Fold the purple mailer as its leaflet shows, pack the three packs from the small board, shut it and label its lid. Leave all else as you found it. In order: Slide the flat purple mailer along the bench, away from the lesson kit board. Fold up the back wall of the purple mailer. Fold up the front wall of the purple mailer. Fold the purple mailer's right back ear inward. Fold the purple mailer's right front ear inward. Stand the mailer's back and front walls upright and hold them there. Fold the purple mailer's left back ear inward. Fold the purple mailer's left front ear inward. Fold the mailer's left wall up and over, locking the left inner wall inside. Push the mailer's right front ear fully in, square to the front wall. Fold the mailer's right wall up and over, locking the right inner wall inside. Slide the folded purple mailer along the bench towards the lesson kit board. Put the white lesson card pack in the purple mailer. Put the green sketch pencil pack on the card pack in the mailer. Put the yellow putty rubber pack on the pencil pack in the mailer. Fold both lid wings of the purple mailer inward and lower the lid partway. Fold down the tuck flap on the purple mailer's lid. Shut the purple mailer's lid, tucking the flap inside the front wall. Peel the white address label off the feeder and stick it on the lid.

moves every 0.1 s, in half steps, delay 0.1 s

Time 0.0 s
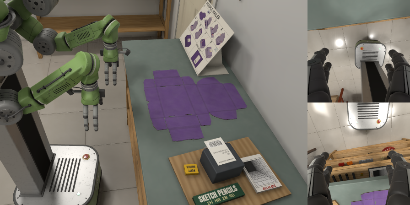C543 R451689432500600500497500600126t518426647i518574647m482574647r482426647e385655403 L461689504500600500503500400126t518574647i518426647m482426647r482574647e388652508

hold
B499500506
B496499521
B494498539
B492497548
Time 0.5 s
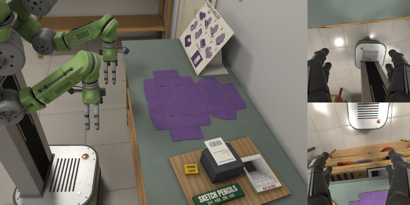C543 R451689437500600500490500599126t518426647i518574647m482574647r482426647e387655404 L456689510500600500510500401126t518574647i518426647m482426647r482574647e384652508

R496498499 L496498499 B492498545
B495499531
hold
hold
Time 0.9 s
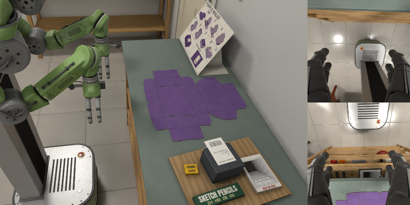C543 R450689443500600500482500598126t518426647i518574647m482574647r482426647e390654404 L448689515500600500518500402126t518574647i518426647m482426647r482574647e377652508

hold
hold
hold
hold
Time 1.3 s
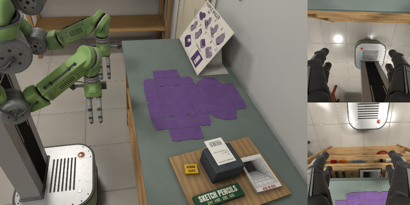C543 R451689442500600500482500598126t518426647i518574647m482574647r482426647e390654404 L450689515500600500518500402126t518574647i518426647m482426647r482574647e377652508

hold
L499500504502500500500
L503502510506498499500
L505506521510496497500
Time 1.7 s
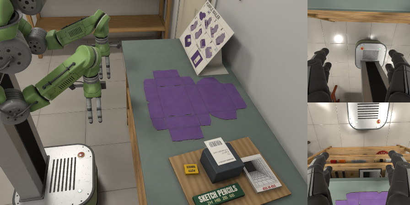C543 R450689442500600500482500598126t518426647i518574647m482574647r482426647e390654404 L450690516500600502518502402126t518574647i518426647m482426647r482574647e377652508

L508508531517494496500
L508506542523492497500
L511504550527490494500e502506500
L516504559533488493500e502506500
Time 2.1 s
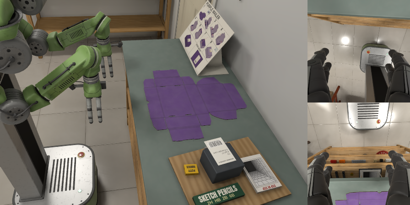C543 R450689442500600500482500598126t518426647i518574647m482574647r482426647e390654404 L452691525502598517524516404126t518574647i518426647m482426647r482574647e378654508

L519500567538488489500
L524492574542488486500
L529482579547488482500
L533472579551488479500e506516501
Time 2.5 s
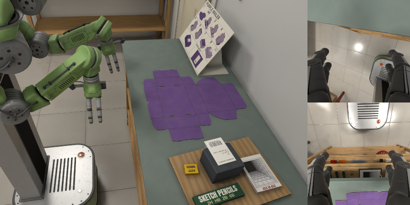C543 R450689442500600500482500598126t518426647i518574647m482574647r482426647e390654404 L457689542508588547535541416126t518574647i518426647m482426647r482574647e379658508

L540458578554490475500
L546446575558494472500
L551432566559498466500
L557418552562504462500
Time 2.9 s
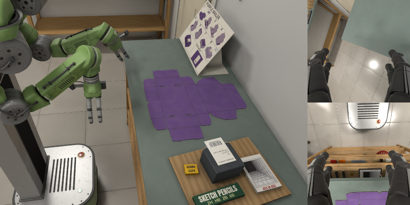C543 R450689442500600500482500598126t518426647i518574647m482574647r482426647e390654404 L467678559519559578550562440126t518574647i518426647m482426647r482574647e381662508

L566406533562510460500
L573398512562516458500
L578394489562524458500
L584392465562532460500
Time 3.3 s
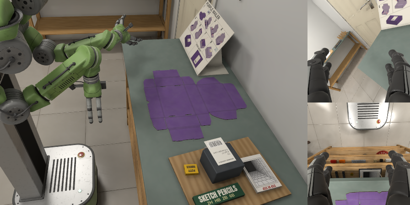C543 R450689442500600500482500598126t518426647i518574647m482574647r482426647e390654404 L483655563539511591565567464126t518574647i518426647m482426647r482574647e384668508

L589394442565540467500
L592406418570544477500
L600424395574546490500
L608452378576546503500
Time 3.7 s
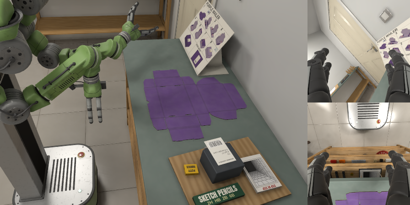C543 R450689442500600500482500598126t518426647i518574647m482574647r482426647e390654404 L504634546562462569567571478126t518574647i518426647m482426647r482574647e390672508

L615482369574546517500
L617510375569544530500
L612528395563536539500
L603536415559530543500
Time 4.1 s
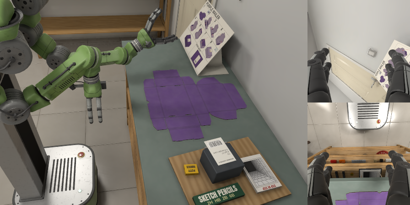C543 R451689442500600500482500598126t518426647i518574647m482574647r482426647e390654404 L530634519585453524548588501126t518574647i518426647m482426647r482574647e400673507

L590540436556526544500
L578544450554524546500
L566548461552520546500
L555550471552520546500
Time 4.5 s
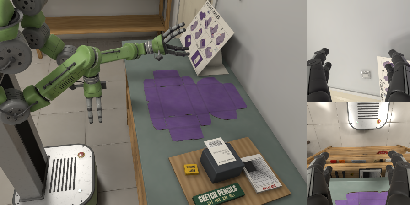C543 R451689442500600500482500598126t518426647i518574647m482574647r482426647e390654404 L548645507598479495521592532126t518574647i518426647m482426647r482574647e412672509

L545556484550520545500
L533558497548518545500
L519560509546516545500
L508556517544514545500
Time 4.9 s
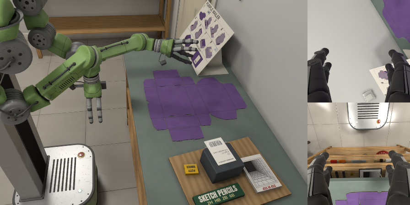C543 R451689442500600500482500598126t518426647i518574647m482574647r482426647e390654404 L556659505597516481499579562126t518574647i518426647m482426647r482574647e421668511

L500552526542514544500
L491548535541514542500
L484544542539512540500
L477536545535510539500
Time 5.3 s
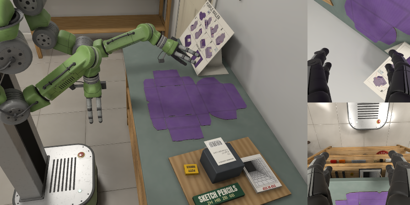C543 R451689442500600500482500598126t518426647i518574647m482574647r482426647e390654404 L555671512585550483485554583126t518574647i518426647m482426647r482574647e428661514

L471528548533510539500
L469522550531508535500
Re502502500 L467518550530508532500e521462511
L465512550526508532500
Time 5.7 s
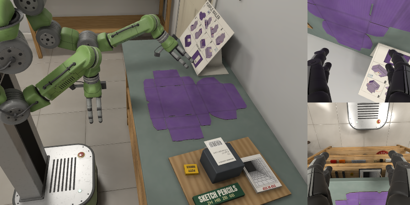C543 R451689442500600500482500598126t518426647i518574647m482574647r482426647e390655404 L548677523568573492480529594126t518574647i518426647m482426647r482574647e433654516

L465508548522506529500
L468504544521504525500
L470500538519504521500
L473498533516504518500
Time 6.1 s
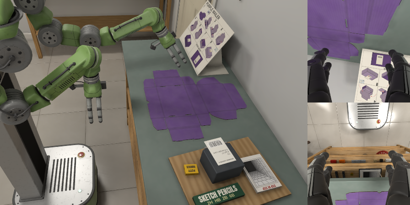C543 R451689442500600500482500598126t518426647i518574647m482574647r482426647e390655404 L541679533553585502481510598126t518574647i518426647m482426647r482574647e436649518

L478496527512502516500
L481494524508502513500
L485496518507502509500
L490496511505502505500
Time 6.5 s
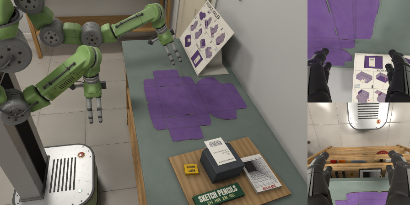C543 R451689442500600500482500598126t518426647i518574647m482574647r482426647e390655404 L536678539544590507482501598126t518574647i518426647m482426647r482574647e437646519

hold
hold
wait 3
L496498499
hold
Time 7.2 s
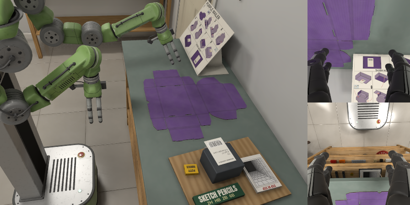C543 R451689442500600500482500598126t518426647i518574647m482574647r482426647e390655404 L536678539543590508483500598126t518574647i518426647m482426647r482574647e437646519

hold
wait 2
R503500494498498498500
R508502489495496495500
R515504482491494493500
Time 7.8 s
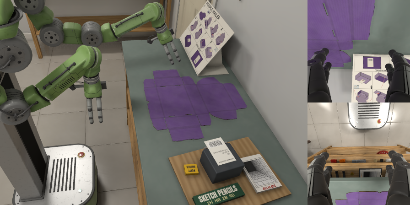C543 R452690441502600498481502598126t518426647i518574647m482574647r482426647e390655404 L536678539544590508483500598126t518574647i518426647m482426647r482574647e437646519

R522506475487492490500
R529504468484490488500
R536502463480488485500e502500500 Le502502500
R540502457476486483500e502502500
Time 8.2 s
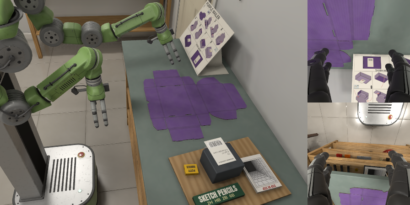C543 R458691434511599487475515595126t518426647i518574647m482574647r482426647e390656405 L536678539544590508483500598126t518574647i518426647m482426647r482574647e437647519

R547500450472482482500e502506500
R554492447467480479500e504508503 L498498498
R560486444463478477500e504508501
R564480444459474476500e502508500
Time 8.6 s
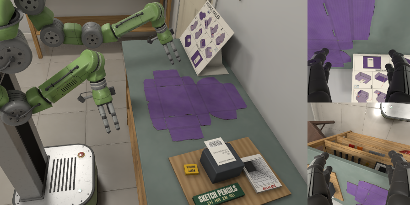C543 R471689423528590468465541584126t518426647i518574647m482574647r482426647e391657405 L536678539544590508483500598126t518574647i518426647m482426647r482574647e437647519

R568470445455472476500 L498498500
R570460447451470477500
R573448452447468476500
R576440462443466476500
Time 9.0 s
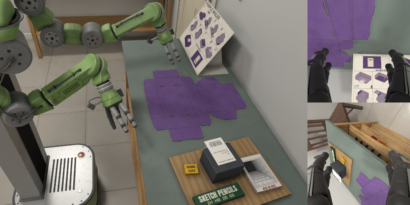C543 R487681411551569448459572555126t518426647i518574647m482574647r482426647e392659406 L536678539544590508483500598126t518574647i518426647m482426647r482574647e437647519

R576432474439464475500
R575424486435462477500
R572420504430460480500
R568416522426460480500
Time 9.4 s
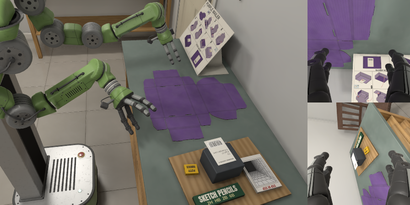C543 R505664408574532441463593504126t518426647i518574647m482574647r482426647e393663407 L536678539544590508483500598126t518574647i518426647m482426647r482574647e437647519

R563416541424458481500
R558422559422458483500
R554428576419458485500
R548436588417460484500
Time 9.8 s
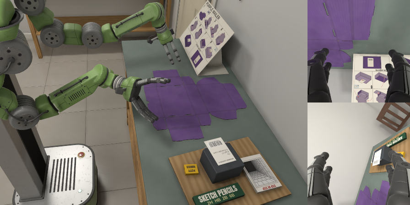C543 R518646420591492460482581444126t518426647i518574647m482574647r482426647e395665408 L536678539544590508483500598126t518574647i518426647m482426647r482574647e437647519

R545446595415462486500
R545456599413466488500
R545468595411470487500
R548478588411472487500
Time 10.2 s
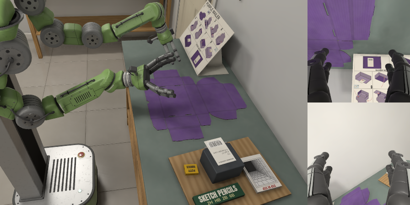C543 R529636442595469496506531405126t518426647i518574647m482574647r482426647e400666411 L536678539544590508483500598126t518574647i518426647m482426647r482574647e437647519

R552488578409476489500
R554500564409480489500
R558510550407482489500
R557522540406484491500e567504511
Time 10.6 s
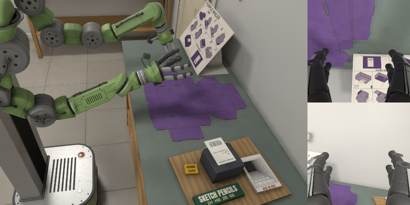C543 R541636457590470531520464409126t518426647i518574647m482574647r482426647e412669415 L536678539544590508483500598126t518574647i518426647m482426647r482574647e437647519

R554534532406486493500
R549546525404484495500
R544558516404482497500
R539562510404480497500
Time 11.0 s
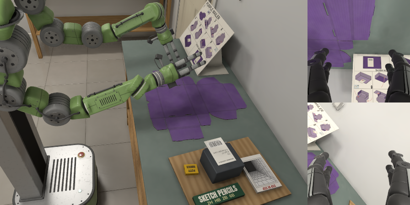C543 R552647464584497554524413457126t518426647i518574647m482574647r482426647e425666416 L536678539544590508483500598126t518574647i518426647m482426647r482574647e437647519

R532566502404478495500
R523566495406476497500
R516566488409474499500
R511560479413472500500
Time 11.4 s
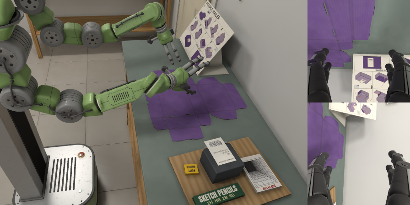C543 R557662464575534557521406527126t518426647i518574647m482574647r482426647e437661416 L536678539544590508483500598126t518574647i518426647m482426647r482574647e437647519

R504554470417470500500
R501546464423470503500e548474507
R498538457428470506500e546476506
R496528455434472507500
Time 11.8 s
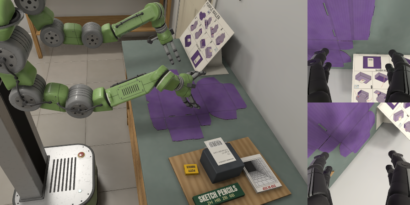C543 R558674456562565544509438578126t518426647i518574647m482574647r482426647e446656417 L536678539543590508483500598126t518574647i518426647m482426647r482574647e437647519

R495518453440474508500
R493514451446474509500
R491508452452476509500
R490502456458480510500
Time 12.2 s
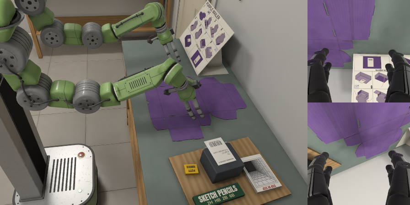C543 R557678445551582525494474596126t518426647i518574647m482574647r482426647e452651418 L536678539544590508483500598126t518574647i518426647m482426647r482574647e437647519

R491498460464484509500
R493496467473488506500
R494496473479490507500
R495496481483492506500
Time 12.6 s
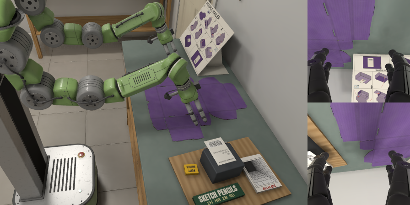C543 R556678437545589511484495599126t518426647i518574647m482574647r482426647e455647419 L536678539544590508483500598126t518574647i518426647m482426647r482574647e437647519

R496498487490494503500
R497498494496498501500
hold
hold
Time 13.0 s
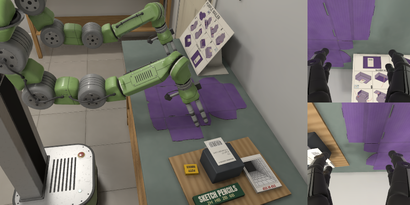C543 R555678435543590508482500598126t518426647i518574647m482574647r482426647e456646419 L536678539544590508483500598126t518574647i518426647m482426647r482574647e437647519

hold
hold
hold
R496496499
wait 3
R525528506500500498500t500506500i500495500m500495500r500505500 L527528506498500498500t500494500i500506500m500506500r500494500
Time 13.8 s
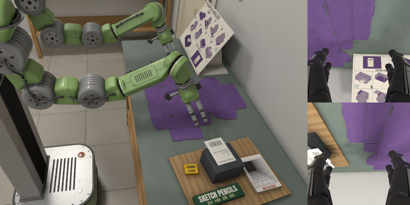C543 R555678435543590508482500598126t518426647i518574647m482574647r482426647e455646419 L536678539544590508483500598126t518574647i518426647m482426647r482574647e437647519

R557556510503502496500t500511500i500489500m500489500r500511500 L559556512499500496500t500489500i500511500m500511500r500489500
R580554509503502494500t500511500i500489500m500489500r500511500 L578554521501500494500t500489500i500512500m500512500r500488500
R584540506501500490500t500509500i500489500m500489500r500511500 L581542526501500492500t500491500i500511500m500511500r500489500
R564554501499500490500t500506500i500489500m500489500r500511500 L561554523503500492500t500494500i500511500m500511500r500489500
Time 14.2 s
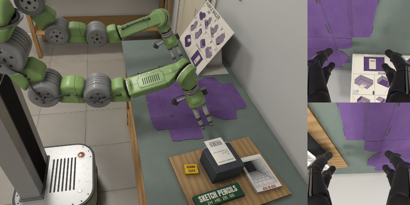C543 R568687437545589509483499599109t518438647i518562647m482562647r482438647e465643420 L549687542546589507483501598108t518562647i518438647m482438647r482562647e447644522

R536572499499500492500t500505500i500489500m500489500r500511500 L534570515503500492500t500495500i500511500m500511500r500489500
R512550498t500505500i500489500m500489500r500511500 L511550508503500494500t500495500i500511500m500511500r500489500
R500516498t500507500i500489500m500489500r500511500 L500516502t500493500i500511500m500511500r500489500
Rt500508500i500489500m500489500r500511500 Lt500492500i500511500m500511500r500489500
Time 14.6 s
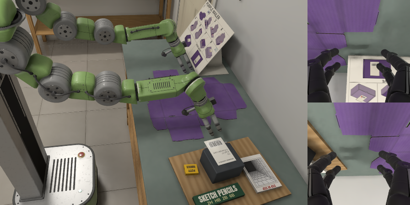C543 R576699437548587509483500598088t518445647i518549647m482549647r482451647e468643420 L557699545549587508483500598088t518555647i518451647m482451647r482549647e450644523

Rt500508500i500489500m500489500r500511500 Lt500491500i500511500m500511500r500489500
Rt500508500i500489500m500489500r500511500 Lt500491500i500512500m500512500r500488500
Rt500509500i500488500m500488500r500512500 Lt500491500i500512500m500512500r500488500
Rt500509500i500488500m500488500r500512500 Lt500492500i500512500m500512500r500488500
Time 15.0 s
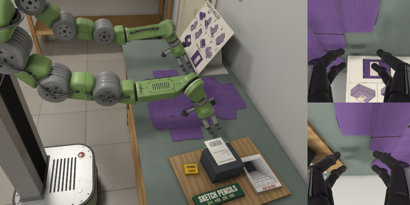C543 R576699437549587509483500598061t518457647i518534647m482534647r482466647e468644420 L557699545549587509483500598060t518542647i518467647m482467647r482533647e450644523

Rt500510500i500489500m500489500r500511500 Lt500490500i500507500m500507500r500493500
Rt500512500i500494500m500494500r500506500 Lt500488500i500506500m500506500r500494500
Rt500512500i500496500m500496500r500504500 Lt500488500i500504500m500504500r500496500
Rt500503499i500495499m500495499r500505499 Lt500498499i500505499m500505499r500495499
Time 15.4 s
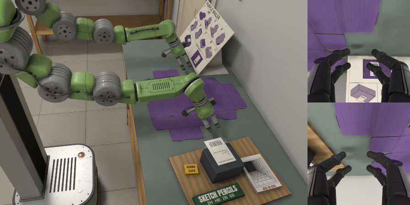C543 R576699437549587509483500598040t518469647i518525647m482525647r482475647e468644420 L557699545549587509483500598040t518531647i518475647m482475647r482525647e450644523

Rt500509497i500485495m500485495r500515495 Lt500491497i500516495m500516495r500484495
R496512499t500502499i500499499m500499499r500501499 L496512499t500498500i500501500m500501500r500499500
R496534499t500508499i500493498m500493498r500507498 L494536499t500491499i500508498m500508498r500492498
R494546499t500501501i500507502m500507502r500493502 L494548497t500499501i500493502m500493502r500507502
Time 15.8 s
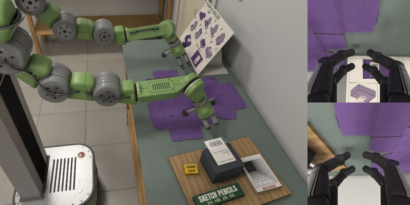C543 R576701437549587509483500598025t518476645i518517645m482517645r482483645e468644420 L557701545549587509483500598025t518524646i518483645m482483645r482517645e450645523

R494540499t500500501i500506502m500506502r500494502 L496540497
R494526499 L496524497t500502501
R496510499
L494502499
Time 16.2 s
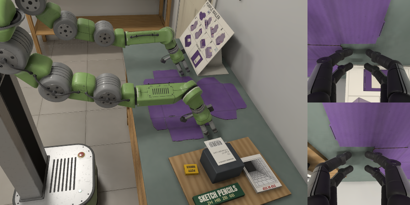C543 R576708437549587509483500598028t518477646i518521646m482522647r482478647e468646420 L556708545549587509483500598027t518522646i518479646m482478646r482522646e450646523

Li500497500
Ri500503501 Lt500501500i500497501
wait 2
Rt500499501i500504501
Li500497501
Lt500501501
Ri500504501
Ri500504501
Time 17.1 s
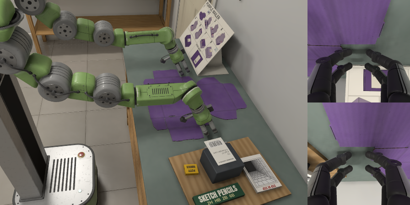C543 R576708437549587509483500598029t518478647i518523646m482523647r482477647e468646421 L556708545549587509483500598030t519523647i518477646m482478646r482522646e450646523

Li500497501
Lt501502500
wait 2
R492502503t500498500 L495502495
R487502506 L489502490i500497501
R485500508 L488500486
R483500508 L486500488t500499500i500497501
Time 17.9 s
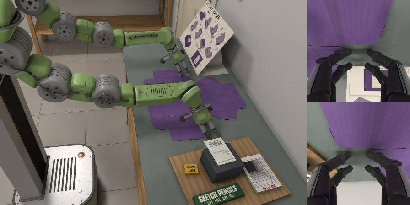C543 R574708438549587509483500598032t518476647i518523646m482523647r482477647e467647421 L555708543549587509483500598032t519525647i518477647m482478646r482522646e448648522

R475500503t500501500i500503501 L477500491
R466500497 L467500491
R456500494i500502501 L457500492i500499501
R449500491 L451500491
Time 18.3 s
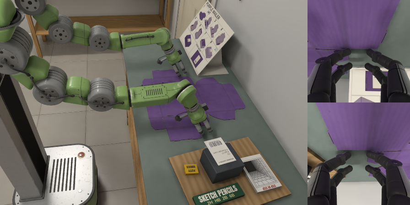C543 R568708438549587509483500598032t518477647i518525647m482523647r482477647e460653420 L549708542549587509483500598032t519524647i518476647m482478646r482522646e442653520

R443500490i500501501 L445502492
R441502490 L439502491
R437502489i500499500 L435502491i500500499
R433502487e441536490 L433502489
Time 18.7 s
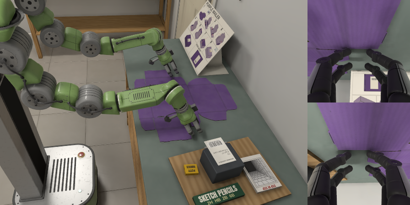C543 R556708435549587509483500599032t518477647i518525648m482523647r482477647e448660418 L537708539550586509483500598032t519524647i518476647m482478646r482522646e431661518

R433502487e443536490 L433502489
R433502487 L433500489
R435502489i500499500 L435500489
R437500489i500499499 L439500491i500501500
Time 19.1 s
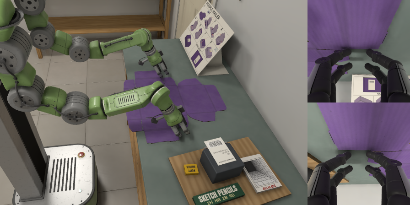C543 R540708433549587509483500599031t518477647i518524647m482523647r482477647e435667416 L522708537550586509483500598031t519524647i518476646m482478646r482522646e418666516

R443500490 L445500492
R449500491 L451500491
R457500492 L457500492
R467500493 L464498495
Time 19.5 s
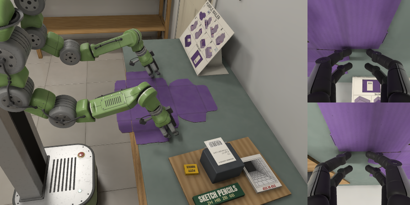C543 R531708431549587509483500599030t518477647i518523646m482523647r482477647e425670415 L513708535549587509483500598031t519524647i518477646m482478646r482522646e408669514

R482490496 L482490499
R497478495 L497478504
R504458499 L504458503
R502444500 L502444500
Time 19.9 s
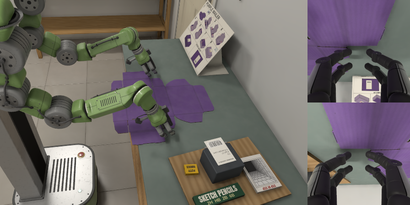C543 R529703430549587509483500598030t518477647i518523646m482523647r482477647e425669414 L511703535549587509483500598031t519524647i518477646m482478646r482522646e407668514

R498458500 L498458500
hold
hold
hold
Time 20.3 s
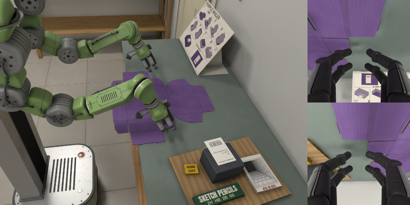C543 R529698430549587509483500598030t518477647i518523646m482523647r482477647e426667414 L511698535549587509483500598031t519524647i518477646m482478646r482522646e408667514

hold
hold
R462494527t500495500i500506500m500506500r500494500 L500488500486494502500t500494500i500505500m500505500r500495500
R424490552t500489500i500511500m500511500r500489500 L500478502471486506500t500489500i500511500m500511500r500489500
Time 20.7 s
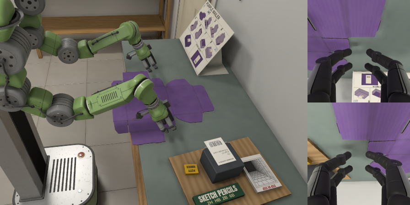C543 R524698434549587509483500599036t518474647i518526646m482526647r482474647e423667415 L511697535548588504479507598025t519520647i518479647m482480647r482520647e409666514

R410492564t500485500i500516500m500516500r500484500 L501474506467482507500t500495500i500503500m500503500r500497500
R412494566t500483500i500517500m500518500r500482500 L501478506466484509500t500492497i500512496m500512496r500488496
R416498569t500483500i500518500m500519500r500481500 L503480505464484509500t499498500i500502500m500502500r500498500
R418500569t500482500i500519500m500519500r500482500 L506484503464484509500t500496501i500503501m500503501r500497501
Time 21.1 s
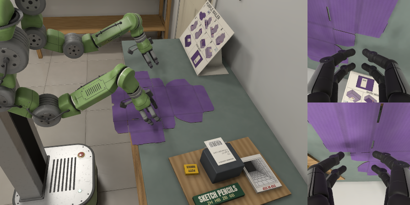C543 R508697446549587508483500599072t518455647i518543647m482544647r482456647e410669415 L512693536543590489468527591008t519512645i518488645m482489645r482511645e415660519

R422502570500500498500t500482500i500519500m500518500r500482500 L508486503467484507500t500501501i500499501m500499501r500501501
R423506572503500496500t500482500i500518500m500518500r500482500 L508484503467484507500t500490495i500516493m500516493r500484493
R423514574503498494500t500483499i500518499m500518499r500482499 L506486503467482507500t500499500i500502500m500501500r500499500
R427522577503498492500t500491500r500487499 L506490501467482507500t500495498i500505498m500505498r500495498
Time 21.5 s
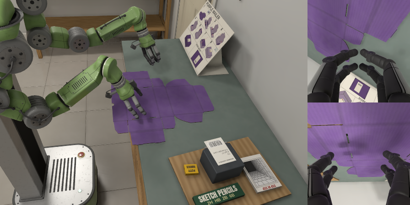C543 R491698462552585509483500599119t518432647i518567647m482568647r482433647e401669411 L513690536540587472455546576000t519508644i518494644m482493644r482507644e419655524

R431528577501500492500t500494500i500507500 L508492501467484507500t500497499i500503499m500504498r500496498
R437530574501500492500t500497500m500502500 L510492503467484507500t500502501i500496502m500497502r500503502
R461520547 L510494501465484507500t500504502
R484508516 L510496501465484507500
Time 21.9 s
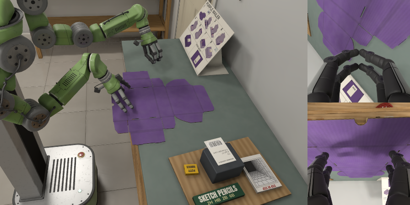C543 R479704476557582509483501599126t518425647i518574647m482574646r482426646e400670410 L516689536540580455443560556003t519509646i518491646m482491646r482509646e423651529

Rt500501500 L510496501467484507500
L510498501467484507500r500501500
L510500499467484507500
R500500498 L510502499467482507500
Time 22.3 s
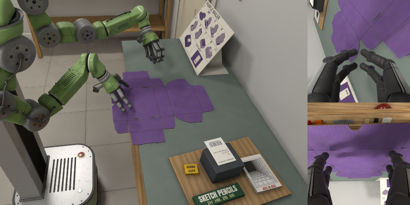C543 R479704476556582509483500599126t518426647i518574647m482574647r482426646e400670410 L518688536542569441434568532006t519511646i518489646m482490647r482511647e426649534

R500510498 L512504500467482507500
R498520498 L514506500467484507500
R498524498 L518506499467484507500
R498524498 L519508497467484507500
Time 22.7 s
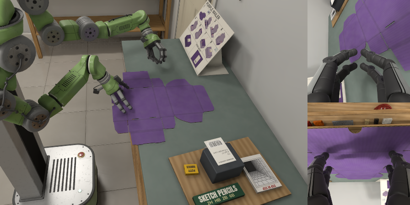C543 R479707476556582509483500599126t518426647i518574647m482574647r482426646e399671409 L522689536546555430427569506006t519511646i518489646m482490647r482511646e428648538

R498522498 L521512497467484507500
R498526498 L523514495467482507500
R500526498 L523516495467482507500
R502524498i500499500 L523518493467482507500
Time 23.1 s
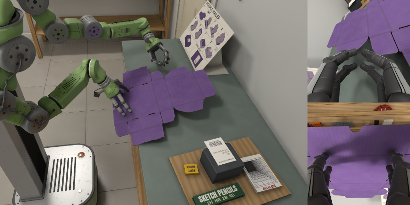C543 R479712476556582510483500599126t518426647i518575647m482574647r482426646e399672409 L527692535552539424424562480006t519511646i518489646m482490647r482511646e432649541

R502514498t501499500e502500502 L527518494467482507500e519518511
R500506498 L527520494467482507500
Ri500499500 L527522494467484507500
L525522493469484508500
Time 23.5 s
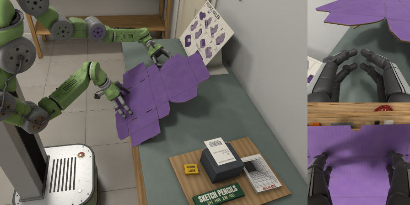C543 R479714477556582510483500599126t519425647i518575646m482574646r482426646e399672409 L534696534560523423425549456006t519511646i518489646m482490647r482511646e437650544

Rt500501500 L515514494481490505500
L505504497494496501500
Ri500498501
Rt499501500m500499500
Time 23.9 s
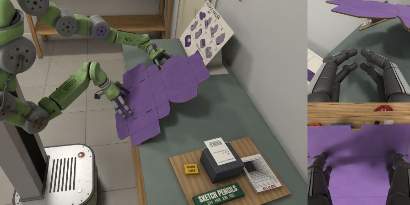C543 R479714477556582510483500598126t519426646i518575646m482574646r482426646e399672408 L536698534563517424426543448006t519511646i518489646m482490647r482511646e439650545

L499496496502500498500
Re502510502 L500478484507502493500e479526479
L500460470512504486500
Ri500498501m500499501 L506460454
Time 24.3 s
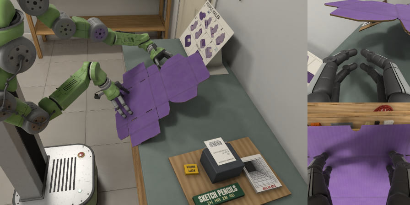C543 R479714477556582510483500598126t518426646i518574646m482574646r482426646e399673409 L536694531563518424428550451006t519511646i518489646m482490647r482511646e436654541

L516472446
L529486437500500498500
R502500498 L535492436502500498500
R512494500501500496500 L524496459507504493500
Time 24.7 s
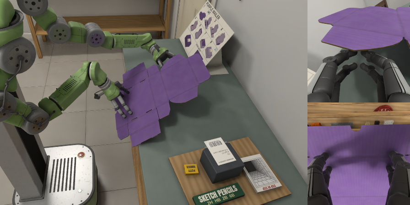C543 R479714476556582510483500598126t518426646i518574646m482574647r482426646e399673409 L542690518563518424429552453006t519511646i518489646m482490647r482511646e436655534

R524486501501500492500t501500500 L506500485512506486500
R530482504501500490500t501500500 L496502497515506482500
R531482506502500488500t501500501i500498501 L496502501517506482500
R532482504502502488500t500500501m500498500 L496504501517508482500
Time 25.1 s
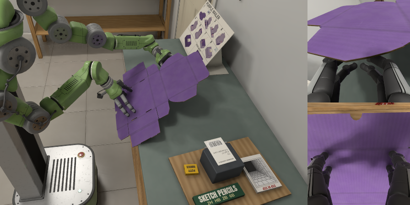C543 R485711477561578511482500598126t519425646i518575646m482574647r482426646e400674410 L543691517562518423434565462006t519511646i518489646m482490647r482511646e437656534

R534484505501502490500 L498504500517508482500
R538488505502500488500t499502501m500499500 L498504500516508484500
R540494506502500486500i500495502m500501499 L500502500517508482500
R542504506502500484500t498506502i500493503m500502500 L498506500517506482500
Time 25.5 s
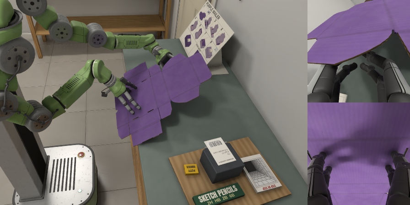C543 R491707479567574512483500598126t520422645i518578645m482573647r482426646e402674412 L542691517559520422441577475006t519511646i518489646m482490647r482511646e439655534

R542516504502500484500i500492503 L498504500517508482500
R530522502502500486500t498509503 L496496497519514482500
R518522499502500488500t498512505i500487505 L494484497523518483500
R512524498501500490500t499514506i500485506 L488480496525520483500
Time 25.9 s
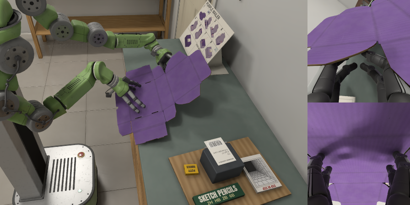C543 R495706479573567513483500598126t517418643i518581643m482575647r482426646e402675412 L540690516555523419451587491006t519511646i518489646m482490647r482511646e440654535

R510524497501500490500t500515506i500484507 L482480496525520481500
R508524497501500490500t501517506i500482507 L479480493525520481500
R506520499500498488500t501518507i500480508 L475484492525522483500
R504518499500498488500t502519507i500479508 L473488492524522485500
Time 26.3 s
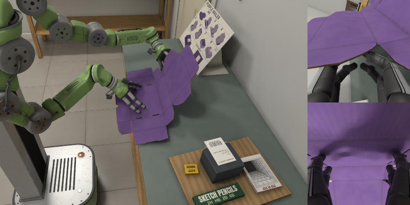C543 R496707480577562513483500599126t516423645i518580644m482574647r482426646e400676411 L535687515546531417464592514005t519511646i518490646m482490647r482511646e438654535

R503516496501500490500t502516505i500478507 L469490490524522485500
R499514496501500490500t503512503i500480506 L461488487526524487500
R497512495501500490500t503509502 L456490484527526492500i500499501
Rt503507502 L450492483527526492500
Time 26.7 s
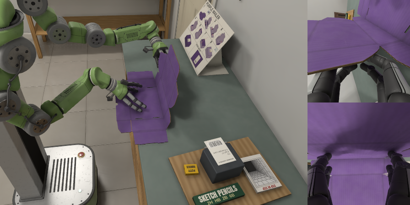C543 R496707480581556514483499599123t516432649i518571648m482574647r482426646e399677409 L527685513534543417477590537006t519511646i518489647m482490647r482511646e436655533

Rt504505501 L446494480525524493500
Rt504503501i500488503 L441500478524520499500
Rt504502500i500490503 L437506475526518504500i500500499
Rt504501500i500491503 L435514471525514508500i500501499
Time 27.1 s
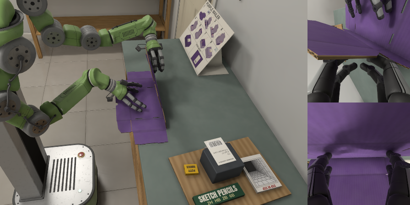C543 R496707480582555515483499598121t517432648i518569648m482574647r482426646e399677409 L514685509523558422486581557007t518511646i518489647m482490647r482511646e429657528

Rt504500500i500492502 L440524469525512510500
Rt504499500i500494502 L451536473525510510500
Rt505498500i500495502 L467540477521508507500
Rt505497499i500496501 L482538483518506504500
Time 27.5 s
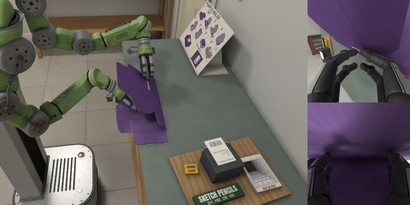C543 R496707480582555515482500598121t518431649i518569649m482574647r482426646e399677409 L504692504514573433486569571004t518509646i518489646m482490647r482511646e423660522

Rt505496498i500497501 L490534488514506504500t500502501
Rt504495498i500498501 L493526493t501505503
Rt504495498i500499500 L497514494500500502500t501510505
Rt504494498i500501500 L510484501486494498500t501513507
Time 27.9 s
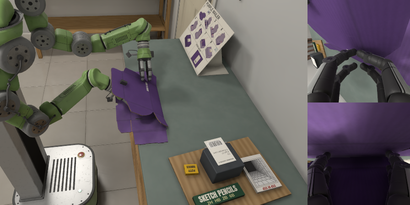C543 R496707480582555515482500598122t518430648i518568649m482574647r482426646e399677408 L503695504511577437487564576000t518502642i518488647m482490647r482511646e423661521

Ri500502499 L525456512475490494500t501515507
Rt504494497i500503499 L547448525469488492500t501513505
Rt504494498i500504499 L566458533467486491500
Rt504495498i500504499 L574474533469484490500
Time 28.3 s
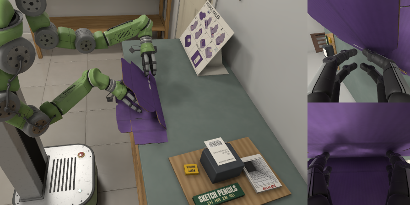C543 R496707480582555515483500598126t519426647i518570648m482574647r482426646e399677409 L512686508520562424484579560012t519517649i518489646m482490647r482511646e429657527

R497516495500500502500i500505498 L573484526471482488500t500501500
Rt503496498i500505498 L564492519473480492500t500499499
L554498516474478498500t500497499
R497514495i500506498 L544506514475476507500t499496499
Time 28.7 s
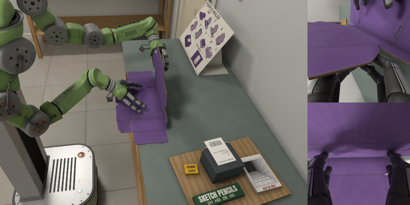C543 R496707480582555515483500598126t519425646i518571648m482574647r482426646e399677409 L526684513533544416481590540011t519516649i518489646m482490647r482511646e436655532

Rt502498499i500506497 L539510513476474511500t499496499
Ri500506497 L535512511476474515500t500496498
L533512509476476515500
L529514506477476517500
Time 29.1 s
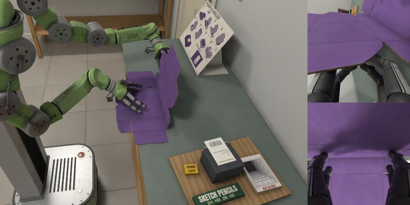C543 R496707480582555514483500598126t519424646i518575646m482574647r482426646e399677409 L534686515543533416467592519006t519511647i518489646m482490647r482511646e438654535

Rt502499500 L525516510479476517500
L518512533482480514500
Rt502500500 L508508560486486510500
Ri500502500 L500502585493492507500
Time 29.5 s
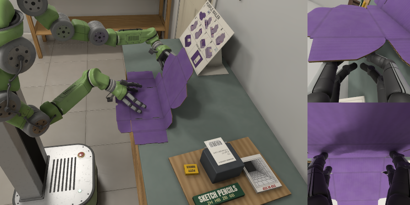C543 R496707480582555514483500599126t519425646i518576646m482574647r482426646e399677409 L538689522551526418455590501006t519511646i518489646m482490647r482511646e440652539

L493498590
Rt502500500i500501500 L494496560500498500500e518450543
Rt502501500 Le508476517
L498498498
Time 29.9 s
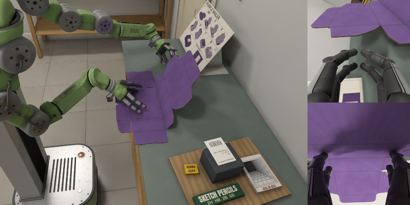C543 R496707480582555514483500598126t519424646i518576646m482574647r482426646e399677408 L537689535553525419455589498006t519511646i518489646m482490647r482511646e444643547

Ri500501500
Rt502502501i500499500
L498500498
Rt502502501
R493512495i500498501 L479498503506506497500t500506500i500494500m500494500r500506500
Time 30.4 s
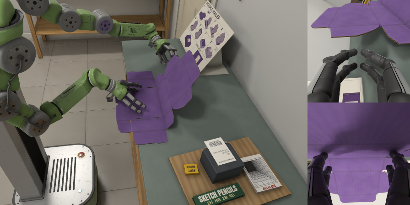C543 R496707480582555514483500599126t518424646i518576646m482574647r482426646e399677409 L537689535553526419454589499006t519511646i518489646m482490647r482511646e444643547

R481512493500498502500t502503501 L444496510518516490500t500511500i500488500m500488500r500512500e460536494
R471512492500496502500e493498489 L419496515524520485500t500516500i500484500m500483500r500516500e445546490
R465512489500496502500t503503501i500497501e485504476 L411496516526522486500t500517500i500482500m500482500r500518500e447538491
R473504490t501507501i500492501m500494500r500506500e490506484 L413496514528524486500t500517500i500482500m500481500r500518500e455524492
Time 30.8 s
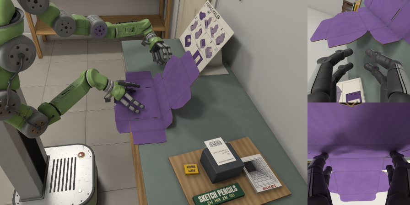C543 R492707479582555516481500598126t518425646i518576646m482574647r482426646e397676405 L523689538545535418463591519038t519527647i518474647m482474647r482526647e433652545

R485488494500498502500t501512501i500487501m500488500r500512501e495506493 L420496511529526484500t500517500i500481500m500481500r500519500e461518490
R494474497t500512500i500486501r500512500 L426498508527526484500t500518500i500481500m500481500r500519500
R500464498t500509500i500489500m500490500r500511500 L431498504526526486500
R505470495499500506500t500506499i500489499m500489499r500510499 L437496503526526486500
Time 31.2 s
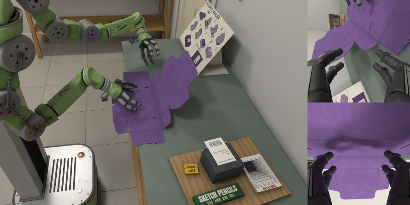C543 R490703478581556517480500598106t518439647i518561647m482562647r482440647e396677404 L506689541535548419479588543081t519549647i518452647m482452647r482548647e424656542

R512484488497500518500t500505500i500489500m500489500r500511500 L441496500528526486500
R517496482496500526500t500505500i500489500m500489500r500511500 L448498497528526486500
R519500480496500530500t500507500i500488500m500488500r500512500 L452498493527526484500
R519500480496500530500t500508500i500488500m500489500r500511500 L455500492527524484500
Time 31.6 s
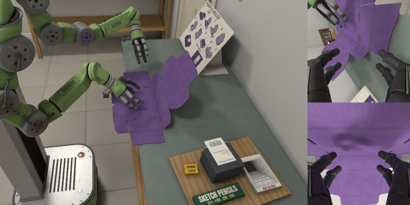C543 R493702475570569515480499598085t519446647i518547647m482548647r482453647e399675409 L495689541527560425498578562085t519551647i518450647m482450647r482550647e419657538

R519500482496500530500t500508500i500495500m500490500r500505500 L455502488528524486500
R519500482496500530500t500509500i500495500m500495500r500505500 L456502484528524486500
R521500481496500530500t500509500m500497500 L458502482528524486500
R519500480496500530500t500498500i500498500m500498500r500502500 L460504480528524486500
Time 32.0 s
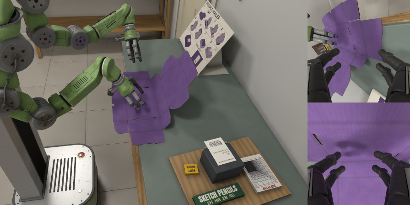C543 R498702471553584513480498598066t519457647i518540647m482539647r482460647e407672416 L485690538523573435518562576085t519551647i518450647m482450647r482550647e412660531

R519502480496502530500t500509499i500481497m500482497r500519497 L463506479526524486500
R521502481496502530500t500502500i500499500m500499500r500501500 L463506479526524486500
R521500481496500530500t500505500 L463506477526524486500
R519500482496500530500 L465508473528524486500
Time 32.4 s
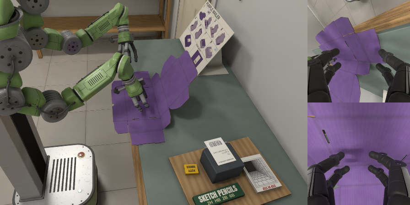C543 R502703468534594510481497598057t519461647i518534646m482534647r482466646e418667422 L477692534522582448538543582085t519551647i518450647m482450647r482550647e404663524

R519502482496500528500t500501500m500504500 L468508471528524486500
R521502481496500528500 L470510472526524486500
R521502481496500530500e561454515 L474510470527524484500
R514504486497500522500 L476510468526522486500
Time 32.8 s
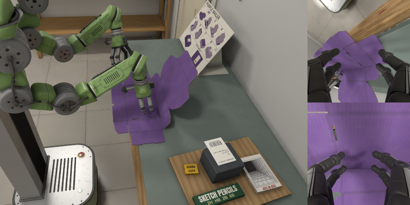C543 R506704464512599507482496598060t519462647i518538647m482538647r482462647e431660426 L471694529524589462556519581085t519551647i518450647m482450647r482550647e396670516

R505512493499500510500 L478508469526522486500
R498518498 L480508469526524486500
R498520498 L482508467528524486500
R498520500 L487508466529522484500
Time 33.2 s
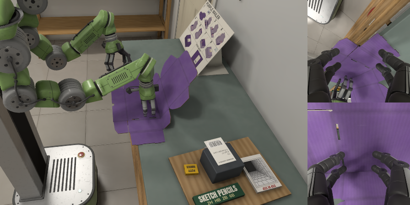C543 R506708463508600506482495598060t519462647i518538647m482538647r482462647e433659426 L467696522530593479571493570085t519551647i518450647m482450647r482550647e389678511

R498520500 L491508466527522484500
R498520500 L493508463526522486500
R498526500 L494508459526524486500
R496528499 L496508453526524486500
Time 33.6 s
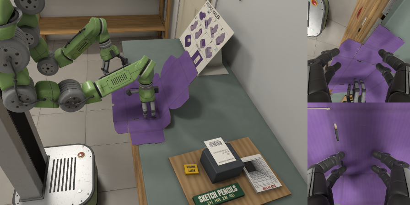C543 R507709463509600505482497598059t519463646i518538647m482538647r482462647e433659427 L466698515537592490579474556085t519551647i518450647m482450647r482550647e380682508

R496528499t499499501 L499508447526522486500
L500508443528522486500
Rt499499502 L500510439529522484500
L499512437527522484500
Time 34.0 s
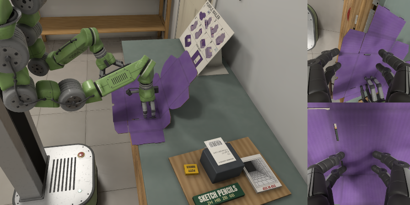C543 R507709463508600504482498598060t519462646i518538646m482538647r482462647e434659427 L465700501548588504583453531085t519551647i518450647m482450647r482550647e371683510

R496526497506500501500 L497516435526524486500
Rt499499502 L492526428522520487500
L485542421514510488500
L485540435505504491500
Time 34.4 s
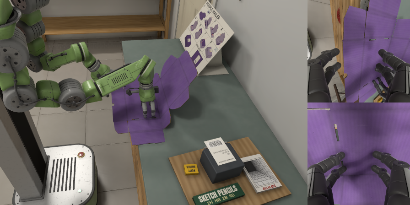C543 R507709463508600504483498598059t518463646i518538647m482538647r482462647e434659427 L464705488556582510581443515085t519551647i518450647m482450647r482550647e368683517

Rt499498502 L493520467
Rt499498503
hold
Rt499497502 L504500501500500500500
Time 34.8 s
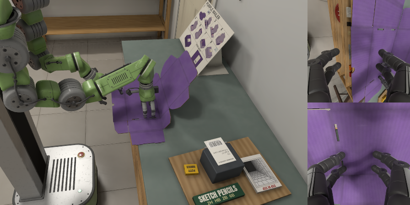C543 R506709463508600503483498598059t518463647i518538647m482538647r482462647e434659427 L462707484558581510579441514085t519551647i518450647m482450647r482550647e368683519

hold
hold
L518512504501502494500
L533522509502502486500
Rt500497502 L541518510
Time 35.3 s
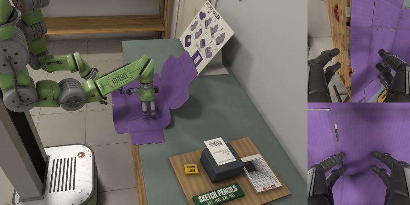C543 R506709463508600503483498598060t518463647i518538647m482538647r482462647e434659427 L465709484561579510577438513085t519551647i518450647m482450647r482550647e366683520

L544504506
Rt500496501 L530482502
L512462500
L506452499
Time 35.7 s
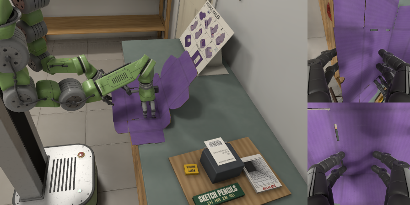C543 R507709463508600503483498598060t519463647i518538647m482538647r482462647e434659427 L471708486563577510576436513085t519551647i518450647m482450647r482550647e370684516

L510454501
L522456501498500512500
L532462502496500526500i500502500m500503500
L540472504495500534500i500503500
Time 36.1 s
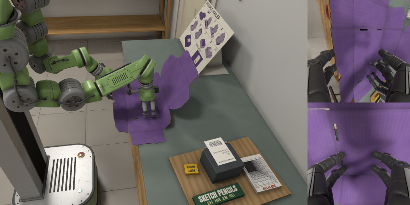C543 R507709463508600504483497598060t519462647i518538646m482538647r482462647e434659427 L474699486559580510579440513088t519551647i518447646m482446647r482550647e380684510

L542484506495500538500i500504500m500505500
Rt499497501 L538492505495500538500m500506500
L536496505495500538500i500506501m500507500
Ri500500501 L536498505495500538500i500507501m500508500
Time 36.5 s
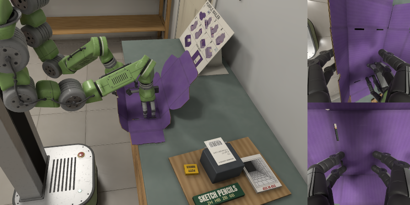C543 R507709463508600504483497598060t519462646i518538646m482538647r482462647e434659427 L480696487536593506592463515089t519551647i518446646m482446646r482550647e400680503

L538500505493500537500m500508500
L536504505493500537500i500507500m500508500
L530508502495500538500
Rt499496502 L512516500495498538500i500506500m500507500
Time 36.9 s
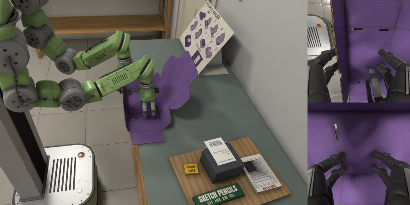C543 R507709463508600504483497599060t518462646i518538647m482538647r482462647e434659427 L487698488506600501599494516086t519551647i518449647m482449646r482550647e415667502

L494524499493498535500
L477534495493500535500
Rt499496502 L467540493495500534500
R496528497 L477536495497500522500m500504501e504482501
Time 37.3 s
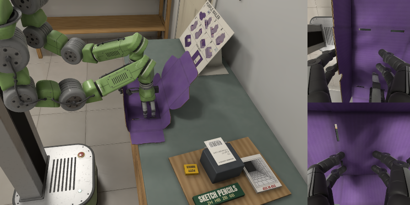C543 R507709463508600504483498598060t518462646i518538647m482538647r482462647e434659427 L483703488482598497597518516083t519551647i518452647m482452646r482550647e421656502

Ri500500499 L492530497i500501500e500498502
L500524500m500501501e498508502
L502524500i500499500e496510501
L500524500
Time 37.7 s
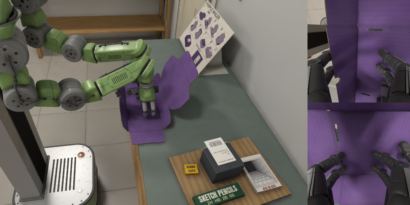C543 R507709463508600504483498598060t518462647i518538646m482538647r482462647e434659427 L481707487477597496596523516083t519550646i518451646m482451647r482549646e421656502

Lt499501500m500503500
Lt499502500
Lr500503501
R499524496t501500501i500497500m500497500r500503500 Lt499503501r500504501
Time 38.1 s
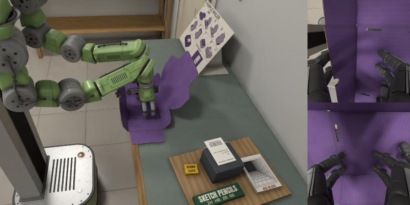C543 R506709463508600504483498598060t518462647i518538646m482538647r482462647e434659427 L481707487479598496596521516084t519549646i518449646m482449646r482548646e420656502

R499502492512500502500t501504500i500495500m500495500r500505500 Lm500504501
R501478480518500503500t501505500m500495500r500505500 Lr500505501
R508466447524500503500t500505500i500495500m500495500r500505500 Lt500504501r500507501
R514470415530500504500t500505500i500495500m500495500r500505500 Li500503501
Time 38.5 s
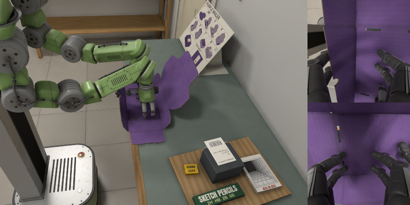C543 R507706460507599511483490598051t519467647i518534646m482534647r482466647e432659423 L482707487479598496597521516083t518547647i518449646m482448646r482546647e420656502

R520486402532500504500t500505500m500495500r500505500 Lt500506500r500509500
R524496404532500504500t500506500i500495500m500495500r500505500 Lt500506500r500509500
R531504409532498504500t500506500i500496500m500495500r500505500 Lt500506500m500505501r500510500
R540510415532498504500t500506500i500496500m500495500r500505500 Lt500507500
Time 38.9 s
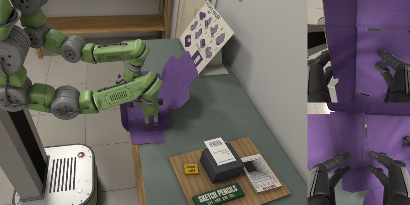C543 R510703440504594534483467593039t518473647i518529646m482528647r482472647e434658412 L481707487479598496597521516084t518549647i518449647m482449647r482547647e420656502

R547512436531496506500t500506500i500496500m500495500r500505500 Li500503501m500505501r500511500
R556512459530496504500t500506500i500496500m500495500r500505500 Li500503500
R577510487526498502500t500506500i500496500m500495500r500505500 Lt500507499r500512499
R592512507522500501500t500506500i500496500m500495500r500505500 Lt500508499i500503500m500505500
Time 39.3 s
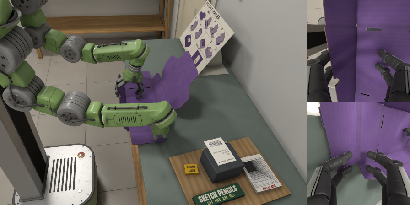C543 R521705428499583555482446582027t518481647i518524646m482522647r482478647e449654404 L481707487480598496597521516084t518549647i518450647m482449647r482548647e420656502

R592512521520500501500t500506500i500496500m500495500r500505500 Lr500512499
R578512533518500501500t500506500i500496500m500495500r500505500
R547510557510500499500t500506500i500496500m500495500r500506500
R512508570t500506500i500496501m500495500r500506500 Li500501500m500502500r500510500
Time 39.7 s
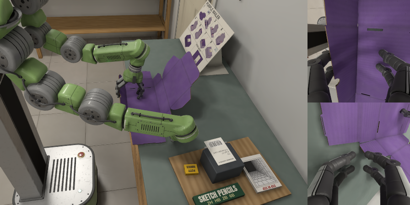C543 R539707434497574568483433572015t518488647i518519646m482516647r482484647e467645403 L482707487480598496597520516085t518552646i518451647m482452647r482552646e419657502

R478506541t500506500i500496501m500495500r500506500 Lm500501500
R455500504498502502500t500502499i500501501m500495500r500506500 Lt500503500i500500499r500508501
R445496486499500506500m500495500r500506500 Li500499500m500499500
R441496492499500510500i500501499m500495500r500506500 Lt500502501r500507501
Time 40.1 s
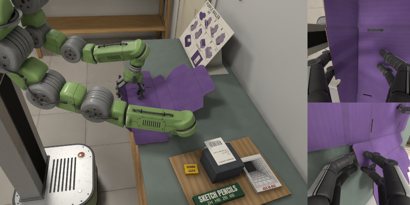C543 R534707439497574567483433573011t518492647i518519648m482510647r482491647e459651405 L482707487480598496597520516086t518553646i518451646m482452647r482553646e419657502

R445488506498500512500m500495500 Lt500501501i500499500m500499500
R449478519498498512500t500506498i500490497m500493497r500508497 Lm500499500r500506501
R457478532499498506500t500516492i500476490m500480488r500521487e466512515 Lt499500500
R466482544500500498500t500525486i500465481m500468478r500533476 Lm500499500r500506501
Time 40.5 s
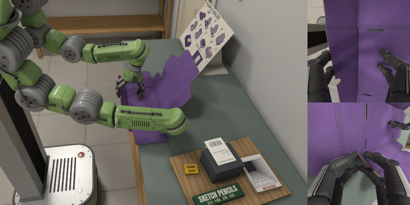C543 R522703441492574566488433573005t518494646i518515646m482506646r482494647e450653407 L482707487480598496597520516087t518553647i518450646m482450647r482552647e419657502

R474488553501498492500t500522487i500464479m500467476r500536474 Lr500505500
R481492550501498490500t501516490i500462476m500470478 Lt500499500
R496498514500498498500m500475483r500539473
R512506471499496506500t500513492i500462475m500479485r500541472 Lr500505501
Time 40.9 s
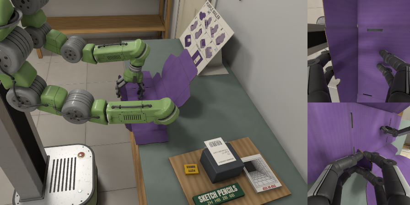C543 R518701450497574567486433573000t518503642i518516648m482497642r482489648e444656410 L482707487480598496597520516087t518552646i518449646m482449647r482552646e419657502

R525512451499496508500 Lt500498500
R531516452499498508500t501511493i500461474m500474481 Lr500504501
R522514471 Lr500503501
Lt500498500
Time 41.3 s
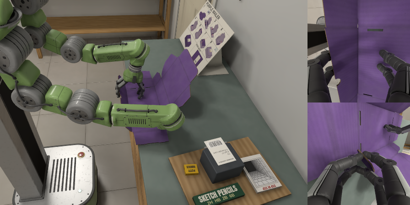C543 R523703441491574567488433573000t516502642i518515647m482499643r482491648e453652406 L482707487481598496597520516086t518552646i518449646m482449647r482553646e419657502

Lt500498501i500501501r500503501
hold
Lt501498501r500502502
R489504490504500501500
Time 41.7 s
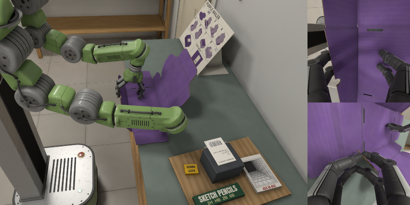C543 R523703440491574567488433573000t516502642i518515647m482499643r482491648e453652406 L482707487481598496597520516087t518551647i518448647m482449647r482552646e419657502

R459506460516498504500t503512493i499462474 Li500499500
R428506435527498508500 Lt500496500i500505500m500506500r500496500
R413504431533498509500 Lt500493500i500511500m500513500r500491500
R405502442533496509500t503512493i499462474 Lt500496500i500510500m500513501r500494500
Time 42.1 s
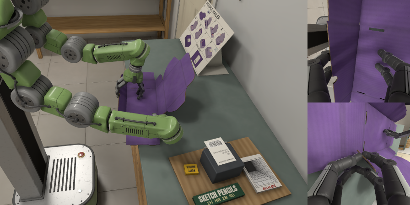C543 R513704432488564576489423563000t517501643i518514647m482499643r482491648e445655400 L482707487480598496597520515081t518547647i518450647m482448646r482546647e419657502

R399502456525496508500i499461472 Lt501500500i500503500m500508501r500499500
R394500467519498509500i498461472 Lt501504501i500497500m500503501r500506500
R390498477515498510500i498463473 Lt501507501i500495500m500503501r500509501
R396498490511498510500i498463473 Li500495500m500504501r500511501
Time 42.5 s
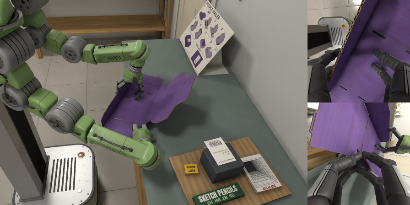C543 R488705423484548586494412548000t517501643i518513647m482499642r482491648e430655398 L482707487479598496597521514070t518541646i518454647m482446646r482538646e420656502

R417502519507496507500i498462473 Lt501509501i500496500
R447502543t502512493i498462473 Li500497500m500508501r500512501
R496500544500496500500t502512494i498461472 Lm500508500
R535498535494496497500i498461472 Li500498500m500507500r500511500
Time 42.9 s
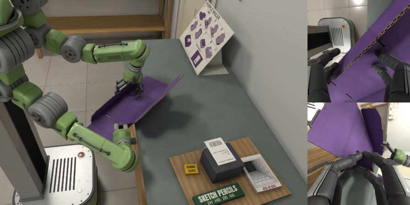C543 R477705427483545587496411546000t518501643i518515647m482497642r482490648e421655402 L482707487479598497597521514076t518543646i518451647m482445647r482540647e420657502

R554500530486496496500t501511494i498460471m500478482
R556500532479496493500i498460471m500479483 Lm500505500r500507500
R548492543473496492500t501510494i498460470 Lm500504500
R537482556471496494500t501510495i498460470 Lt499503500
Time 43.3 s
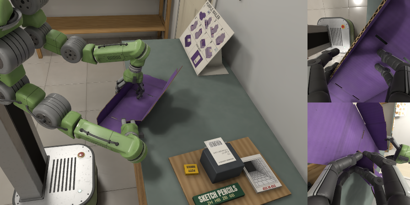C543 R488705431486556582492417555000t518501643i518515648m482495642r482488648e425656404 L482707487480598497597520516083t519548647i518449647m482448646r482549646e420657502

R521480566470494498500i498460470
R508482574473494506500i498460470m500481484r500544471e511494526
R501484577482494512500i498460470m500482486e517492523
R498490558492494511500t500516488i500463476m500482484e518492517
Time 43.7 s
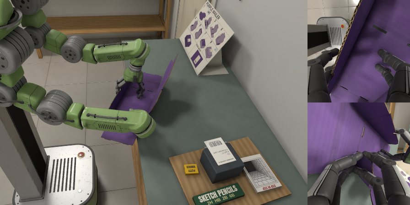C543 R493702443486571569493429570000t519502643i518515648m482490639r482483650e426656409 L482707488481598497597520516083t519549646i518449647m482447646r482547645e419657502

R496500501502492500500m500489490r500549468e508496499 Li500499500
R492506454509492491500t499516489m500491493e498502486
R487510438521494491500t500514491i500464476m500489492e499506478
R483514445525496495500i500465477m500486492
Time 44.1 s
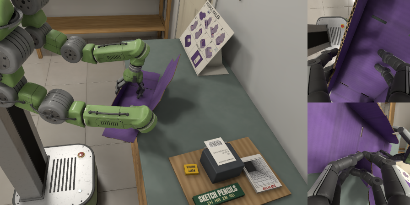C543 R492703440486567573492426567000t518503641i518514647m482489635r482485650e425657406 L482708488480598497597520516083t518548646i518449647m482444646r482546646e419657502

R488510468516498498500i500464477m500486493r500546469
R496504487506498501500
hold
hold
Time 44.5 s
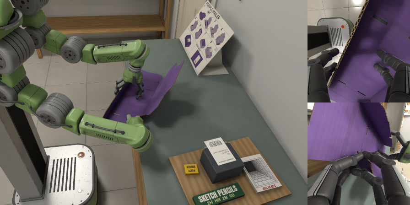C543 R491704435486560579490420559000t518503641i518514648m482490635r482486650e426657405 L482708487480598497597520514082t518547646i518449647m482443646r482545646e419657502

R502484472
R504466454498500500500
R506442483492504501500
R506432529484506502500t500514491m500484491r500547468
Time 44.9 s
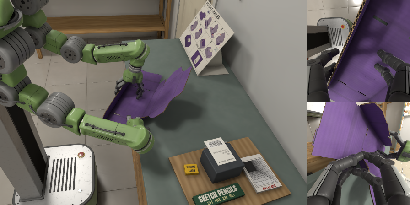C543 R491700429486561578490421560000t518504641i518511646m482490636r482485650e427653403 L482708487480598497597520514083t518548646i518449647m482442646r482546646e420657502

R502446561476510501500i500467478
R498472572470514500500
R492492572467516501500
R491500565467516501500t500511493i500469480m500487493r500544472
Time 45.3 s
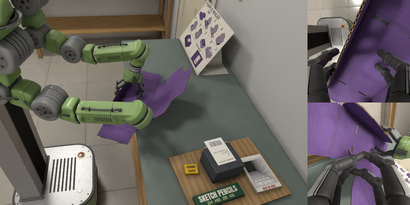C543 R491691441492575565497434575000t518505640i518512646m482491636r482486650e420651409 L482707487480598497597520515084t518549646i518449647m482443646r482547646e420657502

R494506558467518501500t500506497i500476486m500493498r500538479
R497512552467520503500t500499500i500486492m500501503r500528486
R503528551467520503500t500493503i500497498m500509507r500518493
R507546547469522504500t500491503i500500499m500511507r500514494
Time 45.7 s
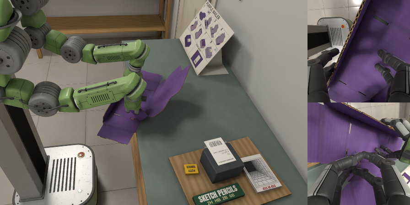C543 R490693452498589545509455589000t518503641i518512646m482493638r482486650e417652414 L482707487480598497597520515084t518549646i518449647m482443646r482547646e420657502

R511556538471522504500m500508506
R512558528473522504500r500509496
R514556518475522505500t500504499i500493497m500492497r500515493
R514550512481516505500t500495502i500502501m500502501r500502499
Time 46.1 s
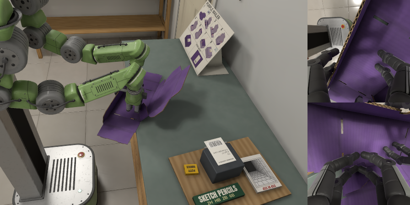C543 R492705459501597525526476594001t518495644i518512645m482505645r482493647e421654419 L482707487480598497597520514084t518549646i518449647m482443646r482547646e420657502

R519530507490502503500t500497503i500500502m500500501
R524510503496486499500t500498502i500500502m500500501r500501500
R528508502500478500500i500497501m500498500
R530508504502478500500t500503500i500495500 Lt500500501m500508501r500501501
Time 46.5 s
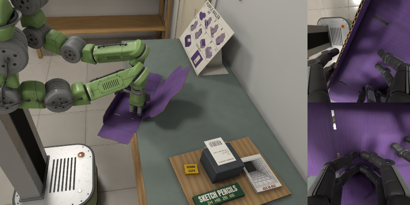C543 R496709460499598518524483596002t518493646i518511647m482507647r482495646e427654421 L482707487480598497597520515086t518551646i518449647m482444646r482550646e420657502

R530508504500478500500i500495500 Lt500498501i500502500m500508501r500498501
R529508506500476502500t500505497i500489495m500491495r500508496 Lt500495501i500504500m500508501r500494502
R531508508500476502500t501515491i500475486m500477486r500522487 Lt500492500i500507500m500510500r500489501
R529508510502478500500t501518490i500473483m500474483r500526484 Lt500490500i500508500m500511500r500486501
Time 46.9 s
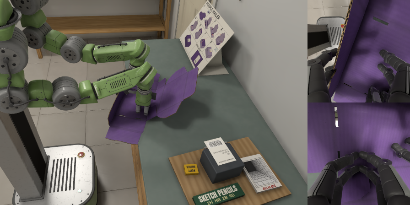C543 R502710461496598517508483598000t518495646i518507647m482506646r482494645e434653424 L482707487481598496597520516085t518552647i518451647m482450647r482555646e420657502

R519506509502484500500t500510495i500483491m500484491r500516492
Rt500502499i500494497m500495498r500506498 Li500503500m500505500r500487501
Rt500499500i500498499m500499499r500501500 Li500500499m500503500r500489502
R500500500500500500500i500498499m500499499 L500500500500500500500t500507500i500492500m500492500r500497502
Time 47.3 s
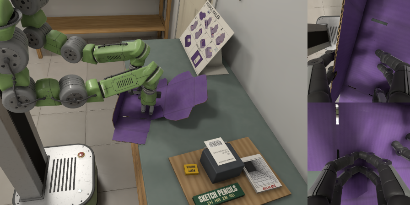C543 R505710462495598517500483599000t518495645i518506646m482506645r482495645e437652425 L482708487480598496597520516070t518544646i518458647m482456646r482553645e420657502

Rr500501500 Li500492500m500491500r500496502
Rt500501499 Lm500491500
Lm500495500r500500501
Lr500501500
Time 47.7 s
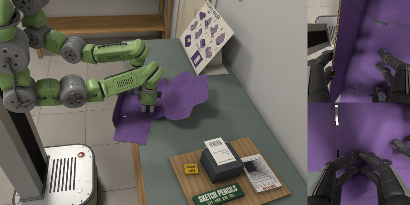C543 R506710463495599517500483599000t518493645i518507646m482507645r482494645e437652425 L483707487481598495597519516084t518550647i518450647m482447647r482550647e419657502

Lm500500499
R506504503502492500500 L494510501501500506500m500502500
R515506508502482502500t500496501i500501501m500506501r500493502 L488520502502500512500e512490500
R522506513502478502500t500500501i500499501m500503501r500497502 L488522502502500512500m500503501e510490499
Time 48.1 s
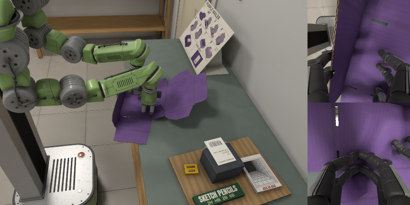C543 R506710463494598517496483598000t518493645i518507646m482507645r482494645e439652425 L482707487480598496597520516085t518551646i518450647m482446646r482552646e420656502

R526506514502478500500m500502501 L490524503m500503501e504498501
R519496511500484500500i500498500 Lm500503500r500494502
R505482507t500502500m500499500r500499502 Lt501496501m500503500r500491503
R499480504t500503500i500498499m500498500r500501501 Lr500490503
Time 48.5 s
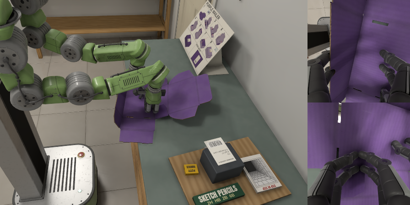C543 R509709465491598516484483597000t518493646i518507648m482510646r482492646e443650427 L482707487480598497597520516087t518553646i518450647m482448647r482557645e420656502

Rm500498500r500503500 Lt501496501r500489503
Rm500497500r500503500 Lr500489503
Ri500497499m500497500 Lm500503500r500488502
Rm500497500 Lr500487503
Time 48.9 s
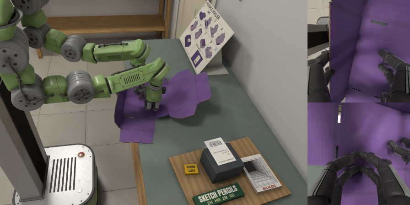C543 R509707465492598516483482597000t518494647i518507648m482508646r482493647e443649427 L483707487480598496597520516085t519550647i518449647m482449647r482556646e420656502

Rt500506497i500490495m500494497r500508496 Lr500486503
R486498496498504500500t500511495i500483491m500486493r500516492 L486524500500500512500r500485503
R461500487494514497500t500504498i500492497m500496498r500506497 Lt499499500r500484503
R446500482491522495500i500494498m500497499 Lt499501499r500483502
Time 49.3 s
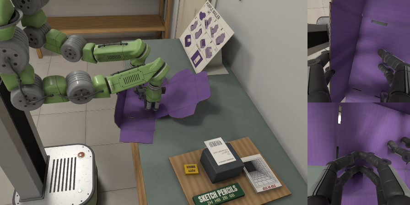C543 R507707464492599515486484598000t518495646i518506647m482506646r482495646e438650426 L483707487480598496597520516083t519549647i518449647m482449646r482556646e419656502

R450500485489524494500t500503499m500498499r500504498 Lr500482502
R465504491488520496500 Lt500502500r500481503
R482510496492514499500t500503498i500494497 Lr500480502
R494516499t500503498 L488520502r500479502
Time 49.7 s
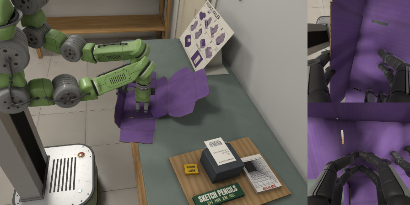C543 R498708461498600509501491600000t518494647i518507647m482508646r482495646e429652424 L482707487481598496597520516085t518550647i518449647m482450646r482556646e419656502

R500522500498502500500 L488514502m500502501r500478502
R502522500498496500500 L488510500r500479502
R506518501500488500500t500506497i500490495m500492496r500508496 Lr500493500
R514516502500482502500t500515492i500476487m500478488r500521488 L496510501t500496500r500510499
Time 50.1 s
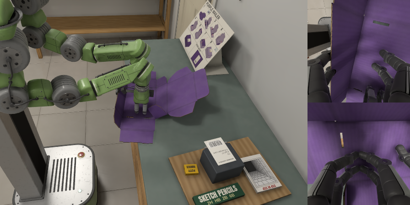C543 R499710461499600507501493600000t519495646i518507646m482508646r482495646e430653425 L481707487478598497596522516089t518555646i518449647m482451647r482536648e420655502

R520516505500480502500t500524486i500465476m500467478r500533478 Lt500494501m500499500r500514499
R520516505500478500500t499524485i500464475m500466477r500534477 Lt501493501r500512499
R518516504500478500500i500464475 Lr500508499
R514514504500482500500t499524486i500463475 L496514501t501493500m500500499r500507499
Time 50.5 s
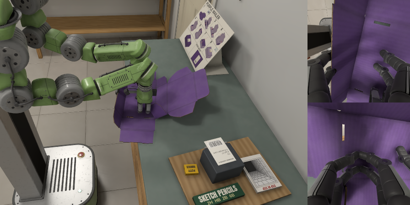C543 R502710462497600507486492599000t519496645i518506646m482507645r482497645e435652426 L481707487478597497596523516088t518553646i518449647m482450647r482546647e420654502

Re506506503 L496520501r500507499e504496501
R504506501 L496524501t500494500r500507499
R502486500 Lt500494501r500508500
R502474500 L494522501r500510500
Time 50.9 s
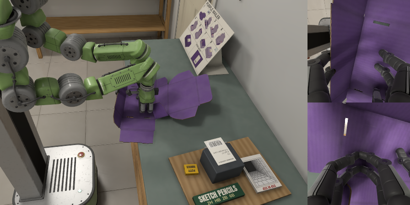C543 R503710462496600507480492598000t518497645i518506646m482507645r482497645e436652427 L482707487479598497596522516085t519550646i518449647m482449646r482546646e420654502

R502478500t500522487i500466478m500469481r500530480 L492522501r500511500
Rt500524485i500463474m500466478r500533477 Li500501500r500512500
hold
Rm500466477 Lm500502501r500513501
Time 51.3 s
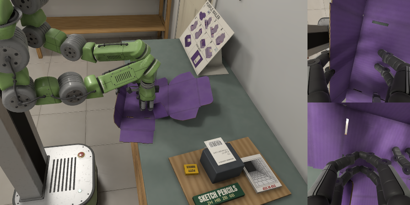C543 R504706462497600507480492598000t518497645i518506646m482507645r482497645e436651427 L482707487479598497596521516084t519549646i518449647m482449646r482546646e420654502

Lt500497502i500501500r500514500
Lr500515500
R502502500t500519489i500469481m500473484r500527483
Rt500512493i500478488m500482490r500518490 Lt499498501m500502500r500515499
Rt500505497i500488495m500492496r500508496 Lm500502500r500516499
Rt500499499i500496498m500499499r500500499 Lt499498500
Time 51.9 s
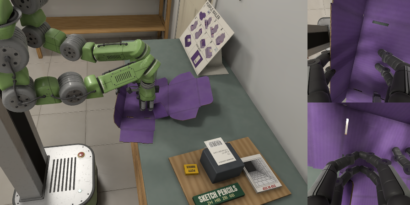C543 R504707462497600507480492598000t519496646i518506646m482507645r482497645e436651427 L482707487480598497597521516084t519550647i518449647m482449647r482548647e419654502

Ri500497498m500499499 Lm500502500r500516499
hold
Lr500517498
R488498500
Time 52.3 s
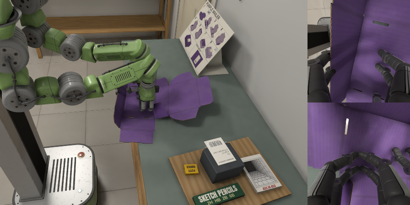C543 R504707462497600507480492598000t519493645i518506646m482509645r482495645e436651427 L482707487480598497597521516084t518550647i518450647m482450647r482549647e419654502

R465494501
R458494498506498501500 Lm500501500r500518498
R467496491518498504500 Lt500499500
R478498481527498508500 Lr500518498
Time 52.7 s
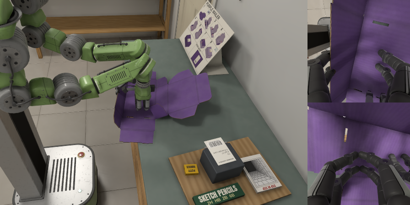C543 R497705462497599510479489597000t519493645i518506646m482509645r482495645e429652423 L482707487479598497597521516085t518550647i518450647m482450647r482549646e419654502

R486498470531496508500m500497499 Lr500518498
R490500458531496506500
R493500453531496506500r500503499 Lr500519499
R493502451533496509500
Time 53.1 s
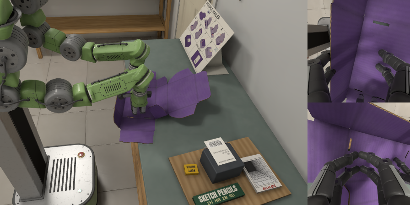C543 R493705455491594533478466592000t519493645i518506646m482508645r482495645e425654416 L482707487479598497597521516085t518551646i518450647m482450647r482549646e419654502

R495502451533496507500
R493502449531494508500 Lm500500501
R493504447531494510500 Lm500500501r500520498
R496504443531494510500 Lm500501500
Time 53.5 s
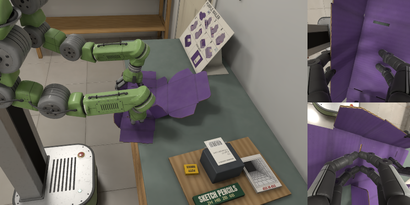C543 R491704445484583554477444579000t519493645i518506646m482508645r482495645e425653410 L481707487479598496597521516085t518551646i518450647m482449647r482550646e419654502

R498504439531492510500 Lm500501500
R496504439529492510500m500497499 Lt500497501
R496504445529492510500
R492504456529492510500 Lm500501499r500521498
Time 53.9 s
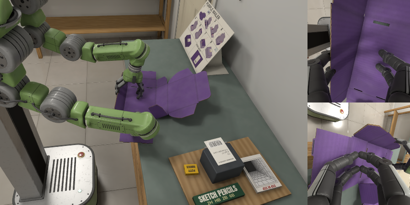C543 R490705432476566571479425563000t519493645i518506646m482508645r482495645e433651403 L482707487480598496597521516085t518551647i518450647m482449647r482550646e419654502

R487504474527494510500e530496474
R463504487521496511500e498502488 Le510504499
R426504496513498510500
R403502501509500509500
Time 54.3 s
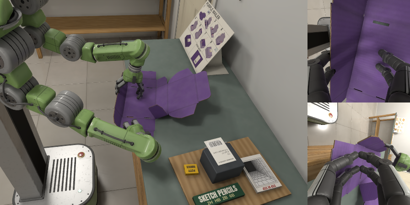C543 R484705427468551580483414547000t519493645i518506646m482508645r482495645e432650400 L482707487480598497597521516085t518550647i518450647m482450646r482549646e419654502

R397504502509500509500m500496499 Lr500522498
R427506504507498509500 Lt500498500
R469504504r500504499 Lm500500501
R496502501 Lr500521498
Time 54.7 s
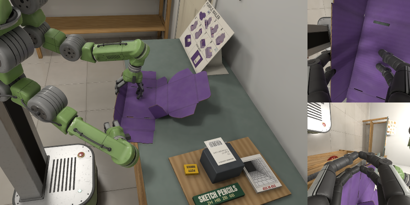C543 R465705427466544583488410543000t519493645i518506646m482508646r482495645e422647402 L481707487480598496597521516083t518549647i518450647m482450646r482551646e419655502

Rr500504499 Lt500501500
hold
hold
Lt500502500
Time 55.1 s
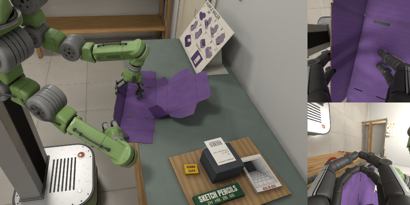C543 R465705427465544583488410543000t519493645i518506646m482508646r482495646e423646402 L481707487480598496597521516084t518549647i518450647m482449647r482551647e419655502

R504502503
hold
R504502503 Lm500501500
Lt500502500m500502500
Lt500503499
R504504501500502500500
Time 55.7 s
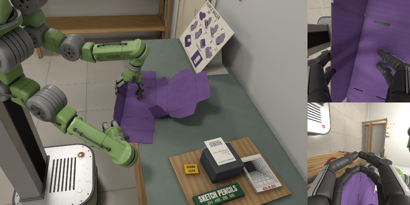C543 R466705427465544583488410543000t519493645i518506646m482508646r482495646e423646402 L481707487480598496597521516084t518550647i518450647m482449647r482551647e419655502

R506516499497510495500
R508528499495520491500 Lt500499500
R508532499493522491500
R510532499493520493500
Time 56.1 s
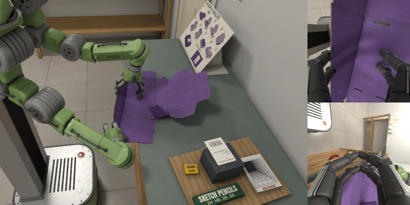C543 R467709427475547584488412546000t519493645i518506646m482508646r482495646e416653404 L481707487480598496597521516086t518552646i518450647m482449647r482551647e419655502

R514530502493516495500
R518526501490512499500
R526516500492508499500
R535506497494506499500 Lm500501499r500520497
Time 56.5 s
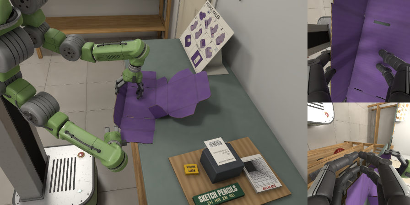C543 R470715427485553583491415552000t519493645i518506646m482508646r482495646e414658405 L481707487480598496597521516086t518551646i518450647m482450647r482551647e419655502

R537500495494504499500
R537500495
R537500497 Lm500499500
R537500497498500500500i500496499 Lr500512500
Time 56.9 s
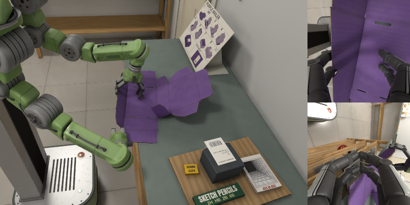C543 R477716426487555582491417555000t519493645i518506646m482508646r482495646e419659403 L482707487480598496597521516085t518551646i518450647m482451646r482559645e419655502

R537500497 Lm500499501r500508501
R533498497500500500500 Lr500503502
R506494497504500501500 Lr500499502
R480488497508500501500 Lr500494503
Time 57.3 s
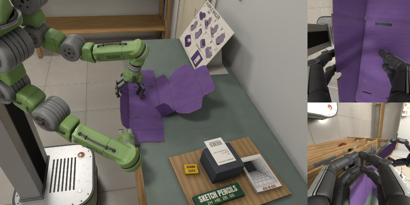C543 R484715425487555582491417555000t519493645i518506646m482508646r482495646e424658401 L482707487481598496597520516085t518551646i518450647m482449647r482566644e419655502

R467472501512500502500 Lr500491503
R471458508514500502500 Lr500489504
R483468508510500501500 Lr500486504
Lr500483504
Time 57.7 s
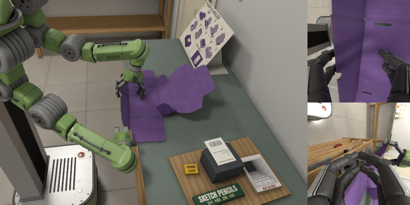C543 R478708426487548587492412548000t519493645i518506646m482508646r482495646e420655402 L482707487481598496597520516085t518551646i518450647m482450647r482565645e419655502

Lr500480504
Lr500478503
R500500502 Lr500476503
Lr500474503
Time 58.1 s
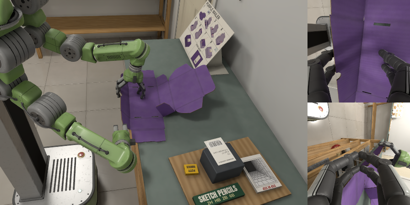C543 R478708426486547587492412547000t519493645i518506646m482508646r482495646e420655402 L483707487481598496597520516085t518551646i518450647m482450647r482563645e419655502

R496498501 Lr500472503
R494498501 Lr500470502
R496498501 Lr500470502
Lr500472501
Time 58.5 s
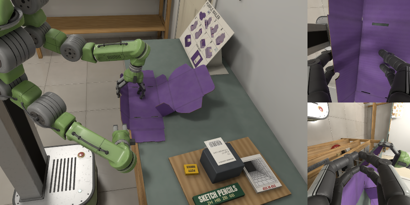C543 R478708426486547587492412547000t519493645i518506646m482508646r482495646e420654402 L483707487481598496597520516085t518551646i518450647m482449647r482553646e419655502

Lr500481500
Lt500498502r500508500
R492494503501502504500 Lt500497502r500517500
R473484504505508509500 Lt500497502r500518500
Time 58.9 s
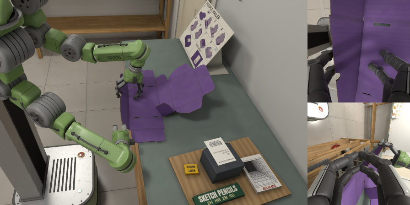C543 R477708426486547587493412547000t519493645i518506646m482508646r482495646e419654402 L482707487480598498597521516087t518552646i518450647m482449647r482536647e420655502

R464482513505510511500e462500515 Lt500497502r500511499
R473490533503506506500e463512521 Lr500511500
R498496542500500502500e480514515 Lt500496501r500510499
R529496536496498497500 Lr500509500e508492501
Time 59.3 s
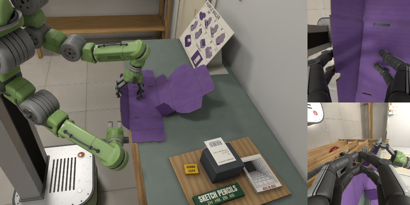C543 R472705430489544589500411545000t519493645i518506646m482508646r482495646e412655406 L482707487480598498597520516087t518553647i518450647m482449647r482546647e420655502

R551498525491500495500 Lr500509500
R560500517485500494500 Lt500494501r500509500
R558500518479500493500 Lr500510500
R552488530473500492500
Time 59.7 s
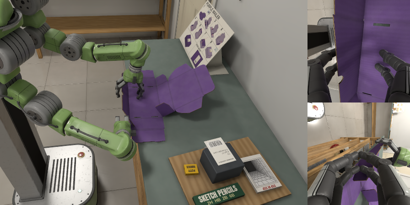C543 R482705435489552585496415552000t519493645i518506646m482508646r482495646e418657406 L482707487480598498597521516087t518552647i518450647m482449647r482548646e419654502

R538480544471500494500 Lt501494501r500511500
R525476554469500502500 Lt501493501
R514482560475500509500 Lr500512499
R507488564484500512500 Lr500512499
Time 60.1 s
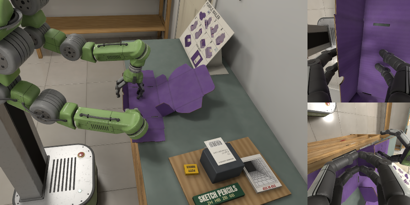C543 R489701444489569571495428569000t519493645i518506646m482508646r482495646e421655409 L482707487480598497597521516087t518552647i518450647m482449647r482548647e420654502

R503496535497502508500 Lt500492501r500513499
R499502478505502495500m500497499
R491512436514502488500r500503499 Lt500492501
R481520431525500491500
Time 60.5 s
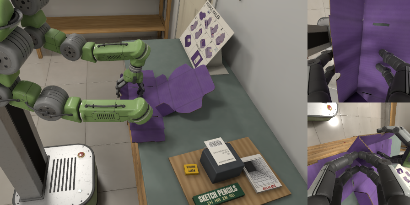C543 R490701446489570570496429570000t519493646i518505646m482508646r482495646e420655409 L482707487480598497597520516086t519551647i518450647m482449647r482550646e420654502

R483522451527500496500 Lr500512500
R491512479
Lt500491500
R500500502
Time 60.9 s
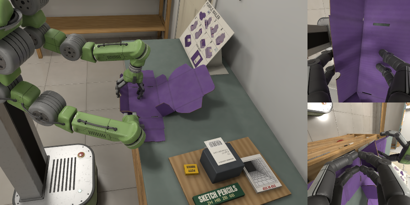C543 R487704437491560580494420560000t519493646i518506646m482508646r482495646e419657406 L482707487480598497597520516085t519551647i518450647m482449647r482550646e419654502

hold
R503498496500502502500 Lt500503500
R508492475500508514500 Lt500506500
R513484453498516526500 Lt500506500
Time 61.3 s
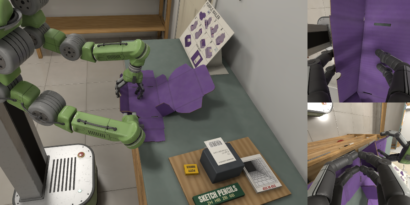C543 R487704437491560580496420560000t519493646i518506646m482508646r482495646e420656406 L482707487480598496597521516080t519545647i518450647m482449647r482552646e419654502

R515482452498522530500 Lt500505500
R518486460498522530500 Lr500509501
R519494478498522532500 Lt500505500
R521498493498522532500i500497498 Lt500505500
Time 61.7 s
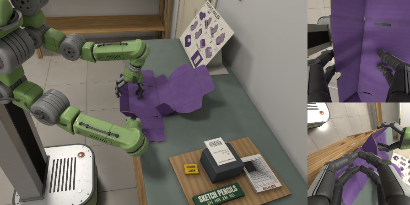C543 R491700427491559580523423559000t519493646i518506646m482508646r482495646e426651402 L482707487480598496597521516082t519548647i518450647m482449647r482552646e419654502

R524500501498520532500 Lt500505499
R526500504498520530500t500502499 Lt500505499r500508501
R528502504496522530500i500497499 Lt500505499
R530502504496522530500e525502495 Le510500499
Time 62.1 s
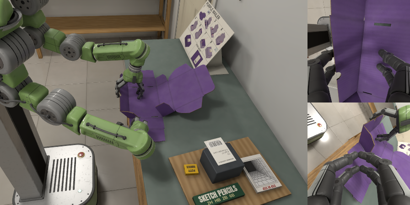C543 R496700427489558581549432555000t519493645i518506646m482508646r482495646e432648400 L482707487480598496597521516087t519552646i518450647m482449647r482551646e419654502

R534500505498522530500e529506494 Le510498499
R536500505498522530500m500496498r500504498 Lt499500501
R538502505498522530500 Lt499499501
R539502508498522530500 Lt500498501r500508501
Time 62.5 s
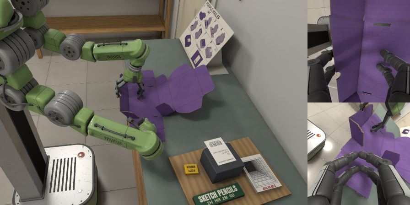C543 R503700428489557582572447546000t519493645i518506646m482508646r482495646e439648399 L482707487480598496597521516088t518554646i518450647m482449647r482551646e419653502

R541502508498522530500
R543504510496522530500 Lt500497501
R547504513496522530500
R549504513498524530500r500503499 Lt499496500
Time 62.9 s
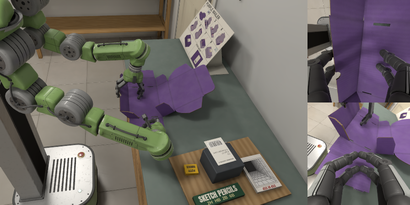C543 R512701429489556582588467534000t519493645i518506646m482508646r482495646e449645398 L482707487480598496597520516088t519553647i518450647m482449647r482550647e419653502

R550504515498524530500
R552506517496522530500
R556506518496522530500
R554508520498522528500 Lt501500500
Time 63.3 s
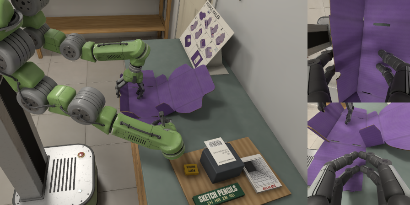C543 R525703433490555583598493517000t519493645i518506646m482508646r482495646e461642397 L482707487480598496597521516084t518549647i518450647m482449647r482551647e419653502

R533504513498514516500t500503500m500497499 Lt501501500
R511502506
Rt500503499
Ri500496498 Lt500501500
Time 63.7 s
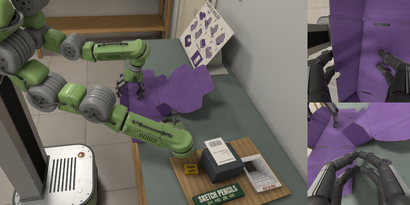C543 R529703435491555583599500511000t519493646i518506647m482508646r482495646e465641397 L482707487480598496597521516084t518550647i518450647m482449647r482551646e419653502

R500500502500500500500
R500500502t500502499
Rt500497501i500501501m500501501r500498501
Rt500477506i500525506m500526506r500475506 Lt500501500
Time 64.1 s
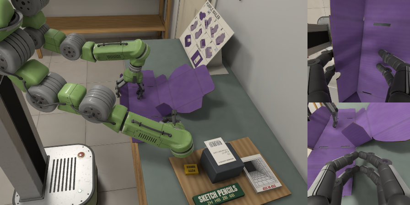C543 R529703435491555583599500511000t519493646i518506646m482508646r482495646e465641397 L482707487480598496597521516085t518550647i518450647m482449647r482551646e419653502

Rt500439502i500564502m500558502r500442503
Rt500418486i500585486m500576490r500420490
Rt500435479i500568479m500563482r500433482
Rt500467482i500540478m500539482r500458481
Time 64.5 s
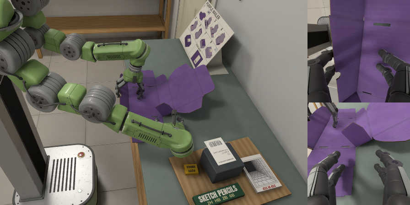C543 R529703435491555583599500511126t519421644i518577646m482572647r482430648e465641397 L482707487480598496597521516085t518550647i518450647m482449647r482551646e419653502

Rt500486489i500515488m500522485r500477485
Rt500493494i500507494
Rt500497496i500505495
Rt500499498m500502498
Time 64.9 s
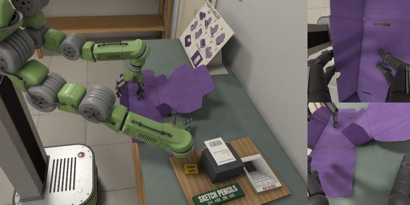C543 R529703435491555583599500511126t519398628i518600631m482602630r482397629e465641397 L482707487480598496597521516085t518550647i518450647m482449647r482551646e419653502

Rt500501499i500503496r500500499
Ri500503496
R505506509r500500499e504512503 Lr500508501e510500497
R515516520
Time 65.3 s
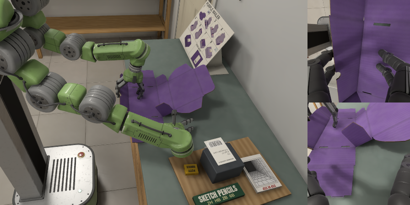C543 R529703435491555583599500511126t519399627i518601631m482603629r482398629e465641398 L482707487480598496597521516085t518550647i518450647m482449647r482551646e419653502

R518518533
R510514542500498500500
R502510547498494500500
R496504544498490500500
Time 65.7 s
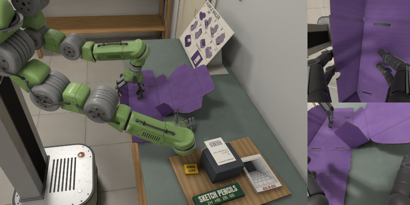C543 R532707442489554583599500512126t519400627i518601631m482603629r482398629e469643401 L482707487480598496597521516085t518550647i518450647m482449647r482551646e419653502

R487500539496484499500
R470500528494476499500
R459498518496470497500
R456498510498466500500i500505495
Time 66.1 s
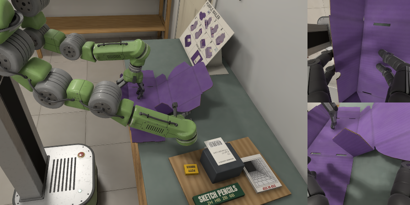C543 R527707449478557579596500527126t519400627i518601631m482603629r482398629e470641406 L482707487480598496597521516085t518550647i518450647m482449647r482551646e419653502

R457500504500470500500i500505494
R456504500504482503500i500505493
R452504499510492503500i500505492
R452504499512500504500i500506492
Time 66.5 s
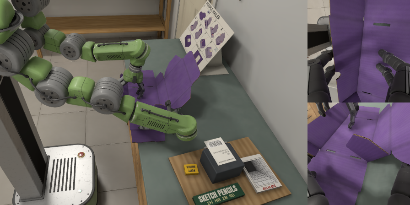C543 R517707449465556575590500543126t519400627i518602629m482603629r482398629e468642407 L482707487480598496597521516085t518550647i518450647m482449647r482551646e419653502

R451502501514504504500i500506491 Lr500508501
R453502505516508502500i500506491 Lt500501501
R463502507512508502500i500503495
R481500505i500501497
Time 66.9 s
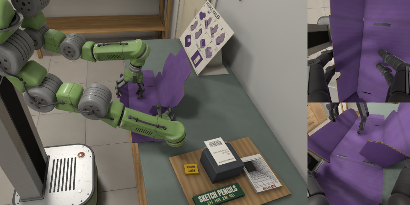C543 R508708450467547582592497539126t519400627i518607625m482603629r482398629e457648405 L482707487480598496597521516085t518551647i518450647m482449647r482551647e419653502

Ri500500497 Lt500501500r500507501
R501502504502500500500i500500496
Ri500502494
Ri500503493
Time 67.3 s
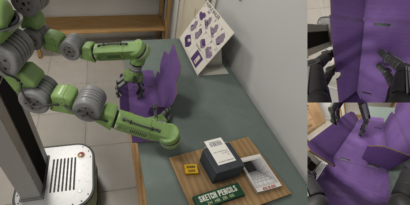C543 R507708450468545583593497537126t519400627i518606625m482603629r482398629e456648405 L482707487480598496597521516085t518550647i518450647m482449647r482551647e419653502

R498500502i500505491
R491504507500504498500i500505491e475518503
R480508513501510492500i500505490e441540506
R475510517504516486500i500505490e420548507
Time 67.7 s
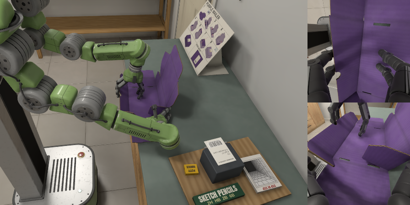C543 R505708451471545584594495535126t519400627i518610621m482603629r482398629e450652406 L482707487480598496597521516085t518550647i518450647m482449647r482550647e419653502

R479510519504520484500i500503492
R485510524504522488500i500502493
R488506527505524497500i500502494 Lt500501500
R493502521504520501500i500502494 Lt500501499
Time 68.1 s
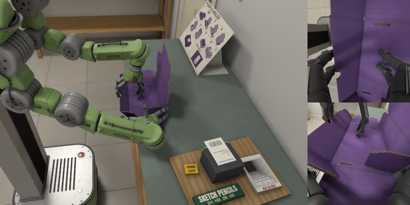C543 R502710455489545589597486519126t519399627i518613618m482603629r482398629e434659407 L482707487480598496597521516085t518551647i518450647m482449647r482551647e419653502

Ri500502494
Ri500502494
Ri500502494 Lt500499500
Rt500501501i500498499m500499501r500501501
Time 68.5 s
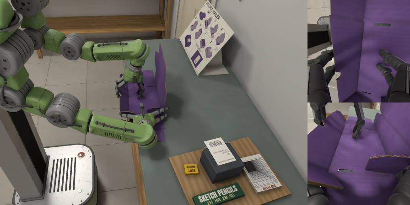C543 R502710457495544590598486512126t519399627i518613618m482603629r482398629e431660408 L482707487480598496597521516086t518552646i518450647m482449647r482551647e419653502

R501500504502498502500t500503502i500490509m500497502r500503502
R505496505503498505500t500506505i500484515m500492506r500508506
R507496505505498507500t500512508i500477519m500483511r500517511
R505498507505498507500t500518510i500470520m500474515r500526515
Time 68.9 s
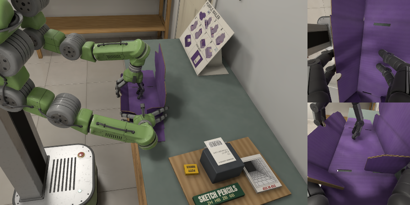C543 R503709456495541591599487511126t519402630i518606626m482597633r482403633e433660407 L482707487480598496597521516085t518551646i518450647m482449647r482551647e419653502

R503498510505498507500t500517509i500473517m500474513r500526513
R502500512505496509500t500517510i500473513m500474509r500524508 Lr500507500
R502500512507496507500t500512507i500479509m500475508
R501500510507496507500t500506504i500487506m500481507r500518506
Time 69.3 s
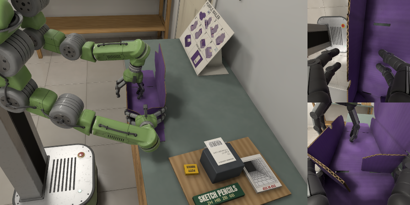C543 R504708456494536593599492509126t518418639i518590637m482584640r482416640e436659407 L482707487480598496596521516085t518551646i518450647m482449647r482551646e419653502

R501498510509496507500t500503501i500490504m500481507r500519507
R501496510509498509500t501500500i500496502m500485506r500516506 Lt500500501
R503496508511498510500t501506502i500488505m500470509r500530509e518506499 Le510498497
R503496506511498510500t501509503i500486506m500466509r500534510e519510497 Lr500506502e510496497
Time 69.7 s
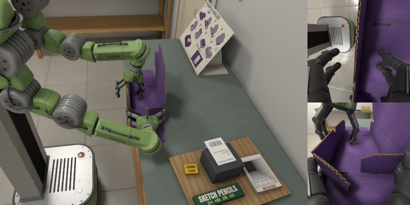C543 R505707456493529596599494509126t518418640i518588637m482584640r482416639e439660406 L482707487480598496596521516085t518551646i518450647m482449647r482551646e419653502

R503494506510498512500i500487506m500464510r500536510
R503494506510498512500t500508503i500489505m500463510r500537510
R503494506509498511500m500462510r500538510
Rm500461510
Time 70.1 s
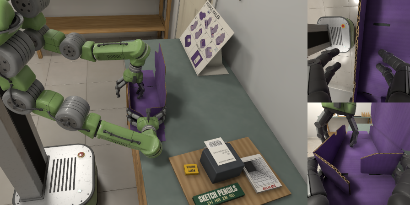C543 R505707456491523597599496510126t518419640i518586638m482583640r482416639e441661405 L482707487480598496596521516085t518550647i518450647m482449647r482551646e419652502

R501496508i500489505
R501500508t501507503r500538511
hold
Rt501506502m500459510
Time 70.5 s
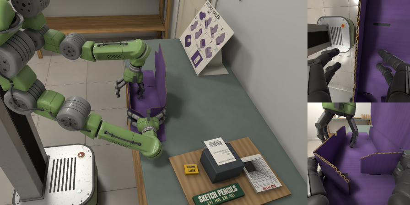C543 R505707456491522597599496510126t518419640i518585638m482583640r482416639e441661405 L482707487480598496596521516085t518551647i518450647m482449647r482551647e419652502

Rm500458510r500539511
Rr500540511
Rt500506502 Lr500505501
Rt500505502m500459510r500541511 L492506503502500502500t500495500i500505500m500504500r500497501
L492474503504498486500r500496500
Rm500458510 L495444503506494475500i500505500m500504500r500496500
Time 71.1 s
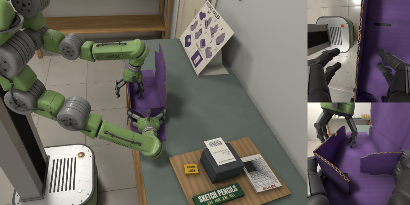C543 R506707457491522597599497510126t519418639i518585638m482583640r482416639e441661406 L482705487485599498597515517078t518547647i518453647m482452647r482550647e415653502

L499424506506490469500i500505500m500504500r500496500
R494502501m500460510 L501434508506484471500t500499500i500505500m500505500r500496500
L503450510501478476500t500499500i500505500r500496500
R494504501501498504500 L509464511499472480500t500498500i500505500m500505500r500496500
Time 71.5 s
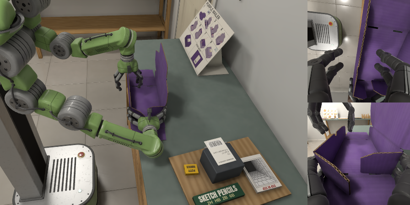C543 R505706457490522597599498510126t519418640i518585638m482583640r482416639e442661406 L483692489507600501595493529071t518545647i518458647m482457647r482545647e406653503

R490504501501496504500 L514470514497468481500t500497500i500505500m500505500r500495500
R484504498501494504500 L520474515494468483500t500496500i500505500m500505500
R482504497501494504500 L522478515494468483500t500496500i500505500m500505500r500495500
R482504497501494504500 L524480514496466483500t500495500i500505500m500505500r500495500
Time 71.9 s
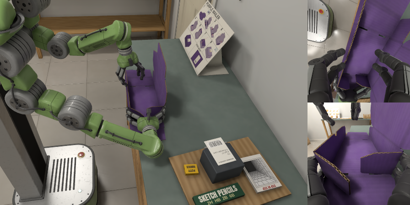C543 R503706457487522597599498513126t519418640i518585638m482583640r482416639e442660405 L487686492520598501584482551061t518541647i518464647m482462647r482541647e404654504

R484502498501494504500 L524480514496466483500t500495500i500505500m500505500r500495500
R488502500 L524482514494468483500t500495500i500505500m500505500r500495500
R492502501 L524486514495468481500t500495500i500505500m500505500r500495500
L522488513495468481500t500495500i500505500m500505500r500495500
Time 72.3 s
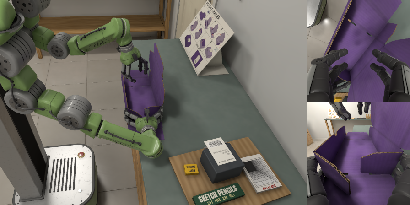C543 R501706456485522596599498516126t519418640i518585638m482583640r482416639e441660405 L493682495532595504566475571050t518535647i518470647m482468647r482535647e404655505

L519486511494468483500t500494500i500505500m500506500r500495500
L515488510490468484500t500494500i500505500m500506500r500494500
L511490510484470484500t500494500i500505500m500506500r500494500
L509490509480472483500t500494500i500505500m500506500r500494500
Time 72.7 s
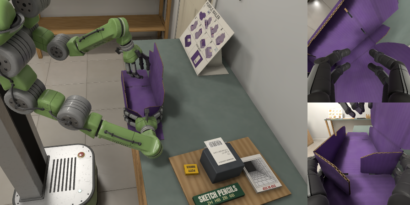C543 R501706456485522596599498516126t519418640i518585638m482583640r482416639e441660405 L498679497542590505544474586036t518528647i518475647m482475647r482528647e403657505

L507490507480474483500t500494500i500505500m500506500r500494500
L507490507480474483500t500494500i500505500m500506500r500494500
L507492507480472485500t500494500i500505500m500506500r500494500
L509492507478472485500t500494500i500505500m500506500r500494500
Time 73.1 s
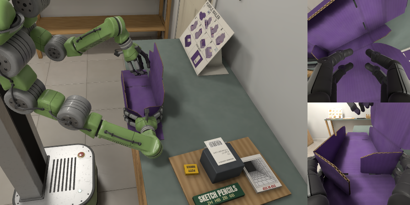C543 R501706456485522596599498516126t519418640i518585638m482583640r482416639e441660405 L500677499552585502522484596023t518520647i518481647m482482647r482521647e399659506

L511496506478472483500t500494500i500505500m500506500r500494500
L519496509484476486500t500494500i500505500m500506500r500494500
L531498508487484490500t500494500i500505500m500506500r500494500
L543500510493490493500t500494500i500505500m500506500r500494500
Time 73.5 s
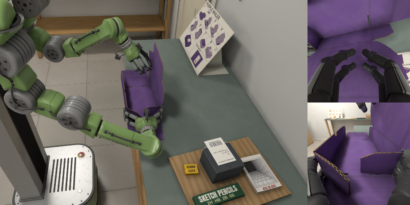C543 R501706456485522596599498516126t519418640i518585638m482583640r482416639e441660405 L505677500560580501504496600010t518513647i518487647m482488647r482514647e398660507

L551500509t500494500i500505500m500506500r500494500
L551506509t500494500i500505500m500506500r500494500
R496504499 L545510508t500495500i500506500r500494500
L530510504t500498499i500502499m500503499r500498499
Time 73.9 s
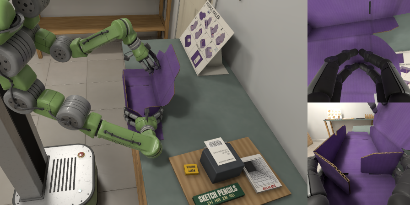C543 R501706457486522597599499514126t519419640i518586638m482583640r482417640e441660406 L515678502561579501502497600000t518506647i518492647m482494648r482508647e407660507

L512504500t500487493i500518491m500518490r500483491
Lt500495498i500507497m500507497r500494498
hold
hold
L478496495t500496498i500506498m500506497r500495498
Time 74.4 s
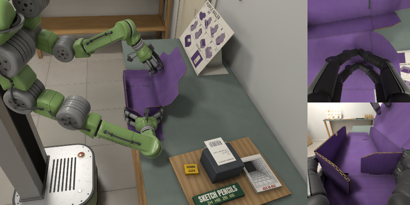C543 R501706457486522597599499514126t519419640i518586638m482583640r482417640e441660405 L517678502562579501502497600000t518505647i518493647m482494647r482506647e408660507

L447486489i500505498m500506497r500496498
L433486491495500505500
L439492500490498511500t500497498
L453502522484496516500m500505497
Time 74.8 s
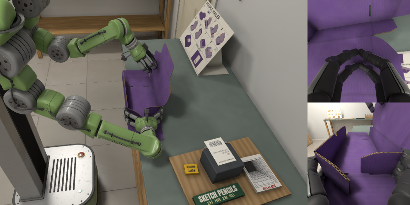C543 R501706456486522597599498515126t519419640i518586638m482583640r482417640e441660405 L507676501560580500502499600000t518505647i518493647m482495647r482507646e400659507

Re508496499 L463510547479494523500e506492515
L468518566474492529500
L471524575473492531500r500496498
L471532575475496531500
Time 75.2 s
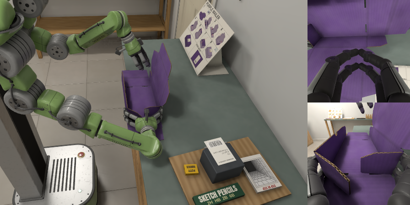C543 R501706456485522597599498515126t519419640i518586638m482583640r482416640e441660405 L499679511546588488496516599000t518505646i518493647m482494647r482507646e402656511

L470540569479502531500
L470554567481508532500m500505498
L473568565481510532500
L479554550487508522500t500497498i500504498
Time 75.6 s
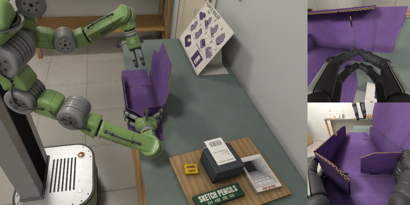C543 R501706456485522597599498515126t519419640i518586638m482583640r482416640e441660405 L492690525524593472493530595000t518505646i518493647m482494646r482507646e409652518

L489524523495504509500
hold
Lr500497498
Re514486498 Lt500497499m500504498
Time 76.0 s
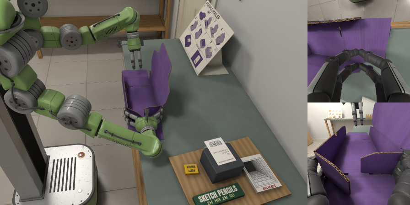C543 R501706457485522596599498516126t519419640i518586638m482583640r482416640e441660405 L490695530516593467493534594000t518506646i518493646m482494647r482507646e411652520

L508508513494498501500
L523518538479496503500
L536526543471496504500
L546526535471496502500
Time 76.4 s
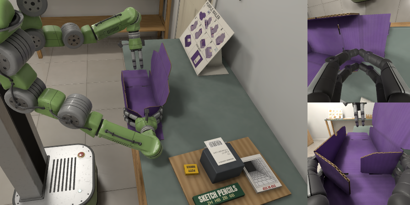C543 R501706456485522596599498516126t519419640i518586638m482583640r482416640e442658405 L494698535515590459491543590000t518506646i518493646m482495646r482507646e418649527

L558530520474498498500
L572532506477500495500
L577530497479500493500
L572528492481500493500
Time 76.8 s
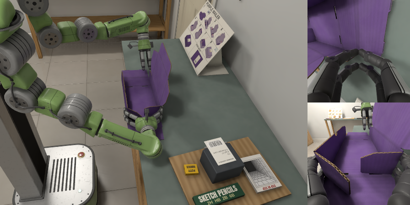C543 R501706457485522596599498516126t519419640i518586638m482583640r482416640e442658405 L507704538516580442491560580000t518506646i518493646m482495646r482507646e433647537

L556520472487500494500t500498498
L538512443i500503498
L506506446
L469502479502498500500t500497499
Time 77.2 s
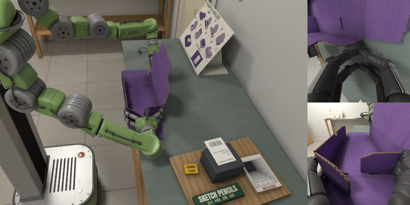C543 R501706457485522596599498516126t519419640i518586638m482583640r482416640e442658405 L518708530517574435493567574000t518506646i518493646m482495646r482507646e439647536

L448498499499498504500
L441500500499500508500
L445500488499502510500
L449500475497500510500
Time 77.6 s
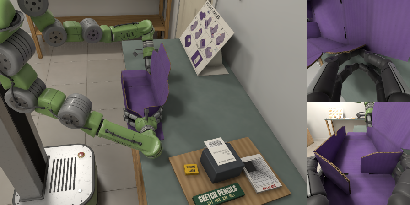C543 R501706457484522596599498516126t519419640i518585638m482583640r482416640e442658405 L508708529515575436490566574000t518506646i518493646m482495646r482507646e430650533

Rm500459510 L459498462497500508500r500497499
L468498453
Rm500460510 L479500447501502496500
L488500442501502490500
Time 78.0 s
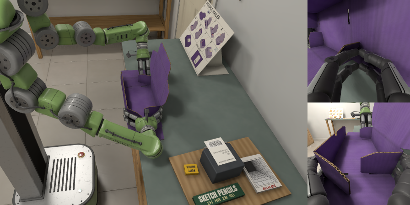C543 R501706457484522596599498517126t519418640i518585638m482583640r482416639e442658405 L500708520512575435488566574000t518506646i518493646m482495646r482508646e422653527

L498500473
Rm500458510 L503500523497500504500
Rm500460510 L505500537497500510500
L503498525499500506500
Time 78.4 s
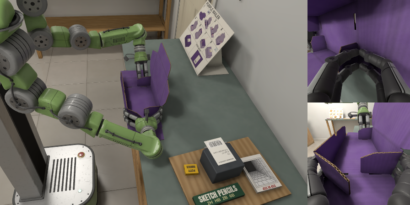C543 R501706456484522596599498516126t519418639i518585638m482583640r482416639e442658405 L499708519513574435489567574000t518506646i518493646m482495646r482508646e423652527

hold
hold
Re512490500 L494498503498500500500
L468492528488500498500
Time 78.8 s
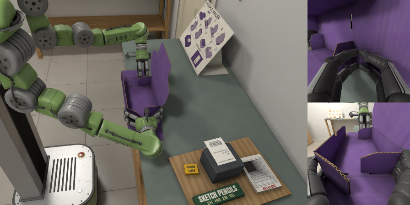C543 R501706457485522596599498516126t519418639i518585638m482583640r482416640e442657405 L500708520512574434488567573000t518506646i518493646m482495646r482508646e423652528

L440488554476500497500
L423488558470498496500t500498499
L419488545470498498500
L416492525472500500500e464500515
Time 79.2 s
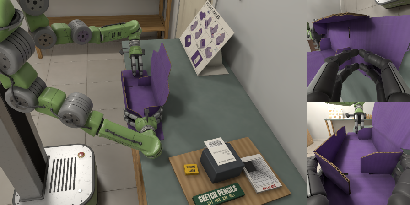C543 R501706457485522596599498516126t519418639i518585638m482583640r482416640e443657405 L487705530514562423489579561000t518506646i518493646m482495646r482508646e416650534

L410494506476500501500e457510502
L406496491479500503500
L410498479481502505500
L437502457487502504500
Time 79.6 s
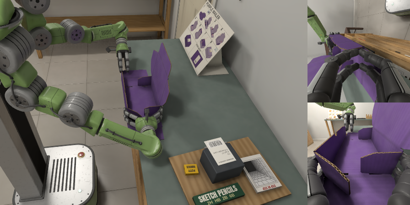C543 R501706457485522597599498516126t519418639i518585638m482583640r482416640e443656405 L468704531515548414488588547000t518506646i518493646m482495646r482508646e406650532

L474504442
L515504454502502500500
L545502478510502499500
L560504492520502499500
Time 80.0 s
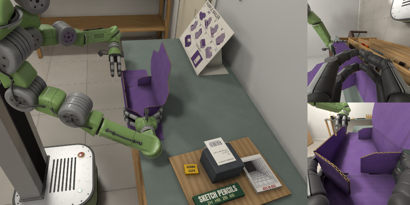C543 R501706457485522596599498516126t519418639i518585638m482583640r482416640e443656405 L467705521514548413487587547000t518506646i518493646m482495646r482508646e404652527

L561506494528500500500
L555506479532500502500
L547506464531500506500
L537504451525500512500
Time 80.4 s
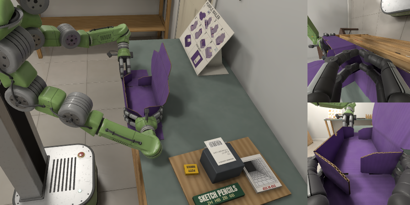C543 R501706457485522597599498515126t519418640i518585638m482583640r482416640e443656405 L478707519511564424487577563000t518506646i518493646m482495646r482508646e408654524

L527502451514500512500
L506500489502500500500
L484498528493498491500m500502499
L482498530493498491500
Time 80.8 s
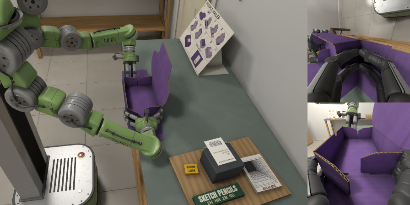C543 R501706456485521597599498515126t519418639i518585638m482583640r482416640e443656405 L482707514509570429484571568000t518506646i518493646m482495646r482508646e408654522

L492498513497500495500
L498500502
hold
hold
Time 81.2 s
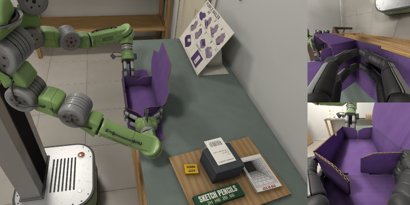C543 R501706456485522597599498515126t519418639i518585638m482583640r482416640e443656405 L480707517511568427486573566000t518506646i518493646m482495646r482508646e408654523

hold
L479488531490492497500t500500499i500500499m500500499r500499499
L459476561479482491500t500511501i500489502m500488501r500510501
L451478574475478490500t500522501i500477502m500476501r500522501
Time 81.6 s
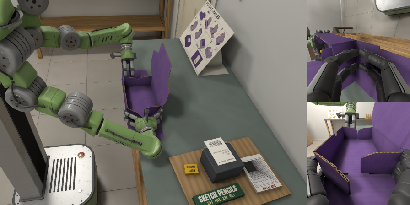C543 R501706456485521597599498516126t519418639i518585638m482583640r482416639e443656405 L478705521516564425484577562000t518507646i518492645m482494646r482508646e404654525

L454486572475480490500t500524501i500476501m500474501r500524501
L455494573475480490500m500482500
L458502571475480490500m500492499
L460520569475480490500t500501500i500498500r500502500
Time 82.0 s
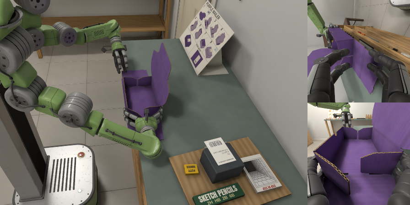C543 R501706456485522597599498515126t519418639i518585638m482583640r482416640e443656405 L468702537533547418482588544047t518532647i518469647m482468647r482531647e401653531

Re508498499 L463540565479482491500e496526546
L476566541488488496500m500501500
Re506508499 L490586511496496499500r500499500
L504590486
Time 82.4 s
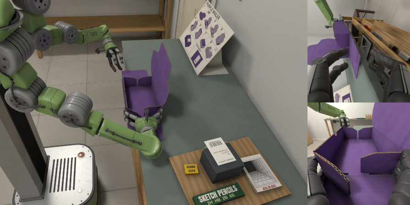C543 R501706456485522597599498515126t519418639i518585638m482583640r482416640e443657405 L462713548544534417483594530048t518532647i518468647m482468646r482532647e401660540

L512582473t500499500i500501500r500499500
L520550460
L523518453
L515504468
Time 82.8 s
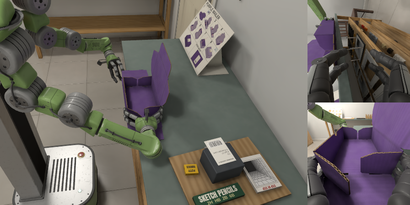C543 R501706457485522597599498515126t519418639i518585638m482583640r482416639e443657405 L466727542543534417483594530047t518531647i518469647m482469646r482532647e402667537

L504500486
hold
hold
L500470502502506500500
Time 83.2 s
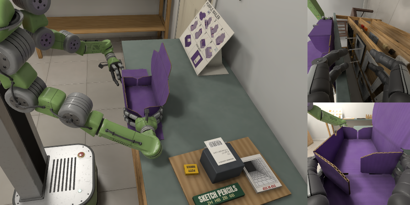C543 R501706456485521597599498516126t519418639i518585638m482583640r482416640e443657405 L467727539544535417483594530047t518531647i518469647m482469646r482532647e402667536

L502442502502512500500
L504430501508520503500
L505430497515528506500
L509434491519532507500
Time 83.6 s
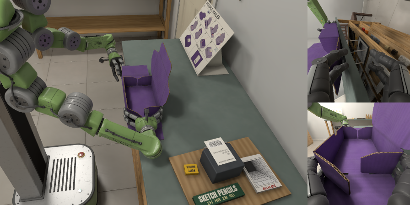C543 R501706457485521597599498515126t519418639i518586638m482583640r482416640e443657405 L467716539534540415485592536047t518531647i518469647m482469646r482532647e404659536

L514436488523530505500
L521440483527524506500
L527446478529520506500
L532450474533514507500m500499501
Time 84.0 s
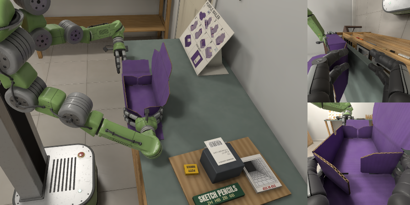C543 R501706457486521597599498515126t519418639i518586638m482583640r482416640e443657405 L470703536515557419489582556047t518531647i518469647m482470646r482532647e409650533

L534452472536508505500
L535456469536504505500
L537458465538500505500m500498500
L538462461538498505500
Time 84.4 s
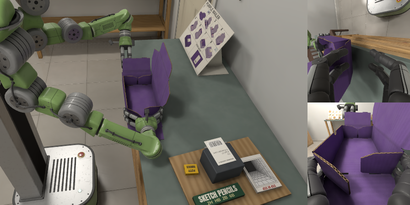C543 R501706457485521597599498515126t519418639i518586638m482583640r482416640e443657405 L478694531507577437489564576047t518531647i518469647m482470647r482531647e410647526

L536468459536496505500
L536472457538496505500
L534476456536496505500m500498500
L522484471522496503500
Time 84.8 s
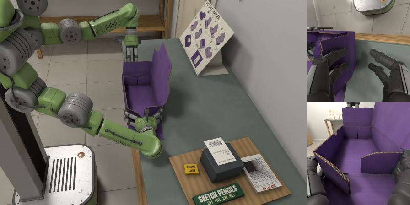C543 R501706457485521597599498515126t519418639i518586638m482583640r482416640e443657405 L486688523505592461485539591046t518531647i518469647m482470647r482531647e413645519

L508494489m500498500
Lm500498500
Le500510502
Lm500498500
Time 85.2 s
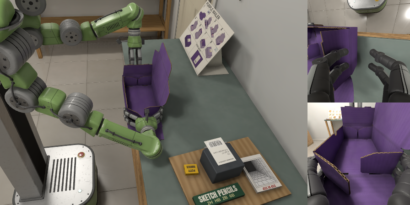C543 R501706456485521597599498516126t519418639i518586638m482583640r482416640e443657405 L488687520505594467483534593046t518531647i518469647m482469647r482531647e413645518

hold
L499498496
L505498477502500500500
L512500457506500501500
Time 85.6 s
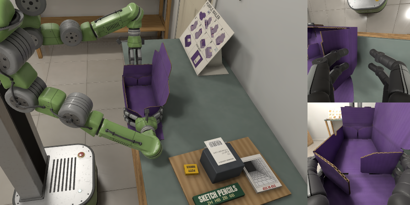C543 R501706456485521597599498516126t519418639i518586638m482583640r482416640e443657405 L488687520505594467483534593046t518531647i518470647m482469647r482531647e414645517

L511508449512500502500
L507516449516500502500
L505530452522500503500
L504540460526502504500i500495501m500495501
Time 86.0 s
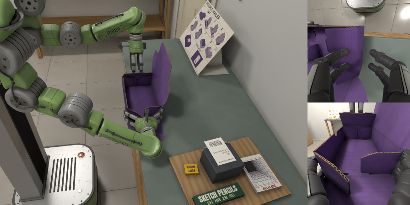C543 R501706456485521597599498516126t519418639i518586638m482583640r482416640e443657405 L491689510503597476483524595043t518531647i518472646m482471646r482531647e415647512

L502550470527500506500i500494501m500495501
L503554480529500506500i500493501
L499558490524500503500m500501500
L498554500514500500500t500498500i500500501m500503500r500498500
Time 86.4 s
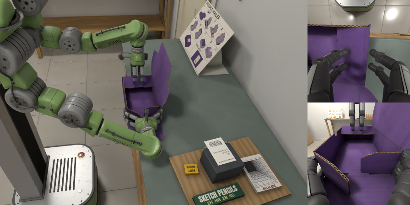C543 R501707456485522597599497516126t519418639i518586638m482583640r482416640e443657405 L492699504499600496483504598047t518531647i518468646m482467647r482531647e416651508

L495538505t500497499i500504499m500504499r500496499
L497520506504500501500t500493498i500511498m500509498r500491498
L497510506r500492498
Lt500495499i500508499m500507499r500493499
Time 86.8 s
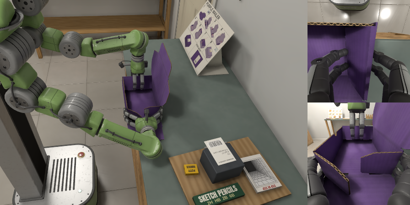C543 R501706456485522597599498516126t519418639i518586638m482583640r482416639e443657405 L492706505499600500483500598039t518527646i518471646m482472646r482527646e416654507

L497502506t500495500i500508499m500507499r500493499
L497502506t500495499i500508498m500507498r500492498
L497500506t500493499i500511498m500510498r500489498
L497500506t500492498i500512497m500511498r500489498
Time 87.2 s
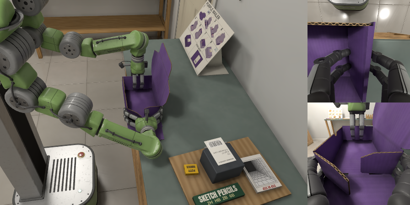C543 R501706456485522597599498516126t519418639i518586638m482583640r482416639e443657405 L491706506499600501483499598030t518523645i518476645m482477645r482522645e416654507

L497500506t500492498i500512497m500510498r500488497
L497500504t500491498i500512497m500510498r500487497
L497498504t500490498i500511497m500510498r500486496
L497498504t500490497i500511497m500510497r500485495
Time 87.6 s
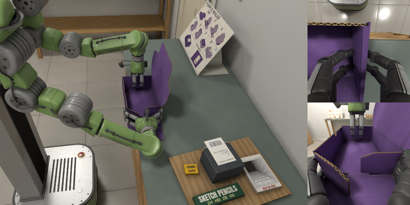C543 R501706456485522596599498516126t519418639i518586638m482583640r482416639e443657405 L491706507499600501483499598015t518516644i518485644m482485644r482516644e415654508

L500498502t500490497i500511497m500510497r500484495
L500498502t500489496i500511496m500510496r500484494
L498500502t500489497i500511496m500510497r500484494
L498500502t500490496i500513494m500512495r500483493
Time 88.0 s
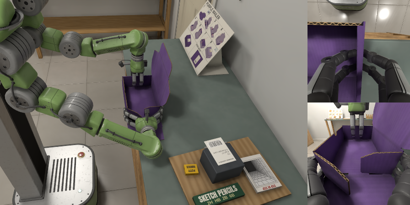C543 R501706456485522596599498516126t519418639i518586638m482583640r482416639e443657405 L491706509499600501482499598005t518511644i518490643m482490643r482511643e415655508

Lt500490495i500515493m500514494r500483492
Lt500489495i500517492m500516493r500482492
L500500500t500488494i500518491m500517492r500481491
Li500519491m500518491r500480490
L498500500t500487494i500520490r500479489
Lt500486493i500521489m500520490r500478488
Lt500485492i500522488m500521489r500477487
Li500523487m500522488r500475486
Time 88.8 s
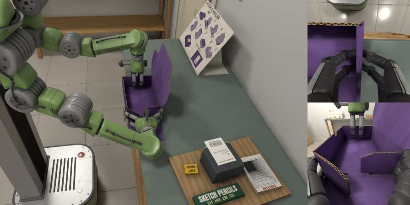C543 R501706456485522596599498516126t519418639i518586638m482583640r482416640e443657405 L491706509499600501483499598004t518510644i518490644m482490644r482510644e415655508

Lt500484491i500524487
Lt500483491i500525486m500524487r500474485
Lt500487493i500520490m500519490r500479489
L498502500t500495498i500507497m500507497r500493497
Lt500501500i500499500m500499500r500501500
L498504500t500501500i500499500m500499500r500501500
Lt500502500i500498500m500498500r500501500
L498506502t500502500i500498500m500498500r500501500
L498504502500500498500t500505500i500495500m500495500r500505500
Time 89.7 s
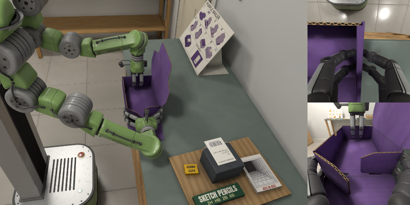C543 R501706456485522597599498516126t519418639i518586638m482583640r482416639e443657405 L491707509499600501483499598010t518513644i518487644m482487644r482513644e415655508

L498500502502500484500t500507502i500493502m500492502r500508502
L496494501506500471500t500506502i500491502m500491502
L494492501509500463500t500504502i500492503m500492503r500505502
L496490499510502461500t500503501i500494502m500497501
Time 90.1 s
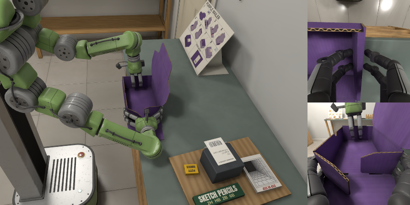C543 R501706456485522597599498516126t519418639i518586638m482583640r482416640e443657405 L491706509517598505483498598027t518520646i518477646m482478646r482520646e405661508

L498488500509504463500m500500501
L500486500509506463500m500501500r500501500
L500484502509506463500i500501500m500501500
L502484500507508463500i500503499r500501500
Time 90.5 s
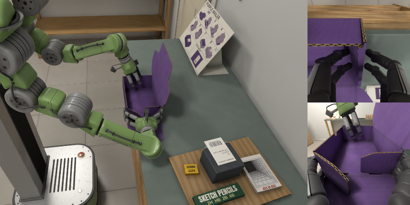C543 R501706456485521597599498515126t519418639i518586638m482583640r482416640e443657405 L492703509543590510485496599033t518522647i518473648m482477647r482521646e390667508

L504484501507510463500i500504499
L502484502507512463500i500505499
L502484502505514464500i500505499
L502484500505518466500i500505499
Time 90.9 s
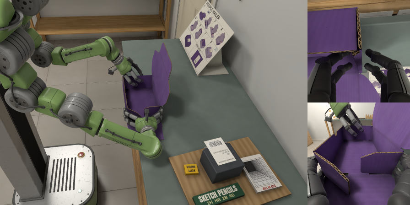C543 R501706456485521597599498515126t519418639i518586638m482583640r482416640e443657405 L493699509566574509493494600030t518522647i518475647m482478647r482522646e377670509

L504486501505520466500i500505499
L502488502504518468500t500497500i500502499m500503500r500498500
L500490502503518480500t500495500i500501500m500506500r500495500
L500496502501518492500t500495500
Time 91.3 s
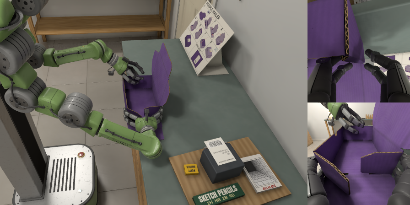C543 R501706456485522597599498515126t519418639i518586638m482583640r482416640e443657405 L494696509581559501506491599027t518519647i518476647m482480647r482520646e368672508

Lt500495500i500501500m500506500r500495500
L500502500498504500500t500495500m500506500r500495500
Lt500495500m500506500r500495500
L498502502t500495500m500506500r500495500
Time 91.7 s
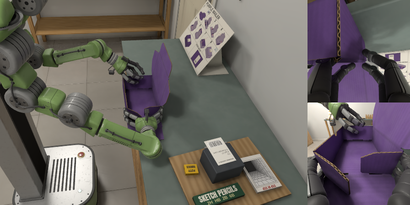C543 R501706456485522597599498515126t519418639i518586638m482583640r482416640e443657405 L494696509581559496511492599021t518513647i518476647m482487647r482514647e368672507

Lt500500499m500506500r500495500
L498504500t500501499m500506499r500495500
Lm500506499r500495500
Lt500494498i500509497m500507497r500493497
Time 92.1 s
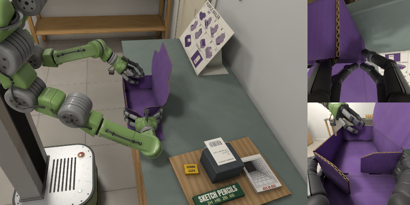C543 R501706456485522597599498515126t519418639i518586638m482583640r482416640e443657405 L494697509581558496511492599022t518514646i518476647m482494646r482511647e367672507

Lt500493498i500510497m500507497r500491496
Li500510497m500505497
L498504498t500495498i500509497m500505497r500491496
L498504498t500494498i500510497m500506497r500490495
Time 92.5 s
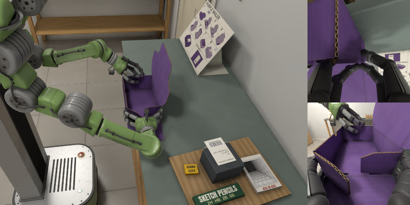C543 R501706456485522597599498515126t519418639i518586638m482583640r482416640e443657405 L494697509581558496510492599016t518511646i518479646m482497645r482510646e367672507

Lt500493498i500511497m500507497r500488495
Lt500492497i500512496m500508496r500487494
Lt500492496i500512496m500509495r500486493
Lt500491496i500512496m500510495r500485493
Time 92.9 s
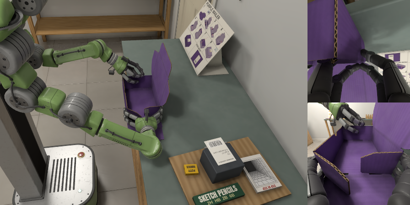C543 R501706456485522597599498515126t519418639i518586638m482583640r482416639e443657405 L494697509581558496510492599012t518509645i518481646m482498644r482509646e367672507

L498506498t500490496i500513496m500511494r500484493
L498514498t500490495i500514495m500513493r500483492
L498522498t500489494i500514494m500514492r500482491
L498530498t500489495i500514495m500515492r500481491
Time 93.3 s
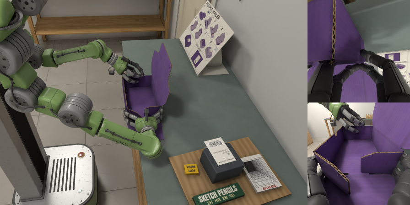C543 R501706456485522597599497516126t519418639i518586638m482583640r482416640e443657405 L495697509582557496510491599007t518508644i518485644m482498644r482508645e367672507

L497534495t500494497i500507497m500510495r500489495
Lt500499500i500500501m500502499r500499500
Rt500505502 Lt500501501i500497501m500499500r500501501
L498532498t500502501i500496501r500501501
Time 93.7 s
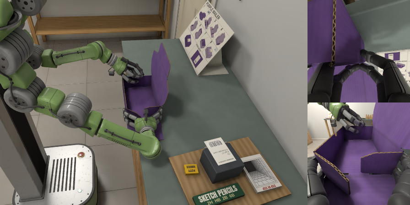C543 R501707456486521597599496515126t518418639i518586638m482583640r482416640e443657405 L494697509583556496510491599009t518510645i518484645m482496645r482509645e367673507

Li500498500r500501501
Lt500500499
L498532498t500499499
L496534499
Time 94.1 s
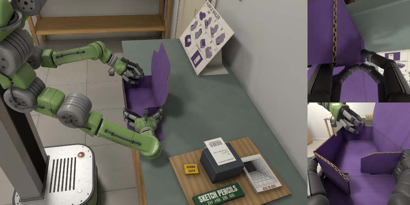C543 R501707456486521597599497515126t518418639i518586638m482583640r482416640e443657405 L495698509583556496510491599014t518511645i518482645m482496645r482510644e367673507

L496536499r500501503
L496538499
L496540497t500498499
L496544497
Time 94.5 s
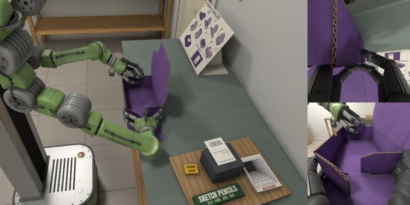C543 R501707456486521597599496515126t518418639i518586638m482583640r482417640e443657405 L495698509584555497510491599014t518511645i518482645m482496645r482510644e366673507

Lr500501504
Lt500497499
Li500502499
Lr500502504
hold
Rt500503501i500493503m500476508r500524508 L498542500t500503502i500497502m500501502r500501504
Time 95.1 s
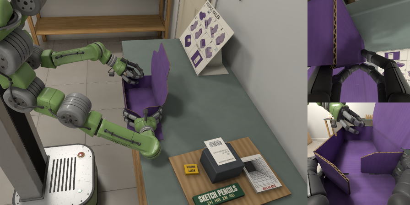C543 R501707456486521597599496515126t518418639i518586638m482583640r482417640e443657405 L495698509584554497510491599013t518511645i518482645m482495645r482510644e366673507

Rt500501500i500499501m500496502r500504502 L498536500t500504502r500500503
Rt500499500i500501500m500501500r500499500 L498530498r500499502
Rt500498499i500501500m500501500r500498499 L498522498i500499500m500501500r500499502
Rt500498498i500501499m500501499r500498498 L500516498r500498502
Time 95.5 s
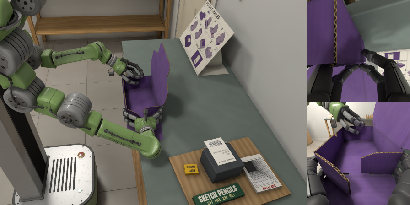C543 R500707456485521597599498516126t518417639i518588637m482586638r482415639e443657405 L494697509583555497510491599020t518514647i518478647m482495647r482510645e366673507

Rr500499499 L500510500
L500506500r500497501
Rm500498500 Lr500496501
Rm500498501 L500508498
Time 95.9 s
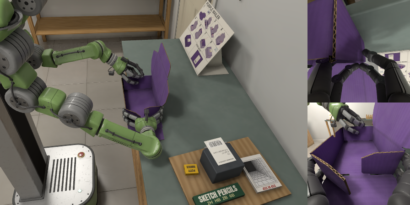C543 R501707457485521597599499516126t518414636i518589636m482588637r482413638e443657405 L494697509582557496510492599023t518515647i518476647m482494647r482508646e367672507

Ri500500501m500498501 Lt500492497i500513496m500512494r500491496
Rt501502501 Lt500482492i500527489m500526485r500477487
Rm500497502 Lt500475486i500539480m500536474r500466476
Rt501502502 Lr500465476
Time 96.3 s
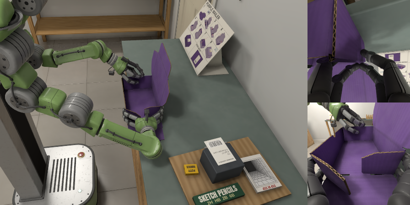C543 R501707456485521597599499516126t518414636i518591636m482588637r482413638e444657405 L495697509582558496510492599007t518507644i518484645m482497646r482508646e367672507

Ri500498501m500496502 Lt500480488i500528485m500535474r500464476
Rt500503502
Ri500498501 L496512497
Rt500504502i500498501 L496520497
Rm500496502 L496526497
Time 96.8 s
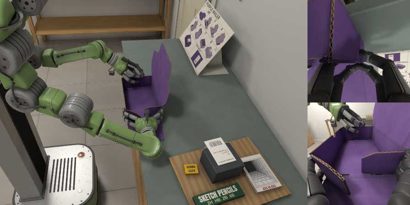C543 R501707456484521597599499516126t518413637i518590636m482587637r482413638e444657405 L495697509582557496510492599004t519506643i518486644m482498646r482507645e367673507

Rt500504502 L496532497
Rt500504502 L496534497t500481489i500530484r500465477
Rm500495503
Rt500504502i500497501
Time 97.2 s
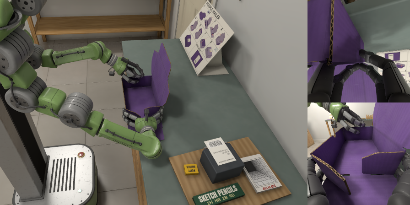C543 R501706456484521597599499516126t518414637i518590636m482588637r482413638e444657405 L495697509583556496510491599004t518506643i518486644m482498646r482507645e367673507

Rm500494503
Lt500483491i500526487m500531479r500469481
Ri500497502 Lt500493497i500511496m500514493r500486494
Rm500494504 Lt500501500i500500501m500500501r500500501
Rm500493504 Li500499500m500499500r500501500
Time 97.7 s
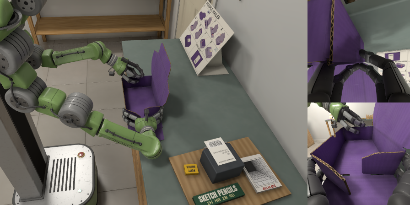C543 R501707456484521597599499516126t518414637i518589636m482588637r482413638e444657405 L495697509583556496510491599005t518507644i518486644m482497646r482507646e367673507

Rt500505502 Lt500501500i500498500m500499499r500502500
hold
Lm500501499
L494532501
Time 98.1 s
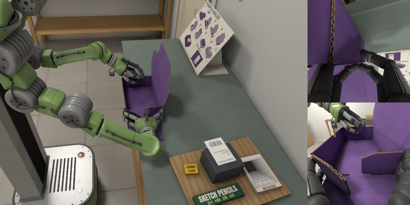C543 R501707456485521597599499516126t518416637i518589636m482587637r482413638e444657405 L495698509583556496510491599009t518510644i518484644m482494646r482508644e367673507

Rm500493503 Lt500498499i500501499r500502502
Rt500503501 Li500503500r500502503
L494534501
Rt501502501 L494536501
Ri500499501 L494538499t500498499r500503503
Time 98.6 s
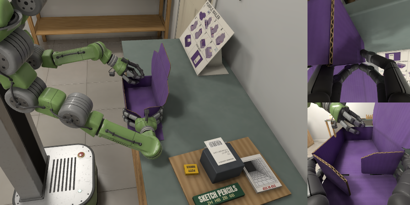C543 R501707456485521597599499516126t518416637i518589636m482586637r482413638e444657405 L495698509583555496510491599008t518509644i518485645m482494646r482508644e367673507

L494540499i500503499r500504504
Rt500501501 L494542501
hold
Rm500494504 Li500503499
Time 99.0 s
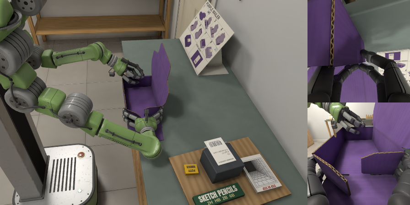C543 R501706456485521597599499516126t519416638i518589636m482586637r482413638e444657405 L495698509584555496510491599008t518509644i518486645m482494646r482508644e367673507

Lr500505505
Lt500497499i500503498
Rt500501500 Lr500506505
Rm500493503 Li500504498
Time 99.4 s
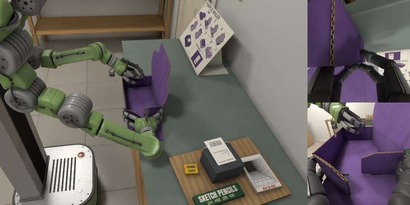C543 R501706456485521597599499516126t518416638i518589637m482587638r482413638e444657405 L495698509584554496510491599008t518509644i518486644m482494646r482507645e366673507

Lr500507505
hold
Ri500499500 Lr500508505
Rt499500500 Lt500497498i500505498
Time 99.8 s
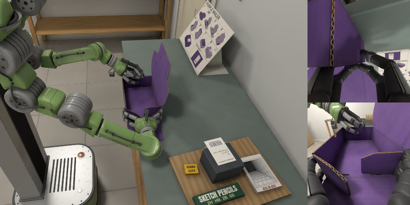C543 R501707456485521597599499515126t518416637i518589637m482586638r482413638e443657405 L495698509584554496510491599007t518509644i518486644m482494647r482507645e366673507

Lr500509505
hold
Lr500510505
Rt501500500 Li500505498
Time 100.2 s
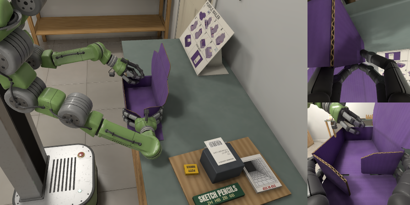C543 R501706456485521597599500516126t518415637i518589636m482586638r482413638e444657405 L495698509584554496510491599007t518509643i518486644m482494647r482507645e366673507

Rm500494503 Lt500496498r500511505
Ri500500501 L496536499t500497498i500503498m500500499r500513505
Ri500501500 L498520500
L498508500501502510500t501500499i500500499m500497500r500517506
Rt500501501 L500502500t501509501i500490501m500485500r500527505
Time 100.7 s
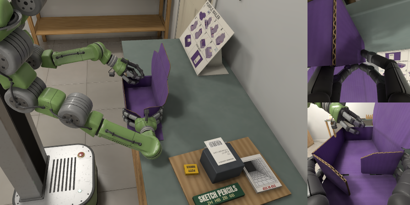C543 R501707456485521597599500516126t519414637i518589637m482586638r482413638e443657405 L495698508583556496511491599008t518510643i518487643m482493646r482509645e367673507

Ri500498500m500495502 L500498498t500513502i500485503m500482501r500531504
Ri500498501r500501500 L500494498t500514502r500520500
L498490498500496502500t499507502i500494502r500498498
Rm500497501 L498494498499488506500i500500501r500490497
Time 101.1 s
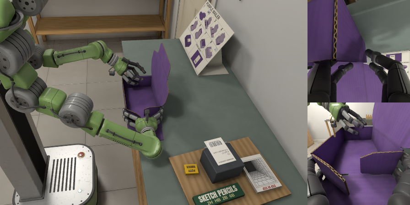C543 R501707456485521597599500516126t519413637i518588637m482584638r482413637e443657405 L495697508581558496511491599035t519524645i518473646m482477647r482536649e368672508

Rt499503501m500497502 L500498498499478508500i500502500r500490498
Rm500497502r500501501 L500498498497474506500i500502500
Rm500498502 L498500500497476510500t500497500i500503500m500504500r500496500
Rt500503501 L492506501495482520500t500495500i500505500m500505500r500495500
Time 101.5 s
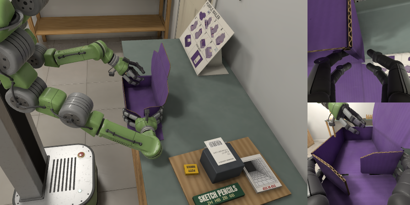C543 R501707456485521597599500516126t518414637i518588637m482585638r482413637e443657405 L495697508578562507496493600034t518525646i518475646m482475647r482526647e371672509

Ri500499500 L486512502492488529500m500505500r500495500
Rr500502501 L484514500489490533500t500499500i500502500m500501500r500498500
L484514500489492533500t500494498i500509497m500510497r500490497
Rm500497501 L482514501491492533500t500498500i500502500m500501500r500498500
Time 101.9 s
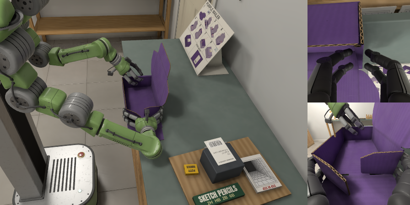C543 R501707456485521597599500516126t518415637i518587637m482586638r482413638e443657405 L492700508562578510487497599026t518521646i518479646m482480647r482521647e379669509

Rt500502502r500501500 L484510502492492529500t500495499i500507499m500508498r500493498
L490506501496496518500t500502501i500498501m500496501r500503501
Rt500503502m500498501 Li500498501m500497501r500502501
Ri500499500
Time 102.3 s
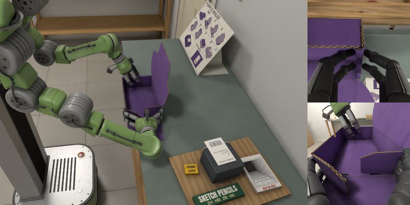C543 R501707456484521596599500516126t518414637i518587637m482586638r482414638e443657405 L489702508548587508484499599018t518518646i518483646m482484646r482517646e385667508

Lt500497501i500503501m500503501r500497501
Ri500499501 Lt500496500m500505500r500495500
Lt500495500i500505500m500506500r500495500
Lt500495500i500506500m500506500r500494500
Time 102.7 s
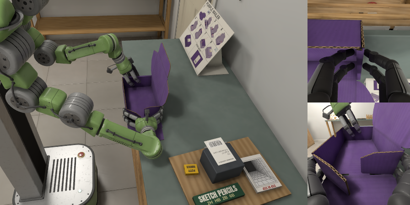C543 R501707456484521596599500516126t518415637i518588637m482586638r482414638e444657405 L489702508548587508484499599015t518516647i518485647m482485647r482515647e385667508

Rt500502501i500498501m500498501 Lt500495500i500505500m500505500r500495500
Lt500495500i500505500m500506500r500499500
Rr500500501 Lt500498499i500503498m500504498r500496498
Lt500488494i500518491m500518491r500481491
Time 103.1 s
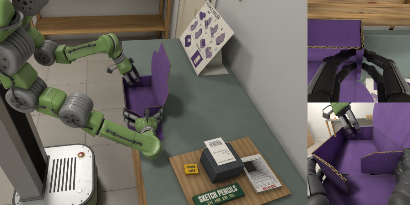C543 R501707456484521597599500516126t518415637i518587637m482586638r482414638e444657405 L489702508548587508484499599007t518512647i518488647m482489648r482513647e385667508

Rt500502500 Lt500479488i500530482m500530481r500468482
Lt500474485i500535477m500536476r500462476
Rr500501500 Lr500464477
Rt500501501 Lt500476486
Rt499498499i500501500m500502500r500497498
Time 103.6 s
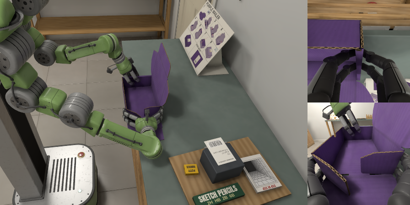C543 R501707456484521597599500516126t518414636i518588637m482587638r482412637e443657405 L489702508548587508484499599003t518510646i518491646m482491646r482510646e385667508

Ri500502499m500502499
Ri500502499m500502499
Rt500499499
Rt501497499i500503499m500504498r500497498 L498500502
Rt501495498i500504498m500505497r500496498
Rt501494498i500504498m500505497r500495498
R498496500t500496498i500503498m500504498r500497498
Rt500497499r500498499 L498500500
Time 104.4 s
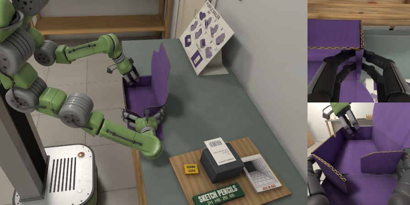C543 R501707456484521597599500516126t519407633i518593634m482593634r482406634e443657405 L489702508548587508484499599003t518510646i518491646m482491646r482510646e384667508

Rt500499499i500502499m500501499 L498506500
R498498502 L498508500
L498508500
R502494488
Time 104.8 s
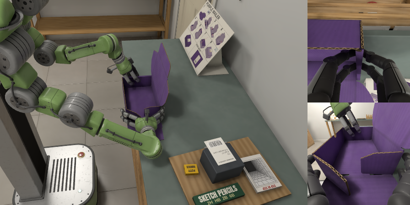C543 R501706457484521597599500516126t518406632i518595633m482594633r482405633e443656405 L489703508549587509484499599003t518510645i518491645m482491646r482510646e384667508

R507484452
R511476425501498496500
R509474424498492484500
R507474434498488471500
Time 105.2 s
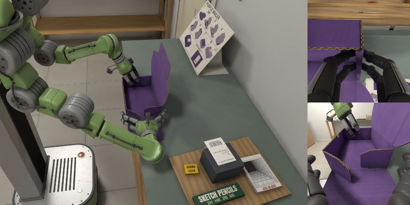C543 R502703445484521596599497517126t518406632i518595633m482594634r482405633e446653400 L489703508549587508484499599003t518510645i518491645m482491646r482510646e384667508

R504474444499486467500
R502474454499484467500
R501476466497484467500
R501480478498488471500
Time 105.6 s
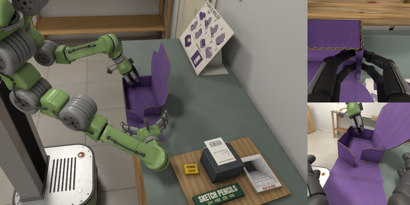C543 R504698434480527594593474527126t518406632i518595633m482594634r482405633e449649396 L489703508549587509484499599003t518510645i518491645m482491646r482510646e384667508

R499488490498494486500
hold
R498500502500498500500
R498500502
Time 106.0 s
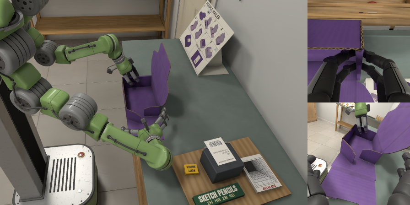C543 R504696432479530593588465532126t518406632i518595633m482594634r482405633e449648395 L489703508549587509484499599003t518510645i518491645m482491646r482510646e384667508

hold
hold
Rt500503504i500496503m500497503r500504503
Rt500510509i500489508m500490508r500511508
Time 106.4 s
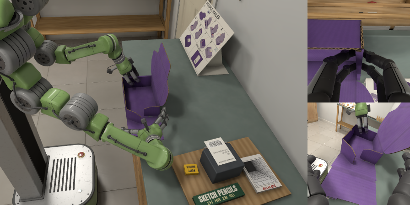C543 R504696432478530593588465532126t518407634i518594635m482593635r482406635e449648395 L489703508549587509484499599003t518510645i518491645m482491646r482510646e384667508

Rt500517512i500482511m500483511r500518511
Rt500517510i500483510m500483510r500518510
Ri500488507
Rm500494503r500506503
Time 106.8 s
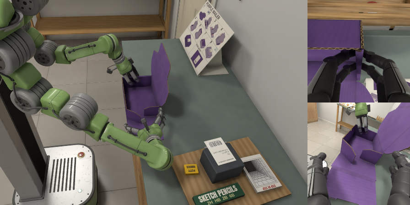C543 R504696432478530593588465532126t518425646i518577645m482577645r482424645e449648395 L489703508549587509484499599003t518510645i518491645m482491646r482510646e384667508

hold
hold
R498500500499498494500t500504500i500496500m500495500r500505500
R498500500498494486500t500505500i500495500m500494500r500506500e495508503
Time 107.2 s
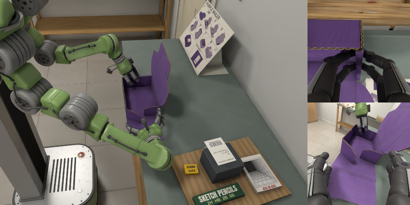C543 R504696431478531593587463533126t518429647i518572647m482571647r482429646e449648395 L489703508549587509484499599003t518510645i518491645m482491646r482510646e384667508

R498498502498492484500t500505500i500496500m500495500r500506500
R496498501498492484500t500504500i500496500m500495500r500506500 Li500534479m500536476
R496500499498492484500t500503500i500496500m500495500r500506500
R498500500498492484500t500502500i500496500m500495500r500505500
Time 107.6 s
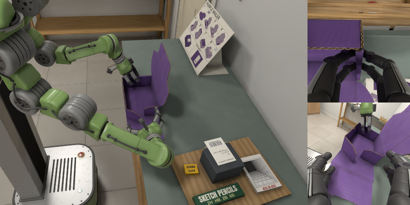C543 R503696431477534591580454538117t518434647i518567647m482565647r482436647e448649396 L489703508549587509484499599003t518510645i518491645m482491646r482510646e385668508

R498500502498492484500t500503500i500496500m500495500r500505500
R496500501496492483500t500503500i500496500m500495500r500505500
R496500499496492483500t500503500i500496500m500495500r500505500
R498500500498492484500t500503500i500496500m500495500r500505500
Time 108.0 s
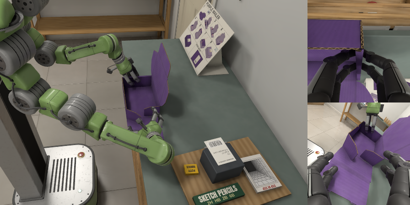C543 R503696431476539589572445543108t518438647i518561647m482559647r482442646e447650397 L489703508549587509484499599003t518510645i518491645m482491646r482510646e385668508

R498500500498492484500t500504500i500496499m500495500r500506500
R496500501498492484500t500504500i500496500m500495500r500506500
R496500501498492486500t500504500i500496500m500495500r500506500
R498500500498492486500t500504500i500495500m500495500r500506500
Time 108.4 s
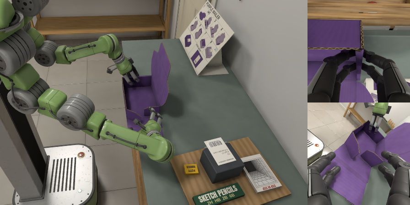C543 R502697431476543587562438548098t518442647i518557647m482553646r482449646e446651398 L489703508549587509484499599003t518510645i518491645m482491646r482510646e385668508

R498498500498492484500t500504500m500495500r500506500
R496500499498492484500t500504500i500496500m500495500r500506500
R496500499498492484500t500504500i500495500m500495500r500505500
R498500500498492484500t500504500i500495500m500495500r500505500
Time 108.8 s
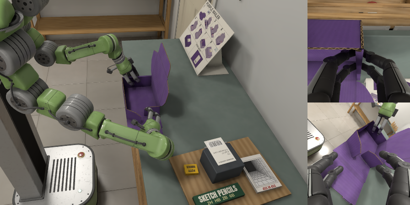C543 R502697431476547585551431552088t518447647i518551647m482547646r482456646e444652398 L489703508549587509484499599003t518510645i518491645m482491646r482510646e385668508

R498498502496494483500t500504500i500495500m500495500r500505500
R496498501496494483500t500504500i500495500m500495500r500505500
R496500499498492484500t500505500i500495500m500495500r500505500
R496500499498492484500t500505500i500495500m500495500r500505500
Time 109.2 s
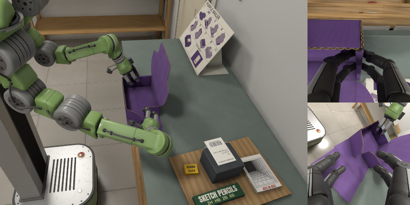C543 R502697431478552583539427556077t518453647i518545647m482542646r482461646e442654399 L489703508549587509484499599003t518510645i518491645m482491646r482510646e385668508

R498500500498492484500t500504500i500495500m500495500r500505500
R498500502498492484500t500504500i500495500m500495500r500505500
R496500501498492486500t500505500i500495500m500495500r500505500
R496500499498492486500t500505500i500495500m500495500r500505500
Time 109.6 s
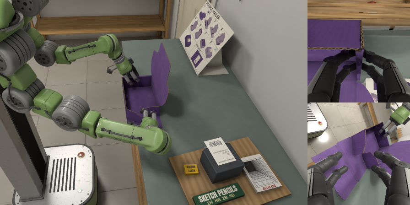C543 R501697430479555581527424559066t518458647i518540647m482536646r482467646e440655400 L489703508549587509484499599003t518510645i518491645m482491646r482510646e385668508

R498500500498492484500t500505500i500495500m500495500r500505500
R496500501498492484500t500505500i500495500m500495500r500505500
R496500501498492484500t500505500i500495500m500495500r500505500
R496500499498492484500t500505500i500495500m500495500r500505500
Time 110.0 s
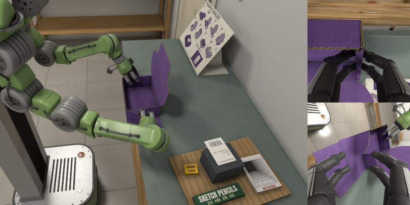C543 R501697430482559579513422561054t518465647i518534647m482530647r482473646e438657401 L489703508549587509484499599003t518510645i518491645m482491646r482510646e385668508

R498500500498492484500t500505500i500495500m500495500r500505500
R498500500498492484500t500505500i500495500m500495500r500505500
R496500499498492484500t500505500i500495500m500495500r500505500
R496500499496492483500t500505500i500495500m500495500r500505500
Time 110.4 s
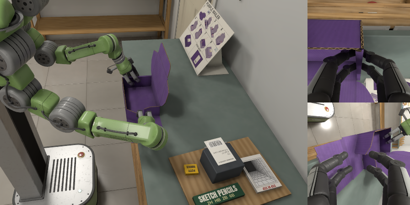C543 R500698430484562577500422563042t518471647i518528647m482525646r482479646e436659402 L489703508549587509484499599003t518510645i518491645m482491646r482510646e385668508

R496500499496492483500t500505500i500495500m500495500r500505500
R496498501498494486500t500505500i500495500m500495500r500505500
R498498502499496492500t500505500i500495500m500495500r500505500
Rt500505500i500495500m500495500r500505500
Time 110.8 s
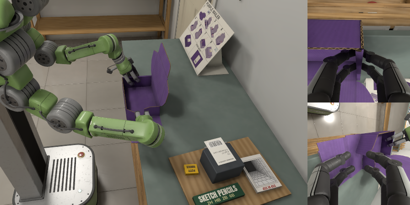C543 R500698430487565575489424564028t518478647i518522647m482518646r482485646e434661402 L489703508549587509484499599003t518510645i518491645m482491646r482510646e385668508

Rt500505500i500495500m500495500r500505500
Rt500505500i500495500m500495500r500505500
Rt500505500i500495500m500495500r500505500
Rt500505500i500495500m500495500r500505500
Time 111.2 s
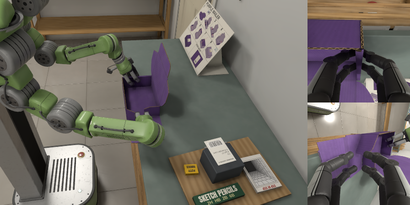C543 R500698430487565575489424564017t518484647i518517647m482513647r482490647e434661402 L489703508549587509484499599003t518510645i518491645m482491646r482510646e385668508

R500500498t500505500i500495500m500495500r500505500
Rt500505500i500495500m500495500r500505500
Rt500505500i500495500m500495500r500503500
Rt500505500i500495500m500495500
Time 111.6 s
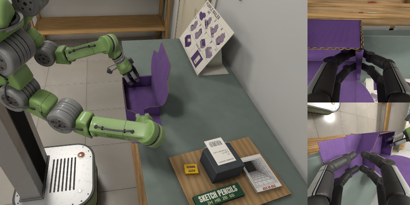C543 R500698430487565575489424564005t518490647i518511647m482508647r482494647e434661402 L489703508549587509484499599003t518510645i518491645m482491646r482510646e385668508

Rt500505500i500494500
Rt500505500i500494500
R495502503t500508496i500488494m500485493r500514493
R489506507t500517491i500476486m500474485r500526485
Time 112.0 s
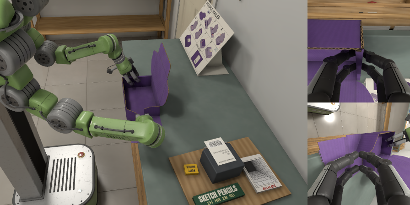C543 R500698430487565575489424564000t518494647i518507647m482506647r482494647e434661402 L489703508549587509484499599003t518510645i518491645m482491646r482510646e385668508

R485510508t500511495i500484492m500483492r500517492
R484512510t500504498i500493497m500491496r500509496
R484512510502500498500t500502498i500496498m500494497r500505497 Li500533480m500536475
R484514510t500502498i500496498m500494497r500505497
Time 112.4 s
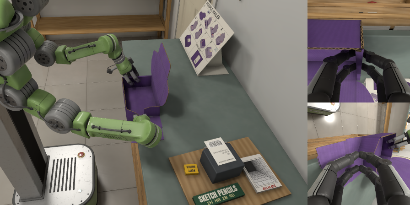C543 R497701432487564576489423563000t518494646i518506647m482506647r482494647e431663403 L489703508549587509484499599003t518510645i518491645m482491646r482510646e385668508

R484512510i500496498m500494497
R484512510m500495497
R484512510
R484512510
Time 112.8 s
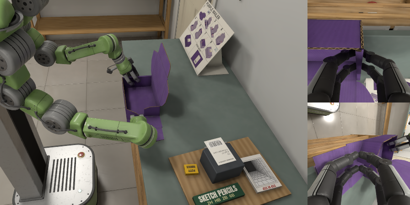C543 R494704434487564576489423563000t518494646i518506646m482506647r482494647e427666405 L489703508549587509484499599003t518510645i518491645m482491646r482510646e385668508

R484512510r500505498
R484512510i500497498
R491510519500500502500t500502499m500495498
R505504535496500501500
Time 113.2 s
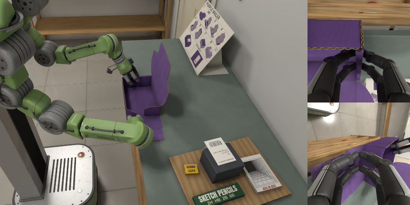C543 R491706436487564576489423563000t518494646i518507646m482506646r482494646e424667406 L489703508549587509484499599003t518510645i518491645m482491646r482510646e385668508

R514502546490500503500
R513502550483500504500
R509502552483500506500r500504498
R507500551488500510500m500496498
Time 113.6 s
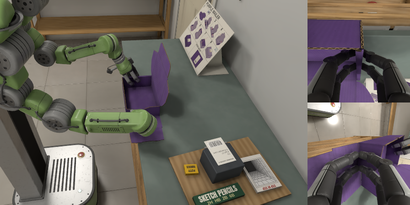C543 R494707447485571569491430571000t518494646i518507646m482506646r482494646e427667409 L489703508549587509484499599003t518510645i518491645m482491646r482510646e385668508

R503500551494500511500
R497500552499500510500
R487500551499500508500
R474500545
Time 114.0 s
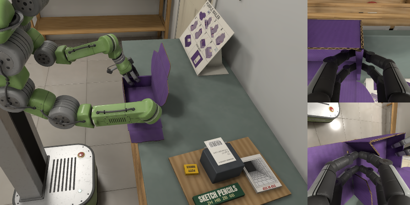C543 R493707458479572566496431573000t518493646i518506646m482506646r482494646e430666412 L489703508548587509484499599003t518510645i518491645m482491646r482510646e385668508

R473498531
R486498512
R505488495
R519472476t500510495i500487493m500485492r500515492
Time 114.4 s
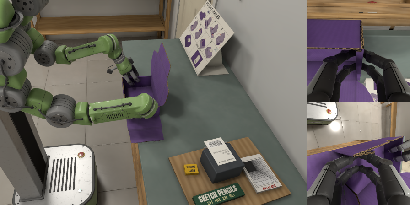C543 R491707461479572566497431573000t518493646i518506646m482507646r482494646e427667413 L489703508549587508484499599003t518510645i518491645m482491646r482510646e385668508

R523454469t500516492i500478488m500477487r500523487e523482491
R516440472500500498500t500518490i500475485m500473484r500527484
R507444467501500494500t500520489i500472483m500470482r500529482
R498462453502500488500t500522487i500469480m500467479r500532479
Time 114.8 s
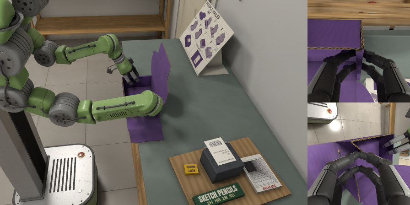C543 R494696454481572567495431572000t518496645i518505645m482505645r482495645e430662411 L489703508549587508484499599003t518510645i518491645m482491646r482510646e385668508

R494482457502500488500t500524485i500466477m500464475r500535475
R497494477t500524485
Rt500518489i500473484m500472482r500528482
Rt500511494i500482491m500481490r500519490
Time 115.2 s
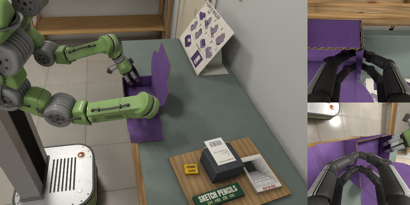C543 R494693448484572568492431572000t518496645i518505645m482505646r482495645e428662410 L489703508549587508484499599003t518510645i518491645m482491646r482510646e385668508

Rt500504498i500492497m500491496r500509496
Rt500499500i500499500m500497499r500503499
Rt500500499m500497498r500503498
R498500500m500497498r500503498
R492502471508506499500t500497500i500503500m500501499r500499499
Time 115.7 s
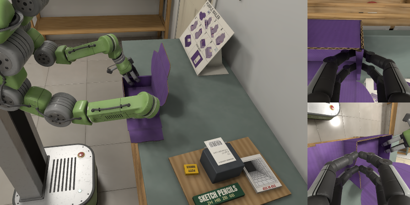C543 R494693448484572567492431572000t518493646i518506646m482506646r482494646e428662410 L489703508549587508484499599003t518510645i518491645m482491646r482510646e385668508

R482508429521514497500t500486501i500514501m500514501r500486501
R477516404529520496500t500477501i500525501m500526501r500474501
R477522402529520496500t500478500i500524501m500525501r500475501 L498508500
R479530406529520496500t500487500i500515500m500516500r500484500
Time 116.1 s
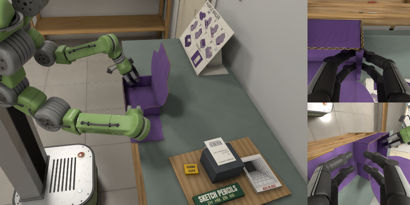C543 R490696431495559581498419559039t518472647i518527647m482527647r482473647e421664404 L489703508549587508484499599003t518510645i518491645m482491646r482510646e385668508

R481534408529520496500i500506500m500506500r500494500
R481540408529520498500t500499500i500501500r500499500
R483546409529520498500t500501500m500499500
R487564434523516497500r500501500
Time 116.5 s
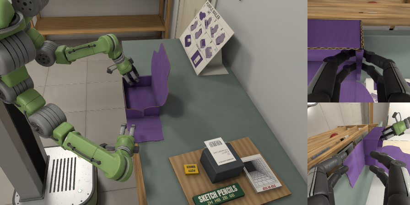C543 R487704411510539591504408539049t518467646i518533647m482533647r482467647e419666398 L489703508549587508484499599003t518510645i518491645m482491646r482510646e385668508

R494582471510510497500i500499500
R500592502502504500500r500501500
R501592518
R505566537t500501500m500499500r500501500
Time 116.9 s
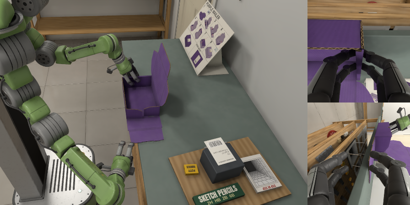C543 R487723409514534593505406533048t518468646i518532647m482532647r482468647e422674395 L489703508549587508484499599003t518510645i518491645m482491646r482510646e385668508

R508532556r500501500
R506510545
R501502520
R499498504
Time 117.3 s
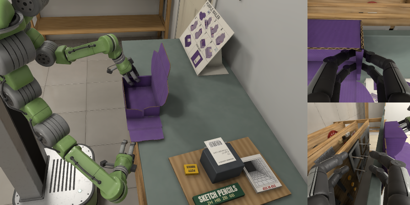C543 R488727417514535593505406534047t518469647i518532647m482531647r482468647e420676398 L489703508549587508484499599003t518510645i518491645m482491646r482510646e385668508

hold
Rm500499499
R500478500500496500500
R502450498500492500500
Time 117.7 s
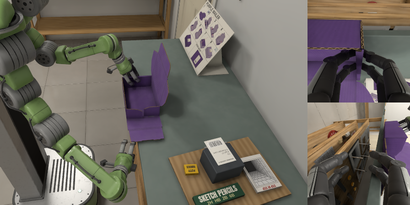C543 R488725417513535593505406534047t518469647i518532647m482530646r482468647e420676398 L489703508549587509484499599003t518510645i518491645m482491646r482510646e385668508

R504434501494482499500m500501500
R503432505486472500500
R505434509480470501500m500502501
R506436513476470499500
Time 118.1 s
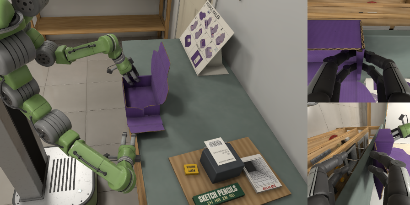C543 R488712417498543590498410543047t518469647i518532647m482530646r482468647e424669398 L489703508549587509484499599003t518509645i518491645m482492645r482511646e385668508

R511440522472474498500m500502501
R518444529470478498500m500502500e522444515 Le498504500
R522448533468484496500
R523450536465490493500
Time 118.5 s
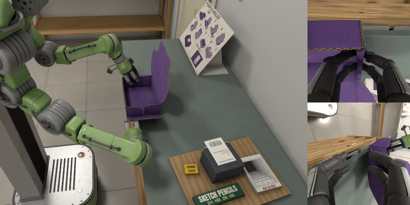C543 R492700422485563577488422561047t518469647i518532647m482530647r482469647e429658401 L489703508548587508483500599003t518509645i518491645m482492645r482511646e385668508

R520456541463496493500m500503500
R522456545463500493500
R524460548463504493500
R523466550465504493500
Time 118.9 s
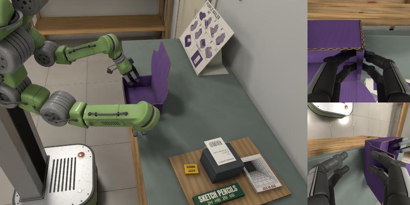C543 R497692431489582556484443581047t518469647i518532647m482531647r482469647e429655407 L489703508549587508484500599003t518509645i518491645m482492645r482510646e385668508

R523470554465504493500
R521474555463506493500
R513482540475504494500
R503490519490502497500m500501500
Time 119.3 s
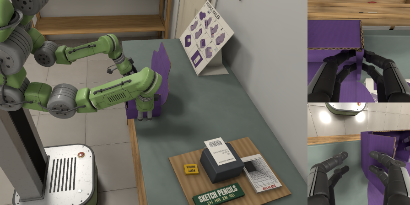C543 R501687441494594534484465592046t518469647i518531647m482532647r482469647e432653414 L489703508548587508484500599003t518509645i518491645m482492645r482510646e385668508

Ri500499499
hold
Rm500500501e494470499
Rm500499500e494470501
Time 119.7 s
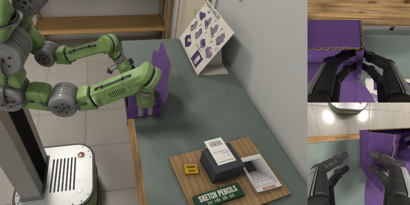C543 R501687441495594534485466593045t518469647i518530646m482532647r482469647e432653414 L489703508549587508484499599003t518509645i518491645m482492645r482510646e385668508

Ri500501500
hold
R501500508i500501501
R502498529496498499500
R502500545492498499500e507488519 Le498504500
R499508552488498498500i500502500e503490525
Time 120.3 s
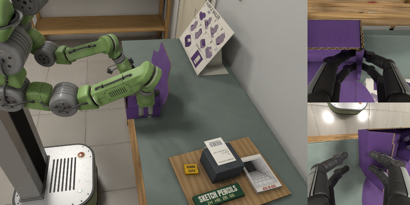C543 R502687446495595531484468593045t518469647i518530647m482531647r482469647e433652416 L489703508549587509484499599003t518509645i518491645m482492645r482510646e385668508

R493518551484500498500e498500526
R489530547478500495500e494508527
R490540539475500494500i500505501m500503501e496516530 Le500502500
R494550531470500496500i500506501m500504501
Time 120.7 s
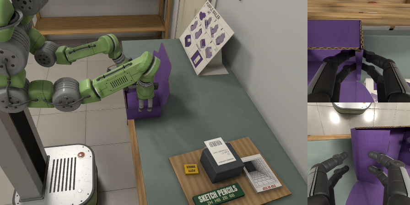C543 R501691454497598519483481597043t518469647i518528646m482528646r482469647e432653422 L489703508548587509484499599003t518509645i518491645m482491645r482510646e385669508

R495554522470500496500m500504501
R497554510478500495500i500501500
R500548500488500496500m500501500r500501500
R501532496t500506499i500491498m500491498r500509498
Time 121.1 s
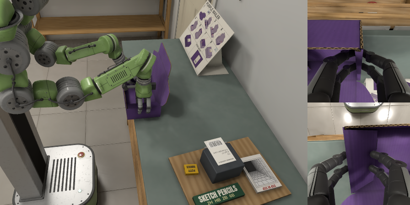C543 R500703458500600501483499598048t518469647i518533647m482533647r482469647e432658426 L489703508549587508484499599003t518509645i518491645m482491645r482510646e385669508

R501514496i500490498m500489498r500510498
R499506496t500506499m500490498
R499502496t500505499i500493499m500491499r500507499
Rt500505499i500494499m500492498r500508498
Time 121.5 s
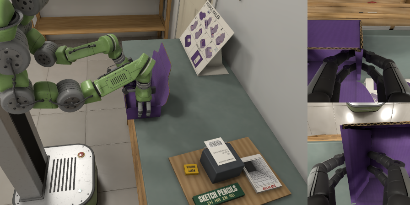C543 R501706457500600500482500598036t518474646i518526645m482526646r482474646e432659425 L489703508548587509484499599003t518509645i518491645m482491645r482510646e385669508

R501500496t500507499i500491499m500489498r500511498
R501500496t500508498i500491498m500489497r500512497
R499500496t500509498i500490498m500488497r500513497
R498500498t500509497i500490497m500488497r500513496
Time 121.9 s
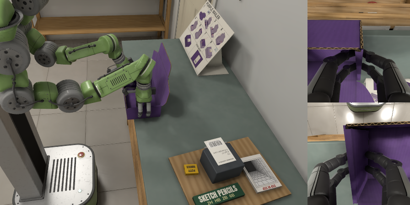C543 R501706456500600500483500598025t518479645i518519645m482519645r482479645e432659425 L489703508548587509484499599003t518509645i518491645m482491645r482510646e385669508

R500498498t500510497i500490497m500488497r500514496 Lt501476486i499532481m499535476r499464477
R500498498t500510497i500490497m500488496r500515495
R501498496t500510497i500489496m500486495r500516495
R501500494t500510497i500487496m500485495r500516495
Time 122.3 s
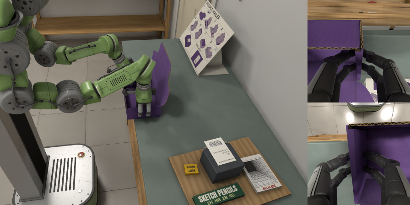C543 R501706455500600500483500598019t518482645i518517644m482517645r482483644e432659425 L489703508548587509484499599003t519509645i518491645m482491645r482510646e385669508

R499500494t500511496i500486495m500484494r500517494
R499500494498500500500i500484494m500482493r500517493
R501502492t500511496i500482493m500480492r500518493
Rt500512495i500481492m500478491r500519492
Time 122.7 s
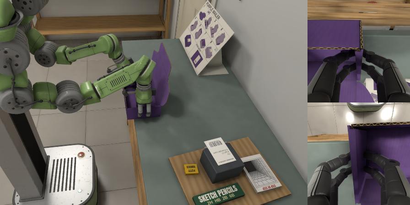C543 R501706454500600500482500598017t518484645i518517645m482518645r482485645e432659424 L489703508549587508484500599003t519509645i518490645m482491646r482510646e385669508

Rt500512495i500479491m500477490r500520491
R499502494t500513494i500478490m500476489r500521490
Ri500477490m500475489r500522490
Rt500514494i500476490m500474488r500523489
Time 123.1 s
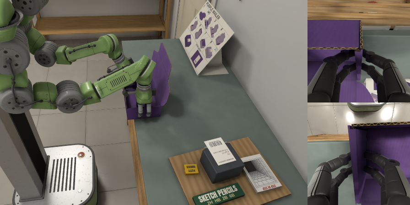C543 R501706454500600500482500598016t518485644i518517644m482517645r482485645e432659424 L489703508549587508484500599003t519509645i518490645m482491645r482510646e385669508

Rt500515493i500477489m500475488r500523488
Rr500523488
Rt500512494i500484492
Ri500483491m500480489r500522488
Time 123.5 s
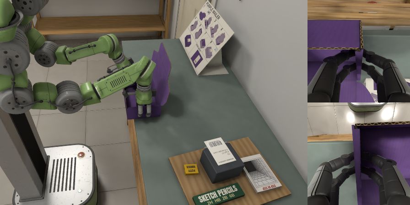C543 R501706453500600500483501598004t518489643i518509642m482509642r482490643e432659424 L489703508549587509484499599003t519509645i518490645m482491645r482510646e385669508

Rt500513493i500482490m500479488r500523487
Rt500509496i500488494m500486493r500516493
R498500500t500502499i500497499m500496499r500504499
R498502498t500499500i500501500m500501500r500499500
R500504498t500499500i500501500m500501500r500499500
Rt500498500i500501500m500501500r500498500
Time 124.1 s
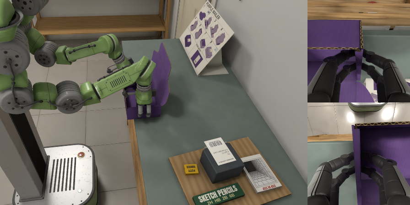C543 R501707453500600500482500598007t518488643i518511643m482511643r482488643e432659424 L489703508549587508484499599003t519509645i518490645m482491645r482510646e385669508

R498504498i500501500m500501500
R498502498501500496500
R498498498503500480500
R496494497504500468500i500500499m500500499
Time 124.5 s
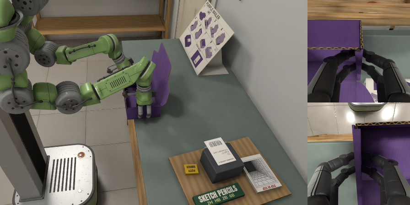C543 R501707453503600500483500598011t518486643i518513643m482513643r482487643e429662423 L489703508548587508484499599003t519509645i518490645m482491645r482510646e385669508

R494492497503500462500m500499499
R496488499504498460500i500499499
R498488500504496460500
R500486500503494462500m500498499
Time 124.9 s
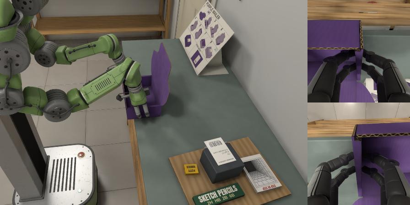C543 R502705453531595503482502598011t518486643i518513643m482514643r482487643e415669418 L489703508549587508484499599003t519509645i518490645m482491645r482510646e385669508

R500484500503494462500i500498500
R502482500505492462500
R502482500505490462500i500497499m500499500
R504484501505488464500
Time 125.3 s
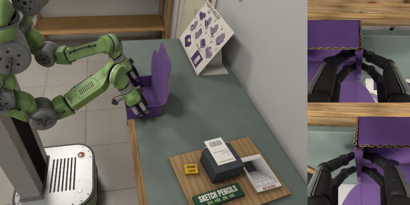C543 R503701453555583509478505597012t518486643i518514643m482512642r482487643e402674412 L489703508549587508484500599003t519509645i518490645m482491645r482510646e385669508

R504484501507484465500i500496499
R504484501507482467500
R502484500507480467500i500496498
R502486500506480471500t500496504i500506503m500504504r500494503
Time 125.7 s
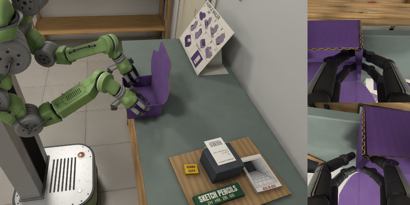C543 R504697454574564522466508594011t518486643i518514643m482512642r482486643e392676406 L489703508549587508484500599003t519509645i518490645m482491645r482510646e385669508

R500492498504482482500t500497503m500503504
R500498500503484494500t500499502i500506503
R500502500t500503501m500498501
Rm500496500
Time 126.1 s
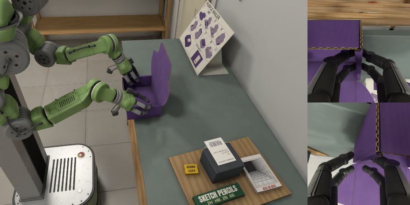C543 R504696454576557531457509590020t518484646i518520646m482515646r482481646e388677406 L489703508549587508484499599003t519509645i518490645m482491645r482510646e385669508

R500502502t500504500m500496500
R500504502t500505500m500495500
Rt500505500m500496500
R498502500t500505500m500495500
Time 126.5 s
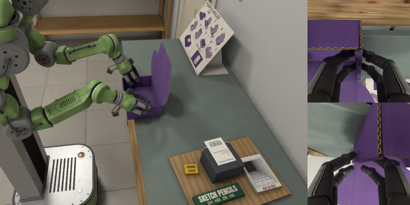C543 R505696454576557531457509590015t518489647i518520647m482510646r482481646e388677406 L489703508549587508484499599003t519509645i518490645m482491645r482510646e385669508

Rt500500499m500495500
R500502502t500499499m500495500
R500502502t500506498i500492498m500494497r500507498
Rt500515493i500480492m500484490r500520492
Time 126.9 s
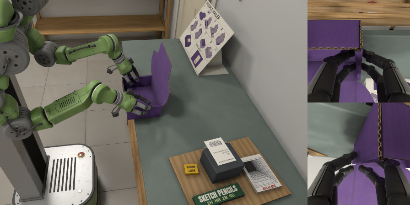C543 R505697454576557531457509590013t518490646i518519646m482504646r482482646e388677406 L489703508549587509484499599003t519509645i518490645m482491645r482510646e385669508

Rt500524488i500469485m500474482r500531485
Rt500525485i500468481m500473480r500530482 Lt499476486r500464476
Rt500521489i500473486m500478485r500525487 Lt499480489i500529485m500531481r500468481
R498500502500498500500t500508496i500488495m500490495r500510496 Lt500491496i500513495m500514494r500485494
Rt500499500i500501500m500501500r500499500 Lt501500500i500500501m500500501r500500501
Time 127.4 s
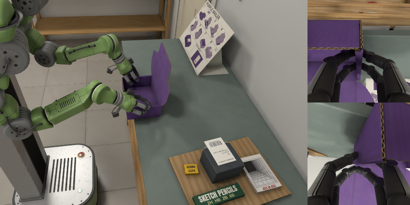C543 R505697454576557531456509590005t519493645i518514645m482499642r482489644e388677406 L489703508549587509484499599004t518510645i518490646m482491646r482510646e385669508

Rt500498500m500502500r500498500 Lt501501500i500499500m500499500r500501500
Rt500498500i500502500m500502500r500498500 Lt500501499i500499499m500499499r500501499
Rt500498500i500502500m500502500r500498500 Lt500502499i500499499m500499499r500501499
Rt500495500i500505500m500505501r500496500 Lt500504500i500496500m500496500r500504500
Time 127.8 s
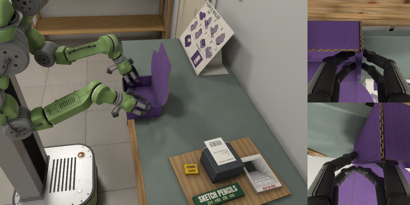C543 R504697454575557532456509589010t519490646i518516645m482502643r482486644e387677406 L489703508548587508484499599008t518512645i518488646m482489646r482513646e385669508

Rt500486500i500511501m500518502r500488501 Lt500512501i500488500m500487500r500511500
Rm500519503r500489502 Lt500510501i500487500r500511500
Ri500506501m500515502 Li500492500m500491500r500507500
Rt500498501i500501501m500508502r500498502
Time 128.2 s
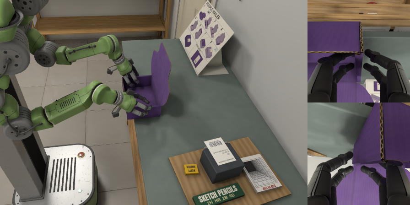C543 R505697454575558532456509589034t519477646i518526646m482520646r482475646e388677406 L489704508548587508484499599031t518523646i518476646m482477646r482523646e385669508

Ri500498501m500504501r500501501
hold
Ri500498500 Lt500501500
Rm500501500
hold
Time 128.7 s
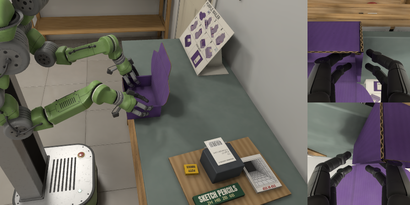C543 R505697454575558532456509589032t519477647i518524647m482524647r482476647e388677406 L489704508548587508484499599032t519524646i518476646m482476646r482523646e385669508

R498496500 Lt500499500
R498476500 L502490500498500512500t500498500i500503500m500503500r500496500
R498452500t500502500i500498500m500498500r500502500 L506476501494498525500t500500501i500500501m500500501r500499500
R500458502496504512500t500506500i500495500m500495500r500505500 L510466499494498531500t500498500i500503500m500503500r500497500
R499480504494510527500i500495500r500505500 L510466499495500534500t500500501i500500501m500500501r500501500
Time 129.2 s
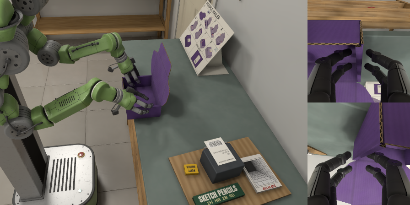C543 R504691454575558531456508590030t519478647i518523647m482523647r482477647e390676407 L490701508537592506483500599030t519523647i518477646m482477646r482522646e395664508

R499494504493512535500t500506500i500495500m500495500r500505500 L510468501495500536500t500500499
R500496502491512537500t500506500i500495500m500495500r500505500 L510468501493498535500t500501500i500499500m500499500
R498494502491510535500t500506500i500495500m500495500r500505500 L510466501493498535500
R496494501491510535500t500506500i500495500m500495500r500505500 L508466501495500534500t500499500i500503499m500503499r500499500
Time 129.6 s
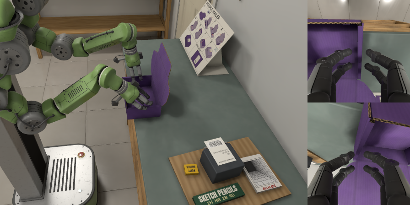C543 R504690455560577521463504593015t519486647i518517647m482517647r482483647e404672412 L492694508512599502482500598030t519523646i518477647m482477647r482522646e412652508

R498496502491510537500t500506500i500495500m500495500r500506500 L504478499497500522500t500495500i500505500m500505500r500496500
R498496502491512537500t500506500i500495500m500495500r500506500 L500492498499500510500
R498496502491512535500t500506500i500495500m500495500r500506500 L496498497t500495500i500504500m500504500r500496500
R498496502491512535500i500494500m500495500r500506500 L497498495t500495500i500505500m500505500r500496500
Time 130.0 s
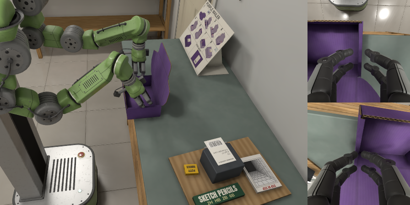C543 R503690455539591512470500595002t519493647i518511647m482511647r482490647e417664419 L493690508498600500482500598021t519519646i518481647m482481647r482519646e418646508

R498496502491512537500i500494500m500495500r500505500 L499500494t500495500i500505500m500505500r500496500
R498496502493510537500t500502499i500497499m500498499r500503499 Lt500495500i500505500m500505500r500496500
R500498500493510535500t500506497i500492496m500493497r500508496 L501500496t500495500i500505500m500505500r500496500
R500498500491510533500t500504498i500495498m500496498r500505498 L499498496t500495500i500505500m500505500r500496500
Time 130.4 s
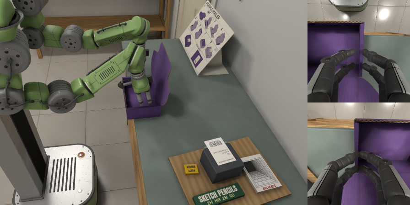C543 R503689455514599504478499598000t519495647i518508647m482508647r482494647e429653424 L493690507499600500482500598010t519512646i518487647m482487647r482515646e419646508

R498506502495508523500t500504498i500494497m500495498r500505498 L499504496t500495500i500505500m500505500r500496500
R496516499 L498512498t500495500i500505500m500505500r500496500
R496522497500500502500 L496516499t500496500i500505500m500505500r500495500
R496520497e502520500 L496516499t500497500i500504500m500504500r500495500e500504500
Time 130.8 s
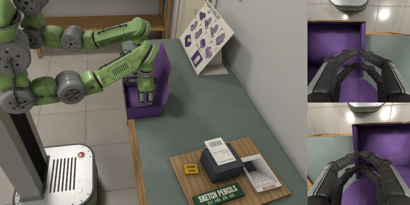C543 R502692455500600500483500598000t519496647i518508647m482507646r482495647e434649425 L493692507498600500483500598000t519507647i518492647m482492647r482510646e418647508

R498518500 L498516500r500495500
R498520500t500506497i500491496m500492496r500508496 L498520500t500497499i500507497m500505498r500496499
R498524500t500515492i500477488m500478488r500521488 L498526500t500487493i500522488m500520489r500482490
R498530502t500523486i500465477m500466478r500532478 L498532500t500478487i500534478m500532479r500470481
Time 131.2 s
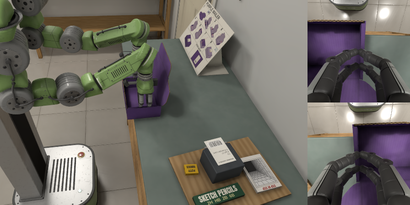C543 R502693455501600500482500598000t519497646i518508647m482507646r482496646e434651426 L493693507500600501482499598000t519504646i518493648m482494647r482507646e418647508

R498534502t500524485i500463475m500464476r500534476 L498536498t500475485i500539473m500536474r500466477
R497538504m500465476 L499540496i500538473
R497540504 L499542494t500477486
hold
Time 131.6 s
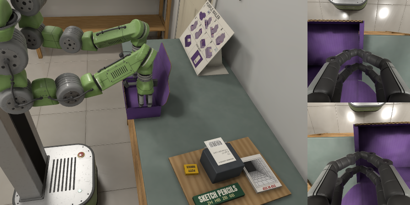C543 R502694455502600500482501598000t519499644i518508646m482506646r482497645e435652426 L493694508500600501483499598000t519502644i518493647m482496646r482505644e419648508

hold
R497504504t500518490i500466479m500469480r500529481 L499506494e498510500
R498470500500500500500t500493503i500493497m500495498r500502499e492496499 L499478494498498500500t500478487i500538474m500535475r500469479e494494499
R505448480502502488500t500458507i500537505m500539506r500458507 L498470500502498484500t500487492i500527483m500524484r500479487
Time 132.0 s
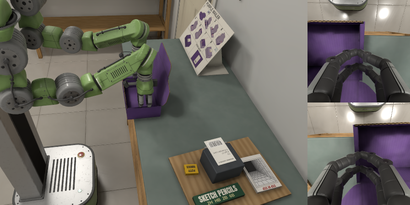C543 R502693455500600499482500598000t519498645i518507646m482506646r482497645e434651426 L492693507498600501483499598000t519502645i518493647m482496646r482505644e418648508

R502440458505502478500t500441502i500558501m500554503r500444504e473492476 L486480500504500472500t500506499i500504495m500501496r500500498
R500448429506500475500t500452500i500557499m500556499r500444500e464498467 L478492499505500466500t500518501i500486499m500484500r500516501e462524499
R509456410504500474500t500469495r500466495 L480496501507500465500t500518501i500483500m500482501r500517502
R521468408503500476500 L486502502507500463500t500513502i500484502
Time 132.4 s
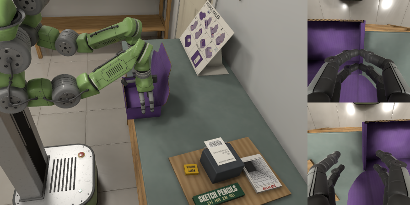C543 R504682444515599503483500598104t519441649i518561649m482558649r482442650e427652419 L491690507518598504482500598009t519514645i518489645m482489645r482512645e405654507

R528474415503500478500m500506498 L490506503505500464500
R530476428500504486500 L492504503505500466500
R533476438499508494500r500499499 L489506505506500469500t500498500i500502500m500502500r500498500
R538474443500510498500t500501500 L490522503505500478500t500496499i500506499m500506499r500494499
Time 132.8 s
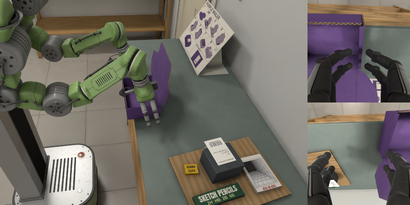C543 R511676427528596504484500599121t519431647i518568647m482568647r482432647e428653414 L490691508543590508482500598029t519523647i518477646m482477646r482522646e389663508

R542474443500510498500 L494542501t500498500i500501500m500501500r500499500
R550474446498510498500 L498552500t500496499i500505499m500505499r500495499
R558478450498510498500 L498552500t500491497i500513496m500513496r500487496
R565478451498510498500 L498532500t500497501i500504501m500504501r500497501
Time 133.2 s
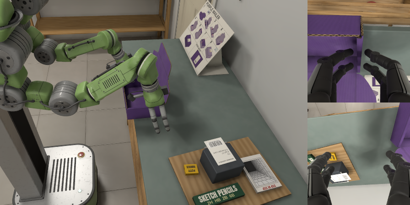C543 R521670415529596502492500600120t519432647i518568647m482568647r482432647e438648411 L489699508548587509482499598020t519518646i518482646m482482646r482518646e384667508

R569478451498508498500 L498510500t500499502i500501502m500501502r500499502
R573480454500508498500 Lt500499502i500495502m500495502r500505502
R579482459501510496500 L498500500t500496500
R584484461499510496500 L498500500t500495500
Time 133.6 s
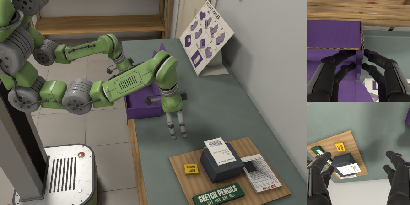C543 R537666404529596501498500600120t519432647i518568647m482568647r482432647e453641408 L489702508548587509482499598013t519514647i518484647m482485647r482516647e384667508

R590486464499510496500 Lt500495500
R595488469499510496500 Lt500495500i500499500
R591490472499510496500 L502500502t500495500
R557492484 L514496504t500496498i500505498m500505498r500495498
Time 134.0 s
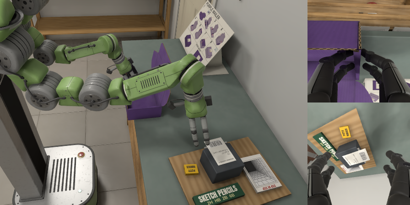C543 R558664397530595498505500600120t519432647i518568647m482568647r482432647e469630404 L489702508548587509482499598009t519508647i518483647m482483646r482517647e384667508

R519496497 L527492506t500488493i500520492m500519492r500480492
L539492508t500480487i500532483m500532483r500469483
L549494509t500476485i500534481m500534481r500470482
Re506508499 L557498510m500530482r500473484e563508499
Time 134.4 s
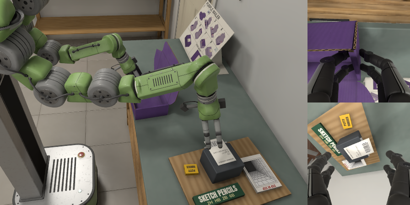C543 R562663395531595498507500600120t519432647i518568647m482568647r482432647e470629404 L496701509548587509482499598003t519506645i518486645m482488645r482508643e393666508

L563498513r500474485e565506499
L565500513e564496501
L563498511e563490501
L563498511
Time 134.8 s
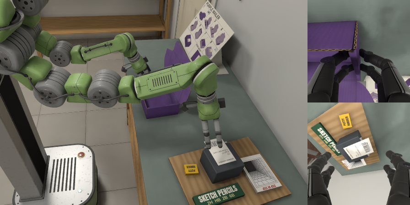C543 R563664395531595497507500600120t519432647i518568647m482568647r482432647e470630404 L510702512548587509482499598003t519506645i518487645m482489644r482508643e407666508

L563498513
L559498512
L553498511
L543502508
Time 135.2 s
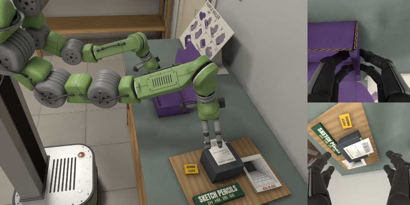C543 R563664395531595497507500600120t519432647i518568647m482568647r482432647e470630404 L524702514548587509482499598003t519505645i518486645m482489644r482508643e419663508

L533506507
L516506504
hold
L498500502
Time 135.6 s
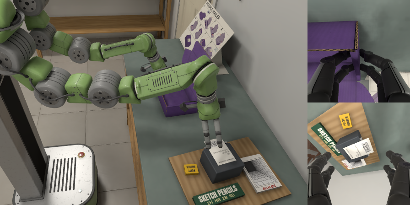C543 R563664395531595497507500600120t519432647i518568647m482568647r482432647e470630404 L530703515548587509482499598003t519505645i518487645m482489644r482508643e424661509

hold
R496498497500498500500t500498500i500503500m500503500r500497500 Lt500482490i500526487m500523488r500479489
R487504480497486504500t500496500i500504500m500504500r500496500 Lt500494497i500509497m500508497r500493497
R477508462497472508500 L498498500t500501500i500499500m500499500r500501500
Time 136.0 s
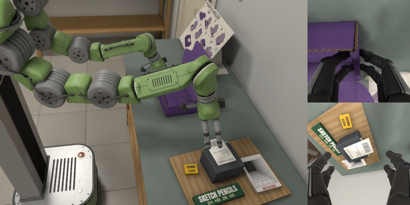C543 R562664393530595498503501600125t519430647i518571647m482571646r482429646e470630403 L530703516548587509482500598004t519506645i518486645m482488645r482508643e424661509

R472508454497464508500 Lt500501500r500501500
R470508451495464507500 L496492499t500501500i500499500m500499500r500501500
R470508451495464509500 L488466498t500502500i500498500m500498500r500501500
R470508453495464509500 L476440497t500507500i500495500m500494500r500506500
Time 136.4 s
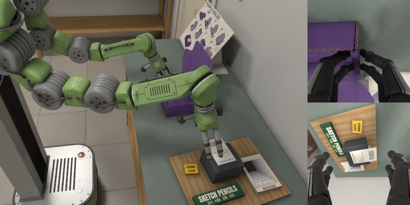C543 R557666384525597502479504598126t519428647i518572647m482572646r482428646e469630397 L530702515548587509482499598008t519508646i518484646m482486645r482511644e423661509

R470508453495464509500 L466432499t500518500i500487500m500486501r500515502
R468508453495466509500 L458436508t500517500i500487500m500485501r500517502
R470508453495466507500 L459454545500496502500t500512501i500491501m500491501r500512502
R470508453495464507500 L464472584500490502500i500498501m500497501r500505501
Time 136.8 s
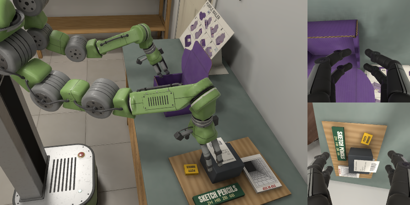C543 R551668374517598504454505588126t519428647i518572647m482572646r482428646e468630391 L523688516549587510482499598037t519525646i518472646m482473646r482525646e419659510

R472508454493464509500 L463480602500488500500
R472508456493466509500 L459482603500486500500
R470508455495466509500 L452484598500486500500
R470508453495464509500 L446482595500488500500
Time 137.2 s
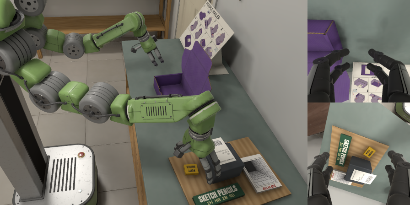C543 R545671363510599504431504573126t519428647i518572647m482572646r482428646e468629386 L515684538547587514473500596041t519528647i518472647m482472647r482528646e414659515

R470506451495464507500 L443482593502488500500
R470508453495466507500 L439484590502488502500
R472508456495466507500 L433486586500488502500
R474508458493468507500 L430484585500488500500
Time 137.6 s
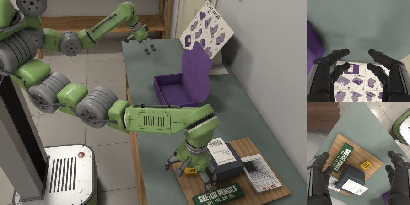C543 R538673351502600502413501549126t519428647i518572647m482572646r482428646e468629381 L500680559545587518464500593040t519528647i518472647m482472647r482528646e408659520

R481504475495480505500 L424484580502490500500
L421484576502490500500
L417484571500488502500
R498498502 L414484569500488502500
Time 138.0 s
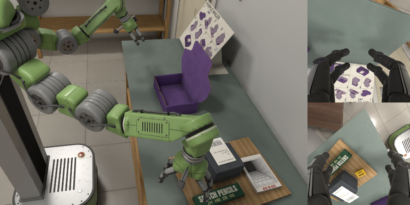C543 R536674348500600500409500541126t519428647i518572647m482572646r482428646e468629380 L485677574544587521457499591040t519528647i518472647m482472647r482528646e401658522

L410486562500488500500
L414486555500488500500
L445490533
L480496511
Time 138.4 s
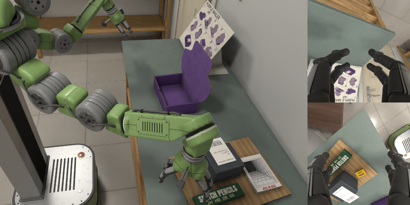C543 R536674348500600500409500541126t519428647i518572647m482572646r482428646e468629380 L467674587543587525450500587040t519528647i518472647m482472647r482528646e395658522

L498500502
hold
hold
hold
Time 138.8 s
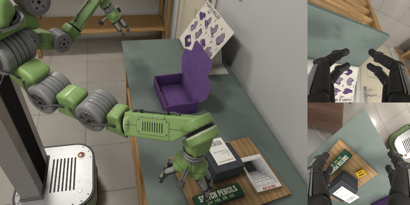C543 R536674348500600500409500541126t519428647i518572647m482572646r482428646e468629380 L467674587542587525450499587040t519528647i518472647m482472647r482528646e395658522

R496496501
R496496501 L498500502
hold
L498500502
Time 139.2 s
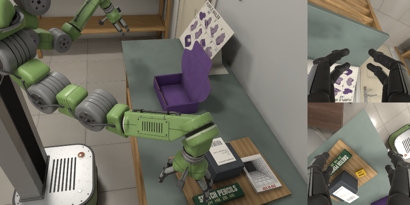C543 R536674348500600500409500541126t519428647i518572647m482572646r482428646e468629380 L467674587542587525450499587040t519528647i518472647m482472647r482528646e395658522

hold
hold
B500498503
B501492511
B501482523
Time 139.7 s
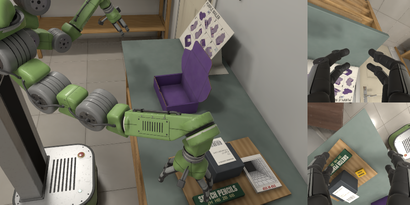C543 R537673349500600500408500540126t519428647i518572647m482572646r482428646e469629380 L465674588542587525449500586040t519528647i518472647m482472647r482528646e395658521

B502472535
B503464546
B505457556
R499502496 B506451564
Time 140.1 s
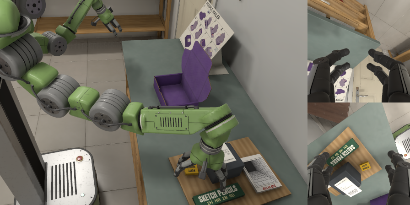C543 R554674358500600500404500527126t519428647i518572647m482572646r482428646e483629379 L451674584538587531438499578040t519528647i518472647m482472647r482528646e390658509

B507446570
B507443575
B507441577
B507441577
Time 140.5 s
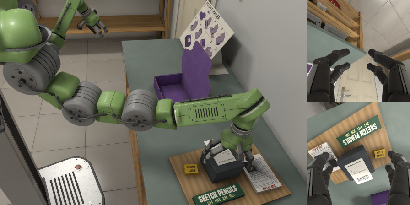C543 R583674380500600500400500502126t519428647i518572647m482572646r482428646e505629382 L427674574529587539420499561040t519528647i518472647m482472647r482528646e387658489

B507442575
B507446571
B506450566
B505455559
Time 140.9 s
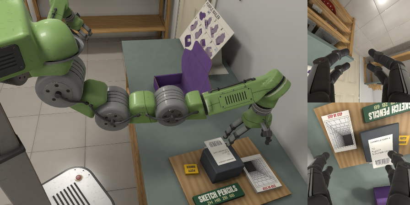C543 R600674400500600500401500484126t519428647i518572647m482572646r482428646e526629390 L411673562521587544411499545040t519528647i518472647m482472647r482528646e387658469

B504462549
B503470539
B502479527
B501489515
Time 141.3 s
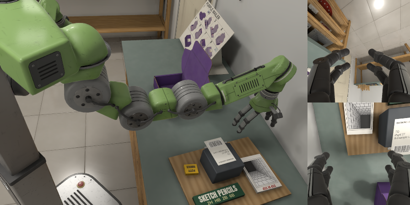C543 R610674416500600500404500472126t519428647i518572647m482572646r482428646e537629396 L402673553516587546406499533040t519528647i518472647m482472647r482528646e389658458

hold
hold
hold
hold
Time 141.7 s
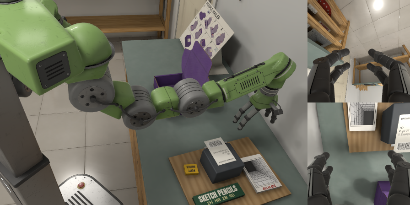C543 R609673418500600499404500471126t519428647i518572647m482572646r482428646e537629397 L400674553515587546405500532040t519528647i518472647m482472647r482528646e390658457

R501500496
hold
hold
hold
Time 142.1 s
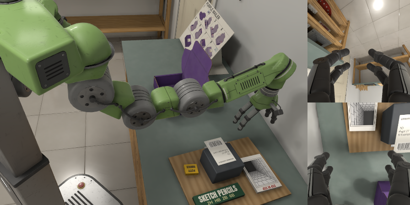C543 R610674417500600500404500471126t519428647i518572647m482572646r482428646e538629397 L401674553515587547405499533040t519528647i518472647m482472647r482528646e390658457

hold
R506498458
R517500420
R520502404
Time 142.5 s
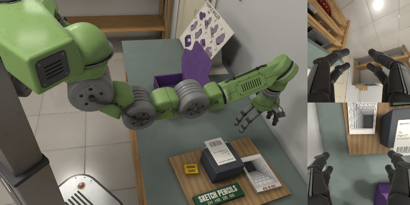C543 R612674407500600500404500471126t519428647i518572647m482572646r482428646e539630393 L401674553515587546405499533040t519528647i518472647m482472647r482528646e390658457

R517504409500502500500
R514506415
R511508421
R508510426
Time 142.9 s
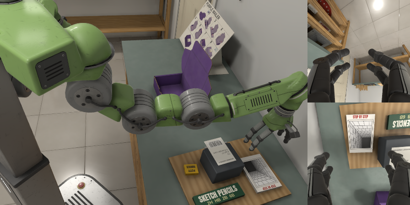C543 R616676390500600500404499472126t519428647i518572647m482572646r482428646e541630383 L401674553515587547405499533040t519528647i518472647m482472647r482528646e390658457

R508514430
R505534434
R502548442
R501534464
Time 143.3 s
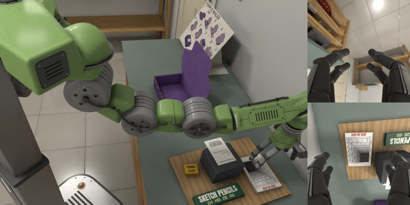C543 R617683376499600500404499472126t519428647i518572647m482572646r482428646e542633376 L401674553515587546405499533040t519528647i518472647m482472647r482528646e390658457

R499510490
hold
hold
hold
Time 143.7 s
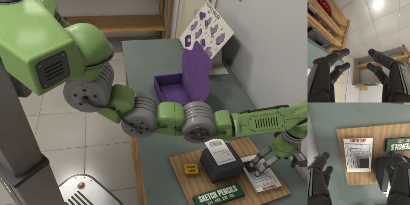C543 R618685375500600500404500472126t519428647i518572647m482572646r482428646e542634376 L401674553515587546405499533040t519528647i518472647m482472647r482528646e390658457

hold
R498534500
R496566499
R496574501
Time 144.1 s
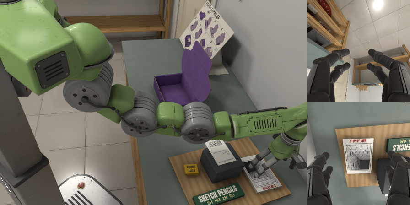C543 R618692375499600500404499472126t519428647i518572647m482572646r482428646e541637376 L401674553515587547405499533040t519528647i518472647m482472647r482528646e390658457

R498562502
R496552501
R496544499
R498534500
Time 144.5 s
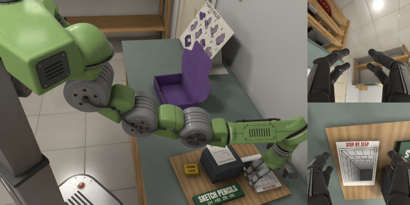C543 R618704375499600500404499472126t519428647i518572647m482572646r482428646e540641376 L401674553515587546405499533040t519528647i518472647m482472647r482528646e390658457

R498526500
R496514499
hold
R498498500
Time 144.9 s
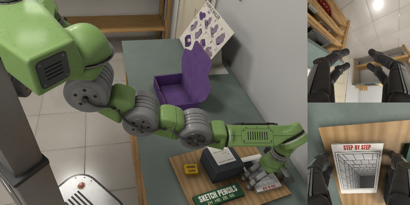C543 R618708375500600500404500472126t519428647i518572647m482572646r482428646e540642376 L401674553515587546405499533040t519528647i518472647m482472647r482528646e390658457

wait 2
Rt500504500i500497500m500497500r500503500
Rt500509500i500492500m500491500r500509500
Rt500512500i500488500m500488500r500512500
Rt500510500i500489500m500488500r500512500
Rt500507500i500490500m500495500r500510500
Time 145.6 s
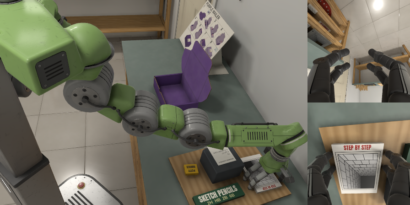C543 R618708375500600500404500472108t519438647i518562647m482561647r482438647e540642376 L401674553515587546405499533040t519528647i518472647m482472647r482528646e390658457

Rt500505500i500496500m500495500r500505500
Rt500498501i500493501m500492501r500508501
Rt500508502i500478501m500476501r500522501
Rt500519502i500464499m500463499r500536499
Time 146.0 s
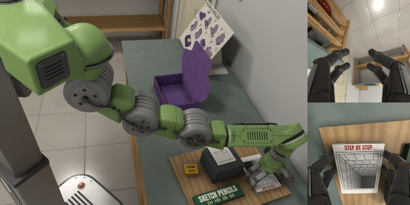C543 R618708375500600500404500472103t519440647i518558647m482558647r482441646e540642376 L401674553515587546405499533040t519528647i518472647m482472647r482528646e390658457

Rt500522501i500463498m500462497r500540498
Ri500465498m500464497
hold
Rm500464498
Rr500540498
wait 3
R498470500
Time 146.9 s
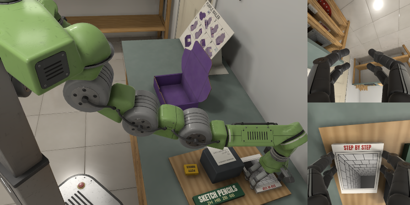C543 R618708375500600499404499472099t519441648i518556647m482556647r482441646e541641376 L401674553515587546405499533040t519528647i518472647m482472647r482528646e390658457

R498440500
R498410500
R490396503
R467406520
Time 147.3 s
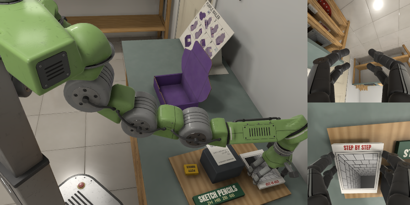C543 R618695375500600499404500472099t519441648i518556647m482556647r482441646e540638376 L401674553515587547405499532040t519528647i518472647m482472647r482528646e390658457

R438432536502502500500
R420464549
R413484557500500502500
R409496562
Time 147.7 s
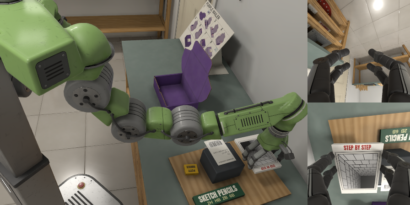C543 R605683383501600500404501473099t519441648i518556647m482556647r482441646e528644380 L401674553515587546405499532040t519528647i518472647m482472647r482528646e390658457

R408498564
R406500566
R406500568
R407500570
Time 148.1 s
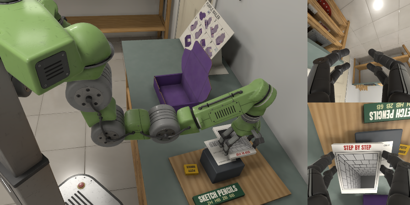C543 R585683397501600499404501472099t519441648i518556647m482556647r482441646e511647385 L401674553515587546405499532040t519528647i518472647m482472647r482528646e390658457

R411498570
R415498573
R418500577
R424502580502502502500e450484513 Le500502500
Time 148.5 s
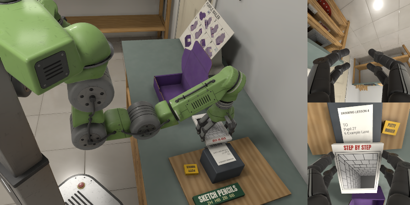C543 R567683412501600499404501472099t519441648i518556647m482556647r482441646e497647388 L401674553515587546405499532040t519528647i518472647m482472647r482528646e390658457

R430500581e464492515
R436500584e477502521
R439502586
R445504593
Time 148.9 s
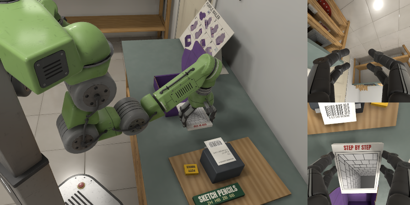C543 R552683430501600499404501473099t519441648i518556647m482556647r482441646e490646392 L400674553515587546405499533040t519528647i518472647m482472647r482528646e390658457

R448508596
R458508599
R470508601
R482508602
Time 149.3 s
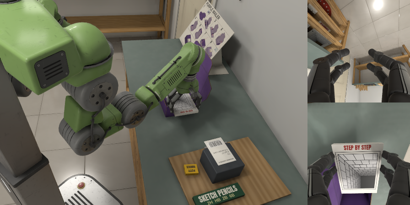C543 R542685452501600499404500473099t519441648i518556647m482556647r482441646e491645402 L400674553515587546405499532040t519528647i518472647m482472647r482528646e390658457

R491510604
R497512605
R498510599
R500504561
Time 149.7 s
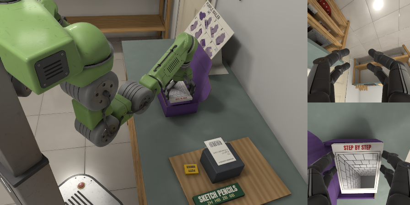C543 R540688474500600499404500473099t519441648i518556647m482556647r482441646e496643417 L401674553515587546405499532040t519528647i518472647m482472647r482528646e390658457

R499500520
hold
hold
hold
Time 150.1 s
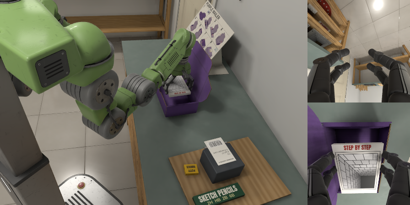C543 R540688480500600499404500473099t519441648i518556647m482556647r482441646e496643418 L400674553515587546405499532040t519528647i518472647m482472647r482528646e390658457

hold
R504498499
R504500499
hold
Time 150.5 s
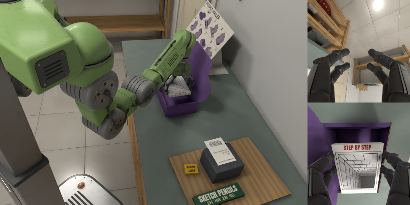C543 R541689480500600500404500473099t519441648i518556647m482556647r482441646e497643419 L400674553515587546405499533040t519528647i518472647m482472647r482528646e390658457

R501498496t500520501r500541498
hold
hold
R502522498500502500500
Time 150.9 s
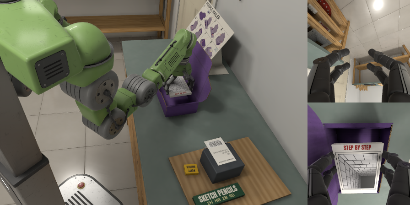C543 R541689480500600500404500473099t519441648i518556647m482556647r482441646e497643418 L400674553515587546405499533040t519528647i518472647m482472647r482528646e390658457

R506548501
R504560501
R502560498
R501556496
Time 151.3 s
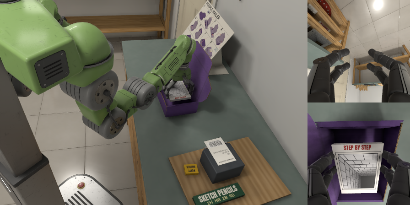C543 R542699480500600499403500474099t519441648i518556647m482556647r482441646e497649418 L400674553515587546405499533040t519528647i518472647m482472647r482528646e390658457

R499548496
R498536498
R498526498t500514502i500473500m500473500r500532500
R500512498t500505501i500491501m500491501r500511501
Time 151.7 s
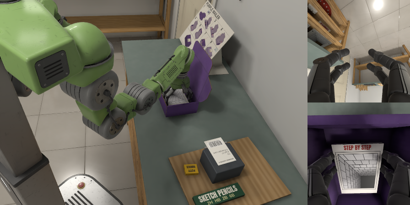C543 R542709480500600499403500474099t519441648i518556647m482556647r482441646e496653418 L400674553515587546405499533040t519528647i518472647m482472647r482528646e390658457

Rt500499500i500501500m500501500r500499500
R498502498t500499500i500501500m500501500r500499500
Rt500498500i500502500m500502500r500498500
Rt500498500i500502500m500502500r500498500
Rt500496499i500505500m500506500r500495500
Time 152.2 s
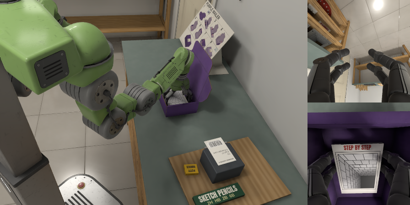C543 R542710480500600500403500474105t519438648i518559647m482559647r482439646e497653418 L400674553515587546405499533040t519528647i518472647m482472647r482528646e390658457

Ri500507500m500507500r500495500
Ri500507500m500507500r500495500
Rt500500499i500505500m500505500
Rt500501500i500502499m500505499r500496499
hold
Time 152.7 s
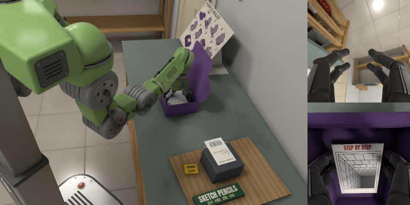C543 R542710480500600500403500474113t519436647i518565647m482565647r482436647e496653418 L400674553515587546405499533040t519528647i518472647m482472647r482528646e390658457

hold
R500484498i500501499
R498464498r500495498
R498440498m500503498
R499428496
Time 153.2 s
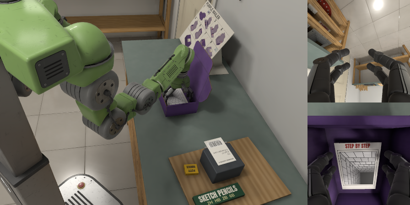C543 R542703480500600500403500474113t519436647i518565646m482564647r482436647e496650418 L401674553515587546405499533040t519528647i518472647m482472647r482528646e390658457

R499420494r500495498
R497422490500502500500t500503500i500496501m500499500r500501500
R498442486500508502500t500508500i500490501m500490501r500510501
R501464478500514502500t500511500i500487500m500486501r500514501
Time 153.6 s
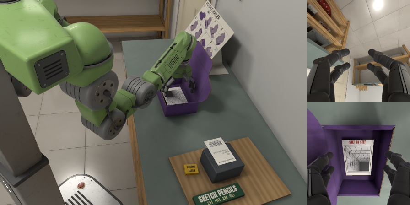C543 R541688478501600500403501477106t519439647i518562647m482564646r482435646e497642417 L400674553515587546405499532040t519528647i518472647m482472647r482528646e390658457

R503478462500518500500t500509500i500488500m500487500r500513500
R505482448500522500500i500489500m500488500r500512500
R506484430498524502500t500503500i500489500m500488500r500512500
R508488416498524502500t500504500i500495500m500494500r500505500
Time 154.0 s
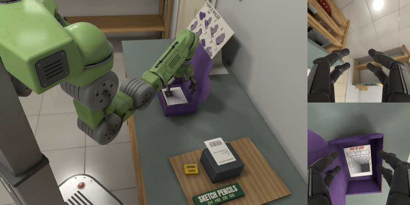C543 R543684468500600500400500492082t519448647i518547647m482547646r482452647e495641410 L400674553515587546405499533040t519528647i518472647m482472647r482528646e390658457

R509492406500524500500t500506500i500495500m500495500r500505500
R509494404500522500500t500508500m500497500r500504500e481514447
R507498438t500502500i500490500m500490500r500510500e492514471 Le500496498
R503500478498504502500t500499500i500499500m500499500r500502500e501506494
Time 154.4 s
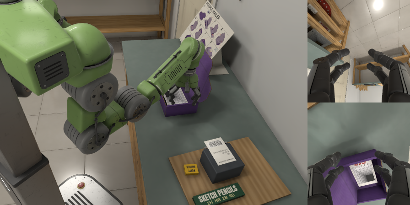C543 R545682450501600501400501507069t519456647i518541647m482541646r482458647e491643400 L400674553515587547405499533040t519528647i518472647m482472647r482528646e390658457

Rt500502500m500501500
hold
hold
hold
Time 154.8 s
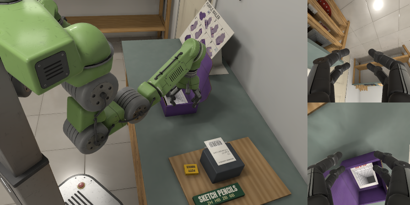C543 R545683450500600500400500507068t519457647i518542647m482542646r482458646e491643400 L401674553515587546405499533040t519528647i518472647m482472647r482528646e390658457

R497498495t500501500
hold
R498498498
hold
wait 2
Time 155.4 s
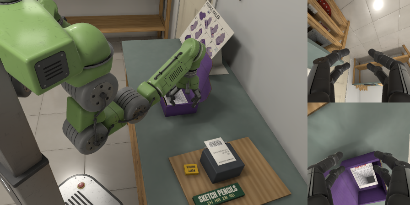C543 R544682450500600500400500507068t519458647i518542647m482542646r482458646e491643400 L400674553515587546405499533040t519528647i518472647m482472647r482528646e390658457

B501502497
B504508489
B508516476
B512524463
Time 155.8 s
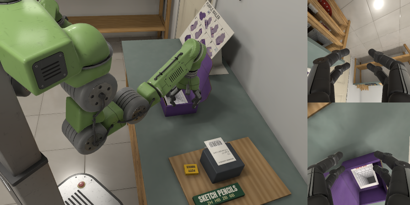C543 R545682448500600500401500510068t519458647i518542647m482542646r482458646e490643401 L405673556517587546407499536040t519528647i518472647m482472647r482528646e390658461

B516531452
B520538443
B523543435
B525546429
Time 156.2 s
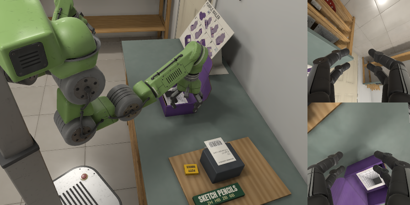C543 R546682443500600500404500527068t519458647i518542647m482542646r482458646e484643404 L425674572524587543414499551040t519528647i518472647m482472647r482528646e396658481

B527548425
B528549422
B528549423
B526547427
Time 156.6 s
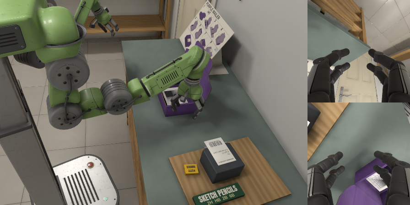C543 R546682435500600500412500548068t519458647i518542647m482542646r482458646e477643411 L458674588533587536428499569040t519528647i518472647m482472647r482528646e409658506

B524544431
B522540438
B519535447
B515528457
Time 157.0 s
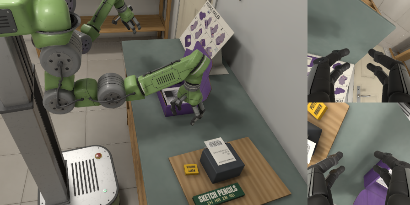C543 R545682428500600500423500564068t519458647i518542647m482542646r482458646e472643418 L488674596539587529442499581040t519528647i518472647m482472647r482528646e423658524

B510520468
B506513480
hold
hold
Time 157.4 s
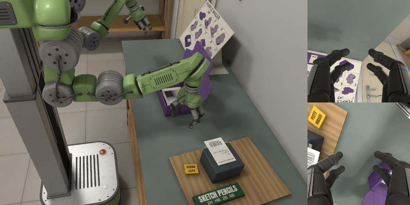C543 R544682426500600500427500569068t519458647i518542647m482542646r482458646e471643421 L498674597541587526448499585040t519528647i518472647m482472647r482528646e429658529

hold
hold
hold
R501500496500502500500
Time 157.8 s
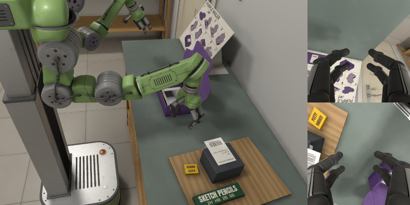C543 R544682425500600500427500569068t519458647i518542647m482542646r482458646e471643420 L498674596541587526447499585040t519528647i518472647m482472647r482528646e429658529

R505498462500508500500
R508498426500514500500
R513498409500518500500
R515500407500518498500
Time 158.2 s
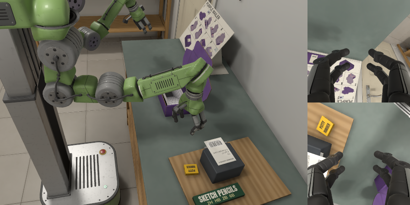C543 R546682413499600500434499575068t519458647i518542647m482542646r482458646e473643416 L498674596541587526447499585040t519528647i518472647m482472647r482528646e429658529

R515500409500518498500
R515500409498518500500
R516498411498518500500
R516498411498518498500
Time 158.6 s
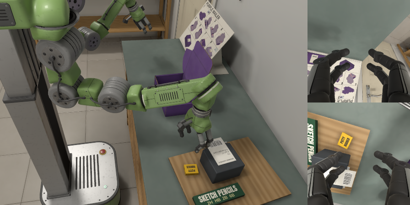C543 R550683393499600500445499583068t519458647i518542647m482542646r482458646e478642409 L498674596541587526447499585040t519528647i518472647m482472647r482528646e429658529

R517500405498516498500
R518500402498514500500
R520500402498514500500
R522502404498514498500
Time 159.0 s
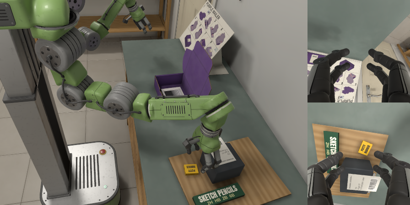C543 R555683373499600500454499589068t519458647i518542647m482542646r482458646e486640399 L498674596541587526447499585040t519528647i518472647m482472647r482528646e429658529

R522504414498514498500
R526508427498514498500
R534528448498512498500
R537546465498510498500
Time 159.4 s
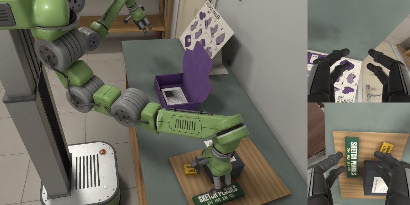C543 R561686356499600501464499593068t519458647i518542647m482542646r482458646e493637390 L498674596541587526447499585040t519528647i518472647m482472647r482528646e429658529

R525534483498506498500
hold
hold
R497498504
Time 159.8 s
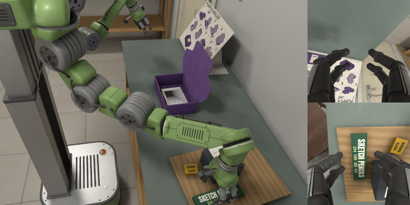C543 R564691354500600500466500594068t519458647i518542647m482542646r482458646e496638388 L498674596541587526447499585040t519528647i518472647m482472647r482528646e429658529

hold
R498504502
R498532502500502500500
R498562502
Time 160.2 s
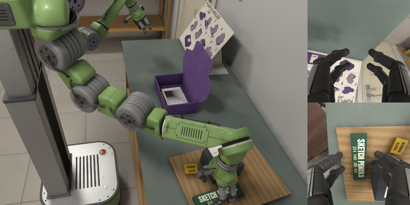C543 R564694354500600500467500594068t519458647i518542647m482542646r482458646e496639389 L498674596541587526447499585040t519528647i518472647m482472647r482528646e429658529

R498566502
R498552502
R498540502
R498530502
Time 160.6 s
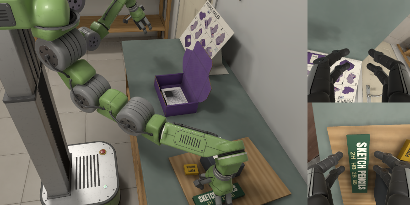C543 R564706354500600500467500594068t519458647i518542647m482542646r482458646e495645389 L498674596541587526447499585040t519528647i518472647m482472647r482528646e429658529

R498516502
hold
hold
Rt500503500i500497500m500497500r500503500
Rt500508500i500492500m500492500r500509500
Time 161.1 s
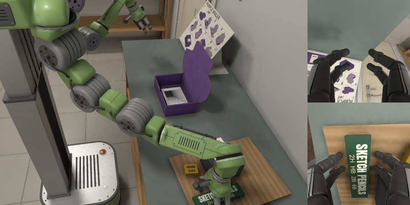C543 R564708354500600500467500594067t519459647i518542646m482542646r482458646e495645389 L498674596541587526447499585040t519528647i518472647m482472647r482528646e429658529

Rt500512500i500488500m500488500r500512500
Rt500512500i500488500m500488500r500512500
Rt500511500i500488500m500488500r500512500
Rt500501500i500498500m500500501r500505500
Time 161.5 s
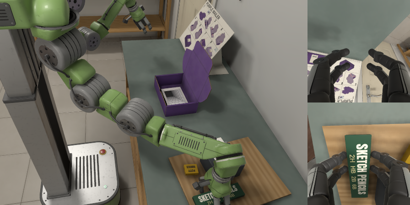C543 R564708354500600500467500594047t519469647i518533647m482532647r482468647e495645389 L498674596541587526447499585040t519528647i518472647m482472647r482528646e429658529

Rt500505499i500494499m500494499r500505499
Rt500511496i500484496m500484496r500514496
Rt500518494i500475492m500474492r500524492
Rt500518494i500473492m500473491r500525492
Rm500474492r500523493
hold
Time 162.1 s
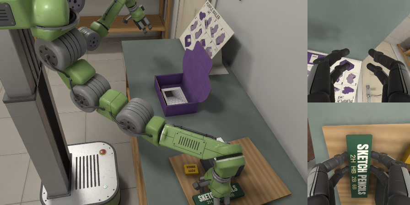C543 R564708355500600500467500594043t519472646i518531646m482531646r482471646e495645389 L498674596541587526447499585040t519528647i518472647m482472647r482528646e429658529

hold
R496474499
R496446499
R498414500
R497398504500498500500
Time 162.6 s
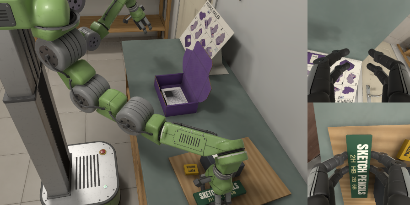C543 R564698354500600500467500594043t519472646i518531646m482530646r482471646e495642389 L498674596541587526447499585040t519528647i518472647m482472647r482528646e429658529

R497410524500486500500
R496438546500474502500
R491468567500468502500
R487486579500466500500
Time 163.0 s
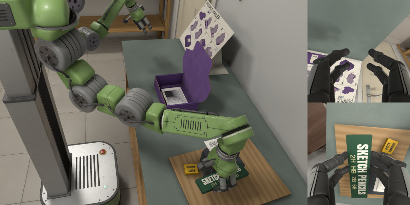C543 R563685363500600499453501588043t519472646i518531646m482530646r482471646e494637393 L498674596541587526447499585040t519528647i518472647m482472647r482528646e429658529

R477496590502464500500
R471498595502464502500
R466500598502466502500
R463500602502466500500
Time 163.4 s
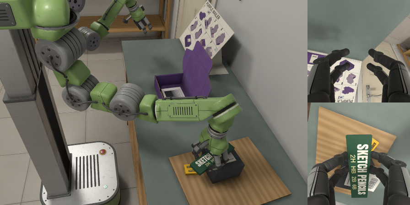C543 R558684382500600499432501573043t519472646i518531646m482530646r482471646e486641404 L498674596541587526447499585040t519528647i518472647m482472647r482528646e429658529

R461500606502464500500
R458500609500464502500
R460498610500466502500
R464498610502466502500
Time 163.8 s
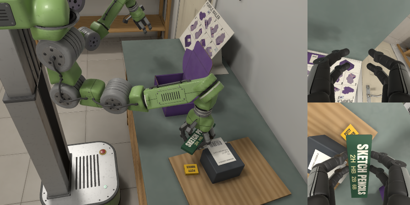C543 R550684405501600499415501553043t519472646i518531646m482530646r482471646e476644414 L498674596541587526447499585040t519528647i518472647m482472647r482528646e429658529

R469500609502464502500
R475502606502464500500
R479502604502464500500
R484502603502464502500
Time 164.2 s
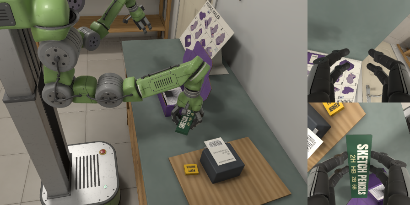C543 R544684428501600499404501529043t519472646i518531646m482530646r482471646e471645422 L498674596541587526447499585040t519528647i518472647m482472647r482528646e429658529

R488504603502462502500
R488506603502462500500
R490508604502464500500
R492508602502466500500
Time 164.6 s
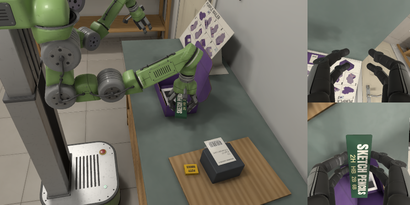C543 R542686451500600499400500501043t519472646i518531646m482530646r482471646e471645429 L498674596541587526447499585040t519528647i518472647m482472647r482528646e429658529

R496510600502470500500
R500510601502478500500
R504512602502482500500
R505512594502482498500
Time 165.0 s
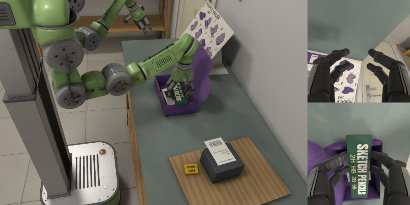C543 R542689473499600499402499482043t519472646i518531646m482530646r482471646e476645439 L498674596541587526447499585040t519528647i518472647m482472647r482528646e429658529

R504506557
R499500518502496498500
R498498498
hold
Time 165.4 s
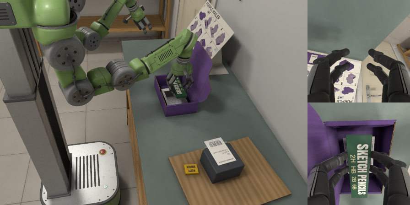C543 R542690481500600499403500477043t519472646i518531646m482530646r482471646e478645443 L498674597541587526447499585040t519528647i518472647m482472647r482528646e429658529

hold
hold
R500500498
R501500496
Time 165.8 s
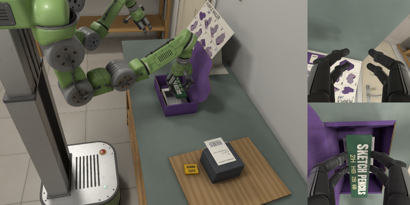C543 R542690481500600500403500477043t519472646i518531646m482530646r482471646e478645443 L498674596541587526447499585040t519528647i518472647m482472647r482528646e429658529

R501498496
hold
hold
hold
R500526498
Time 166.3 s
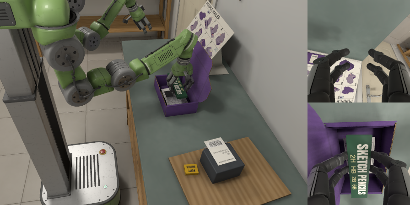C543 R543690481500600500403500477043t519472646i518531646m482530646r482471646e478645443 L498674596541587526447499585040t519528647i518472647m482472647r482528646e429658529

R500554498
R498566498
R498560498
R498546498
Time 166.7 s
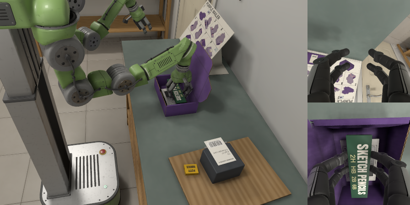C543 R543703481500600499403500477043t519472646i518531646m482530646r482471646e477652442 L498674596541587526447499585040t519528647i518472647m482472647r482528646e429658529

R498530498t500513497i500481495m500480495r500518495
R498516498t500504499i500493499m500493499r500506499
Rt500499500i500501500m500501500r500499500
Rt500499500i500501500m500501500r500499500
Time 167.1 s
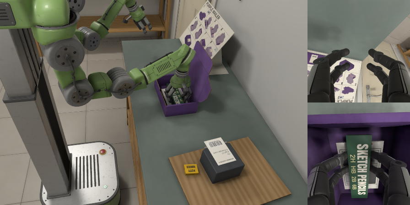C543 R543707481500600500403500477047t519470647i518533646m482532646r482469646e477654442 L498674596541587526447499585040t519528647i518472647m482472647r482528646e429658529

Rt500499500i500502500m500502500r500499500
Rt500499500i500502500m500502500r500499500
Rt500494500i500505500m500506500r500495500
Ri500506500m500506500r500494500
Ri500506500m500506500r500493500
Ri500505501m500505501
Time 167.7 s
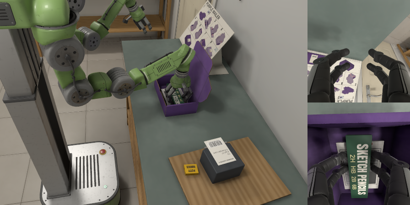C543 R543707481500600500403500477058t519464647i518538646m482537646r482464646e477654442 L498674596541587526447499585040t519528647i518472647m482472647r482528646e429658529

Ri500504501r500496501
Rr500498501
Rr500501500
Rr500502500
Ri500501500r500503500
R498496498m500501500r500502500
R496472497r500501500
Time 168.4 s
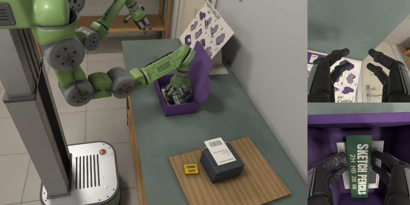C543 R543707481500600500403500477061t519463647i518541647m482540647r482462647e477654442 L498674596541587526447499585040t519528647i518472647m482472647r482528646e429658529

R496440497t500497500m500501500r500498500
R497412494i500499500m500499500
R496406485500504500500
R499432467500516502500
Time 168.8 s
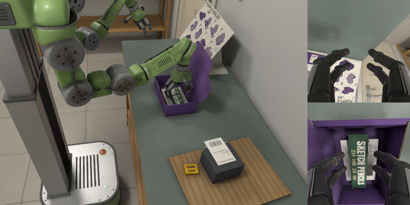C543 R543693480501600500403501478064t519461647i518541647m482540647r482462647e477646442 L498674596541587526447499585040t519528647i518472647m482472647r482528646e429658529

R499466447500530502500i500499500r500499500
R503486424500536500500
R503492406500536500500
R502494401500538500500
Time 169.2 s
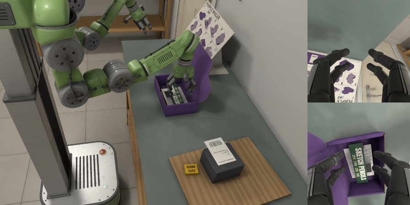C543 R543686467500600500400500499064t519460647i518540647m482540647r482461647e475643434 L498674597541587526447500585040t519528647i518472647m482472647r482528646e429658529

R499496403500538502500
R495498404500538502500e483504463
R489500404498536500500e479508465
R487500403498536500500e480514467 Le502498500
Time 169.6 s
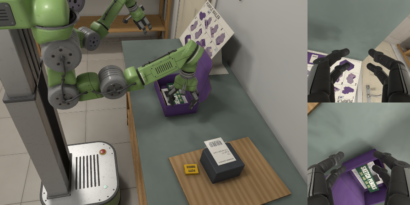C543 R543685446500600501404500527064t519460647i518540647m482540647r482461647e470644426 L498674596541587526447499585040t519528647i518472647m482472647r482528646e429658529

R487498403498538500500e482510469
R491500408500538500500e492512473 Le500498500
R494500412500536502500e497510475 Le500496500
R498500417498536502500
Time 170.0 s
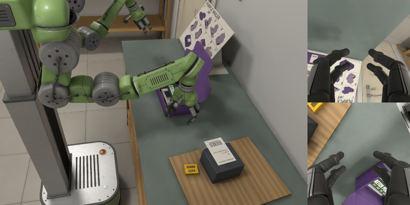C543 R541685426500600501415500553064t519460647i518540647m482540647r482461647e468647420 L498674596541587526447499585040t519528647i518472647m482472647r482528646e429657529

R501496419498538500500
R501498421498538500500
R503498422498536500500
R504496426500536500500
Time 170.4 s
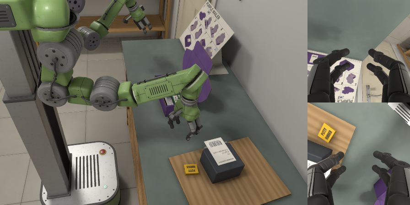C543 R542685409500600500433500575064t519460647i518540647m482540647r482461647e469646415 L498674596541587526447499585040t519528647i518472647m482472647r482528646e429657529

R504496428500538500500
R505496434498538500500
R506498440498536500500
R509502449498536500500
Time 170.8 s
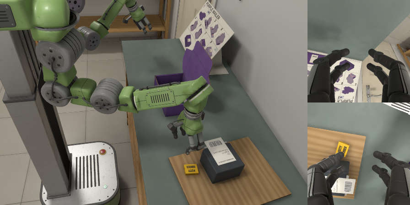C543 R543685394500600500457500590064t519460647i518540647m482540647r482461647e472643410 L498674596541587526447499585040t519528647i518472647m482472647r482528646e429657529

R514508456500538500500
R525526463500536498500
R534538470498534498500
R525528483498522500500
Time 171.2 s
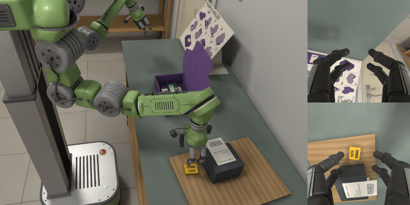C543 R548689385500600501483499599064t519460647i518540647m482540647r482461647e477644406 L498674596541587526447499585040t519528647i518472647m482472647r482528646e429657529

R509510495
hold
hold
hold
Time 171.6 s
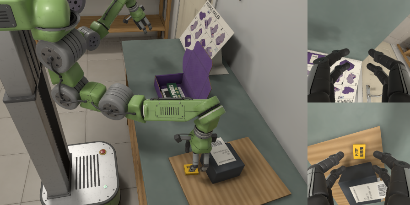C543 R550691383499600500490500599064t519460647i518540647m482540647r482461647e478645405 L498674596541587526447499585040t519528647i518472647m482472647r482528646e429657529

hold
R500500502
R497500504
R497498504
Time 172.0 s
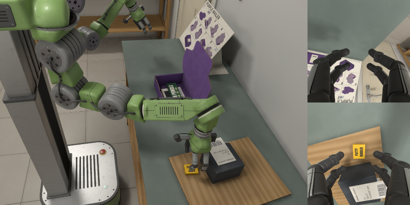C543 R550691383500600500489500599064t519460647i518540647m482540647r482461647e478645406 L498674596541587526447499585040t519528647i518472647m482472647r482528646e429657529

hold
hold
hold
R498534500500502500500 Le496490497
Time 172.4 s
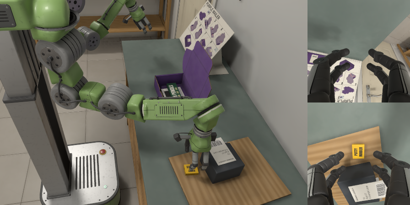C543 R550691384500600500489500599064t519460647i518540647m482540647r482461647e478645406 L498674596541587526447499585040t519528647i518472647m482472647r482528646e429657529

R498566500
R498568500500502500500
R498554500
R498540500
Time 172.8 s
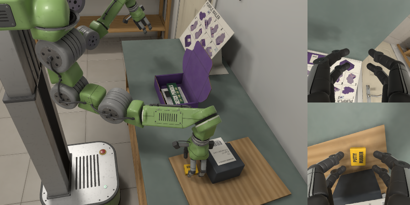C543 R550705384499600500491500600064t519460647i518540647m482540647r482461647e477651406 L498674596541587526447499585040t519528647i518472647m482472647r482528646e428656528

R498530500
R498514500
R498504500
hold
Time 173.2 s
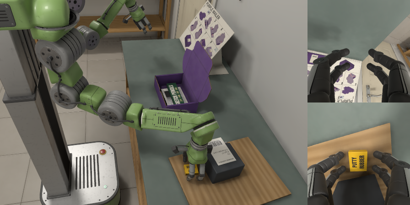C543 R550708384500600500491500600063t519460647i518540647m482539647r482461647e477653406 L498674596541587526447499585040t519528647i518472647m482472647r482528646e428656528

hold
Rt500503500i500497500m500497500r500503500
Rt500508500i500492500m500492500r500508500
Rt500512500i500488500m500488500r500512500
Rt500512500i500488500m500488500r500512500
Rt500511500i500488500m500488500r500512500
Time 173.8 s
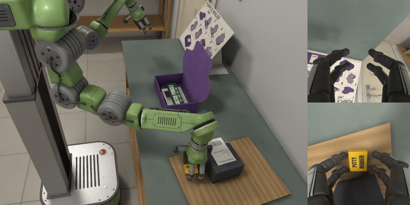C543 R550708384500600500491500600047t519470647i518533647m482532647r482468647e477653406 L498674596541587526447499585040t519528647i518472647m482472647r482528646e428656528

Rt500506500i500495500m500495500r500505500
Rt500501500i500499500r500501500
Rt500505498i500492498m500493498r500506498
Rt500509497i500486496m500486496r500513496
Rt500513495i500481494m500482494r500517494
Rt500512496r500516495
Ri500482495
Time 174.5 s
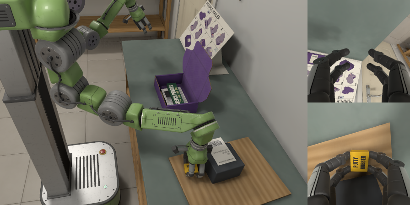C543 R550708384500600500491500600034t519477646i518527646m482526646r482475646e477653406 L498674596541587526447499585040t519528647i518472647m482472647r482528646e428656528

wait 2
R496480499 Le498492498
R496454501
R497424510
R491412521
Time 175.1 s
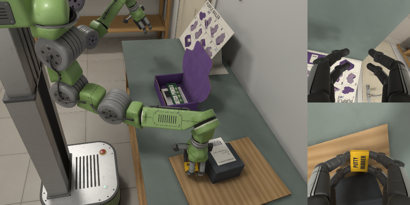C543 R550702384500600500491500600034t519477646i518527646m482526646r482475646e477648406 L498674596541587526447499585040t519528647i518472647m482472647r482528646e428655528

R487422535500502500500
R485446550
R488472569
R490490583e484500530
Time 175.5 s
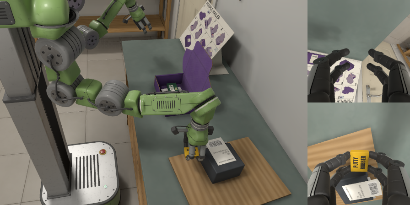C543 R548688393500600500492500600034t519477646i518527646m482526646r482475646e474642411 L498674596541587526447499585040t519528647i518472647m482472647r482528646e428655528

R489498595e485510532 Le502500502
R489500606502502500500
R491498608
R489500608
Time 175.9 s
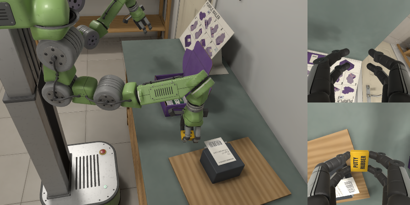C543 R546688414500600500493500600034t519477646i518527646m482526646r482475646e471643418 L498674596541587526447499585040t519528647i518472647m482472647r482528646e428655528

R490498602
R490498598
R491498596
R491500596500502500500
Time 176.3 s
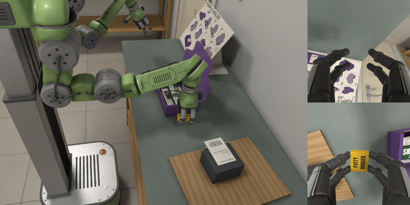C543 R544687436500600500493500600034t519477646i518527646m482526646r482475646e470641425 L498674596541587526447499585040t519528647i518472647m482472647r482528646e428655528

R491500596
R491500596
R491500594
R493500596
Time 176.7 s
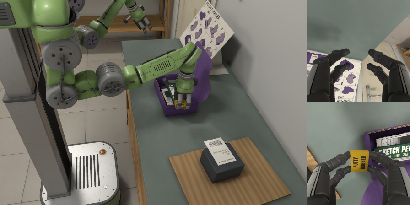C543 R542688458500600499494501600034t519477646i518527646m482526646r482475646e472639432 L498674596541587526447499585040t519528647i518472647m482472647r482528646e428655528

R493504596
R493508596502502500500
R491510594
R494510586
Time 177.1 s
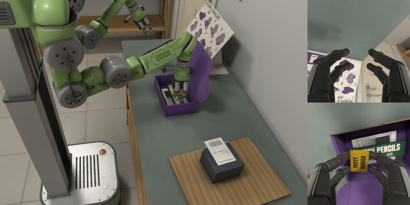C543 R541689479499600499494501600034t519477646i518527646m482526646r482475646e476637442 L498674596541587526447499585040t519528647i518472647m482472647r482528646e428655528

R494506554502500498500
hold
R498498498
hold
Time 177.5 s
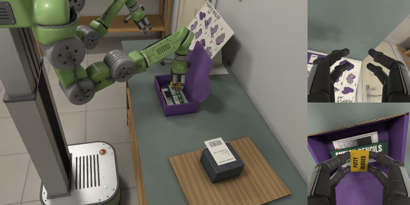C543 R540691489500600499495501600034t519477646i518527646m482526646r482475646e477637445 L498674597541587526447499585040t519528647i518472647m482472647r482528646e428655528

R501504496
R502530498
R502554500
R500554500
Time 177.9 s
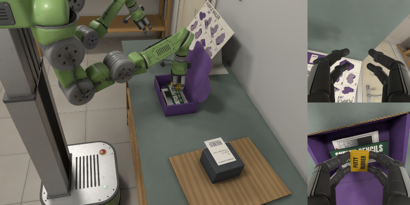C543 R540697489500600499495500600034t519477646i518527646m482526646r482475646e477640445 L498674596541587526447499585040t519528647i518472647m482472647r482528646e428655528

R500538500t500509497i500487497m500487497r500512497
R498518498t500503499i500495499m500496499r500504499
Rt500499500i500501500m500501500r500499500
Rt500499500i500501500m500501500r500499500
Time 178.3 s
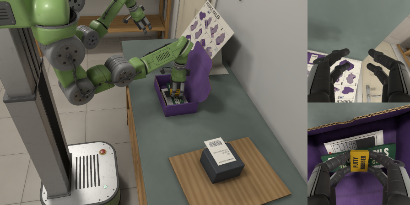C543 R541702489500600500495500600036t519476646i518528646m482526646r482474646e477643445 L498674596541587526447499585040t519528647i518472647m482472647r482528646e428655528

Rt500498500i500502500m500501500r500498500
Rt500498500i500502500m500502500r500498500
Rt500493500i500505500m500506500r500494500
Rt500492500i500506500m500507500r500493500
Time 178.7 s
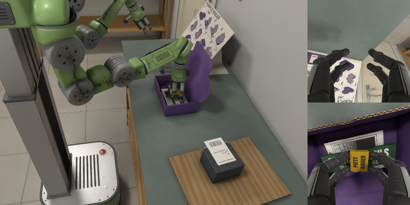C543 R541702489500600500495500600041t519473646i518531646m482529646r482472646e477643445 L498674596541587526447499585040t519528647i518472647m482472647r482528646e428655528

Ri500504500m500505500r500495500
R498500498t500497500i500501500
hold
hold
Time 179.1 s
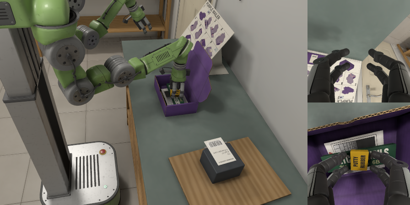C543 R541702489500600500495500600053t519466646i518535646m482534646r482466646e477643445 L498674596541587526447499585040t519528647i518472647m482472647r482528646e428655528

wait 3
R499498496
hold
R499498496
hold
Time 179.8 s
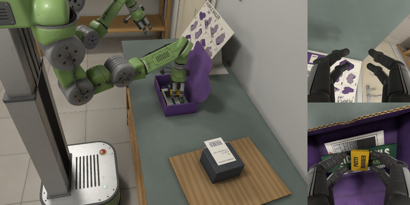C543 R541702488500600500495500600053t519466646i518535646m482534646r482466646e477643445 L498674596541587526447499585040t519528647i518472647m482472647r482528646e428655528

hold
R498478498
R498454498
R497434494
R494426483500498500500t500503500i500497500m500498500r500502500
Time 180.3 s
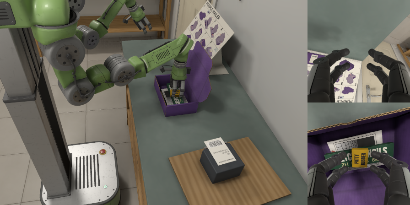C543 R541696488500600500494500600053t519466646i518535646m482534646r482466646e477639445 L498674596541587526447499585040t519528647i518472647m482472647r482528646e428655528

R498438457504488499500t500505500i500495500m500495500r500504500
R501458434506478499500e487506462 Le502498500
R503470424508472499500t500504500i500496500m500495500r500504500e489520460 Le500496500
R505472424508470499500t500503499i500495499m500496499r500504499
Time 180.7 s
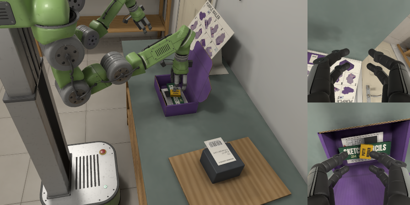C543 R541684479501600503483497599044t519470647i518530646m482530646r482470646e474638438 L498674597541587526447500585040t519528647i518472647m482472647r482528646e428655528

R506474428506470497500t500501500i500498500m500498500r500501500
R507476434506472497500t500503500i500497500m500497500r500503500 L503496496500502500500
R506478440506472497500t500506499i500492499m500492499r500508499 L517492478498514502500
R508478443508470497500t500499500i500501500m500501500r500500501 L536486459497528504500
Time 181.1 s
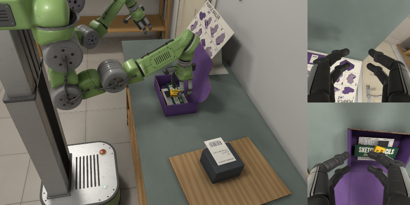C543 R542679464502599510462491592037t519474646i518527646m482527646r482473646e472639431 L499674596542587525449500586040t519528647i518472647m482472647r482528646e428654528

R508482443508470499500 L543484450497536506500
R510484443508472497500t500496501r500496501 L546484448497538508500
R510486443506472497500 L545484450495536505500
R510486443506472497500 L545484450495536505500
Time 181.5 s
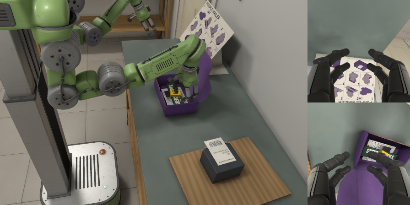C543 R545675452501599517443487581040t519472646i518528646m482528646r482472647e473638425 L509671585542590512473500596040t519528647i518472647m482472647r482528646e434650531

R513486447506472497500 L545482450495536505500
R515486454508470497500 L547482450495538505500
R516486460508470497500 L547484450497536506500
R519484466508472497500 L545484450497536506500
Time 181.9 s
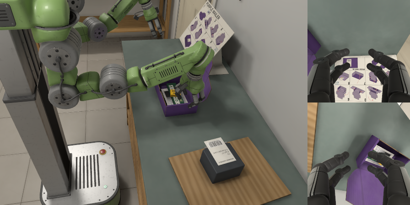C543 R548672442499597523426484565040t519472647i518528646m482528646r482472647e476636421 L519667574539592498500503600040t519528647i518472647m482472647r482528646e441644533

R521482479506472497500 L545484450495536505500
R524480489506472497500 L545484450495536505500
R532474504506472497500 L545484452495536505500
R542470518508474497500 L545484450495536505500
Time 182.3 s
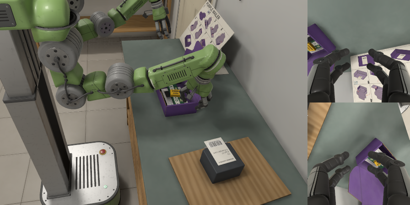C543 R553668438495596528414482547040t519472647i518528646m482528646r482472647e484631419 L529664563533593485527506596040t519528647i518472647m482472647r482527646e451637535

R554466532508474497500 L547484450495536503500
R564462545509474495500 L547484450495536503500
R571458556507474495500 L545484450497536506500
R570460560507476495500 L545484450497536506500
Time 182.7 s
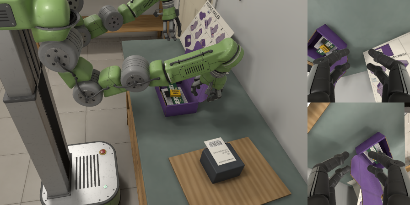C543 R566661446490594532406481527040t519472647i518528646m482528646r482472647e500622422 L540661552523594474551511585040t519528647i518472647m482472647r482528646e462630536

R545472541505484497500 L547482450495536505500
R512490516 L545482450495534505500
R496498501 L544482448497534504500
L541482449497534504500
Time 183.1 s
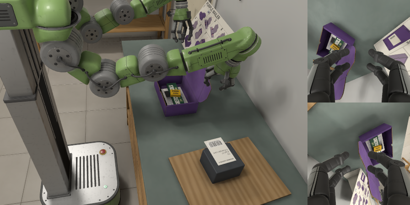C543 R574657453488594533403481517040t519472647i518528646m482528646r482472647e506618425 L550658541510594467571516568040t519528647i518472647m482472647r482528646e476620535

L525488469498520502500
hold
hold
R496496501 L496498501500500498500
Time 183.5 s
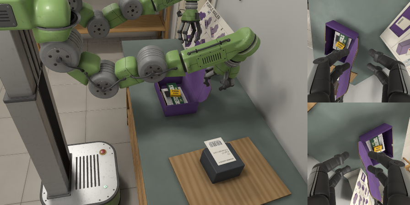C543 R574657453489594533403482518040t519472647i518528646m482528646r482472647e506618425 L555657535504594465579518558040t519528647i518472647m482472647r482528646e480617535

R496500501 L496500497
R492514511 L498514486
R489528523500500498500 L502528472
R488534529 L503534466
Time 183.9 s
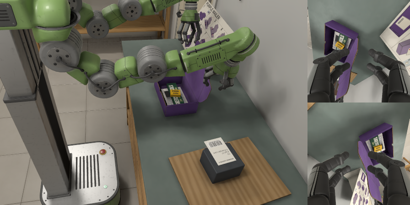C543 R573659455489594533403482518040t519472647i518528646m482528646r482472647e505621426 L555659533505594465579518558040t519528647i518472647m482472647r482528646e480620533

R488534531 L503534466500500498500
R488534531e490518513 L503534466
R488532529500504500500 L502532468500498500500
R491518519499514504500 L501518478499486504500
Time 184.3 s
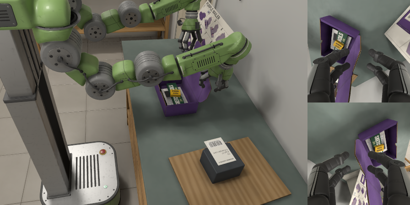C543 R571667462489594533403483518040t519472647i518528646m482528646r482472647e503626429 L557666526505594465579517558040t519528647i518472647m482472647r482528646e480626530

R497504510499526510500 L499504490499474510500
R497496506496532512500 L499494496496468512500
R495494503496534512500 L498494498498466512500
R494494501497534508500 L496496497501466508500
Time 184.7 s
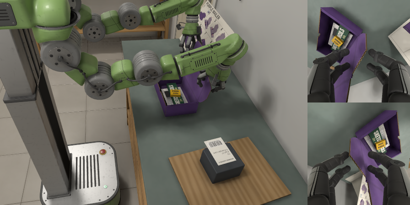C543 R571668464490594534410477537040t519472647i518528646m482528646r482472647e502625430 L557668524505593465565523572040t519528647i518472647m482472647r482528646e480625529

R494496499495534503500 L495496495501466504500
R490496499494534499500 L491496495504466503500
R486496500494534497500 L487496494506466501500
R484498500494534497500 L487498494508466499500
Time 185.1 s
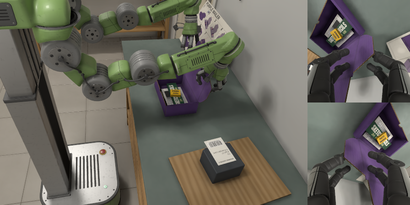C543 R570667464496595532423477559041t519471647i518528646m482528646r482472647e497627430 L556667523510594469544524587041t519528647i518472647m482472647r482528646e475627527

R486498502492534497500m500499501 L487498494508466499500
R485498504493534495500 L487498492508466499500t499499499m500501499
R485498504491534495500t500502500 L489500490510466499500
R485500506491534495500t500503499 L490500488512466500500t500498499
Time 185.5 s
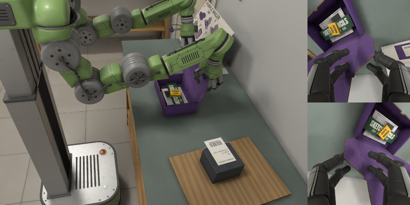C543 R567667464509596526442484580042t518470647i518528646m482528647r482472647e490631431 L554667522519596480518516597042t518530647i518472647m482472646r482528646e469630523

R485500508491534495500 L490500486512466500500t501497499
R484500510489534494500 L490500484512468500500i500505499m500503500r500496500
R486500512487530494500t501503499 L492500485512470500500t501493499i500510498m500508499r500491498
R491500507492518497500 L493500489508480501500t500492498i500511497m500509498r500490497
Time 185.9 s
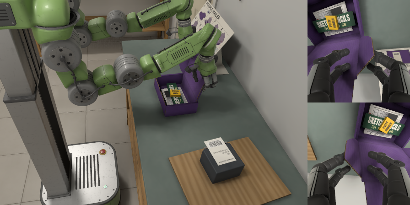C543 R565667466517597516460492591041t518471647i518528646m482527647r482472647e485633434 L553667520522597492497509600039t518529646i518474646m482474646r482526646e466632518

R495500503498508500500m500501500 Lt500493499m500507499r500493499
Li500502500m500504500r500498500
Rt500503500 Lt500498500i500498501m500500501r500502501
R498500500t500501500m500499500r500501500 Lt500499500i500496502m500498501r500503501
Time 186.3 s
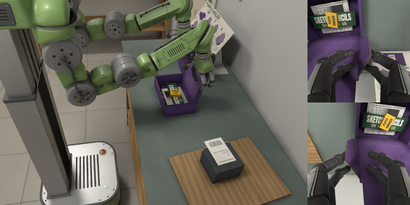C543 R564667466519597513465494594040t519472646i518528646m482527646r482472647e484633434 L552667519522597496491506599027t518525646i518482644m482480645r482518645e465632517

R496500501498504498500t500502500i500498500m500498500r500503500 L496500497502496498500r500504501
R492500503497508494500t500509498i500488498m500487497r500513497 L495500495507492495500t500501500i500496501m500497501r500504501
R489500505495510489500t500518494i500475492m500475491r500525491 L493500491507490491500t500497500i500504500m500503500r500497500
R487500504495512489500t500526489i500466484m500465483r500534483 L491500491507488491500t501492498i500511497m500510498r500489498
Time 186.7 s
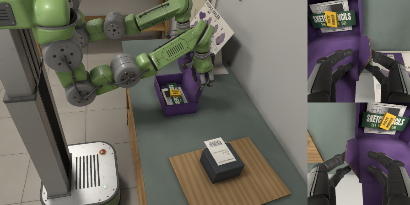C543 R564667466522597511468497595031t518475646i518522645m482520645r482480645e482635435 L552667519525597500488503599032t518527646i518478646m482479645r482522646e463634516

R487498504499512490500t500521491i500475487m500475487r500525487 L489498490507488491500t501482495i500522492m500520493r500478492
R489496505501512490500t500515496i500486495m500482493r500518493 L491498491505488491500t500475490i500530485m500529485r500470485
R489496507501512490500t500510498i500493499m500485495r500517494 L491498491503488490500m500524487r500474486
R487498506499510490500i500492498 L491498489501488490500t500487495i500514494m500517492r500477489
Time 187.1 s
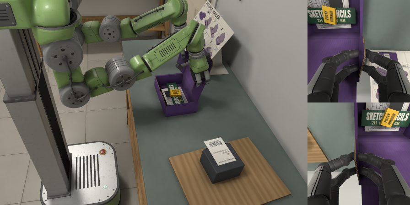C543 R562667467530595507477500597000t518489643i518503639m482505641r482492641e477639435 L551667517531595507479500598000t518512643i518499639m482495640r482509642e459637514

R487498506501510490500t500510496i500489495m500484492r500519491 L491496489501490490500t500488496i500512495m500516493
R487498506501510492500t500508496i500491495m500487492r500519490 L491496489503490492500
R489498507501508492500t500511495i500488494m500484491r500522488 L491496489503490492500t500484493i500517490m500521488r500472484
R491498507501508492500t500512494i500487493m500483490r500523487 L493496489501492492500t500484492i500518489m500521487r500471483
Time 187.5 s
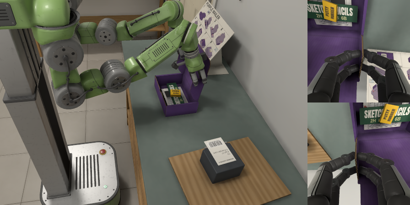C543 R560667467537593505485501599000t519489643i518503640m482504642r482491643e473641435 L549667516535593512471499596000t518512644i518499640m482496641r482509644e455639513

R491498507501506492500t500514493i500484490m500480487r500527484 L494498487501494492500t500483492i500519488m500522486r500470482
R489498509503504492500t500515492i500483489m500479486r500527483 L494498487501496492500i500520487r500470481
R489498509503504492500m500480487r500528483 L493496489501496492500r500469481
R491498509501504492500 L495498489501496492500
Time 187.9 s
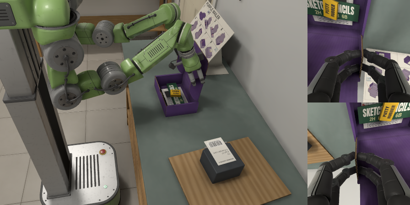C543 R559667467542591503490501600000t519489643i518502639m482503641r482490643e469644434 L548668515539591515466499594000t519512644i518499640m482497641r482510644e452641512

R493498509t500514493 L497498490
Re504518503 Le513534496
Re506516503 L499496492
hold
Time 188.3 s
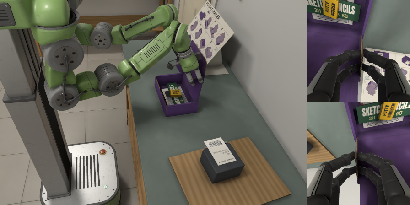C543 R558667468544590502493501600000t519489643i518502639m482503641r482490643e469646435 L547668515541590517464499593000t519512644i518499640m482497641r482510644e453646511

hold
hold
R479504503504498484500 L484502486502502484500
R464510501508498471500 L468510483506502469500
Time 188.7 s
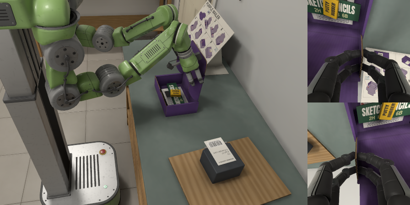C543 R558667468546589502493501600000t519489643i518502639m482503641r482490643e466648434 L547668515542589517463499593000t519512644i518499640m482497641r482510644e450648511

R456512500509496465500 L458512482507502463500t500484492i500521486r500470482
R458514500509496463500 L460512482507502463500
R462518501509498463500 L464516485507504465500
R464522499509498465500 L468520485507504465500
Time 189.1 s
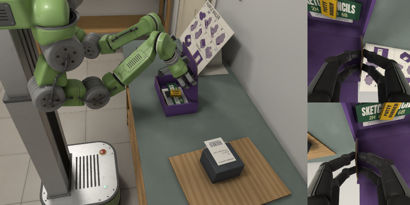C543 R550670466567574507493497600000t519489643i518502639m482503641r482490643e448660425 L540670513563574522463503593000t519512644i518499640m482498641r482510644e431660512

R466524499507496465500 L470524486507502463500m500521486r500469481
R468524500507496463500t499513494i500482489r500529482 L470524486507502463500
R468528500507498463500 L470526486509502463500
R469526502507498465500 L474526486509502465500
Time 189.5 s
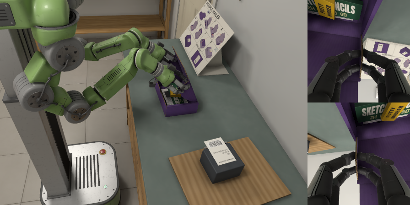C543 R544675464583554511491493599000t518489643i518502639m482503641r482490643e432668414 L534675512580554526465507593000t519512644i518499640m482498641r482510644e412668516

R479516503505496477500 L483516490505504477500t500485493i500521485m500521485
L493506491
R499500508500498498500
hold
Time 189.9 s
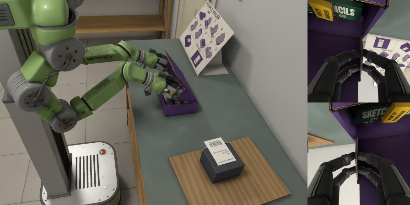C543 R541678464589543513490492599000t518489643i518502639m482503641r482490643e427670410 L531678511586543527466508594000t519512644i518499640m482498641r482511644e406670519

hold
Rt500512494i500483489m500483489r500528483
R497498506t500506497i500491495m500491495r500515493
R497498504t500499500i500499500m500500501r500501500
R500498502i500501500m500501500r500499500
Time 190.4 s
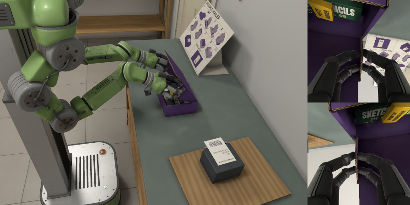C543 R541678464589543513490491599000t518487644i518502639m482503641r482488644e427670410 L531678511586543527466508594000t519512644i518499640m482498641r482510644e406670519

R500500498t500499500i500502500m500502500 Lr500468480
R501500496t500499500i500502500m500503500r500501499
R501500496t500498499i500503500m500504500r500500499
R501500496t500489501i500515504m500517503r500490501 Lt499486493m500523484r500470481
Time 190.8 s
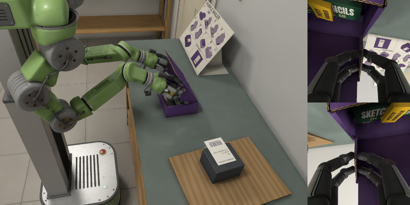C543 R542678463589543513489492599005t518484644i518505640m482505642r482485644e426670410 L531678510586543527467508594000t519512644i518499640m482496641r482509644e406670519

R501500494t500482502i500522506m500522504r500482502
Rt500481502i500521506m500520504r500483503
Rt500489501i500514503m500516503r500491502
Rt500500501m500513502r500498500
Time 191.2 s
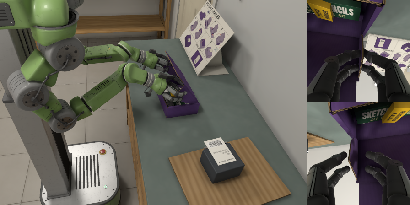C543 R542678463589543514489492599047t518464646i518527646m482526646r482468647e426670410 L531678510586543527467508594000t518512644i518499640m482496642r482509644e407670519

R492496499t500505500i500504500m500510501r500501500 Lm500525483
R463484493m500508501
R433470487i500498501m500499501r500502501e465496459 Le498498500
R437466487494496499500t500505500i500496500m500491500r500505500e473502464 Le498496500
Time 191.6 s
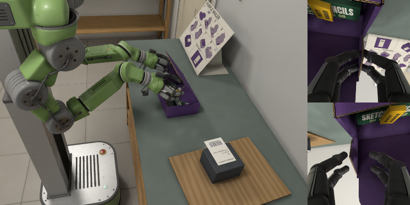C543 R534675461589543514489492599046t518469646i518530646m482536647r482469647e422669405 L531678510586543527467508594000t518512644i518499640m482496642r482508644e407670519

R459466492486492498500m500489499r500505500
R478466499476488497500t500505500i500495500m500494499r500506500
R488466502469484494500t500501500i500499500r500502500
R492468501465482493500t500506499i500490498m500491498r500510498
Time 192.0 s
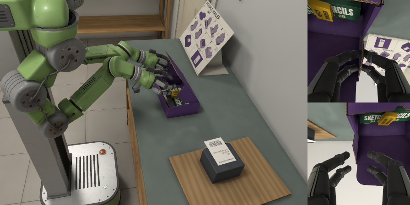C543 R528667460589542515480508598036t518474646i518525646m482526646r482475647e420668402 L531678510586543527467508594000t518512644i518499640m482496642r482508644e406669519

R492466501464482495500t500502500i500499500m500498500r500501500 Lt500486494m500525482r500471482
R492468503466482495500t500504499i500494499m500494499r500507498
R491466505466482495500t500499501i500503501m500502501r500497501
R493466505466482495500
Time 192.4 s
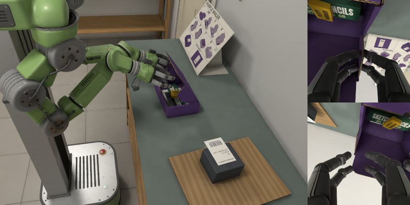C543 R526660461589543516468534589027t518477646i518521646m482521646r482480646e421666402 L531678510586543527467508594000t518512644i518499640m482496642r482508644e406669519

R495468505466480495500r500496501
R495470505467480493500
R495470507467482493500 Li500521485m500526481r500472482
R495472509466482495500
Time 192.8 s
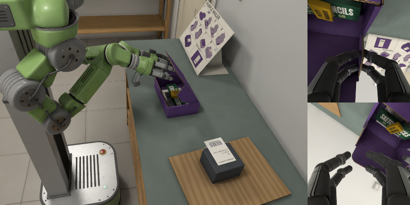C543 R525654462589543518458556572032t518476647i518524646m482523646r482476647e423664404 L531678510586543527467508594000t518512644i518500640m482496642r482508644e406669519

R497474510466482495500
R497476510467482493500
R497478510467482493500
R499482510466482495500
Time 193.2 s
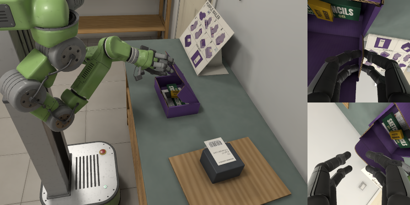C543 R525649465588544518453574549032t518476647i518524646m482524646r482476647e426663406 L531678510586543527467508594000t518513644i518500640m482496641r482508644e406669519

R498484512466482495500
R498488514466480495500
R498492514466480495500
R501498520467482493500
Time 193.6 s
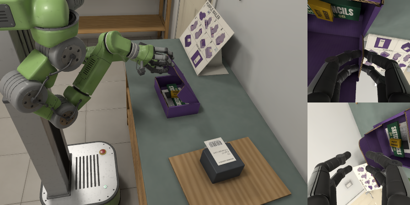C543 R525646467587546520451584521032t518476647i518524646m482524646r482476647e428662408 L531678510586543527467508594000t518513644i518500640m482496641r482508644e406669519

R504504527467482493500
R511510538466482495500
R514514544468482496500 Lt501487495m500527480
R510510530480488497500
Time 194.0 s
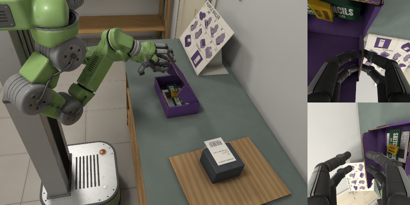C543 R527648475586547519453588493032t518476647i518524646m482524647r482476647e433662413 L531678510586543527467508594000t518513644i518500640m482496641r482508644e406669519

R501504510
R498500500
hold
R502502498e495492493 Le496486501
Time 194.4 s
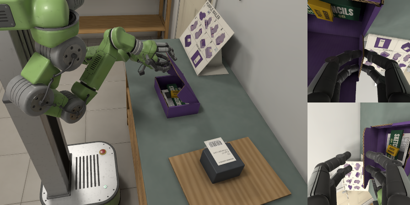C543 R527649476586547520454588489032t518476647i518524646m482524646r482476647e434662414 L531678510586543527467508594000t519513645i518500640m482496641r482508644e406669519

R510520497501498496500e491506491 Le496484501
R521538497501496492500
R527546496503496490500
R527540496503496490500t500504500i500498500m500497500r500503500
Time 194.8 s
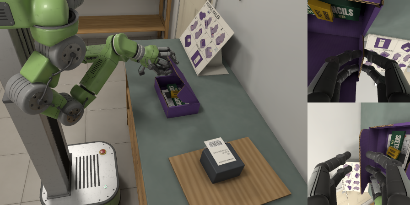C543 R531655476587543522458590489032t518476647i518524646m482524647r482476647e431664411 L531678510586543527467508594000t519513645i518500640m482496641r482508644e406667519

R514526498501498492500t500506500i500495500m500495500r500505500
R502508498501498492500t500506500r500505500
R498498500503500494500t500506500i500495500m500495500r500505500
R496498499503500494500t500506500i500495500m500495500r500505500
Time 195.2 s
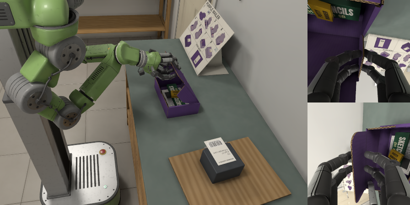C543 R533659476589538524463592490020t518483647i518519646m482519647r482481647e429666410 L531678510586543527467508594000t519513645i518500640m482496641r482508644e406667519

R496498499501500494500t500506500i500495500m500495500r500505500
R496498499501500494500t500506500i500495500m500495500r500505500
R496498499501500494500t500506500i500495500m500495500r500505500
R496498499501500494500t500504500i500495500m500495500r500505500 Lm500527479r500472483
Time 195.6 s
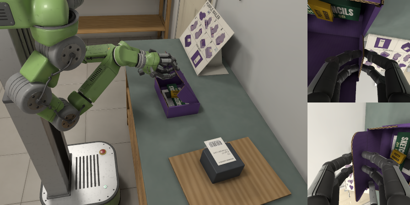C543 R533658476591534524467594491007t518490647i518513647m482513647r482487647e428666408 L531678510586543527467508594000t519513645i518500640m482496641r482508644e406667519

R496498499503500494500t500500499i500495500m500495500r500505500
R496498499503500496500i500499500m500499500r500505500
Rr500506499
R498500500501500496500t500507498i500492497m500491497r500507497
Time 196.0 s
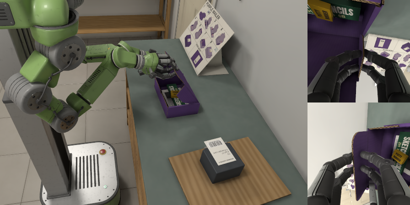C543 R532658475592532525469595492007t518489647i518512647m482512647r482491647e427667407 L531678510586543527467508594000t519513645i518500640m482496641r482508644e406667519

R494506497504500484500t500516493i500477489m500476488r500520489
R491512495508502471500t500524487i500465479m500464478r500532479
R487516494509502463500t500525485i500463475m500462474r500534476
R486518496509500463500
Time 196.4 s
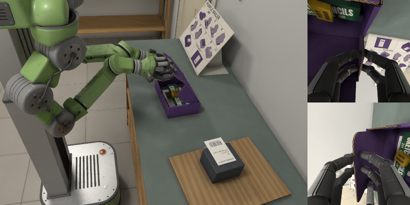C543 R531660475596514525486599496000t518494646i518509646m482509646r482494646e424670401 L531678510586543527467508594000t519513645i518500640m482495641r482508643e406667519

R490510499505498477500t500523486r500533477
R496502501i500465476m500464475
hold
hold
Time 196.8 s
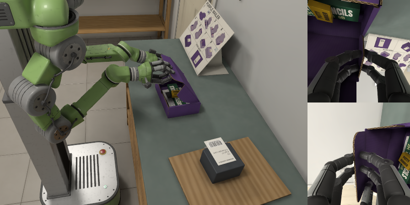C543 R530661475597505526496600498000t518494645i518508646m482509646r482494645e422672399 L531678510586542527467508594000t519513645i518500640m482496641r482508644e406667519

L500500500498500500500
hold
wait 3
L500500502t500493498i500511493m500515491r500485493
L499500504t500501500i500501500m500501500r500499500
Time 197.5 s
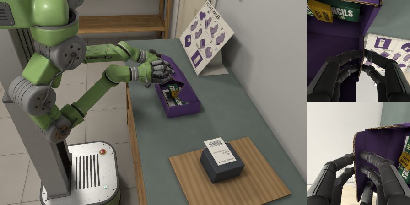C543 R530661475597505526495600498000t518494645i518508646m482509646r482494645e422672399 L531678510586543527467508594000t519513645i518500640m482495641r482508644e406667519

L497500506i500499500m500499500r500501500
L497500506t500501500i500499500r500502500
L499500508t500502500i500498500m500500499r500502500
R498498500 L499500508t500503500i500498500m500499500r500503500
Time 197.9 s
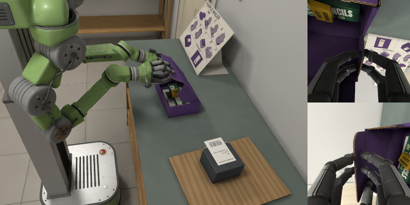C543 R530661475596505526495600499000t518494645i518509646m482509646r482494645e422672399 L531678511587542526467508594002t519516645i518497641m482492642r482510644e405667519

L497502508t500509500i500484503m500488502r500512501
L497502508t500515501i500471505m500478504r500518502
Lt500511501i500473505m500475504r500516502
Lt500506501i500485503m500483503r500511502
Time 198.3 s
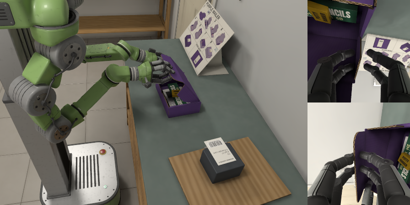C543 R530661475597505526496600499000t518494645i518508646m482508646r482494645e422672399 L530678512586543526467508594039t519529646i518474645m482474645r482525646e404667519

Li500496501m500489502
L494494497t500501500m500493501
L467478489
L438464481t500498500i500502500m500500501r500498500
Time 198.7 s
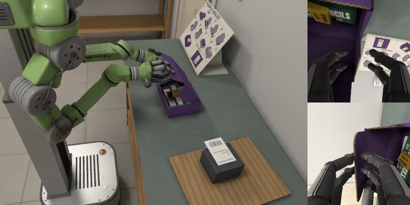C543 R530661475597505525496600499000t518494645i518508646m482508646r482494645e422672399 L528676511587543526467509594045t519531646i518469646m482463647r482530647e403666520

L434472493i500503500m500504500
L447484515t500495500i500505500m500505499r500495499
L461492547499500506500t500495500i500505500m500506499r500494500
Rt500521487i500465476 L474492571498502512500t500495500i500505500m500505500
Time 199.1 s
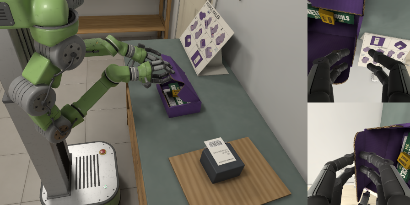C543 R530661475597504526496600499000t518494645i518508646m482508646r482494645e422672399 L516672514586544526467508594036t519526646i518474646m482468646r482526646e392662524

L485484579497502518500t500495500i500505500m500505500r500495500
L492472574497504522500t500495500i500505500m500505500r500495500
L503464551496506526500t500496500i500505500m500505500r500495500
R500500500503500496500 L516460529498506530500t500496500i500505500m500505500r500495500
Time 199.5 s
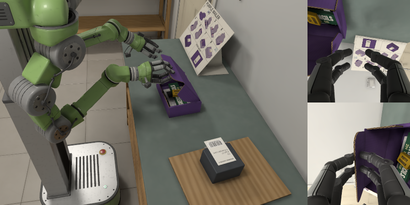C543 R529661475597504526496600499000t518494645i518508646m482508646r482494645e422672399 L514667529579558522469506595024t519520646i518479646m482474647r482520647e393659515

R500506498504500482500 L526462514495506534500t500496500i500505500m500505500r500495500
R498512498508500473500 L531466508495506534500t500496500i500505500m500505500r500495500
R498510502505500478500 L534472505495506534500t500496500i500505500m500505500r500495500
R498504502 L538480503496504532500t500496500i500505500m500505500r500495500
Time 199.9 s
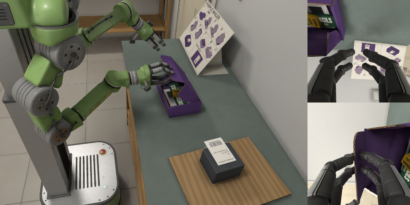C543 R529662475596491525509600502000t518494645i518508646m482508646r482494645e422675398 L520661531563576516473502596014t519515646i518485646m482480647r482514647e415653515

L544488500496504532500t500496500i500505500m500505500r500495500
L553494495493502533500t500496500i500505500m500505500r500495500
L565498483491500533500t500496500i500505500m500505500r500495500
L577500470492500531500t500496500i500505500m500505500r500494500
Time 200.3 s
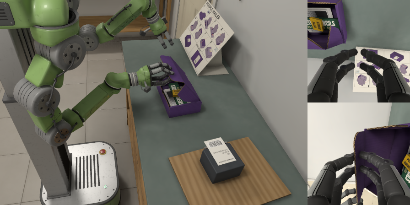C543 R529663475596491525509600502000t518494645i518508646m482508646r482494645e422676398 L531660530543590511474501597003t519510646i518491647m482485647r482509647e441646517

L582502459492500531500t500496500i500505500m500505500
L581504453492500531500t500496500m500505500
L576506446492500529500t500496500m500505500
L567508443494500527500m500505500
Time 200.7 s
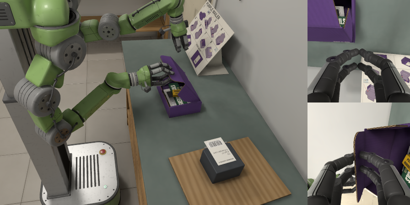C543 R529663475596491525509600502000t518494645i518508646m482508646r482494645e422676398 L548661520520598505474500597000t519507647i518493647m482490647r482505647e465630516

L556514435495502520500t500498499i500503499m500502499r500498499
L548520428496500512500t500495498i500508497m500506497r500494497
L544530419497500510500
L539538413497500510500t500495498
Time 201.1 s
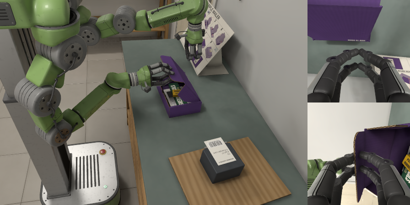C543 R529663475596491525509600502000t518494645i518508646m482508646r482494645e422676398 L559665505507600502474500597000t519506647i518494647m482492646r482505647e480620510

L532548418497500510500r500494498
L522556426497500508500
L508570443497500504500t500496498
L496574459498500500500i500507497m500505498
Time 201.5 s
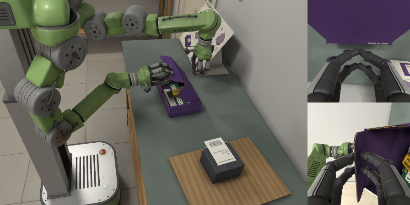C543 R529663475596491525509600502000t518494645i518508646m482508646r482494645e422676398 L565676489499600500474499597000t519506647i518494647m482492646r482504647e489619502

L491550479r500495497
L495518493
Rt500521488i500465475 Li500506497
Lt500497498m500504498
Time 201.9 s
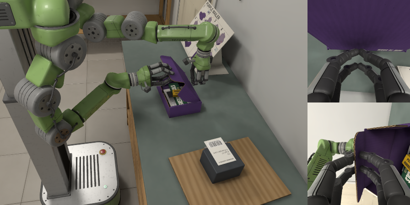C543 R529663475596491525509600502000t518494645i518508646m482508646r482494645e422676398 L564683486500600500474500597000t519506647i518494647m482492646r482504646e488623501

L498502502
L494508499500502500500
R498500500501500496500e500500502 L491514495r500496498e496520497
R504510501504500486500 L491510495500502500500
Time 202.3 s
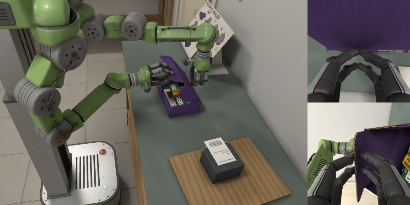C543 R529663475596490525510599502000t518494645i518508646m482508646r482494645e422675398 L563685486500600500475500597000t519507647i518494647m482492646r482504646e487625501

R510520501507502477500 L494504499
R508526503505502478500 Lt500488494i500517491m500516492r500484491
R503528505502500484500 Lt500481489i500527483m500526485r500474484
R502532502501500490500 Lt500481489i500527483m500526485r500474484
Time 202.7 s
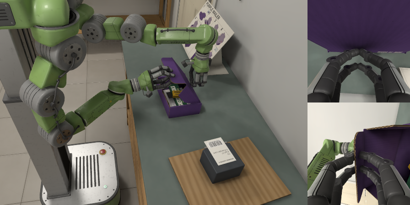C543 R531667475594476524524597506000t518494645i518507645m482507645r482494645e423680401 L563685486500600500476500597000t519505646i518495646m482493645r482503645e487626501

R504534503503500492500 Lt500480489i500529482m500527484r500473483
R509532505 Lt500486493i500521489m500519490r500481490
R513530506 Lt500488495i500518491m500516493r500483492
R515530506t500519490r500530480 Lt500486494i500521490m500519491r500481491
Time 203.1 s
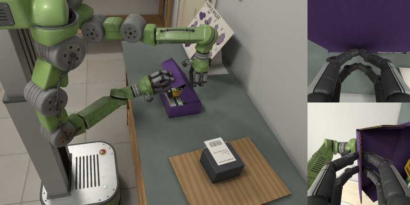C543 R532672475593471523528596508000t518496644i518508646m482508646r482496644e424682403 L563685486500600500476500597000t518505646i518495646m482493646r482503646e487626501

R518530504 Lt500483491i500524486m500523488r500477487
R522532505497500504500t500517491i500464474m500463474 Lt500481489i500528483m500526485r500474484
R523532505 Lt500478487i500531480m500529482r500471481
R518528504t500520488i500464476m500464475r500532481 Lt500476486i500534477m500532479r500468478
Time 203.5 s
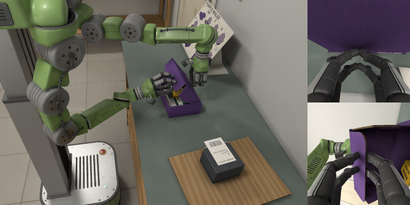C543 R535675476592469524530595508000t518496644i518509647m482509647r482494643e426683406 L563684486501600500475500597000t518505646i518495646m482493646r482503646e487626501

Lt500474484i500537474m500535476r500465475
hold
hold
R506518501496502516500t500510495i500480489m500479489r500518492 L498508500r500466475
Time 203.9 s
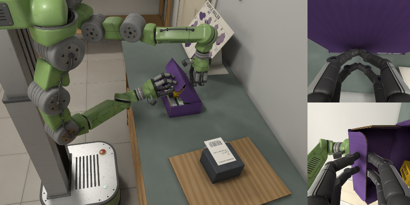C543 R535676476592469523530595508000t518497643i518510648m482510648r482494643e426683406 L563684486501600500475500597000t518504646i518495646m482493646r482502646e487626501

R502518500495502522500t500500501i500499500m500499500r500501500 L498510500
R502520500492500529500t500499500i500501500m500501500r500499500 L498510500500502502500
R504520501491500535500i500499499m500499499r500500501e493488493 L498510500e500512500
R504518501490500539500t500502499i500499499m500499499r500502500e493482491
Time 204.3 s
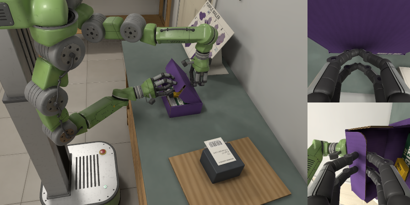C543 R535678476596484523515599504007t518491645i518514649m482513649r482489644e425681404 L563685486500600500476500597000t518504646i518495646m482493646r482502646e488626501

R502516500490500541500t500504498r500504499 L496510499
R500516500490500543500t500499498i500504497m500504497r500499499
R498516500488500545500i500500497m500501497r500501500 L494510499
R496516499488500545500t500494500i500504496m500504496r500494501 L494510499
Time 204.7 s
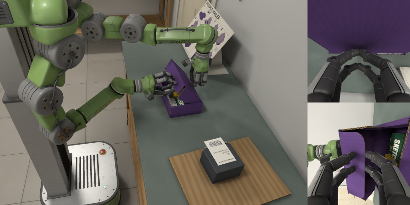C543 R534680476597512523488599497017t518487645i518519648m482519648r482482645e424677402 L563685486500600500476500597000t518504646i518495646m482493646r482502646e487627501

R492512499490500541500t500492501i500503497m500503497r500494501 L492510499
R488508500490500541500t500493502i500503499m500503499r500493501 L490508499
R488504500490498541500r500494501 L488508498
R488504500490498539500i500500501m500500501 L488508498
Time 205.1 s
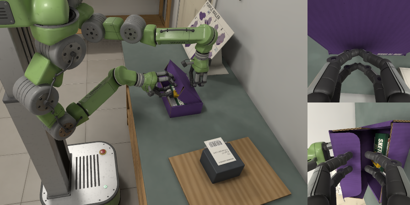C543 R532683475589540522461591491026t518479646i518521646m482522646r482476645e426673405 L562685485500600500476500597000t518504646i518495646m482493646r482502646e487627501

R488504500488500539500r500498502 L488508498
R486508500488500539500t500501500i500499500m500499500r500501501 L486508498
R486510500491498537500t500507498i500491497m500491497r500509498 L484508498
R488514500494498529500t500511497i500485495m500484495r500515496 L484510498
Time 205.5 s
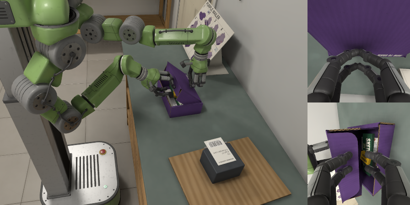C543 R529685474575564518438577485022t518482646i518519646m482520646r482480645e430670411 L561686485500600500476501597000t518504646i518495646m482493646r482502646e485629501

R488516500495498520500t500508497i500488496m500488496r500511497 L486510498
R488520500496500512500t501500500i500496499m500496499r500503500 L486510498
R490524501t500494502i500504502m500504502r500497502 L488508498
R492526501t500493503i500506503m500507503r500494503 L488510498
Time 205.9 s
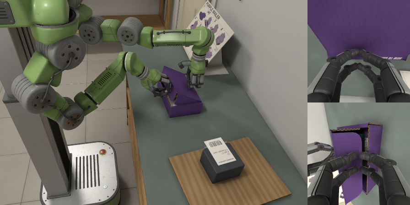C543 R526689474569570517432571484005t519489643i518510643m482510643r482490642e431669412 L559687484500600500476500597000t518504646i518495646m482493646r482502646e483630501

R494526501t500493503i500507503m500507503r500493503 L490510499
R494526503t500494502i500505502r500493503 L490512499
R494526501i500504501m500504501r500493502 L490512499
R494524501t500496501r500493502 L488514498
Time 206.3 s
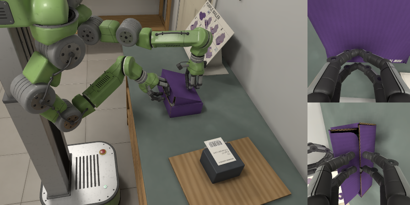C543 R525694473569570517432571484017t519484645i518517646m482517646r482488644e429670410 L557688484500600500476500597000t518504646i518495646m482493646r482502646e482631501

R494524501i500502500 L490514499
Rt500497501i500502500m500502500 L492510501
R499504504t500500501i500499500m500499500r500493502
Rt500502501
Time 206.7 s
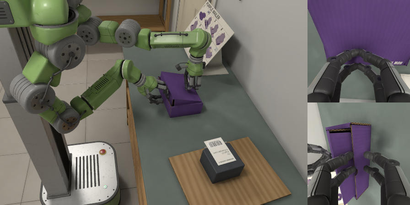C543 R524697473569570517432571484020t519482646i518519646m482519646r482486644e428670409 L557689484500600500476500597000t518504646i518495646m482493646r482502646e481632501

L496508501
hold
hold
R488500500 L496510501
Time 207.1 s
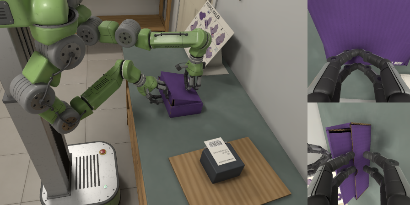C543 R524697473569570517432571484017t519484646i518517646m482517646r482486644e428670409 L557689484500600500476500597000t518504646i518495646m482493646r482502646e482632501

R470496496 L496512499
R456480472t500497500i500501501m500501501r500499501 L496514499
R450462440t500495500i500504501m500504501r500498501e450488453 L496512501
R461468446e457498464 L494512501500498498500
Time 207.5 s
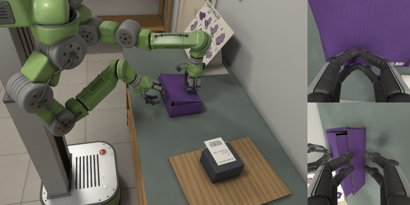C543 R516693467569571517431571484021t519482647i518518646m482518647r482481646e422668402 L556691484500600499476500597000t518504646i518495646m482493646r482502646e481633501

R483486475e482504487 L496512501e496512501
R496496497r500499500 L496510501
L496510501
L494498499
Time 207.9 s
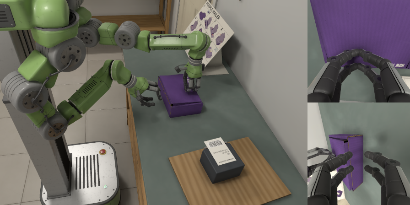C543 R514692463569571517431571483025t519479647i518521647m482521647r482479647e419668400 L556692484500600499475501597000t518504646i518495646m482493646r482502646e481635501

L488478498
L477470495t500477486i500534477m500532479r500469478
L463476493t500475484i500536474m500535476r500466475
L445488488t500474484i500537474
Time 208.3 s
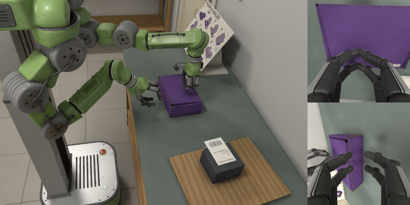C543 R514692463568571517431571483025t519479647i518521647m482521647r482479647e419668400 L552688482501600500475500597000t518504646i518495646m482493646r482502646e477634501

L433494485
L447504489
L473514494
L490522499t500479487i500532479m500530481r500471480
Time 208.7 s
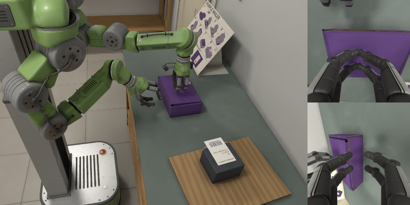C543 R514691463569571517431571483025t519479647i518521647m482521647r482479647e419668400 L542688480501600500476501597000t518504646i518495646m482493646r482502646e468638501

R500500500 L494526499t500485491i500523486m500521488r500480487
L492524499t500493495i500513493m500511494r500489493
L490522501t500499498i500504498m500502498r500499498
L492518501t500492496i500513494m500511495r500489494
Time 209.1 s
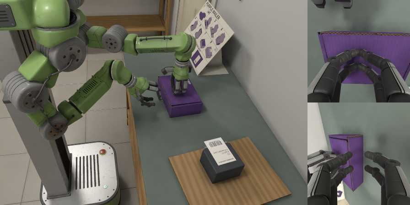C543 R514692463569571517431571483025t519479647i518521647m482521647r482479647e419668400 L540694480500600499475501597000t518507646i518495646m482492645r482504645e467640501

Lt500481490i500526484m500525486r500475485
L496494501t500474484i500535475m500535477r500466476
L498478502t500474484i500535475
L498464502
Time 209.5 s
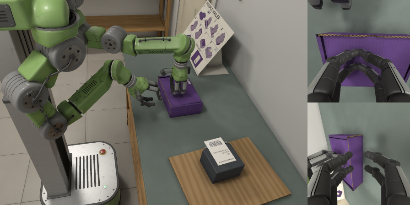C543 R514692463568571517431570483025t519479647i518521647m482521647r482479647e419668400 L540692480500600500475500597000t518505645i518495646m482493645r482503645e466640501

L498462500t500475485i500536475
L498472500
Lt500476485i500535475m500532478r500468477
L498496502t500483490i500527484m500524486r500476485
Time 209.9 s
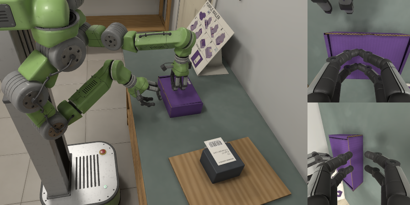C543 R514691463569571517431571483025t519479647i518521647m482521647r482479647e419668400 L540687479500600500475500597000t518504645i518495646m482493645r482503645e467637501

Lt500490494i500517491m500515493r500485492
Lt500497498i500507497m500505498r500495498
Lt500500499i500502499m500500499r500500499
hold
R498500502 Lt500499499m500501499r500499499
hold
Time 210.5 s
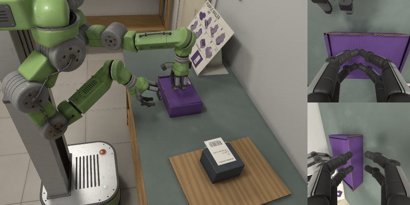C543 R514692463569571517431571483025t519479647i518521647m482521647r482479647e419668400 L540687480500600500475500597000t518508646i518494646m482491645r482505645e467637501

Lt500498499
Lt500503501i500497501m500496502r500504502
Lt500502501m500498502r500503502
R496490501t500498500i500502500m500502500r500498500e498488500 L500494512500498500500t500501500i500498501m500499501r500501501
R496464501 L509480550499496496500t500499500i500500501m500502500
R503446496498504498500t500498500 L516468585497494492500t500498500i500501500m500503500r500498500
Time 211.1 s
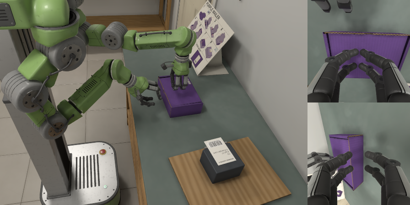C543 R514688463569571517431571483028t519478647i518522647m482522647r482478647e420666400 L541685484502600499474501597001t518509646i518492647m482489647r482507647e466635503

R521452483497516494500 L514466601495494489500i500502499m500503500
R536464471493528489500 L512468603495494489500t500498500i500502499m500504500
R543472466492536487500 L506476602497492490500t500500499i500504498m500503498r500497498
R543478464492536487500 L502484599497492490500t500489494i500519490m500517491r500482490
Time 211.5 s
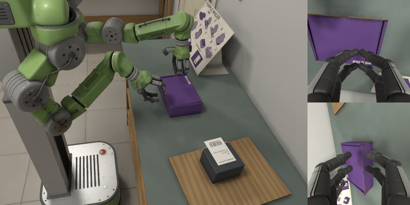C543 R522679456575566499434575494030t519477647i518523647m482523647r482477647e424667405 L544678508510599496469507595000t518508646i518494646m482493646r482506646e464636512

R541486463492536487500 L494492598499494490500t500480488i500531480m500529481r500470480
R541492463492536485500 L488498601502494488500t500481489i500528482m500527483r500472482
R541496465492536485500 L482500602502492488500t500489494i500518490m500518490r500482490
R543500464492536487500 L478500602502492488500t500496498i500508496m500508496r500492496
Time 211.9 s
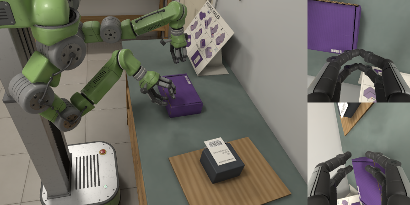C543 R531678449578558478441581505030t519477647i518523647m482523647r482477647e431669412 L543678527518598496465510593000t518506645i518496645m482494645r482504645e458640520

R543500464494536487500 L474500599504492488500t500501500i500501500m500500499r500499500
R544500462492534487500 L472498599504492488500i500501499r500499499
R544502462492534487500e521502521 L466498596506494489500t500500499i500501499m500501499r500499499e472526526
R543502464494534485500 L461500591508492489500
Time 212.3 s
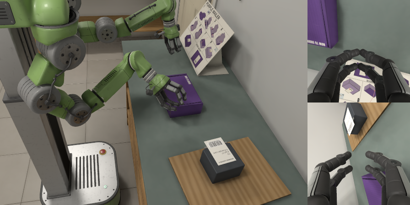C543 R541678440575549455452586514030t519477647i518523647m482523647r482477647e438670419 L537678549527596500461511592000t518509645i518495646m482492645r482505645e451644526

R543500464494536487500 L453500590508492489500
R543500464492536487500 L447500590508492489500t500498500i500504499m500504499r500497499
R545500464492534487500 L442500585510492489500t500488494i500517490m500518491r500483490
R546500462492534487500 L438498582509492491500
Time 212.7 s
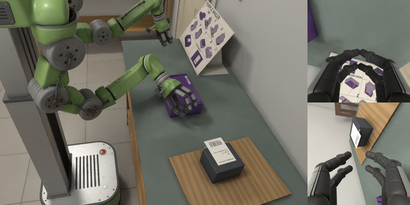C543 R550678432564539434466592521030t519477647i518523647m482523647r482477647e450669428 L526678569535594507457510590000t518508645i518496645m482493645r482505645e443650530

R546500460494536487500 L435496578511492491500t500496498i500506497m500506497r500493497
R546498462494534487500 L433494571513490492500t500501500i500500501m500501500r500500501
R546498462494534487500 L428492567513490494500m500499500r500501500
R544496462494534487500 L422488566513492494500m500501500r500500499
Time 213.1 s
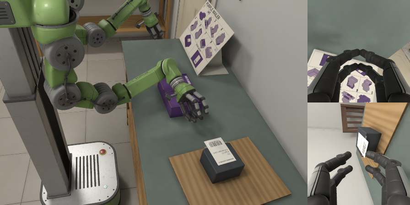C543 R560678423547529417481595523030t519477647i518523647m482523647r482477647e465667435 L512677586540590517452505587000t518509645i518495646m482492645r482506645e434653529

R546496462494534487500 L416484563513492494500t500498499i500503498m500503498r500497498
R539494465493530489500 L424484552513492494500t500488494i500517490m500517491r500483491
R521496479497516494500 L456490526t500481489i500526482m500527483r500473483
R505498493 Lt500488494i500516490m500517491r500483490
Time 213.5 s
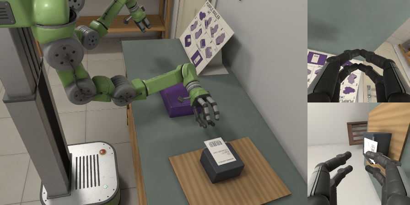C543 R568677417531522408493597521030t519477647i518523647m482523647r482477647e480661440 L498674597543587525448501585000t518508644i518497644m482494644r482504644e427656528

Lt500496498i500506497m500506497r500493497
Lt500502501i500498501m500498501r500502501
hold
Lr500501500
L500500498t500494497i500509495m500509495r500491495
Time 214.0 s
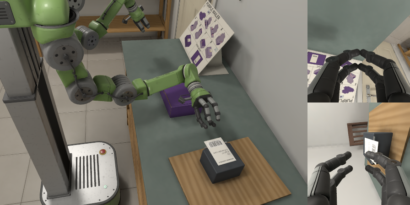C543 R568677416531523408493597521030t519477647i518523647m482523647r482477647e479661439 L497674596542587526448500585000t518510645i518495645m482491645r482506645e427656528

Lt500484491i500522486m500522486r500478486
L499498496t500479486i500529478m500530479r500471478
R498498498 Lt500486492i500520487m500520488r500480487
L498498498t500494497i500510495m500510495r500490495
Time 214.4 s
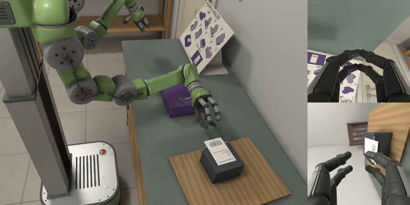C543 R568677416531523408493597521030t519477647i518523647m482523647r482477647e479661439 L498674596542587526448500585000t518507643i518497643m482494643r482503642e427656527

Lt500501500i500500501m500501500r500500501
Lt500504501i500496502m500496502r500504502
hold
hold
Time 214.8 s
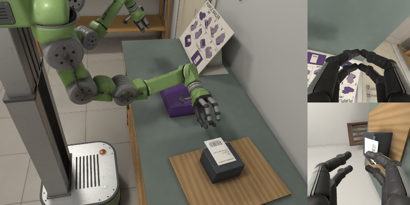C543 R568677416531523408493597521030t519477647i518523647m482523647r482477647e479661439 L498674596542587526448500585002t518511644i518494645m482490645r482507644e427656528

Lt500491496i500513493m500513493r500487493
Lt500480490i500527483m500527484r500473483
Lt500477487i500530478m500531479r500470479
Lt500482490i500525483m500526484r500475483
Lt500489494i500517490m500517491r500484491
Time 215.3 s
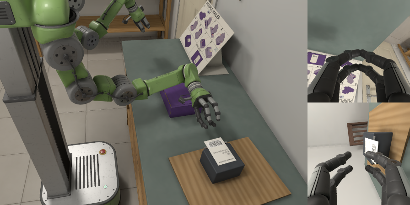C543 R568677416531523408493597521030t519477647i518523647m482523647r482477647e479661439 L498674596542587526448500585000t518507643i518497643m482494643r482504643e427656528

Lt500496498i500507497m500507497r500493497
Lt500503501i500497502m500497502r500503502
Lt500504501i500496502m500496502r500504502
Lm500497501r500503501
R498510498 Lt500493497i500510495m500510495r500490495
R498534498 Lt500482491i500524485m500524486r500476485
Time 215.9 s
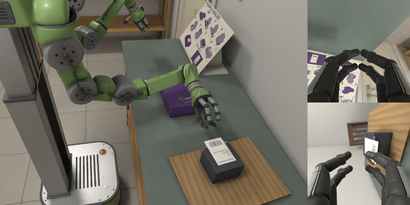C543 R568677416531523408493597521030t519477647i518523647m482523647r482477647e479661439 L498674596542587526448500585001t518511644i518494645m482490644r482507644e427656528

R500554498500498500500 Lt500477487i500531477m500531479r500469478
R500556498 Lt500484491i500523484m500524485r500477485
R501550492500498500500 Lt500491496i500514492m500514493r500486493
R505542478 Lt500498499i500505498m500504498r500496498
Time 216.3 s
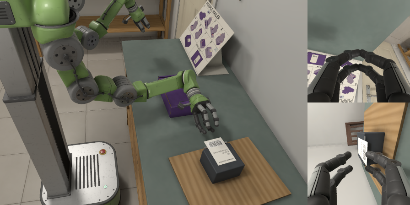C543 R568688416532522408492597521030t519477647i518523647m482523647r482477647e480663439 L498674596542587526448500585000t518507643i518497643m482494643r482504642e427656528

R508532473 Lt500504501i500497502m500496502r500504502
R504516482 Lt500504501i500497502
R499504494
Lt500493497i500510495m500510495r500490495
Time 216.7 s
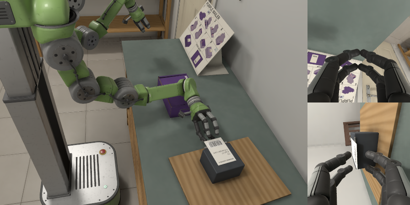C543 R570693412532522408492597521030t519477647i518523647m482523647r482477647e481664438 L498674596542587526448500585001t518511644i518494645m482490644r482507644e427656528

Lt500482491i500524485m500525486r500476486
Lt500477487i500531477m500531479r500469479
R501498494 Lt500484491i500523484m500524486r500477485
R505498480 Lt500491496i500514492m500514493r500486493
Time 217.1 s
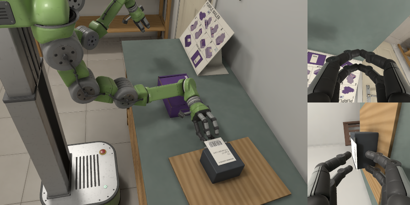C543 R570693412533522408492597521030t519477647i518523647m482523647r482477647e481664438 L498674596542587526448500585000t518507643i518497643m482494643r482503642e427656528

R508498469 Lt500498499i500505498m500505498r500496498
R509498465 Lt500504502i500497502m500497502r500504502
R508498471 Lt500504501m500497501
R504498484
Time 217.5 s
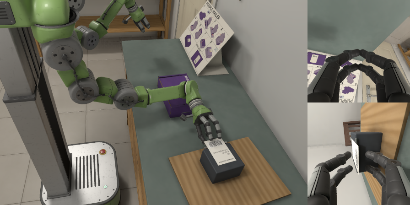C543 R572693406532523408492597521030t519477647i518523647m482523647r482477647e481664436 L498674596542587526448500585000t518510644i518495645m482491644r482507644e427656528

Lt500493497i500510495m500510495r500490495
Lt500482491i500524484m500524486r500476485
Rt500504500i500495500m500495500r500505500 Lt500477487i500530478m500531480r500469479
Rt500505500m500494500 Lt500483491i500523484m500523486r500476485
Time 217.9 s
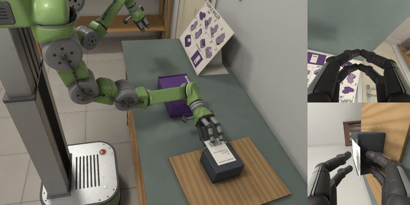C543 R572693405533522408492597521030t519477647i518523647m482523647r482477647e481664435 L498674596542587526448500585000t518508643i518497643m482494642r482504643e427656528

Rt500505500i500494500m500494500r500506500 Lt500491495i500514492m500514493r500486492
Rt500505500i500494500m500494500r500506500 Lt500498499i500505498m500504499r500495498
Rt500505500i500494500m500494500r500506500 Lt500504501i500497502m500496502r500503502
Rt500505500i500494500m500494500r500506500 Li500497502r500503502
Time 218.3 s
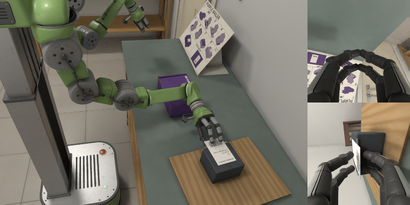C543 R572693405533522408492597521016t519484647i518516647m482515647r482484647e481664435 L498674596542587526448500585000t518508643i518497644m482493643r482505643e427656528

Rt500505500i500494500m500494500r500506500
Rt500505500i500494500m500494500r500506500 Lt500492497i500510495m500510495r500490495
Rt500505500i500494500m500494500r500506500 Lt500482491i500524484m500524486r500476485
Rt500505500i500495499m500495499r500506499 Lt500477487i500531477m500531479r500469478
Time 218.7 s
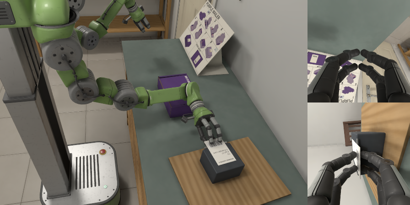C543 R572693405533522408492597521002t519490647i518509647m482509647r482491647e481664435 L498674596542587526448500585000t518508643i518497644m482493643r482505643e427656528

Rt500505500r500501499 Lt500484491i500523484m500524486r500476485
Rt500503498i500494497m500493497r500507497 Lt500491495i500514492m500514493r500486492
Rt500507496i500488494m500487494r500513494 Lt500498499i500505498m500504499r500495498
Rt500510494i500483491m500482491r500519491 Lt500504502i500497502m500496502r500503502
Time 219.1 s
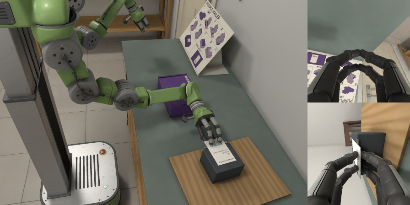C543 R572693405533522408492597521000t519493647i518506647m482506647r482493647e481664435 L498674596542587526448500585000t518507643i518497644m482494643r482504643e427656528

Ri500484492m500484491r500518491 Lt500504501r500503501
Rm500484492
Lt500493497i500510495m500510496r500490495
Rr500517492 Lt500482491i500524485m500525486r500476486
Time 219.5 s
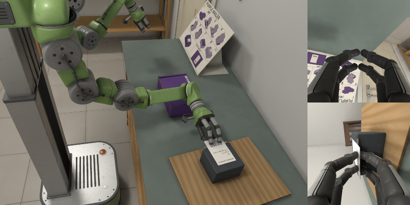C543 R572693405533522408492597521000t519493646i518505646m482505646r482493647e481664435 L498674596542587526448500585001t518511644i518495645m482490644r482507644e427656528

R498496500 Lt500477487i500530477m500531479r500469479
R498488498 Lt500484492i500522486m500522487r500478487
R499484496 Lt500492496i500513493m500513493r500488493
R499478494 Lt500499500i500503499m500503499r500498499
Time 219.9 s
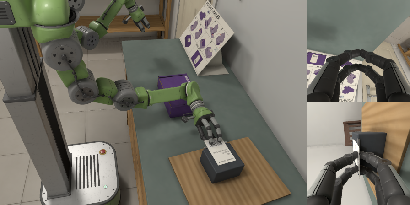C543 R572692405533523408492597521000t519494646i518506646m482505646r482494647e481664435 L498674596542587526448500585000t518507643i518497644m482493643r482503643e427656528

R501472490502500498500 Lt500504502i500497502m500497502r500504502
R502466486 Lt500503501i500497501m500497501
R502460488
R501456490 Lt500490495i500513492m500513493r500487493
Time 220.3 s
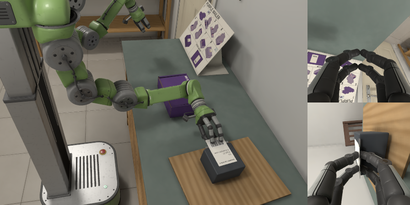C543 R573688403533524409492597523000t519495645i518507647m482507647r482496646e480664434 L498674596542587526448500585000t518511644i518494645m482491645r482507644e427656527

R501450494t500506497i500481490m500480489r500513493 Lt500480490i500527483m500527484r500473484
R498444500500500500500i500480490m500478488r500512494 Lt500478487i500530478m500531479r500470478
R496462497i500481490 Lt500485492i500522486m500522487r500478486
Rm500480489 Lt500492496i500513493m500513494r500488493
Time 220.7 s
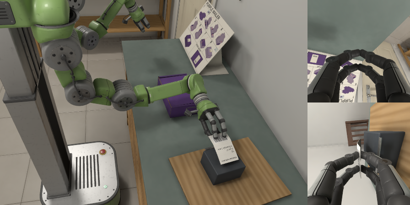C543 R574677402533524409492597523000t519495645i518506647m482507647r482496646e480662433 L497674596542587526448500585000t518507643i518497643m482494643r482503642e427656527

Ri500483491m500481490 Lt500500499i500503499m500503499r500497499
Lt500504501i500497502m500497502r500503502
Li500497502m500497502r500503502
Lm500498501r500502501
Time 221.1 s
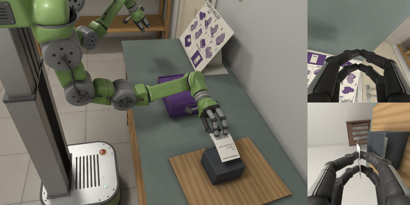C543 R574677402533524409492597523000t519495645i518506647m482507647r482496646e480662433 L498674596542587526448500585000t518510644i518495645m482492644r482506644e427656528

Lt500491497i500511494m500511494r500488494
Lt500481491i500525484m500525485r500475484
Lt500477487i500530478m500531479r500469478
Lt500484491i500523485m500523486r500478486
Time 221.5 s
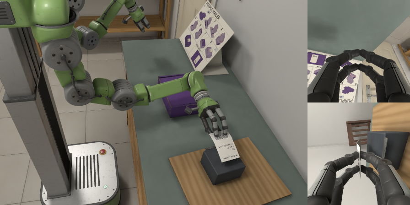C543 R574677402533524409492597523000t519495645i518506647m482507647r482496646e480662433 L498674596542587526448500585000t518507643i518497644m482493643r482504643e427656528

Lt500492495i500514492m500513493r500487493
Lt500499499i500504498m500504498r500496498
Lt500504501i500497502m500497502r500504502
Lm500497501
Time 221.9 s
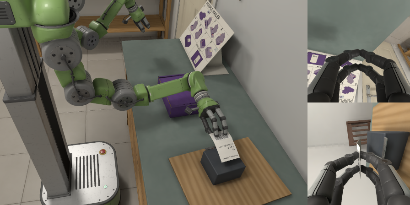C543 R574677402533524409492597523000t519495645i518506647m482507647r482496646e480662433 L498674596542587526448500585000t518509644i518496644m482492644r482505643e427656528

Rt500506497i500482490m500480489r500512494
Lt500492497i500512494m500511495r500488494
Lt500481491i500525484m500525486r500474485
Lt500477487i500530477m500531479r500469478
Lt500484491i500523484m500523486r500477485
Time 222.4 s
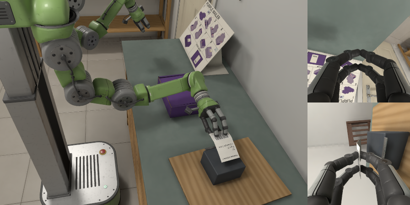C543 R574677402533524409492597523000t519494645i518506646m482507647r482495646e480662433 L498674596542587526448500585000t518507643i518497644m482493643r482504643e427656528

Lt500492495i500514492m500514493r500487492
Lt500499499i500504498m500504498r500497498
Lt500504502i500497502m500497502r500504502
Lt500504501m500496501
Lm500497501r500502501
Lt500492496i500512494m500511495r500488494
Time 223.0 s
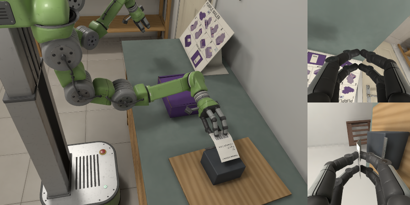C543 R574677402533524409492597523000t519494645i518506646m482507647r482495646e480662433 L498674596542587526448500585001t518511644i518494645m482490644r482507645e427656528

Lt500481490i500525483m500526485r500474484
Rt500506498m500479488 Lt500477487i500530477m500531479r500469478
R495500503500498500500 Lt500482490i500525482m500526483r500475483
R482502530500484500500 Lt500489494i500516490m500517491r500483490
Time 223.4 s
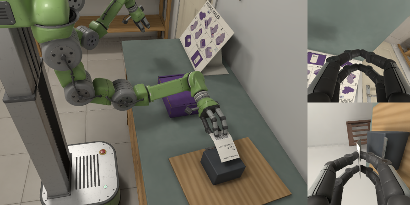C543 R574677402533524409492597523000t519494645i518506646m482506647r482495646e480662433 L498674596542587526448500585000t518507643i518498643m482494643r482503643e427656528

R468504556500468500500 Lt500496498i500507496m500507497r500493496
R460504567500462500500 Lt500503501i500497501m500497501r500503501
R460502569500462500500 Lt500504502i500497502m500496502r500504502
R460502569500462500500 Lt500503501
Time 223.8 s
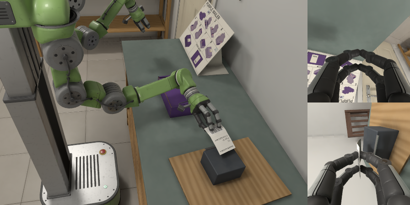C543 R568678414552525418486597521000t519494645i518506646m482506647r482495646e463668431 L497674596542587526448500585000t518509643i518495644m482492643r482506643e427656528

R462500567500460498500 Lt500496499i500506498m500506498r500494498
R465500566500460498500 Lt500485493i500521488m500521489r500479489
R465500566500462500500 Lt500476487i500532477m500532479r500468478
R462500567500462500500 Lt500481489i500527481m500527483r500473482
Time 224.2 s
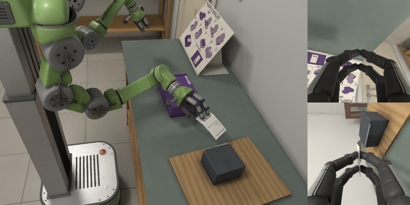C543 R560678430574525437481597516000t519494645i518506646m482506647r482495646e448671426 L498674596542587526448500585000t518508643i518497644m482493643r482504643e427656528

R462498567500462500500r500512495 Lt500488494i500518489m500518490r500483490
R463500565500462500500 Lt500496498i500508496m500508496r500492496
R465500566500460498500 Lt500503501i500498501m500498501r500502501
R465500566500460498500 Lt500503501i500497501m500497501r500503501
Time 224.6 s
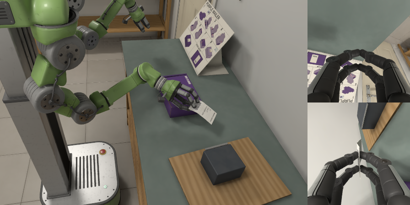C543 R553678445589525461477597510000t519494645i518506646m482506647r482495646e438671419 L498674596542587526448500585000t518508644i518496644m482493643r482504643e427656528

R465500566500460500500 Lm500498501
R465502566500460500500 Lt500497499i500505498m500505498r500495498
R465504566500462500500 Lt500486493i500520488m500520489r500480489
R464510568500462500500 Lt500478487i500531478m500531479r500470479
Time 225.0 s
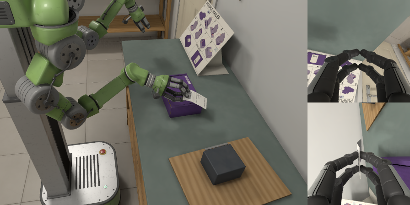C543 R545678461596524488476597503000t519494645i518506646m482506647r482495646e431670412 L498674596542587526448500585000t518509644i518496644m482492644r482505644e428656528

R466516568500460498500 Lt500482489i500526482m500526483r500474482
R467522566500460498500 Lt500489494i500516490m500517491r500484490
R467526562500462500500 Lt500496498i500507497m500507497r500493497
R479518537502476500500 Lt500503501i500497502m500497502r500503502
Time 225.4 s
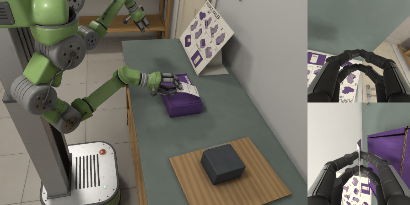C543 R538682477596524516477597496000t519494645i518506646m482506647r482495646e428670407 L498674596542587526448500585000t518507643i518497643m482493643r482504643e428656528

R492508511 Lt500504501i500496502m500496502r500504502
Lm500497501
R500500498 Lt500496498i500505497m500506497r500495497
Lt500485493i500521488m500521489r500479488
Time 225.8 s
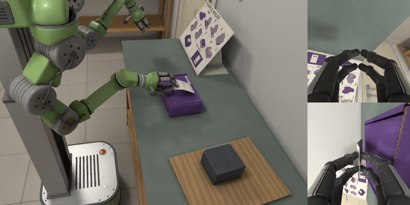C543 R536683480594524523477597495000t519494645i518506646m482506647r482495646e428670407 L498674596542587526448500585001t518511644i518494645m482490645r482507645e427656528

Lt500476487i500532478m500532479r500468478
Lt500480489i500528481m500528482r500472481
Lt500487494i500519489m500519490r500481489
Lt500495497i500510495m500510495r500490495
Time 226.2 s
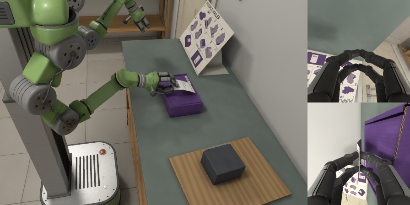C543 R536684480594524523477597495000t519494645i518506646m482506647r482495646e428670407 L498674596542587526448500585000t518507643i518497644m482493643r482504643e427656528

Lt500502500i500500501m500500501r500500501
Lt500504502i500497502m500497502r500503502
Rt500506498i500482490m500479488r500511496 Lt500503501m500497501r500503501
hold
Lt500490496i500513493m500513493r500487493
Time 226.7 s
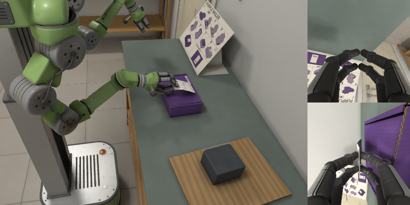C543 R536684480594524523477597495000t519494646i518505646m482506647r482495646e428670407 L498674596542587526448500585001t518511644i518494645m482490645r482507644e427656528

Lt500480490i500527483m500527484r500473484
Lt500477487i500530478m500531480r500470479
Lt500485491i500522485m500522487r500478486
Lt500492496i500513493m500513494r500488494
R500500498 Lt500499500i500503499m500503499r500497499
R502508500497500504500 Lt500504501i500497501m500497501r500503501
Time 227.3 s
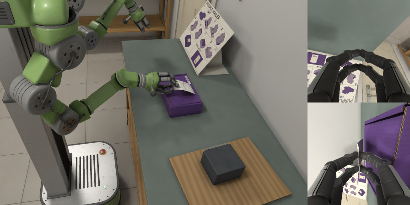C543 R536684480594524523477597495000t519494646i518505646m482506647r482494646e428670407 L498674596542587526448500585000t518507643i518497644m482493643r482504643e427656528

R504516501497500510500 Li500497501m500497501r500503501
R500516498496500518500
R496514497494500525500 Lt500490495i500514492m500514493r500486492
R496510499494500531500 Lt500479489i500528482m500528483r500472483
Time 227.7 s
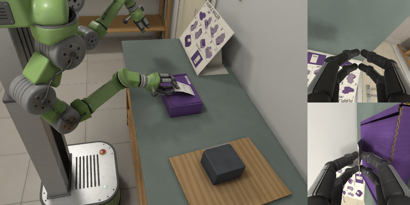C543 R537687480592533522468594492000t519494646i518505646m482506647r482494646e429668409 L498674596542587526448500585000t518511644i518494645m482491644r482507644e427656528

R498506498491500533500 Lt500478487i500530478m500530479r500470479
R500506500491500535500 Lt500486493i500521487m500521488r500479488
R500506500493500535500 Lt500493496i500512494m500512494r500489494
R502508500493500535500 Lt500501500i500502500m500502500r500499500
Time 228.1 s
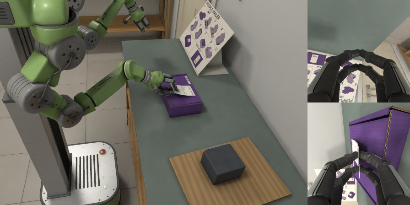C543 R536690480580556519445583487000t519494646i518505646m482506647r482494647e433664414 L498674596542587526448500585000t518507643i518497643m482494643r482504642e427656528

R502510500494500531500 Lt500504501i500497502m500497502r500504502
R500504500495498520500 Lt500503501m500497501
hold
Lt500489496i500514493m500514493r500485493
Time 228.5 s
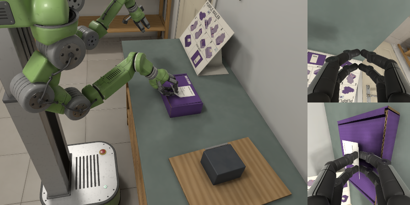C543 R537692480569571517431571483000t519494646i518505646m482505647r482494647e437661418 L498674596542587526448500585000t518511644i518495645m482491644r482507644e427656528

Lt500479489i500527481m500528483r500472482
R498500498 Lt500478487i500530478m500530480r500470478
Lt500486493i500521487m500521488r500479487
Lt500493497i500511494m500511495r500489494
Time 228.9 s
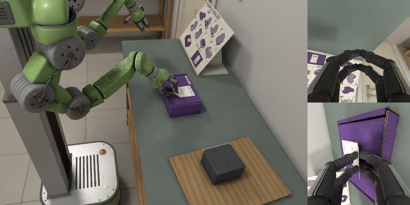C543 R537692480569571517431571483000t519494646i518505646m482505646r482494647e437662418 L498674596542587526448500585000t518507643i518497643m482494643r482504643e427656528

Lt500499500i500502500m500502500r500498500
Lt500503501i500496502m500496502r500503502
Lt500503501r500503501
hold
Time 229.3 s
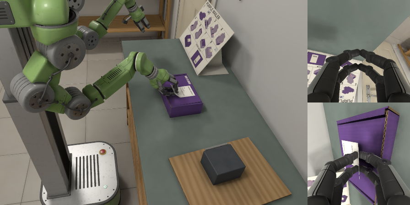C543 R537692480569571517431571483000t519494646i518505646m482505646r482494647e437662418 L498674596542587526448500585000t518510644i518495645m482491644r482506644e427656528

Lt500493497i500511495m500510495r500490495
Lt500482491i500525485m500525486r500476486
Lt500477486i500531477m500531479r500469478
Lt500484491i500523485m500523486r500477486
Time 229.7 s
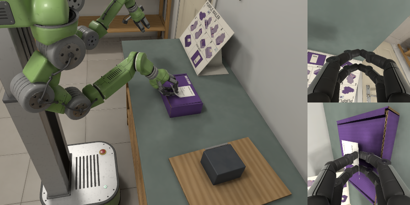C543 R537692480569571517431571483000t519494646i518505646m482505646r482494647e437662418 L498674596542587526448500585000t518507643i518497644m482494643r482504643e427656528

Lt500491496i500514492m500514493r500487493
Rt500506497i500484491m500482489 Lt500499499i500504498m500504498r500496498
R500498500496502512500t500503499i500493497m500491496r500505498 Lt500503501i500497502m500497502r500503502
R504496501494502525500t500499500i500501500m500501500r500499500 Lt500503501m500497502
R508494501493500535500i500501500 Li500498501m500498501r500502501
R508494501490500539500i500499500e560476545 Lt500494498i500509496m500509496r500491496
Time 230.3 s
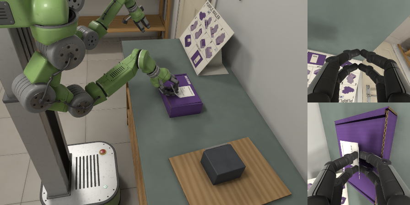C543 R537692480560579514423561482000t519493646i518507647m482506647r482493647e444658424 L498674596542587526448500585000t518511644i518495645m482491645r482506645e427656528

R508496501490500539500i500499499e565478543 Lt500483492i500523486m500523487r500477487
R510498501491500537500t500499500i500500499m500501500r500499500e569476542 Lt500477486i500531477m500531478r500469478
R510500501491500537500t500493500i500508499m500509500r500492500 Lt500482490i500524483m500525484r500475484
R508504501491500537500t500492501i500507500m500508501r500493500 Lt500490495i500515491m500516492r500485491
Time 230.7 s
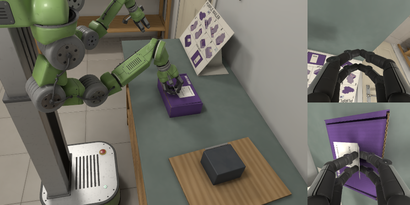C543 R539691481535593508409536478000t519491646i518507646m482506646r482492647e458652433 L498674596542587526448500585000t518507643i518497644m482494643r482503643e427656528

R510504501493500537500t500493500i500507500m500512501r500493499 Lt500497498i500506497m500506497r500494497
R510504501492500539500t500498500i500503501m500508501r500498500 Lt500503501i500497501m500497501r500504501
R510506499491500537500t500494500i500506500m500512500r500494500 Lt500504501i500497501m500497501
R508506499491500535500t500493500i500510500m500514499r500492500
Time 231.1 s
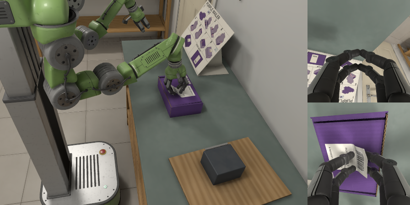C543 R540693481507600502403508476016t519484646i518516647m482518646r482485647e473642440 L498674596542587526448500585000t518510644i518495645m482492644r482506644e427656528

R504504499494500525500i500509499m500512499 Lt500494497i500509496m500509496r500491496
R500500498496500512500t500498500i500506500m500501500r500496500 Lt500483492i500523487m500523488r500477487
R496502497t500494501i500504500m500499501r500492501 Lt500477487i500531478m500531480r500469479
R492502497t500493501i500501500m500497501 Lt500482490i500524483m500524484r500475484
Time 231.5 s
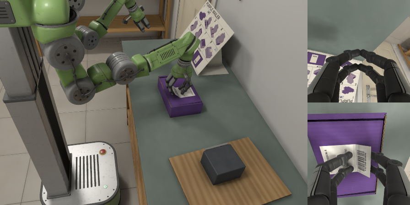C543 R541693481492600498403492476029t519479646i518524646m482528646r482479646e479637443 L498674596542587526448500585000t518508643i518497644m482494643r482504643e427656527

R492502497t500489501i500504500m500501500r500489501 Lt500490495i500515491m500515492r500485492
R492502497t500493501i500501500m500499500r500492501 Lt500497498i500506497m500506497r500494497
R492502497t500489500i500505500m500505500r500487500 Lt500504501i500497502m500496502r500503502
R492504497t500493500i500502500m500502500r500491500 Li500497501r500503501
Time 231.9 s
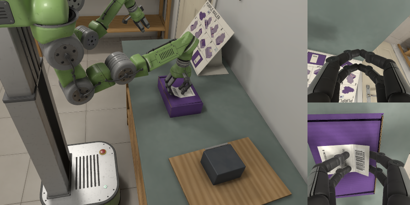C543 R539693481492600498403492477040t519471646i518527646m482527646r482472646e478638443 L497674596542587526448500585000t518508643i518497644m482493643r482505643e427656528

R492504497t500489500i500506500m500507500r500487500 Li500497501
R492502497t500493500i500504500m500504500 Lt500493498i500508496m500509496r500492496
R492502497t500490500i500507500m500507500r500487500 Lt500483492i500523486m500523487r500477487
R492502497 Lt500477487i500531478m500531479r500469479
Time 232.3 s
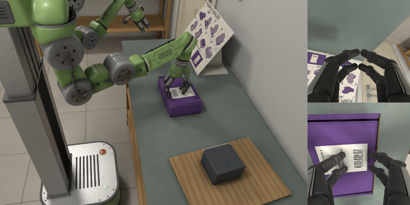C543 R538693481493600498403492477055t519461646i518532646m482533646r482463646e477638442 L497674596542587526448500585000t518508643i518496644m482493644r482505643e427656528

Rt500496501r500492501 Lt500483490i500525483m500525484r500476484
Rt500500501i500498500m500498500r500500501 Lt500490495i500516491m500516492r500485492
Rt500508500i500490499m500490499r500511500 Lt500498498i500506497m500506497r500495497
R498504498t500514498i500484497m500484497r500519498 Lt500504501i500497502m500497501r500504502
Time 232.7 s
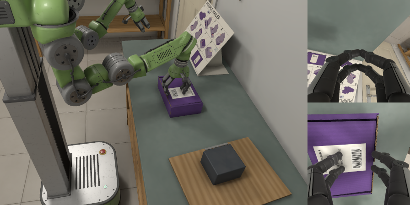C543 R537693481493600498403492477062t519457647i518535646m482535646r482458646e476638442 L498674596542587526448500585000t518507643i518497644m482493643r482503643e427656528

Rt500514498i500485497m500485497r500520498 Lm500497501
Rt500500501i500509501m500509501r500496501
Rt500494502 Lt500492497i500511494m500512495r500489494
Rt500491502 Lt500481491i500525484m500526486r500475485
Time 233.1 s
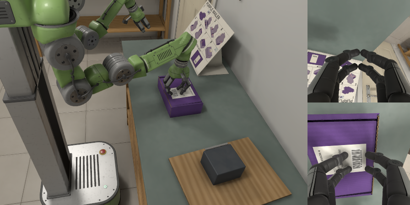C543 R537693480492600498403492477043t519469646i518527645m482528646r482471646e476638442 L498674596542587526448500585000t518511644i518495645m482491644r482506644e427656527

Rt500493501r500493501 Lt500477487i500530477m500531479r500470478
Rt500494500 Lt500484491i500523485m500523486r500477486
Rt500495500r500495500 Lt500492496i500514493m500513493r500487493
Lt500499499i500504498m500503498r500496498
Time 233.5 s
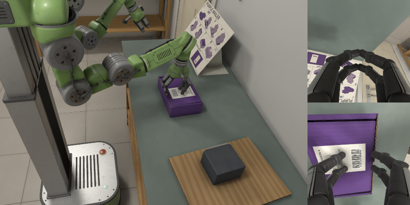C543 R537693480493600498403492477058t519462647i518536646m482536646r482465646e476638442 L497674596542587526448500585000t518507643i518497643m482494643r482504643e427656528

Lt500504501i500497502m500496502r500503502
Rr500496501 Lr500503502
Rr500496501 Lm500498501
Rt500499500 Lt500491496i500513493m500513493r500487493
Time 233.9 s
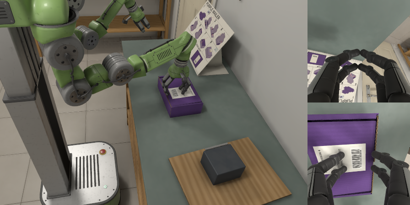C543 R537693481493600498403492477059t519461647i518536646m482536646r482463646e476638442 L498674596542587526448500585000t518511644i518494645m482490645r482507645e427656528

Lt500481490i500526482m500527484r500474483
Lt500478487i500530477m500531479r500470478
Rt500500501 Lt500485492i500522486m500522487r500479486
Rt500501501 Lt500492496i500512493m500512494r500488493
Rr500496501 Lt500499500i500502499m500502499r500497499
Lt500504502i500496502m500496502r500503502
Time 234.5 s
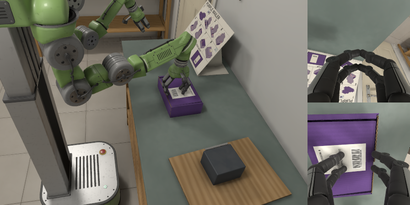C543 R537693481493600498403493476059t519462647i518536646m482536646r482463647e476638442 L498674596542587526448500585000t518508643i518496644m482493643r482505643e427656528

Rt500501500 Lr500503502
Rt500502500
Lt500491495i500513493m500513493r500487493
Rt500502499r500498501 Lt500480489i500527483m500527484r500473483
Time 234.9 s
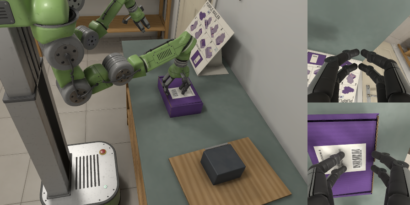C543 R537693481493600498403493476058t519462647i518536646m482536646r482463647e476638442 L498674596542587526448500585000t518509644i518496644m482492644r482505644e427656528

Lt500477487i500530478m500531479r500470478
Lt500485492i500521486m500522487r500479486
Lt500492496i500513493m500512494r500488493
Lt500499499i500503499m500502499r500498499
Lt500504501i500497502m500496502r500503502
Li500497502r500503502
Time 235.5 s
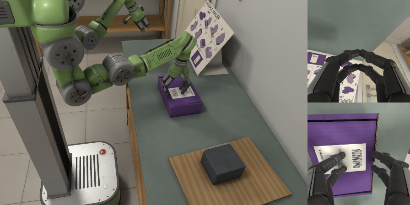C543 R537693481493600498403493477057t519464646i518536646m482536646r482463647e476638442 L498674596542587526448500585000t518509643i518496644m482493643r482505643e427656528

Lr500502501
Lt500491496i500513493m500513494r500487493
Rr500499500 Lt500480490i500526482m500527484r500473483
Lt500477488i500530478m500531480r500470479
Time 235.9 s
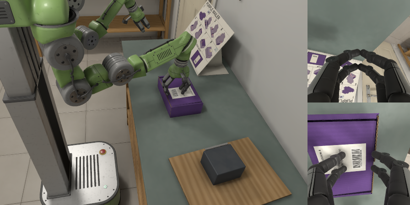C543 R537693481493600498403493477057t519464646i518536646m482536646r482463647e476638442 L498674596542587526448500585000t518508643i518497643m482493643r482504643e427656528

Lt500485492i500521486m500522487r500479487
Lt500492496i500513493m500513493r500488493
Rt500499500 Lt500500499i500503499m500503499r500497499
Rr500499501 Lt500504501i500497502m500496502r500503502
Lr500503502
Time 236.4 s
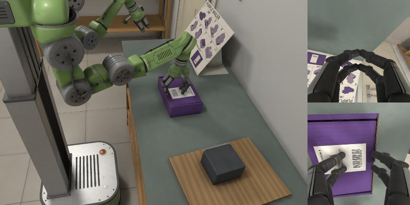C543 R537693481493600498403493477057t519463646i518536646m482536646r482463646e476638442 L498674596542587526448500585000t518509643i518496644m482492644r482505644e427656528

Lr500502501
Rr500500501 Lt500491496i500513493m500513493r500487493
Lt500480490i500526483m500527484r500474483
Lt500478487i500530477m500531479r500470478
Lt500485492i500522486m500522487r500479487
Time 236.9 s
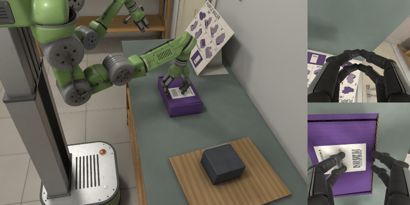C543 R537693481493600498403493477057t519463646i518536646m482536646r482463647e476638442 L498674596542587526448500585000t518507643i518497644m482494643r482504643e427656528

Lt500493496i500513493m500512494r500488494
Lt500499500i500503499m500503499r500498499
Lt500504502i500497502m500496502r500504502
Lt500503501i500497501
Li500498501
Lt500491495i500513493m500513493r500487493
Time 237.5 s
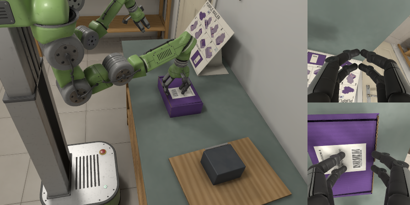C543 R537693481493600498403493477057t519463646i518536646m482536646r482463647e476638442 L498674596542587526448500585001t518511644i518494645m482490645r482507644e427656528

Lt500480490i500526483m500527484r500473483
Lt500478488i500530478m500531480r500470479
R494504497r500501500 Lt500486493i500521487m500521488r500479488
R488502498 Lt500493497i500512494m500511495r500489495
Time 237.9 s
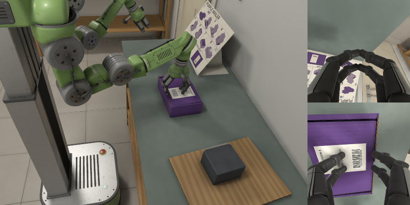C543 R537693481493600498403493477057t519463646i518536646m482536646r482462647e476638442 L498674596542587526448500585000t518507643i518497643m482494643r482504642e427656528

R477502495r500501500 Lt500501500i500502500m500501500r500498500
R463502491 Lt500504501i500497502m500496502r500503502
R453504487e466520485 Li500497501r500503501
R453504487r500502500
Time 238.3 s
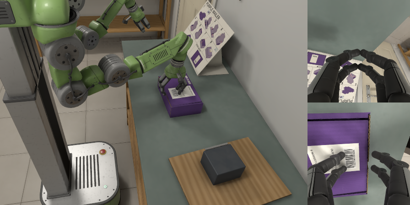C543 R531693479493600498403493477057t519463646i518536646m482537646r482462647e470640439 L498674596542587526448500585000t518511644i518495645m482491644r482506644e427656528

R479504493 Lt500490496i500514492m500515493r500486493
R516502502500500502500 Lt500479490i500528482m500528483r500472483
R541502508 Lt500478487i500530478m500531479r500470479
R551500509 Lt500486492i500521487m500521487r500479487
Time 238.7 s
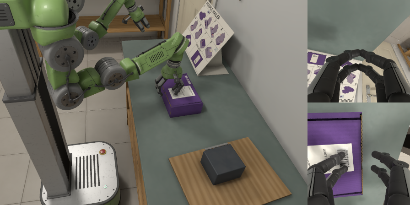C543 R532693480492600498403492476057t519464646i518536646m482537646r482466646e472640440 L497674596542587526448500585000t518507643i518497643m482494643r482503643e428656528

R549500509r500497500 Lt500493496i500512494m500512494r500489494
R547500511 Lt500501500i500502499m500502499r500499499
R547500511t500499501r500495501 Lt500504502i500497502m500497502r500504502
R549500509t500498501r500495501 Lt500503501m500497501r500503501
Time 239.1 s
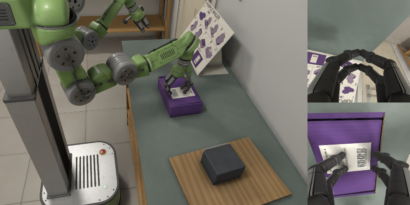C543 R543693482492600498403492477056t519465646i518536646m482537646r482466646e482638445 L498674596542587526448500585000t518510644i518496644m482492644r482506644e428656528

R536500505r500495501
R516502502r500495501 Lt500489495i500514492m500514492r500486492
R502502498 Lt500479489i500527481m500528483r500472482
Rt500497500r500495501 Lt500478487i500530478m500530480r500470479
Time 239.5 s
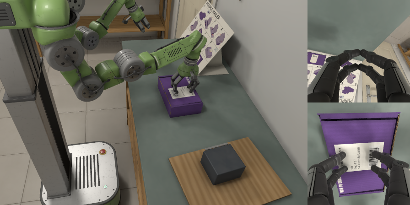C543 R548692484492600498403492477056t519464647i518536646m482537646r482465646e486636446 L498674596542587526448500585000t518507643i518497643m482494643r482504642e428656528

Lt500486492i500521487m500521488r500479488
Rr500495500 Lt500493497i500512494m500511495r500489495
Lt500501500i500502500m500502500r500498500
Lt500504501i500497502m500496502r500503502
Rr500495501 Li500497501r500503501
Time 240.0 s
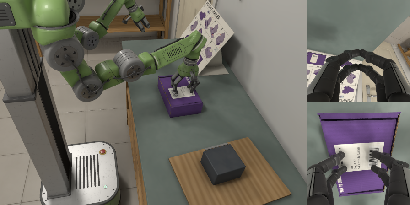C543 R548692483493600498403492476058t518462647i518536646m482537646r482463646e486636446 L498674596542587526448500585000t518509644i518496644m482492644r482505643e428656528

Lt500501500i500499500m500499500r500501500
Lt500488495i500515491m500516492r500485492
Rt500501500r500496501 Lt500479489i500528481m500529482r500472482
Lt500478488i500529479m500530480r500470480
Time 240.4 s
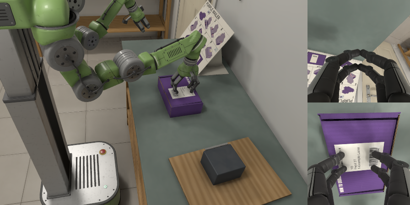C543 R548692483493600498403492476058t519462647i518536646m482537646r482463646e486636446 L498674596542587526448500585000t518507643i518497643m482494643r482504643e428656528

Lt500486492i500521487m500521488r500479487
Lt500493496i500512494m500511494r500489494
Rr500496501 Lt500501500i500502500m500502500r500499500
Lt500504501i500497502m500497502r500504502
Lm500497501
hold
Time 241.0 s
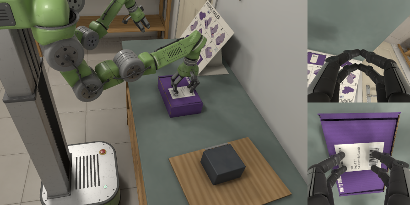C543 R548692483493600499403492476058t518463647i518536646m482537646r482463647e486636446 L498674596542587526448500585000t518510644i518495645m482491644r482506644e428656528

Lt500491497i500511494m500512494r500488494
Lt500481491i500525484m500526485r500474484
Lt500477487i500530477m500531479r500469478
Lt500485491i500523485m500523486r500477485
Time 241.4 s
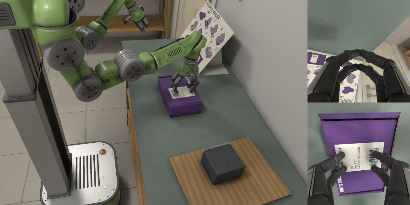C543 R548692483493600499403492476058t518463647i518536646m482537646r482463647e486636446 L498674596542587526448500585000t518508643i518497643m482494643r482504643e428656528

Lt500492495i500514492m500513493r500487492
Lt500499500i500504499m500503499r500496499
Rr500497501 Lt500504502i500497502m500496502r500503502
Lr500503501
Lt500502500
Lt500492496i500511494m500512495r500489494
Lt500481490i500525484m500526485r500475485
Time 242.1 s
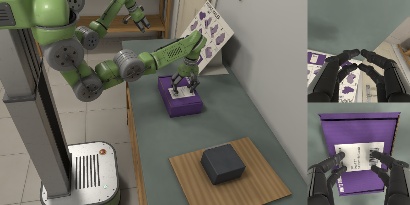C543 R548692483493600499403493476058t518463647i518536646m482537646r482463647e486636446 L498674596542587526448500585000t518508643i518497644m482493644r482505643e428656528

Lt500477487i500530478m500531479r500470479
Lt500484492i500523485m500523486r500477486
Lt500492496i500514492m500513493r500487493
Lt500499499i500504498m500504498r500496499
Lt500504501i500497502m500497502r500504502
Lm500497501
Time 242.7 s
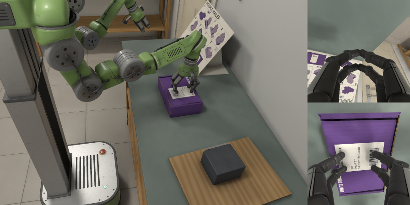C543 R548692483493600499403493476058t518463647i518536646m482537646r482463647e486636446 L498674596542587526448500585000t518508643i518496644m482492644r482504643e428656528

hold
Lt500492497i500511494m500512494r500489494
R494486497500500498500t500495500i500506500m500506500r500490500 Lt500494498i500509495m500510496r500491496
R491456495501500492500t500494500i500507500r500488500 Lt500509501i500491501m500492501r500509501
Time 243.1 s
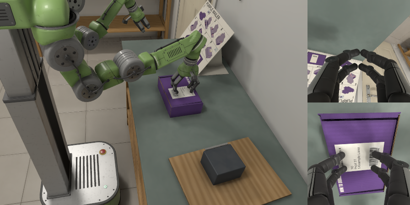C543 R548692483493600499403493476058t518463647i518536646m482537646r482462647e485636446 L498674596542587526448500585000t518509643i518496644m482493643r482505643e428656528

R481436493502500484500r500494499 Lt500525503i500471504m500474504r500528504
R465438491505500478500r500501499 Lt500528502i500465503m500468503r500533503
R449448487508500475500i500501500 Li500474501m500477502r500525502
R439456485506500473500m500501500 Lt500508500i500488500r500511500
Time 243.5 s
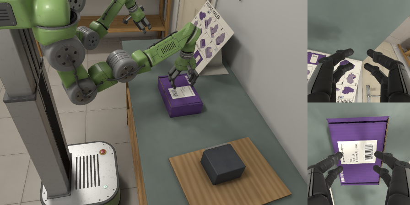C543 R543680482506600502403506476070t518457647i518543646m482542646r482455646e473637441 L498674596542587526448500585048t518534646i518469648m482468647r482531647e428656528

R438464483505500477500t500494500i500506500m500506500r500496500 Lm500497500
R446472480504500482500t500492500i500508500m500508500r500493500 Lt500499501i500500499m500500499
R454478471502500488500t500494500 Li500501500m500501500r500499500
R459484462 Li500501500
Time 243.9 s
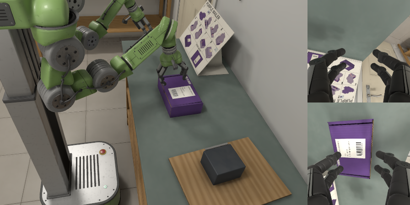C543 R532673479523597506406524477082t519451647i518548647m482548647r482451646e459645434 L497674596542587526448500585058t518537647i518463647m482463646r482537647e428656528

R461486450 Lt500499500i500501500m500501500
R464488438 Lr500499500
R466490425 Lr500499500
R468490415 Lt500499500i500501500m500501500r500498500
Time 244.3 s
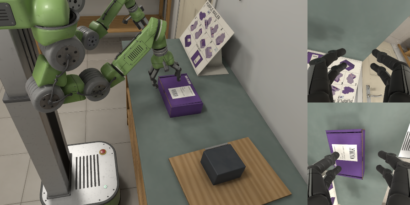C543 R524670467524597506406525477085t519450647i518550646m482550646r482449646e452650427 L498674596542587526448500585056t518536647i518464647m482464647r482537647e428656528

R471492405
R474496399 Lr500499500
R481500419
R490500458
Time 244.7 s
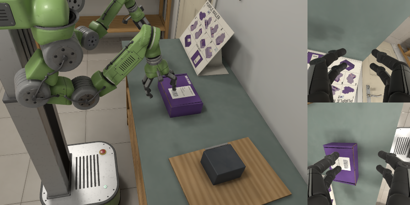C543 R518668446524597506406525477085t519450647i518550646m482550646r482449646e444652421 L498674596542587526448500585055t518535647i518465647m482465647r482535647e428656528

hold
hold
hold
hold
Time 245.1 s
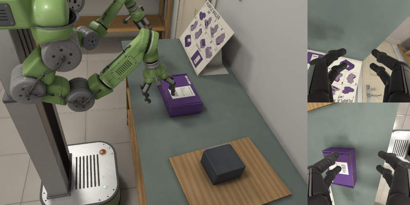C543 R518668445524597506406524477085t519450647i518550646m482550646r482449646e444652420 L498674596542587526448500585055t518535647i518465647m482465647r482535647e428656528

hold
hold
hold
hold
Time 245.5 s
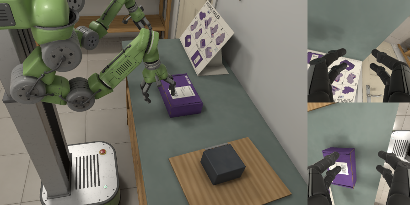C543 R518668445524597505406524477085t519450647i518550646m482550646r482449646e444652420 L498674596542587526448500585055t518535647i518465647m482465647r482535647e428656528

hold
hold
hold
hold
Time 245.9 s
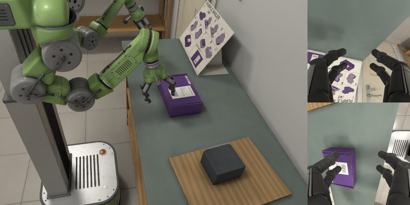C543 R518668445524597505406524477085t519450647i518550646m482550646r482449646e444652420 L498674596542587526448500585055t518535647i518465647m482465647r482535647e428656528

done
